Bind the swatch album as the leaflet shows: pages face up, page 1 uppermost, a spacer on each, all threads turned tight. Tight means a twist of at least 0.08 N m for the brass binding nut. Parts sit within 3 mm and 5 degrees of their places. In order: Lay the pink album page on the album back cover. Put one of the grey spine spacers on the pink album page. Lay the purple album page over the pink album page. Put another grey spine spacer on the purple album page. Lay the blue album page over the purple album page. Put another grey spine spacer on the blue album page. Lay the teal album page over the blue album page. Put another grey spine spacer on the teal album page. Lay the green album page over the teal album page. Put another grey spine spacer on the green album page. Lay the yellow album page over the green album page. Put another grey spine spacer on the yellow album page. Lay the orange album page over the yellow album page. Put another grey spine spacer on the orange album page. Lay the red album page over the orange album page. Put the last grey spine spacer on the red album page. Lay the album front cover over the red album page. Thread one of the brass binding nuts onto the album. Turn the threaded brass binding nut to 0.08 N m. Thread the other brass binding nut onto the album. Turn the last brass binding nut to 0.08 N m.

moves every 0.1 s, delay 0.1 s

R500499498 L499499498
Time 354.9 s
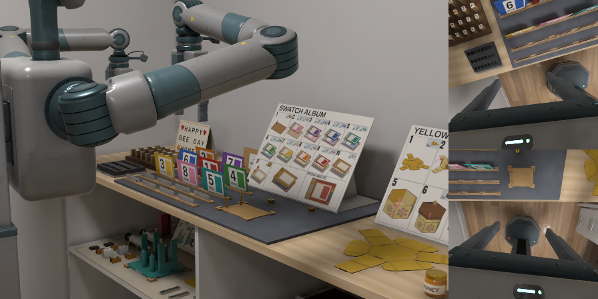C512 R477570682500600500549500413128e527523616 L413590799500600500549500413128e332524772

R500497498 L499497498
R499492498e500494501 L499491498e502491500
R499484499e500486502 L499483499e502483500
R499475499e499477502 L499474499e502474500
R499468498e499471501 L499467498e502469500
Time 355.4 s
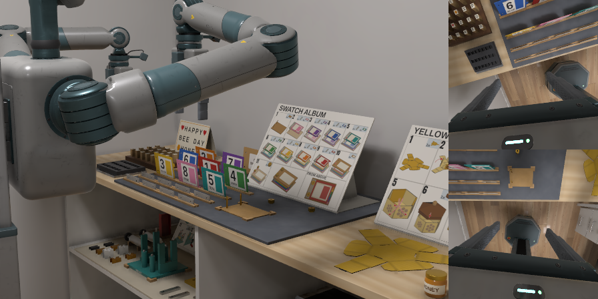C512 R477568682500600500549500413128e527521616 L413588800500600500549500413128e332523772

R499466498e499470501 L499466498e502467500
R500466498e499469501 L500465498e502467500
R500468499e499471501 L500468498e502468500
R500471499e500473501 L499471499e502471500
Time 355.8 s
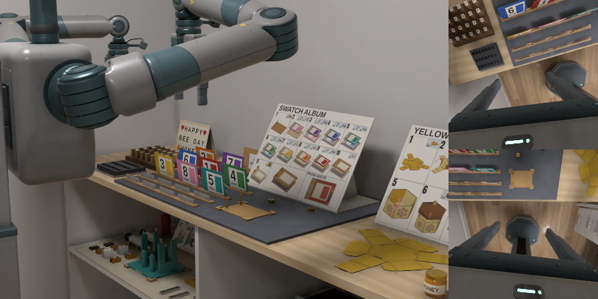C512 R477558681500600500549500413128e527512616 L413578799500600500549500413128e332513772

R499472499e500475502 L499472499e502472501
R499472498e500474502 L499471499e502471501
R499470498e500472501 L499469498e502469501
R500470498e500471501 L499469498e502469500
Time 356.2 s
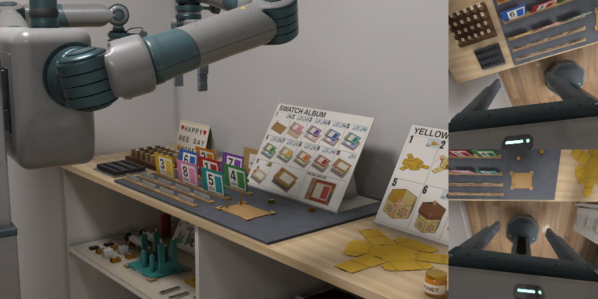C512 R477549682500600500549500413128e527503616 L413569800500600500549500413128e332505772

R500471498e500472501 L499470498e502469500
R500475498e500475501 L499474498e502472501
R499481498e501480502 L499481498e502477501
hold
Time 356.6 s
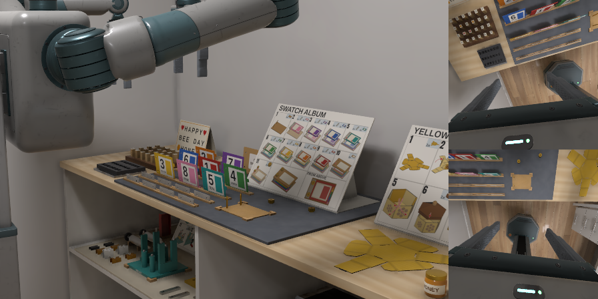C512 R477540682500600500549500413128e527494616 L413560800500600500549500413128e332496772

hold
hold
R500498499
hold
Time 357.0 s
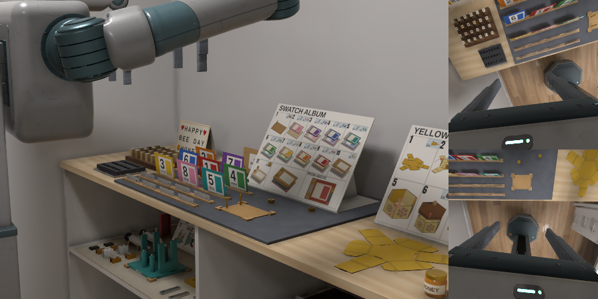C512 R477538682500600500549500413128e527491616 L413558800500600500549500413128e332493772

hold
hold
B501502501
B505508503
B512518506
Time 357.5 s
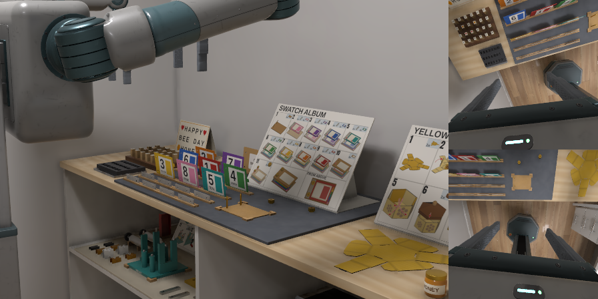C512 R477538682500600500549500413128e527491616 L412558800500600500549500413128e332493772

B519529509
L500502504 B525539513
B529547516
B533553517
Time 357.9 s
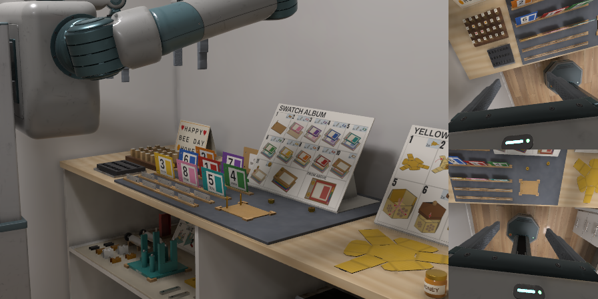C512 R476538700500600500552500415128e528491633 L408558816500600500552500415128e329492784

B534555518
B534555518
B533553518
B531550517
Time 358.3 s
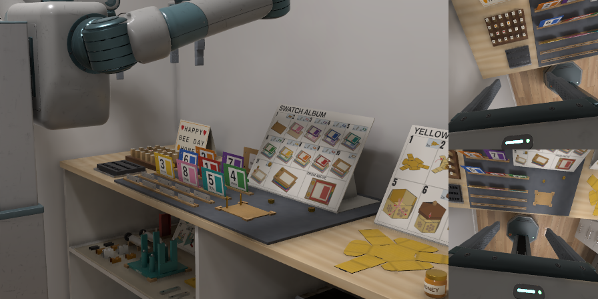C512 R472538733500600499556500417128e527491667 L398558845500600500557500418128e321492807

B527543515
B522534511
B516524508
B508513505
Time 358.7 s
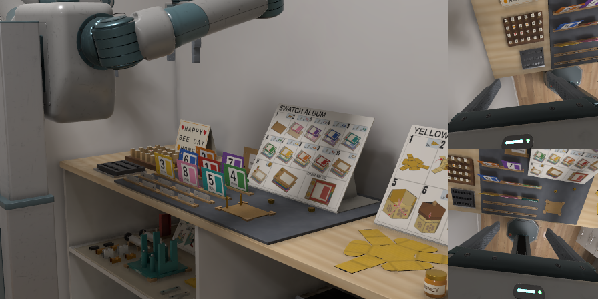C512 R468538757500600499560499420128e526491695 L390559866500600499560499420128e313492826

hold
hold
hold
hold
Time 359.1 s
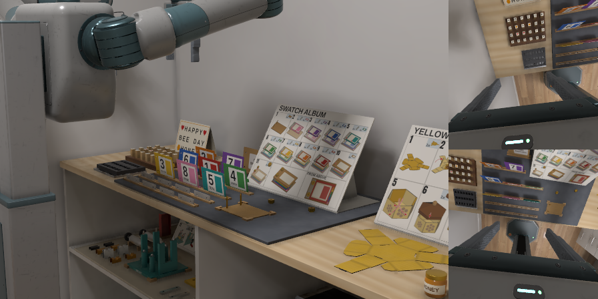C512 R468537757500600500560500420128e526491699 L388557866500600500560500420128e312492829

hold
hold
hold
hold
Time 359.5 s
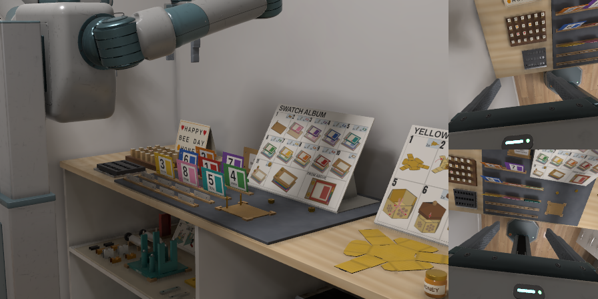C512 R467538759500600499560500420128e525491700 L388558867500600500560500420128e312492829

hold
hold
hold
hold
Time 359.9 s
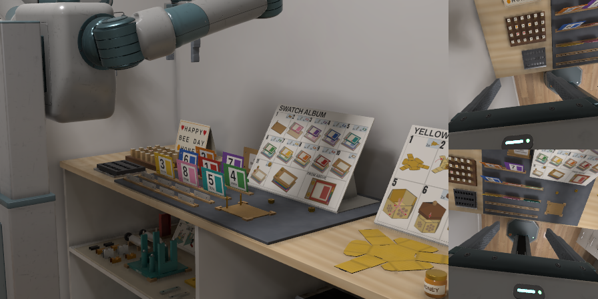C512 R468538758500600500560500420128e526491700 L388558867500600500560500420128e312492829

hold
L499499497
L498501497
L497503496499500499500
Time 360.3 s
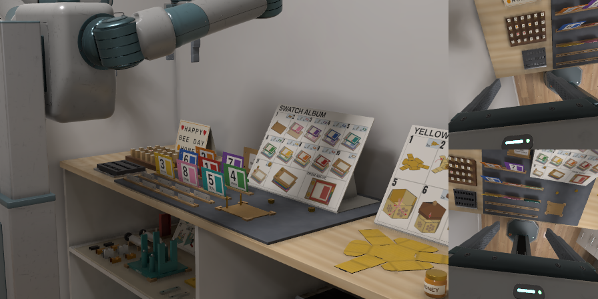C512 R468538759500600500560500420128e526491700 L388558867500600500560500420128e312492829

L496506496499501499500e497506500
L496509496498501498500e496508500
L496511494498502498500e496510500
L496514493497502498500e494515500
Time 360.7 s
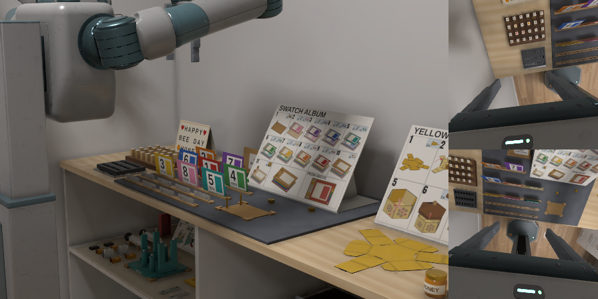C512 R468538759500600500560500420128e526491700 L387560866501600498560498420128e310495829

L496516491497502498500e494517500
L497519490497503497500e495520501
L499522489496503497500
L502524487495504496500
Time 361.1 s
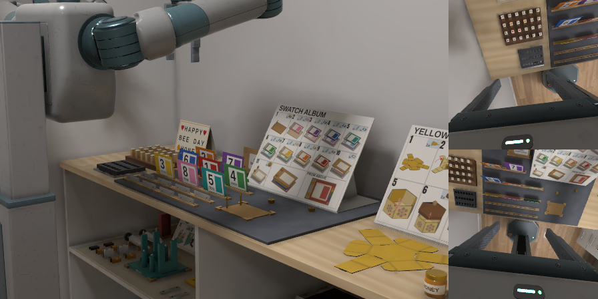C512 R468538758500600500560500420128e526491700 L387566864504600495557494418128e308500829

L505526485495505496500e496530502
L508528482495507495500e498535503
R500499498 L512529480495508495500
L517529477495509495500
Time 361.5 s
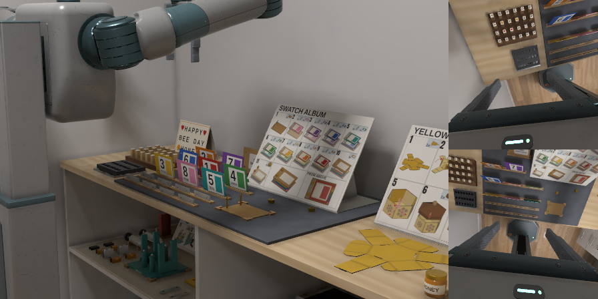C512 R468538759500600500560500420128e526491700 L388574860508599489552486416128e307508829

Re499500501 L522529475494510495500e509544507
L527529473494512494500
L533528471495514493500e519546510
L538526469495515493500e523543511
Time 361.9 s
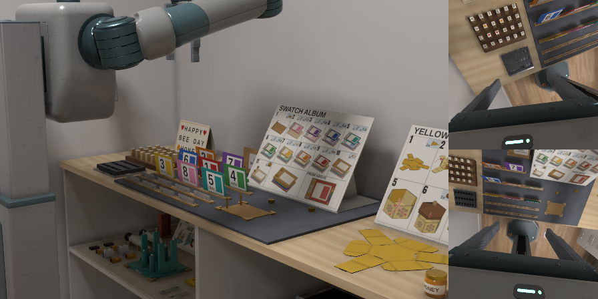C512 R468538758500600500560500420128e526491700 L395584853512598482542478412128e308519831

L542523467496516493500e528540512
L545520465497517494500e532536513
L548517463497519494500e537533514
L550514462498520494500e540530514
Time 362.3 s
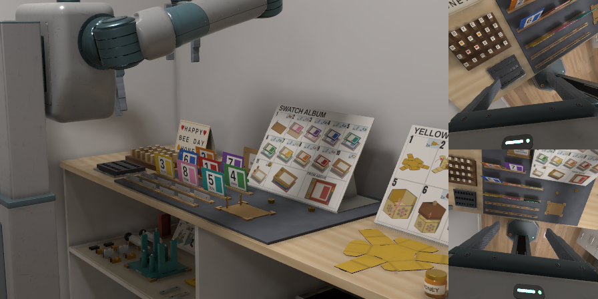C512 R468538758500600500560500420128e526491700 L408591843515596475524472407128e316532834

L551510461499521494500e543526514
L551507461500521494500e546521514
L551504460501522494500e548515514
L550500460502523495500e551510514
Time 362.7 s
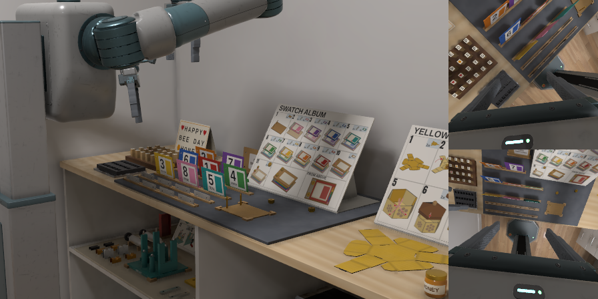C512 R468538759500600500560500420128e526491700 L424595832515594470501470405128e329540838

L548497460503523495500e554503514
L545495461505523496500e554498513
L541493463506523496500e554494511
L538492465507523497500e553489510
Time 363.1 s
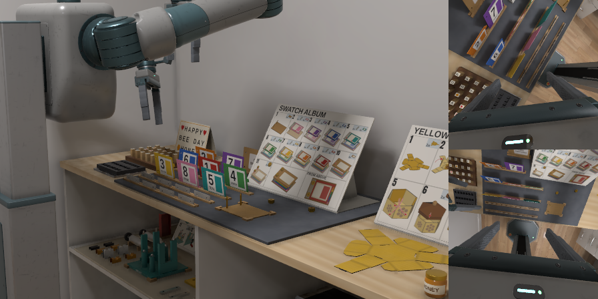C512 R468538758500600500560500420128e525491700 L439595820512595470476474407128e345542843

L535491467507522497500e552486508
L531490469508522498500e550482507
L528489472508521499500e549480505
L524489475509520499500e547478503
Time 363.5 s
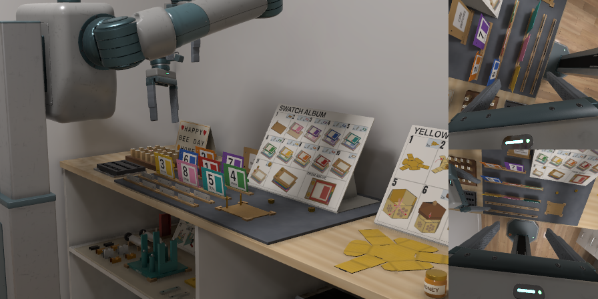C512 R468538758500600500560500420128e525491700 L450593810508597476453482413128e361538846

L521489478509518500500e543476502
L518489480509517500500e541476500
L516489483509516500500e537476499
L513490486509514500500e533475498
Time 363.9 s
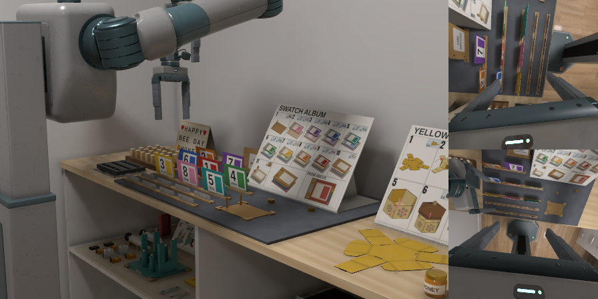C512 R468538758500600500560500420128e525491700 L456590804504599484437490423128e374531846

L511491489509513500500e528475498
L509492491508512501500e527475497
L508492492507510501500e523478497
L506493494506509501500e520482497
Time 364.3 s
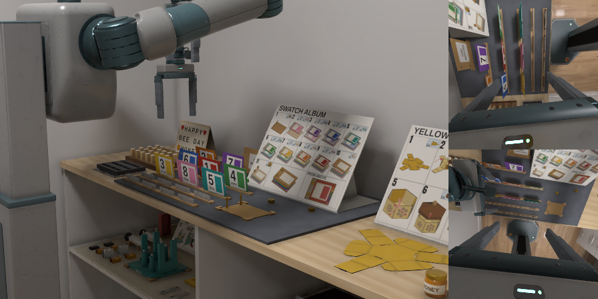C512 R468538758500600500560500420128e525491700 L460587801502600493426496432128e384523846

L505493495505507501500e516486497
Re501502500 L503495496505506501500e513488497
L502495497e509489498
L501497497503503500500
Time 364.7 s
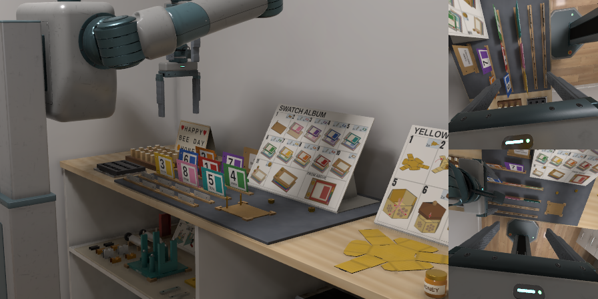C512 R468538758500600500560500420128e525490700 L462586799500600498421499438128e389518845

hold
hold
L500499499
hold
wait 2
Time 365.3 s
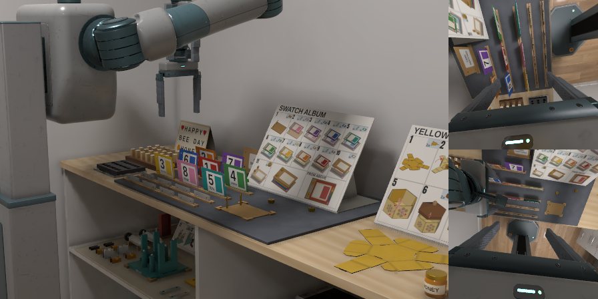C512 R468538758500600500560500420128e525491700 L462585799500600500420500440128e390516845

hold
L500498497
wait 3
R490500497500502506500e503499496 L499508498
R477501496499504513471e505501494 L499520498500500500460
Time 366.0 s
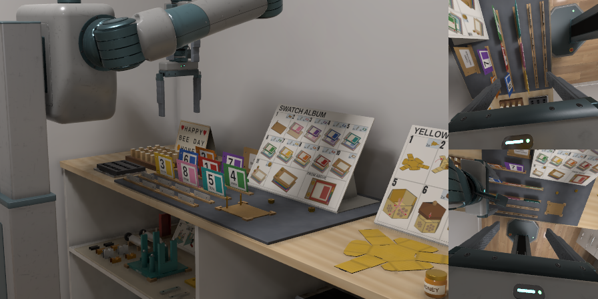C512 R468538758500600500560500420128e525491700 L462585799500600500420500440128e391515844

R457501495498508525500e509515494 L499540498500500500460
R440499495497512536500e513536495 L500556498500500500460
R429492496495516545500e516552494 L500568499500500500460
R426481498493520551500 L500571499500500500468
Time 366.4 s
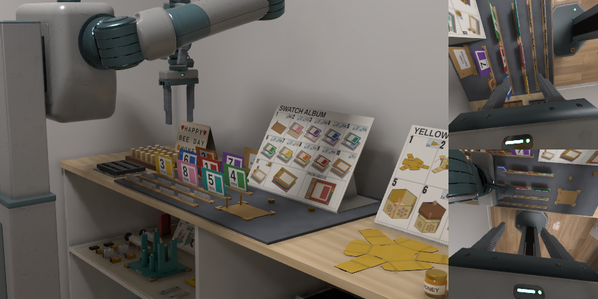C512 R457538758480598499554510416099e527493699 L462595799500600500420500440070e391521844

R431469502491523553500 L499563498
R438458507489525553500 L499549498
R451449513487526552500 L499532498
R465444519485527550500 L500517498
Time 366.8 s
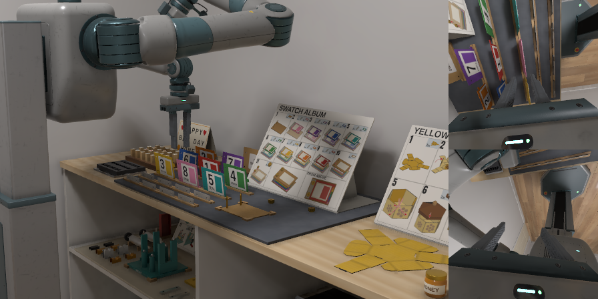C512 R435532758433574502523524406099e532512696 L462615799499600500420499440038e392532843

R480442526483528549500
R495442533481529548500e507550478 L500502499
R510445539479530547500e507545475
R523450543477531546500
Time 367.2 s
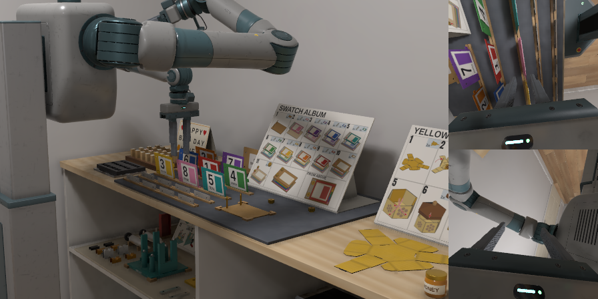C512 R426515766407533517485509402099e534529692 L462620799500600500420500440038e392535843

R537459546476531545500
R548469549474532544500
R560482550473532543500
R569494549472532542500
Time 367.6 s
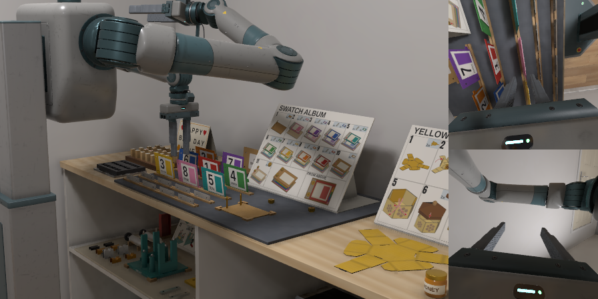C512 R435501780411497545458471414099e536537684 L462620799500600500420500440038e392535843

R576509546471532540500
R582522543470532539500
R585537536469532537500
R587551529468532536500
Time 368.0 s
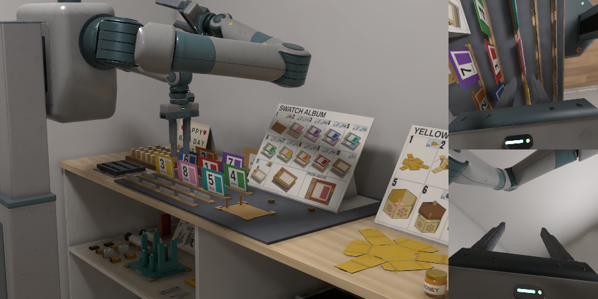C512 R457502795436482575456429445099e541533673 L462620799500600500420500440038e392535843

R585564520467531534500
R582574511467531532500
R576583501466530530500
R570589491466529528500
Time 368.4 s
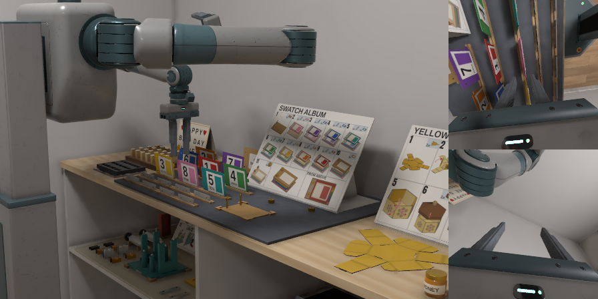C512 R482519803469493595478404486099e543521665 L462620799500600500420500440038e392535843

R562593481466527526500
R555596471466526524500
R546596462465525522500
R539595453465524521500e497468500
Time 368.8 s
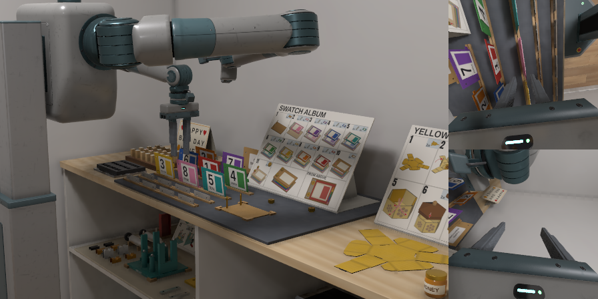C512 R503547800495522597509403523099e544512661 L462620799500600500420500440038e392535843

R531593445465523520500e496468503
R524590438465522519500e495470506
R517586430465521517500e494471509
R511582424465520516500e494475510
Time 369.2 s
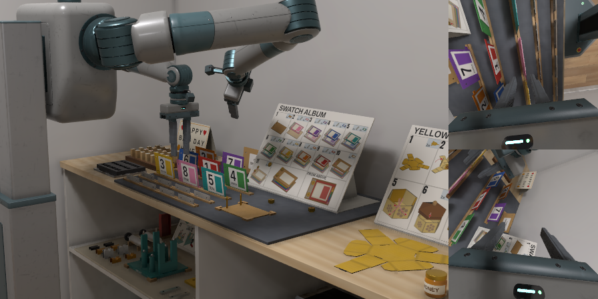C512 R514577785508556582538422549099e543504660 L462620799500600500420500440038e392535843

R505576417464520515500e499494502
R500571412464519514500e503513494
R493563406463517514500e505520488
R488557402463515513500e505526486
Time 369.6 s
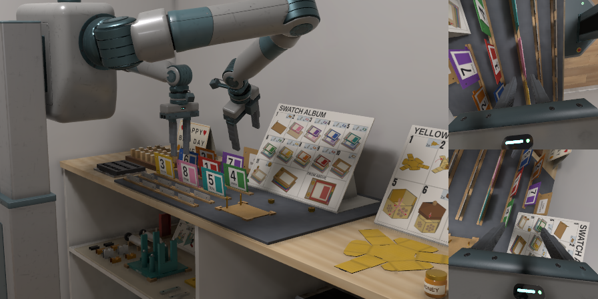C512 R517602761512583554561451562099e543502659 L462620799500600500420500440038e392535843

R484551403464513512500e504522490
R483546409467512511500e503529491
R485545427473509509500e503533494
R488544447480506506500e502536499
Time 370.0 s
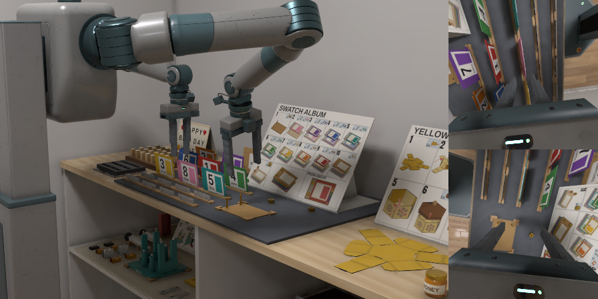C512 R514619731505598518576484563099e544509655 L462620799500600500420500440038e392535843

R493537470
R496527485
R498515494
R499507498499500500500
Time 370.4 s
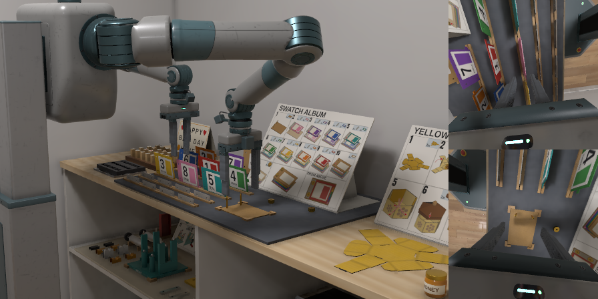C512 R511631718500600501580499561099e545519654 L462620799500600500420500440038e392535843

hold
hold
hold
hold
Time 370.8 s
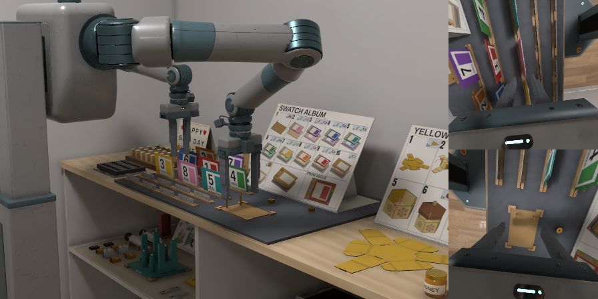C512 R511633718500600500580500560099e545520654 L462620799500600500420500440038e392535843

hold
hold
R498499499 L499499500
hold
hold
R499499499
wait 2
L499500499
L499502499
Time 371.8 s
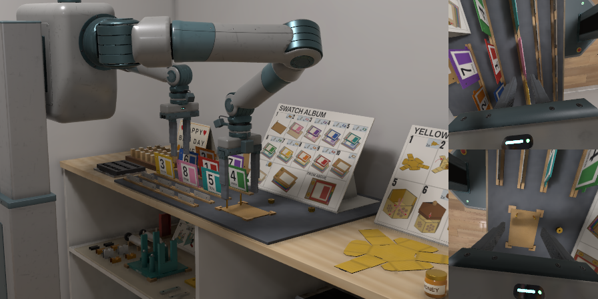C512 R511633718500600500580500561099e545520655 L462620799500600500420500440038e392535843

L499505499
L499506500
L499507500
L499507500
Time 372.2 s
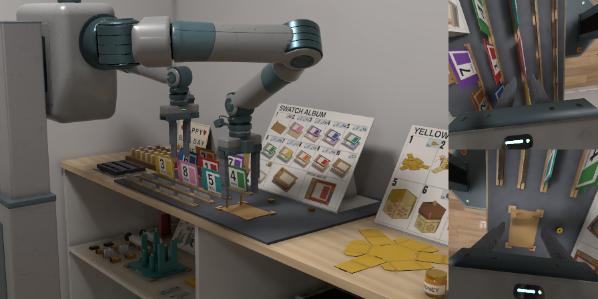C512 R511633718500600500580500561099e545520654 L462621799500600500420500440038e392536843

L499507499
L499507499
L499507499
L499507500
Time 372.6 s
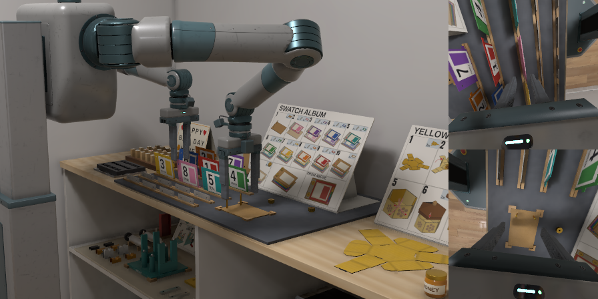C512 R511633718500600500580500561099e545520654 L462624799500600500420500440038e392537843

L499507500
L499507500
L499507500
hold
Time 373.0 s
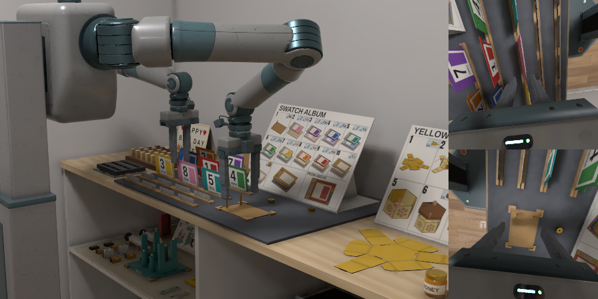C512 R511633718500600500580500560099e545520654 L462626799500600500420500440038e392538842

L499503499
L500501499
hold
hold
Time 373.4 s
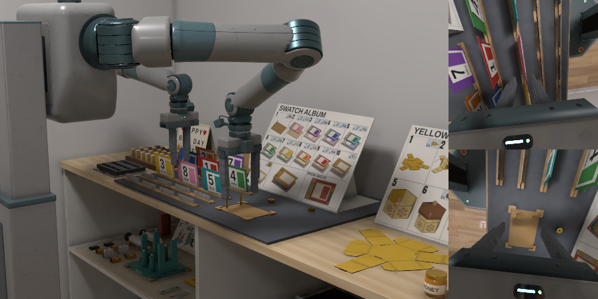C512 R511633718500600500580500561099e545520654 L462628799500600500420500440038e392539842

L499499500500499500462
hold
hold
L499499499
hold
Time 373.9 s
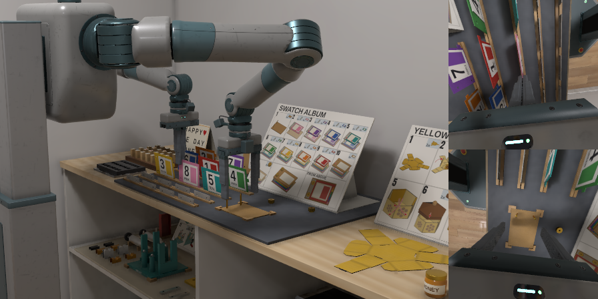C512 R511633718500600500580500561099e545520654 L462628799500600500421500439001e392539842

hold
L499494499
R499498499 L499487498499500501500
R499493500501500499500 L499471497495498503500
R499487503502499498500 L498455496490495506500
R497477513505496494500 L500441494485492509500e501472504
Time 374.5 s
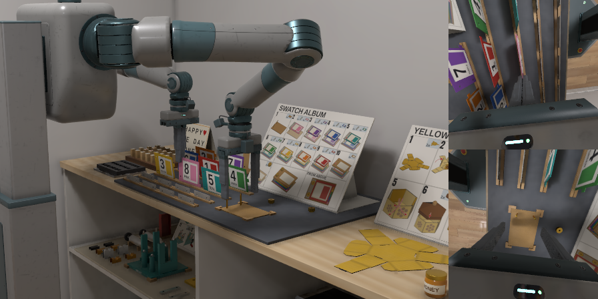C512 R511633718500600500580500561099e545520654 L462625799499600499421498439001e392538843

R494468525509493489500 L506433490480490512500
R490461541514490483500 L520440484477488514500
R486459553517488479500 L537452478475488515500
R484458563520486477500 L555467472474487515500
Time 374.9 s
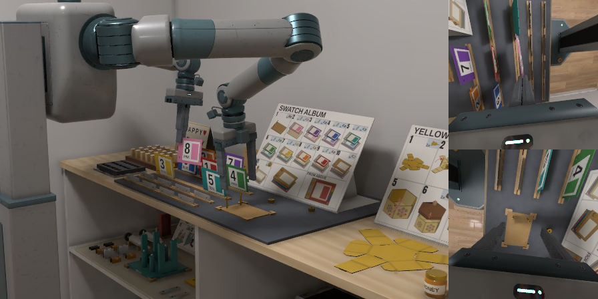C512 R510624724510599508575487565099e545516657 L463606797489597480429478433001e393530843

R482458568521485476500 L567478468474488515500
R481457570522485475500e484496559 L569486468477488513500e573516464
R479456570522484475500 L563490470480490511500
R479456568521485476500 L546493477486492508500
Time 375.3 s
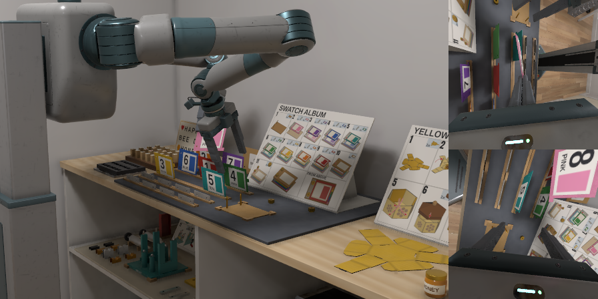C512 R505612744531590531558456569099e541514673 L482598788478585452444449435001e413533836

R479458564520486477500 L529496484491494505500
R482465552516489481500 L514498492
R486473539513491485500e484498533 L506499496
R491483523e490498519 L502499498499500500500
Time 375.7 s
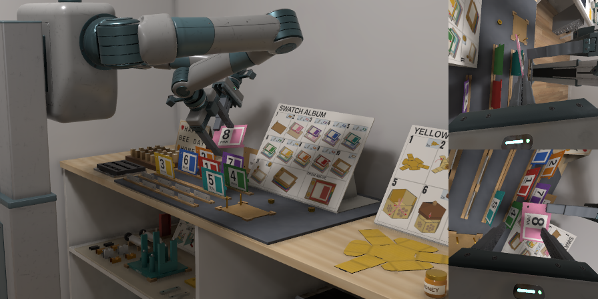C512 R499599764544571554533431564099e535513691 L494596783476576440453437439001e425536828

hold
R498496504 L500499499500500500500
hold
hold
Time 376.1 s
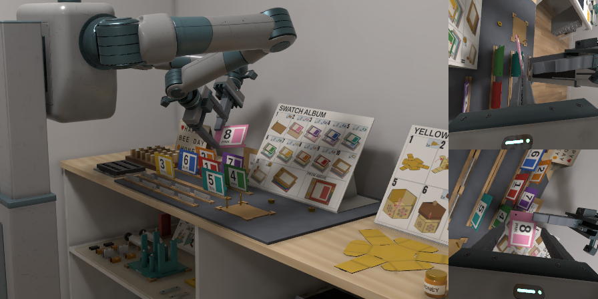C512 R497595770547564561525424561099e532513696 L495596782476576439453436439001e426536827

R499499499
hold
R501501501
R504504503
R507508507
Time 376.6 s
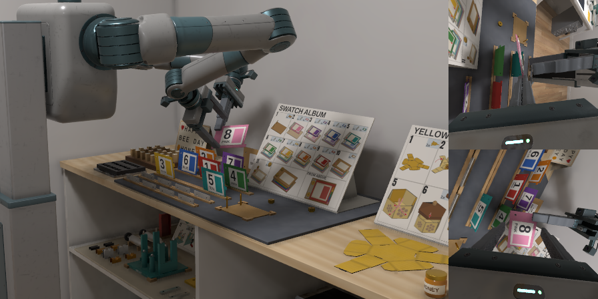C512 R497595771547564561524424561099e532513696 L495596783476576439453436439001e426536827

R509511509
R508511509
R507509508
hold
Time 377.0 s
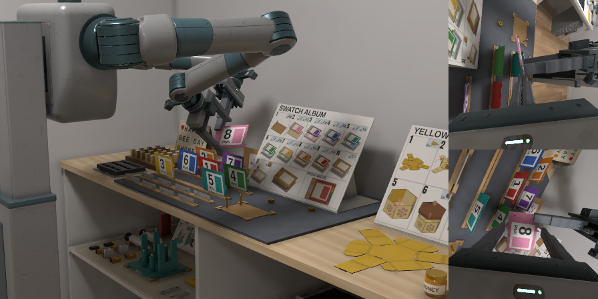C512 R500599774547564561525424561099e532515696 L495596783476576439453436439001e426536827

R502503502500500499476
hold
hold
hold
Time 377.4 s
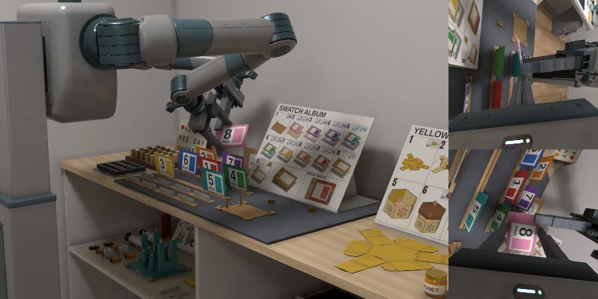C512 R501600775547564561524424561083e532516696 L495596783476576439453436439001e426536828

L499499498500500500521
L499498498
R499499499500500500490 L500497500
L501493504
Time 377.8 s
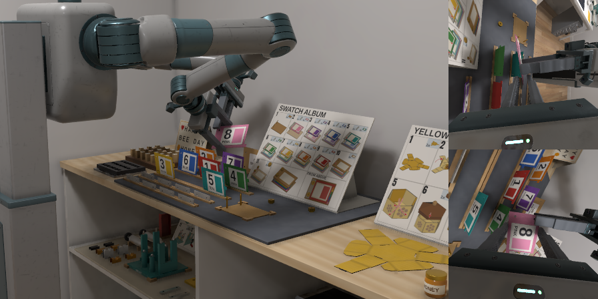C512 R501600775547564561524424561083e532516696 L495596783476576439453436439021e426536828

R499499498 L503488508
R501503492499501502500 L503485510
R503508483496503505500 L503487508501501499500
R506516469492506510500e511500478 L498498496504502498500
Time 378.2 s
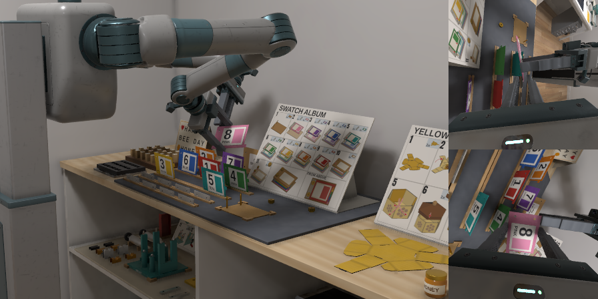C512 R501601774547564560525425561083e532516696 L496593785476576439453436439021e426535827

R509523455489508514500e515498468 L493511481508504496500
R512528444486510517500 L487527464513506493500
R512531437484512520500 L482538450517509490500e496504502
R512532434483512521500 L479546442519510488500e500505499
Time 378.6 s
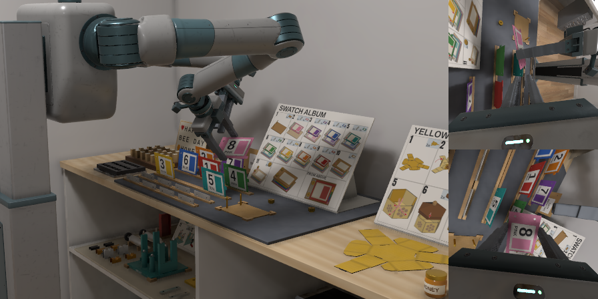C512 R504608761541577548540437566083e536516687 L494597780477582448447444436021e425534828

R511533433482513521500 L478548438520511487500
R511533433482513521500 L477549437520511487500
R510533434482513521500 L478549438520511487500
R510532436483513521500 L480550444520511487500
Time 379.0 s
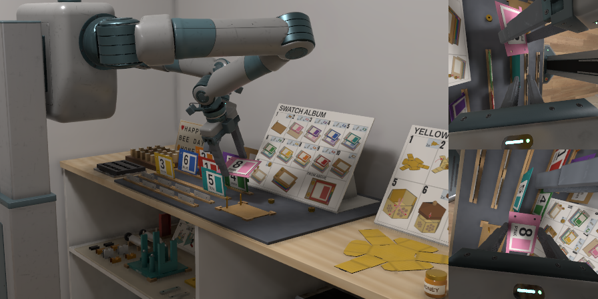C512 R508619740527592527561461569083e542516672 L487613761484594470434467433021e426535827

R509531440483513521500 L483550452519511487500
R506529450485511519500e506516461 L488547466518510488500e522514479
R503526462487510517500e503519472 L493542480515508490500e523514476
R501520476490507512500e502517484 L497531491511506493500e516512482
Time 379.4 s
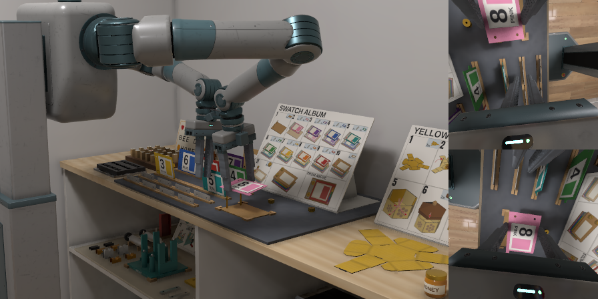C512 R511628722509599508576488564083e545517657 L482628747495599491424491436021e435540819

R500513488493505507500 L498520497507504495500e510509488
R499506495 L499510500504502497500
hold
L498501500
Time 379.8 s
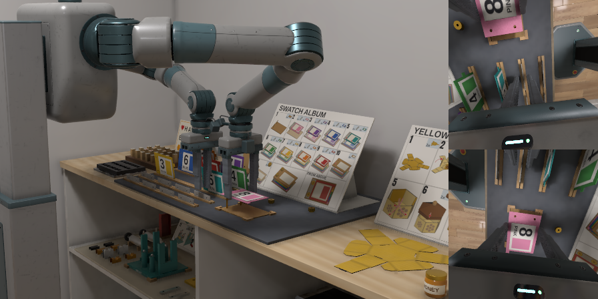C512 R511633718500600500580500560083e545522653 L482635746500600500421500439021e439543815

R498499499500500500500
hold
R499499500
hold
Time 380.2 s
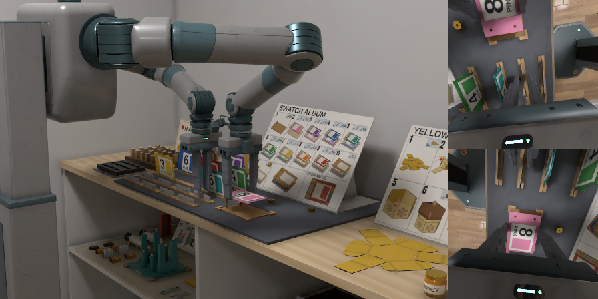C512 R511633718500600500580500560083e545522653 L482635746500600500421500439021e440543814

hold
hold
L498499501
hold
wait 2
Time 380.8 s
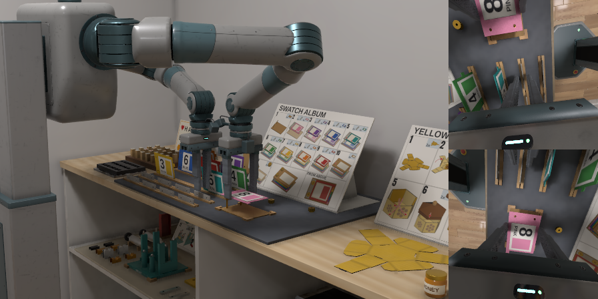C512 R511633718500600500580500560083e545522653 L482635746500600500421500439021e439543815

hold
R499500500 L499500500
R499501500 L499502500
R499503500 L499505500
R498504500 L499507500
R498505500 L499507500
R498506500 L498507500
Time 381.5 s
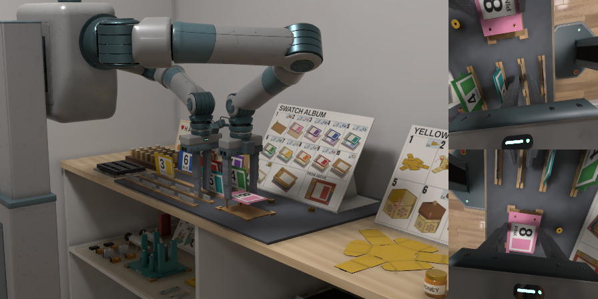C512 R511634718500600500580500560083e545522654 L482637746500600500421500439021e439544814

R499507500 L498507500
R499507500 L498507500
R499507500 L499506500
R499507500 L499505500
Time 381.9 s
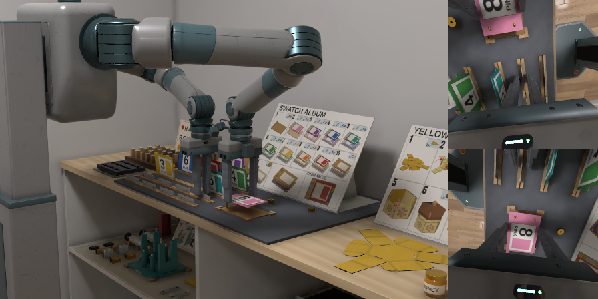C512 R511636718500600500580500560083e545524654 L482639746500600500421500439021e439546814

R499507500 L499504500
R499507500
R499507500 L499501500
R498507500
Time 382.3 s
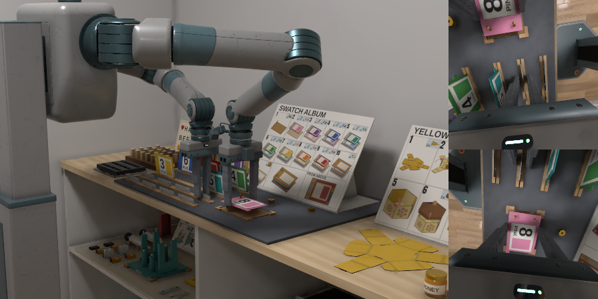C512 R511639718500600500580500560083e545526655 L482641746500600500421500439021e439547814

R498507500 L499500500
R499507500
R499506500
R499505500
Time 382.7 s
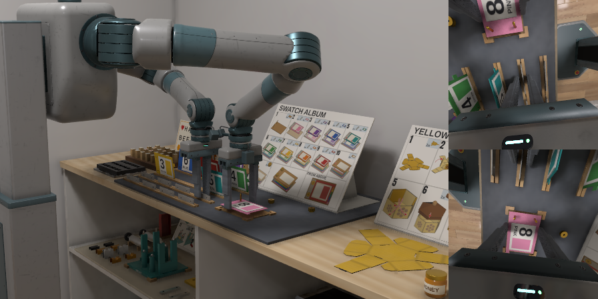C512 R511641718500600500580500560083e545528655 L482641746500600500421500439021e439547814

R499504500
hold
hold
hold
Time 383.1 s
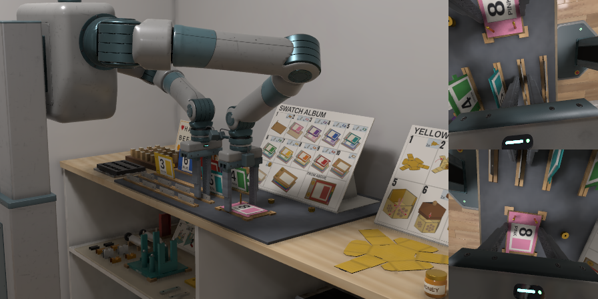C512 R511643718500600500580500560083e544529655 L482641746500600500421500439021e439547814

R499499499500500500516 L499499500500500500478
hold
hold
hold
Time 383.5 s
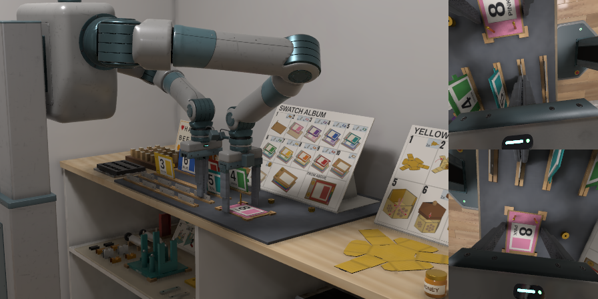C512 R511643718500600500580500560099e544529655 L482641746500600500421500439001e439547814

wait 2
R498494501501500500500 L498495500
R498487501502501501500 L498489500499498500500
R497476504507503503500 L498478499497493501500
R496467509513505506500 L498468498494487502500
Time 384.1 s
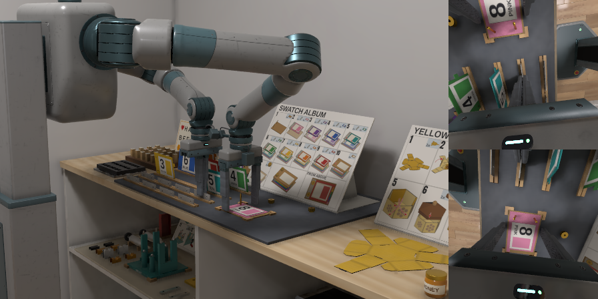C512 R511641718499600501580500560099e545528654 L482640746500600500421500438001e439546814

R493461519520508509500e502488455 L499460499491480504500
R490459529525510511500e500494453 L501456501489474505500
R487460539528512512500e498503458 L506457508487470505500
R485461546529512513500e497512461 L510460515486469506500
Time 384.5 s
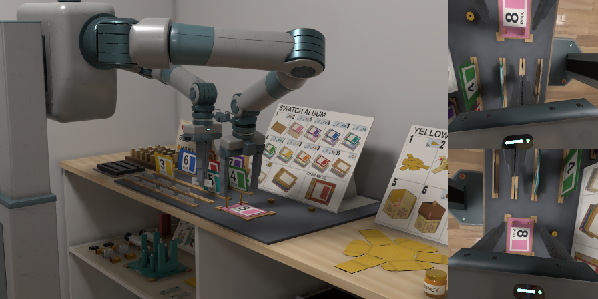C512 R509630724491597522585495553099e545525642 L482628746497599490436491424001e436542818

R485462550530512513500 L516464524486468506500
R485462552530512514500 L520467529485468506500
R485461552530512514500 L522469532485467505500
R486461551530513514500 L523470533485467505500
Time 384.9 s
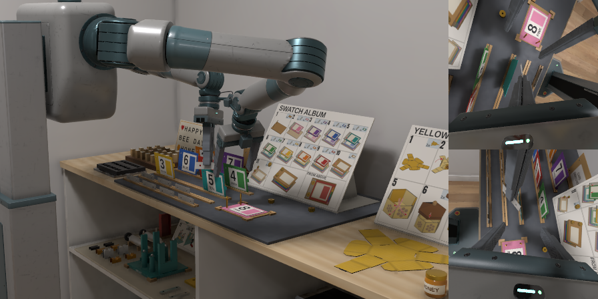C512 R505619739484584552592494539099e544529631 L487617753497597474467475409001e428540825

R486460550530512513500 L523471533486468505500e476497516
R486461547530512513500 L522472532486469505500e479495514
R488465541527510511500 L520475528488473505500e483495511
R491472532522509510500 L516479524490477504500
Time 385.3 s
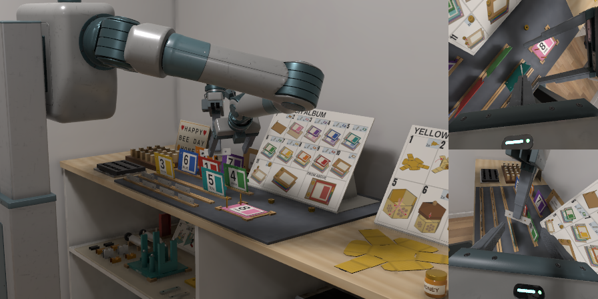C512 R501607755482561577597497525099e541542626 L495608763503591460500460409001e419539831

R494481521515506506500 L510486515494485502500
L505492508
R498495505
hold
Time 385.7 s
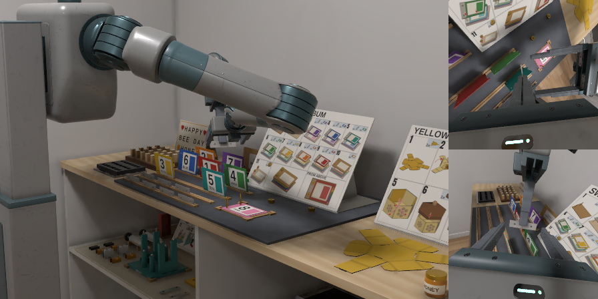C512 R500601762483547587598500519099e537555623 L498604768508589454516454413001e415538833

hold
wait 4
R498499500
L499499500
hold
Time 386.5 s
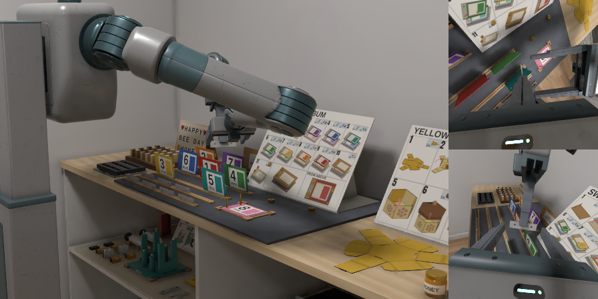C512 R500601762483546587598500519099e536557623 L498604768508589454517454413001e415538834

hold
R498501503
R497503506
R497506512
R496508516500500501500
R496508516
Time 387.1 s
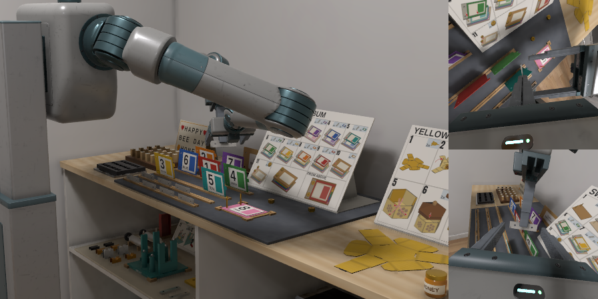C512 R499602764483546587598500519099e536558625 L498604768508589454517454413001e415538834

R497507514
R497504509
R498502504500500499476
hold
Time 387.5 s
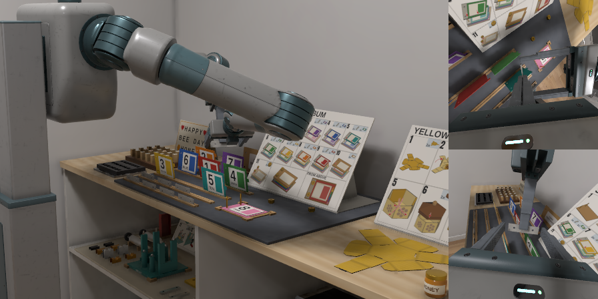C512 R498604768483546587598501519099e536560630 L499604768508589454517454413001e415538834

hold
R498499500500500500500
L499499500500500500537
L499498500
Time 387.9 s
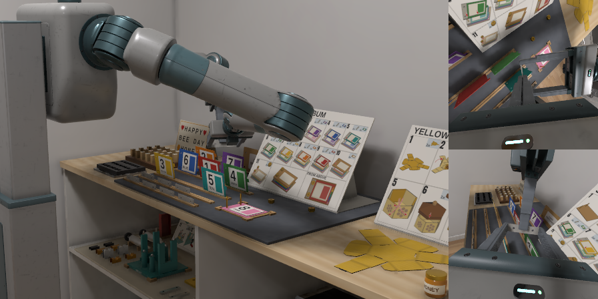C512 R498605768483546587598501519083e536561630 L498604768508589454516454413001e415538834

R499499500 L499497501
L498493505500501500500
R499500499 L497491511501503500500
R500503495497499498500 L497492521504508499500
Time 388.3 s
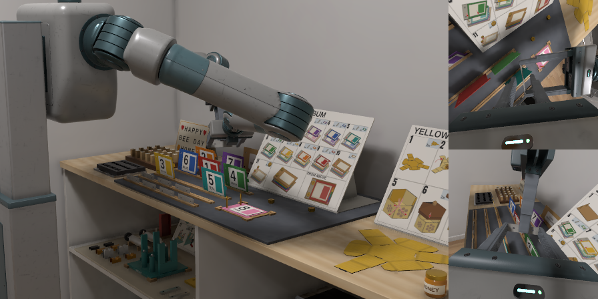C512 R498605769483546587598501519083e536561630 L498603768508589454516454413038e415537834

R500507488493497496500 L497497531506514498500
R502514477486494493500 L496505541509521496500
R503521466479491491500 L497512548511526496500
R506526457474489489500e521432517 L497517552513529495500
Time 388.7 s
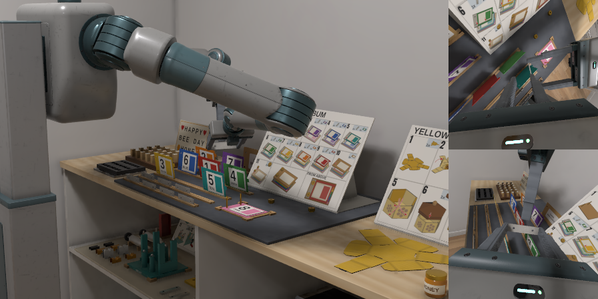C512 R498606766483552584598499521083e538557630 L498602777505591458504458409038e415535834

R507529451470488487500e519431522 L497519554514530495500
R508530447468487486500e515435528 L497519554514530495500
R508530445468487486500e511443530 L498519555514530495500
R509529445467487486500e508451534 L498519555514530495500
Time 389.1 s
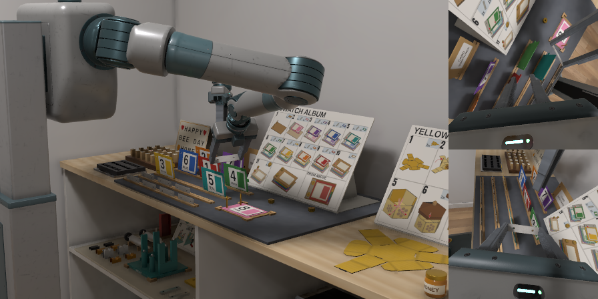C512 R501615753482575564594494533083e543538635 L497608793498595470474471408038e416535834

R509528445467487486500 L499520555514530494500
R509527447467486486500 L499519555514531494500
R508527450468486486500 L499519554514530495500
R507524460471488487500 L499517549513527495500
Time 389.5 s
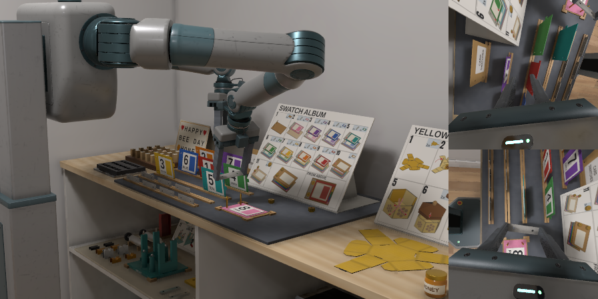C512 R504624736488593533588494548083e545525644 L497614810497599485444486419038e416534834

R506521470475490488500 L500514542511523496500
R504515482482493491500 L500510530508517497500e498498501
R502509490488495494500 L499505518505511498500e501499500
L500501509
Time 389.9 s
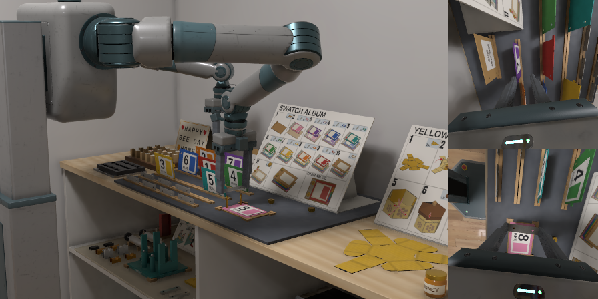C512 R506632725498600506581499559083e544521658 L497619824499600497424497436038e415535834

L499500503
hold
R499500499
hold
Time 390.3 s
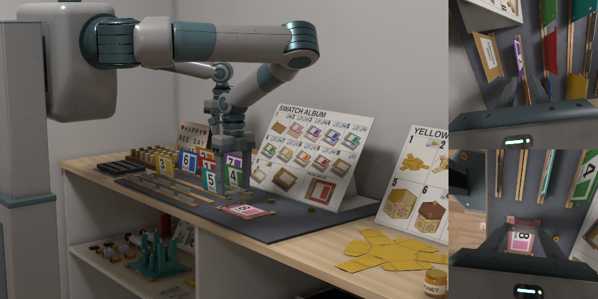C512 R506633724500600500580500561083e544521662 L498620827500600500420500439038e414534835

L499499499
hold
hold
L499498498
hold
L500498498
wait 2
R500500499 L499500499
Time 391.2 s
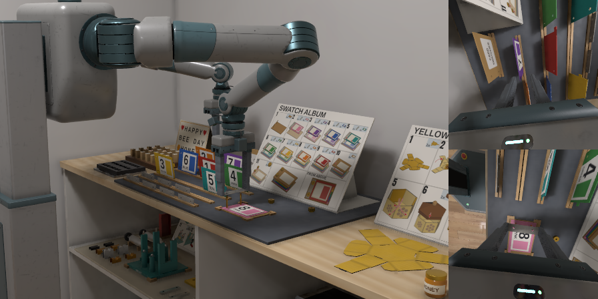C512 R506633724500600500580500561083e544521662 L498620826500600500420500439038e414534835

R500502499 L499502499
R500504499500501500500 L499505499
R500505499 L499506499
R500506499 L499507499
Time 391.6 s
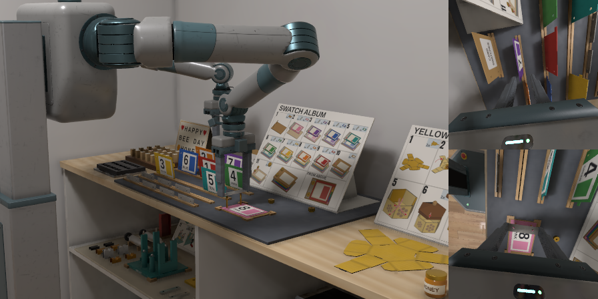C512 R506634724500600500580500560083e544522662 L498621826500600500421500439038e415535835

R500507499 L499507499
R499507499 L499507499
R499507499 L499507500
R499507499 L499507500
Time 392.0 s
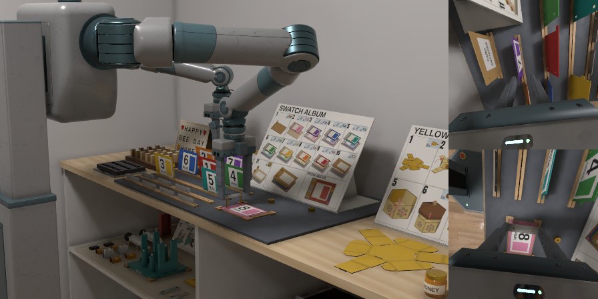C512 R507636724500600500580500560083e544523663 L498624826500600500420500439038e415536834

R499507499 L499507500
R499509499 L499507499
R499510500 L499507499
R500507500 L499506499
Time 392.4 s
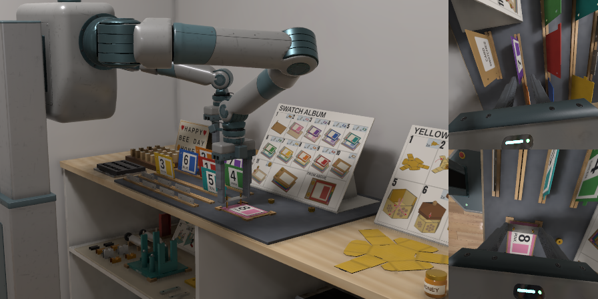C512 R506639724500600500580500560083e544525663 L497626826500600500420500439038e415537834

R499507499 L499504499
R499506499
R499506499e499502505
R499505500e499500506
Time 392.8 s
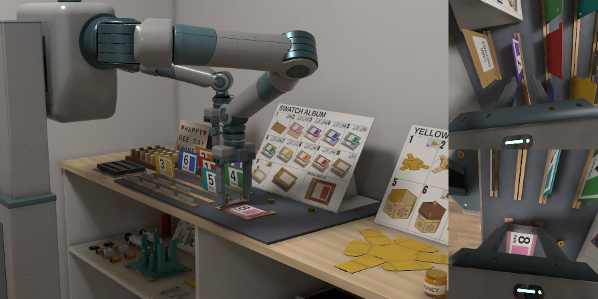C512 R507641724500600500580500560083e543527663 L497628826500600500420500439038e415539834

Re499502504
R499501500
L499499499
hold
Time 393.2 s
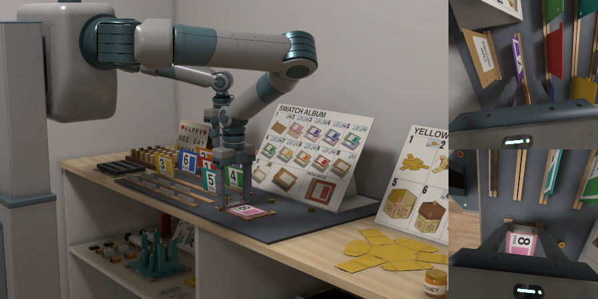C512 R506642724500600500580500560083e543527664 L497628826500600500420500439038e415539834

hold
R499499499500500500516 L499499500500500500462
hold
hold
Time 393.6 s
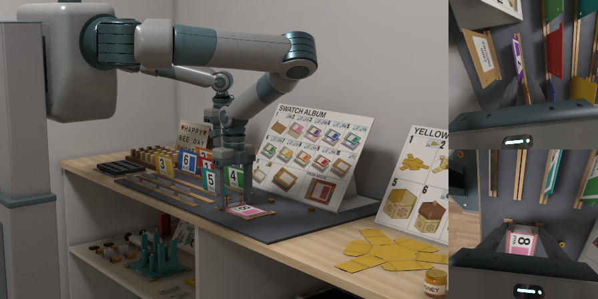C512 R506642724500600500580500560099e543527664 L497628826500600500420500439013e415539834

L499499499
hold
hold
R500493500501499499500 L499495499
R500485500502498497500 L499490498499499501500
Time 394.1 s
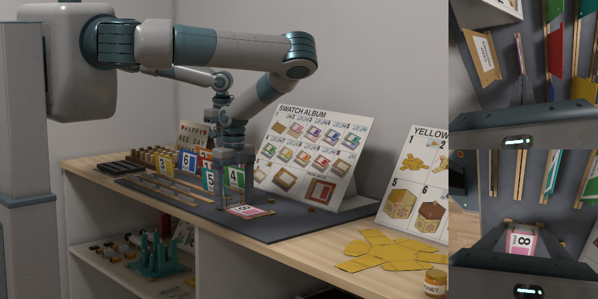C512 R506642724500600500580500560099e543527664 L498628826500600500421500439001e415539834

R501468501505496493500 L498478496496498503500
R501452504509493489500 L497468492492496505500e509486498
R500440514514490484500 L496460481487493508500
R498436526517487479500 L496457468482491511500
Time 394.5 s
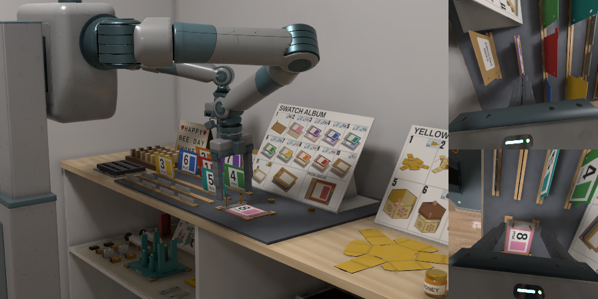C512 R507632725507600506577490564099e544523662 L497622825497600495422495437001e415536834

R493440544519486477500e494477527 L496459453479489513500
R488446559520485475500e489485547 L495464441477489514500
R483451571521485475500e485491559 L495467434476488514500
R480453576521485475500e481496564 L495468431476488514500
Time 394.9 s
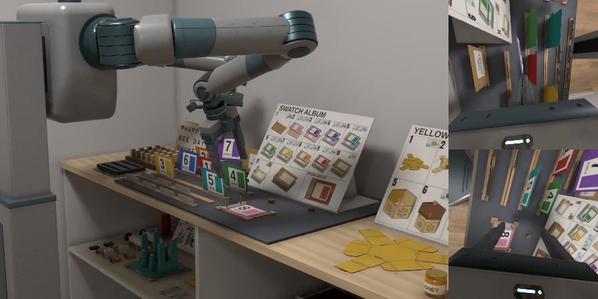C512 R505614738528592528560460569099e543515667 L496609811486595473432471433001e420533832

R479455576521485476500e478497563 L495468432476488514500
R479456571520486477500e476498559 L496469435478489513500
R483464558517488481500e479497547 L496474446482491511500
R486472544513491485500 L497480459486493508500
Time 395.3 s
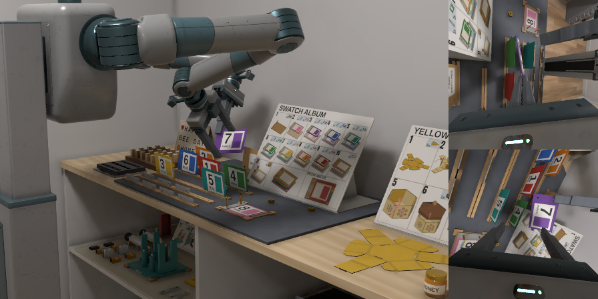C512 R500601762543574552536433565099e536513687 L495600791478583449447446435001e424536829

R491482526508494491500 L498487474491496506500
R495491513
hold
hold
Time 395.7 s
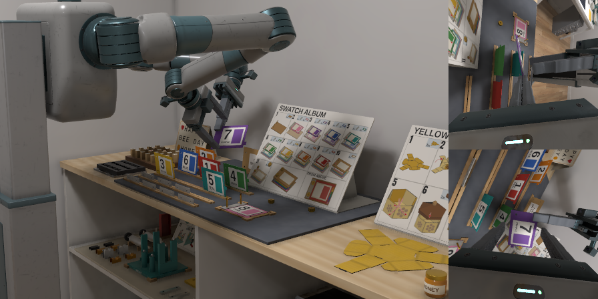C512 R497595771547564561524425561099e532512696 L495596782476576440453436439001e426538827

hold
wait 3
R500499498
hold
R500499498
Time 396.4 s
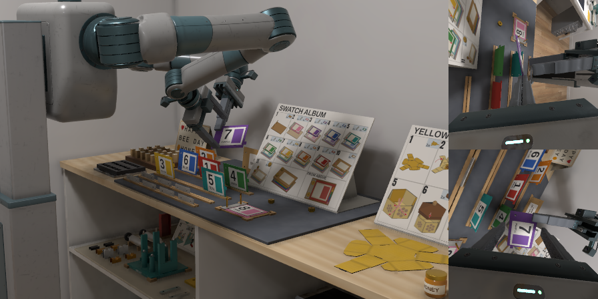C512 R497595771547564561524424561099e532512696 L495596782476576439454436439001e426538827

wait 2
R501501501
R503504503
R507508507501500500500
R509511509
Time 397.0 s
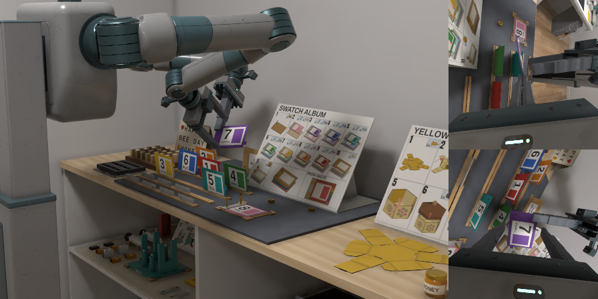C512 R498596771547564561524424561099e532513696 L495596782476576439453436439001e426538827

R509511509
R507509508
hold
R501503502500500500476
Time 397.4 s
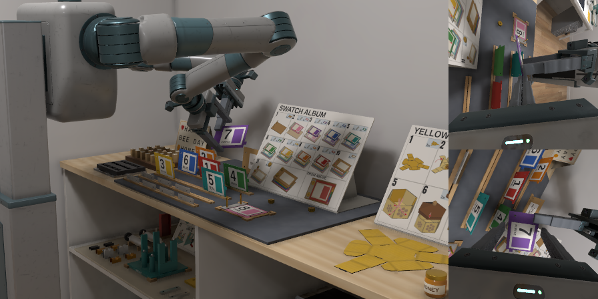C512 R500599774547564561524424560099e532515695 L495596782476576440454436439001e426538827

hold
hold
hold
L499499498500500499521
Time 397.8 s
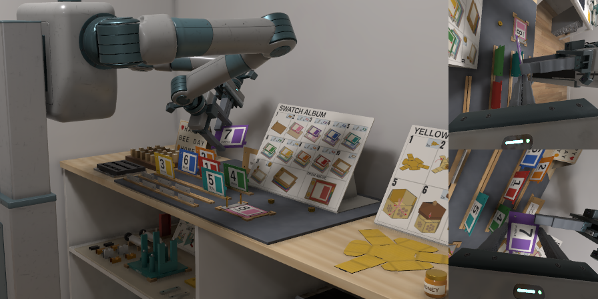C512 R501600775547564561524424560083e532516696 L495596783476576440453436439001e426538827

L500498499
R500499499500500500490 L500496500
L501492504500500500500
R500499498 L502488508
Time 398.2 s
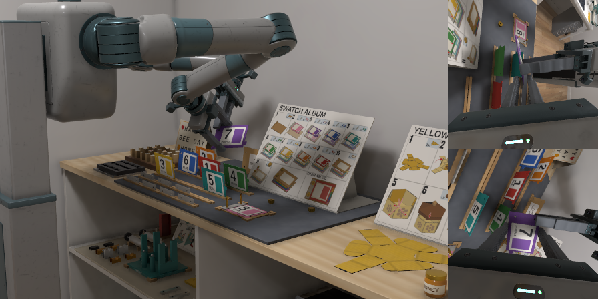C512 R501600775547564561524424560083e532516696 L495596783476576440453436439021e426538827

R501502492499501502500 L503486509
R502507484496503505500 L502487508501501500500
R505515470493506510500 L497498496504502498500
R508522457489508514500e514497470 L490512483508504495500
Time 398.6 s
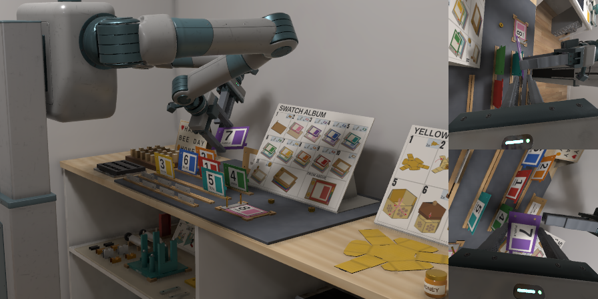C512 R501602772546566559527426562083e533516694 L496592786476576440453437439021e427536827

R511528446486510517500 L482528466512506493500
R512530440484511518500 L475539454516508490500
R512532437483512519500 L471546446518509489500e492509504
R512532435483512520500 L469549443519510488500e498509500
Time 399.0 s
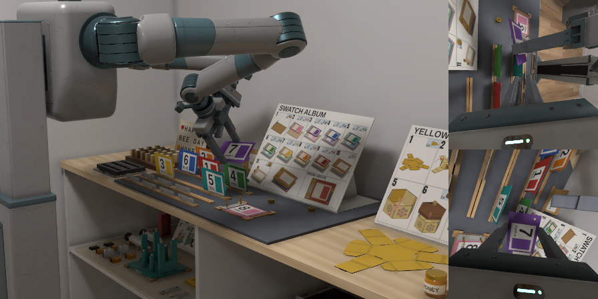C512 R505610757538581544545442567083e538516684 L491601776478585452444449434021e423536829

R511532435483512520500 L469549442519510488500
R511531436483513520500 L469549441519511488500
R510530437483513520500e510498455 L469549441519511488500
R510530439483512520500e508505455 L470548441519511488500
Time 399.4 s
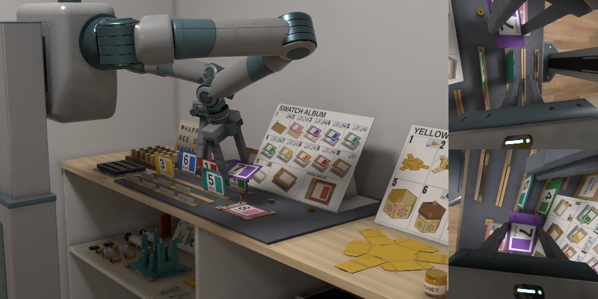C512 R509621737524594524564466568083e543516669 L481617758486596474432472432021e424539828

R507529447484511519500e507515459 L471545445518510488500
R504527457486510518500e503519470 L474540449516509489500
R501522472489508513500e502518482 L480530461512507491500
R500515484492506509500e500512495 L486520473508505494500
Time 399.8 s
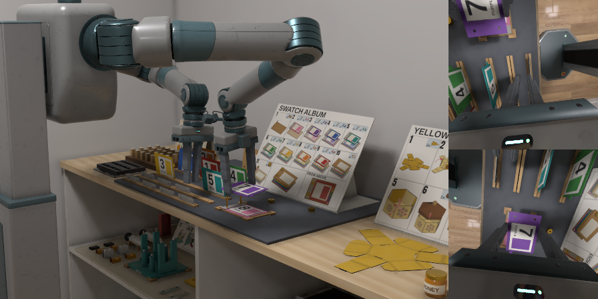C512 R511630721506600506577492564083e545519655 L473631741496600494423493437021e434546819

R499509493e500507500 L491511486
L495505494502501498500
hold
hold
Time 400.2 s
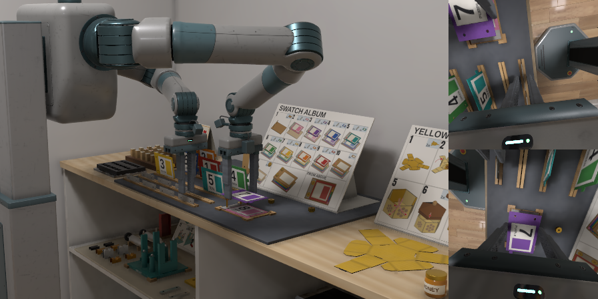C512 R511633718500600500580500561083e545521654 L470635736500600500421500439021e439550813

hold
L499499500
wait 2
R498499501 L499500501
L499500502
R498498501
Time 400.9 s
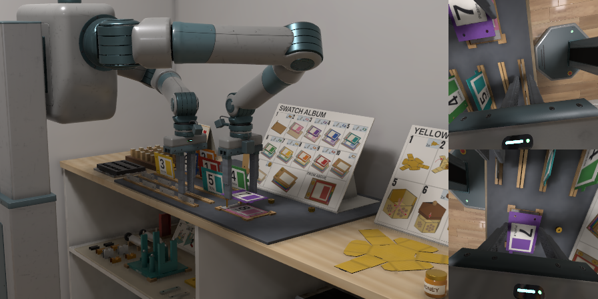C512 R511633718500600500580500561083e545521654 L470635736500600500421500439021e439550813

hold
hold
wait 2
R499500500 L498500500
R499502499 L498502500
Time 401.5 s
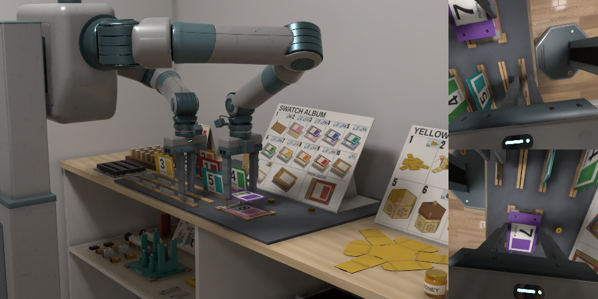C512 R511633718500600500580500561083e545521654 L470636737500600500421500439021e439550813

R499504499 L498505500
R499505499 L499506500
R499506500500500501500 L499507500
R499507500 L499507500
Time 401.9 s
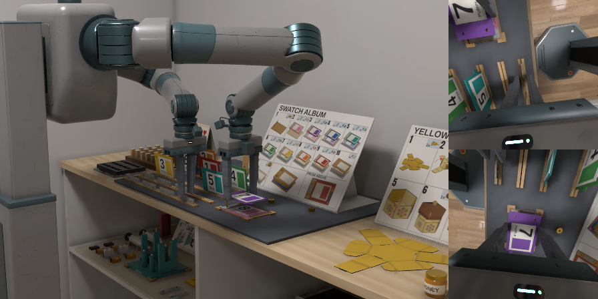C512 R511634718500600500580500561083e545522654 L470637737500600500421500439021e438551813

R498507500 L498507500
R498507500 L498507500
R498507500 L498507500
R499507500 L499506500
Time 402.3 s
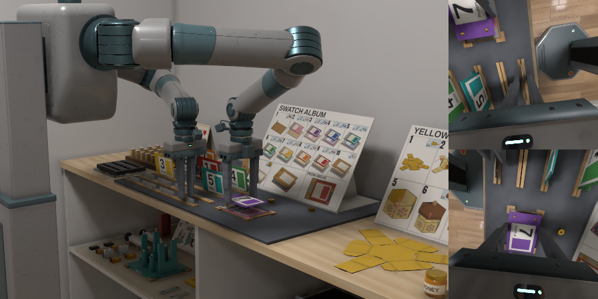C512 R511637718499600500579500561083e545524654 L470640737500600500421500439021e438552813

R499507500 L499504500
R499507500 L499503500
R499507500
R499507500
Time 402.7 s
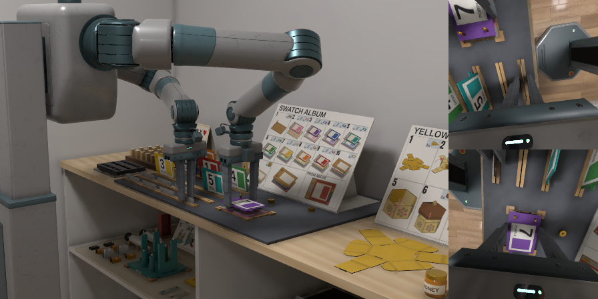C512 R511639718499600500580500561083e545526654 L470641737500600500421500439021e438553812

R499507500
R499507500
R499506500
hold
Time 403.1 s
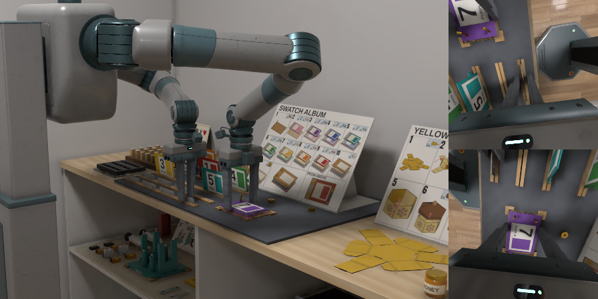C512 R511642718499600500579500561083e545528655 L470641737500600500421500439021e438554812

hold
R499500500
R499500500500500499516 L499499500500500500478
hold
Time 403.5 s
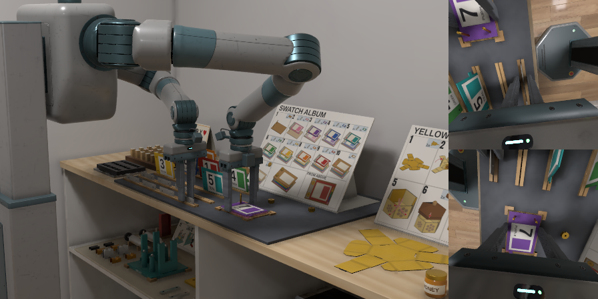C512 R511643718499600500580500561084e544528655 L470641737500600500421500439021e438554812

hold
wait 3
R498494500501500501500 L498495500
R498487501502501501500 L499489501499498500500
R497476504507503503500 L502479503497493501500
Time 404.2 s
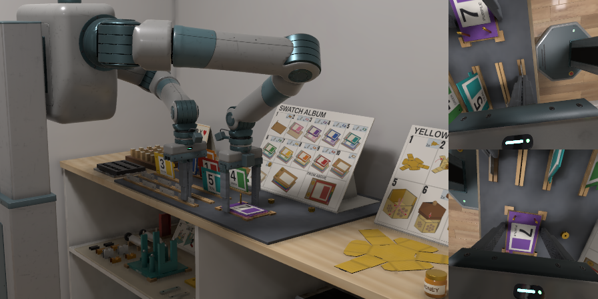C512 R511643718500600500579500561099e544528655 L470641737500600500421500439001e438554812

R496466509512505506500e503484467 L505471507495487502500
R493461518519508509500 L512466515491480503500
R490459529524510511500 L518464522489474505500
R487460539528512512500 L524465529487470505500
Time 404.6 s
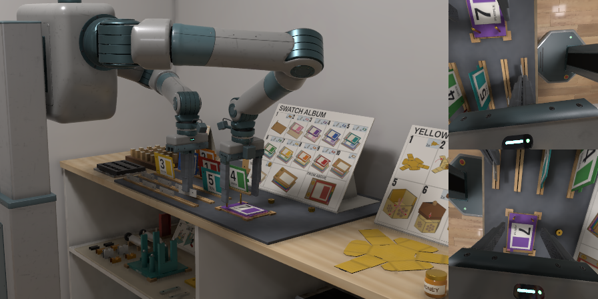C512 R511634720495599511582498557099e545525647 L472634739499600495428496431001e435550816

R486461547529512513500 L528465532486468506500
R485462550530513514500 L529465534485468505500
R485462552530512514500 L530465535485468505500
R485462552531513514500 L531465535486468505500e476489519
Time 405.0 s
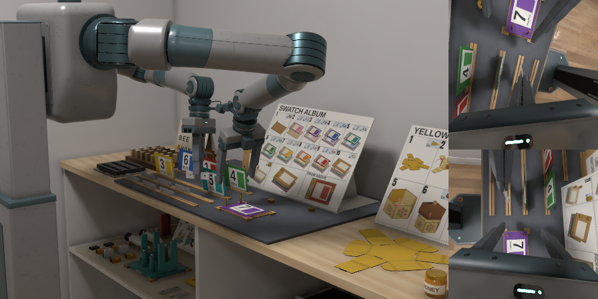C512 R507623733486590541589494545099e545527634 L480623748497598480455481413001e427546824

R485461551531513513500 L531465535486467505500e479490516
R486461550531513513500 L532465535486467505500e481491514
R486462547530512513500 L531466534486468505500e483493512
R488466541526510512500 L527470530488473504500
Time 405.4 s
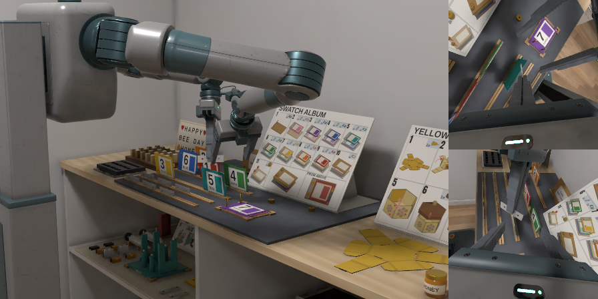C512 R503611750482570569595495530099e542538627 L490613759501594465488465407001e419543830

R491472533522508510500 L522476525490478504500
R494481522515506506500 L514484516493486502500
L507491509496492501500
L502496503
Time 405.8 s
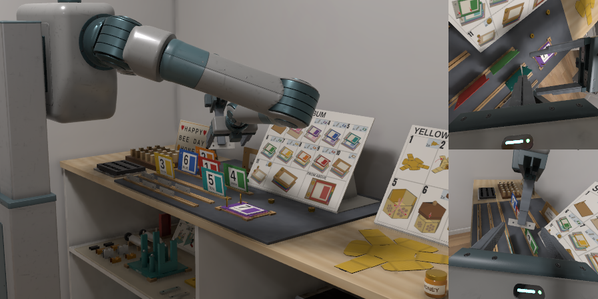C512 R500602761482550585598500520099e538553624 L498605767507589455514455412001e416541833

hold
hold
hold
hold
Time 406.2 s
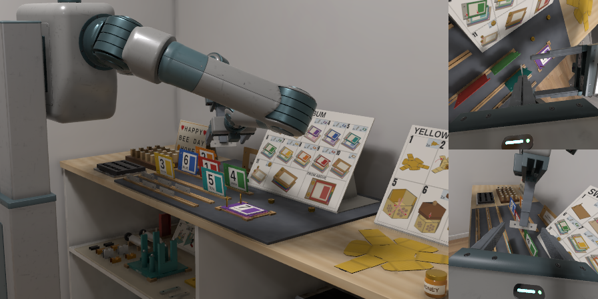C512 R500601762483546587598500519099e536557624 L499604768508588454517453413001e415541833

hold
L498499498
hold
hold
hold
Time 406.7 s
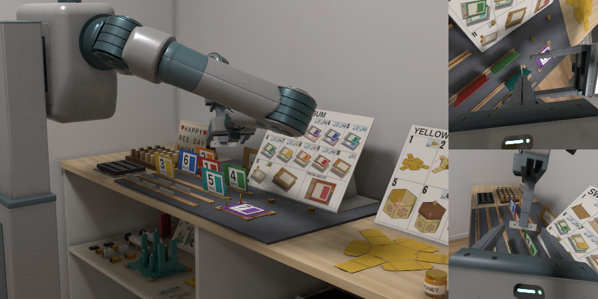C512 R500601762483546587598500518099e536557623 L498604768508588454517453413001e415542833

hold
R498501503
R497503506
R496506512
R495508515499500500500
R495508516
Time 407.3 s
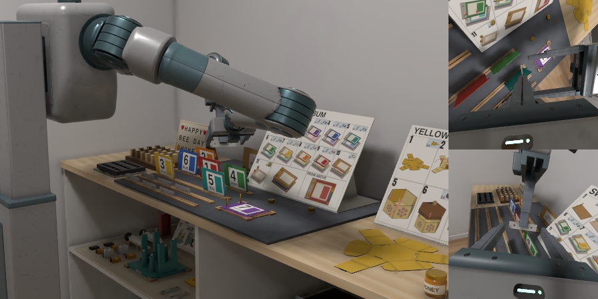C512 R499602764483546587598500519099e536558625 L498604768508588454517453413001e415542833

R496506513
hold
R498501503500500500476
hold
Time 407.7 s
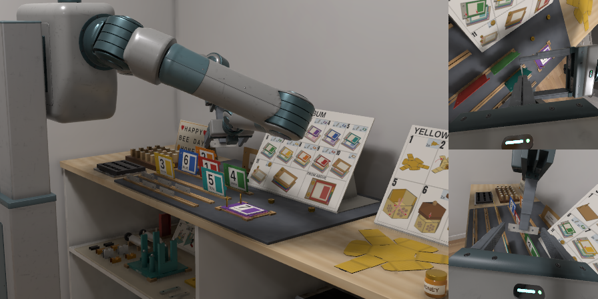C512 R498604768483547587598501519099e536560630 L498604768508588454517453413001e415542833

hold
hold
L499499500500500500537
L499498500
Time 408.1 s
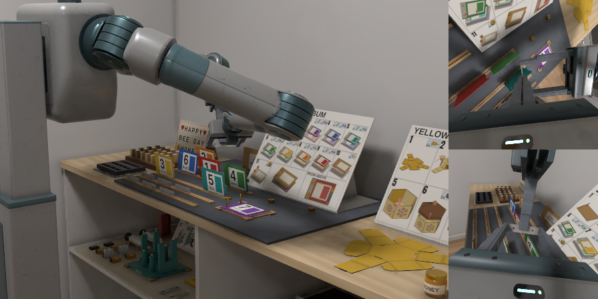C512 R498604768483547587598501519083e536560630 L498604768508588454517453413001e415542833

R499499500 L499497501
L497493505501501500500
R499500499 L494491512502503499500
R499503495497499499500 L486492525504508498500
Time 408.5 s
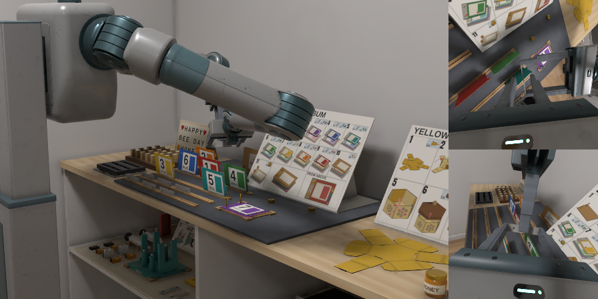C512 R498604768483547587598501519083e536560630 L498603768508589454516454413038e415541833

R500507488493497497500 L478497539506514497500
R502514477486494493500 L470504552509521496500
R504521466479491490500e520441512 L463512561511526496500e474492513
R506526457474489488500e521432518 L460517567513529496500e471492513
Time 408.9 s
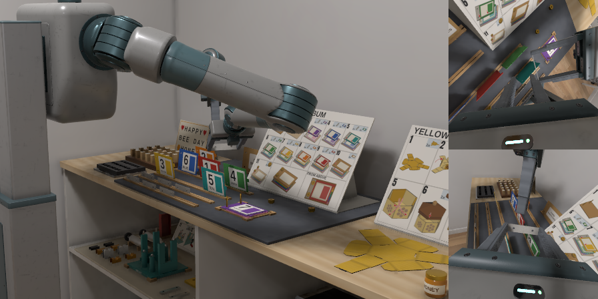C512 R499607764482554582598499522083e538556630 L492603780504591459501459409038e410539836

R507529451470488487500 L458519569514530496500e469493513
R508530448469487487500 L458520569514530495500e468496512
R509530446468487486500 L458519569514531495500e465495512
R509529445467486486500 L459520569514531495500e464496511
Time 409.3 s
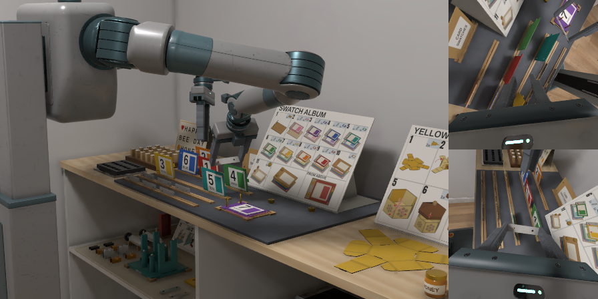C512 R501616750482578560593494535083e543537635 L480609802498596472470473409038e400537840

R509528445467486486500 L459519570514531495500e463496510
R510528447467486486500 L460519570514530495500e461497509
R509527450468487486500 L461519569514530495500e460496508
R508525460471488487500 L465517562513527496500e464498506
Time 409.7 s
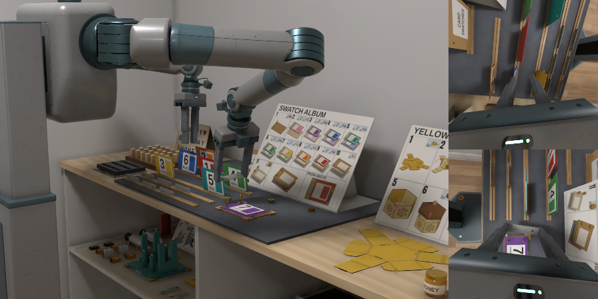C512 R504626734489595529586495550083e545524645 L467615824498599487440488421038e387535844

R506521470475490488500 L470514552511523497500
R504515482482493491500 L479509537508516497500
R502509490489495494500 L486505522505510498500
R501504495 L493502510
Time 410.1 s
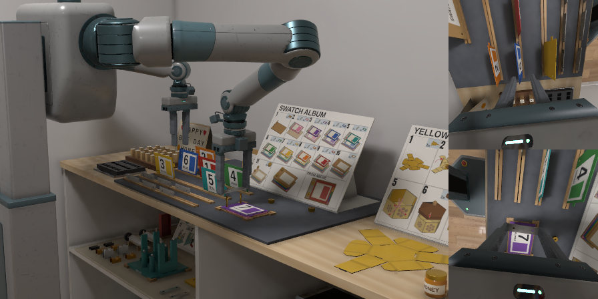C512 R506632725499600503580499559083e544520659 L459620840500600498423499437038e376535846

R500502496498499499500 L497500503
R500500498 L499499500501501500500
hold
hold
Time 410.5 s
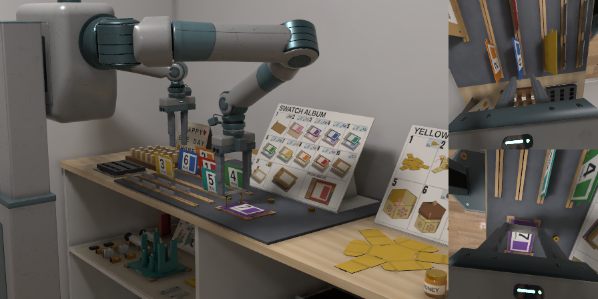C512 R506633724500600500580500561083e544520663 L457620841500600500421500439038e374535846

hold
hold
R500500498 L501498498
hold
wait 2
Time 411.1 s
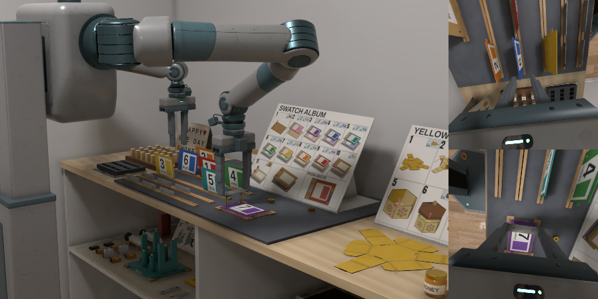C512 R506633725500600500580500561083e544520663 L457620841500600500421500439038e374535846

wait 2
R499500499 L500501499
R499502499 L500503499
R500504499 L499505499
R500506499 L499506499
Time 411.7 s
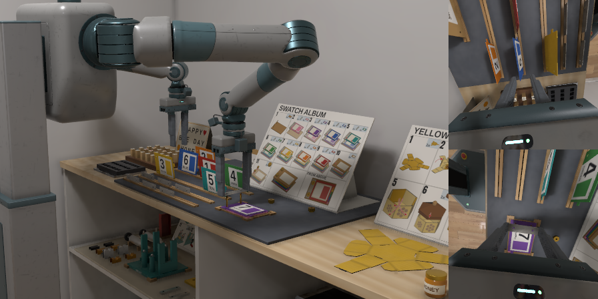C512 R506633724500600500580500561083e544521663 L458620841500600500421500439038e374535846

R500506499 L499507499
R499507499 L500507499
R499507499 L500507499
R499507498 L499507499
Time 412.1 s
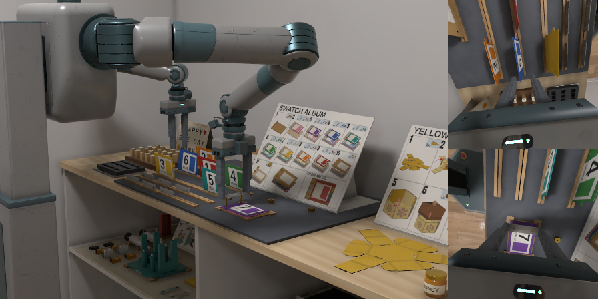C512 R506635724500600500580500561083e544522663 L458623841500600500421500439038e374536846

R500507498 L499507499
R500507498 L499507499
R500507499 L500507499
R500507499 L500506499
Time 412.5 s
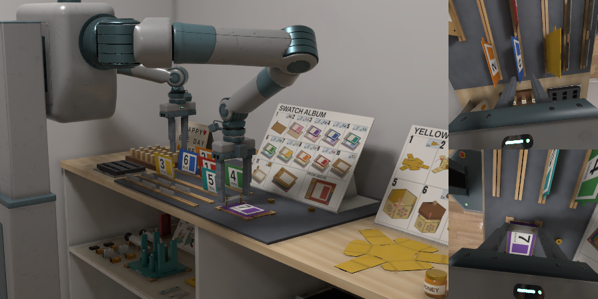C512 R506638724500600500580500561083e544524663 L458625842500600500421500439038e375537845

R500507499 L500505499
R500507499
R499507499 L499501499
R499506499
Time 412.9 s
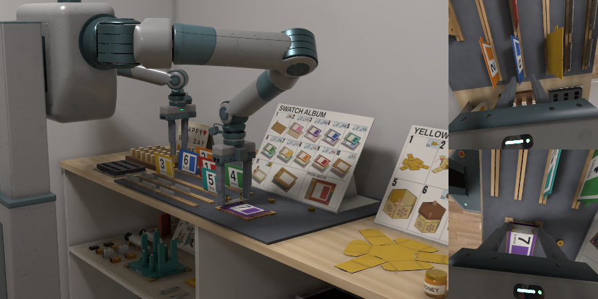C512 R507640724500600500580500561083e543526663 L458628842500600500421500439038e375538845

R499504499
hold
hold
R499500499500500500516 L500499499500500500462
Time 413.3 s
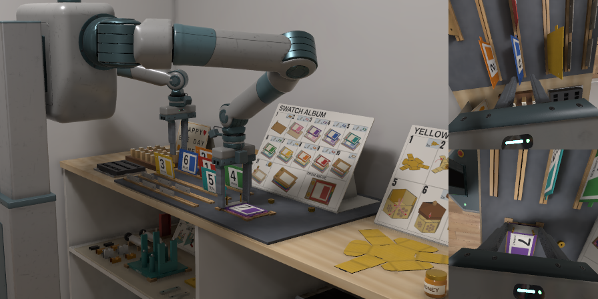C512 R506642724500600500580500561083e543527664 L458628842500600500421500439038e375538845

hold
hold
hold
hold
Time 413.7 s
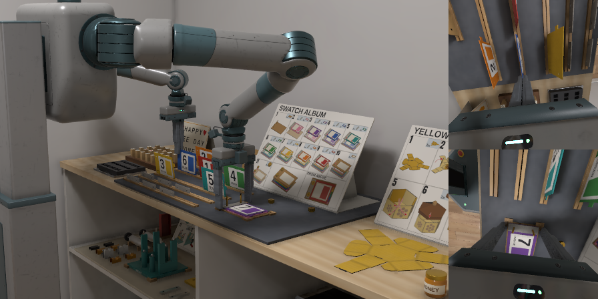C512 R506642724500600500580500561099e543527664 L458628842500600500421500439001e375539845

L499499498
R500499499
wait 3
R500495499 L499494499
R500489499501499499500 L499487499
R500477500503498496500 L500470499
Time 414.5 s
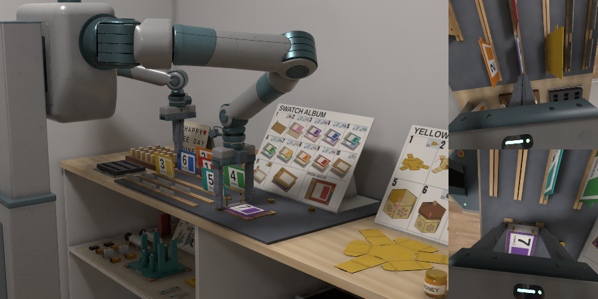C512 R507642724500600500580500561099e543527664 L458627842500600500421500439001e375538845

R501466501505496493500 L500454498
R502455503509493489500 L501438496499499501500e501471504
R502448508512491486500 L502431492497499502500
R500448516514490483500e500471501 L510436481493497505500
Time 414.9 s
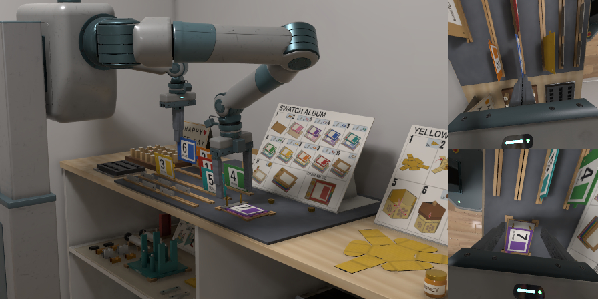C512 R507631725508600506576490564099e544522662 L458614841500600500421500439001e374534846

R497452527515489482500 L519449466488494508500
R493458540515489482500 L530468449483492510500
R490463549515489482500 L538483437481490512500
R487466555516489482500 L544492428479489513500e570509483
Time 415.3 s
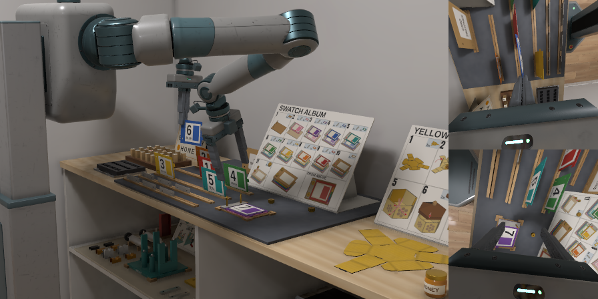C512 R506617734524594523564466569099e544514664 L464599831493599487425486435001e381527846

R485467556516489482500 L547495423479489513500
R485467556516489481500 L548496422478489513500
R484466556516489482500e482499549 L547496422478489513500
R485466555516489482500e481496547 L546496424479489512500
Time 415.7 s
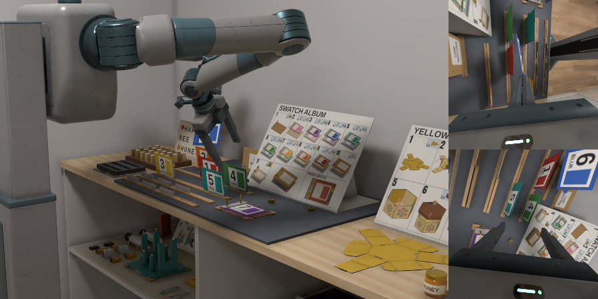C512 R502607751538583542547444568099e540514678 L478597808482591464437461433001e403530840

R486468552515489483500e481496542 L544496428480490511500
R488473542512491486500e484498533 L536497441484492509500
R490480531509493489500 L528497455488494507500
R493487519 L516497472493496504500
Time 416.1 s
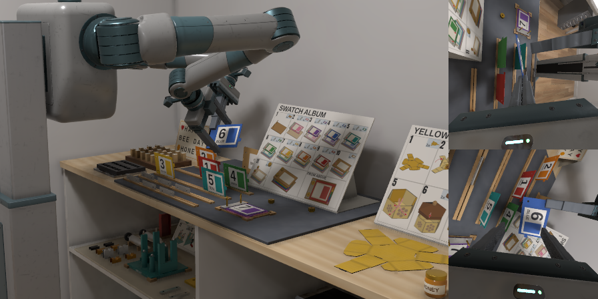C512 R498598767546568557529428563099e534512692 L492597787476579444450440437001e421536831

L508498485
hold
R499498500
R500499499501500500500
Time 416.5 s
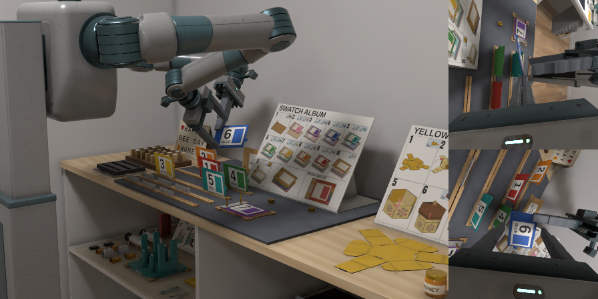C512 R497596771547564561524425561099e532512696 L495596782476576440453436439001e426538827

hold
hold
hold
hold
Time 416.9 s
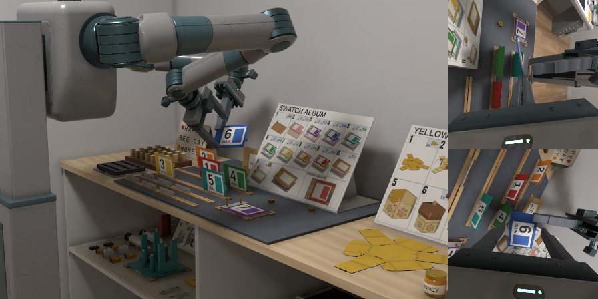C512 R497596771547564561524424561099e532513696 L495596782476576440453436439001e426538827

hold
L498499499
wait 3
R501501501
R503504504
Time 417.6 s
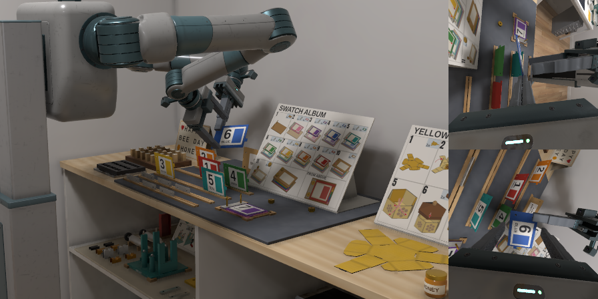C512 R497596771547564561524424561099e532513696 L495596782476576440453436439001e426538827

R506508507
R508510510
R508510509
R507508507
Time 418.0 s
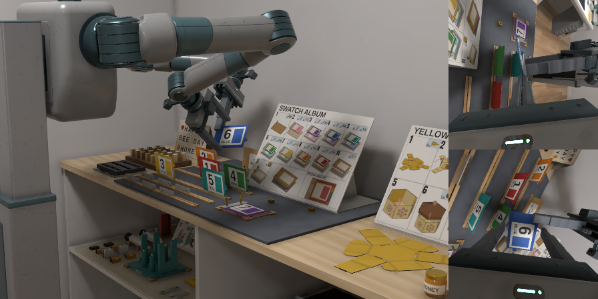C512 R499598773547564561524424561099e532514696 L495596782476576440453436439001e426538827

R504505504 L499499499
R501502502500500500476
hold
R499500499
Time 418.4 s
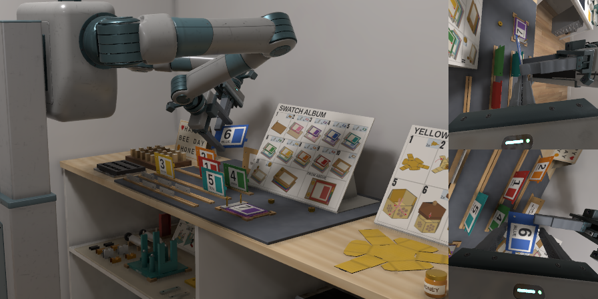C512 R501600775547564561524424561083e532516696 L495596783476576440453437439001e426538827

hold
L499500498500500500521
L500499499
R500499499501500500490 L500497500
L501493504
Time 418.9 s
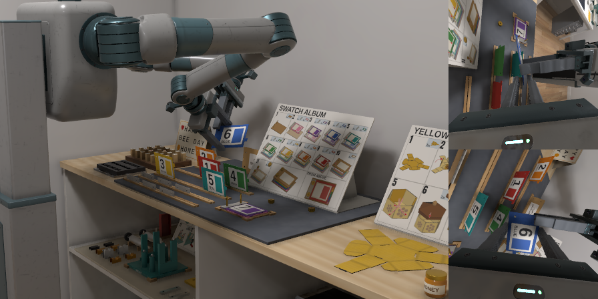C512 R501600775547564561524424561083e532516696 L495596782476576440453436439021e426538827

R500500497500500500500 L500491507501500499500
R501503491498502502500 L496495506504502497500
R503509480495504506500 L490504502508504495500
R507519463490507511500e512497476 L480520494513507493500
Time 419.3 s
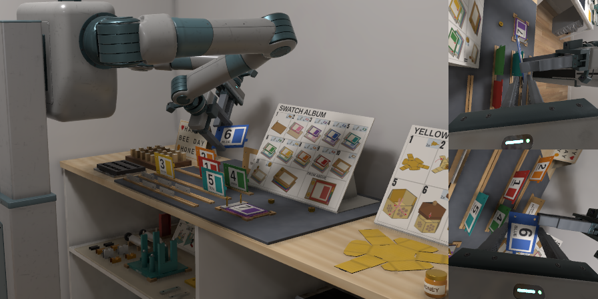C512 R501600774547564561525424561083e533516695 L495595784476577440452437438021e425537827

R511528446486510517500e518497461 L472535485516508490500
R514535433482513521500e522496450 L466546479519510489500
R515538425480514524500e522498444 L463550476520510488500e477510512
R514539421479515525500e520497441 L463551476521511487500e482510508
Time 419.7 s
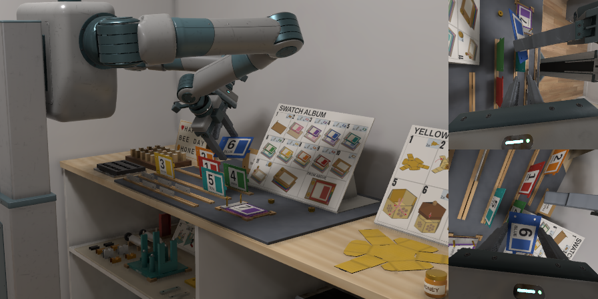C512 R504608761541577548541437566083e537516686 L488604782480587455442452434021e419538832

R513539420479515525500e517497440 L462551476520511487500e485511505
R512539421479516525500 L462552475520511487500e491515501
R511538426480515525500e511508444 L463551475520511488500
R509535437481514523500e508519450 L467545477518510489500
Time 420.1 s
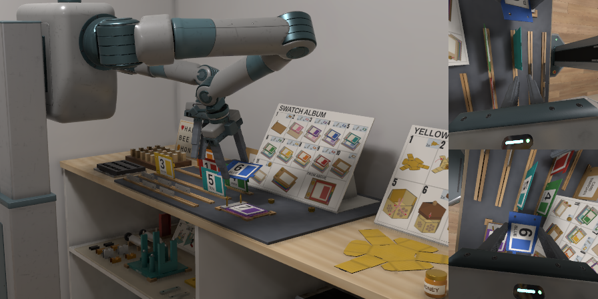C512 R509621737524594523565467569083e543515667 L476620774488597478430476433021e413541834

R506531451484512520500 L472538480515509490500
R502523469488509514500 L480527486511506493500
R500514484493505508500 L487516492507504495500
R499507493496503504500 L493507496
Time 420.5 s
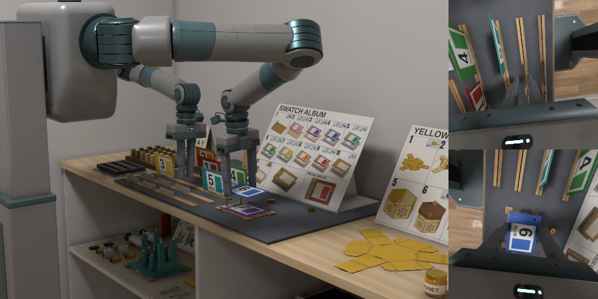C512 R511631720503600503578495562083e545520654 L467633768498600497422496438021e414547832

R499502498 L495503498
hold
hold
hold
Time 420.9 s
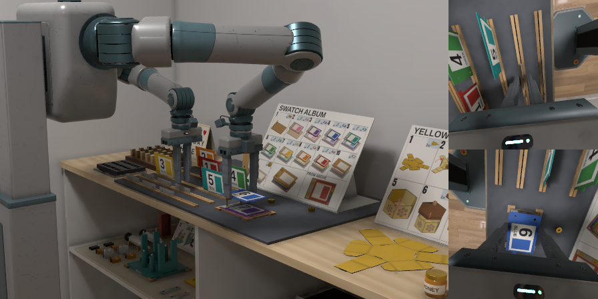C512 R511633718500600500580500560083e545521654 L466635767500600500421500439021e414548831

hold
R499501500 L499501500
R499503499500499500500 L499503500
R499505499 L499506500
R499506499 L499507500
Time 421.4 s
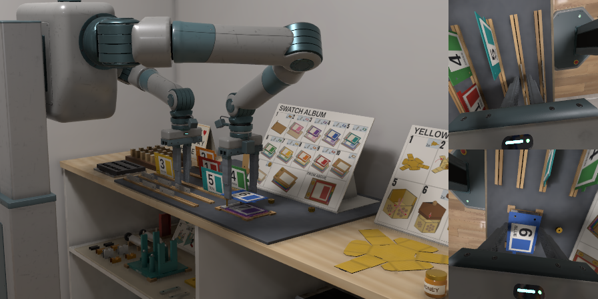C512 R511634718500600500580500561083e545522654 L465636767500600500421500439021e414548831

R499506500 L499507500
R499507500 L499507500
R499507500 L499507499
R499507499 L499507499
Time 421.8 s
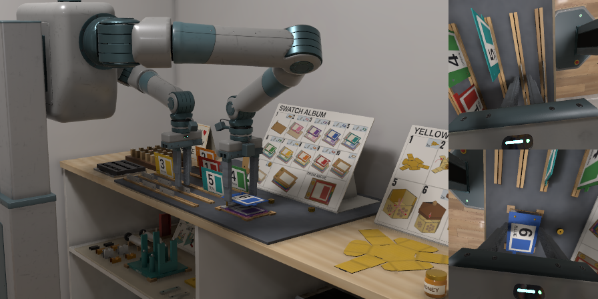C512 R511636718500600500579500561083e545523654 L466639767500600500421500439021e414550831

R499507499 L499506499
R499507499 L499505500
R499507500 L499503500
R499507500 L499502500
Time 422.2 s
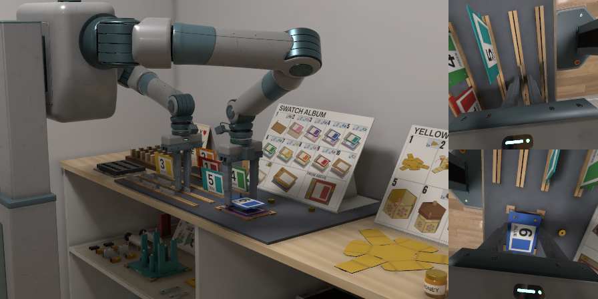C512 R511638718500600500579500561083e545525654 L466641767500600500421500439021e414551831

R499507500
R499507499
R499506499
hold
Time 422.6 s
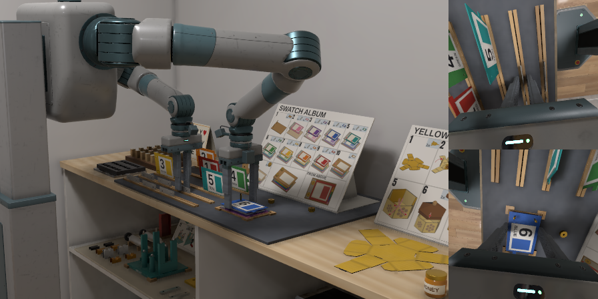C512 R511641718500600500579500561083e545527655 L465641767500600500421500439021e414552830

R499502500
hold
R499500500500500499516 L499499500500500500478
hold
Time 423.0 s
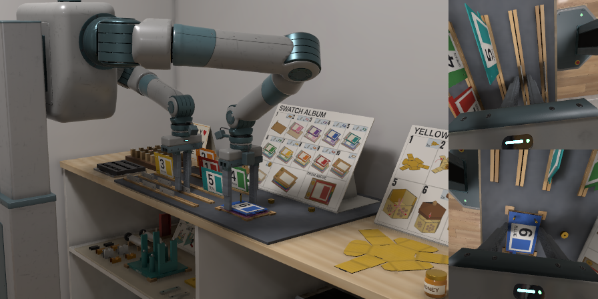C512 R511642718500600500579500561083e544528655 L465641767500600500421500439020e413552830

hold
hold
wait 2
R499494500501500501500 L499495499500499500500
R498487501503501501500 L499489499499498500500
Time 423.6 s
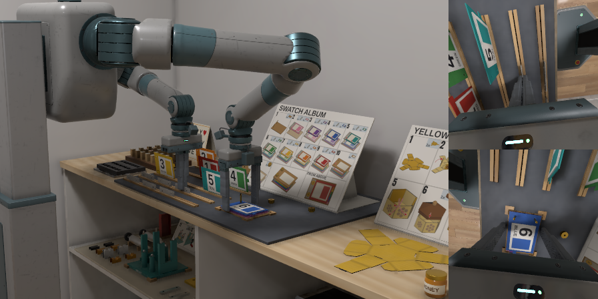C512 R511642718500600500579500561099e544528655 L466641767500600500421500439001e413552831

R498476504508503503500 L498478498497493501500
R496467508513506506500 L498467497495488502500
R493462517519508509500e502489456 L501458497491480504500
R490460528524510511500 L505455497489474505500
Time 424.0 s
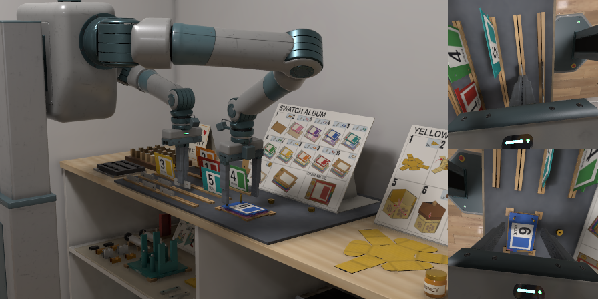C512 R511635720497600509582498558099e545526650 L465634767499600497426497433001e413549832

R488461539528511513500 L515457498487470506500
R486462547529512513500 L524460499486468506500
R485463550530513514500 L534465500485468506500
R485464551530513514500 L541468501485467505500e505493499
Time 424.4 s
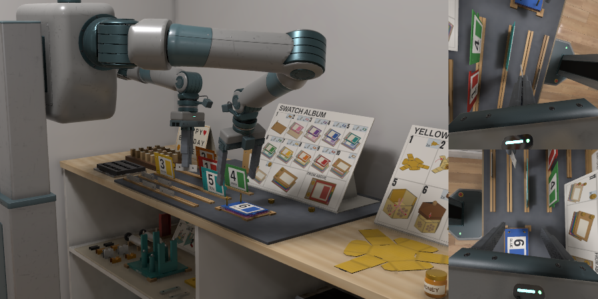C512 R507623731487592537588494546099e545525636 L470622766497598482451483415001e410545834

R486463551531513514500 L544470501485467505500
R486462551531512514500 L546470501486467505500
R486462550531512514500 L546471502486468505500
R486463548530512513500 L546471502486469505500
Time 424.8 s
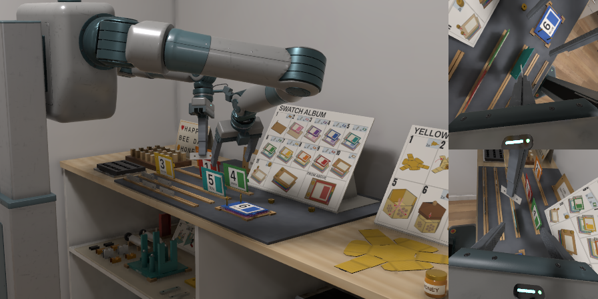C512 R503612747482573566595495532099e543534628 L484612767500594466484467407001e412543834

R488467541526511512500 L540475502488473504500
R490472533521509509500 L533479502490478503500
R494481521515506506500 L520486501494485502500
L510492500
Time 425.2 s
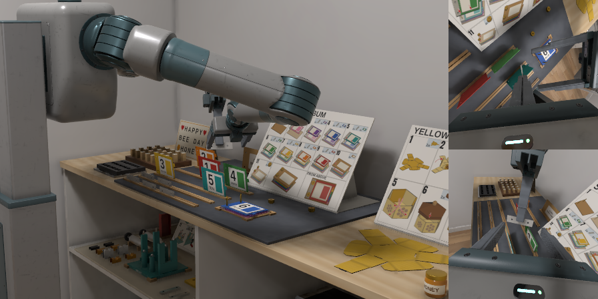C512 R500602760483551584598500521099e539551624 L497605768506589456512455411001e414543833

hold
hold
hold
hold
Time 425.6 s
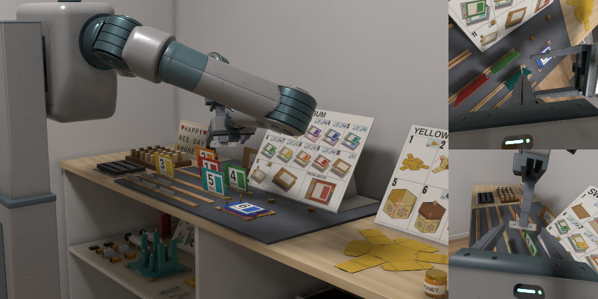C512 R500601762483547587598500519099e536556623 L498604768508589454517454413001e415543832

R498501503
R497503507
R495506512
R494508516
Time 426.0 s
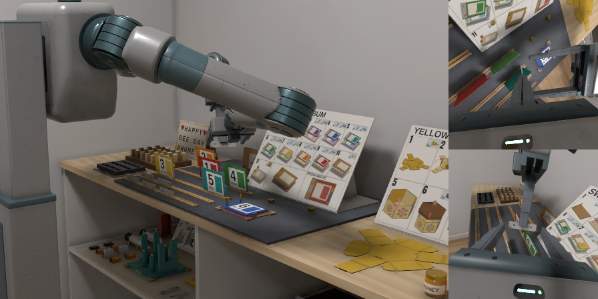C512 R500601763483546587598500519099e536557624 L498604768508589454517454413001e415543832

R494508516500500501500
R495507513
R496504509 L499499500
R498502504500500500476
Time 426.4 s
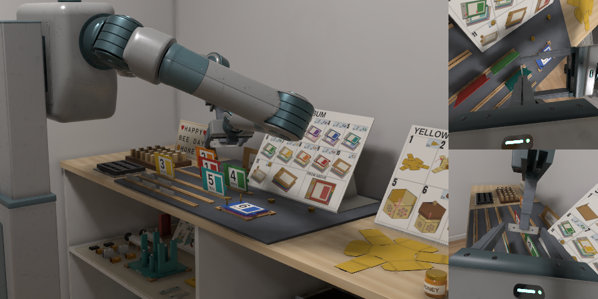C512 R498604768483546587598501519099e536560629 L498604768508589454517454413001e415543832

hold
hold
hold
L499499500500500500537
L499498500
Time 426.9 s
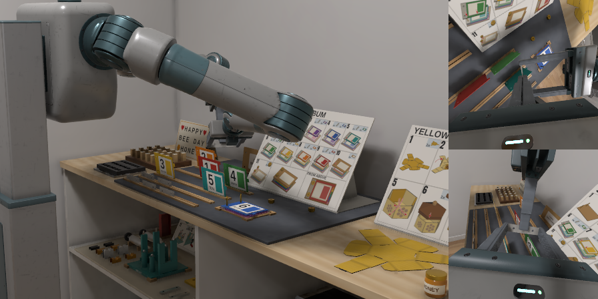C512 R498605768483546587598501519083e536561630 L498604768508589454517454413001e415543832

L499497501
L498493503500501499500
R499499499 L496491505501503499500
R499502495497499498500 L493492506503508498500
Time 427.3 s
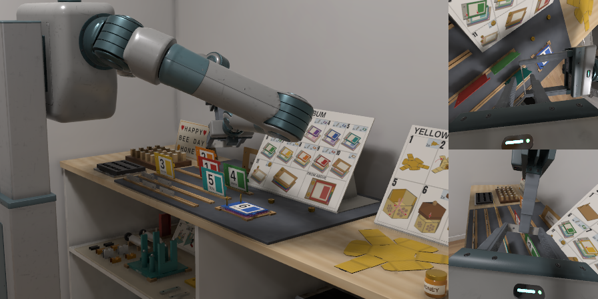C512 R498605768483546587598501519083e536561630 L498603768508589454517454413038e415543833

R500506488493497496500 L490496505506514498500
R502514477486494493500e517457508 L487505503509521497500
R504521466479491491500 L486512501512526496500e512494495
R507526457474489489500 L485517500513529495500e513495494
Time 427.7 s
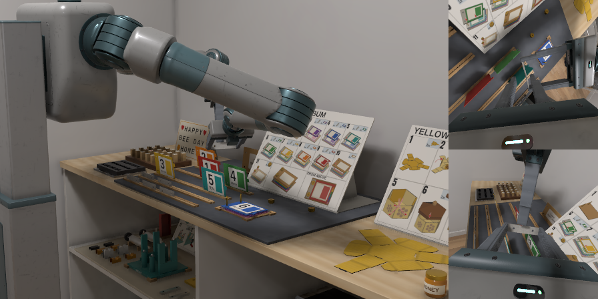C512 R498606766482552584598499521083e538557630 L496602770505591458505458409038e415541833

R508529451470488487500 L485519500513530495500e513495494
R509530448468487486500 L484520501513530495500
R509530446468487486500 L484520500514530495500
R509529445467487486500 L485519500514531495500
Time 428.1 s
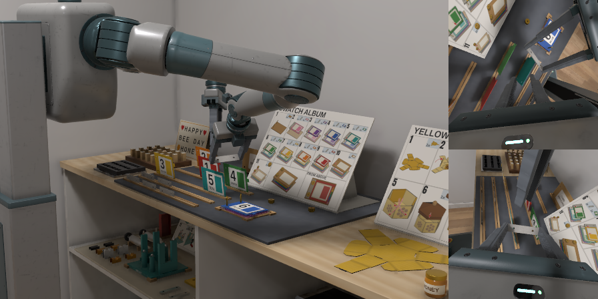C512 R501615752482575564594494533083e543537635 L492608770499596470474471408038e419539831

R509528445467487486500 L485519500514531495500
R509527447467487485500 L486519500513531495500
R509527451468487486500 L486519500513530495500
R508525460471488487500 L488517500512527495500
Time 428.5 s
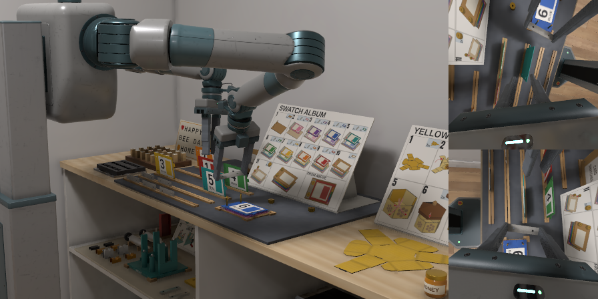C512 R504624736488593533588495548083e545525644 L488614770497599486443486419038e422539830

R506522470475489489500 L490514500510523496500
R503515482482492491500e495494544 L492509500507516497500
R502509490488495494500 L495506500505510498500
hold
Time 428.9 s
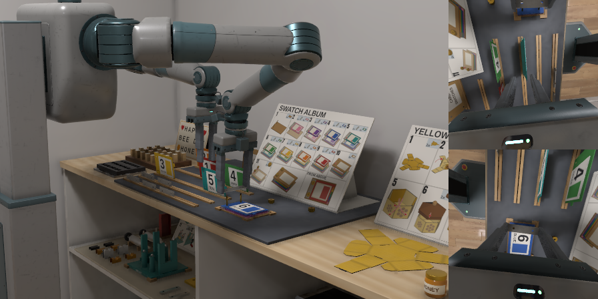C512 R506632725497600506581499559083e545521658 L485619770499600498424498435038e423539828

hold
L499499499500501500500
L499499499
hold
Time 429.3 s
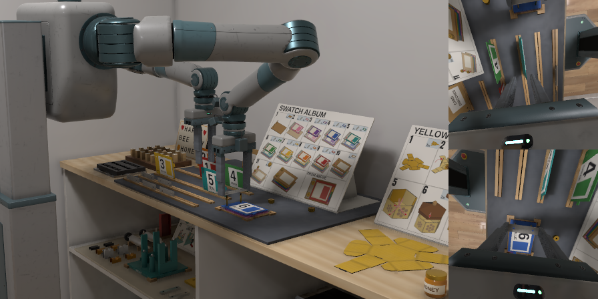C512 R507633724500600500580500560083e544520662 L484620770500600500421500439038e424539828

hold
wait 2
R498500500 L499500500
R498502500 L499502500
R498505501 L499505500
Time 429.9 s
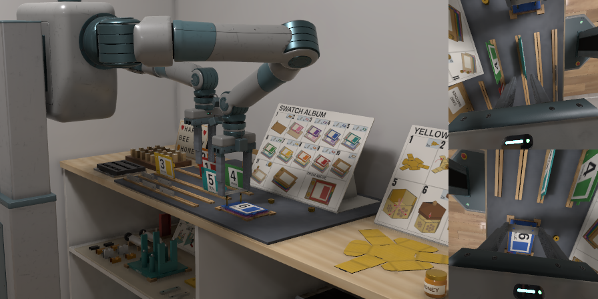C512 R507633724500600500580500560083e544521662 L484620770500600500421500439038e424539828

R499506501 L499506500
R499507500 L499507500
R499507500 L499507500
R499507499 L498507500
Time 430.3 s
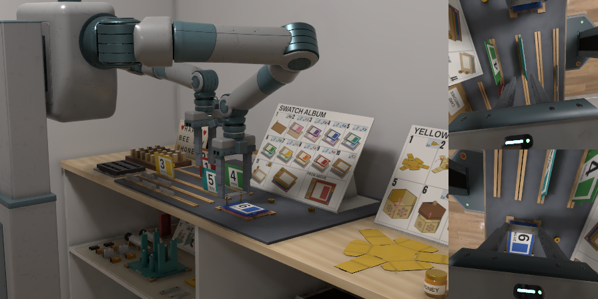C512 R506635724500600500580500560083e544522663 L484622770500600500421500439038e424540828

R499507499 L498507499
R499507499 L499507500
R499507500 L499507500
R499507500 L499507500
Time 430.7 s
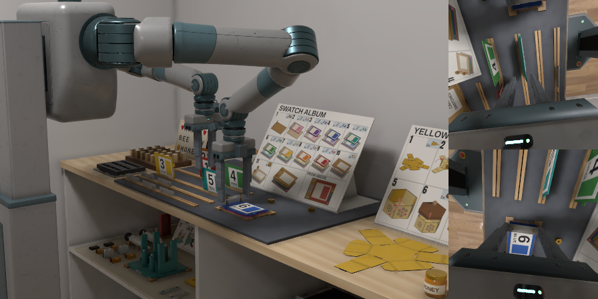C512 R506638724500600500580500560083e544524663 L484625770500600500421500439038e423542828

R499507500 L499507500
R499507500 L499506500
R499507499 L499505500
R499506499
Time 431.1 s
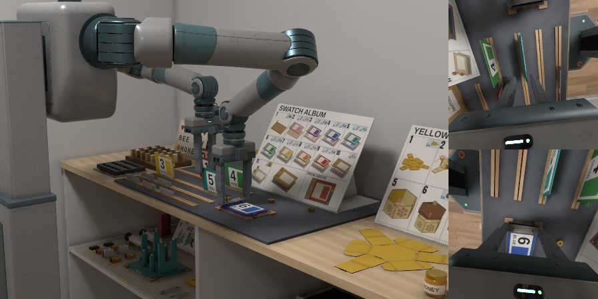C512 R506640725500600500580500560083e543526664 L484627771500600500421500439038e423543828

R499504499
R499502500 L499500499
hold
hold
hold
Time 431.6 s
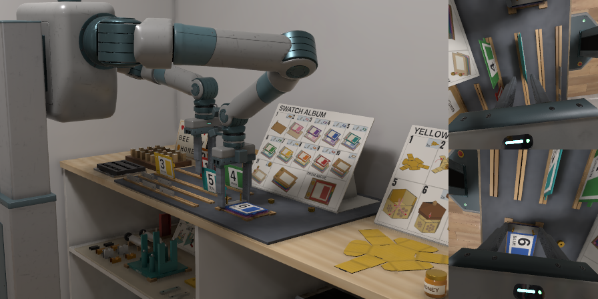C512 R506642724500600500580500560083e543527664 L484628770500600500421500439038e423544827

R499501500500500500516 L499499500500500500462
hold
hold
hold
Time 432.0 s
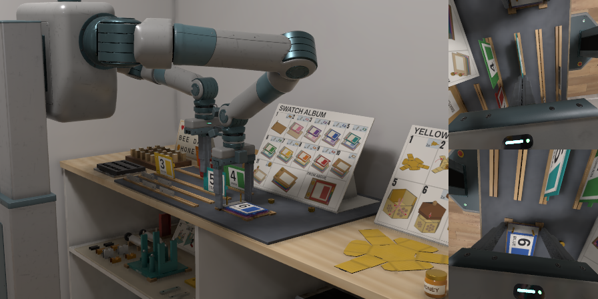C512 R506642724500600500580500560099e543527664 L484628770500600500421500439001e423544827

hold
hold
R499492499501500499500 L499495499
R500484500502499497500 L499489499499499501500
R501467502506496493500e502477495 L501479500494497503500
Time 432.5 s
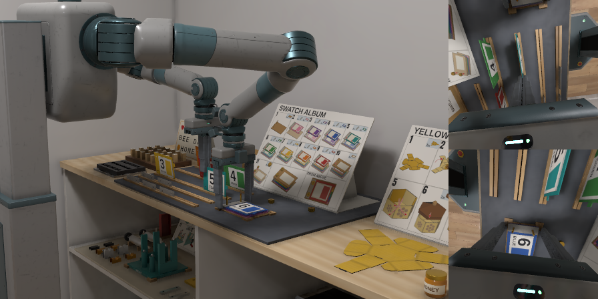C512 R506641724500600500580500560099e543527664 L484627770500600500421500439001e423544827

R501452505509493489500 L502470503489494506500
R499441514514490484500 L506463509483491510500
R497437527517488480500 L510459513478488513500
R492441544519486477500 L514457517474487516500
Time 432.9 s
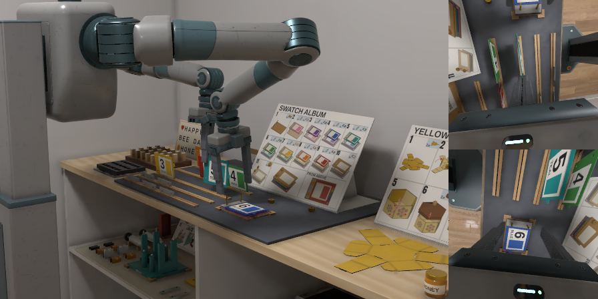C512 R507627727512599511574484565099e544519662 L485619772493599488425487435001e422541829

R488446559520485475500 L517456519472486516500e503494500
R484451570521484475500 L518455521471486516500
R481453576521484475500e481494563 L519456521473486515500
R480455576521485475500e478496564 L516462517477489512500
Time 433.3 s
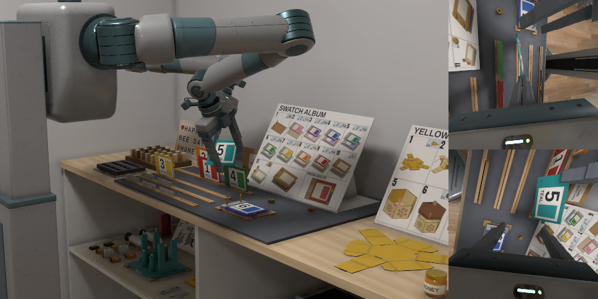C512 R504611744533588535554452569099e542514672 L490606778480589458441455433001e421539830

R480457571520486477500e475495561 L512470512483491510500
R482464558517489481500e479497548 L507481507489494506500
R486472543513491485500e483498535
R491483526e491500519
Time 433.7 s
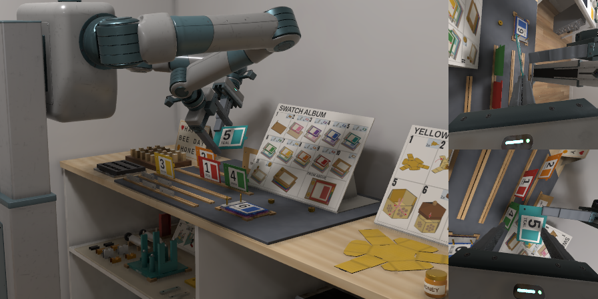C512 R499598766545570556531429563099e534512691 L494597782476577440452437438001e425539828

R496490513
hold
hold
hold
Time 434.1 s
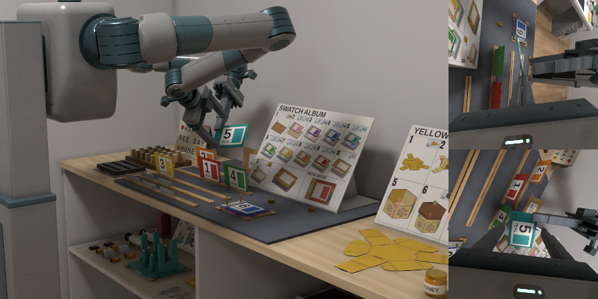C512 R497595771547564561524424561099e532512696 L495596783476576439453436439001e425539827

R501502501
R503504503
R506509507
R509511509501499499500
R509511509
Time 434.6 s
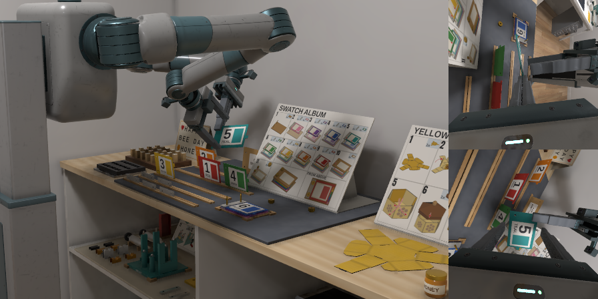C512 R498597772547564561524424561099e532513696 L494596783476576439453436439001e425539827

R507509508
hold
R501502502500500500476
hold
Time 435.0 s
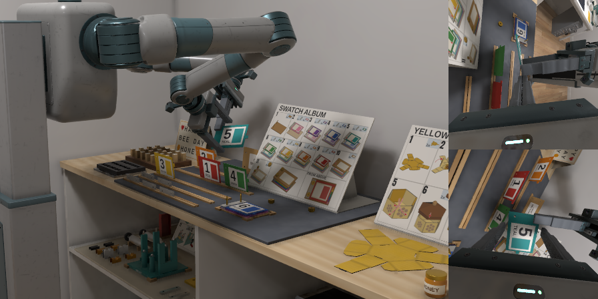C512 R501600775547563562523424560099e532515696 L495596783476576439453436439001e425539827

R500499500
hold
L499499498500500500521
R500499499500500500490 L499499499
L500497500
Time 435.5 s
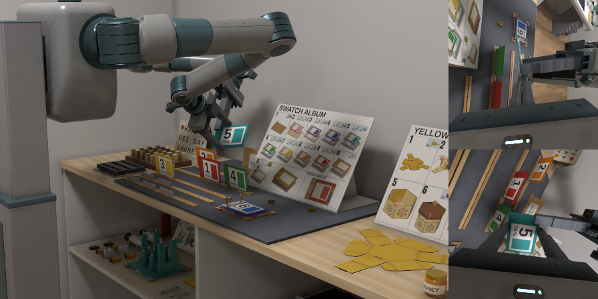C512 R501600775547563562523424561083e532515696 L495596783476576439453436439006e425539827

L500493504
R499500498 L500491506501501499500
R501504491498502503500 L493495504504502497500
R503509480495504506500 L485504498508504495500
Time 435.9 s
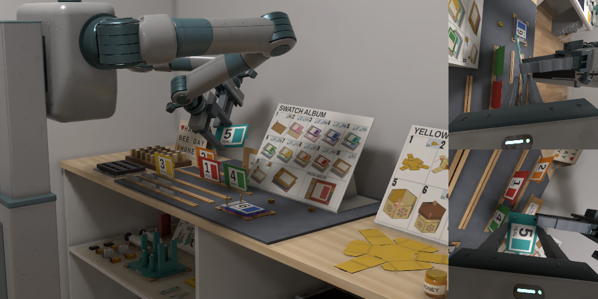C512 R501600775547563561523424561083e532515696 L495595784476576439453436439021e425538827

R507519463491507512500e513498474 L472520487513507493500
R510527446486510517500 L461535477517509490500
R514535433483513521500 L453546470519510489500
R515538425480514523500 L450551466520510488500
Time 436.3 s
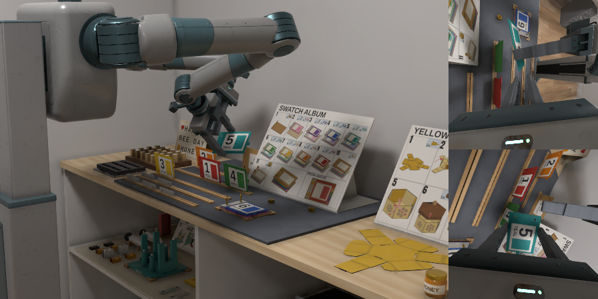C512 R503605767544572553534432565083e535515690 L488600782478584450445447435021e419538831

R514540421479515525500e520497441 L448552465520511488500
R513539420479515525500 L449551464520511487500
R512539422479516526500 L448551464520511487500e492519499
R511537426480516525500e511508443 L449549464520511487500e499521495
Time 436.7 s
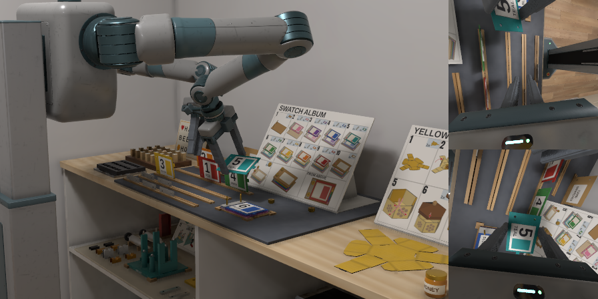C512 R508618743529591530559458569083e542515672 L473616772486595473433470432021e411542835

R509535437481514523500e509517451 L454545467518510489500
R506531451484512520500e505521463 L461538472515509490500
R503523469488509514500 L472527480511506493500
R500515483492506509500 L482516488507504495500
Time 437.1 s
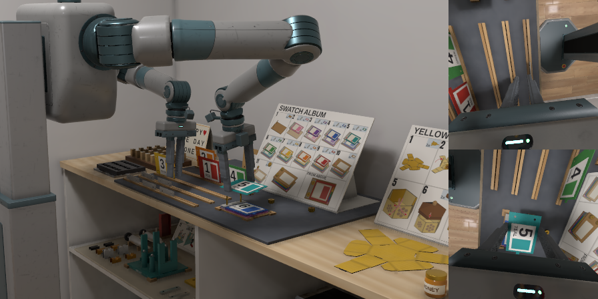C512 R511629722508599507576489564083e545519656 L458631761496600494423493437021e411549833

L490508494
hold
hold
hold
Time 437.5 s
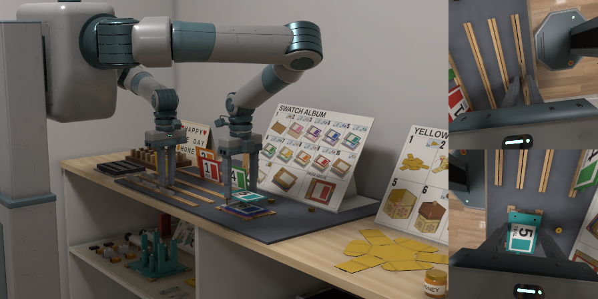C512 R511633718500600500580500560083e545521654 L454635758501600500421501439021e412553831

hold
R499500500
R499501500 L499501499
R499503500500499500500 L499503500
R499504499 L499506500
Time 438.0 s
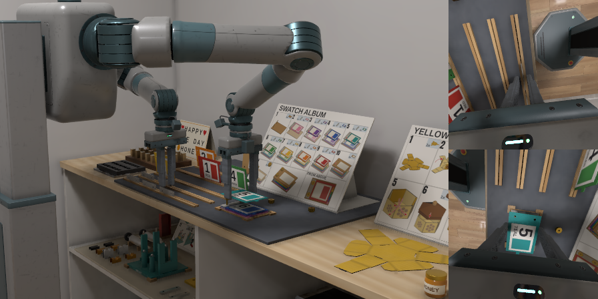C512 R511633718500600500580500560083e545521654 L454636758500600500421500439021e413553830

R499505499 L499507500
R499506500 L498507500
R499507500 L499507500
R499507500 L499507500
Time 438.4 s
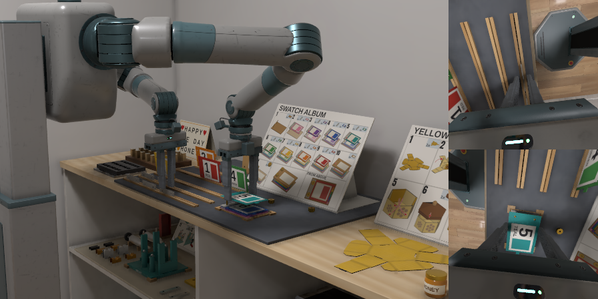C512 R511635718500600500579500561083e545522654 L454638758500600500421500439021e412554830

R499507499 L499507500
R499507499 L499506499
R499507500 L499505499
R500507500
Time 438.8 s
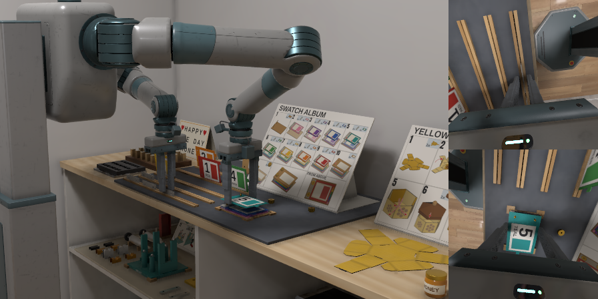C512 R511637718500600500579500561083e545524655 L454640758500600500421500439021e412556830

R500507500 L499502500
R499506500
R499505499
R499504499
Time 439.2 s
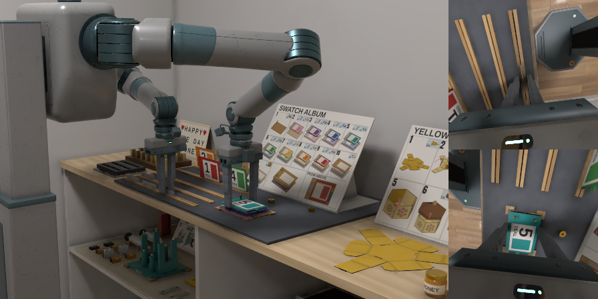C512 R511640718500600500579500561083e545526655 L453641758500600500421500439021e412557830

hold
hold
hold
R499499500500500500516 L499499500500500500478
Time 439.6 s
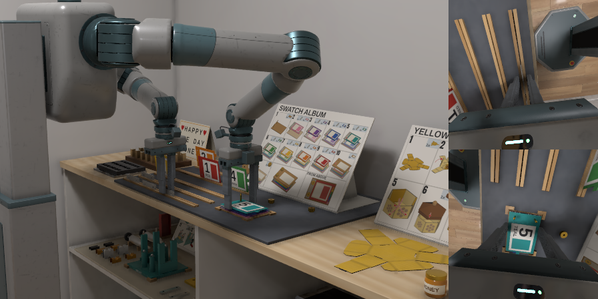C512 R511641718500600500579500561083e545527655 L453641758500600500421500439021e411557830

hold
hold
hold
hold
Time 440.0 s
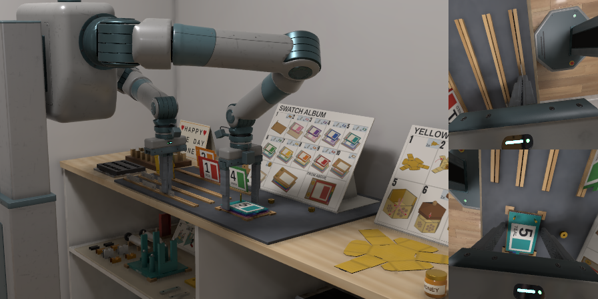C512 R511641718500600500579500561099e545527655 L453641758500600500421500439001e411557830

hold
R499494500501501500500 L499495499500499500500
R499488501503501501500 L500489499499498500500
R498476503508503503500 L504480500497493501500
R496467508513505506500 L509472501494488502500
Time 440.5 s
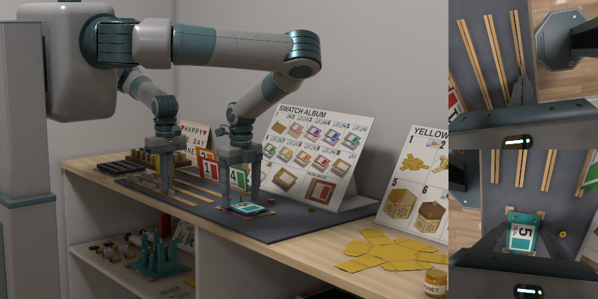C512 R511639719499600502580500561099e545526654 L454640758500600500421500438001e411556830

R492462517519508509500e502490455 L520466503491480504500
R490461528524510511500e500496454 L531464505489474505500
R488462538527512512500e498505458 L540464508487470505500
R486463546529512513500e497513462 L545464509486468505500
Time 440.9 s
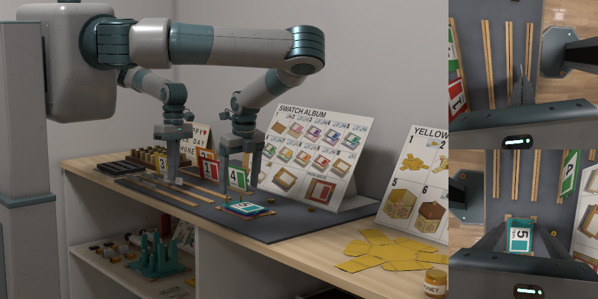C512 R509628724491597522585496553099e545523642 L460630759497599490436491424001e411552832

R485464550530513514500e496520467 L548465510486468505500
R485464551531513514500 L549465510485467505500
R485464551531513514500 L550465510485467505500
R485463551531512514500 L550465511485467505500
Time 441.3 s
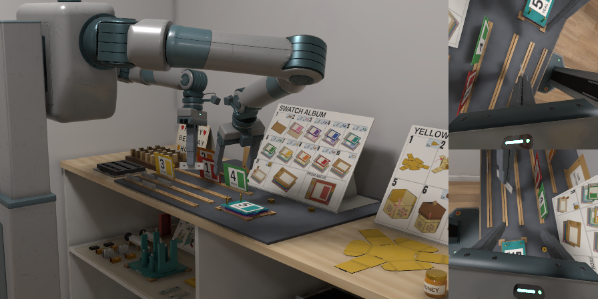C512 R505617740484584552592494539099e544528632 L475619763498597474467475409001e411548833

R485463550530512513500 L550465511486468505500
R487464548530512513500 L549466511486469505500
R489468541526511511500 L543470509488473504500
R491473533522509510500 L535476508490478503500
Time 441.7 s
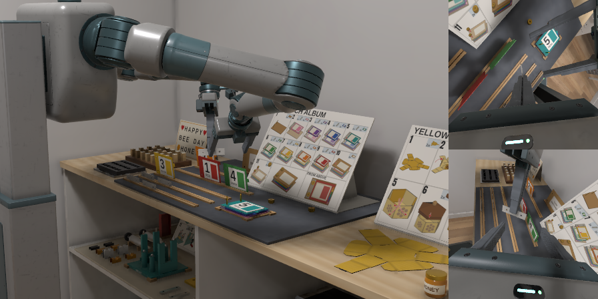C512 R501606755482561577597497525099e541542626 L491609766503591460501460408001e413546833

R494482521515506506500 L522484505494485502500e507495498
R496490511
hold
hold
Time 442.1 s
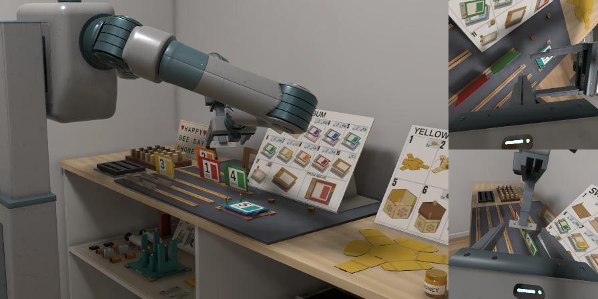C512 R500601762483547587598500519099e537555624 L498604768508589454516454413001e415545832

hold
hold
hold
R498501503
R498503507
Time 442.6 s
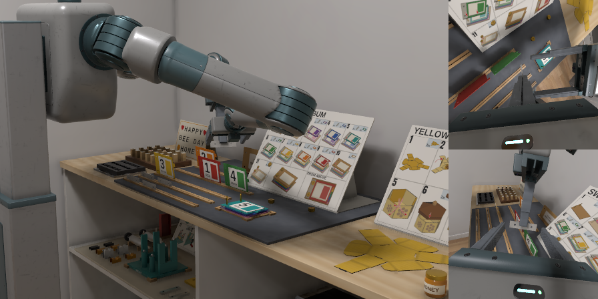C512 R500601762484546587598500519099e536556623 L498604768508589454517454413001e415544832

R496506512
R496508516500500501500
R495508516
R497507514
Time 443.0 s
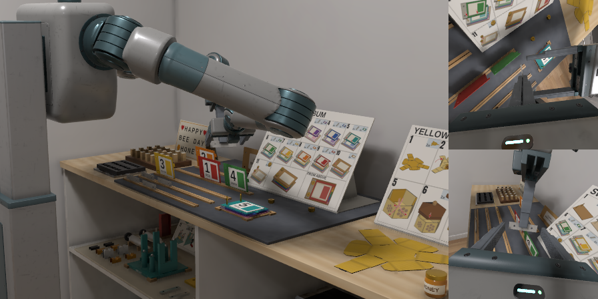C512 R499603765483546587598500519099e536558626 L498604768508589454517454413001e415544832

R497504509
R498502504500500500476 L499499499
hold
R499499500
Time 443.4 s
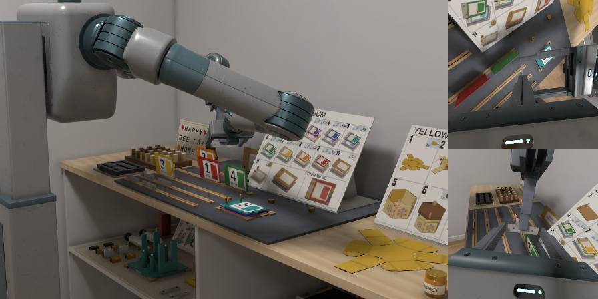C512 R498605768483546587598501519083e536560630 L499604768508589454517454413001e415544832

hold
L499499499500500500537
L499498500
L499497501
L498493504500501500500
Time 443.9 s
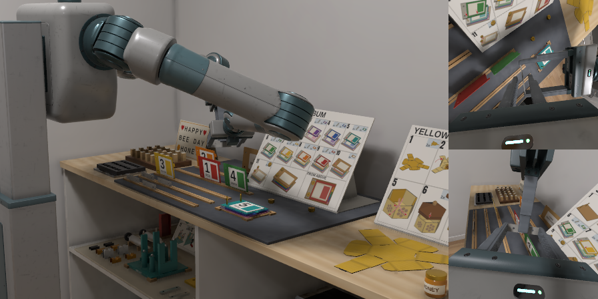C512 R498605769483546587598501519083e536560630 L498604768508589454517454413038e415544832

R499500499 L498490507501503499500
R499503495497499498500 L498492510504509498500
R500507488493497496500 L499497512506514497500
R502514477486494493500 L500505512509521497500
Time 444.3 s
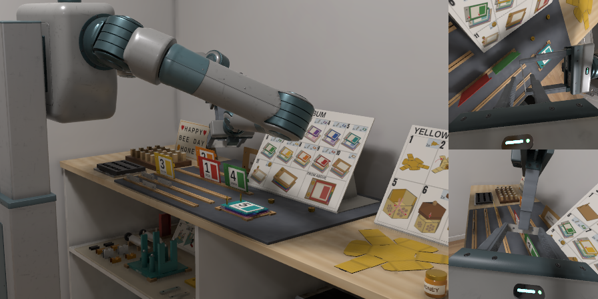C512 R498605768483547587598501519083e536560630 L498602770507589455514455412038e415543833

R504521466479491491500e520442513 L500512513511525496500
R506526457474489488500e521431519 L501517513513529495500
R507529451470488487500 L501519513513530495500
R508530447468487486500 L502519513514530495500
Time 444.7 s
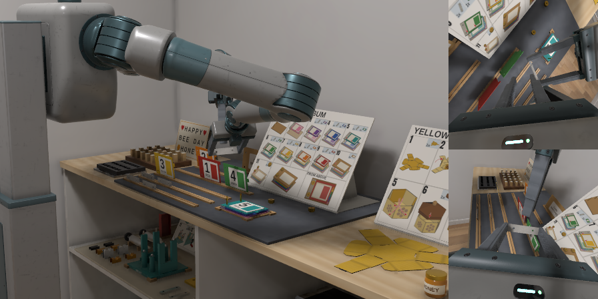C512 R500610760481562576596497526083e541547632 L499605773501593463490464407038e419541831

R508530445468487486500 L502519513514530495500
R509528445467487486500 L502519513514530494500
R509528445467487486500 L503519514514530494500
R509527447467487486500 L503519514514531494500e513496492
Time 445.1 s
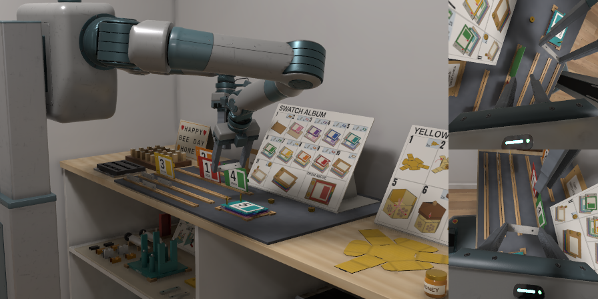C512 R502620744484585550591494541083e545530639 L500611778497597478458479412038e424541828

R509527451468487486500 L504519514513530495500
R507525460471488487500 L503517512512527495500
R506521471475489488500e495490554 L503514510510523496500
R503515482482492491500e495494544 L502509507508517497500
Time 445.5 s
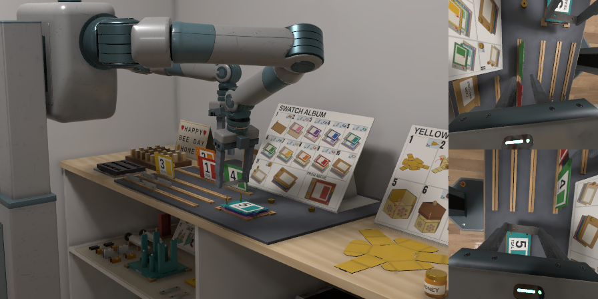C512 R506630728494599514583497556083e545521655 L501618782498600494429494430038e428540825

R502509491488495494500e496497531 L501506504505511498500
Re497498519 L500502502
hold
hold
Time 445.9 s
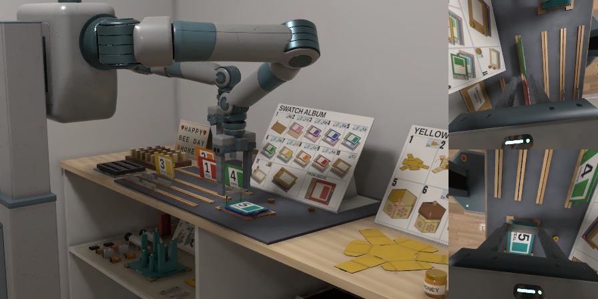C512 R507633725500600501580500560083e544520662 L502620784500600500421499439038e428540825

hold
hold
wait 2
R498501499 L499501500
R498503499 L499503500
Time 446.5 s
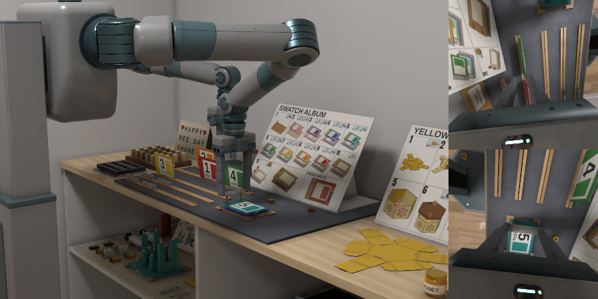C512 R507633724500600500580500560083e544520663 L502620784500600500420500439038e428540825

R498505499500501500500 L499506500
R499506500 L499507500
R499507500 L499507500
R499507500 L499507500
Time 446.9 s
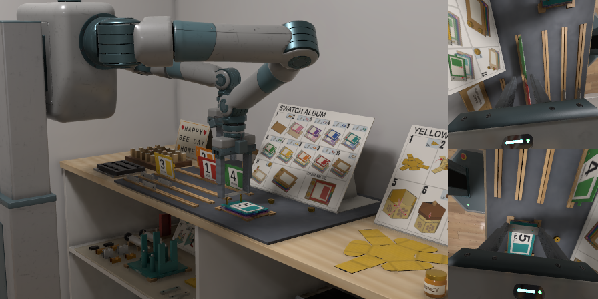C512 R506635724500600500580500560083e544521663 L502622784500600500420500439038e428540825

R499507499 L499507499
R499507499 L499507499
R499507499 L499507499
R499507500 L499507500
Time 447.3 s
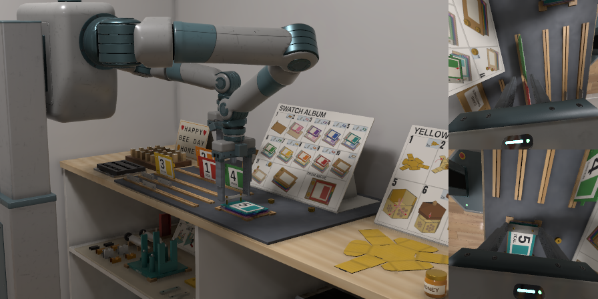C512 R506637724500600500580500560083e544523664 L502625784500600500420500439038e428542824

R499507500 L499507500
R499507500 L499507500
R499506500 L499505500
R499504499
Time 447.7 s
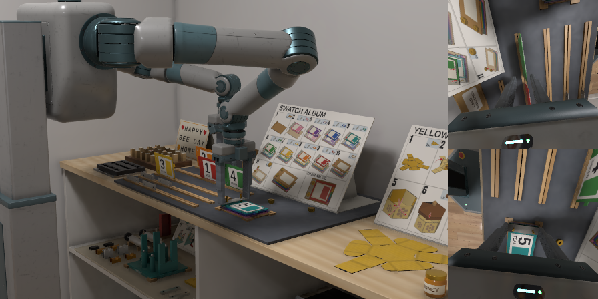C512 R506640724500600500580500560083e543525664 L502627784500600500420500439038e428543824

R499502499 L499501499
R499501499 L499501499
hold
R499500500500500500516 L499500500500500500462
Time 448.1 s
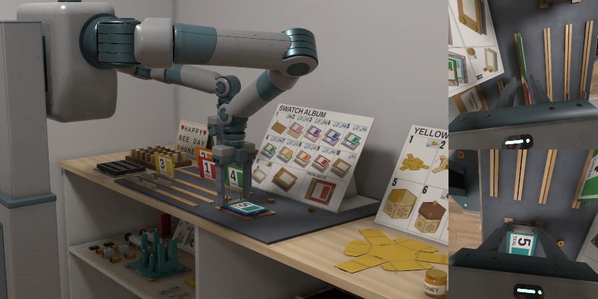C512 R506641724500600500580500560083e543526664 L502628784500600500420500439038e428544824

hold
hold
hold
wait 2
R499493500501499499500 L499495499
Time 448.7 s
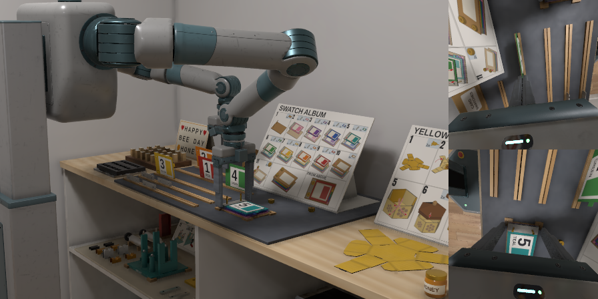C512 R506641724500600500580500560099e543526664 L502628784500600500420500439001e428544824

R499485500502498497500 L498491499499499500500
R500469503505496493500 L498483498496498502500
R500456508509493489500 L496476498492496504500
R498446521513490483500e500469505 L494470497487493508500
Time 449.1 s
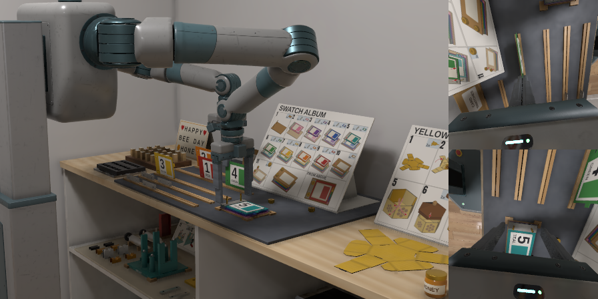C512 R507636725504600503579495562099e544524664 L502625784499600498421498438001e428543824

R495443534517487479500e496472518 L492466498482491511500
R491445550519486477500 L491464498479489513500
R487449562520485476500 L489463498477488514500
R484451569521485475500 L489462498476488514500
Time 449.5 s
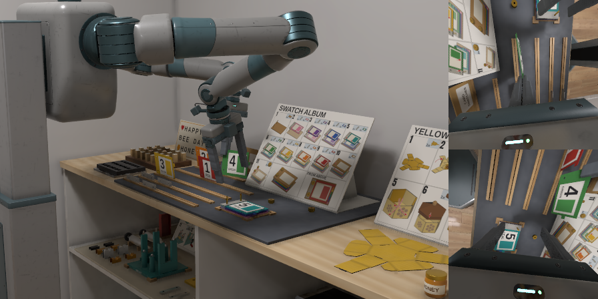C512 R506619735523595522566468568099e543515667 L500615783489597479429478433001e427541825

R482452572521484475500e479494560 L489461498476488514500
R481453570521485475500e478495557 L489462498477489513500e499499501
R482455566520486477500e477496553 L490463497478489513500
R484462554517488481500e481497541 L492469498482491511500
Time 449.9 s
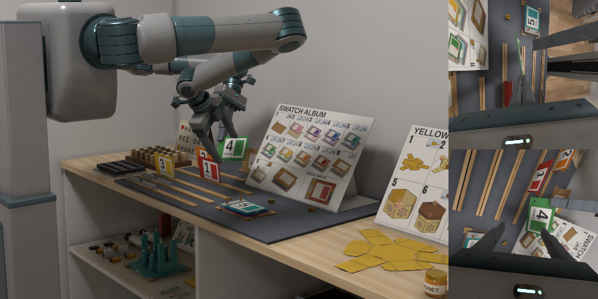C512 R501605757541579546542439567099e537512684 L496604783479586454443451434001e426541826

R488470541513491486500e484498530 L494476498486493508500
R492481524508494491500 L496485498492496505500
R496490512
hold
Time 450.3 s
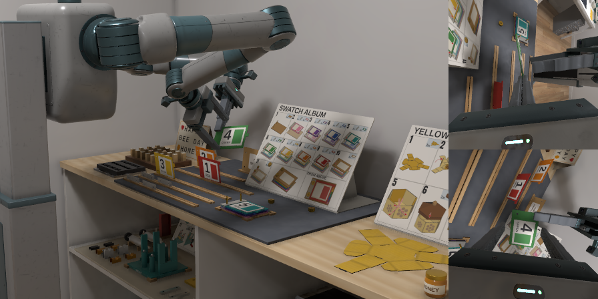C512 R497596770547565560525425562099e532511696 L495597783476576440452437439001e425541827

L499498499
hold
hold
R501501501
R504504503501500500500
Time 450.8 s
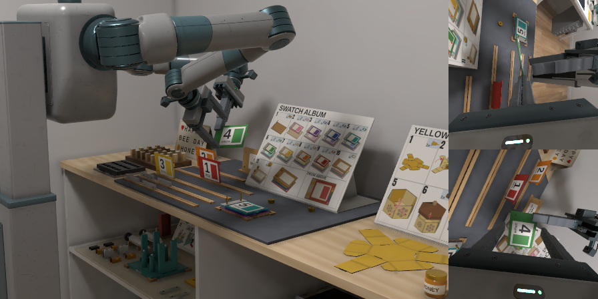C512 R497595771547564561524424561099e531511697 L495596783476576440453436439001e425541827

R507508507
R509511509
R509511509
R507509508
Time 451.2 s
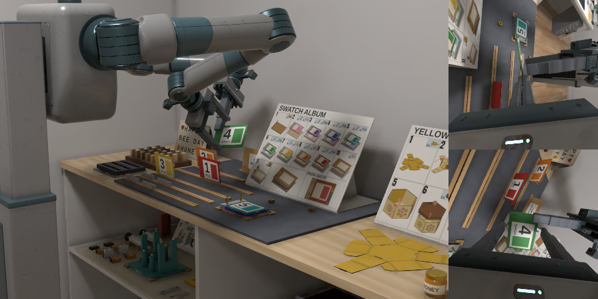C512 R499598774547564561524424560099e532513696 L495596783476576440453437439001e425541827

R504506504
R502502502501501500476
hold
hold
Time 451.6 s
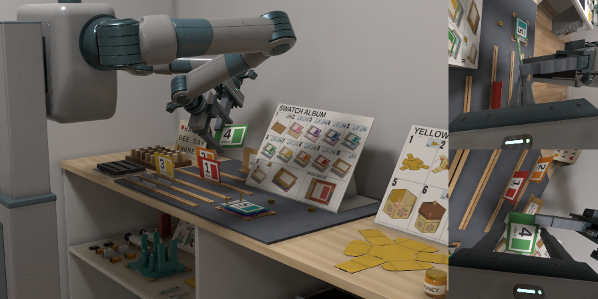C512 R501600775547563561524424560084e532515696 L495596783476576440453437439001e425541827

hold
L499499498500500500521
R499499499500500500500 L500498499
R499499499500500500490 L500497500
L500493504
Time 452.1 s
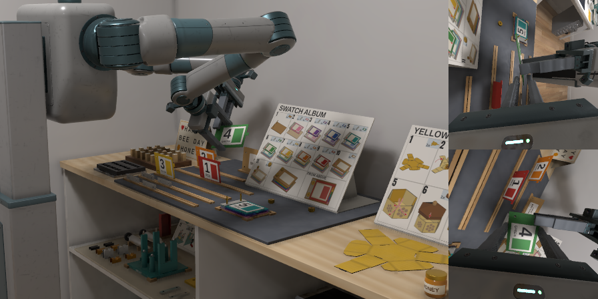C512 R501600775547563562524424560083e532515696 L495596783476576440453437439021e426541827

R500500498 L499491508501500499500
R501504491498501502500 L492495511504502497500
R504509480495503506500e506498487 L483505512508504495500
R507519463490507511500e513498475 L468521509513506493500
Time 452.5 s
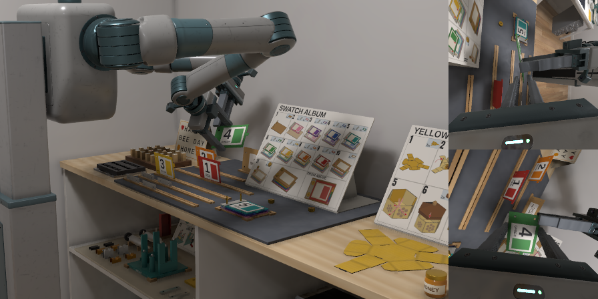C512 R501601775547564561525424560083e532515696 L494595785476577441452438438021e425540827

R511527446486510517500e517496463 L456535505516508490500
R513535433482513521500 L448546503519510489500
R514538425480514524500 L444550502520511488500
R513540421479515525500 L443552501520511488500
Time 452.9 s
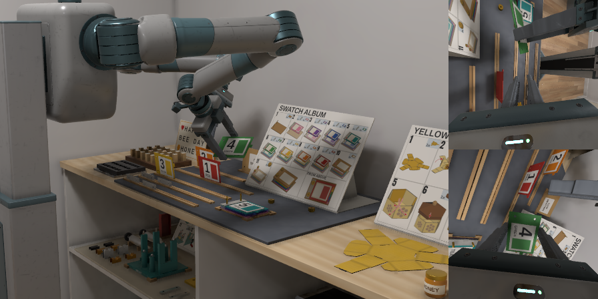C512 R504608761542577548541437566083e537514687 L483604788480587455442453434021e413540834

R514540420479515525500e518498440 L443552501520511487500
R513539422479515525500e515501441 L443551501521511487500
R512538426479515525500e512511442 L444550501520511488500
R508535437481514523500e509518451 L449545500518510489500
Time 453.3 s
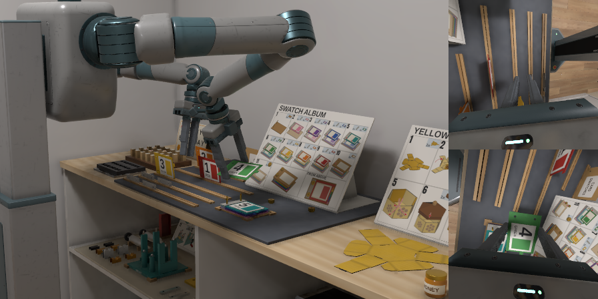C512 R509621737524594524564466569083e543514668 L466620789488597478429477433021e397545839

R505531451484512520500 L457538500515508490500
R502522469489509514500 L469526500511506493500
R500515483493505509500 L480516500507504495500
R499507493496503504500
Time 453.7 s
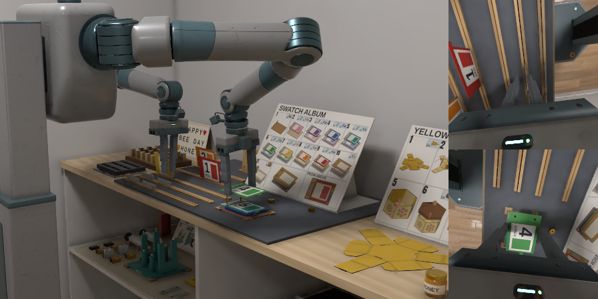C512 R511631720504600504578495562083e545519655 L451633789498600497422497438021e386550841

L495503499
hold
L499500499
hold
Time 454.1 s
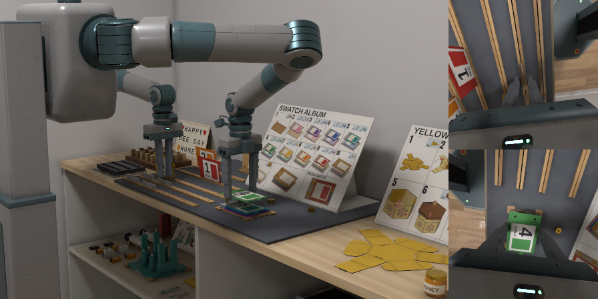C512 R511633718500600500580500560083e545520655 L449635789500600500421500439021e384551841

hold
R499500499 L499500500
R500501498 L499502499
R500502497 L499504499
R500503497 L499506499
R500505498 L499507500
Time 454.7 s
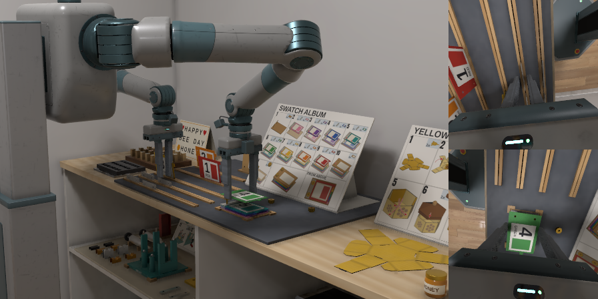C512 R511634718500600500580500560083e545521655 L449636789500600500421500439021e384551841

R499506499 L499507500
R499507499 L499507500
R499507499 L499507499
R500507499 L499507499
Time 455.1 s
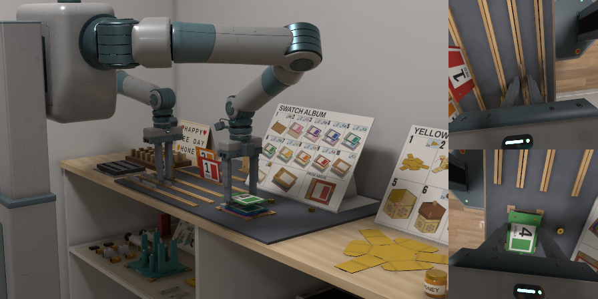C512 R511635718500600500580500560083e545522655 L449639789500600500421500439021e384553841

R500507499 L499506499
R499499499 L499498499
R500499499 L500496500
L500496500
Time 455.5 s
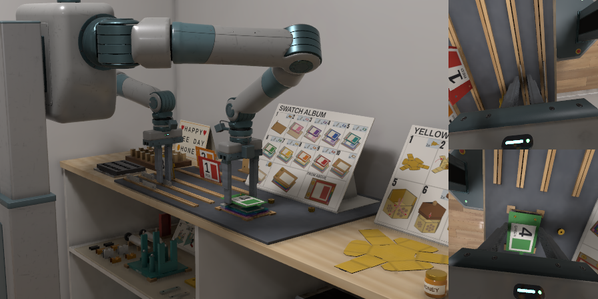C512 R511637718500600501580500561083e545523654 L449640789500600500421500439021e384554840

hold
hold
hold
hold
R499497500 L500501500501500500500
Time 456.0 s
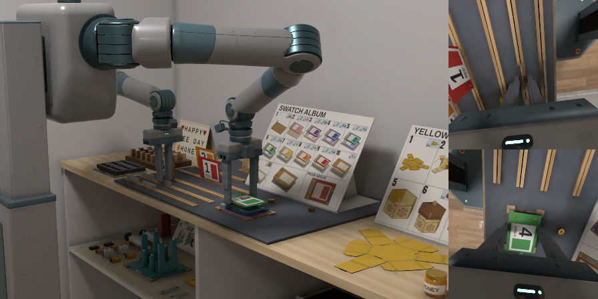C512 R511637718500600500580500560083e545523655 L449640789500600500421500439021e384553840

R499496500 L500503500
R499496500 L500503499501500501500
L500503499
R499499499
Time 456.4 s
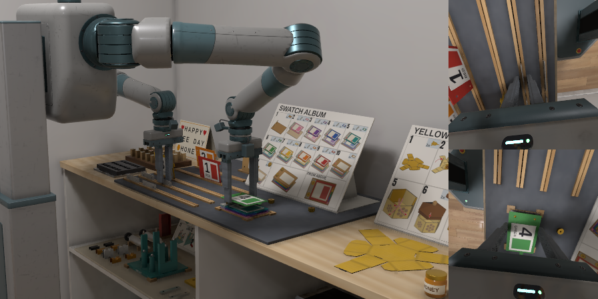C512 R511636718500600500580500560083e545523655 L449641789500600501421500439021e384554840

R499502499
R499505499
R500507499
R500507499
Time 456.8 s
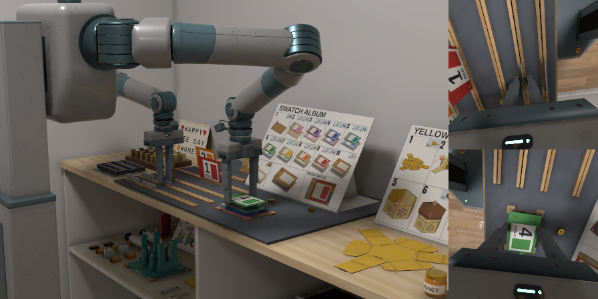C512 R511637718500600500580500560083e545523655 L449641789499600501421500439021e385554840

R500507499
R499507500
R499506500
R499504500
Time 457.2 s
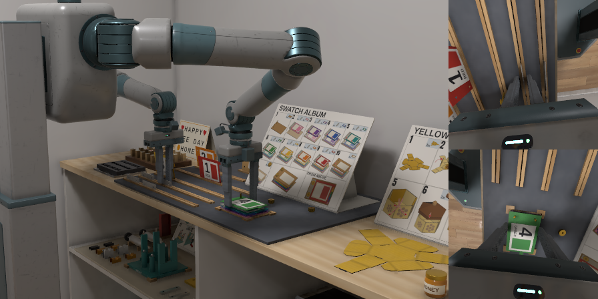C512 R511639718500600500580500560083e545525655 L449641789499600501421500439021e385554840

R499502499
R499501499
hold
R499500499500500500516 L499499500500500500478
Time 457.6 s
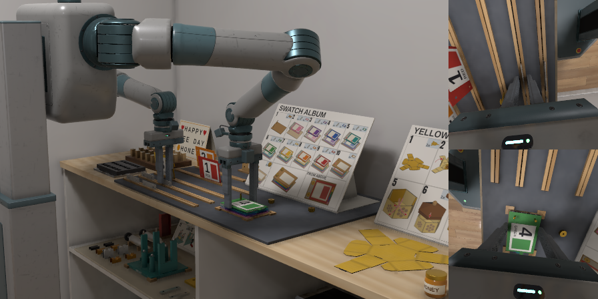C512 R511640718500600500580500560083e545526655 L449641789499600501421500439021e385554840

hold
hold
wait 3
R499494500501500501500 L499495499500499500500
R499487500503501502500 L500489498499498500500
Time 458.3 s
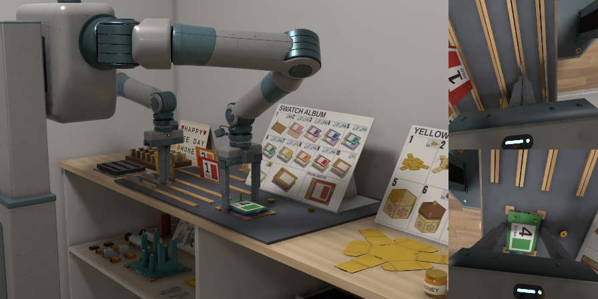C512 R511640718500600500580500560099e545526655 L449641789499600501421500439001e385554840

R498476503507503504500 L505479496497493501500
R497467508513505506500 L512471492495487502500
R494462518519508508500e502489456 L524465487492480503500
R491461527524510511500 L535464482489474504500
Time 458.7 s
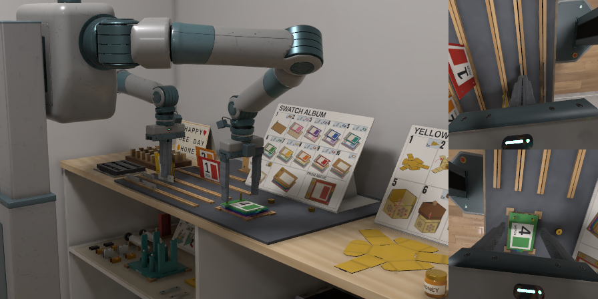C512 R511633720496600508582498558099e545523650 L451635788498600497426497433001e385552840

R488463538528512513500 L545464479487470505500
R487465545530512514500 L551465477486468505500
R486465550530512514500 L553466476485468505500
R485465551530512513500 L554466475485468505500
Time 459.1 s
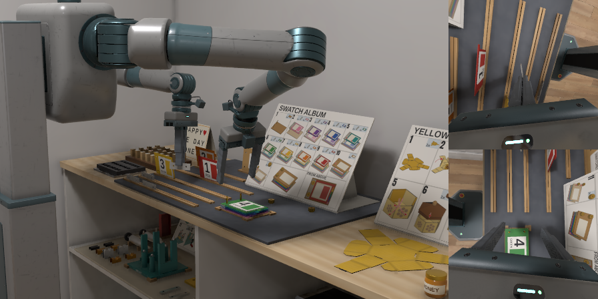C512 R507622731486592537589495546099e545524636 L465624782496598483451483414001e394550839

R485464552530513513500 L554466475485468505500e535495489
R485464551531513514500 L555465476486467505500e534496488
R485464550531512514500 L555465476486467505500e533497487
R486464548530512514500 L554467477486468505500e530499487
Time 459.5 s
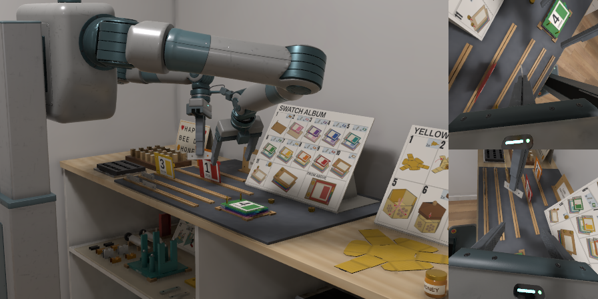C512 R503612747482573566595495532099e543533628 L482614775500594467484467407001e405549836

R488468542526510512500 L547471480488473504500
R491474534522509510500 L538476484490478503500
R494482522 L524483489493485502500
hold
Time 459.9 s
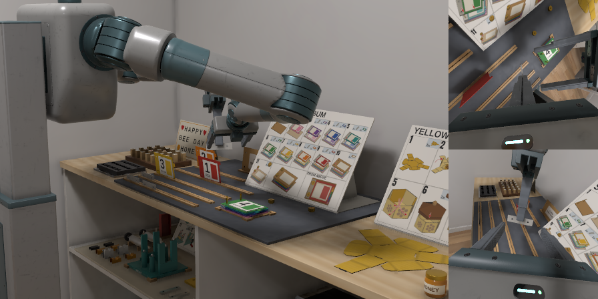C512 R500602760482551584598500521099e539550625 L497605769506590456513456411001e413548832

R498495504504502501500
L500498500500499499500
hold
hold
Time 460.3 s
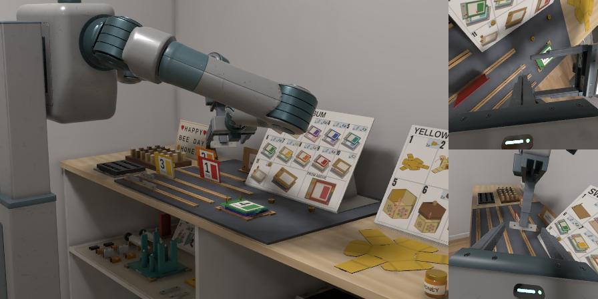C512 R500601762483547587598501519099e537555624 L499604768508589455517454413001e415548831

R498501503
R497503506
R496507512
R495509516501500499500
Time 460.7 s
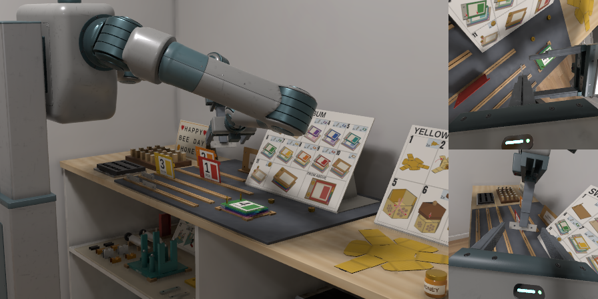C512 R500601763483546587598501519099e537556624 L499604768508589455517454413001e415548831

R495510516
R496508513
R497505508 L499499499
R498502504500500500476
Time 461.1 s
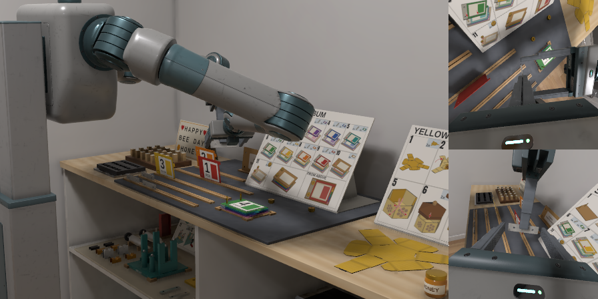C512 R498604768483546587598500519099e536560628 L499604768508589455517454413001e415548831

hold
hold
hold
L499499500500500500537
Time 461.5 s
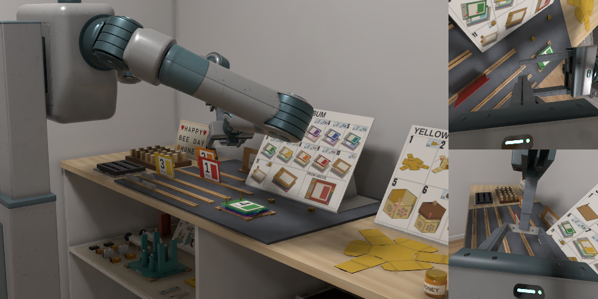C512 R498605768483546587598500519083e536561629 L499604768508589455517454413001e415548831

hold
L498497501
L496493505500501500500
R499499499500499499500 L492490511501503499500
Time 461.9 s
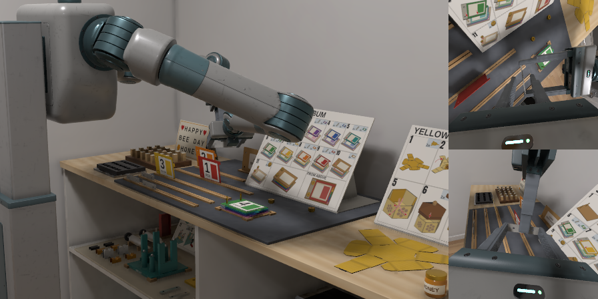C512 R498605768483546587598501519083e536561630 L499604768508589455517454413038e415548831

R499502495497498498500 L482492522504508498500
R500506488493497496500 L470497532506514498500
R502514477486494493500 L458505542509521497500
R504521466479492491500e520440513 L448512549511526496500
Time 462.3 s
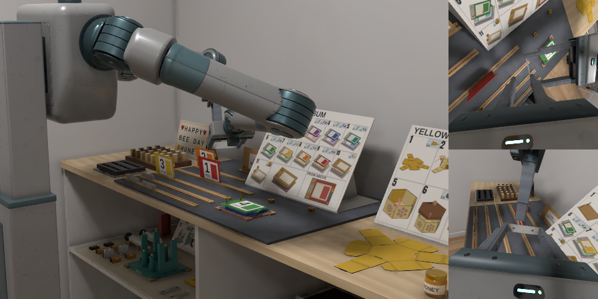C512 R499606766482549585598499521083e537559630 L493602775506590458508457410038e411546834

R506526457474489489500 L443517553513529495500
R507528452470488487500 L441519555513530495500
R508529448468487486500 L441520556513530496500e453492516
R509529446467487486500 L442519556513531496500e451491515
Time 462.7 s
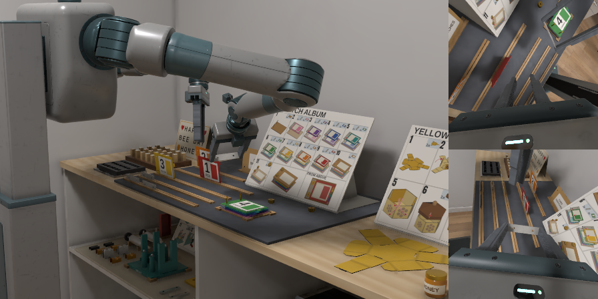C512 R500614754481571568595494532083e542541633 L476607791500595469478470407038e398545839

R510529445467487486500 L442519556514531496500e449491513
R509528445467487486500 L442519556514531495500e446492511
R509528447467487486500 L442519556514530495500
R509527450468487486500 L443518555513530495500
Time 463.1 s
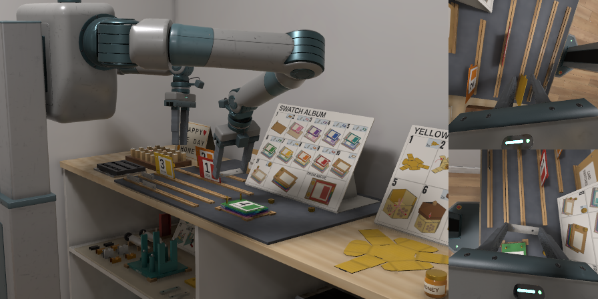C512 R504623738486592538588494547083e545526642 L459613809497599484447485417038e381542844

R508524460471488487500 L448517550512527496500
R507521470475490488500 L456514542511523497500
R504515481482493491500 L470509529508517498500
R502510490488495494500 L481505518505511499500
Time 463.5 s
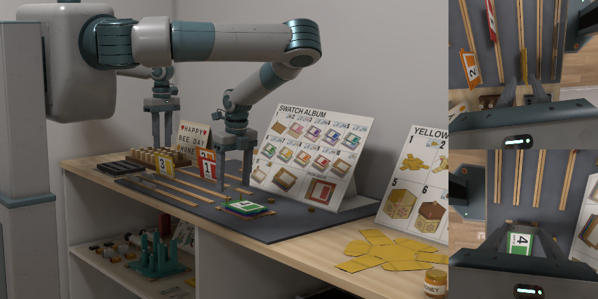C512 R506631726496600508581499558083e545520656 L443619824499600497425498434038e363540845

R501505495 L491502508
hold
hold
L499499499
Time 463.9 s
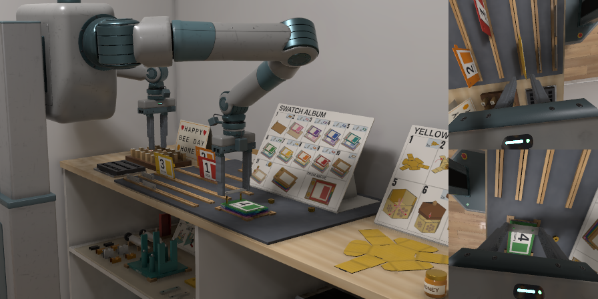C512 R506633725500600500579500561083e544519663 L440620828500600500421500439038e358539845

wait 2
R500500499 L500500499
R500502498500501500500 L500502499
R500504498 L500504499
R500506498 L500505499
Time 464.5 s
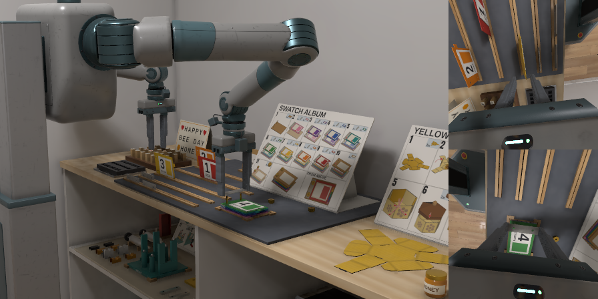C512 R506633725500600500579500561083e544520663 L440620828500600500421500439038e358539845

R500507498 L500506499
R500507499 L499507499
R499507499 L499507499
R499507499 L499507499
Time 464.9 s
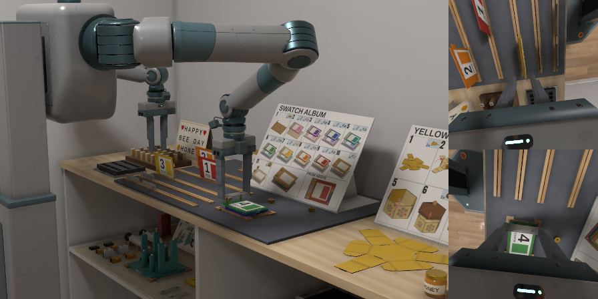C512 R507635724500600500580500560083e544521664 L440622828500600500421500439038e358540845

R499507499 L500507499
R500507499 L500507499
R500507499 L500507499
R500506499 L500507499
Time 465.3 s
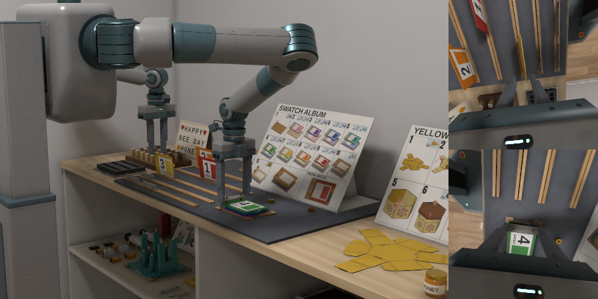C512 R506638724500600500580500560083e544523664 L440625828500600500421500439038e358541845

R500505499e500512496 L500506499
Re500514494
L499502499
hold
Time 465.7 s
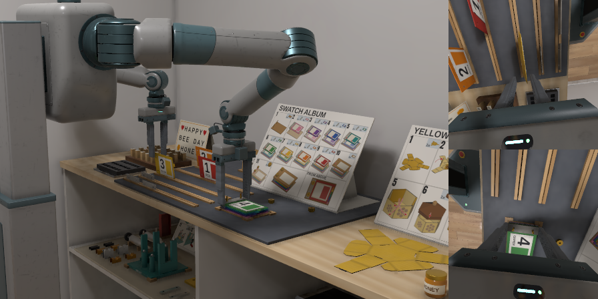C512 R507640724500600500580500560083e543526663 L440627828500600500421500439038e358542845

R499500498 L499500499
R499500499
hold
R499500499500500500516 L500499499501500500462
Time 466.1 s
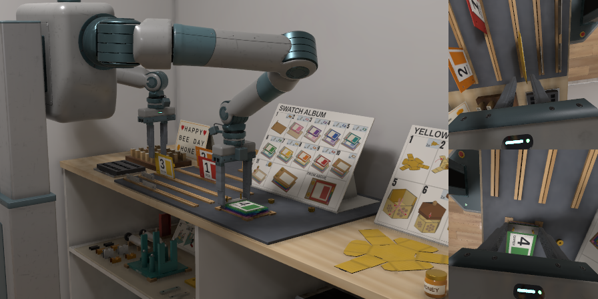C512 R507640724500600500580500560083e544527662 L440628828500600500421500439038e358542845

hold
hold
R500499499
hold
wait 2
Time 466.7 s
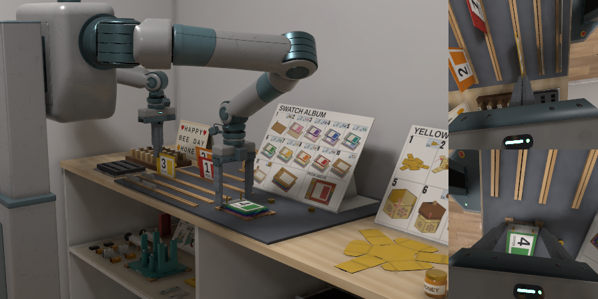C512 R507640724500600500580500560099e544527662 L440628828500600501421500439001e358542845

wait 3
R500494499501500499500 L500494498499500500500
R500487500502499498500 L501488497498499501500
R500475503505497495500 L508478491496498502500
R500465508508495491500 L517471484493496504500
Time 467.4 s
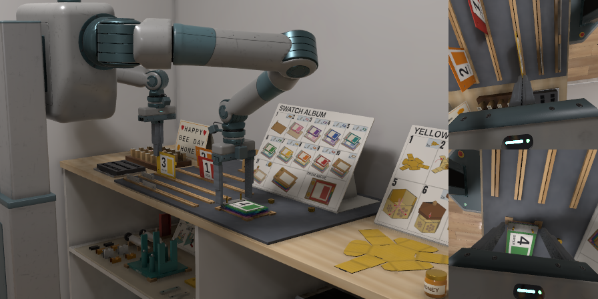C512 R507638725501600501579499561099e544527662 L440626828499600499421499439001e358542845

R498457519511492486500 L532467471488494507500e547494502
R495454532514489483500 L545467461484492510500e565497499
R492455544516488480500 L556468452482491511500e577499495
R490456552518487479500 L561469448481490512500
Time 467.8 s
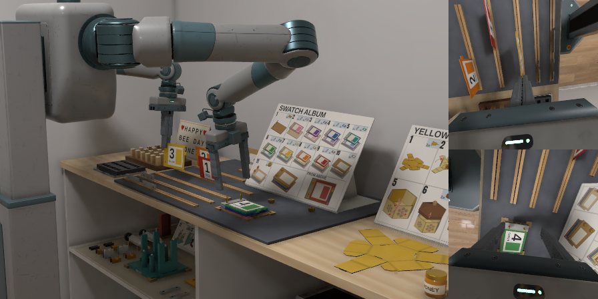C512 R506625731515598513572480566099e544521663 L450617819492599487426485435001e369540845

R488457556519487478500 L563470445481490512500
R487456557519486478500 L564469445480490512500
R486455557519486478500 L564470444480490511500
R485455557519486478500e483494546 L565470445480490511500
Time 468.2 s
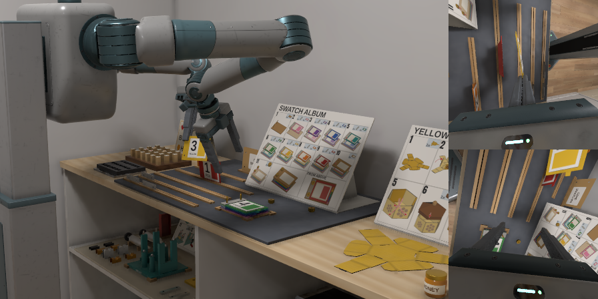C512 R503612748533588535554452569099e541517675 L470608803482592465437462433001e394541841

R485457555518487479500e482493544 L562471447481490510500e573503466
R486461550516488481500e482494540 L557473451483491510500
R489468539513491485500e486494530 L544478462487493507500
R491477527510494490500 L531484472491495505500
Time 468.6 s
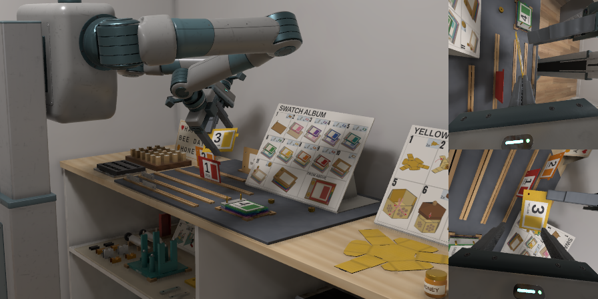C512 R499600765544571555532430564099e535515689 L489599788477580445449442437001e417543832

R495486515506496494500 L517491484
hold
L503498496499499500500
hold
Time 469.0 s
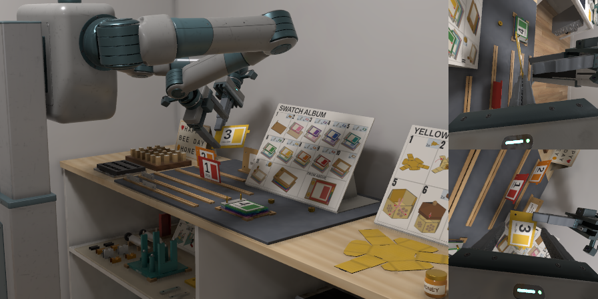C512 R497595771546564561524424561099e533514695 L495596783476576440453437439001e426543826

R499499499
L499499499
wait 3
L498499500
hold
hold
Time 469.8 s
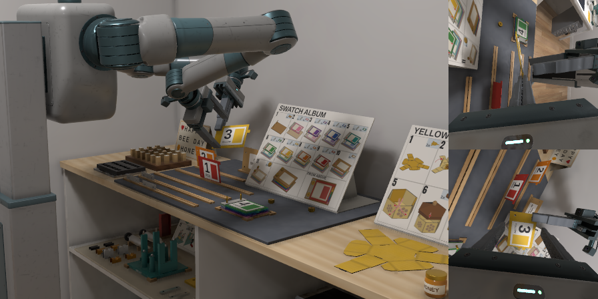C512 R497595771546564562524424561099e533514695 L495596782476576439453436439001e426543826

hold
hold
R501502501
R503504503
R506509507500500499500
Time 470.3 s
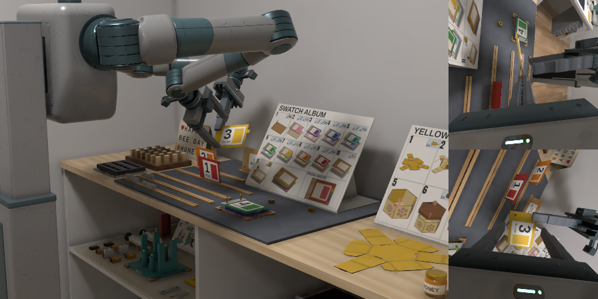C512 R497595771546564561524424561099e533514695 L495596783476576439453436439001e425543826

R509511510
R509512510
R507510508
R504506504
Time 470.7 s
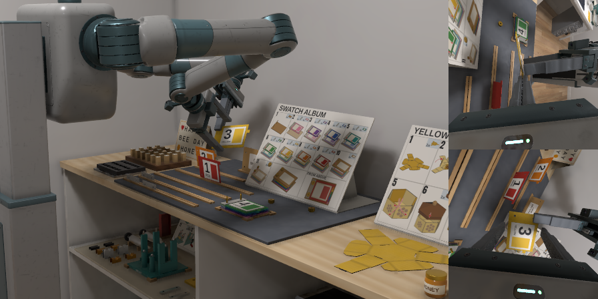C512 R500599774547564561523424561099e533516695 L495596783476576439453436439001e425543826

R502502502500500500476
R500500500
hold
hold
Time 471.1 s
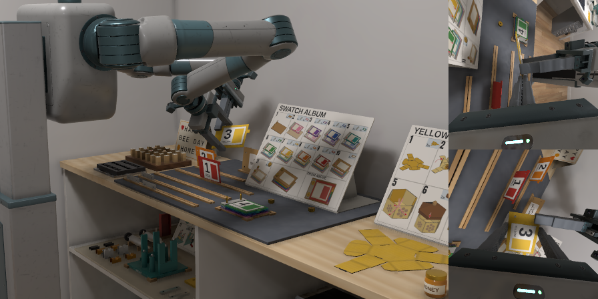C512 R501600775547564561523424561083e533517695 L495596783476576439453436439001e425543826

L500499498500500500521
L500498499
R499499499500500500490 L500497500
L500493504
R499500498 L499491507501501499500
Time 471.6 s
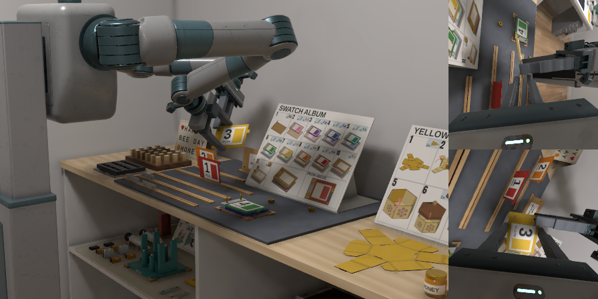C512 R501600775547564561524424561083e533517695 L495596783476576439453436439021e425543826

R501503491498502502500 L490495509504502498500
R503509481496504505500 L478504508508504496500
R507518465491507511500 L461519503512506493500
R510526449487510516500 L447533498516508491500
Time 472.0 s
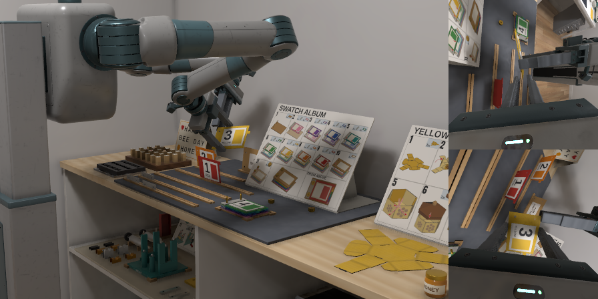C512 R501601773547566559526426562083e533518694 L493595785476578442451439438021e423541828

R513532436483512520500e520496454 L437543494518509489500e446510525
R514536429482514522500e520494448 L433548491519510488500e445510522
R514537425481514524500 L432549490519511488500
R513537424480515524500 L431550490519511488500
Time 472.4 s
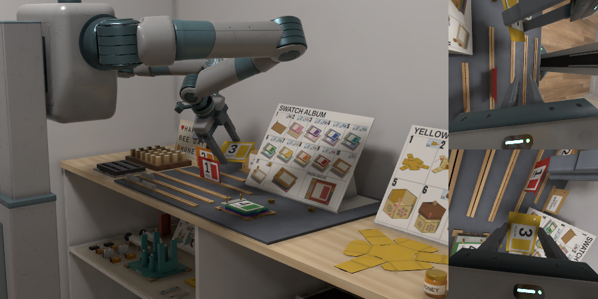C512 R505611756539581543546442568083e539518681 L476607785481590460440457433021e407544836

R512537424480515525500 L431549491520511488500
R511536426480515524500 L432548491519510488500
R509535435481514523500 L436545491518510489500
R506532446483513521500e504505470 L442540491516509490500
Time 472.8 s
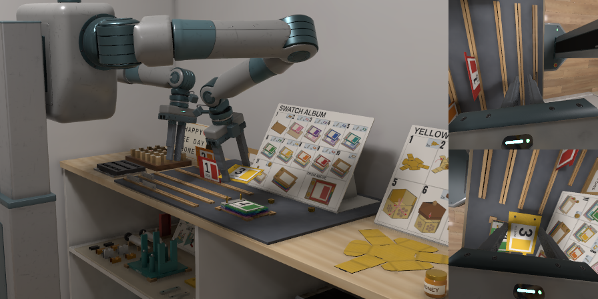C512 R510623733521596519568472568083e544517663 L454623782490598483428481434021e390549840

R503525463487510516500 L455530493513507493500
R501518478491507511500 L469521495509505495500
R500510490 L483511497
hold
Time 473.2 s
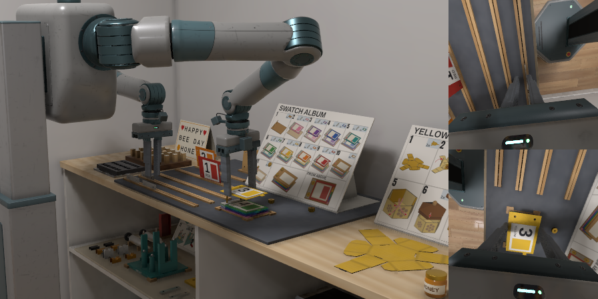C512 R511631719503600503579496562083e545519655 L439634780499600498421498438021e380555840

R500501498499501501500
hold
hold
hold
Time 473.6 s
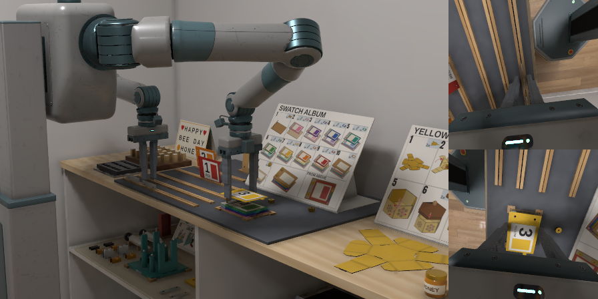C512 R511633718500600500580500560083e545520655 L437635780500600500421500439021e379556840

hold
R499501499500499500500 L500501499
R499504498 L499503499
R499506498 L499506499
R500507498 L499507499
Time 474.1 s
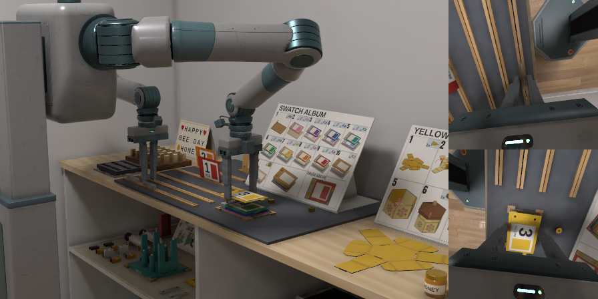C512 R511634718500600500579500561083e545520655 L437636780500600500421500439021e379556840

R500507499 L499507500
R499507499e500511498 L499507500
R499507500e500515496 L499507500
R499507499e500517494 L499507499
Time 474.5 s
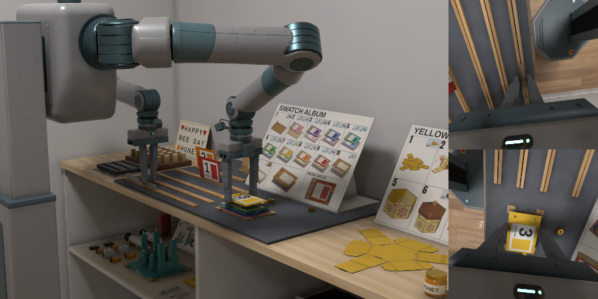C512 R511636718500600500579500561083e545522655 L437639780500600500421500439021e379557840

R500507499e499516497 L499506499
R500507499 L499505499
R500505500500500500500
R499504500 L500502500
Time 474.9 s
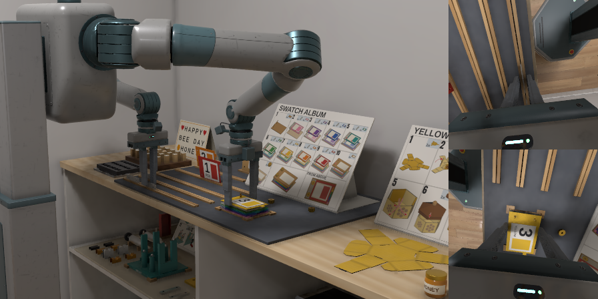C512 R511638718500600500579500561083e545526653 L437641780499600500421500439021e379558839

hold
L500500499
R499500499
R499500499500500500516 L499499499500500499478
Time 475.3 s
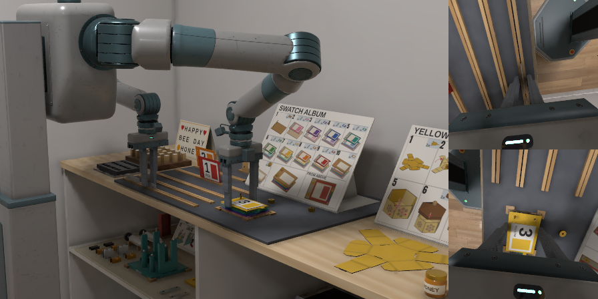C512 R511639718500600500579500561083e545527654 L437641780500600500421500439021e379558839

hold
hold
hold
hold
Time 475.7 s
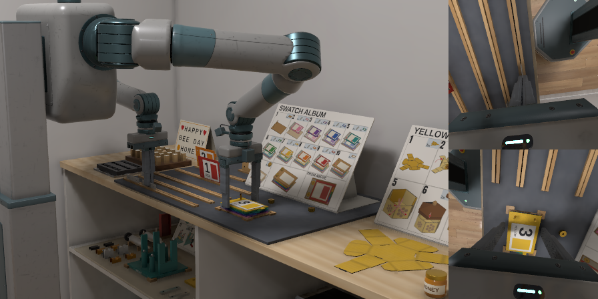C512 R511640718500600500579500561099e545528654 L437641780500600500421500439001e378559839

hold
R499494500501500500500 L499495499500499501500
R499488501503501501500 L501489499499498501500
R497479507507503503500 L507479497497493501500
R494472515513506506500 L516470495495488502500
R491468526519508509500 L531465492492480503500
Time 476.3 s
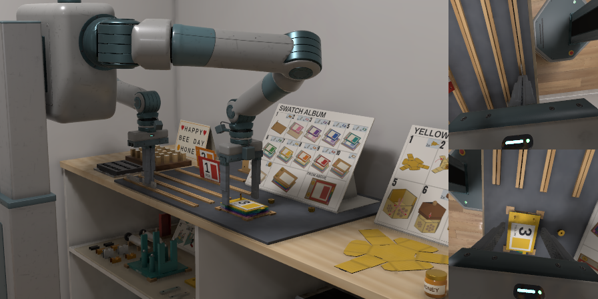C512 R511637719499600502580500560099e545526651 L438639780500600499422499437001e379557840

R489466535525510511500 L545463489489474505500e533487499
R488466542528512512500 L556464487487470506500e540489496
R487466545529513513500 L563465486486468506500
R487464547530513514500 L566466485486468505500
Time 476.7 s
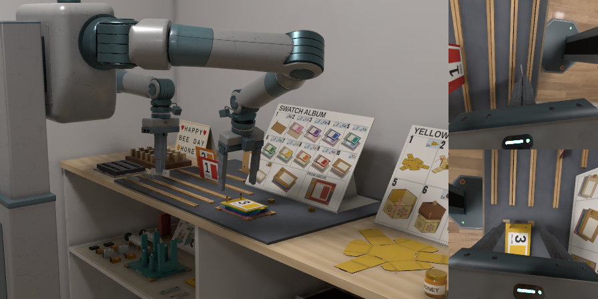C512 R508627728490596525586495551099e545526640 L449628777497599488440489421001e387554840

R486463547530512514500 L567465485486468505500
R486462547531512514500 L567465485486468505500
R486462547531512513500 L568465486485467505500
R487462546531513513500 L568466486486467505500
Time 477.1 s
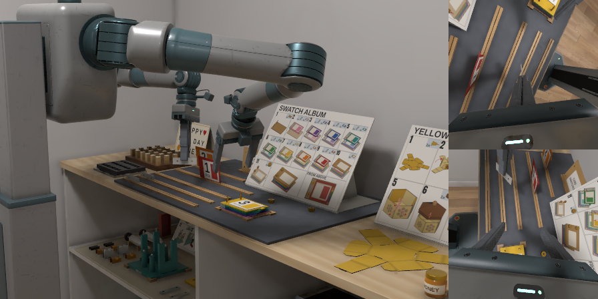C512 R504616743483582555593494537099e544533631 L470618773497596473471473408001e400552836

R488463544530512513500 L566467487486468504500
R490467538526511512500 L558471489488472504500
R492473530522509510500 L547476491490478503500
R494481519515506506500 L530484494493486502500
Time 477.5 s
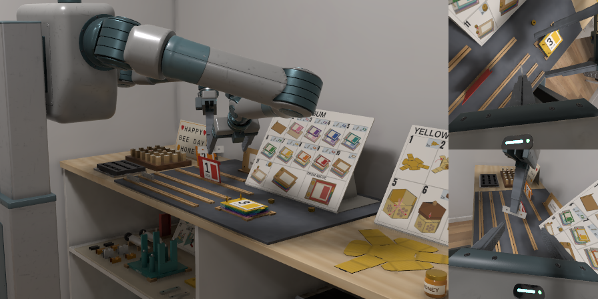C512 R501605757482558579597498524099e540548625 L491608769504591459505459409001e411552832

L515491497497492500500
R498495504
hold
hold
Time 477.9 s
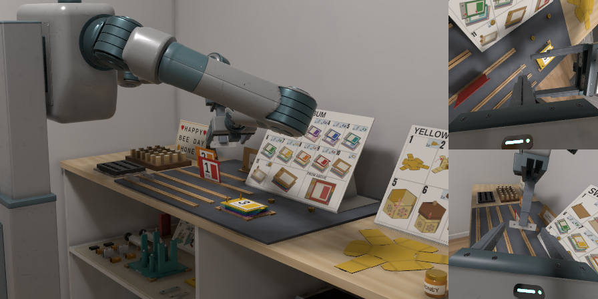C512 R500601762483547587598500519099e536557623 L499604768508589454517454413001e415551830

hold
hold
hold
R498501503
R497503506
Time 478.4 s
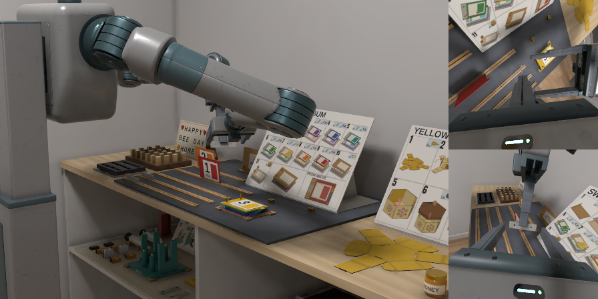C512 R500601762483546587598500519099e536557623 L499604768508589455517454413001e414551830

R496506512
R495509516
R495509516
R496507513501500500500
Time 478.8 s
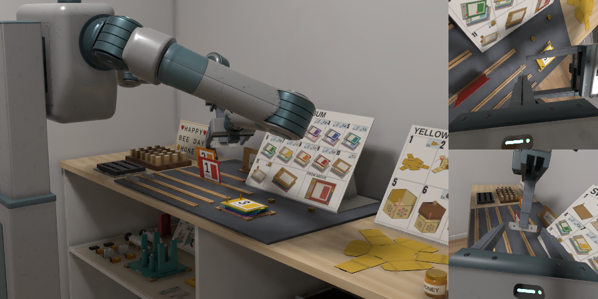C512 R499603765483546587598500519099e536559626 L499604768508589455517454413001e414551830

R496504508
R497502504500500500476
R498500501
R499499500500500500500
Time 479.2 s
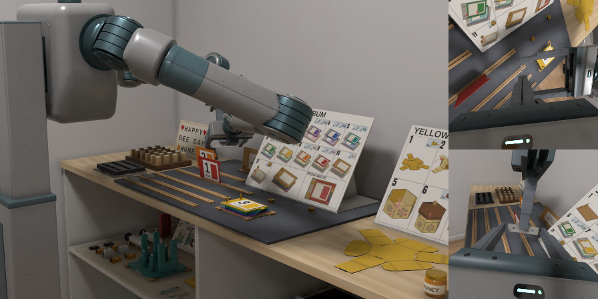C512 R498605768483546587598500519084e535562629 L499604768508589455517454413001e414551830

hold
L499499499500500500537
L499498500
L499497501
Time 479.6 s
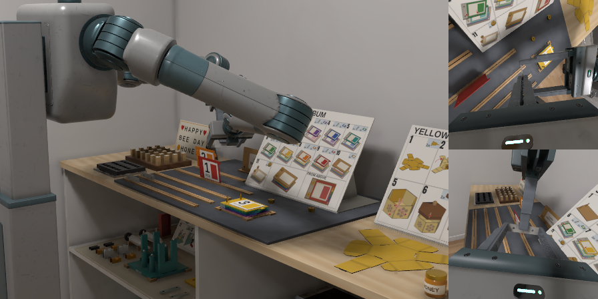C512 R498605768483546587598500519083e535562629 L499604768508589455517454413019e414551830

L498493506500501500500e500493502
R498500499 L496491514501503499500
R499503495497499499500 L491492529503508498500
R500507488493497497500 L486497544506514498500
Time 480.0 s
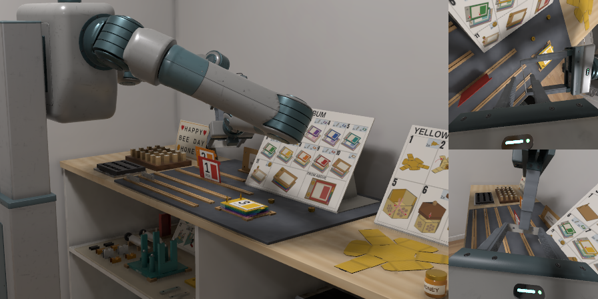C512 R498605768483546587598501519083e535562629 L498602770508589455515454412038e414550831

R502514477486494493500e518455508 L482505560509521497500
R504520467479491490500e522441512 L479512571511526496500
R506526457473489488500e523431517 L477517579513529495500
R507528452470488487500 L475519581513530495500
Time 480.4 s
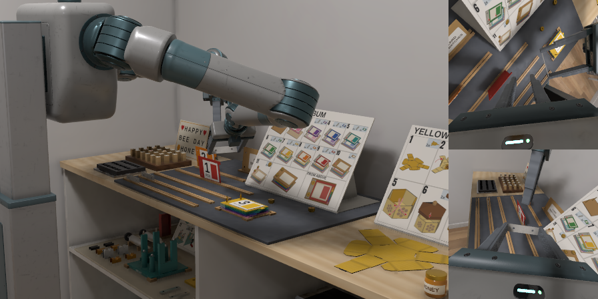C512 R499609762482559579597497525083e539553630 L493604788502593462494462408038e410546834

R508529448468487486500 L475519583514530495500
R508529446468487486500 L475519582514530495500e483492509
R509529445467487486500 L476519583514530495500e482491509
R509528445467487486500 L477519583514530495500e482493508
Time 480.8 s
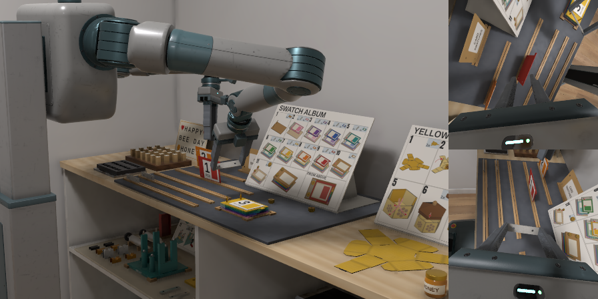C512 R502619746483583554592493539083e544535636 L486610814497597475462476411038e404544838

R510527447467487486500 L478519583514531495500e481495507
R509526450468487486500 L478519582514530495500e481495507
R508525459471488487500 L480517574513528495500
R507522469475489488500 L483514564512524496500
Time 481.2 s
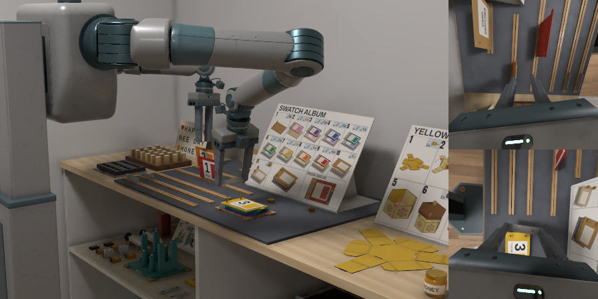C512 R505628730491597521585496553083e545525646 L479617840497599490434491425038e397542840

R505515481481492491500 L487509545509517497500
R502509490488495494500 L492505528506511498500
R501504495 L496502513
L498500505
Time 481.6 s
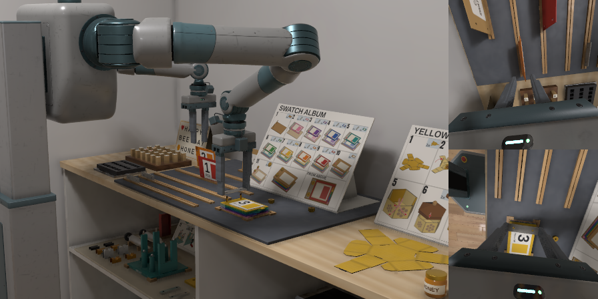C512 R506633725499600501580500560083e544523659 L476620854499600499421499438038e392541842

hold
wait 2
R499500499
R499501499 L500501499
R499503499 L500503499
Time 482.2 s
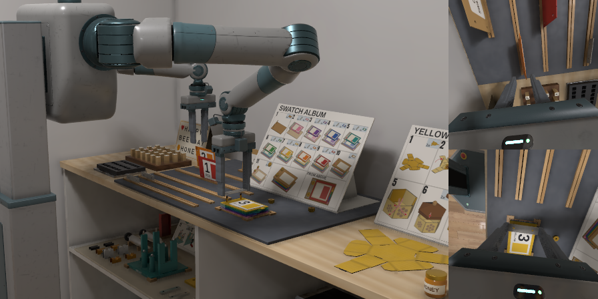C512 R507633724500600500580500561083e544523661 L475620855500600500421500439038e392541842

R499505499 L500505499
R500507499 L499506499
R500507499499500500500 L499507499
R500507499e499504505 L500507499
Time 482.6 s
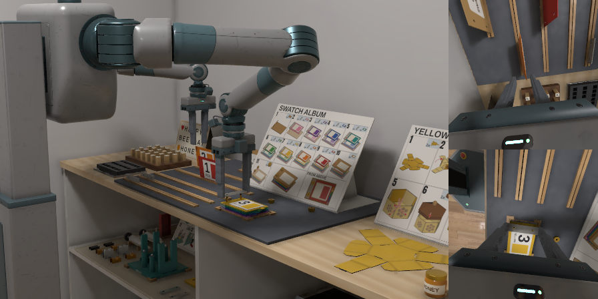C512 R506634724500600500580500561083e544524661 L475622855500600500421500439038e392542842

R499507499e499504505 L500507499
R499507499e499503505 L500506499
R499507499 L499507499
R499506499 L499507499
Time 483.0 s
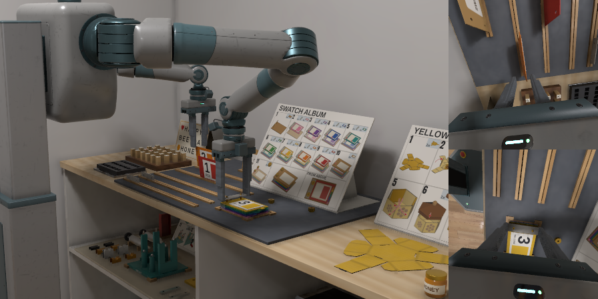C512 R506637724500600499580500561083e544525663 L475624855500600500421500439038e392543841

R499505499 L499507499
L500506499
L500505499
hold
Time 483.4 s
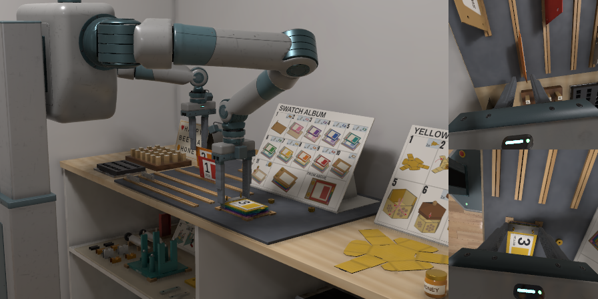C512 R506639724500600499580500561083e544526663 L475627855500600500421500439038e393545841

R500500499 L499501499
L499500499
R500500499500500500516 L499500499500500500462
hold
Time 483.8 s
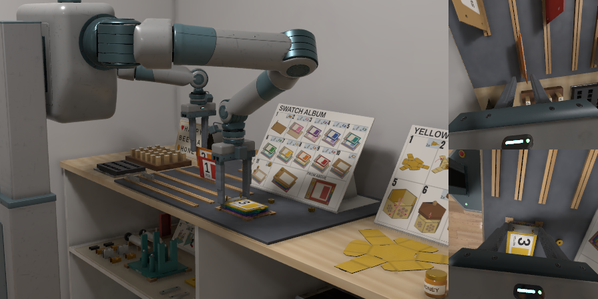C512 R506639724500600499580500561083e544526663 L475628855500600500421500439038e393545841

L500499499
hold
R499499499
hold
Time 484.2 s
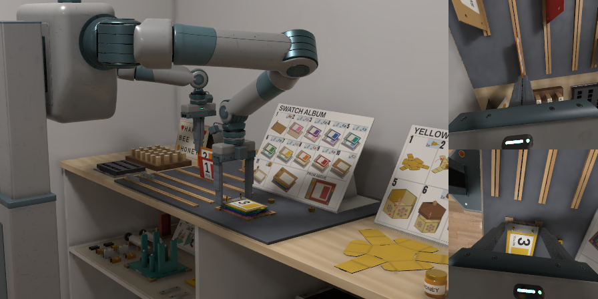C512 R506639724500600499580500561099e544526663 L475628855500600500421500439001e393545841

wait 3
L500498498
hold
hold
R500495499501499500500 L500493499
R500489500502499499500 L500487498
R500477502504497496500 L500473496499499500500
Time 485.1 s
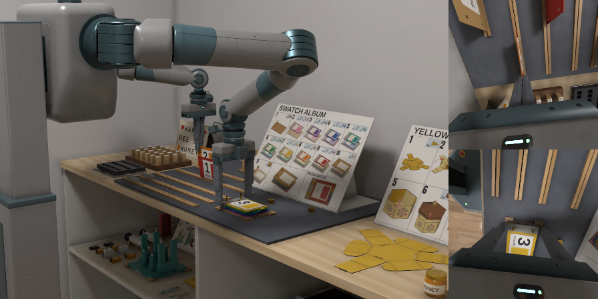C512 R506639724500600500579500561099e544526663 L476627855500600500421500439001e393545841

R500467506507495492500 L501461490497498502500
R498459516511493488500 L504455475492496504500
R496457527514490484500 L509456458488494507500e526484496
R493458539515489482500 L514464439484492509500e536488492
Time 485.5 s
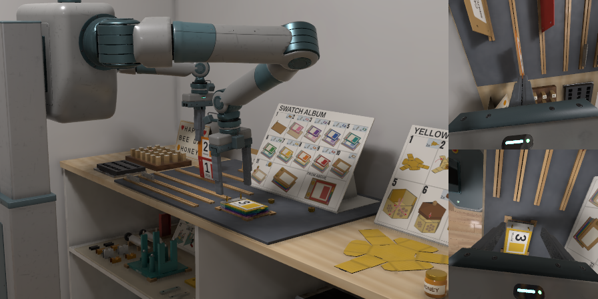C512 R506629727508599508576489565099e544521661 L476616851498600496422495437001e393541842

R491460547516488480500 L518471426482491511500e542495487
R489461552517488480500 L521476417481490512500
R488461553518488480500 L522478413480490512500
R487460553518488480500e486492544 L522478411480490513500
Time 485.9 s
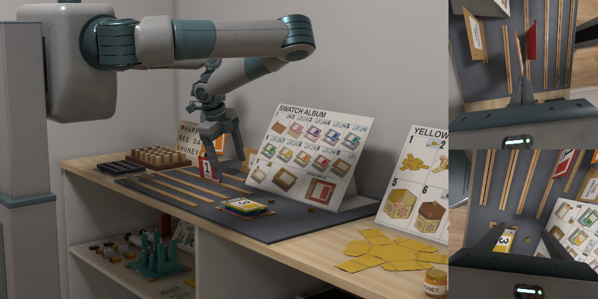C512 R504617742527593526562463569099e542517670 L482608829488596476430475433001e403538839

R487460553518488480500 L522478411479490512500
R486459554517488480500 L522478412480490512500
R486461552517488480500 L522479415480490512500e540513474
R487465546515489482500 L519481425482492511500e534511476
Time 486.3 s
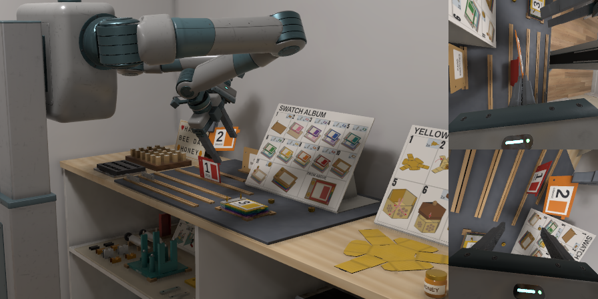C512 R500605758540579547542439567099e538515684 L489601802480587455443452434001e416542832

R490471537513491485500 L516484438485493508500
R493479524509494490500 L510489458490495505500
R495487513 L506493475494497503500
L502496488
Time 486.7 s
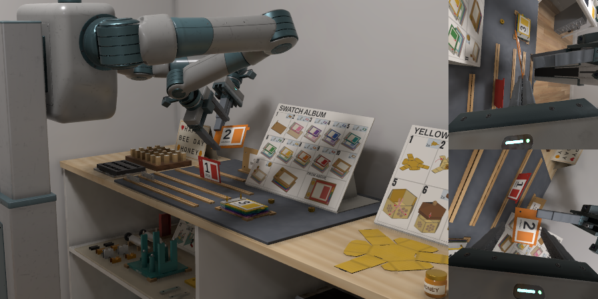C512 R498596770546565560526425561099e533514694 L494597784476577441452438438001e425545826

hold
R499499500
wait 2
R501502501
R504504503
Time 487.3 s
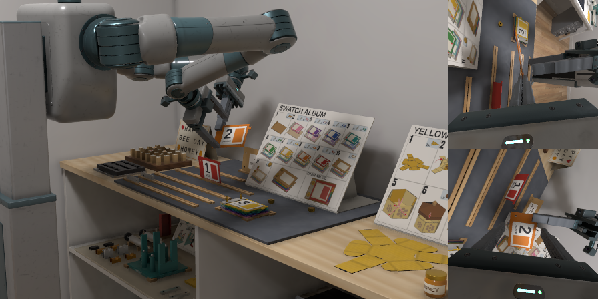C512 R497595771547564561525424561099e532514695 L495596782476576439453436439001e426545825

R508508507500499499500
R510510509
R510511509
R508509508
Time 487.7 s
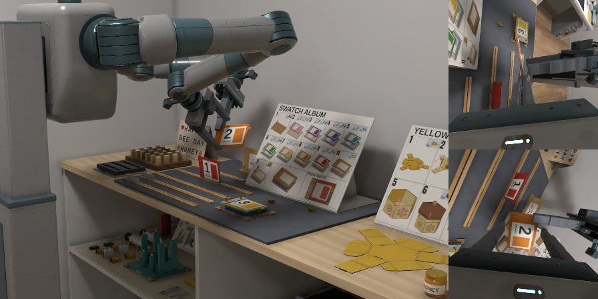C512 R499598773547564561524424561099e533515695 L495596782476576439453436439001e426545825

hold
R502502502500500500476
hold
hold
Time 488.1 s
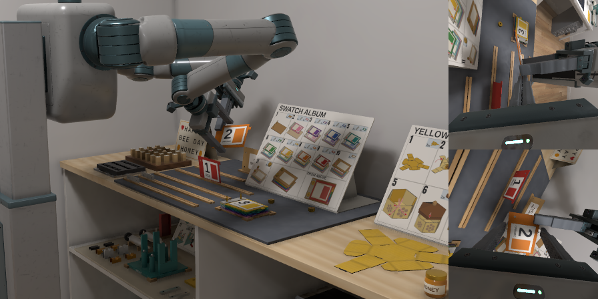C512 R501600775547564561523424561083e533516695 L495596782476576439453436439001e426545825

hold
L499499499500500500521
R500499499500500500490 L499498499
L499497500
R499499499 L500493504
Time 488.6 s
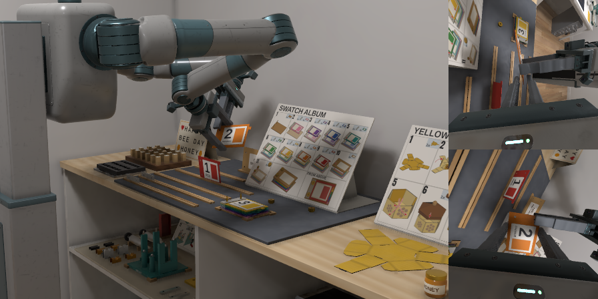C512 R501600775547564561523424561083e533516695 L495596782476576439453436439021e426545825

R499500498 L499491509501501499500
R500503492499502502500e503497496 L491494516504502498500
R503509482496503505500 L478503520507504496500
R506517467492506510500 L461517523512506493500
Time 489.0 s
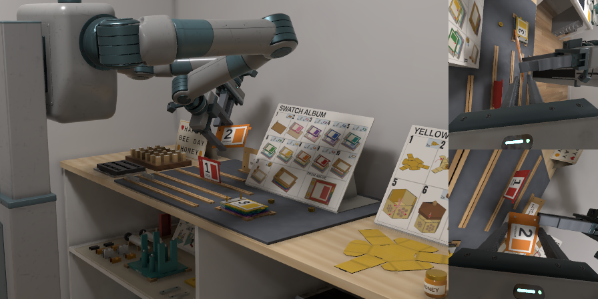C512 R502600775547564561524425561083e533516695 L495595785476577440452437439021e425544826

R509524452487509515500 L446530524515507491500
R511530440484512519500 L437540525517508490500e435507530
R512534433483513521500 L432545524518509489500
R512535430482514522500e518496449 L431546524518510489500
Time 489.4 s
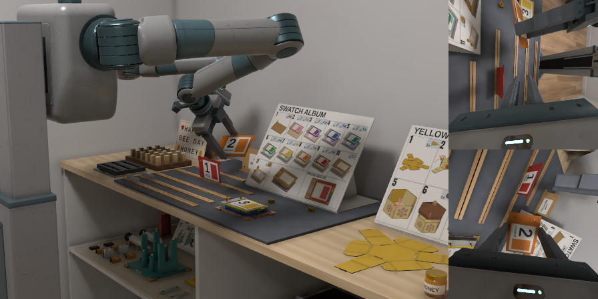C512 R504607763542576550538436566083e537516686 L481602793480586453443451434021e410545834

R512536429481514523500 L430547523518510489500
R511535429481514523500 L431546524519510489500
R511534429481514523500 L431546524519510489500
R509533434482514522500 L432545524518510489500
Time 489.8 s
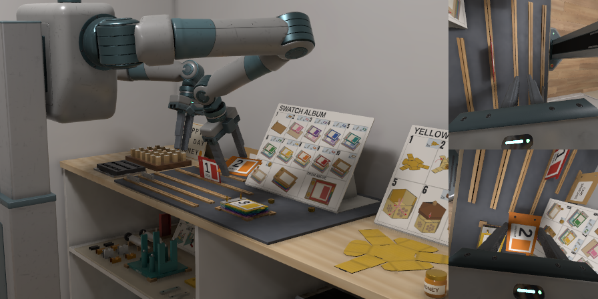C512 R508619741527592528561461569083e542516670 L460617801487596474432472432021e387548841

R508532441483513521500e506511460 L435542522517510490500
R505529456485511518500e504519469 L445535518515508492500
R502524470488509514500e502521481 L456527514512506493500
R500516483492505509500 L473517509
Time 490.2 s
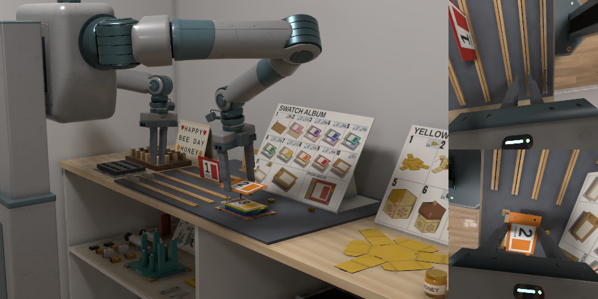C512 R511629722508599507576489564083e545518656 L439631808496600493423493437021e364550843

L485509504504502498500
hold
hold
L499499499
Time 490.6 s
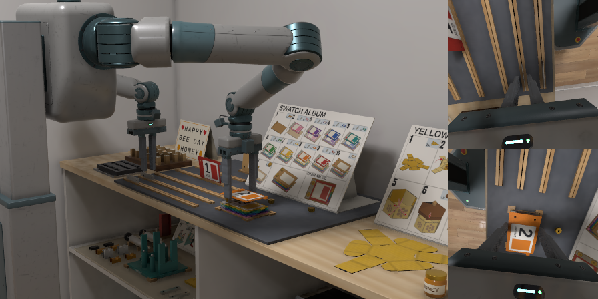C512 R511633718500600500579500561083e545522653 L433635810500600500421500439021e356550842

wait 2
R500501499 L499501500
R500503498 L499503500
R500505498500501500500 L499506499
R500506498 L499507499
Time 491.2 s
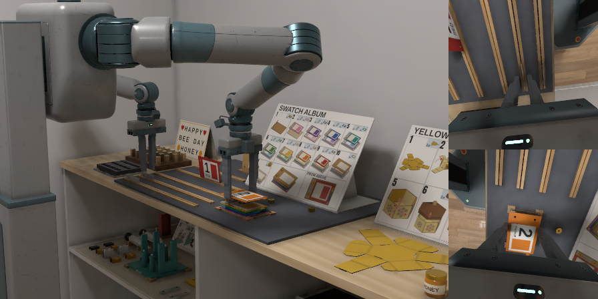C512 R511633718500600500579500561083e545522653 L433636811500600500421500439021e356550842

R500507498 L500507499
R499507499 L500507499
R499507499 L500507499
R499507499 L499507499
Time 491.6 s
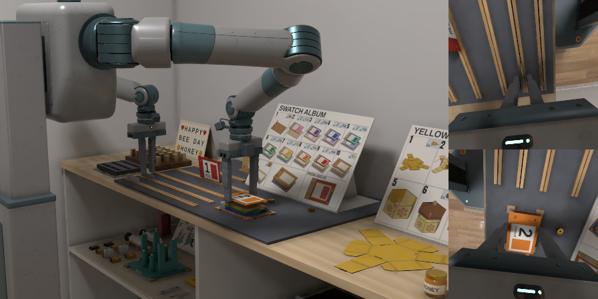C512 R511636718500600500580500560083e545524653 L433638810500600500421500439021e356551842

R500506499 L499506500
R500505499 L499505499
L499503499
R499502499
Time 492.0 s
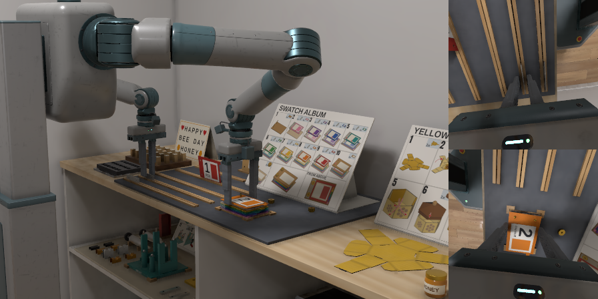C512 R511638718500600500580500560083e545525654 L433641811500600500421500439021e356552842

hold
L500500499500500500478
hold
hold
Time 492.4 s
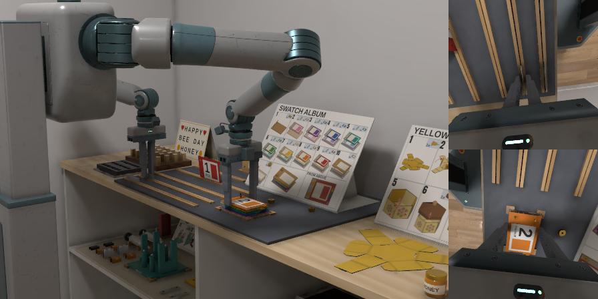C512 R511638718500600500580500560083e545526654 L432641811500600500421500439001e356552842

L499499499
hold
hold
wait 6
R500499499500500500516 L499495499
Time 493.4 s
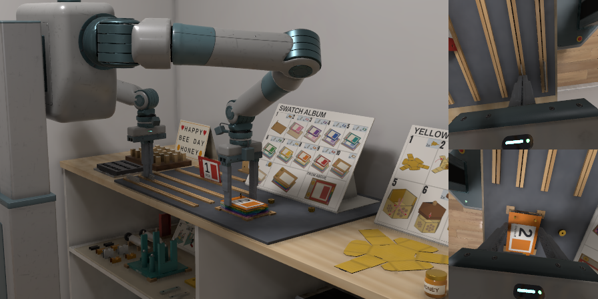C512 R511638718500600500580500560083e545526654 L433641811500600500421500439001e356552842

R500498499 L500490498500499500500
R500495499 L505481495498495501500
R499491499501500500500 L512473490496490502500
R498484502504501501500 L526468481493484503500
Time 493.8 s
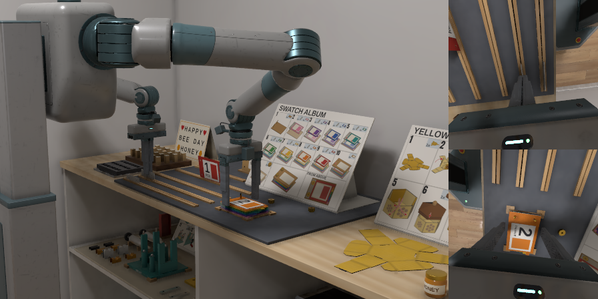C512 R511638718500600500580500560099e545526654 L433638810499600499422499437001e356551842

R497477507508503503500 L539467473491479503500e543499502
R495471517514506506500 L550468465489476504500
R492467527520508510500 L556469462489474505500
R489467537525510512500e500503461 L558470460488473505500
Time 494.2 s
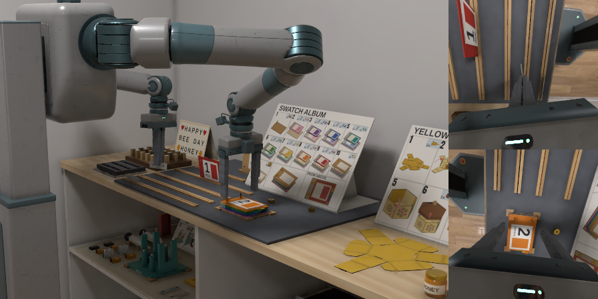C512 R510631721496600509582498557099e545523649 L445628802497599489438490422001e367551843

R487467543529512513500e498510462 L559471459488473505500
R486466547531513514500 L560471459488473504500
R485465549532513514500 L561471459488473504500
R485465549532513514500 L560471459488472504500
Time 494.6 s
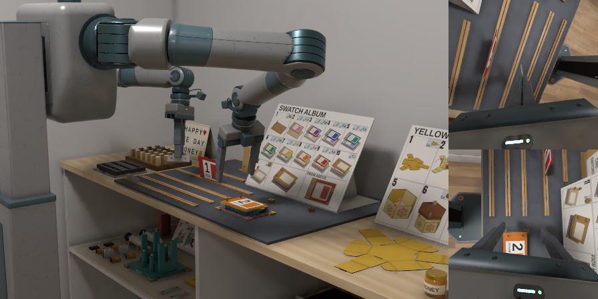C512 R507621734486591539589494545099e545525637 L463620790497597476464476410001e385552840

R486464549532513514500 L561471459488472504500
R487464549532513514500 L561471460488472504500
R487463547531512514500 L560472461488473504500e548500481
R488466542529511513500 L555474464489476504500
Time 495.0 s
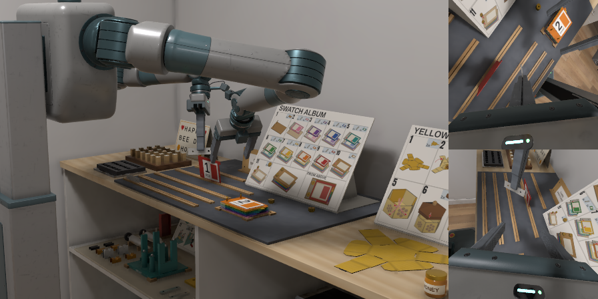C512 R503610750482571568595495530099e543536628 L483611778502593463493464407001e401554835

R490470535525510511500 L547478469490479503500
R493479525518507508500 L533484478493485502500
R495486515512505505500 L520489487496490501500
L509494494498495500500
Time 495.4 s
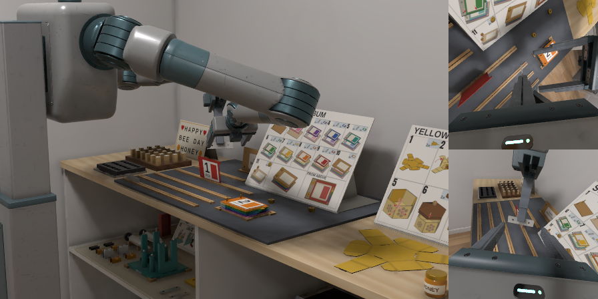C512 R500602761482550585598500520099e538552624 L497605768507589455514455412001e413554830

L503497498
hold
hold
hold
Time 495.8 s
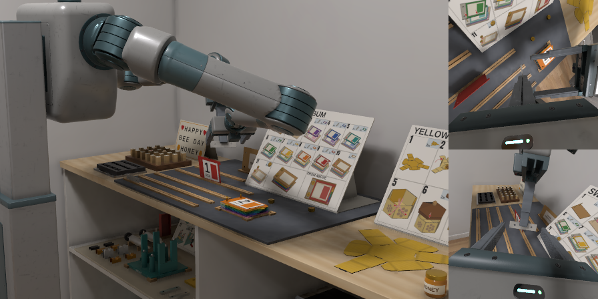C512 R500601762483547587598501519099e537556623 L499604768508589454517454413001e415554829

hold
hold
L498500500
L498500501
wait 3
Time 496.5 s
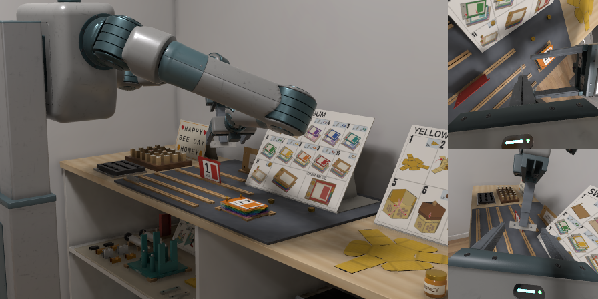C512 R500601762483547587598501519099e536556623 L499604768508589454517454413001e414554829

R498501503
R497503507
R496506513
R495509516
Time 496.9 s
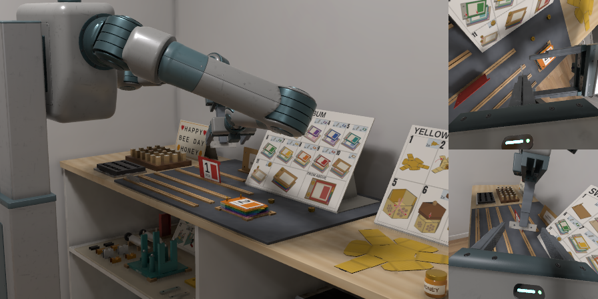C512 R500602763483547587598501519099e536557624 L499604768508589454517454413001e414554829

R495509516
R495507514
R496504509501500500500
R498501505501500500476
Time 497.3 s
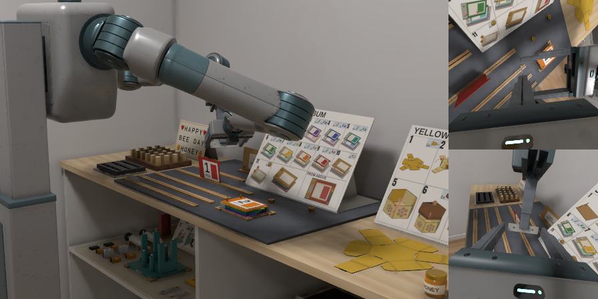C512 R498604768483547587598501519099e536560629 L499604768508589454517454413001e414554829

R499500501
hold
hold
L499499499500500500537
L498498500
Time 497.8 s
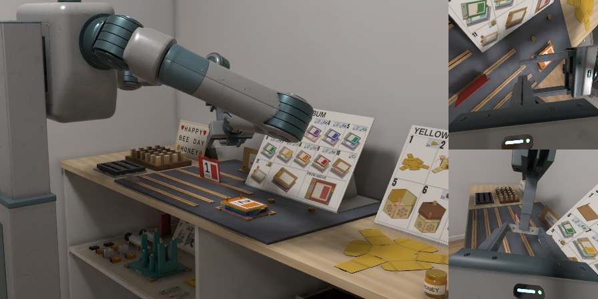C512 R498605768483546587598501519083e536561630 L499604768508589455517454413001e414554829

L498496501
L497493504500501499500
R498500499499500499500 L496490509501503499500
R499503495497499498500 L492492517504508498500
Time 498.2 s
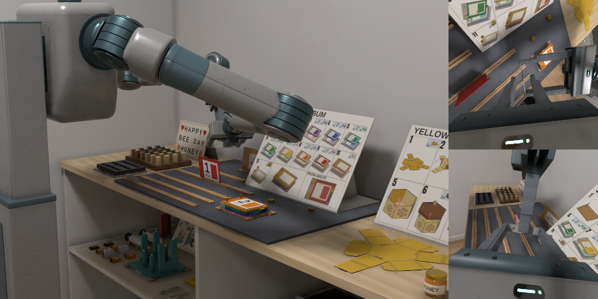C512 R498605768483546587598501519083e536561630 L498603768508589454517454413038e414553830

R500507489493497497500 L489496525506514498500
R502513477486494494500 L485505532509521497500
R504520466479491491500 L482512537511526496500
R506525457474489488500e522431517 L480517540513529495500
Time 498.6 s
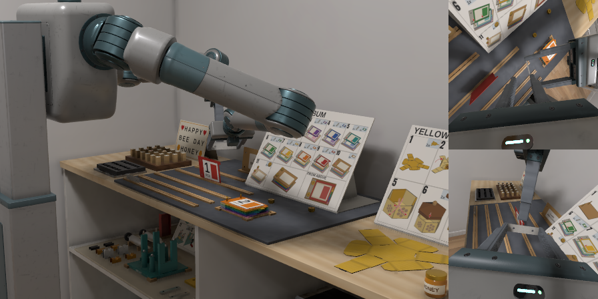C512 R498607766482551584598499521083e537557630 L496602775505591458505458409038e413551831

R507528451470488487500 L480519541513530495500
R508529448468487486500 L480519541514530495500
R509529446467487486500 L480520542514530495500
R510529445467487486500 L481519541514530495500
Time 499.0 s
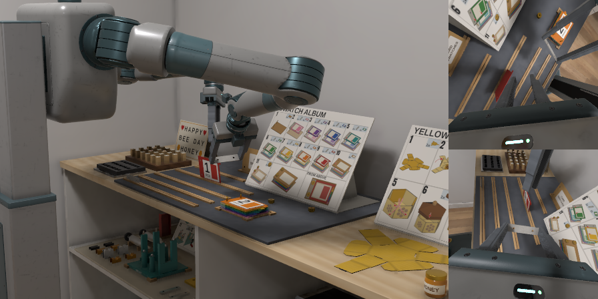C512 R501615752482574564594494533083e543538635 L490608787499596471474471408038e410549833

R510528444468487486500 L481520541514530495500e486494508
R510528446468487486500 L482519542513530495500e483494509
R509527450468487486500 L482519541513530495500
R508525460470488487500 L484516537512527495500
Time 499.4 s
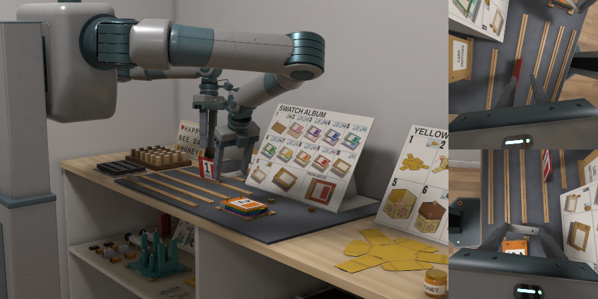C512 R504624736487593534588494548083e545525643 L485614800497599486444486418038e405547836

R506521470474489488500e496488554 L486514532511524496500
R504515482481492491500e495493546 L490510523508517497500
R502509490e495496533 L494505513505511498500
R501504495494498497500e497500518 L497502506
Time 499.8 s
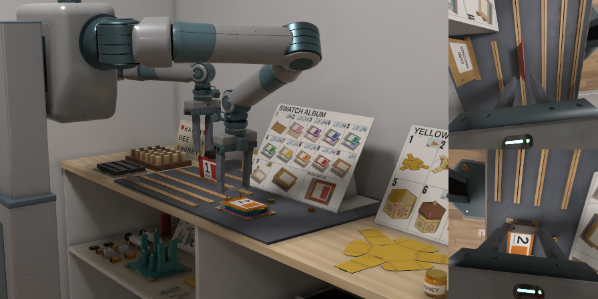C512 R506632725497600505581499559083e544521658 L480619811499600498423498436038e400546838

Re499501507
L499499500
hold
hold
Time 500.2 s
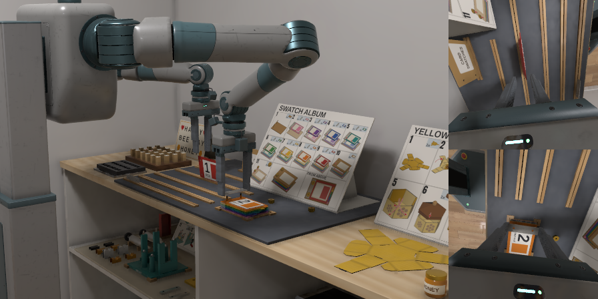C512 R507633724500600500580500561083e544521662 L480620813500600500421500439038e399546839

hold
R499501500 L499501500
R498503499 L500503500
R498505499 L500505501
R499506499 L500506501
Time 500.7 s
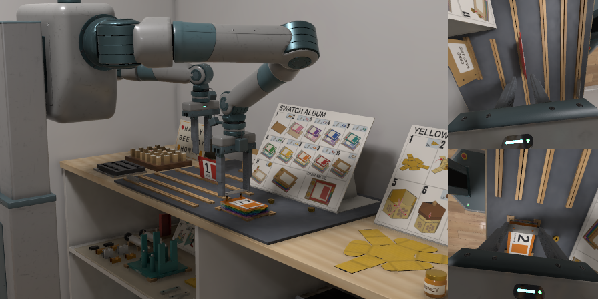C512 R506634724500600500580500561083e544522663 L480621813500600500421500439038e399547839

R499507500 L499507500
R499507500 L499507500
R499507500 L499507499
R499507499 L500507499
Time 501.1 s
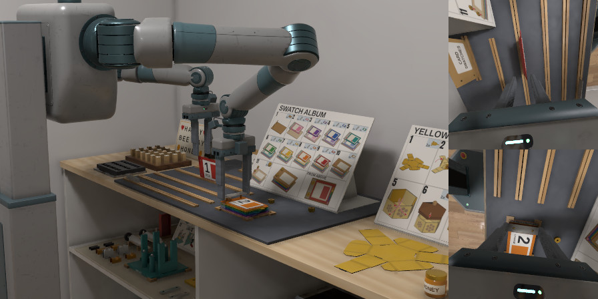C512 R506636724500600500580500560083e544523663 L480623813500600500421500439038e398548838

R499506499 L500507499
R499505499 L500507499
L499507499
R499506499 L499507500
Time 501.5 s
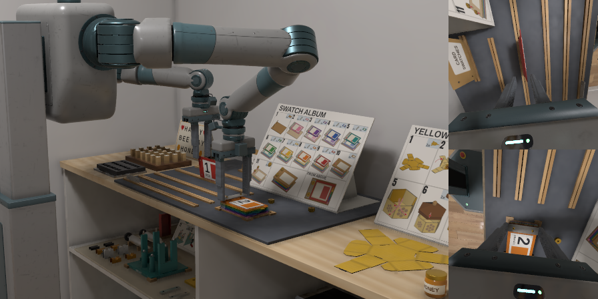C512 R506637724500600500580500560083e544524663 L480625813500600500421500439038e399549838

L500506500
L500504500
hold
hold
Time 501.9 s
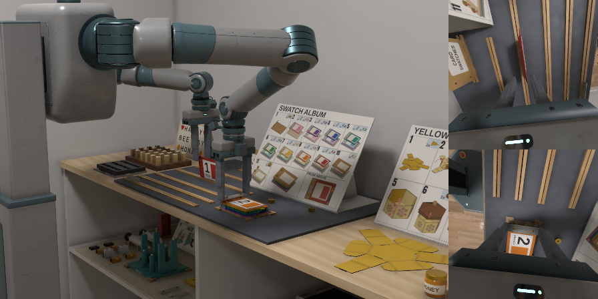C512 R506637725500600500580500561083e544524663 L480627813500600500421500439038e399550837

R500500499 L500499499500500500462
hold
hold
hold
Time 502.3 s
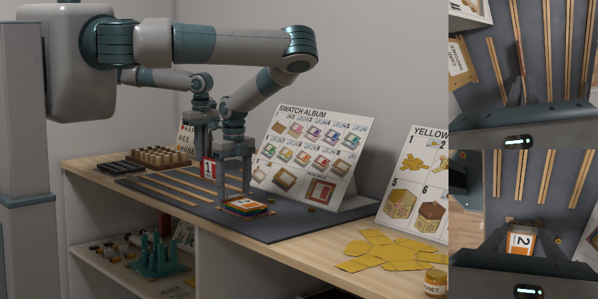C512 R506637725500600500580500560083e544524663 L480628813500600500421500439001e399550837

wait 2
L499499500
hold
R500499499
R500497499
R500496499
hold
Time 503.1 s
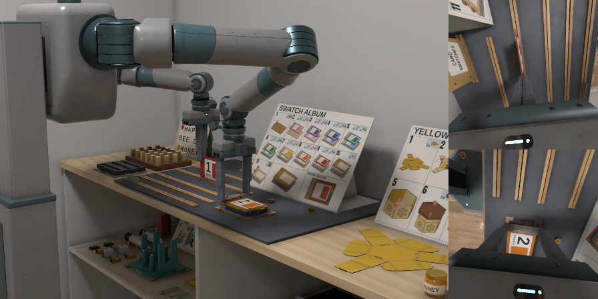C512 R507636724500600500580500560083e544524663 L480628813500600500421500439001e399550838

R499499499 L500499499
R499502499
R499505499
R499506499
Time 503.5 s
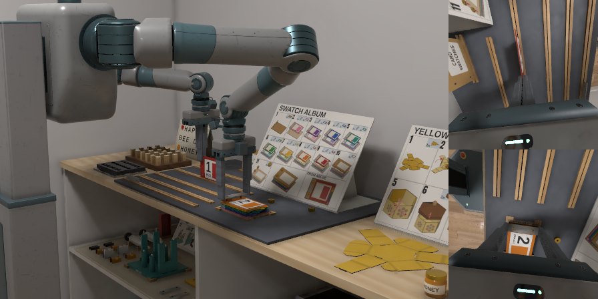C512 R507636724500600500580500560083e544523663 L480628813500600500421500439001e399550838

R499505499
R499504499
hold
hold
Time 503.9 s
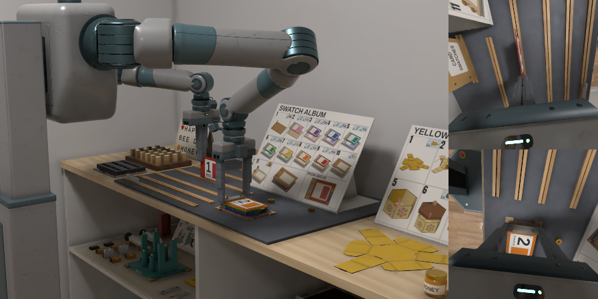C512 R506638724500600500580500561083e544525663 L480628813500600500421500439001e399550837

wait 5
L500499499
L501499499
hold
hold
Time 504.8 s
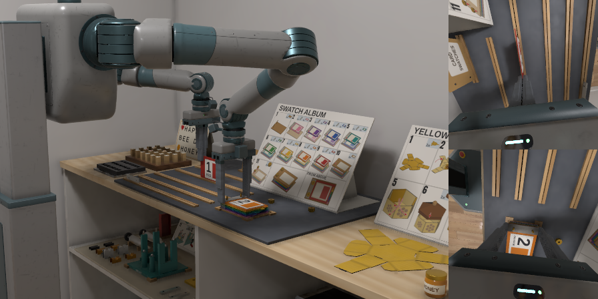C512 R506638724500600500580500561083e544525663 L480628813500600500421500439001e399550837

hold
R500499500500500500516 L500496499
R500498500 L500493499
R500495499 L500486498498499500500
R499491500 L500479496496497502500
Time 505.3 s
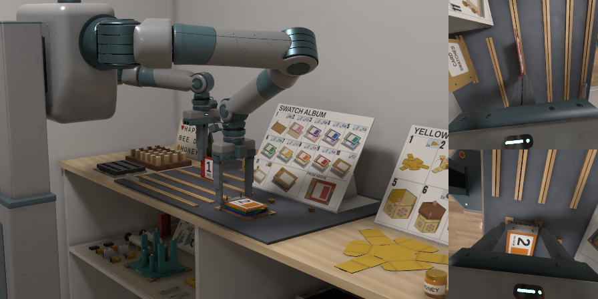C512 R507638724500600500580500561099e544525663 L480627813500600500421500439001e399550837

R499483503502498497500 L503473490492495505500
R498474510505496494500 L505471482488493508500
R496465522510493488500 L509470474484492510500
R494458535514490483500 L513470468482491510500
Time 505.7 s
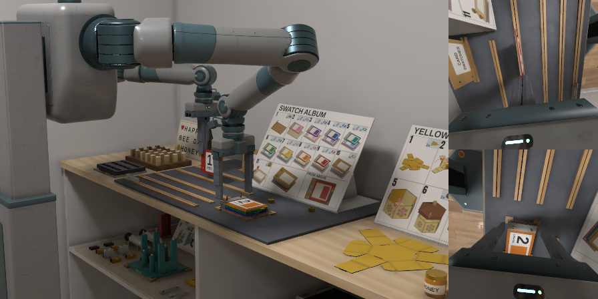C512 R506634725502600502579497562099e544522663 L481620811496600493423492436001e401548837

R491455547517487479500e492481534 L515471465481491511500
R489454555519486477500e489483542 L516471464481491511500
R487453560521485476500 L516471464481491511500
R486452562521485475500 L517471464482490511500
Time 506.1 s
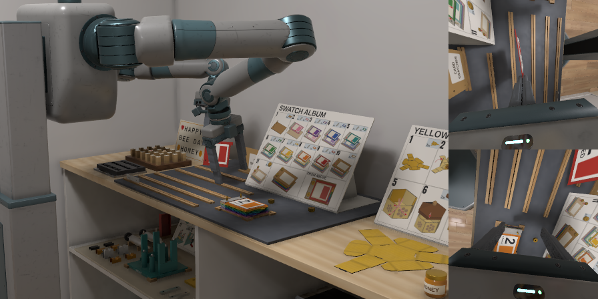C512 R505621738521596519568472568099e542516671 L485612801486595473432471433001e410547834

R485451562522484475500 L517471464482490511500
R484451561521485475500 L517471464482491511500
R485455555520486478500e481494542 L516473467483492510500
R486461547517488481500 L514476472485493508500
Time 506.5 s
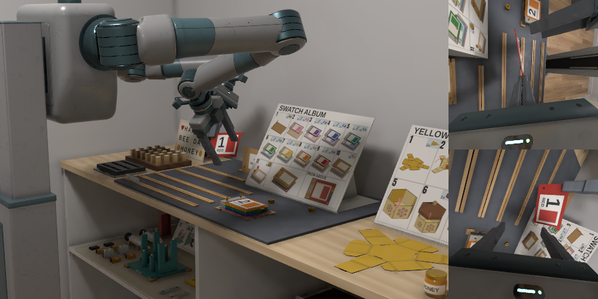C512 R500605760541578547541439567099e535513690 L491602789478584451445448435001e422547827

R490471533512491486500 L510483480490494506500
R494481520508495491500 L505489487494496504500
R497490510 L502494492497498502500
hold
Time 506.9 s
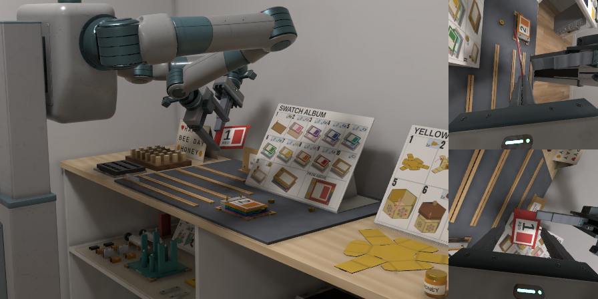C512 R497597770546566559526426562099e532512696 L495597783476577441453438438001e425548825

hold
hold
hold
R501501500
R504503503
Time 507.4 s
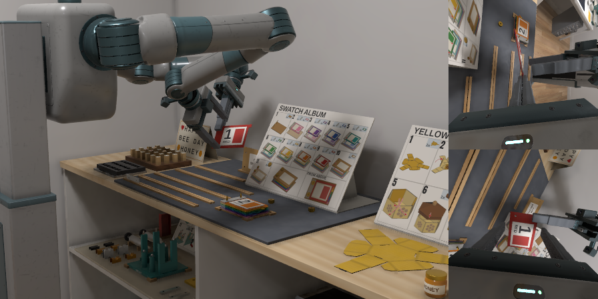C512 R497596771547564561524424561099e532512697 L495596782476576440453436439001e426548825

R508507506501499500500
R510510509
R510511508
R508509507
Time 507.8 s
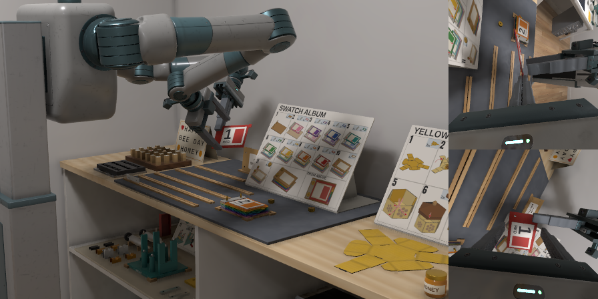C512 R499598773547564561524424561099e532513696 L495596782476576440453437438001e426548825

hold
R502502502501500499476
hold
hold
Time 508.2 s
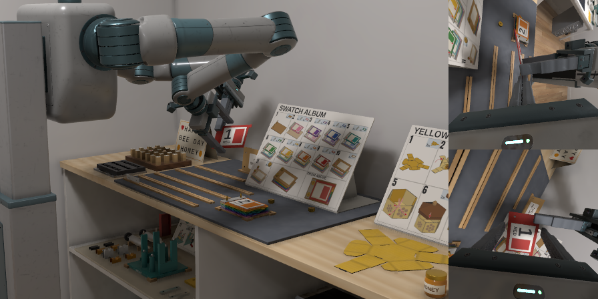C512 R501600775547563562524424560087e533515695 L495596782476576440453437438001e426548825

R500498499500500500500
L499499499500500500521
L499498499
R499499499500500500490 L500497501
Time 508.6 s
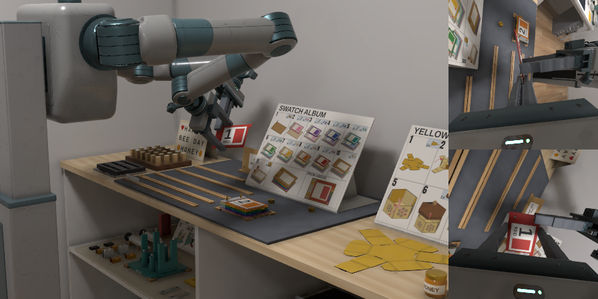C512 R502600775547563562524424560083e533515695 L495596783476576440453437438021e425548825

L500493504
R499500498 L499490509501501499500e502491501
R500503493499502502500 L489493513503502498500e492491508
R502507484496503505500 L476501516506503496500e478495516
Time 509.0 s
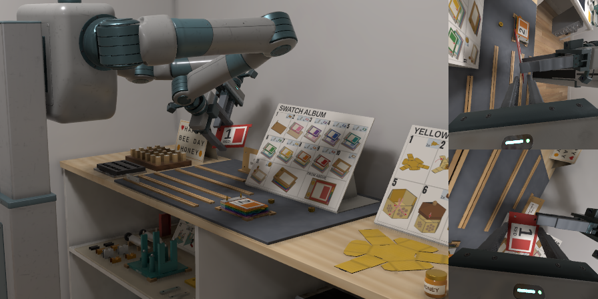C512 R502600775547563562524424560083e533515695 L495595784476576440453437438021e426547825

R505515470492506509500 L458515516510505494500e459502524
R508522457489508513500 L443527516513507492500e444506529
R511528447486510517500e517497462 L432536514516508491500e434510529
R512531440484511519500e517496457 L427540513516509490500
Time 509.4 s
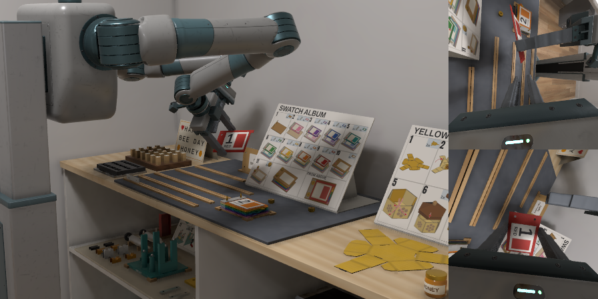C512 R503604768545570555532430563083e535515691 L485598789478583448447445435021e415546832

R512531437483512520500e517494454 L426542512517509490500
R511532436483513520500 L426542512516509490500
R510531436483513520500 L426542512517509491500
R510531436483513520500 L426542513516509491500
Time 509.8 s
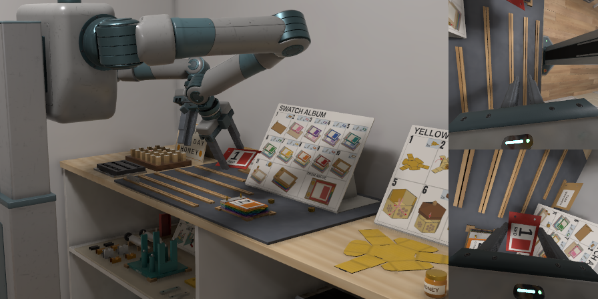C512 R507614749534586537553450569083e540514677 L463611794484593466436464432021e392549840

R510531436483512520500 L426541513517509490500
R509531439483512520500e510513450 L426541512516509490500
R507530446484511520500e507517458 L430538511516508491500
R504528456485511518500 L437534510514507492500
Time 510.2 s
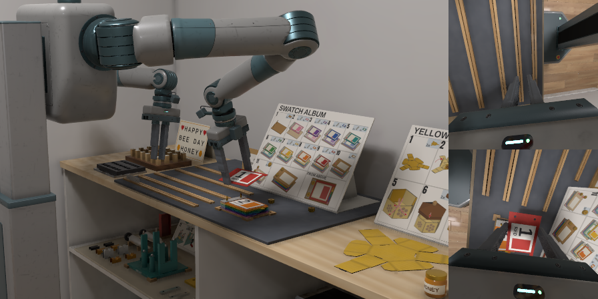C512 R510624730518597516570476567083e544515662 L440625798492599485426484434021e368551843

R502522471489508514500 L452526508511506494500
R500516483492506509500 L466518505507504495500
R500509492 L481510503
R500504497498502502500 L491504501502501499500
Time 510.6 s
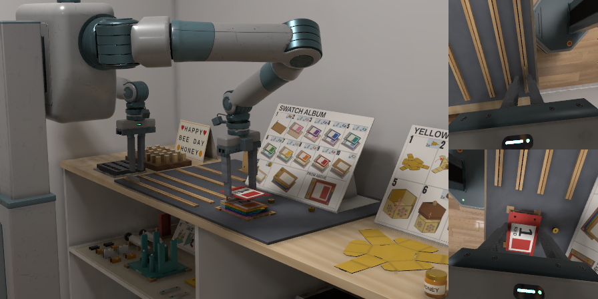C512 R511632719502600502579497562083e545520654 L423635801499600498421498438021e350551841

hold
hold
hold
hold
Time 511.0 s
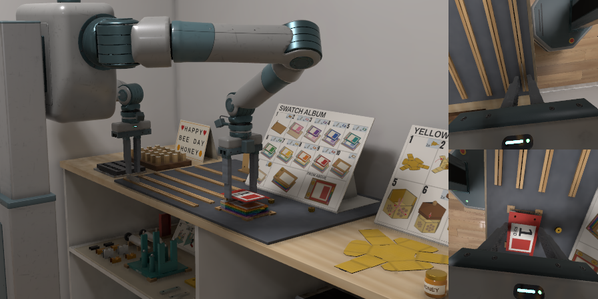C512 R511633718500600500580500560083e545521654 L421636802500600500421500439021e347551841

R499500498 L499501499
R499502497 L499503499
R499504497 L499505499
R499506497 L499506499
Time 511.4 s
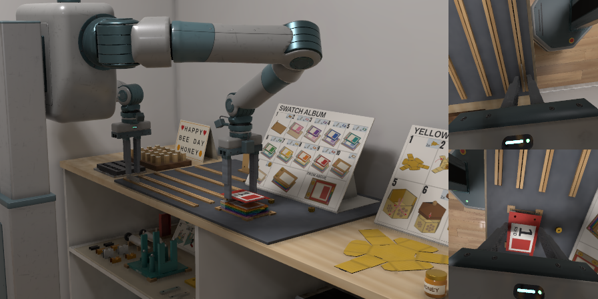C512 R511633718500600500580500560083e545521654 L421636801500600500421500439021e347551841

R500507498 L499507499
R500507499 L499507500
R500506499 L499507500
R499506499 L499507500
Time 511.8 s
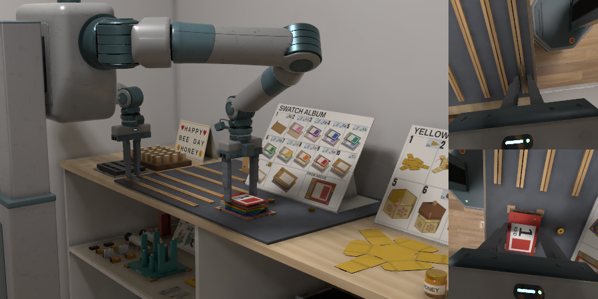C512 R511636718500600500580500560083e545522654 L421639801500600500421500439021e347552840

R499504499 L499506499
R499503499 L500505499
L500503499
hold
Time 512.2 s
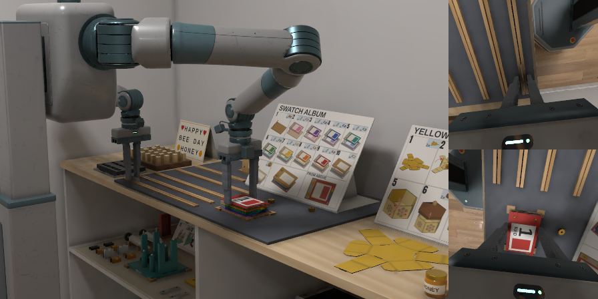C512 R511637718500600500580500560083e545524655 L420641802500600500421500439021e347553840

R500500499
hold
L500499499500500500478
hold
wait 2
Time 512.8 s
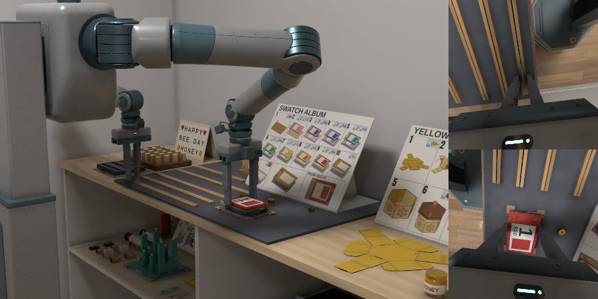C512 R511638718500600500580500560083e545524655 L421641802500600500421500439021e348554840

L499499499
hold
hold
hold
R499498499500499500516 L499495499
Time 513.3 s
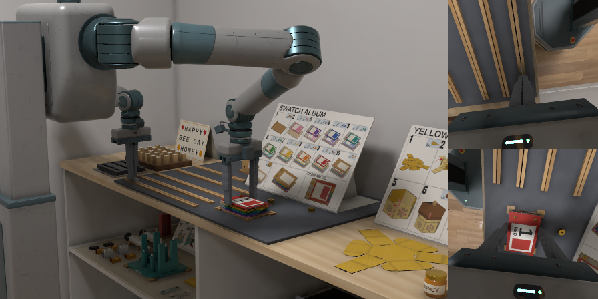C512 R511638718500600500580500560083e545524655 L421641802500600500421500439001e348554840

R499497499 L501489498500499500500
R499495499 L507480495498495501500
R499491499501500501500 L516472491496490502500
R499485502503502502500 L532468484493484503500
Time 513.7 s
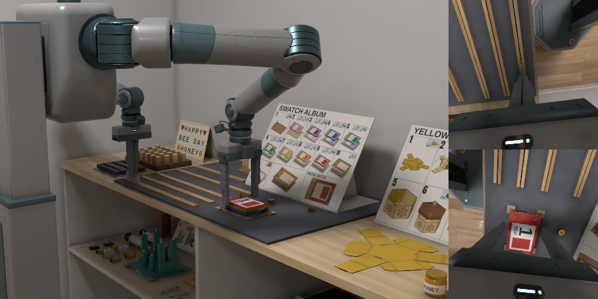C512 R511637718500600500579500561099e545524655 L421638801500600499422499437001e348553840

R498478507507504504500 L547467478491479504500e551503505
R495472517514506506500 L559469472489475504500e562506502
R491468527521508509500 L566470470489474505500
R488467537526511511500 L569471468488473505500
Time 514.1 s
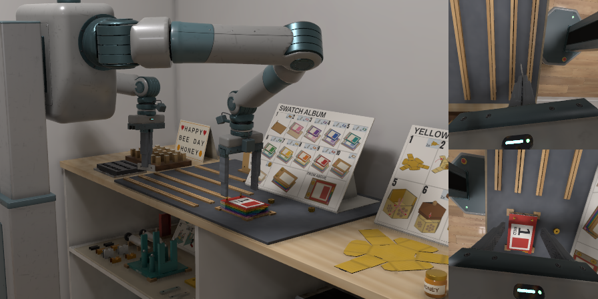C512 R510630721496600509582498557099e545521650 L436628795497599489438490422001e360553842

R486467543529512513500 L570471467488473505500
R486467547530513514500 L570471467488473504500
R486467549531513514500e496524467 L571471467488473504500
R486466550532513514500e495529470 L571471468488473504500
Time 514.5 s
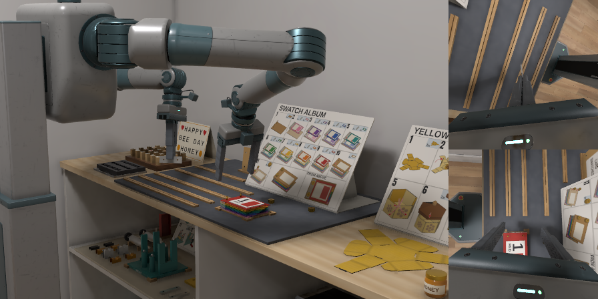C512 R506620734487591538589494545099e545524638 L458620785497597475464476410001e381556840

R486466549532513514500 L571471468488473504500
R486465549532512514500 L572471468488473504500
R487465547532512514500 L570471469488473504500
R488467542529511513500 L564474472489475503500
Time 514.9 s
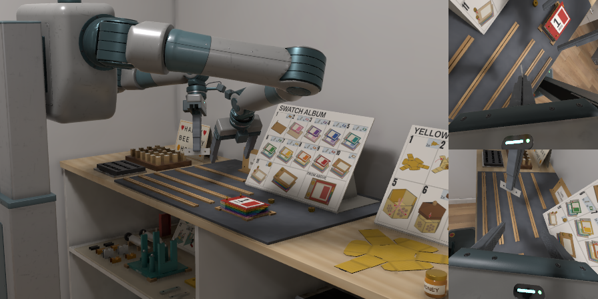C512 R503610750482571568595495531099e543534629 L480611775501593463493463407001e399557835

R490471535525510511500 L555477476491479503500
R493479524518508508500 L538484483494485502500
R495487515512505505500 L523490489496491501500e517497492
R497493508 L511494495498495500500
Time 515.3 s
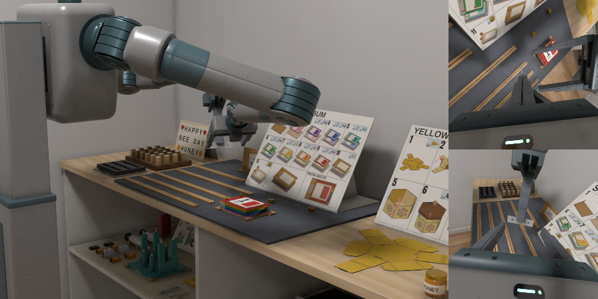C512 R500602761483550585598500520099e539551625 L497605768506589455514455412001e413557829

L504497498
hold
hold
L499499500500500499500
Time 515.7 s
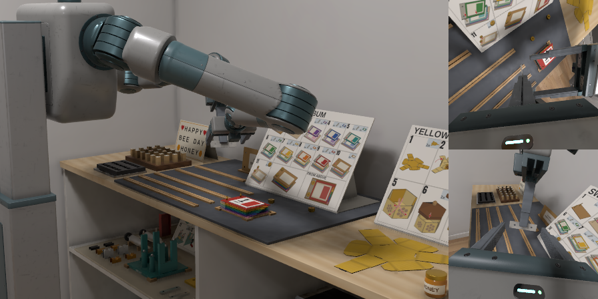C512 R500601762483547587598500519099e537555624 L499604767508589454517454413001e415556828

hold
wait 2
L498499500
R498499500
hold
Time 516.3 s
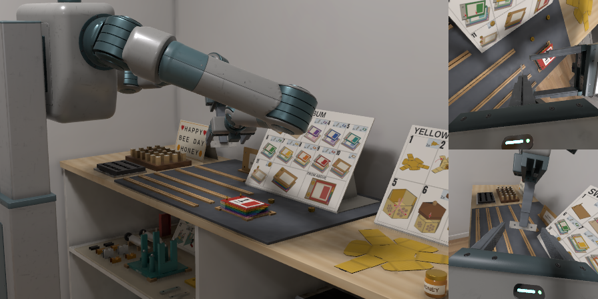C512 R500601762483547587598500519099e537556624 L499604767508589454516453413001e414556828

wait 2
R498501503
R497503506
R496506512
R496508515
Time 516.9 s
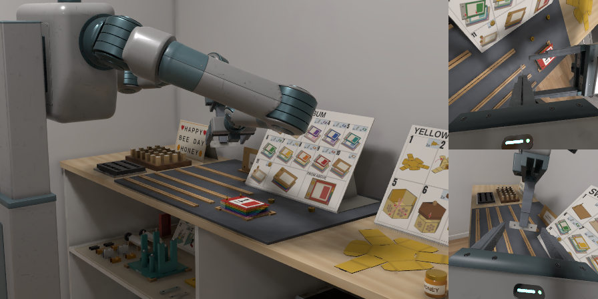C512 R499601763483547587598500519099e537556625 L499604767508589454516453413001e414556828

R496508515
R497507512500501500500
R497504508
R498502504500501500476
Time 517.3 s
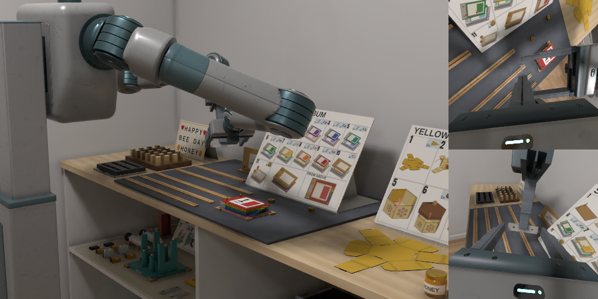C512 R499604767483547587598500519099e536559629 L499604768508589454516453413001e414556828

hold
L499499500
hold
L499499500500500500540
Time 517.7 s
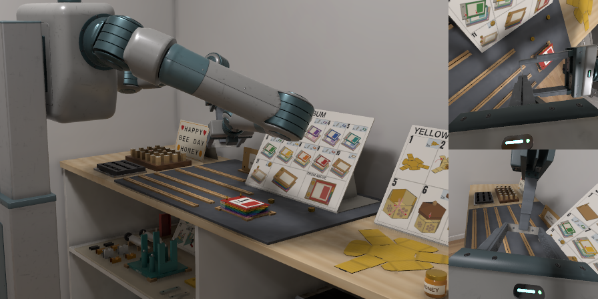C512 R498605768484547587598501518083e536560630 L499604768508589454516454413001e414556828

L498498500500500500540
L498497501500500500536
L499493506501501500500
R498499499 L500490512502503500500
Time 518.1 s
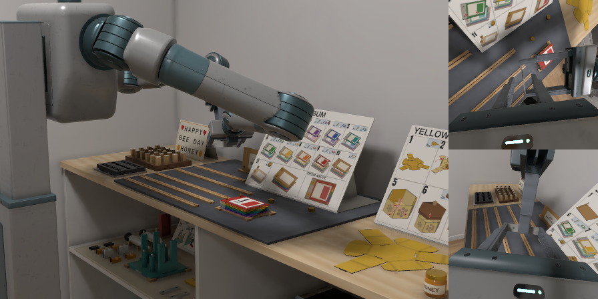C512 R498605768484547587598501518083e536561630 L498604768508589454516454413046e414556829

R499502494497498498500 L502491524504508499500
R500507488493497497500 L505495536506514498500
R502514477486494494500 L509503549509520496500
R504521467480491491500 L513510558511525495500
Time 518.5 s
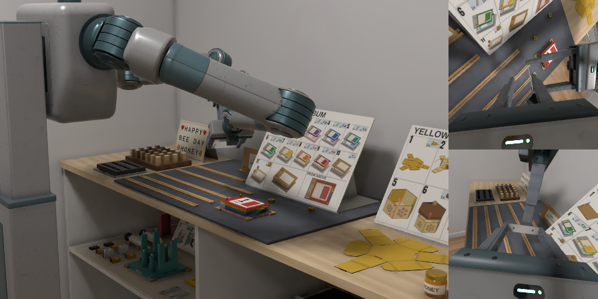C512 R498606766483550585598499520083e537559630 L500602776505590457507457410046e415553829

R506526457474489488500 L515515563513528495500
R507529451470487487500e519430523 L515517565514530495500
R508530448468487486500e516433528 L516517566514531495500
R508529446468487486500 L516518567514531495500
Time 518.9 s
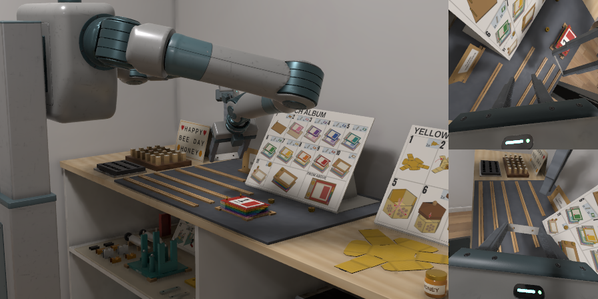C512 R500614754482572567595494531083e542542633 L505606795499595468478469408046e420549828

R509529445467487486500 L516518568515530495500
R509528445467487486500 L517517567515530494500
R509527447467486486500 L518517567515530494500
R509527451468487486500 L518517566514530494500e521488487
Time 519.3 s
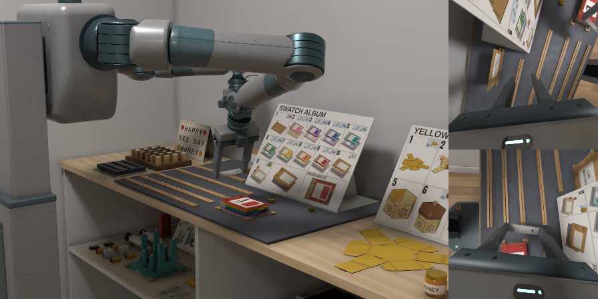C512 R504623738487592538589494546083e545527641 L510612815497598483447483417046e426545825

R507525460471488487500 L516515561513528495500e520491486
R506521471475490489500 L514512553512524495500e518493488
R504515482482492492500 L510508538509517496500
R501509490488495494500 L506505523507511497500
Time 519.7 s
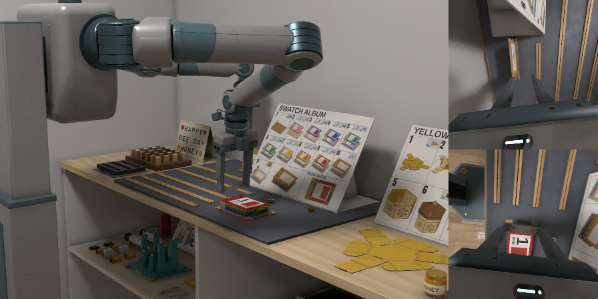C512 R506631726496600508582498558083e545521655 L515617834498600496425496434046e432542822

R500504495
L500500505
hold
L499499500
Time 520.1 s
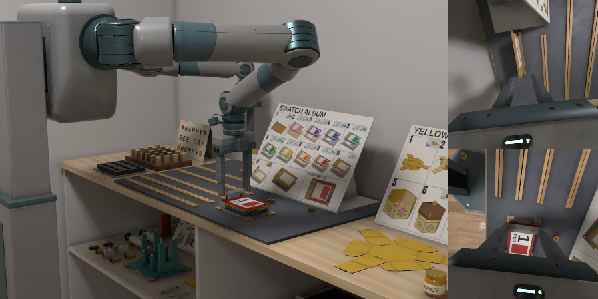C512 R507633724500600500580500560083e544520662 L517618838500600500421500439046e433541821

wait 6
R499500499 L498500499
R499502499 L497502499
R499504499 L497504499
R499506499 L497505499
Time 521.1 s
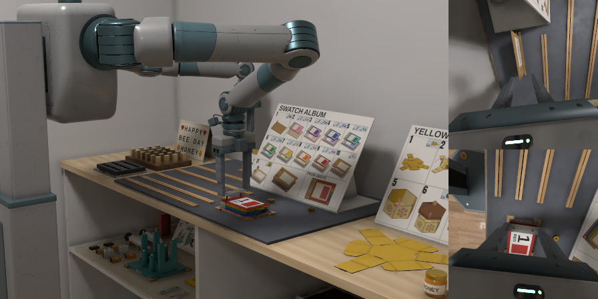C512 R507633724500600500580500561083e544521663 L517618838500600500421500439046e433542821

R499507499 L497506499
R499507499 L497506500
R499506500500500500500 L498507500
R499505500 L498507499
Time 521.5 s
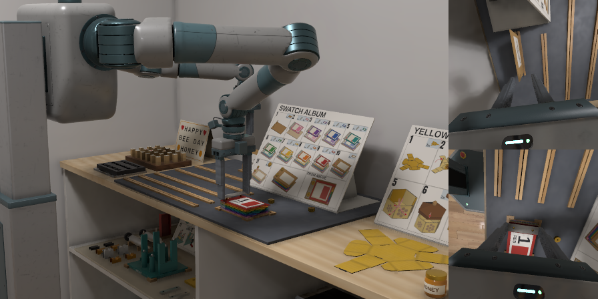C512 R506635724500600500580500561083e544522663 L516620838500600500421500439046e432543821

R499504500 L499507499
L499507499
R499501499 L499507499
L499507499
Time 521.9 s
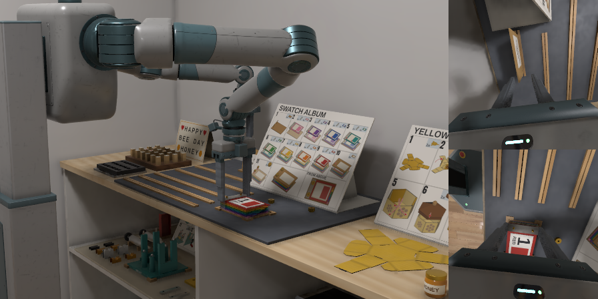C512 R507637724500600500580500561083e544524663 L516623838500600500421500439046e433544820

L498506499
L498504499
hold
L499501499
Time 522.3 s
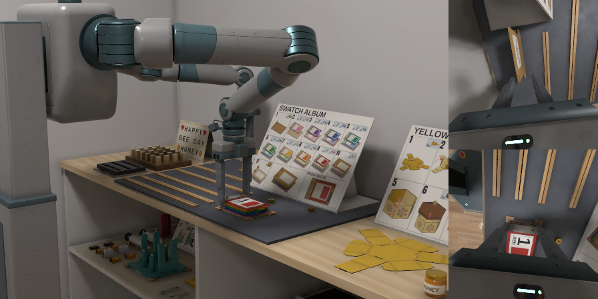C512 R507637724500600500580500561083e544524663 L516625838500600500421500439046e433545820

L499500499500500500460
L499500499500500500460
L499499499500500500460
hold
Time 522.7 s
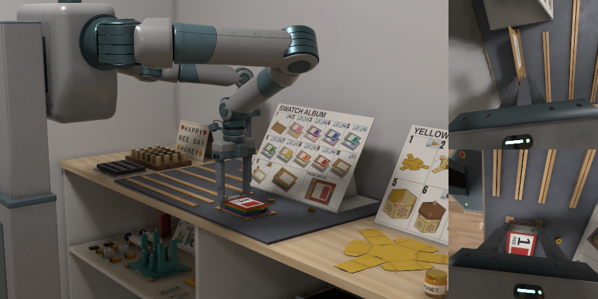C512 R507637724500600500580500561083e544524663 L516626838500600500421500439009e433546820

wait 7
R500500499
hold
hold
R500500499500500500500
R499499499500500500524
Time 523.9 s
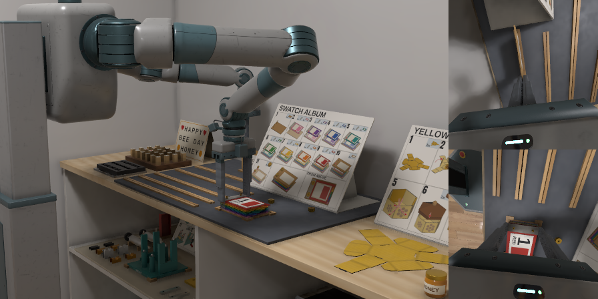C512 R507637724500600500580500561083e544524663 L516626838501600501421501439002e433546820

L497495498499500501500
R499498499 L494492497
R499495500 L485487491496498502500
R499490500 L473484483493497504500
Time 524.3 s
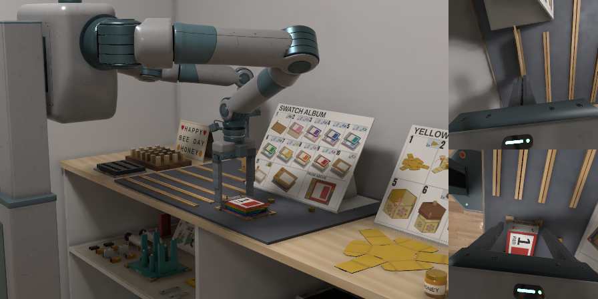C512 R507637724500600500580500561107e544524663 L516625838500600501421501439002e433545820

R498482504502498497500e500487503 L455484472488495508500
R497473510505496494500e500482505 L444485466485493509500
R496465523510493488500e497479513 L437487460483492511500
R493460536514490483500e495480523 L436487457481491511500e462509521
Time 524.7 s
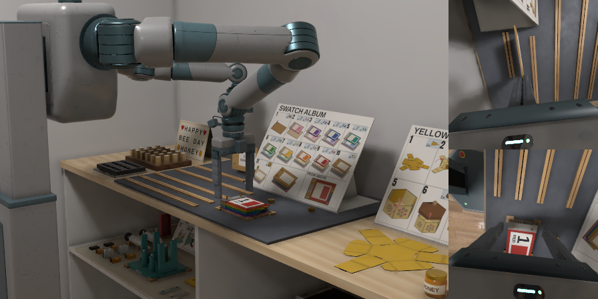C512 R507633725502600502579497562107e544520663 L506621832495600492424491436002e424545826

R490457548517487479500 L446482452481491512500e471508514
R488455556519486477500 L460477448480491512500e484505507
R486454561521485476500 L480469441481491512500
R486453563521485475500 L498462436481491512500
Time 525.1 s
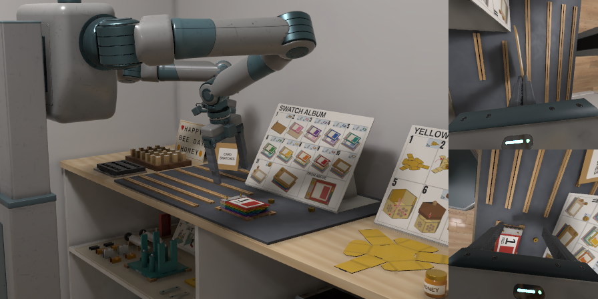C512 R504621738520596519568472568107e542515671 L489617818486595472432471433002e413548832

R485453563522485475500 L510458433481491512500
R485452561521485476500 L516456432481491511500
R485456556520486478500 L516460438483491510500
R486461548517488481500e481496537 L514465446486493508500
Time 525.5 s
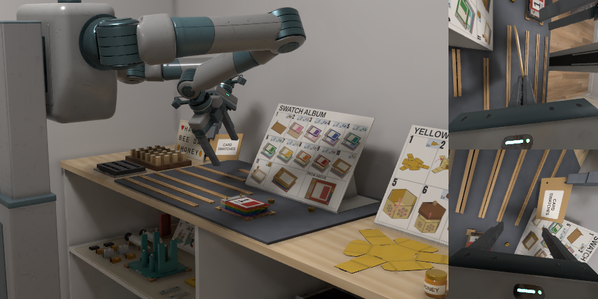C512 R500607757539581544545442568107e536512687 L490605798479585452444449435002e419548829

R489472534513491486500e485497527 L510475462490495506500
R493481521508495491500 L506483476493497504500
R496490509504497495500 L503491487
L501495493
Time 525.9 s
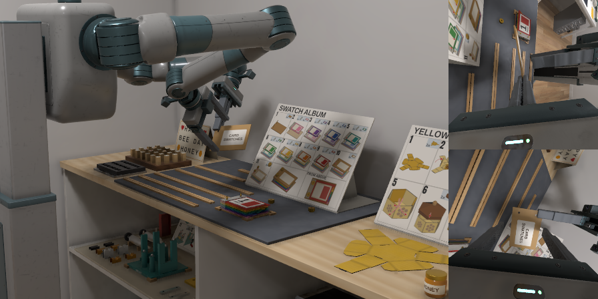C512 R497597770546566560526426562107e531511697 L494596785476577441452437438002e425549825

R499498500
hold
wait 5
R502502500
R504504503
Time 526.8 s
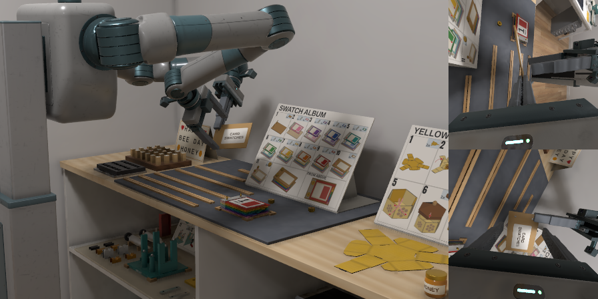C512 R497596771547564561524424561107e531511698 L494595783476575439453436439002e425549824

R507508506
R509511509
R509510508
R507508507
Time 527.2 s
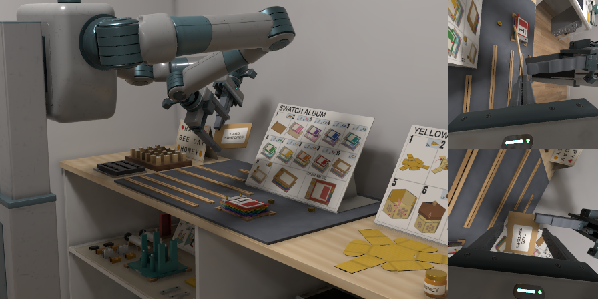C512 R498598773547564561524425561107e531512697 L494595783476576439453436439002e425549824

hold
R501502501501501500476
hold
hold
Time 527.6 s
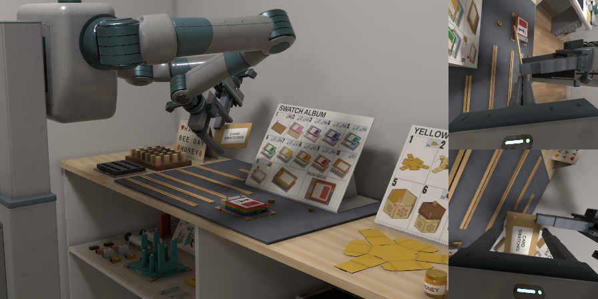C512 R500600775547564561524424561107e531514697 L494595783476576439453436439002e425549825

R500499499500500500500
L499499499500499500536
L500498499
R500499499500500500490 L500497501
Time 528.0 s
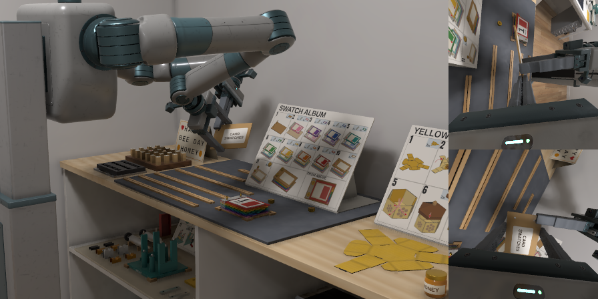C512 R500600775547564561524424561091e531514697 L494595783476576439453436439004e425549824

L501492504
R500499498 L501488509e505488501
R501503491498502503500 L499484516e503481504
R503509480495504506500 L496484522e500476507
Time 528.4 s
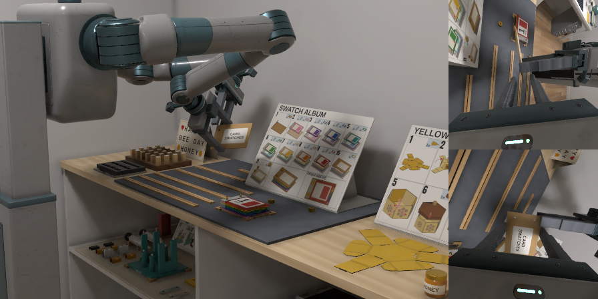C512 R501600775547564561524424561091e532514697 L495594785476576439454436439038e425548825

R507519463490507512500 L489488525e494480510
R511528447486510517500 L484492526
R514535433483512521500e521497451 L480496527
R514538425481514523500e522497445 L478497527e484492512
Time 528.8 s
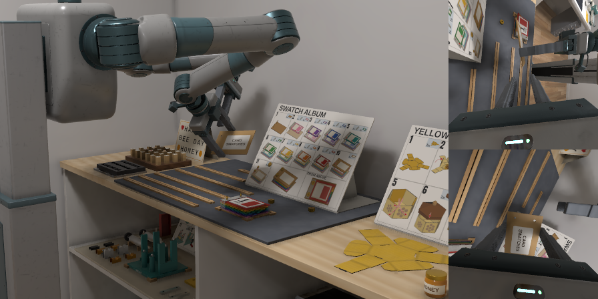C512 R503605766544573553535432565091e535514691 L492590792476576439454436439038e423542828

R514540421479515525500 L477499528e484490512
R513540420479515525500 L477499528e483488512
R512540422479516526500e516510437 L477499528
R511538426479515525500 L478498527
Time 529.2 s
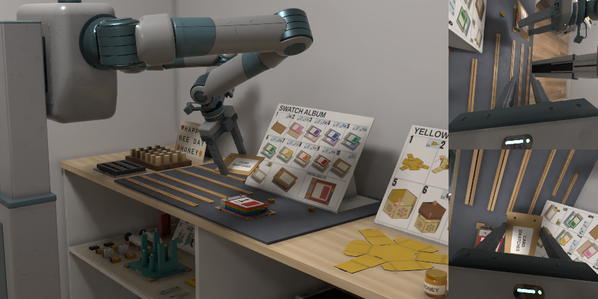C512 R507618743529591529559459569091e541513673 L486590801476576439454436439038e417539833

R508535438481514523500e508521452 L480499524
R505531453484512519500e505519468 L482499521
R502522470489509514500e502514483 L487500515
R500514484493505508500 L491499510
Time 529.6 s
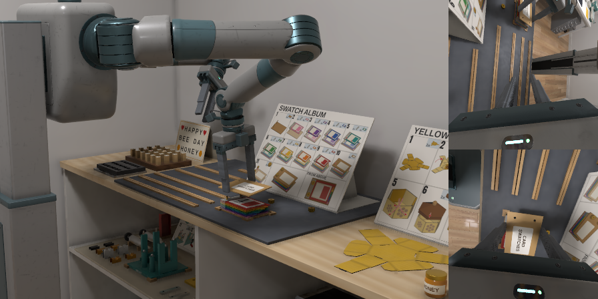C512 R511629722507600507576490564091e545518657 L480590809476576439454436439038e411537836

Le501496500
hold
hold
hold
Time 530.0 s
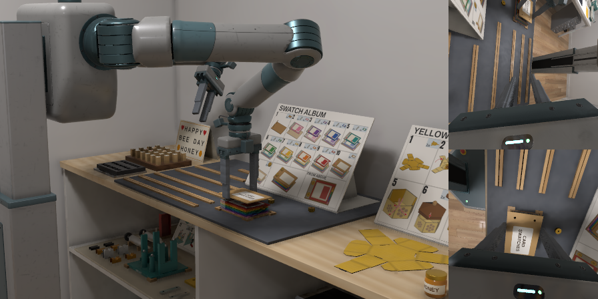C512 R511633719500600500579500561091e545520655 L478590812476576439454436439038e410536837

hold
hold
R500501499
R500503499500501501500
R500505499
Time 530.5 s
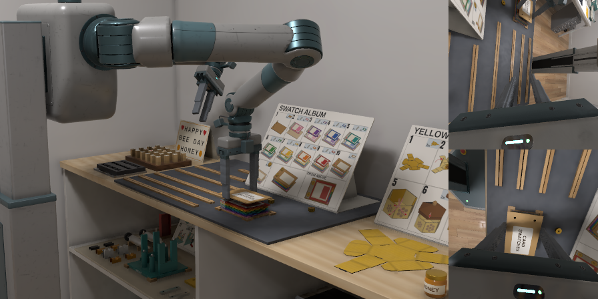C512 R511633719500600500579500561091e545520655 L478590812476576439454436439038e410536837

R500506499
R499506499500500500500
R499506499
R499505500
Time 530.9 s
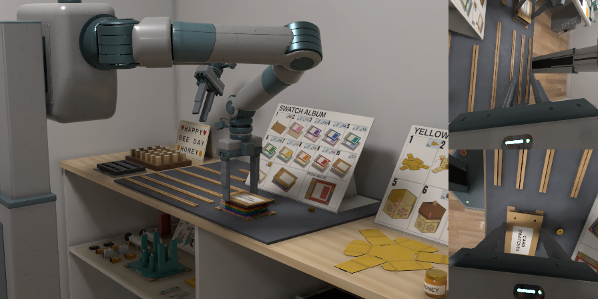C512 R511635718499600500580501560091e545522655 L478590812476576439454436439038e410536837

R500504500
hold
R499502499
hold
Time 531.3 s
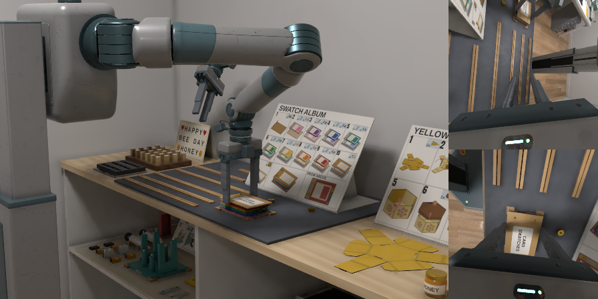C512 R511637719500600500580500560091e545523656 L478590812476576439454436439038e410536837

R499500499
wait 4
R499499500
hold
hold
R499498499500500500515
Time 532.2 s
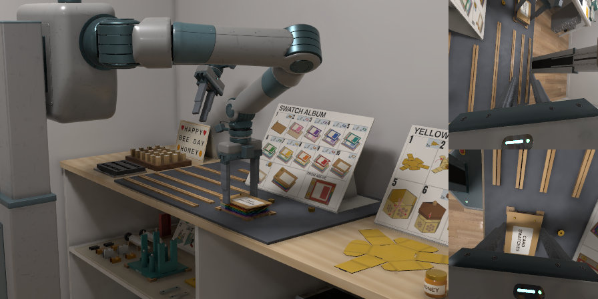C512 R511637719500600500580500560091e545523656 L478590812476576439454436439038e410536837

R499497499
R499495499
R500493500500500500460
R505490503500500500460
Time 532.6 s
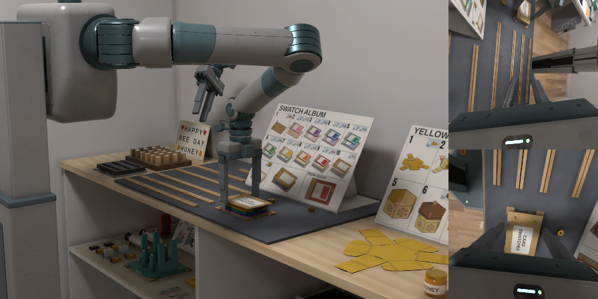C512 R511636719499600500580500560106e545523656 L478590812476576439454436439038e410536837

R513488509500500500460
R528490519500500500462
R541496529
R551502536e497501522
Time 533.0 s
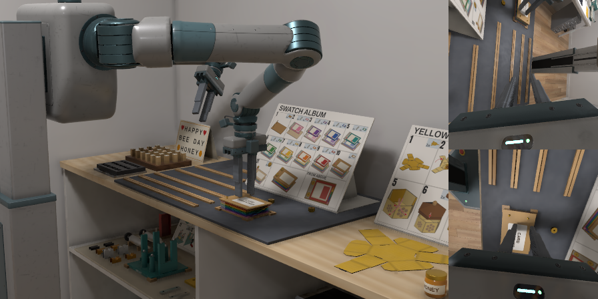C512 R516633722499600500580501560034e545520656 L478590812476576439454436439038e410536837

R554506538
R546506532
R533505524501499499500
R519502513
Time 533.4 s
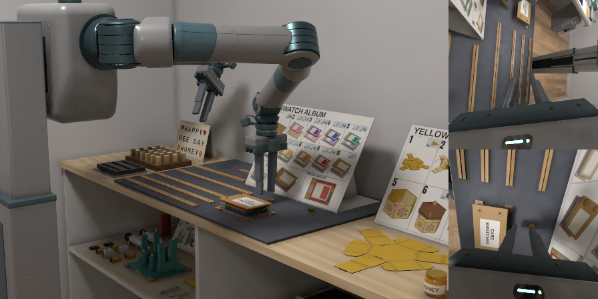C512 R532635733499600499580502560034e544521662 L478590812476576439454436439038e410536837

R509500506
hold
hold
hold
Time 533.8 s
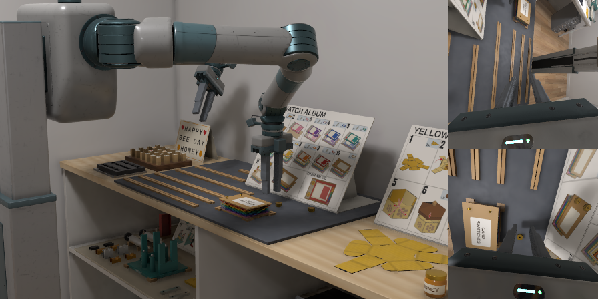C512 R535636736499600500579500561034e544522664 L478590812476576439454436439038e410536837

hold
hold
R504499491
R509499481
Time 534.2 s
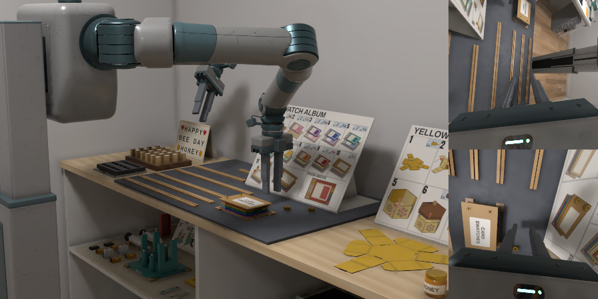C512 R535636736500600500579500561034e544522664 L478590812476576439454436439038e410536837

R518499466e504498472
R523499455e505496461
R523500455
R519500462
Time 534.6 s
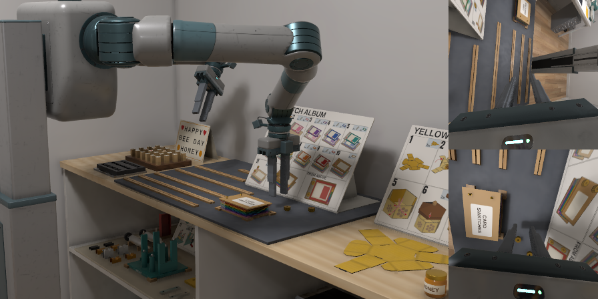C512 R541636726500600500579500561034e545521656 L478590812476576439454436439038e410535837

R512498476
R506499487
hold
hold
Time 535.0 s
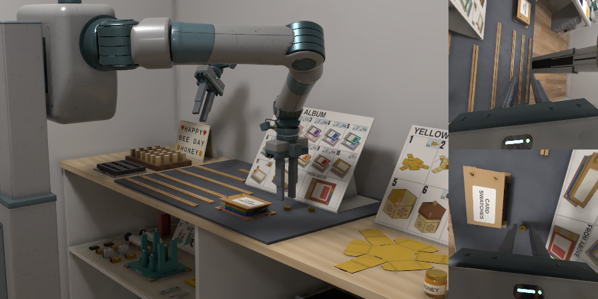C512 R545636718500600500579500561034e545521647 L478590812476576439454436439038e410536837

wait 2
R499501498
R500503497
R501508496
R501511495
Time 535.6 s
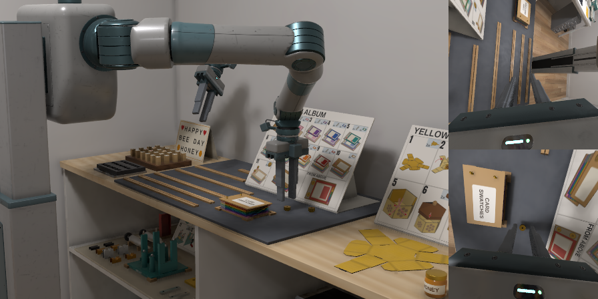C512 R545636718500600500579500561034e545521647 L478590812476576439454436439038e410536837

R501513496
R501513497
R500511498 L499499499
R499510499e499513502
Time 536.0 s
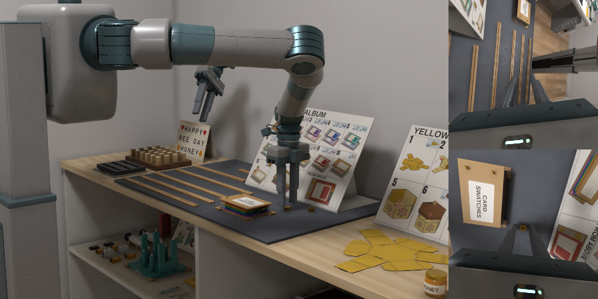C512 R546641717500600500579500561034e545524647 L478590812476576439454436439038e410536837

R499507499e499513500
Re499513498
hold
hold
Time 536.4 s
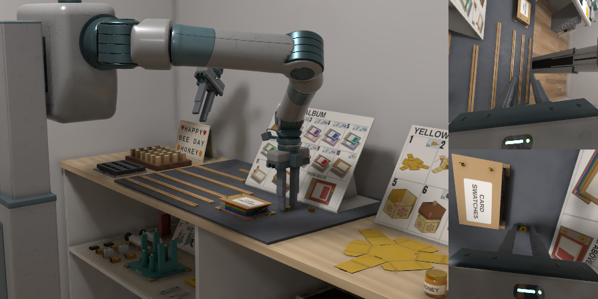C512 R546643716500600500579500561034e545527646 L478590812476576439454436439038e410536837

hold
hold
R499499500500501499476
hold
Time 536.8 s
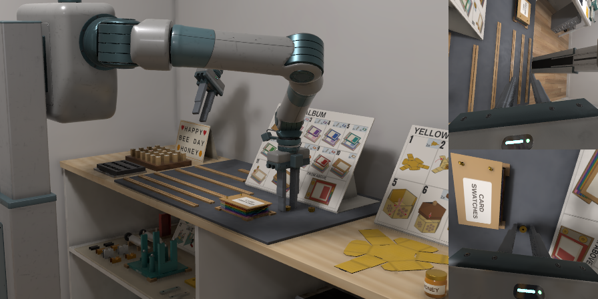C512 R546643716500600500579500561034e545528645 L478590812476576439454436439038e410536837

hold
R499499499500500500500
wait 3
R499494500
R498488500500499500500
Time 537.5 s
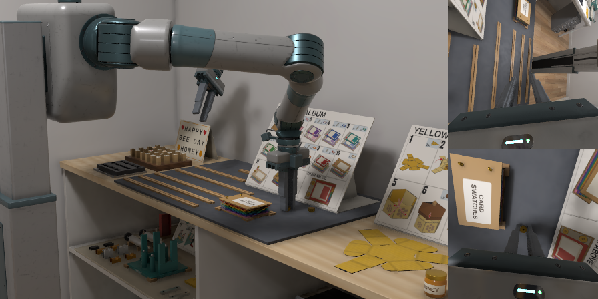C512 R546643716500600500580500561019e545528645 L478590812476576439454436439038e410536837

R494480500500496500500
R486475500500491500500
R475474501500484500500
R464477502500476500500
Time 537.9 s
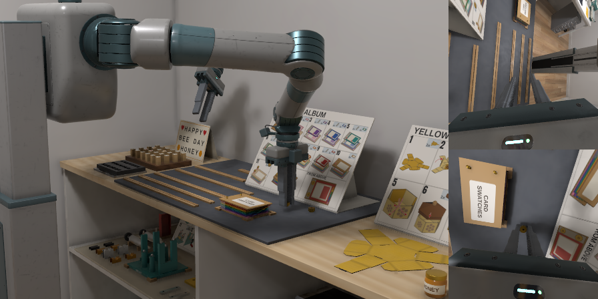C512 R544639717500600500577500563019e545525644 L478590812476576439454436439038e410536837

R455480503500470500500
R450483504500467500500e500488515
R447485504499465500500
R446485504499464501500
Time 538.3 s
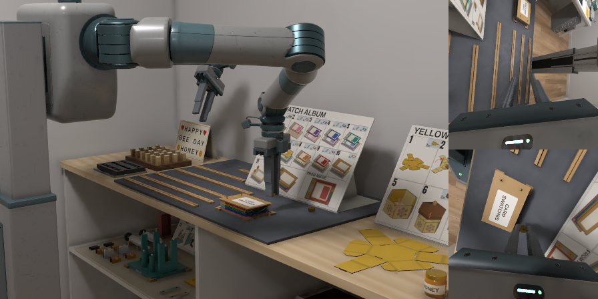C512 R532632718501600500557499582019e545521645 L478590812476576439454436439038e410536837

R446486504499464501500
R447486504500464501500
R449488503500464501500
R452490503500465500500
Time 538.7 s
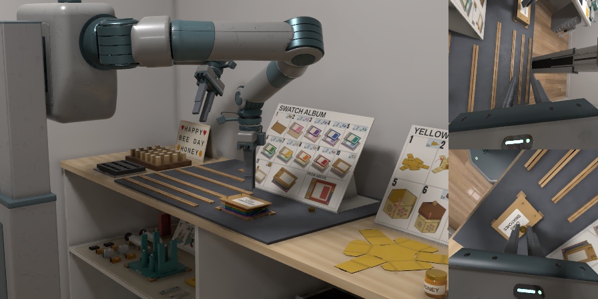C512 R516628719500600500521500598019e545518652 L478590812476576439454436439038e410536837

R461495502500470500500
R472499501500475500500e497498521
R484502500500483501500e498498513
Re499498507
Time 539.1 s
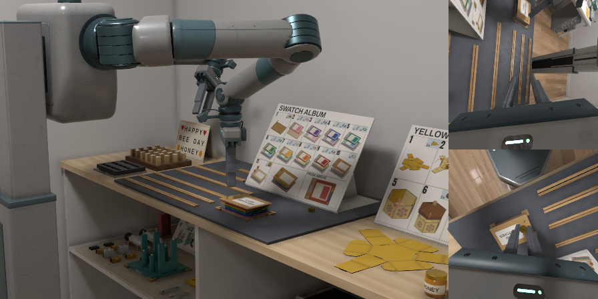C512 R503626720501600500487500599019e544517659 L478590812476576439454436439038e410536837

hold
hold
hold
hold
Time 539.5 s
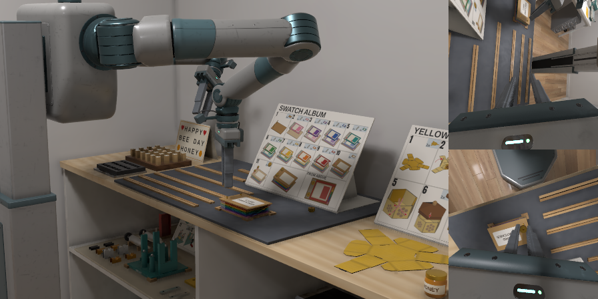C512 R502627720500600500479500598019e544516661 L478590812476576439454436439038e410536837

R499503500
R499506500
R499511500
R500515500
R500515500
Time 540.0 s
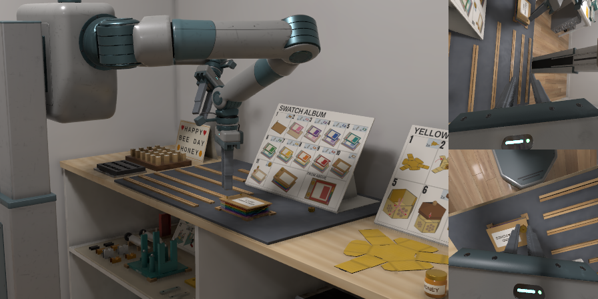C512 R501629721499600500479500598019e544517661 L478590812476576439454436439038e410536837

R500513500
R499510499
R499507499
R499505499
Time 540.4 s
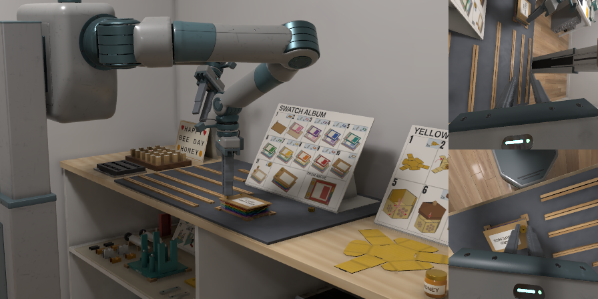C512 R502634721500600500479500598019e544521662 L478590812476576439454436439038e410536837

hold
hold
hold
R500501499500511500505
R500501499500525500500
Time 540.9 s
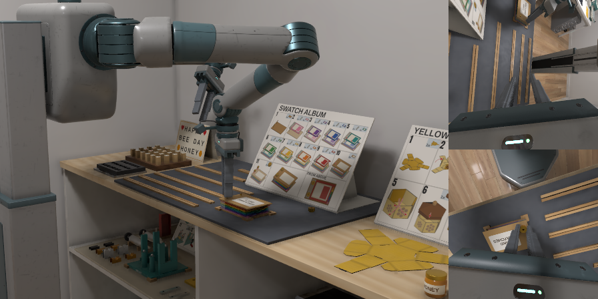C512 R502634721500600500479500598019e544522662 L478590812476576439454436439038e410536837

R500501499500546500500
R500501499500563500500
R500501499500575499500e500524488
R500501500500580499500
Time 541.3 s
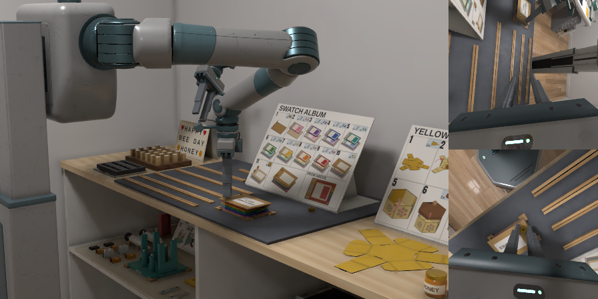C512 R502634721500600500517500599019e544525660 L478590812476576439454436439038e410536837

R500501500500582500500e499522489
R500501500501583500500
R500501500501584500500
R500501500500584500500
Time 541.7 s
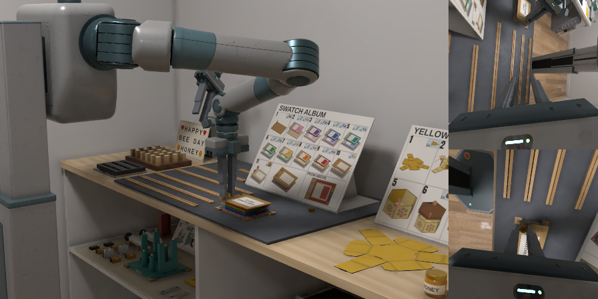C512 R501634720500600500586500552019e544532656 L478590812476576439454436439038e410536837

R500501500500584500500e497524489
R500501500500584500500
R500501500500583500500
R500501500500583500500e495524490
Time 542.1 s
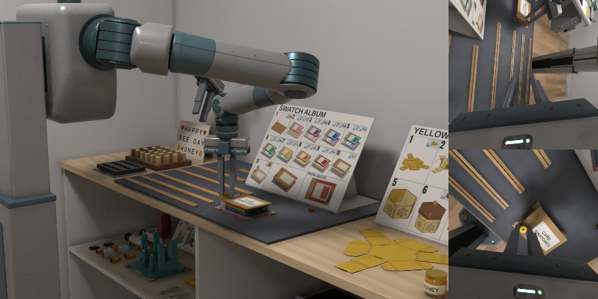C512 R501634720500600500594500466019e543539652 L478590812476576439454436439038e410536837

R501501500501584499500
R501501500500584499500e495523490
R501501500500584499500
R501501500500581500500e494522492
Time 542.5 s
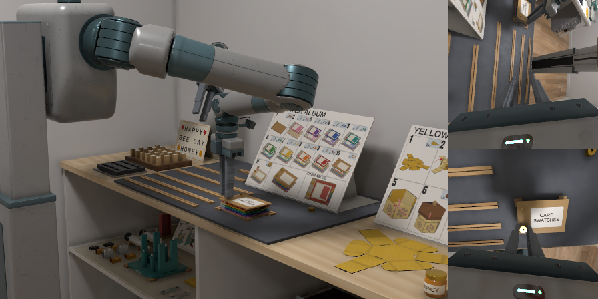C512 R501634721500600500533500406019e542547649 L478590812476576439454436439038e410536837

R501501500500568500500
R501501499501551500500
R501501499501531499500
hold
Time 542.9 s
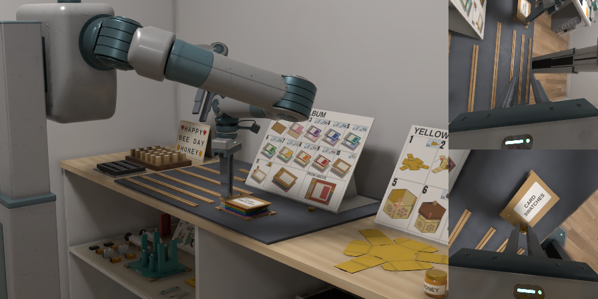C512 R501634721499600500459500409019e540553646 L478590812476576439454436439038e410536837

hold
R501501499500503500510
hold
R500500499499499500500
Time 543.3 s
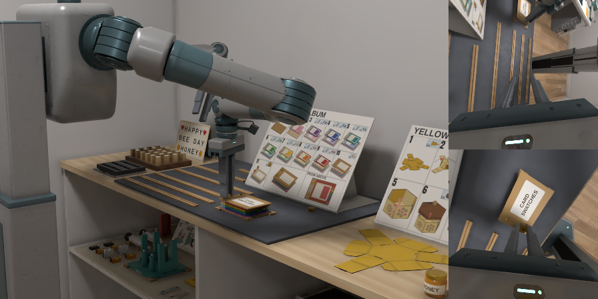C512 R501634721500600500447500415025e540554646 L478590812476576439454436439038e410536837

R499498499500493500500
R499498499500485499500
R499498499500472500500e503490505
R499499500500459500500
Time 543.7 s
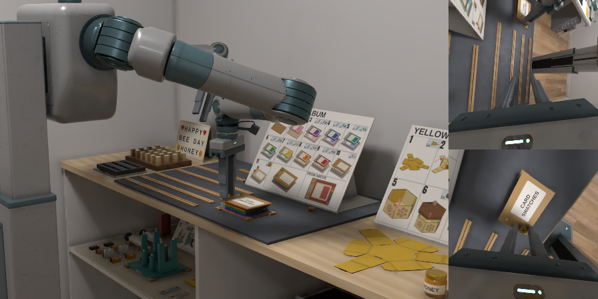C512 R502634721500600500451500413029e540554646 L478590812476576439454436439038e410536837

R500499500500443500500
R499499500500432500500e506480508
R500499499500424500500
R499499499500421500500
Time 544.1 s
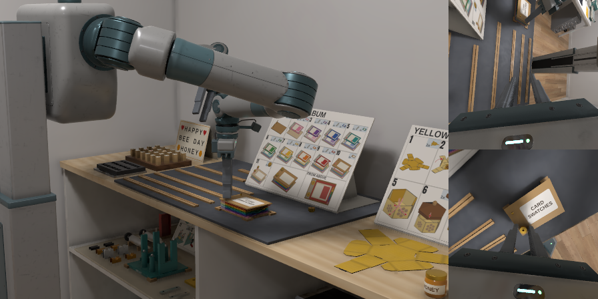C512 R502634721500600500502500400029e541549648 L478590812476576439454436439038e410536837

R499499499500420500500e505477511
R499499499500419500500
R499499499500419500500
R499499499500419500500e504477511
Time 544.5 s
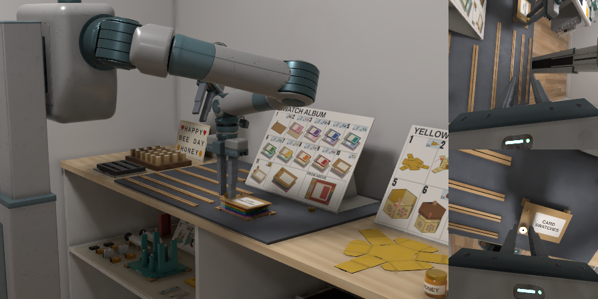C512 R502634721500600500577500436029e543542650 L478590812476576439454436439038e410536837

R500499499500419500500
R500499500500419500500
R499499500500419500500e502476515
R499499500500419500500
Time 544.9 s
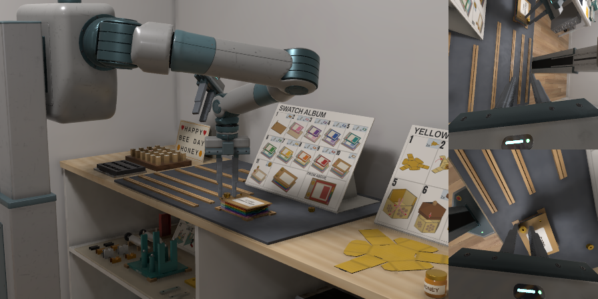C512 R502634721500600500598500517029e544536654 L478590812476576439454436439038e410536837

R500499499500419500500
R500499499500419500500
R500499499500419500500e500476515
R500499499500419500500
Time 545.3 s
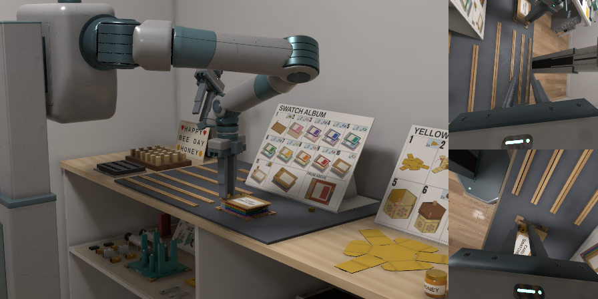C512 R502634721500600500550500587029e544529658 L478590812476576439454436439038e410536837

R500499499500419500500
R499499499500419500500e498477518
R499499499500419500500
R499499499501419500500
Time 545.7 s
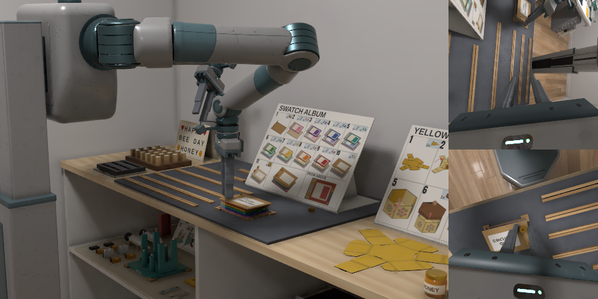C512 R502634721500600500466500594029e544521663 L478590812476576439454436439038e410536837

R499499499500419500500e495474521
R499499499500421500500
R499498499500431500500e498493507
R500499499500444500500e502509493
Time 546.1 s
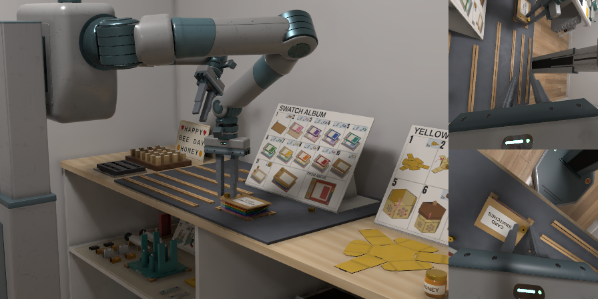C512 R502634721500600500406500535029e542514669 L478590812476576439454436439038e410536837

R500499499500459500500e504515487
R500500498500472500500
R500499499500483500500
hold
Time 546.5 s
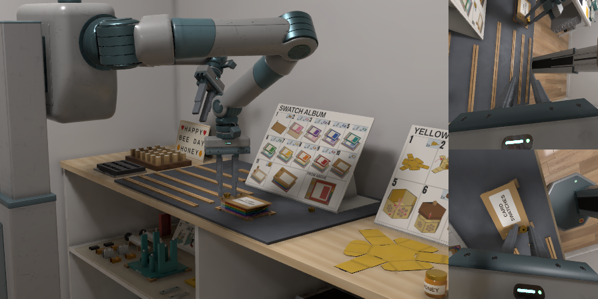C512 R502634721500600500401500483029e543516667 L478590812476576439454436439038e410536837

R499499500
hold
hold
hold
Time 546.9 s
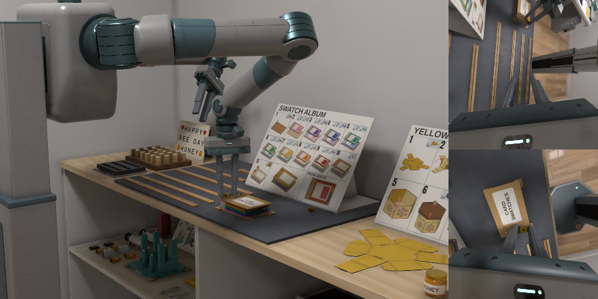C512 R502634721500600500403500476029e543516667 L478590812476576439454436439038e410536837

R499500499500500500487
R498501498500502500500
R498501498500512500500e503515490
R499501499500525500495e504522483
R499501499500545500500
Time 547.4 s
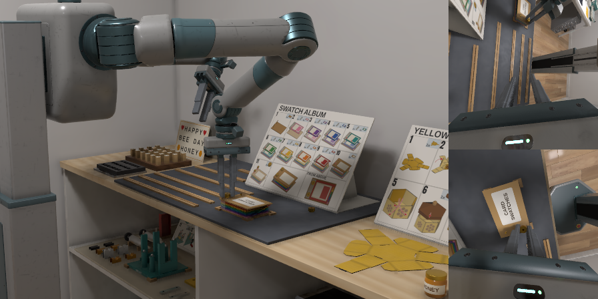C512 R501634721500600500402500478019e543517667 L478590812476576439454436439038e410536837

R499501499500559500500
R499501499500557500500
R499501499501547500500
R499501499501536500500
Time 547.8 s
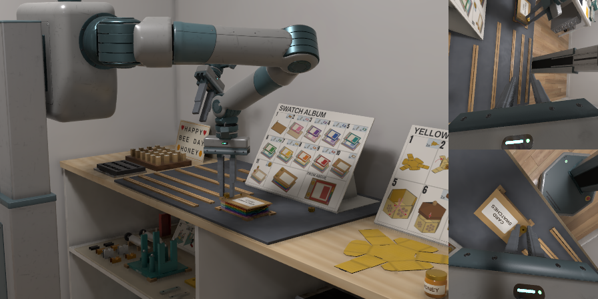C512 R501634721500600500404500529019e544524661 L478590812476576439454436439038e410536837

R499501499500531500500
R499501499500528500500
R499501499500530500500
R499501499500544500500
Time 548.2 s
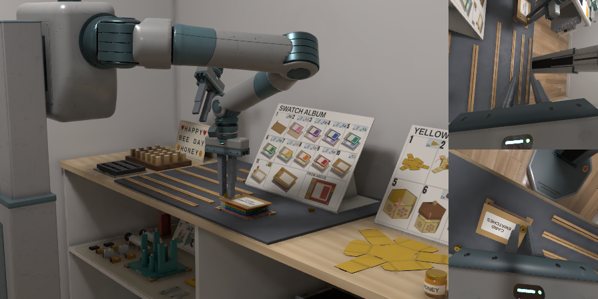C512 R501634721500600500421500562019e544528659 L478590812476576439454436439038e410536837

R499501499500559500500e500518490
R499501499500572500500
R499501499500575500500
R499501499500565500500e499518490
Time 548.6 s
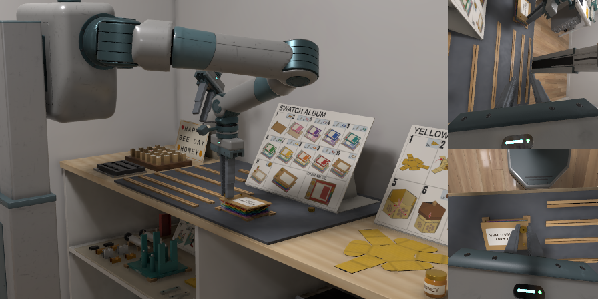C512 R501634721500600500474500597019e544534655 L478590812476576439454436439038e410536837

R499501499500550500500
R499501499500537500500
R499501499500531500500
R499501499500529500500
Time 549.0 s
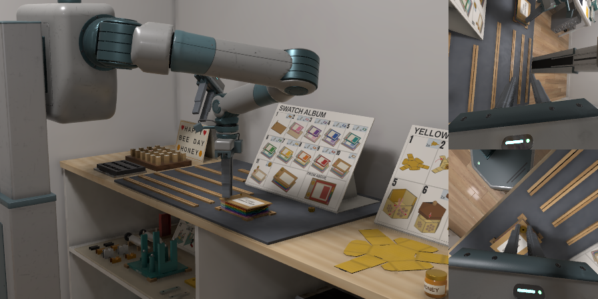C512 R501634721500600500524500597019e544537653 L478590812476576439454436439038e410536837

R499501499500528500500
R499501499500527500500
R499501499500527500500
R499501499500527500500
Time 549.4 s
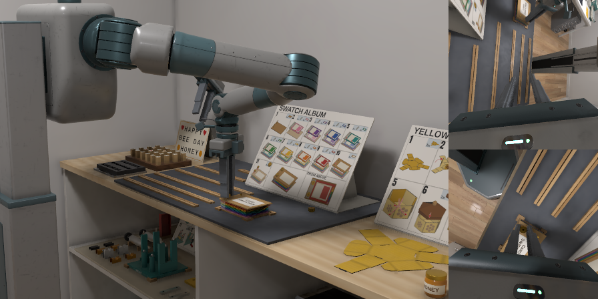C512 R501634721500600500552500586019e543540652 L478590812476576439454436439038e410536837

R499501499500528500500
R499501499500528500500e499506498
R499501499500530500500
R499501499500543500500
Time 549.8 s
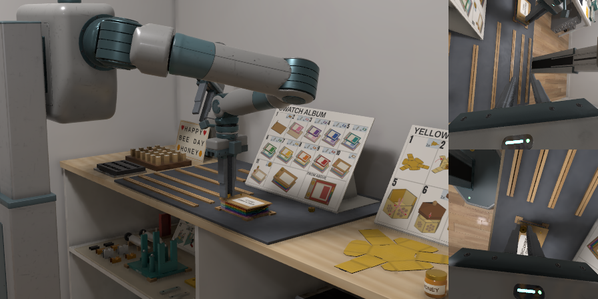C512 R501634721500600500574500567019e543542651 L478590812476576439454436439038e410536837

R499501499500556500500
R499501499500556500500
R499501499500546500500
R499501499500536500500
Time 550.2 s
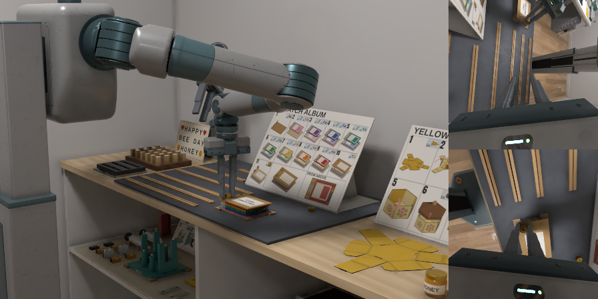C512 R501634721500600500597500523019e542546649 L478590812476576439454436439038e410536837

R499501499500531500500
R499501499500529500500e498507498
R499501499500531500500
R499501499500543500500
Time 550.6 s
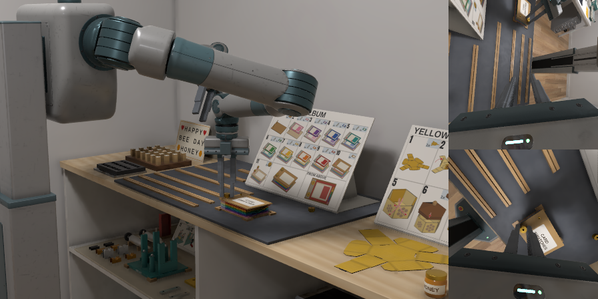C512 R501634721500600500599500487019e541549648 L478590812476576439454436439038e410536837

R499501499500559500500
R499501499500571500500e493521494
R499501499500578500500
R499501499500581500500
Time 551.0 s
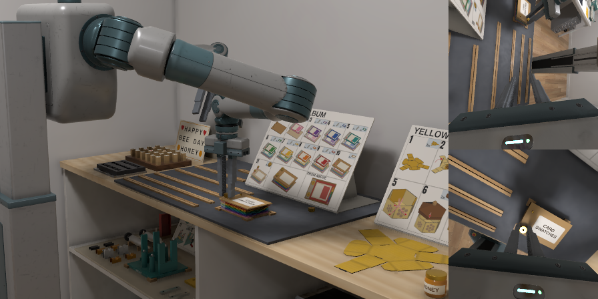C512 R501634721500600500578500438019e540554646 L478590812476576439454436439038e410536837

R500501499500582500500e491523493
R500501499500582500500
R500501499500579500500
R500501499500566499500
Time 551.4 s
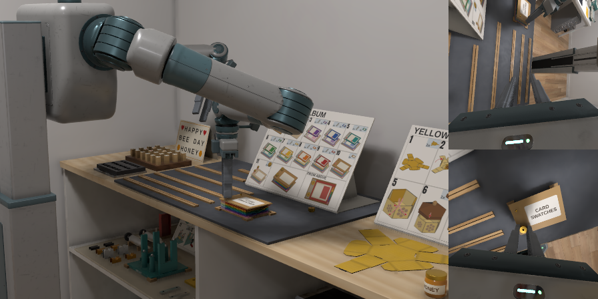C512 R501634721500600500504500400019e537560644 L478590812476576439454436439038e410536837

R500501499500550499500e494514497
R499501499500531499500
hold
hold
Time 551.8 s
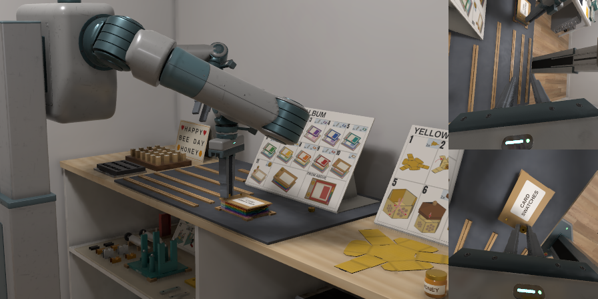C512 R501634721500600500446500416019e535565643 L478590812476576439454436439038e410536837

hold
hold
hold
hold
R499500499500500500510
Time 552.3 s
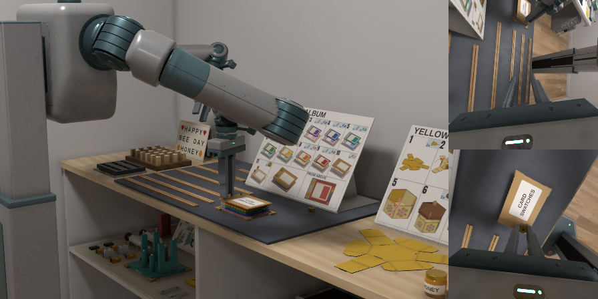C512 R501634721500600500441500419019e535566643 L478590812476576439454436439038e410536837

R499500499500499500500
R499499499500493500500
R499498499500485500500
R499498499500472500500
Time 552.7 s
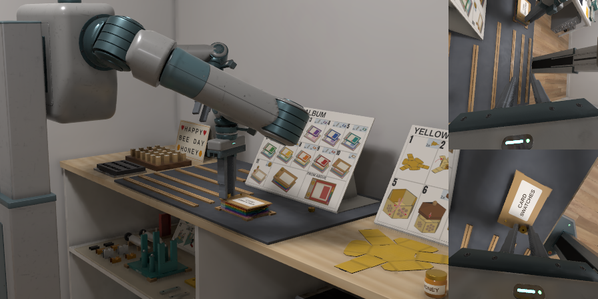C512 R501635721500600500442500418029e535566643 L478590812476576439454436439038e410536837

R499499499500458500500
R500499500500443500500e508482504
R500499499500432500500
R500499500500424500500
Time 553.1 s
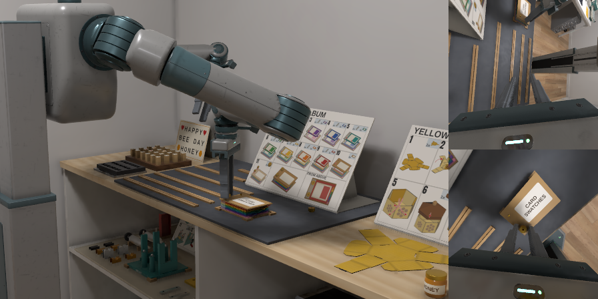C512 R501635720500600500477500403029e536563643 L478590812476576439454436439038e410536837

R499499499500421500500e510476506
R499499499500419501500
R499499499500419500500
R500499499500419500500
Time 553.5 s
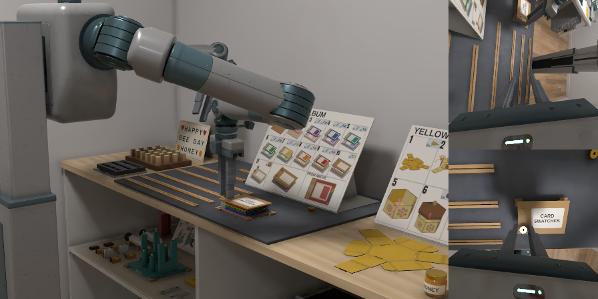C512 R501635721500600500556500417029e539556645 L478590812476576439454436439038e410536837

R499499499500418500500e507476511
R499499499499418500500
R499499500500418500500
R500499500500419500500
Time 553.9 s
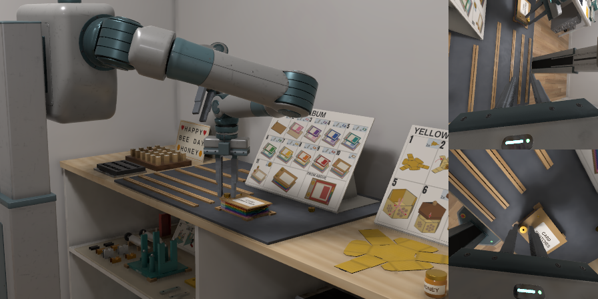C512 R501635720500600500600500490029e541549648 L478590812476576439454436439038e410536837

R500499499500419500500e505476511
R499499499500419500500
R499499499500418500500
R499499499500418500500
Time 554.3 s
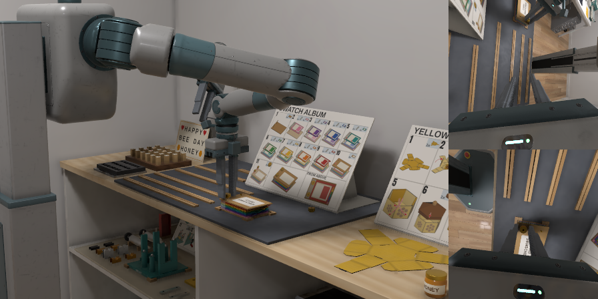C512 R501635721500600500571500570029e543541651 L478590812476576439454436439038e410536837

R500499499500418500500
R500499499500419500500e502476514
R500499499500419500500
R499499499500419500500
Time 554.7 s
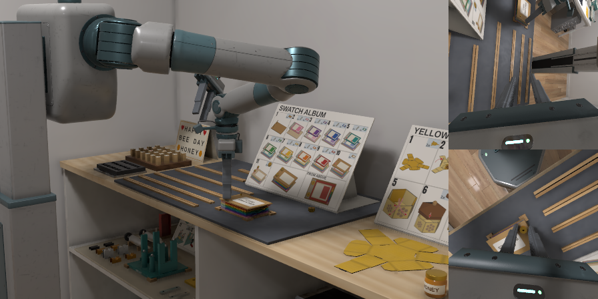C512 R501635720500600500491500600029e544535654 L478590812476576439454436439038e410536837

R499499499500418500500
R499499499500418500500
R500499499500420500500e499476517
R499499499500430500500
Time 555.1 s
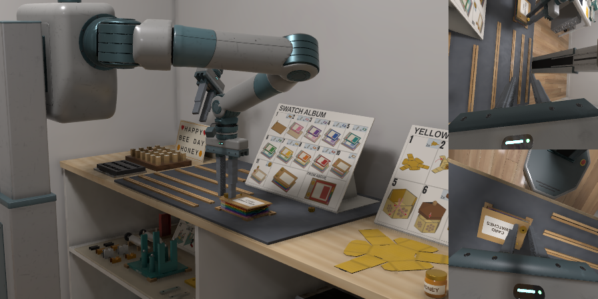C512 R501635720500600500418500557029e544528659 L478590812476576439454436439038e410536837

R499499500500443500500
R500499500500459500500
R500499499500472500487
R500500499500484500500
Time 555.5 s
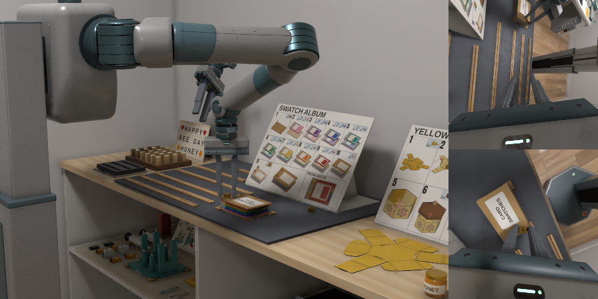C512 R501635721500600500400500493029e544522663 L478590812476576439454436439038e410536837

R499501499500494500500
R499501499500508500500
R499501499500524500500
R499501499500544500495
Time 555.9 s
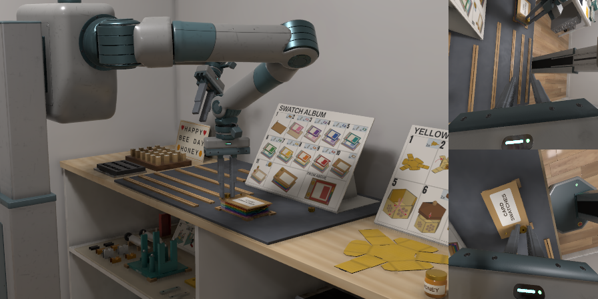C512 R501635721500600500402500482019e544521664 L478590812476576439454436439038e410536837

R499501499500561500500
R499501499501572500500
R499501499501578500500e500524486
R499501499501580500500
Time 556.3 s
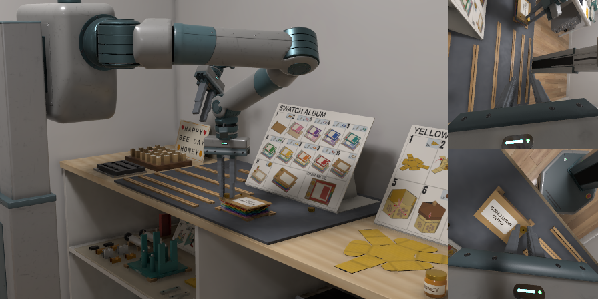C512 R501635721500600500406500535019e544526660 L478590812476576439454436439038e410536837

R499501499500580500500
R499501499500581500500
R499501499500581500500e498523489
R499501499500581500500
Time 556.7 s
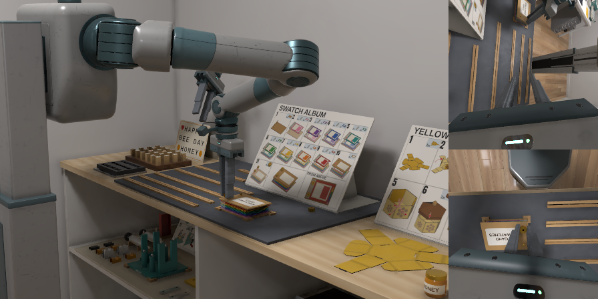C512 R501635721500600500464500593019e544533656 L478590812476576439454436439038e410536837

R499501499501581500500
R499501499501581500500
R499501499500581500500e496524489
R499501499500581500500
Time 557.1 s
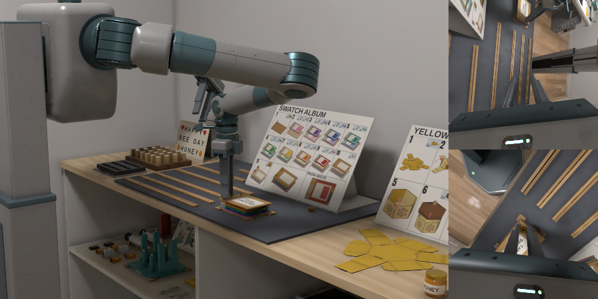C512 R501635721500600500547500588019e543540652 L478590812476576439454436439038e410536837

R499501499500581500500
R499501499500581500500e495522491
R499501499500581500500
R499501499500581500500
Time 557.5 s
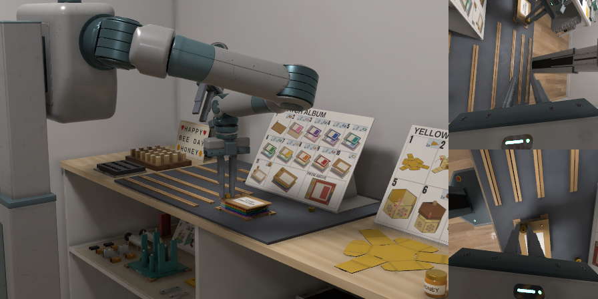C512 R501635721500600500597500522019e542547649 L478590812476576439454436439038e410536837

R499501499500581500500
R499501499501581500500e492524492
R499501499500581500500
R499501499500581500500
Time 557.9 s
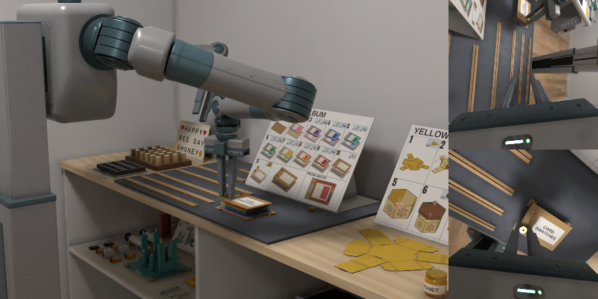C512 R501635721500600500581500441019e540554646 L478590812476576439454436439038e410536837

R499501499500581500500e491523493
R500501499500581500500
R500501499500578500500
R500501499500566500500
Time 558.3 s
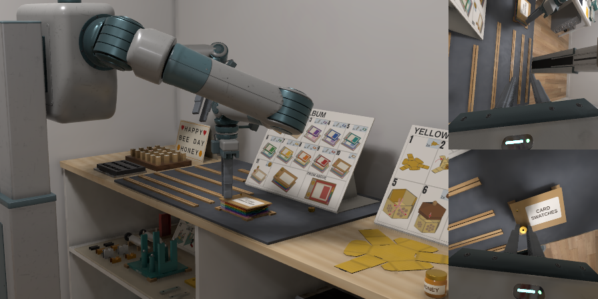C512 R501635721500600500509500400019e537560644 L478590812476576439454436439038e410536837

R500501499500550500500
R500501499500531500500e496509498
hold
hold
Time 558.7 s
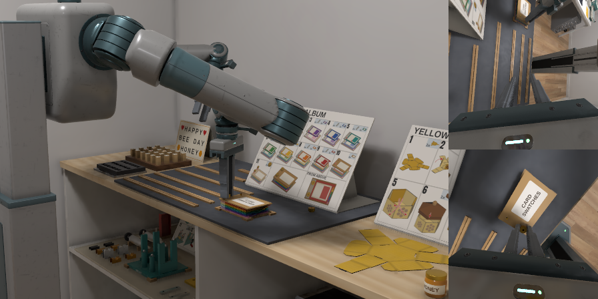C512 R501635721500600500451500413019e535566643 L478590812476576439454436439038e410536837

hold
hold
hold
R500500499500501500510
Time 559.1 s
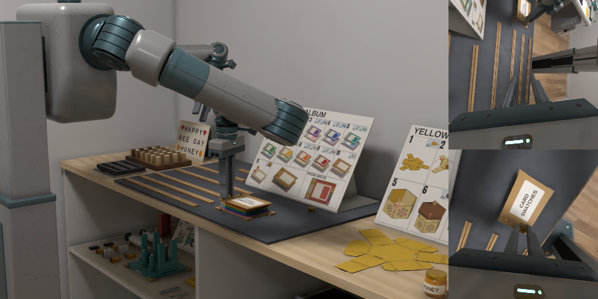C512 R501635721500600500446500416019e535566643 L478590812476576439454436439038e410536837

R500500499500500500500
R499499499500494500500
R499499499500485499500
R499498499500472499500
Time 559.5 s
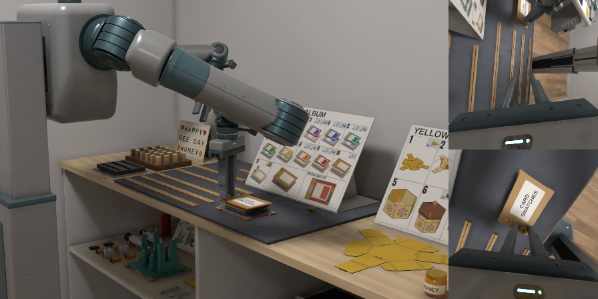C512 R501635721500600500448500414029e535566642 L478590812476576439454436439038e410536837

R499499499500459500500e507486503
R499499499500444500500
R500499499500432500500
R499499499500425500500
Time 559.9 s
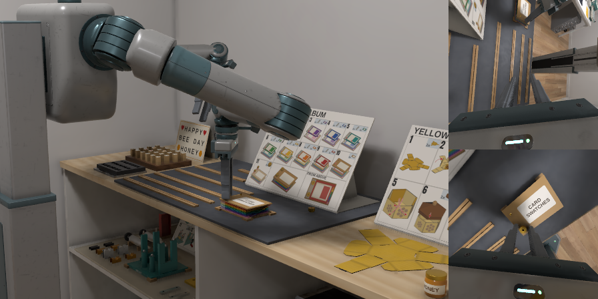C512 R501635721500600500491500400029e536563643 L478590812476576439454436439038e410536837

R499499499500422500500e509476508
R499499499500420500500
R500499499500420500500
R500499500500420500500
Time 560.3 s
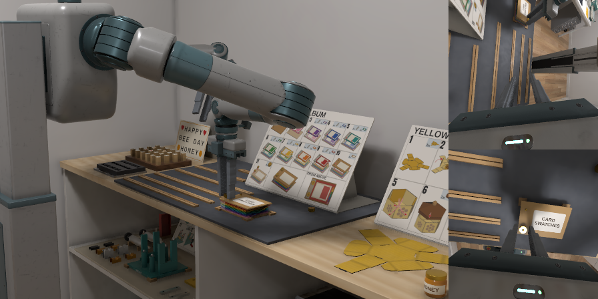C512 R501635720500600500568500427029e539556645 L478590812476576439454436439038e410536837

R500499500500420500500e507477510
R499499500500420500500
R499499499499419500500
R499499499499419500500
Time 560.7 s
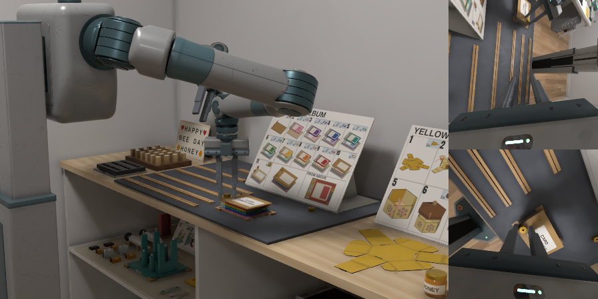C512 R501635721500600500600500504029e541549648 L478590812476576439454436439038e410536837

R499499499500420500500e505476512
R499499499500420500500
R500499499500420500500
R500499499500420500500
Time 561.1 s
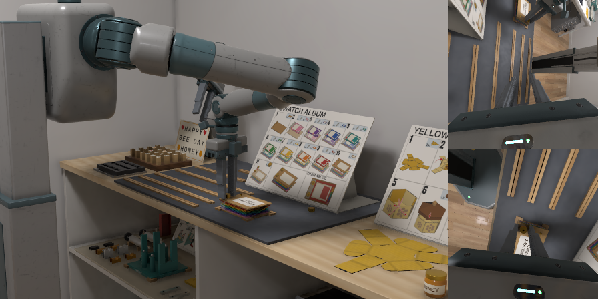C512 R501635721500600500562500578029e543542651 L478590812476576439454436439038e410536837

R500499499500420500500
R499499499500420500500e502477514
R499499499500419500500
R499499499500419500500
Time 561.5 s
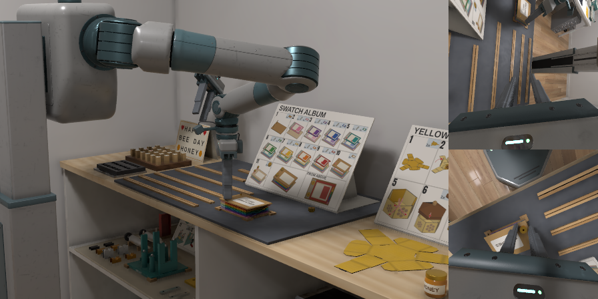C512 R501635721500600500481500598029e544535654 L478590812476576439454436439038e410536837

R499499499500419500500
R500499499500420500500
R500499499500422500500e499476517
R500499499500431500500
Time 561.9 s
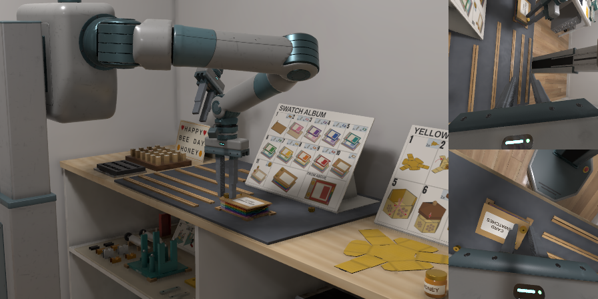C512 R501635721500600500413500549029e544528659 L478590812476576439454436439038e410536837

R499499500500443500500
R499499499500459500500
R499499499500472500486
R499500499500484500500
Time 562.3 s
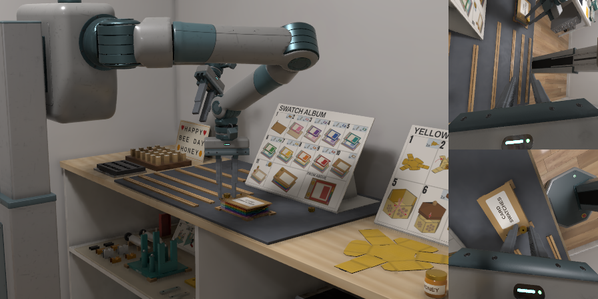C512 R501635721500600500400500491028e544522663 L478590812476576439454436439038e410536837

R499500499500494500500
R499500499500508500500
R499500499500524500495
R499500499500544500500
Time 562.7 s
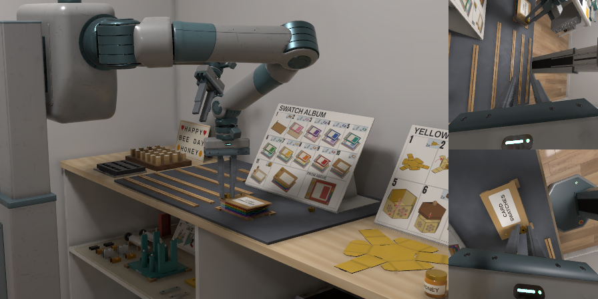C512 R501635720500600500401500486019e544521663 L478590812476576439454436439038e410536837

R499501499500560500500
R499501499500571500500
R500501499500574500500
R500501499500563500500e500519489
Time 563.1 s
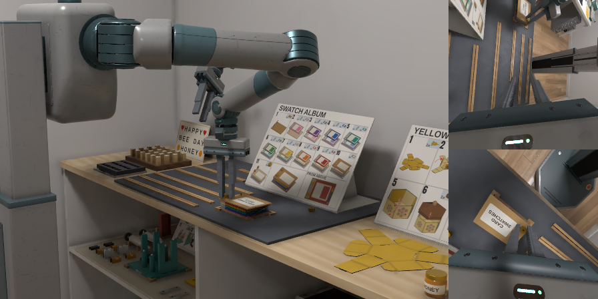C512 R501635721500600500411500546019e544526660 L478590812476576439454436439038e410536837

R500501499500549500500
R500501499500536500500
R500501499500530500500
R500501499500528500500
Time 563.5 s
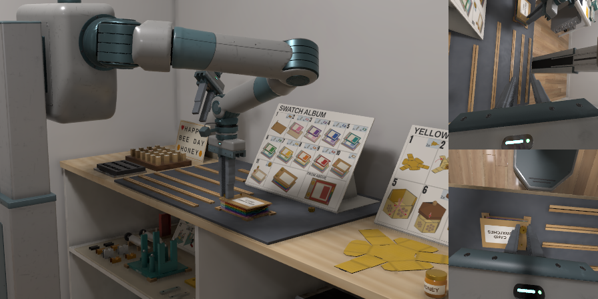C512 R501635721500600500448500585019e544531657 L478590812476576439454436439038e410536837

R500501499500530500500
R500501499500543500500
R500501499500558500500e498517492
R500501499500570500500
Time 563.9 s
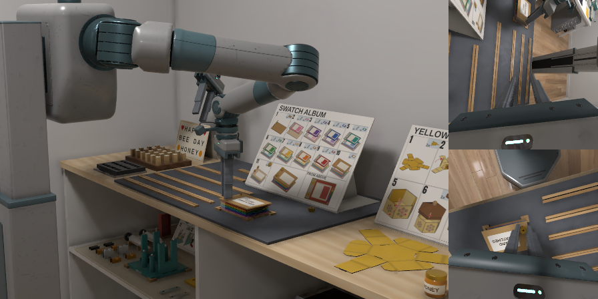C512 R501635721500600500482500598019e544534655 L478590812476576439454436439038e410536837

R500501499500576500500
R500501499500578499500e497522490
R500501499500577499500
R500501499500564500500
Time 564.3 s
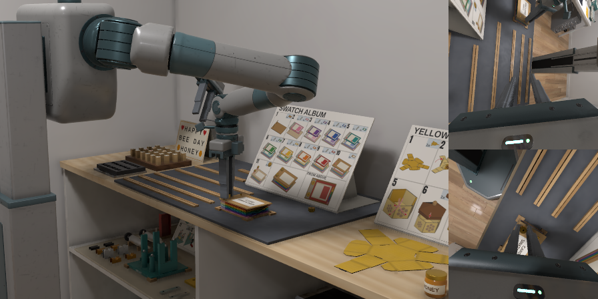C512 R501635721500600500558500581019e543540652 L478590812476576439454436439038e410536837

R500501499500549500500
R500501498500536500500
R500501498500530500500
R500501498500528500500
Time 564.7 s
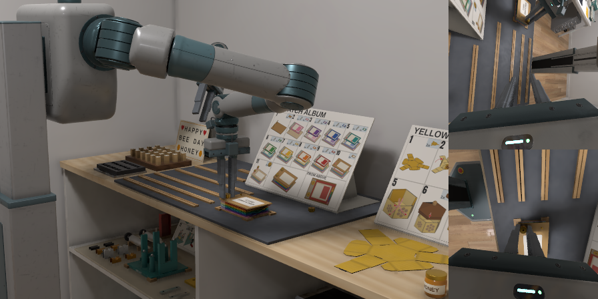C512 R501635721500600500592500540019e542545650 L478590812476576439454436439038e410536837

R499501498500530500500e498507498
R499501498500542500500
R499501499500557500500
R499501499500570500500
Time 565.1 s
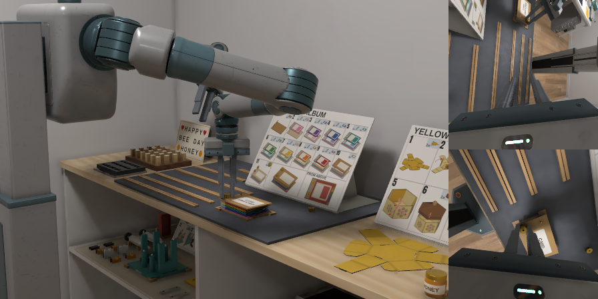C512 R501635721500600500600500504019e541548648 L478590812476576439454436439038e410536837

R499501499500576500500e494520493
R499501498500579500500
R499501498500580500500
R499501499500580500500
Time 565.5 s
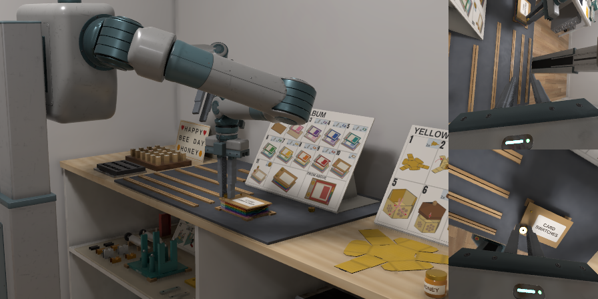C512 R501635721500600500572500431019e540554646 L478590812476576439454436439038e410536837

R499501499500577500500
R499501499500564500500e492519495
R499501499500549500500
R499501499500536500500
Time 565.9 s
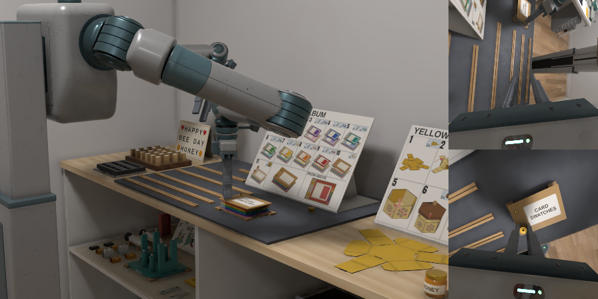C512 R501635721500600500503500400019e537561644 L478590812476576439454436439038e410536837

R499501499500530500500
R499501499500527500500
R499501499500527500500
R499501499500527500500
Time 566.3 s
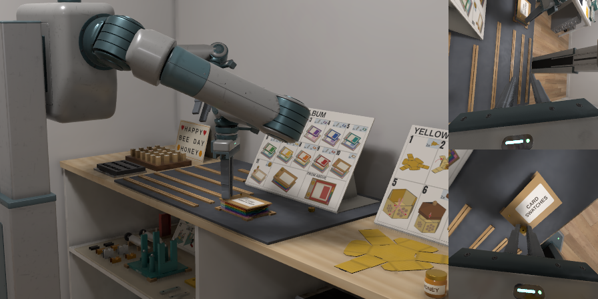C512 R501635721500600500470500405019e535564643 L478590812476576439454436439038e410536837

R499501499500527500500e497507499
R499501499500520500500
hold
hold
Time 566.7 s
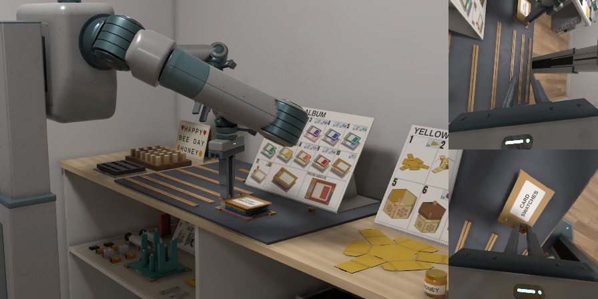C512 R501635721500600500446500416019e534566642 L478590812476576439454436439038e410536837

hold
hold
hold
R499500499500500500510
R499500499500499500500
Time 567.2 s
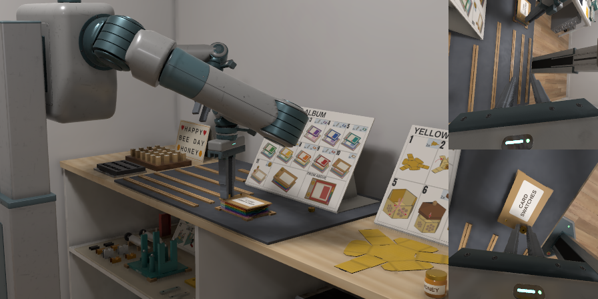C512 R501635721500600500444500417019e534567642 L478590812476576439454436439038e410536837

R499499500500493500500
R499498500500485500500
R499498500500471500500
R499499499500458500500
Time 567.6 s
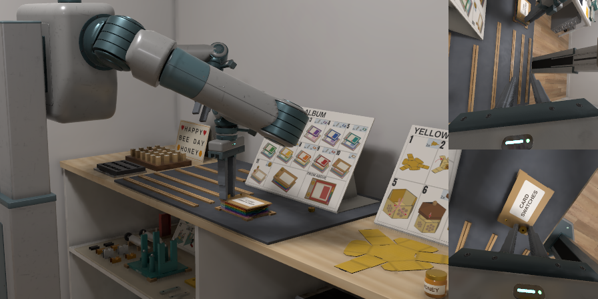C512 R501635720500600500449500414029e534566643 L478590812476576439454436439038e410536837

R499499499500443500500e508483505
R500499499500432500500
R500499499500425500500
R500499499500422500500e510475508
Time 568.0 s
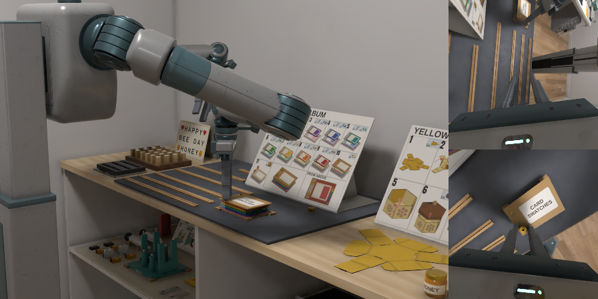C512 R501635721500600500500500400029e536562644 L478590812476576439454436439038e410536837

R499499499500420500500
R499499499500420500500
R499499499500419500500
R499499499500419500500e507477509
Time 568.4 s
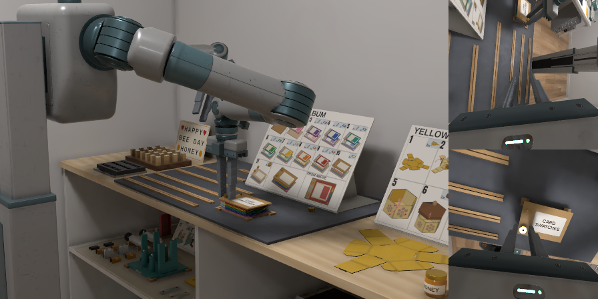C512 R501635720500600500575500433029e539555646 L478590812476576439454436439038e410536837

R499499500499419500500
R499499499499419500500
R500499499499419500500
R500499499500420500500e505476511
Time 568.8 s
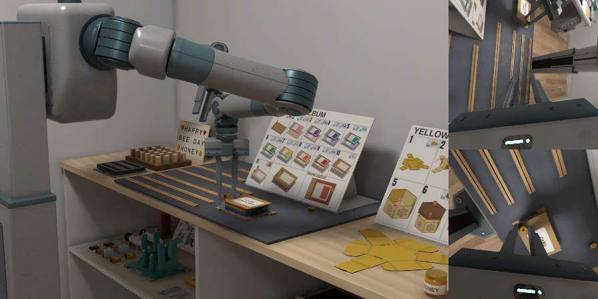C512 R501635721500600500599500514029e541548649 L478590812476576439454436439038e410536837

R500499499500420500500
R500499499500420500500
R499499499500419500500
R499499500500419500500
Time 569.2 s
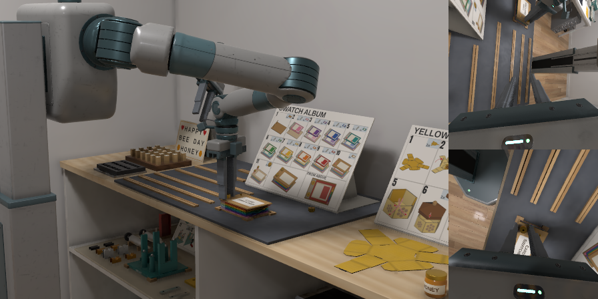C512 R501635720500600500554500584029e543541652 L478590812476576439454436439038e410536837

R499499500500419500500e503476514
R499499499500419500500
R500499499500419500500
R500499499500419500500
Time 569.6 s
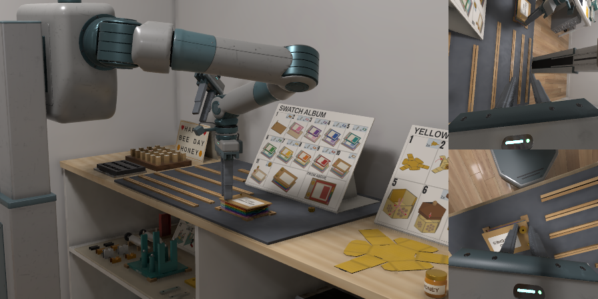C512 R501635721500600500470500595029e544534656 L478590812476576439454436439038e410536837

R499499499500419500500
R499499499500422500500e499476517
R499499499500431500500
R500499500500443500500
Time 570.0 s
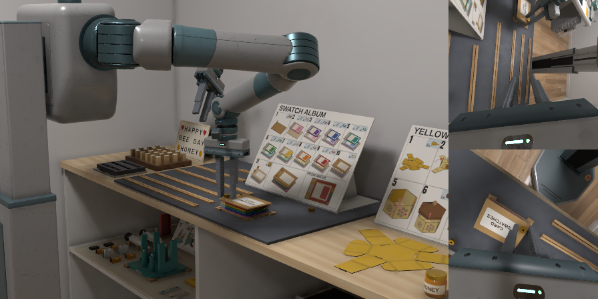C512 R501635720500600500408500539029e544527660 L478590812476576439454436439038e410536837

R500499499500459500500
R500499499500472500481
R499500499500484500500
R499500499500494500500
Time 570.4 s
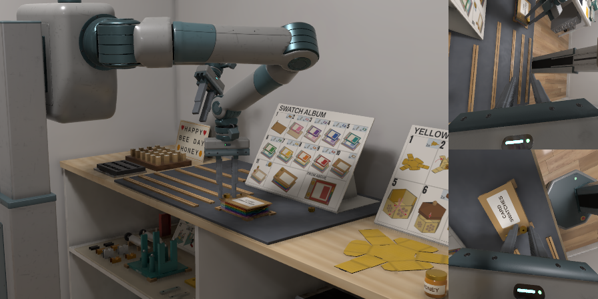C512 R501635721500600500401500487023e544522663 L478590812476576439454436439038e410536837

R499501499500508500500
R499501499500524500500
R499501499500543500500
R499501499500560501500
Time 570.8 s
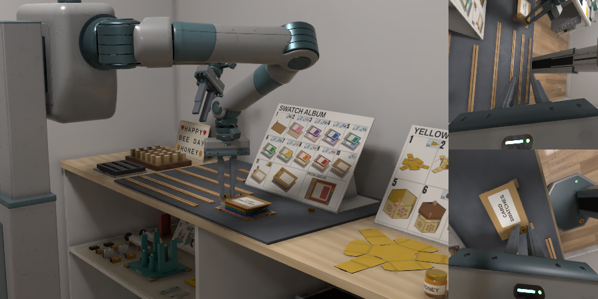C512 R501635720500600500401500489019e544522663 L478590812476576439454436439038e410536837

R499501499500571501500
R499501499500576500500
R499501499500578500500e499523489
R499501499500579500500
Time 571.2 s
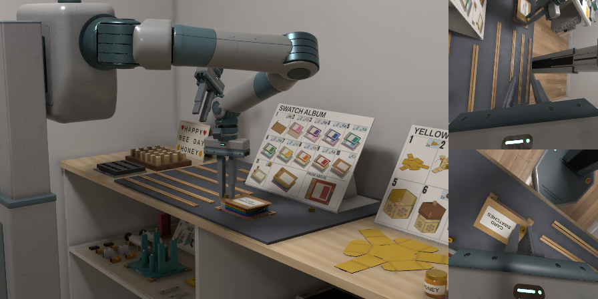C512 R501635721500600500416500554019e544528659 L478590812476576439454436439038e410536837

R499501499500580500500
R499501499500580500500
R499501499500580500500
R499501499500579500500e497523489
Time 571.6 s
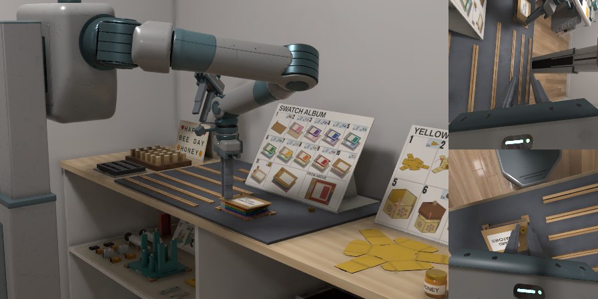C512 R501635721500600500484500599019e544535655 L478590812476576439454436439038e410536837

R500501499500579500500
R500501499500579500500
R500501499500579500500
R499501499500580500500e495523490
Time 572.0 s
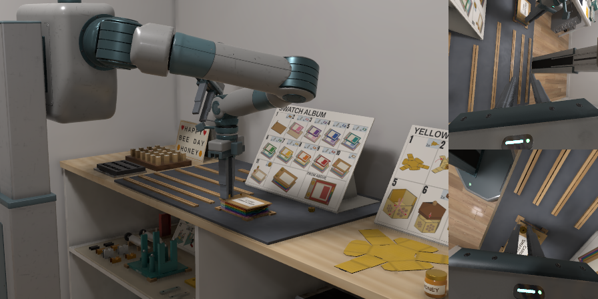C512 R501635721500600500562500578019e543542651 L478590812476576439454436439038e410536837

R499501499500580500500
R499501499500580500500
R499501499500579500500e494522492
R499501499500579500500
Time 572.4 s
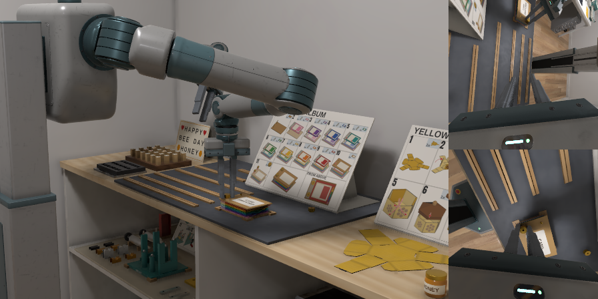C512 R501635721500600500600500505019e541549648 L478590812476576439454436439038e410536837

R499501499500579500500
R499501499500580500500
R499501499500580500500e491523493
R499501499500578500500
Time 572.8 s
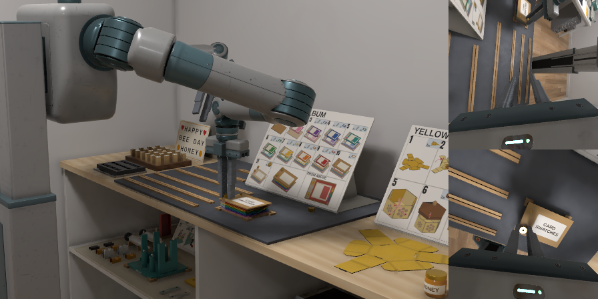C512 R501635721500600500571500429019e539556646 L478590812476576439454436439038e410536837

R499501499500571500500
R499501499500563500500
R499501499500553500500
R499501499500545500500e494513497
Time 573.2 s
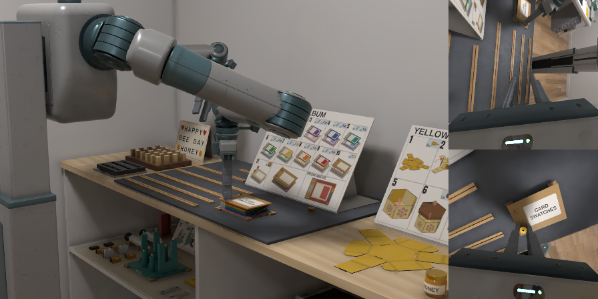C512 R501635721500600500501500400018e536562644 L478590812476576439454436439038e410536837

R500501499500537500500
R500501499500531500500
R500501499500525500500
R499501499500519500500
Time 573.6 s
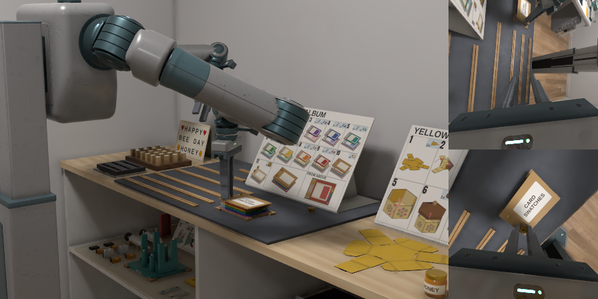C512 R501635721500600500460500408019e535566643 L478590812476576439454436439038e410536837

R499500499500513500500
hold
hold
hold
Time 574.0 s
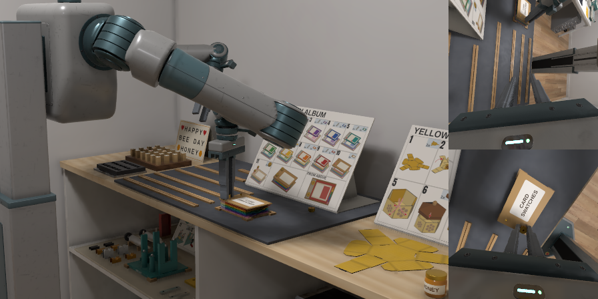C512 R501636721500600500446500416018e534567642 L478590812476576439454436439038e410536837

hold
hold
R499500499500500500511
R499499499500499500500
R499499499500493500500
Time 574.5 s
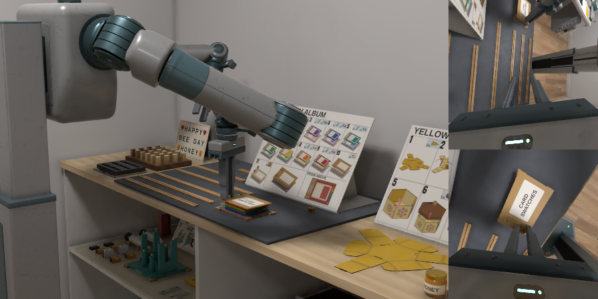C512 R501636721500600500445500417029e534568642 L478590812476576439454436439038e410536837

R500498499500485499500
R500498499500472499500
R500499500500460500500e507486505
R499499500500450500500
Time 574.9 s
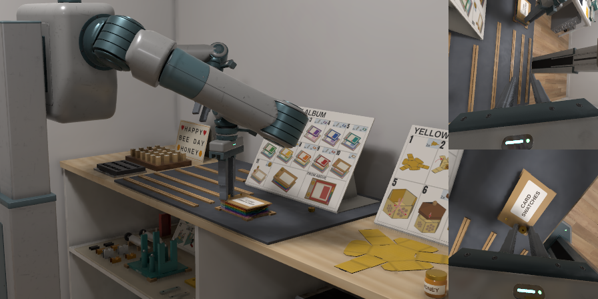C512 R501636720500600500456500410029e534567642 L478590812476576439454436439038e410536837

R499499499500446500500
R499499499500448500500
R500499499500453500500e507484505
R500499499500463500500
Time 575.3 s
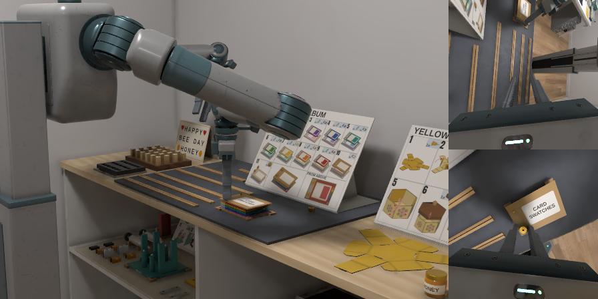C512 R501635720500600500509500400029e537562644 L478590812476576439454436439038e410536837

R500499499500473500480
R499500499500484500500
hold
hold
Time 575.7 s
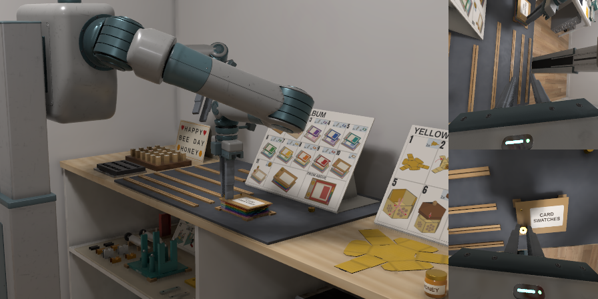C512 R501635720500600500542500409018e538558644 L478590812476576439454436439038e410536837

hold
hold
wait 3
R499501500500503500500
R499501500500507500500
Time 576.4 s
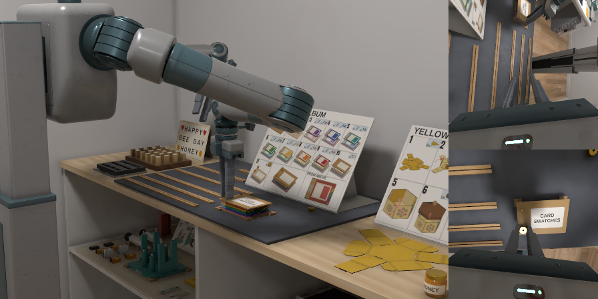C512 R501635720500600500544500410018e538558645 L478590812476576439454436439038e410536837

R499501500500510500500
R499499499500500500500
hold
hold
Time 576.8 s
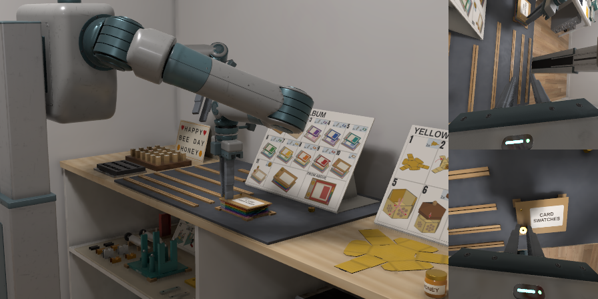C512 R501635720500600500540500409018e538559645 L478590812476576439454436439038e410536837

hold
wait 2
R500499500500500500500
R500499500500504500500
R500499500500509500500
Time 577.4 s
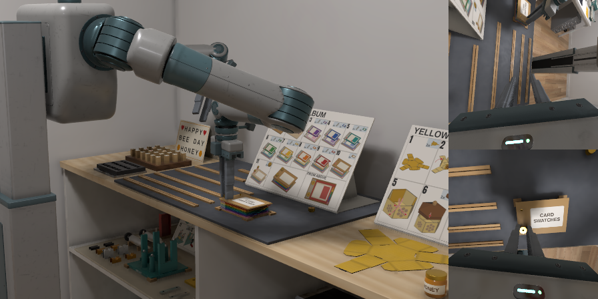C512 R501635720500600500542500409018e538559644 L478590812476576439454436439038e410536837

R500499499500512500500
R499499499500512500500
R499499499500509500500
hold
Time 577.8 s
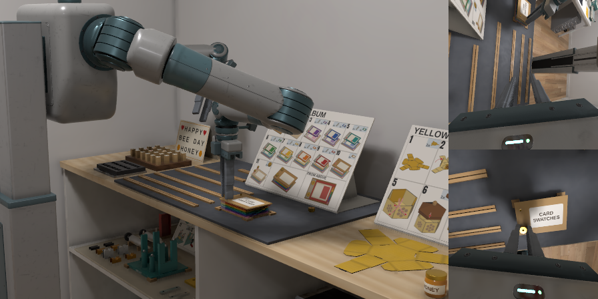C512 R501635721500600500534500406018e538560644 L478590812476576439454436439038e410536837

hold
hold
hold
R499499499500501500516
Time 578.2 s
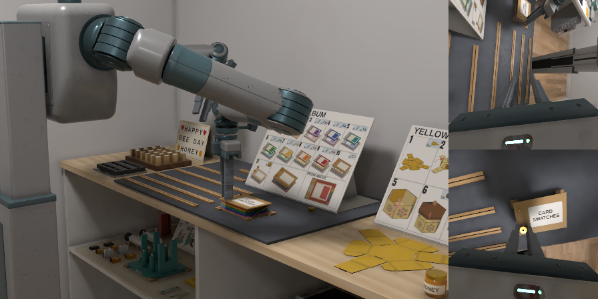C512 R501635721500600500530500405018e537560644 L478590812476576439454436439038e410536837

R499498499
R499495499
R500492499
R502486500500498500500
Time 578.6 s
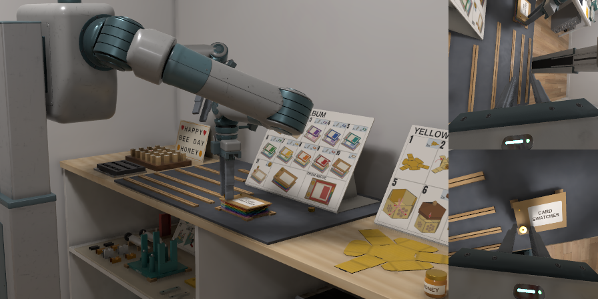C512 R501635720500600500530500404034e537560644 L478590812476576439454436439038e410536837

R505482500500495500500
R512479500499486500500
R520480500498476500500
R530483501497466501500e509473501
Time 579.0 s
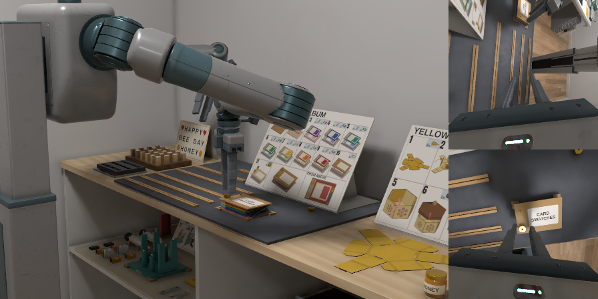C512 R504630721500600500537500407034e539557644 L478590812476576439454436439038e410536837

R536487501497459501500e509472500
R540489502497456502500
R541490502498454502500
R542490502499454502500
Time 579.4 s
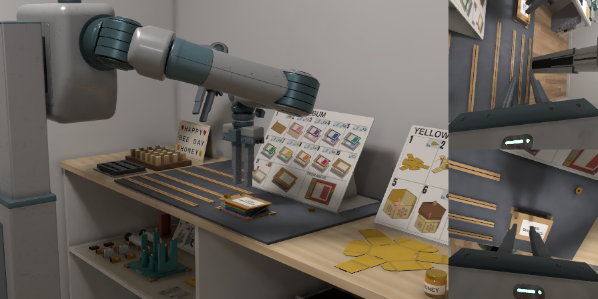C512 R515626721500600496572498431034e541549644 L478590812476576439454436439038e410536837

R542490502499454502500
R542491502500455502500
R543491503501455502500
R542491503501455502500
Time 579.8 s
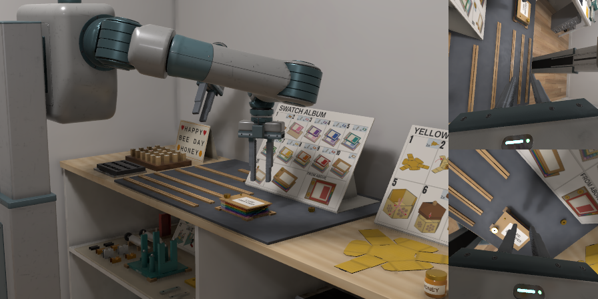C512 R528623722499600495596500473034e543543643 L478590812476576439454436439038e410536837

R543491503502455501500e503485500
R542490503502456501500
R542491502503457500500
R541494501504459500500
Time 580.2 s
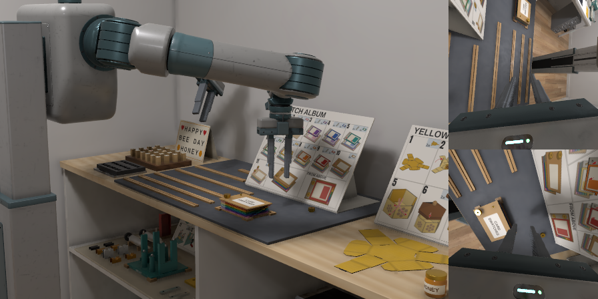C512 R541621723499600496598502521034e544538642 L478590812476576439454436439038e410536837

R539501497504464499500
R536512489503472499500
R532524482502482499500
R528534475501490499500
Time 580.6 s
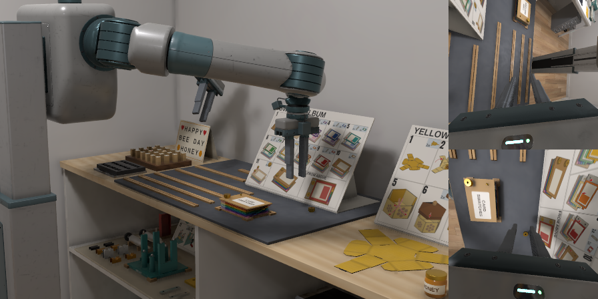C512 R553622722499600499584501555034e544537640 L478590812476576439454436439038e410536837

R524538472
R519533475e497511490
R513525481e497509492
R508514489e499504499
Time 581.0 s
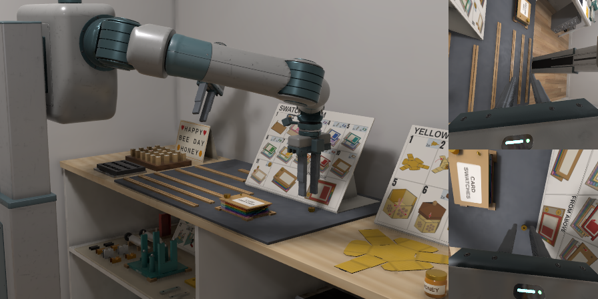C512 R561633714500600500580500560034e543541635 L478590811476576439454436439038e410536837

R503507494e499504500
hold
hold
hold
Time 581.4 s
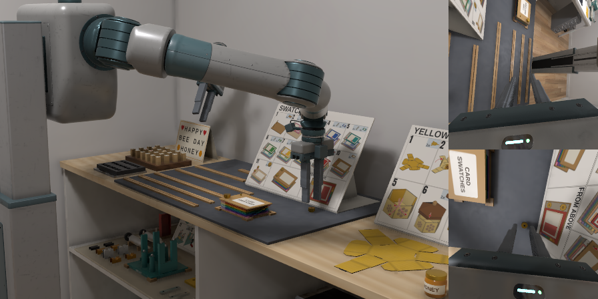C512 R563636712500600500580500560034e542542633 L478590812476576439454436439038e410536837

R499501499
R500504500
R500508500
R501512500
R500513500
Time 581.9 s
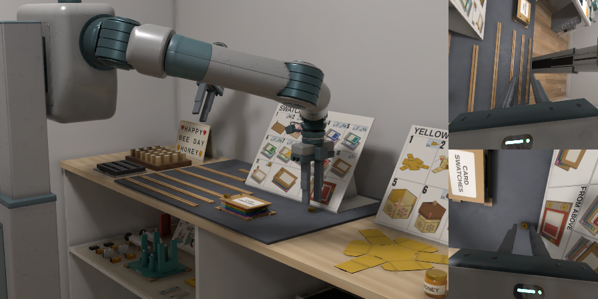C512 R563637712500600500580500560034e542543634 L478590811476576439454436439038e410536837

R500513500
R500511500
R499510500
hold
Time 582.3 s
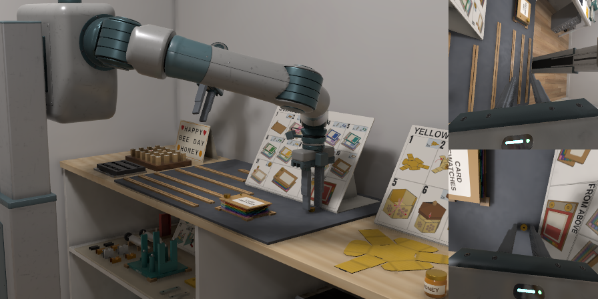C512 R563642712500600500580500560034e542545635 L478590811476576439454436439038e410536837

R499503500
R499501500
hold
R499499500500499500476
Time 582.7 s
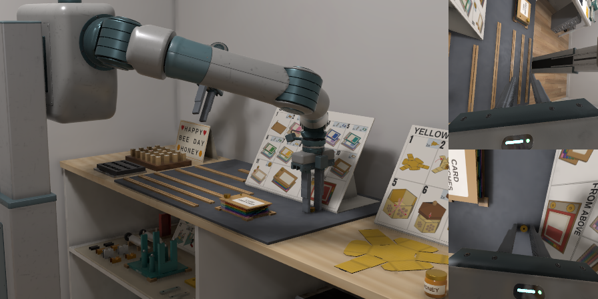C512 R563643712500600500580500560034e542546635 L478590811476576439454436439038e410536837

hold
hold
hold
hold
hold
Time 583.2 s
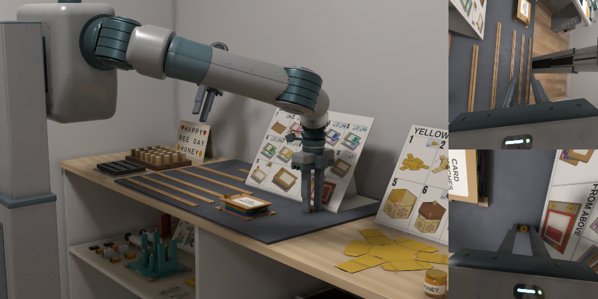C512 R563643713500600500580500560022e542546635 L478590811476576439454436439038e410536837

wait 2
R497495500
R494490501500497500500
R484484504500491500500
R472480508500484500500
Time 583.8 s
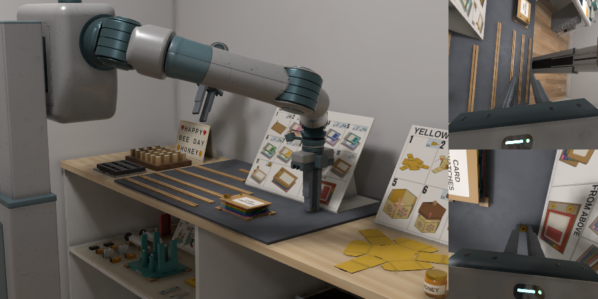C512 R563642713500600500579500561019e542546635 L478590811476576439454436439038e410536837

R458479512500476500500
R448479514500470500500e503491508
R442480516500466500500e503491513
R440480517500465500500
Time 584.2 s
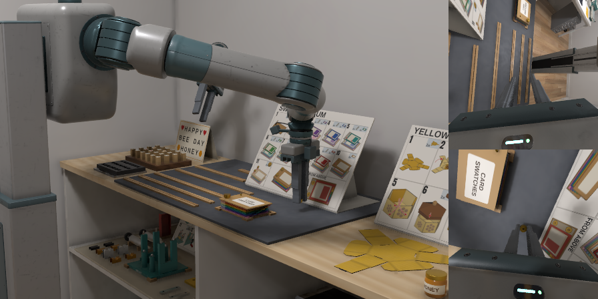C512 R552637716501600500565500576019e542543635 L478590811476576439454436439038e410536837

R439481517500464501500
R439481517499464501500
R439482517499464501500
R439483517499465500500
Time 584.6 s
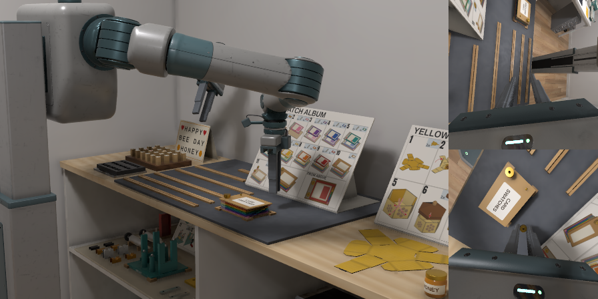C512 R532630722501600500527500596019e543540642 L478590812476576439454436439038e410536837

R445486515500466500500
R454491513500469500500
R468496508500476501500
R480501505500483501500
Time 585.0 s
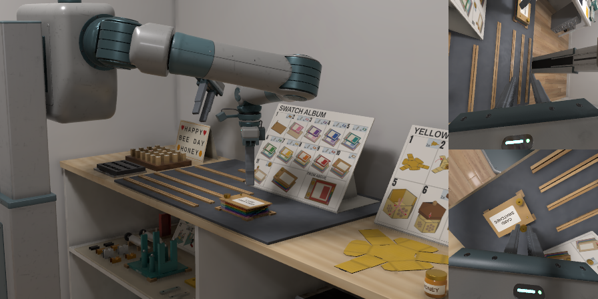C512 R517626727501600500494500600019e543540648 L478590812476576439454436439038e410536837

R490502502500490501500
hold
hold
hold
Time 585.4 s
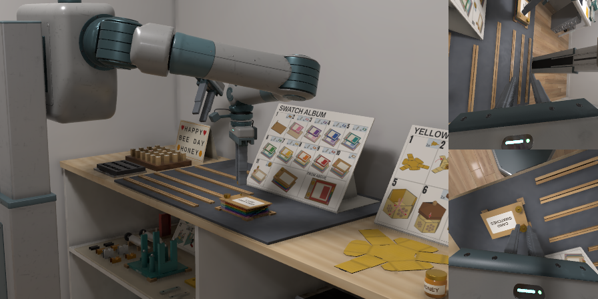C512 R512627728500600500480500598019e543540651 L478590812476576439454436439038e410536837

hold
R499502500e500499503
R500505500
R501510500
R501514500
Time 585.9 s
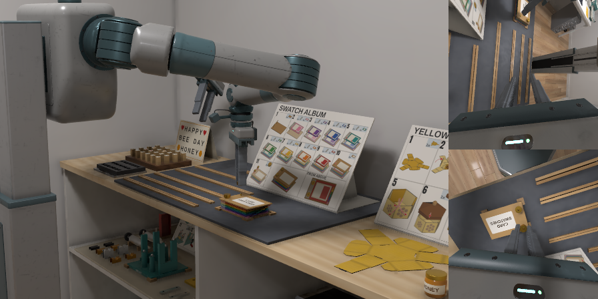C512 R512628728500600500479500598019e543540652 L478590812476576439454436439038e410536837

R500515500
R500513500
R500509500
R500507500
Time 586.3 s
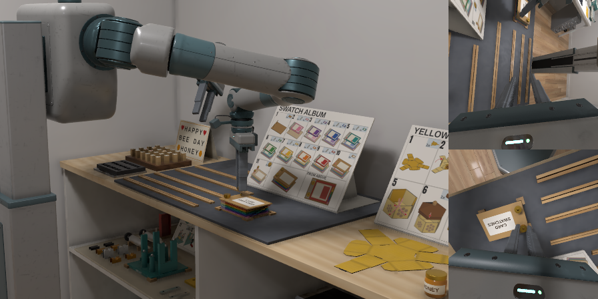C512 R512632728500600500479500598019e543542652 L478590812476576439454436439038e410536837

hold
R499503499
hold
hold
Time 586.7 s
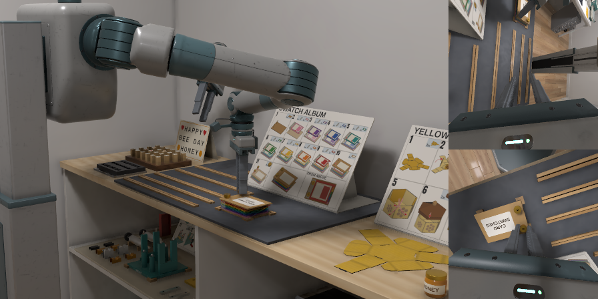C512 R512634729500600500479500598019e542544652 L478590812476576439454436439038e410536837

hold
R499500499500502500505
R499500499500512500500
R499500499500525500500
R499500499500544500500
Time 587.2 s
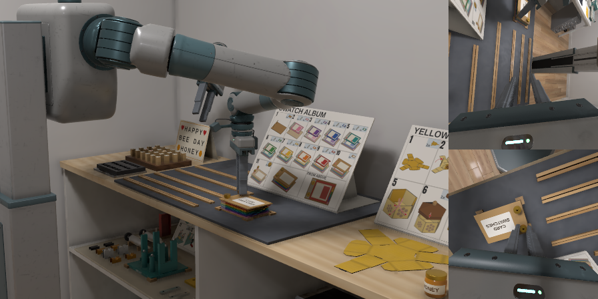C512 R512634728500600500482500598019e542544652 L478590812476576439454436439038e410536837

R499500500500560500500
R499500500500572500500e496516498
R499500500500577500500
R500500500500579500500
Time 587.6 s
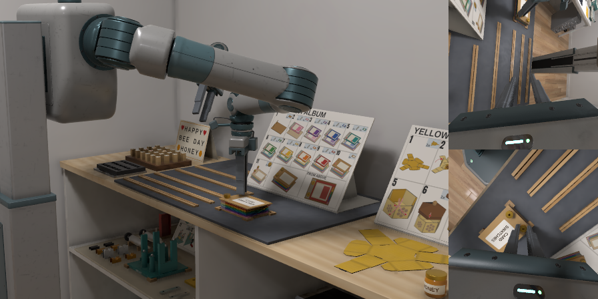C512 R512634728500600500535500593019e541548651 L478590811476576439454436439038e410536837

R500500501500580500500
R500500501500580500500
R500500501501580499500e493520496
R501500501501580499500
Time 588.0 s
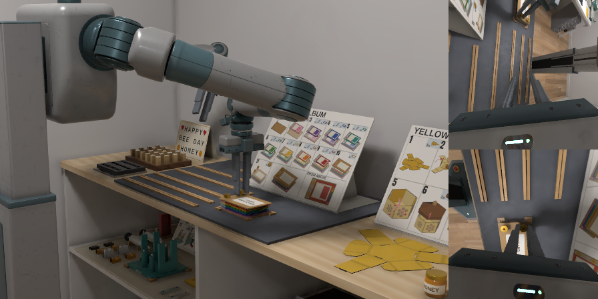C512 R512634728500600499593501536019e540553649 L478590811476576439454436439038e410536837

R501500501501580499500
R502500501501580499500
R502501501501580499500e492520496
R502501501501581499500
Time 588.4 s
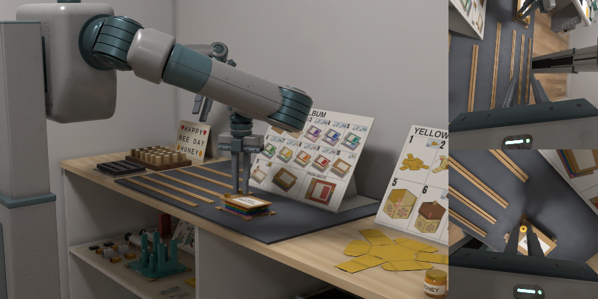C512 R512634728499600499589500454019e537560648 L478590812476576439454436439038e410536837

R502501500500581499500
R502501499500581499500
R502501499500580499500
R503501499501580499500e488523497
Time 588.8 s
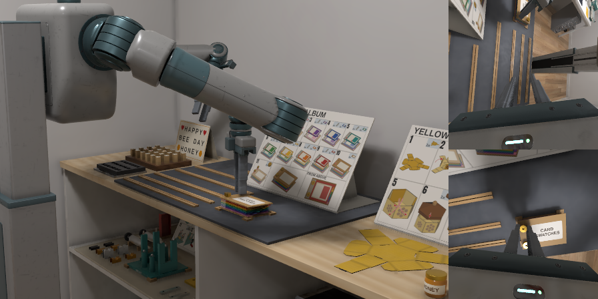C512 R512634729500600499523500403019e535566647 L477590812476576439454436439038e410536837

R503501499501578499500
R503501499501566499500
R502500499500550499500
R502500499500530499500
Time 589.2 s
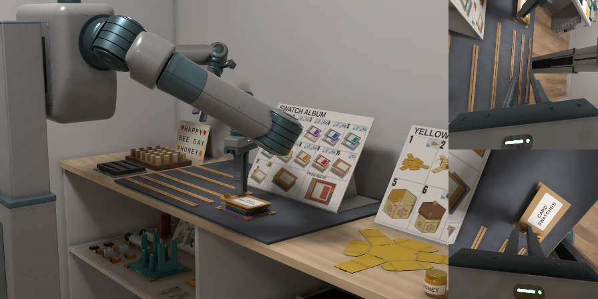C512 R512634729500600500445500417019e531573646 L478590812476576439454436439038e410536837

R502500499500516499500
hold
R502500499500503499510
hold
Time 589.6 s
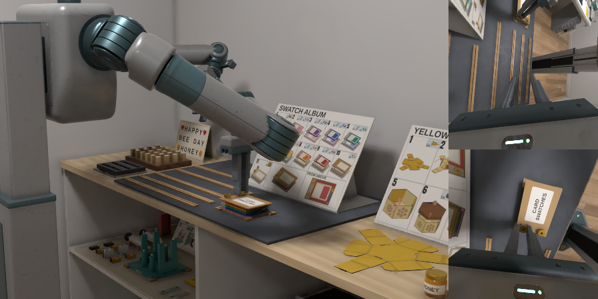C512 R512634729500600500425500434019e529576646 L478590812476576439454436439038e410536837

R501499499500499499500
R500498499500493500500
R499498499500485500500
R499498499500472500500e507488501
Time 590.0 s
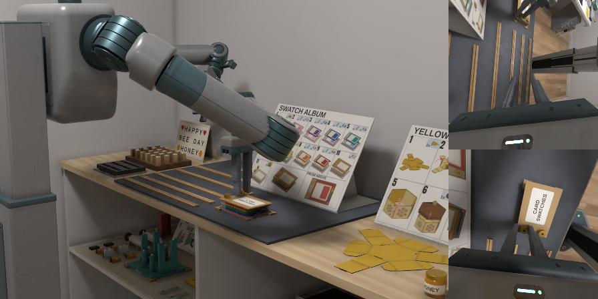C512 R513634728500600500426500433029e529576646 L478590812476576439454436439038e410536837

R499499499500458500500
R500498500500444500500
R500499499500433500500
R500499499500426500500
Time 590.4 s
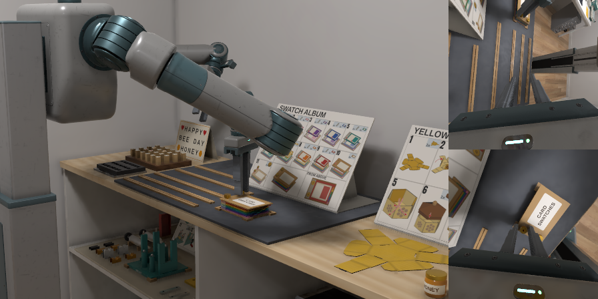C512 R512634728500600500456500410029e532572646 L478590812476576439454436439038e410536837

R499499499500422500500e512476503
R499499499500421500500
R499499500500420500500
R499499499499420501500
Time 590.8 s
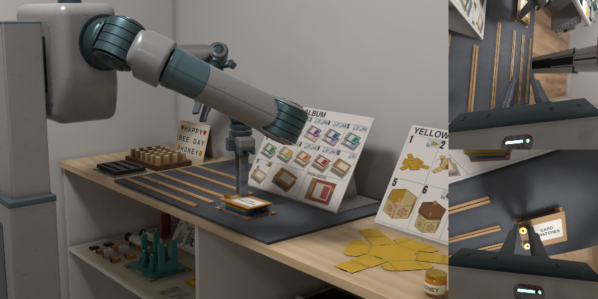C512 R513634728501600500535500406029e535565647 L478590812476576439454436439038e410536837

R499499499499420500500
R500499499500420500500e508479506
R500499499500420500500
R500499499500420500500
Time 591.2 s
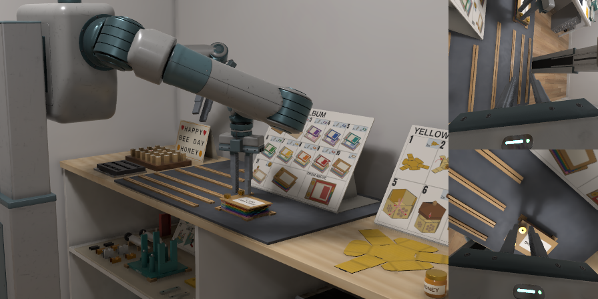C512 R512634729500600500594500465029e538559648 L478590812476576439454436439038e410536837

R499499499500421500500
R499499500500421500500e507478507
R499499499499421500500
R500498500500420500500
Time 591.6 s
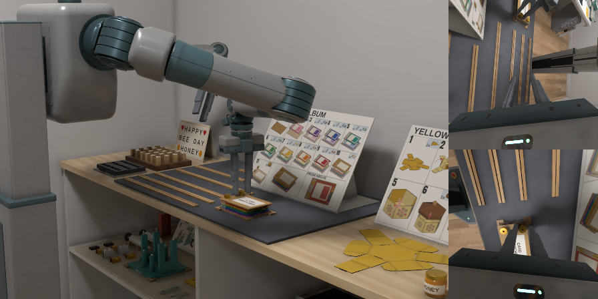C512 R512634728500600500588500548029e540553649 L478590812476576439454436439038e410536837

R499499499500420500500
R499499499500420500500
R499499499500420500500
R500498500500420500500
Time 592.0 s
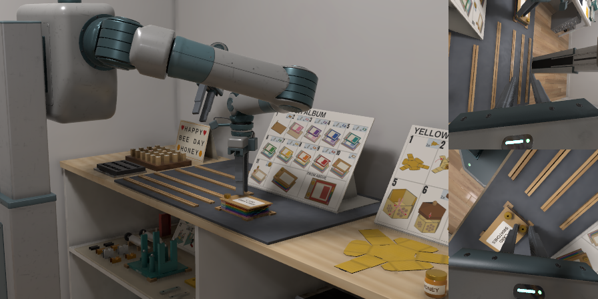C512 R512634728500600500521500598029e542546651 L478590812476576439454436439038e410536837

R499499500500420500500e504480509
R499499499500420500500
R499499499500422500500
R500499499500432500500
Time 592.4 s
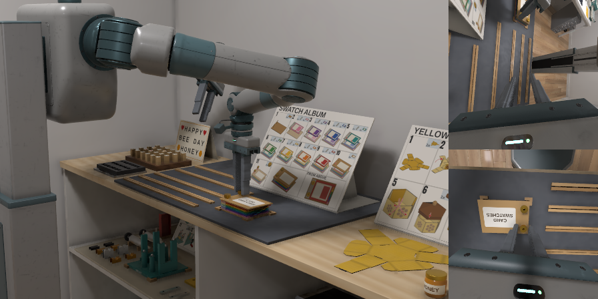C512 R512634729500600500440500580029e543541654 L478590812476576439454436439038e410536837

R500499499500444500500
R499499499500459500500
R499499499500472500500
R499499499500483500500
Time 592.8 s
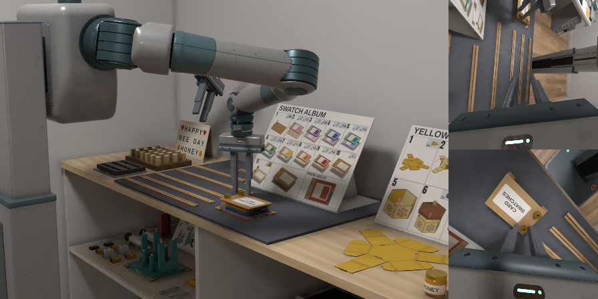C512 R512634729500600500403500526029e543537655 L478590812476576439454436439038e410536837

hold
hold
hold
hold
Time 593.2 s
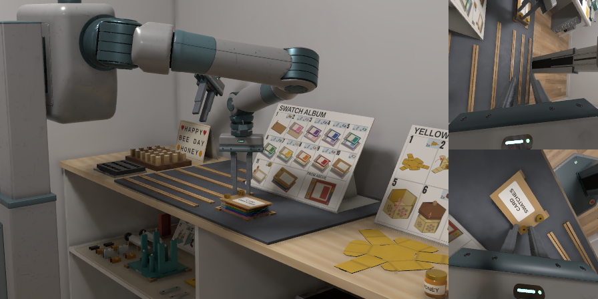C512 R512634728500600500401500511029e544536655 L478590812476576439454436439038e410536837

hold
R498500500500500500487
R497500500500502500500
R497501500500512500500
R499501499500525500500
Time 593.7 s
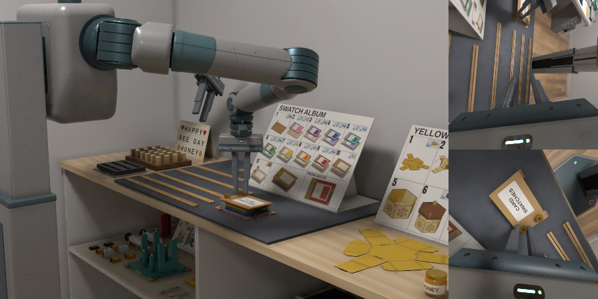C512 R512634729500600500401500512019e543536656 L478590812476576439454436439038e410536837

R499501499500544500500
R499501499500559500495e498513496
R499501499500570500500
R499501499500575500500
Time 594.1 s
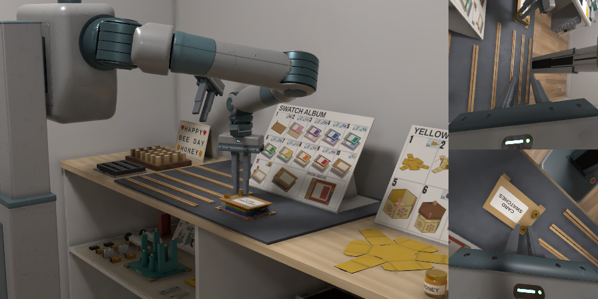C512 R512634729500600500412500547019e543538655 L478590812476576439454436439038e410536837

R499501499500577500500
R498501499500578500500
R498501500500579500500e496519495
R498501500500579500500
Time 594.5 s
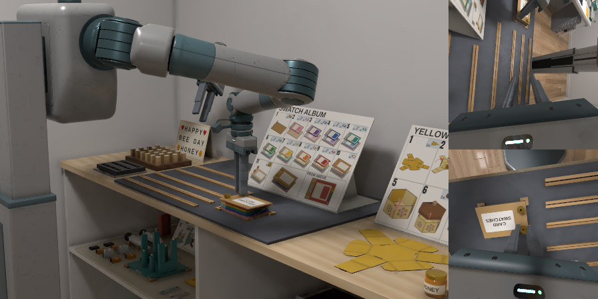C512 R512634728500600500472500596019e542544653 L478590812476576439454436439038e410536837

R498501500500578500500
R499501500500578500500
R499501500501578500500
R499501500501578500500e494519496
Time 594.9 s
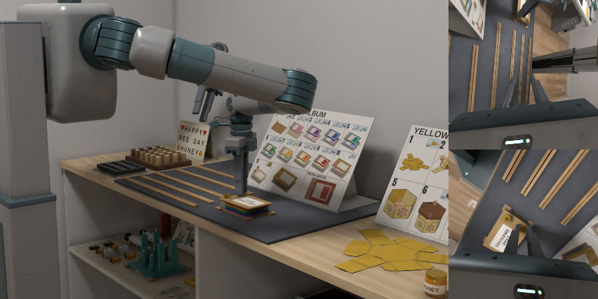C512 R512634728500600500553500585019e541549651 L478590811476576439454436439038e410536837

R499501500501578500500
R499501500500578500500
R499501500500579500500
R499501500500579500500
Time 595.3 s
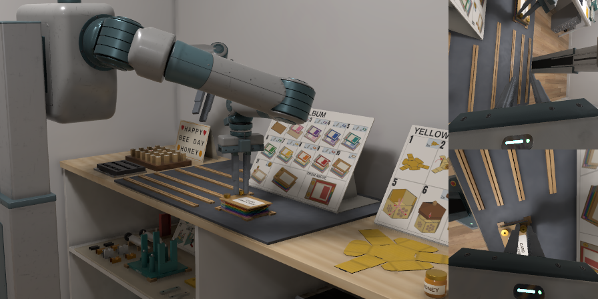C512 R512634728500600500598500519019e539555649 L478590811476576439454436439038e410536837

R500501500501579500500e492520497
R500501500501578500500
R500501500501578500500
R500501500500578500500
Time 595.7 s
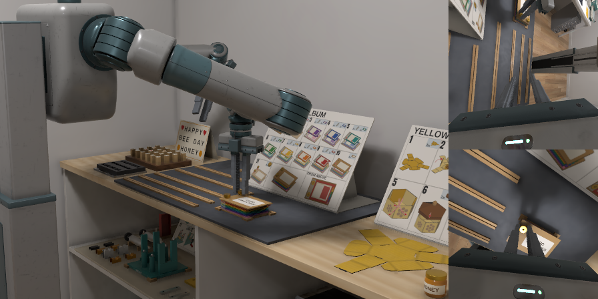C512 R512634728500600500580500439019e537561647 L478590812476576439454436439038e410536837

R500501500500578500500
R500501500500576499500e489522499
R500501500500564499500
R500501499500549499500
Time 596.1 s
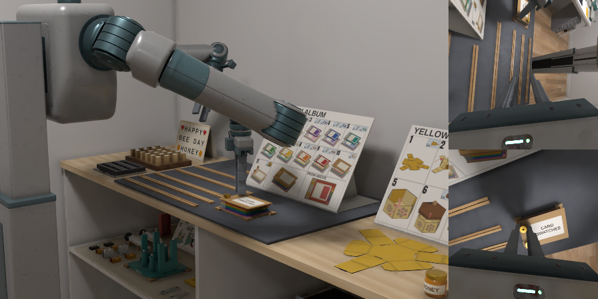C512 R512634729500600500509500400019e534568647 L478590812476576439454436439038e410536837

R500501499501530500500
R500501499501516500500
hold
hold
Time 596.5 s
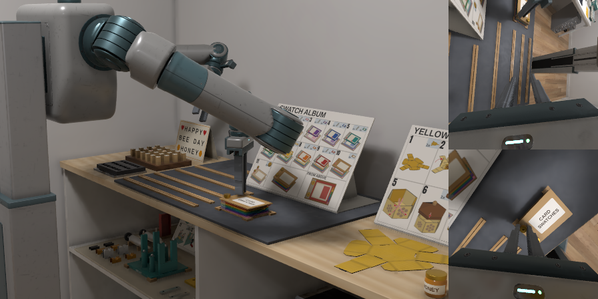C512 R512634729500600500468500405019e532572646 L478590812476576439454436439038e410536837

hold
hold
R500500499500500500510
R500500499500499500500
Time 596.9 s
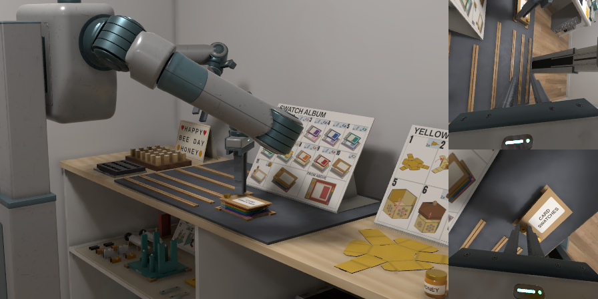C512 R512634729500600500466500406019e532572646 L478590812476576439454436439038e410536837

R500499499500494500500
R500498499500485500500
R499498499500472500500
R499499499500458500500
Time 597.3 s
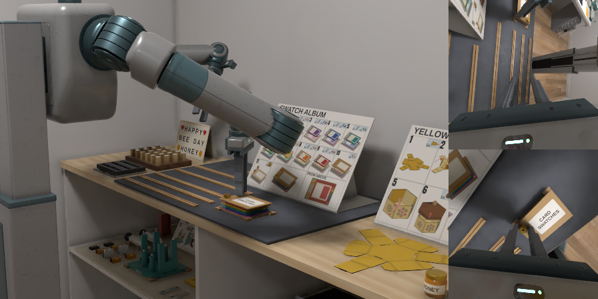C512 R512634729500600500474500403029e532571646 L478590812476576439454436439038e410536837

R499499499500443500500e509482504
R500499500500431500500
R500499500500423500500
R499499499500419500500
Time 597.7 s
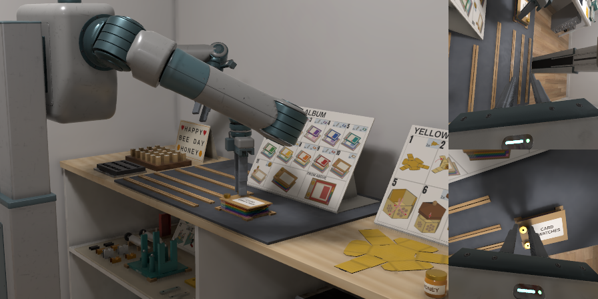C512 R512634729500600500534500406029e534567647 L478590812476576439454436439038e410536837

R499499499500418500500e510476506
R499499499500417500500
R500499499500417500500
R500499499500417500500
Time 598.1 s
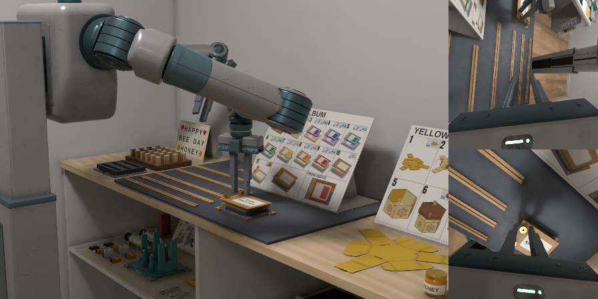C512 R512634729500600500594500466029e537560648 L478590812476576439454436439038e410536837

R500499499500417500500
R499499499500417500500e507478508
R499499499500417500500
R499499500500417500500
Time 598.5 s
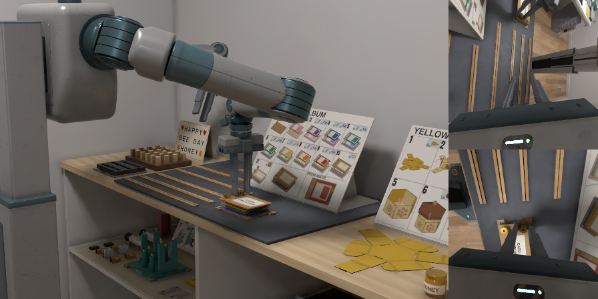C512 R512634729500600500585500552029e540554649 L478590812476576439454436439038e410536837

R499499499500417500500
R499499499500417500500
R500498499500418500500e505479508
R499499499500420500500
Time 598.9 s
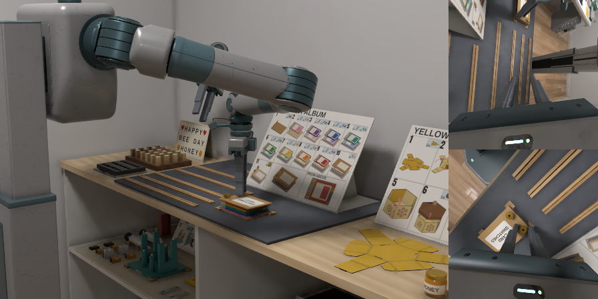C512 R512635728500600500513500599029e541547651 L478590812476576439454436439038e410536837

R500499500500421500500
R499499499500421500500
R499499499500421500500
R500499499500421500500
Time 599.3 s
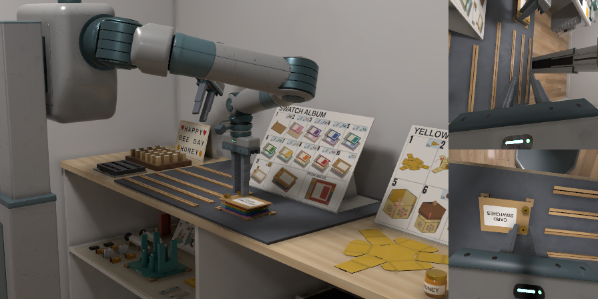C512 R512634729500600500434500575029e543541654 L478590812476576439454436439038e410536837

R499499499500429500500e502483509
R500499499500440500500
R499499500500455500500
R499499500500468500486
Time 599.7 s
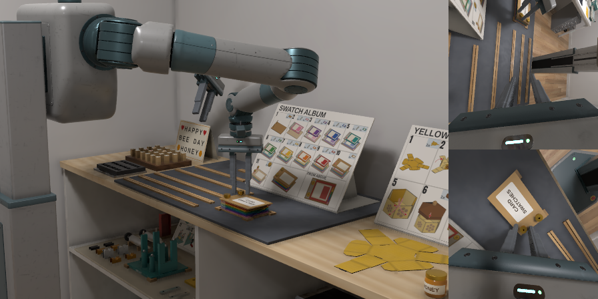C512 R512634729501600500401500510029e543536656 L478590812476576439454436439038e410536837

R499500499500480500500
hold
R500500499500504500500
R500500499500519500495
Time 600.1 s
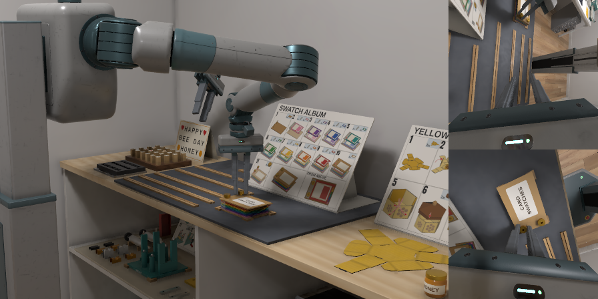C512 R512634729500600500401500488019e544534657 L478590812476576439454436439038e410536837

R500500499500539500500
R500500499500557500500
R500500499500570500500
R499500499500577500500
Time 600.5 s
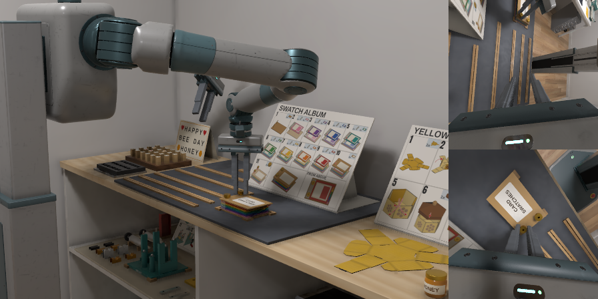C512 R512635729500600500404500529019e543537656 L478590812476576439454436439038e410536837

R499500499501580500500e497517494
R499500499501581500500
R499500499500582500500
R499500499500582500500
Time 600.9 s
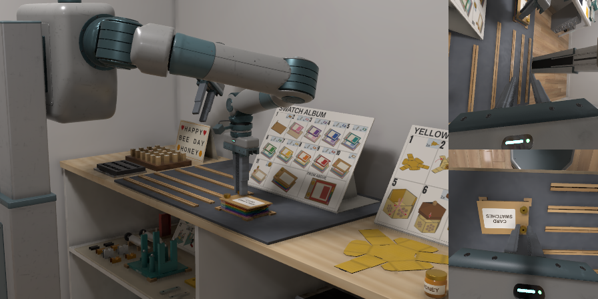C512 R512635729500600500459500591019e543542653 L478590812476576439454436439038e410536837

R499500499500582500500
R499500499500581500500
R499500500500581500500e495519496
R499501500500581500500
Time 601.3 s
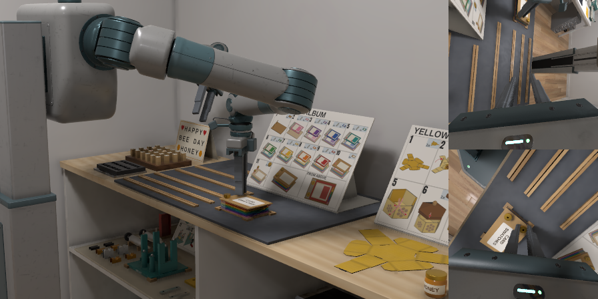C512 R512635729500600500544500590019e541548651 L478590812476576439454436439038e410536837

R499501500500582500500
R499501500500582500500
R500501499501582500500e493520496
R500501499501581500500
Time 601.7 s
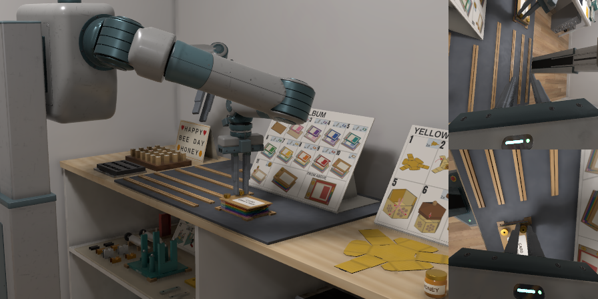C512 R512635729500600500597500524019e539554649 L478590812476576439454436439038e410536837

R500501499501581500500
R500501499500581500500
R500501500500582500500
R499501500500582500500e490522498
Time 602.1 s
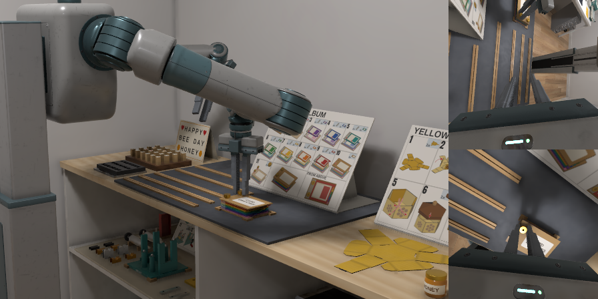C512 R512635729500600500581500441019e537561648 L478590812476576439454436439038e410536837

R499501500500582500500
R499501500501582500500
R500501500501581500500
R500501499501581500500e487524498
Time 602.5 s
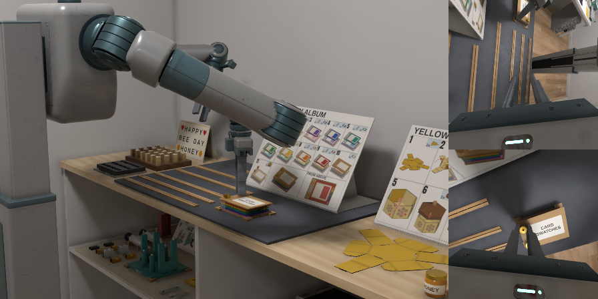C512 R512635729500600500506500400019e534568647 L478590812476576439454436439038e410536837

R500501499500570500500
R500501499500555500500
R500501499500535500500
R500501499500519499500
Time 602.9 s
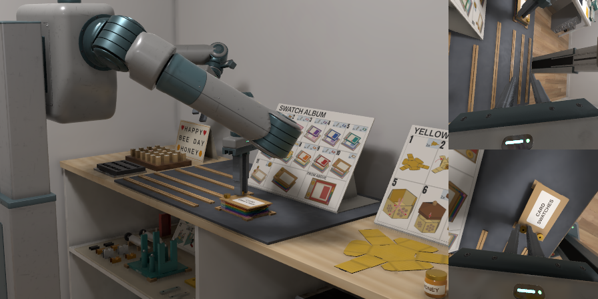C512 R512635729500600500438500421019e530574646 L478590812476576439454436439038e410536837

hold
hold
R499501499500501500500
hold
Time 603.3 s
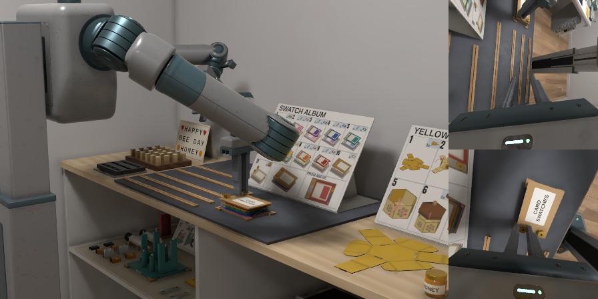C512 R512635729500600500430500429019e529576646 L478590812476576439454436439038e410536837

hold
R499500499500499500510
R500499499500498500500
R500499500500492500500
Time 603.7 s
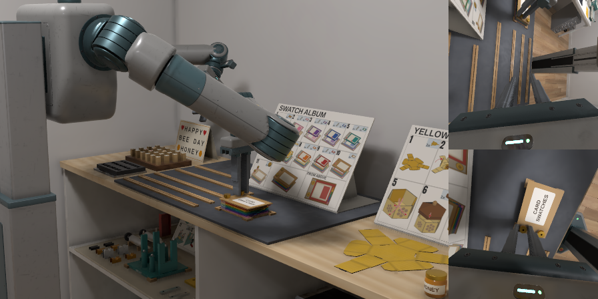C512 R512635728500600500429500429029e529576646 L478590812476576439454436439038e410536837

R499498500500485500500
R499499500500471500500
R499499499500458500500
R500499499500443500500e511481502
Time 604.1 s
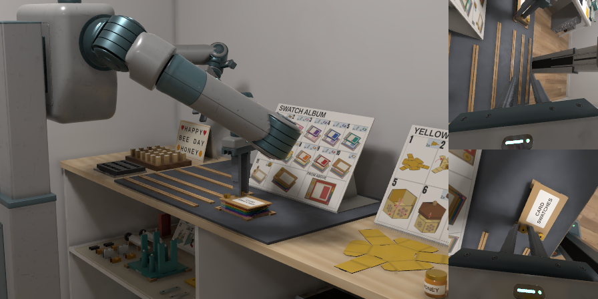C512 R512635729500600500444500417029e530575646 L478590812476576439454436439038e410536837

R499499499500431500500
R500499499500423500500
R499499499500419500500
R499499499500418500500e512475504
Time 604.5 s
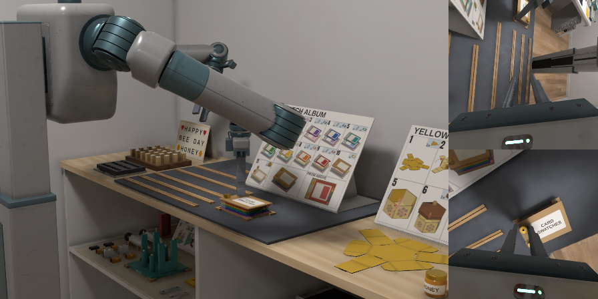C512 R512635729501600500513500401029e533569647 L478590812476576439454436439038e410536837

R499498500500418500500
R499499500500418500500
R499499499499417500500
R500499499499417500500
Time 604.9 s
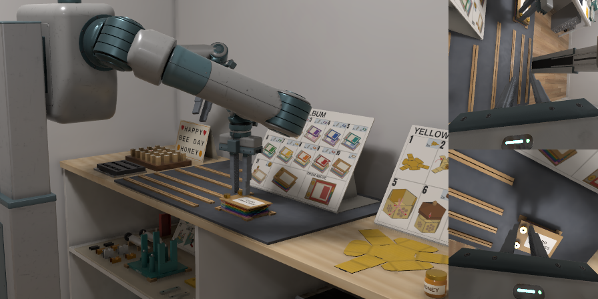C512 R512635729501600500585500447029e537562648 L478590812476576439454436439038e410536837

R500499499499417500500e508477507
R500499499500417500500
R499499499500417500500
R499499499500418500500
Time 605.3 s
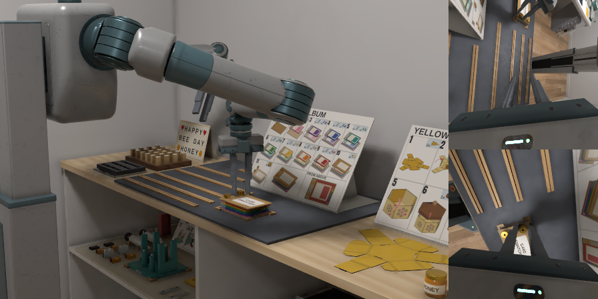C512 R512635729501600500594499533029e539555649 L478590812476576439454436439038e410536837

R499499499500418500500
R499499499499418500500e506479509
R499499500500417500500
R500499500500417500500
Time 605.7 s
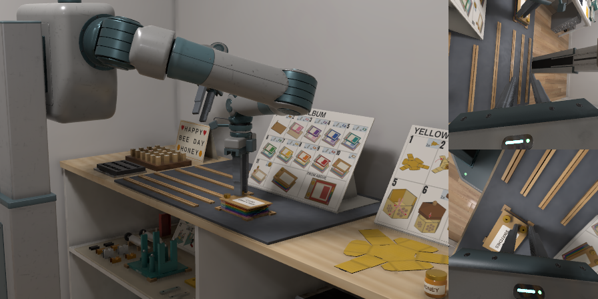C512 R512635728500600500534500594029e541549651 L478590812476576439454436439038e410536837

R500499499500417500500
R499499499500417500500
R499499499500417500500
R499499499500418500500e503480510
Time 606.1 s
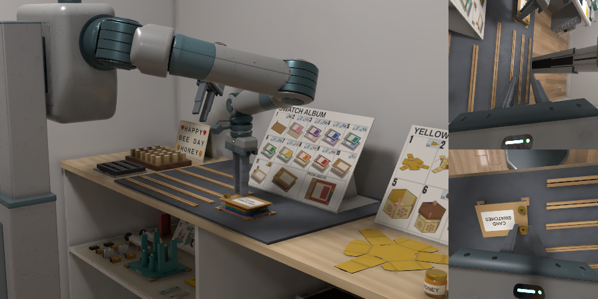C512 R512635729500600500448500586029e542543653 L478590812476576439454436439038e410536837

R500498499500421500500
R500499499500431500500
R499499499500443500500
R499499499500458500500
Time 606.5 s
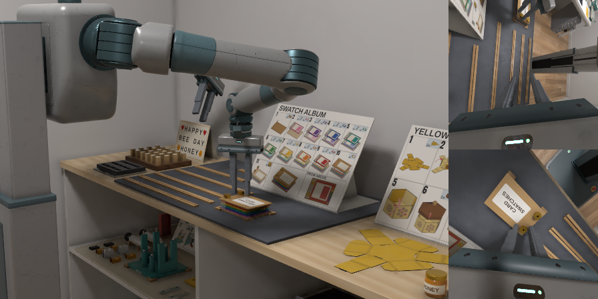C512 R512635729500600500402500521029e543537655 L478590812476576439454436439038e410536837

R499499499500470500487
R499500499500482500500
R499500500500492500500
R499500500500507500500
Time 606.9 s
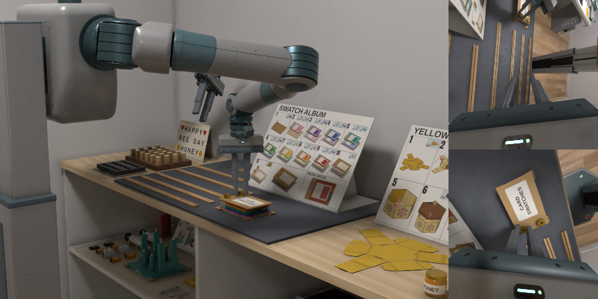C512 R512635728500600500401500488019e544535656 L478590812476576439454436439038e410536837

R499500500500522500495
R499500500500543500500
R500500500500560500500
R500500500500573500500e498515495
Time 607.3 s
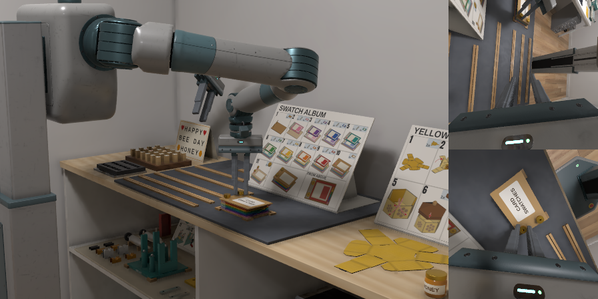C512 R512635728500600500401500514019e543536656 L478590812476576439454436439038e410536837

R500500499500578500500
R500500499501581500500
R500500499501581499500
R500500500500582499500
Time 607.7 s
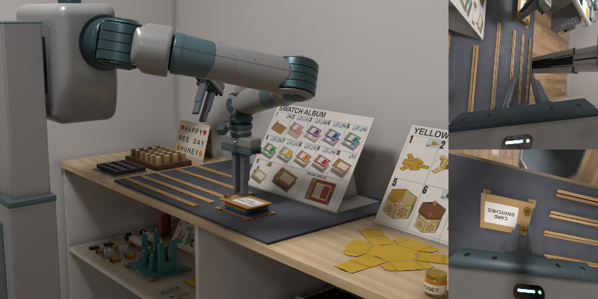C512 R512635729500600500444500583019e543541654 L478590812476576439454436439038e410536837

R500500500500582500500
R500500500500582500500e495520495
R500500499501581500500
R500500499500581500500
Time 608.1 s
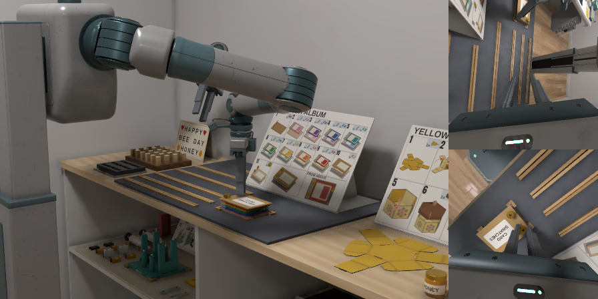C512 R512635729500600500528500596019e541547652 L478590812476576439454436439038e410536837

R500501499500581500500e494519497
R500501499500582500500
R500501499500582499500
R500501499500582500500
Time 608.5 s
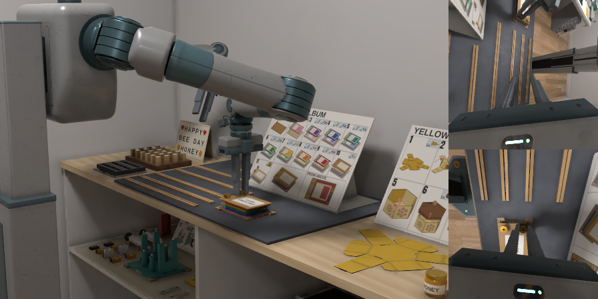C512 R512635729500600500591500541019e540553650 L478590812476576439454436439038e410536837

R500501499500581500500
R500501499500581500500e492521497
R499501499500581499500
R499501499500582499500
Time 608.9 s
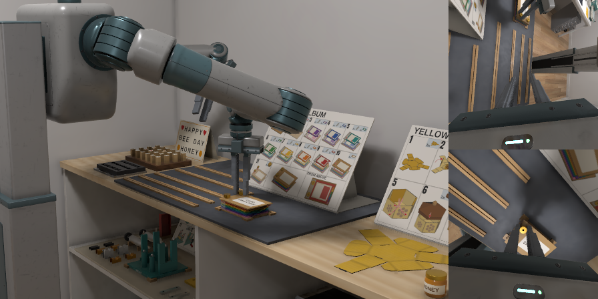C512 R512635729500600500590500456019e537560648 L478590812476576439454436439038e410536837

R499501499500582500500
R499501499501582500500e489523497
R499501499501582500500
R499501499501581500500
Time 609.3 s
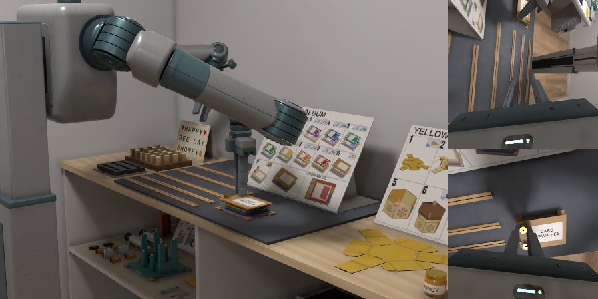C512 R512635729500600500524500403019e534567647 L478590812476576439454436439038e410536837

R499501499500580500500
R499501499500567500500e488520500
R499501499500551500500
R499501500500532500500
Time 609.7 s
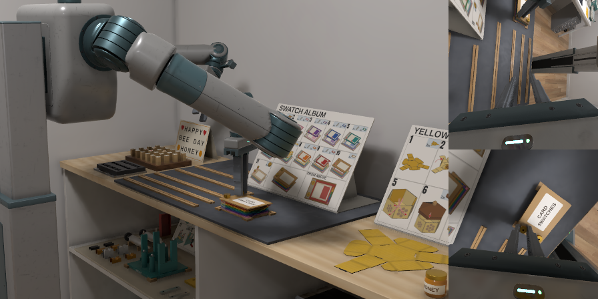C512 R512635729500600500446500416019e530574646 L478590812476576439454436439038e410536837

hold
hold
hold
hold
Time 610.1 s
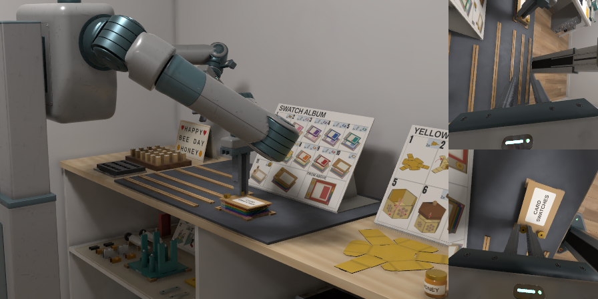C512 R512635729500600500430500429019e529576646 L478590812476576439454436439038e410536837

hold
R499500499501499500510
R499499499501498500500
R499499499500492500500
R499498500500485500500
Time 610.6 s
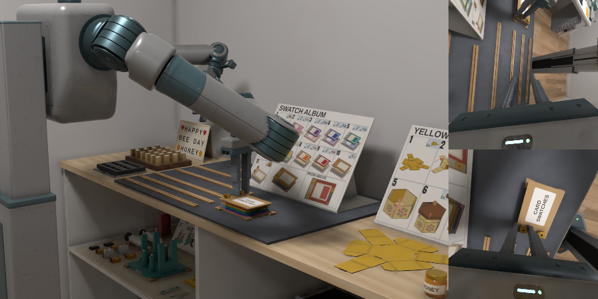C512 R512635729500600500430500429029e529576646 L478590812476576439454436439038e410536837

R499498500500471500500
R499499500500458500500
R500499499500443500500e511481503
R500499499500431500500
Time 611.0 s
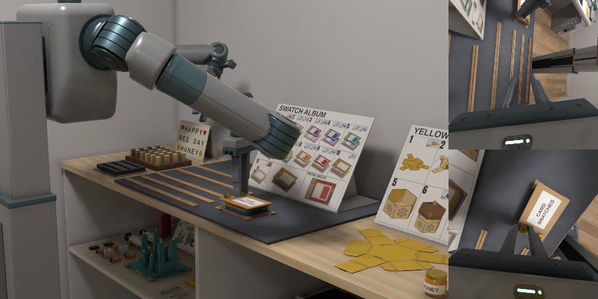C512 R512635729500600500450500414029e530574646 L478590812476576439454436439038e410536837

R500499499500423500500
R499499499500420500500
R499499499500418500500e512475505
R499499499500418500500
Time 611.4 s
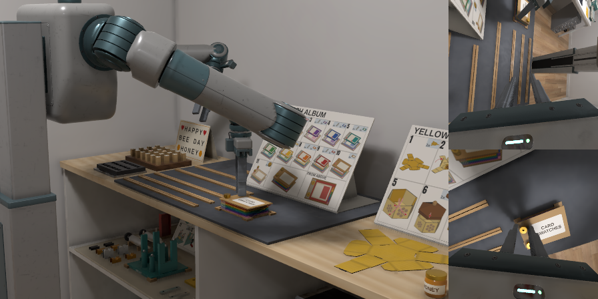C512 R512635729500600500524500403029e534567647 L478590812476576439454436439038e410536837

R499499499500417500500
R499499499500417500500
R500499499500417500500
R500499499499418500500e508478507
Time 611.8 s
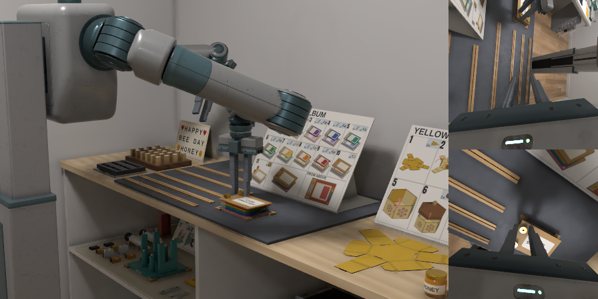C512 R512635729500600500590500457029e537560648 L478590812476576439454436439038e410536837

R500499499500418500500
R499499499500418500500
R499499499500417500500
R499499499500417500500e506478509
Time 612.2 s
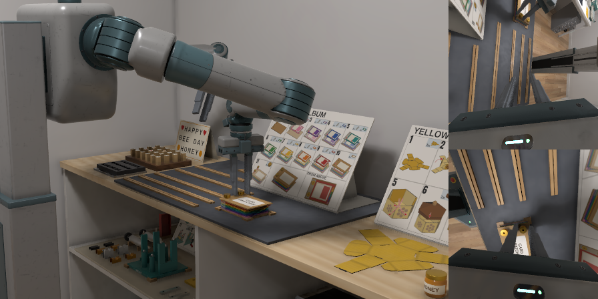C512 R512635729500600500590500543029e540554649 L478590812476576439454436439038e410536837

R499499499500417500500
R500498500500417500500
R499499500500417500500
R500499500500417500500
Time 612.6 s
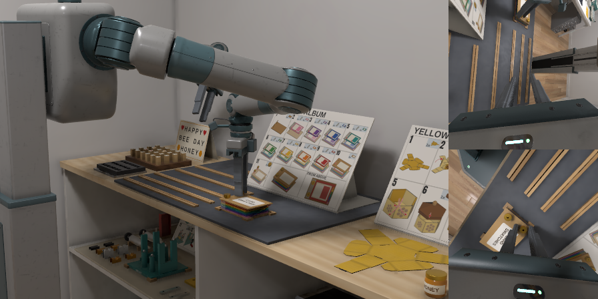C512 R512635728500600500523500597029e541547651 L478590812476576439454436439038e410536837

R499499500500418500500e504481509
R500499499500418500500
R499499499500418500500
R500499499500419500500
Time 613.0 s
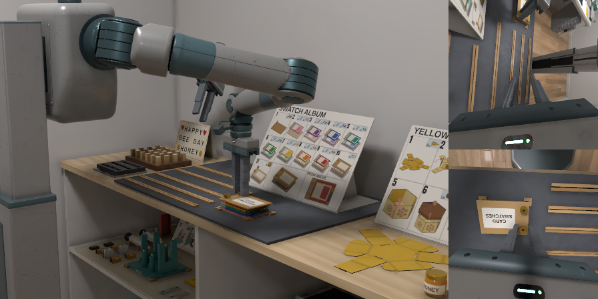C512 R512635729500600500439500580029e543541654 L478590812476576439454436439038e410536837

R499499499500429500500
R499499499500442500500
R499499499500458500500e501490506
R499499499500472500481
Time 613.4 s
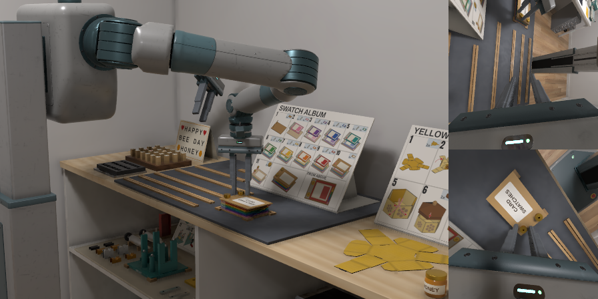C512 R512635729500600500401500513029e543537656 L478590812476576439454436439038e410536837

R499500499500484500500
R500500499500494500500
R500500499500508500500
R500500499500524500500
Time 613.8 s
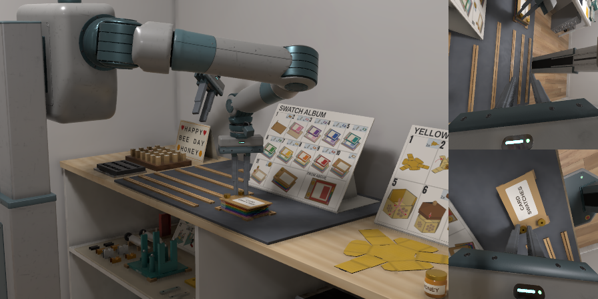C512 R512635729500600500401500488019e544535657 L478590812476576439454436439038e410536837

R499500499500544500500
R499500499500561500500
R499500499500572500500
R499500499500577500500e497518494
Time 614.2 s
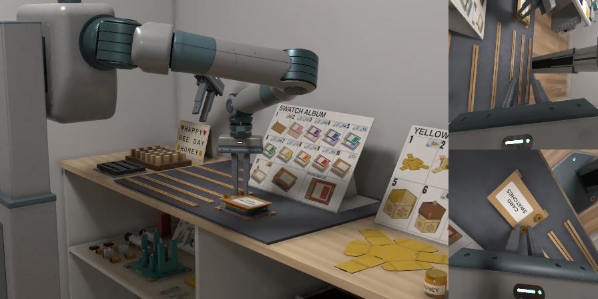C512 R512635729500600500403500525019e543537656 L478590812476576439454436439038e410536837

R499500499501579500500
R499500499501580500500
R499500499500580500500e496518495
R499500499500581500500
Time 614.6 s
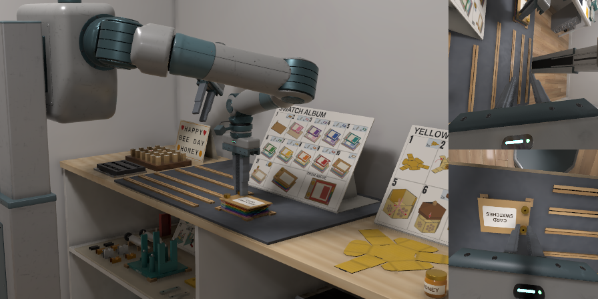C512 R512635729500600500453500589019e542543653 L478590812476576439454436439038e410536837

R499500500500581500500
R499501500500580500500
R499501500500580500500e495519495
R499501500501580500500
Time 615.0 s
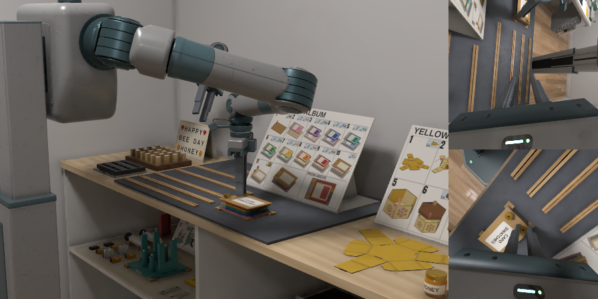C512 R512635728500600500537500593019e541549651 L478590812476576439454436439038e410536837

R499501500501581500500
R499501500501581500500
R499501500500580500500
R499501500500580500500e493520497
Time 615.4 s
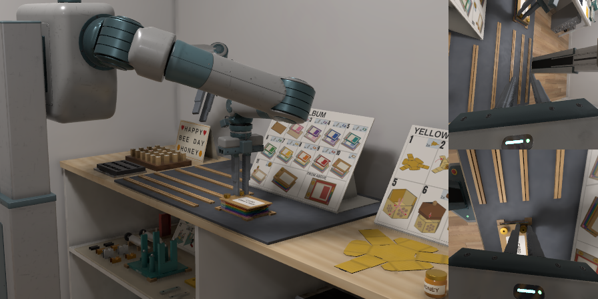C512 R512635728500600500595500532019e539555649 L478590812476576439454436439038e410536837

R500501500500580500500
R500501500501580500500
R500501500501581500500
R500501500501581500500
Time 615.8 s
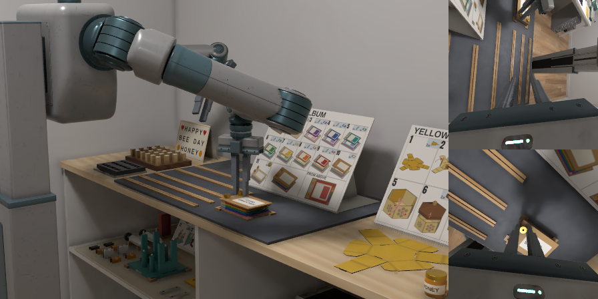C512 R512635728500600500586500449019e537561648 L478590812476576439454436439038e410536837

R500501500500581500500e489522498
R500501500500579500500
R500501500500572499500
R500501499500563499500
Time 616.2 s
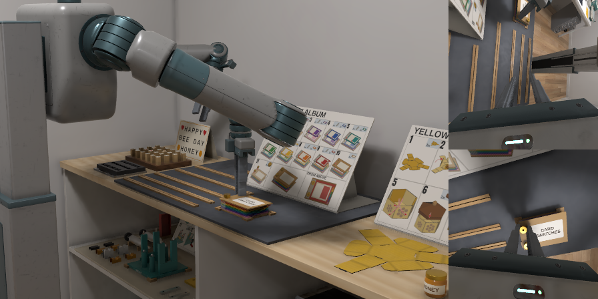C512 R512635729500600500517500401019e534568646 L478590812476576439454436439038e410536837

R500501499500552499500
R499501499501544500500
R499501499501535500500e494510500
R499500500501529500500
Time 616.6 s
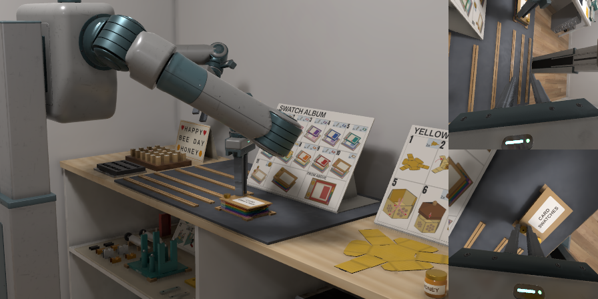C512 R512635729500600500457500410018e530574646 L478590812476576439454436439038e410536837

R499500500500523500500
R499500500500518500500
R500500500500512500500
hold
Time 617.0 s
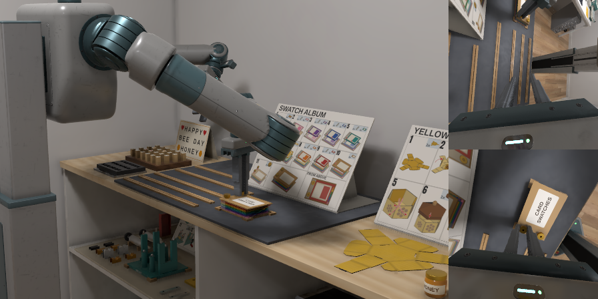C512 R512635728500600500434500425019e529576646 L478590812476576439454436439038e410536837

hold
hold
hold
R499500500500501500515
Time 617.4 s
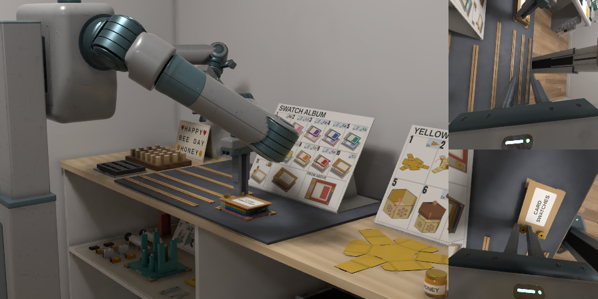C512 R512635728500600500430500428019e529576646 L478590812476576439454436439038e410536837

R499499500
R499496500
R500492499
R501484496500498500500
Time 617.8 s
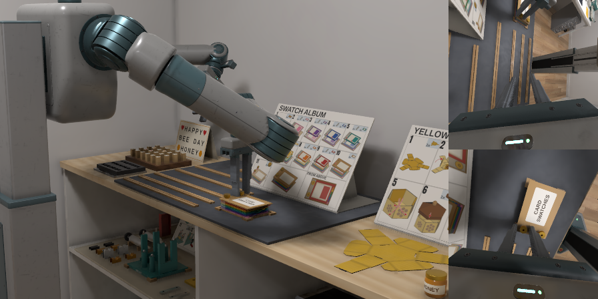C512 R512635729500600500430500429034e529576646 L478590812476576439454436439038e410536837

R503476491500494500500
R508465479500486500500
R514457467500477500500
R519453456500469500500
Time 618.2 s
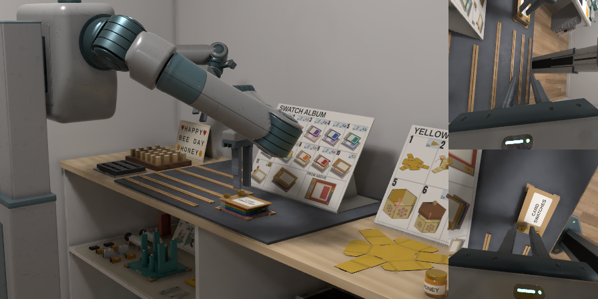C512 R513628725500600500436500423034e531573644 L478590812476576439454436439038e410536837

R521454450500465500500
R519461455500469500500
R514470464500475500500
R508481478
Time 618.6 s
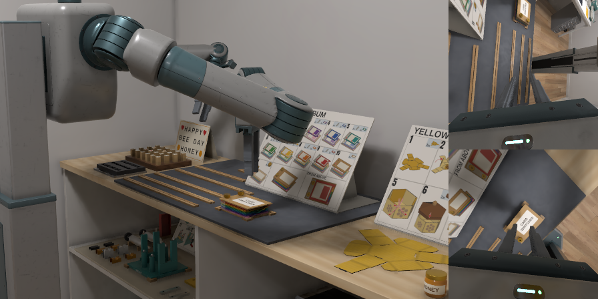C512 R520614711501600501466501406034e536562630 L478590811476576439454436439038e410536837

R504490489499492500500
hold
hold
hold
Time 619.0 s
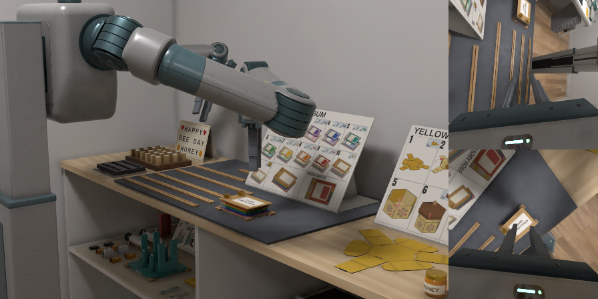C512 R521611708500600500475500403034e536558625 L478590812476576439454436439038e410536837

hold
hold
hold
hold
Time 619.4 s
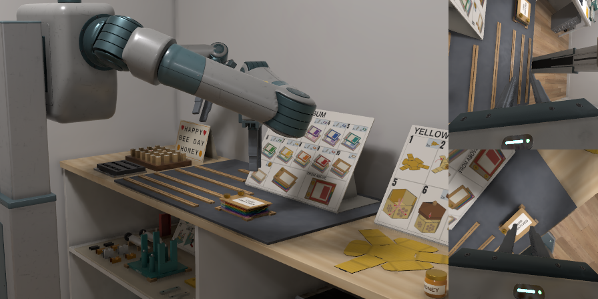C512 R521611708500600500475500403034e536558625 L478590811476576439454436439038e410536837

hold
hold
hold
hold
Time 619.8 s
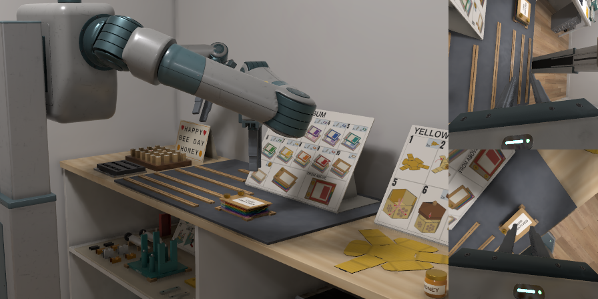C512 R521611708500600500475500403034e536558625 L478590812476576439454436439038e410536837

done
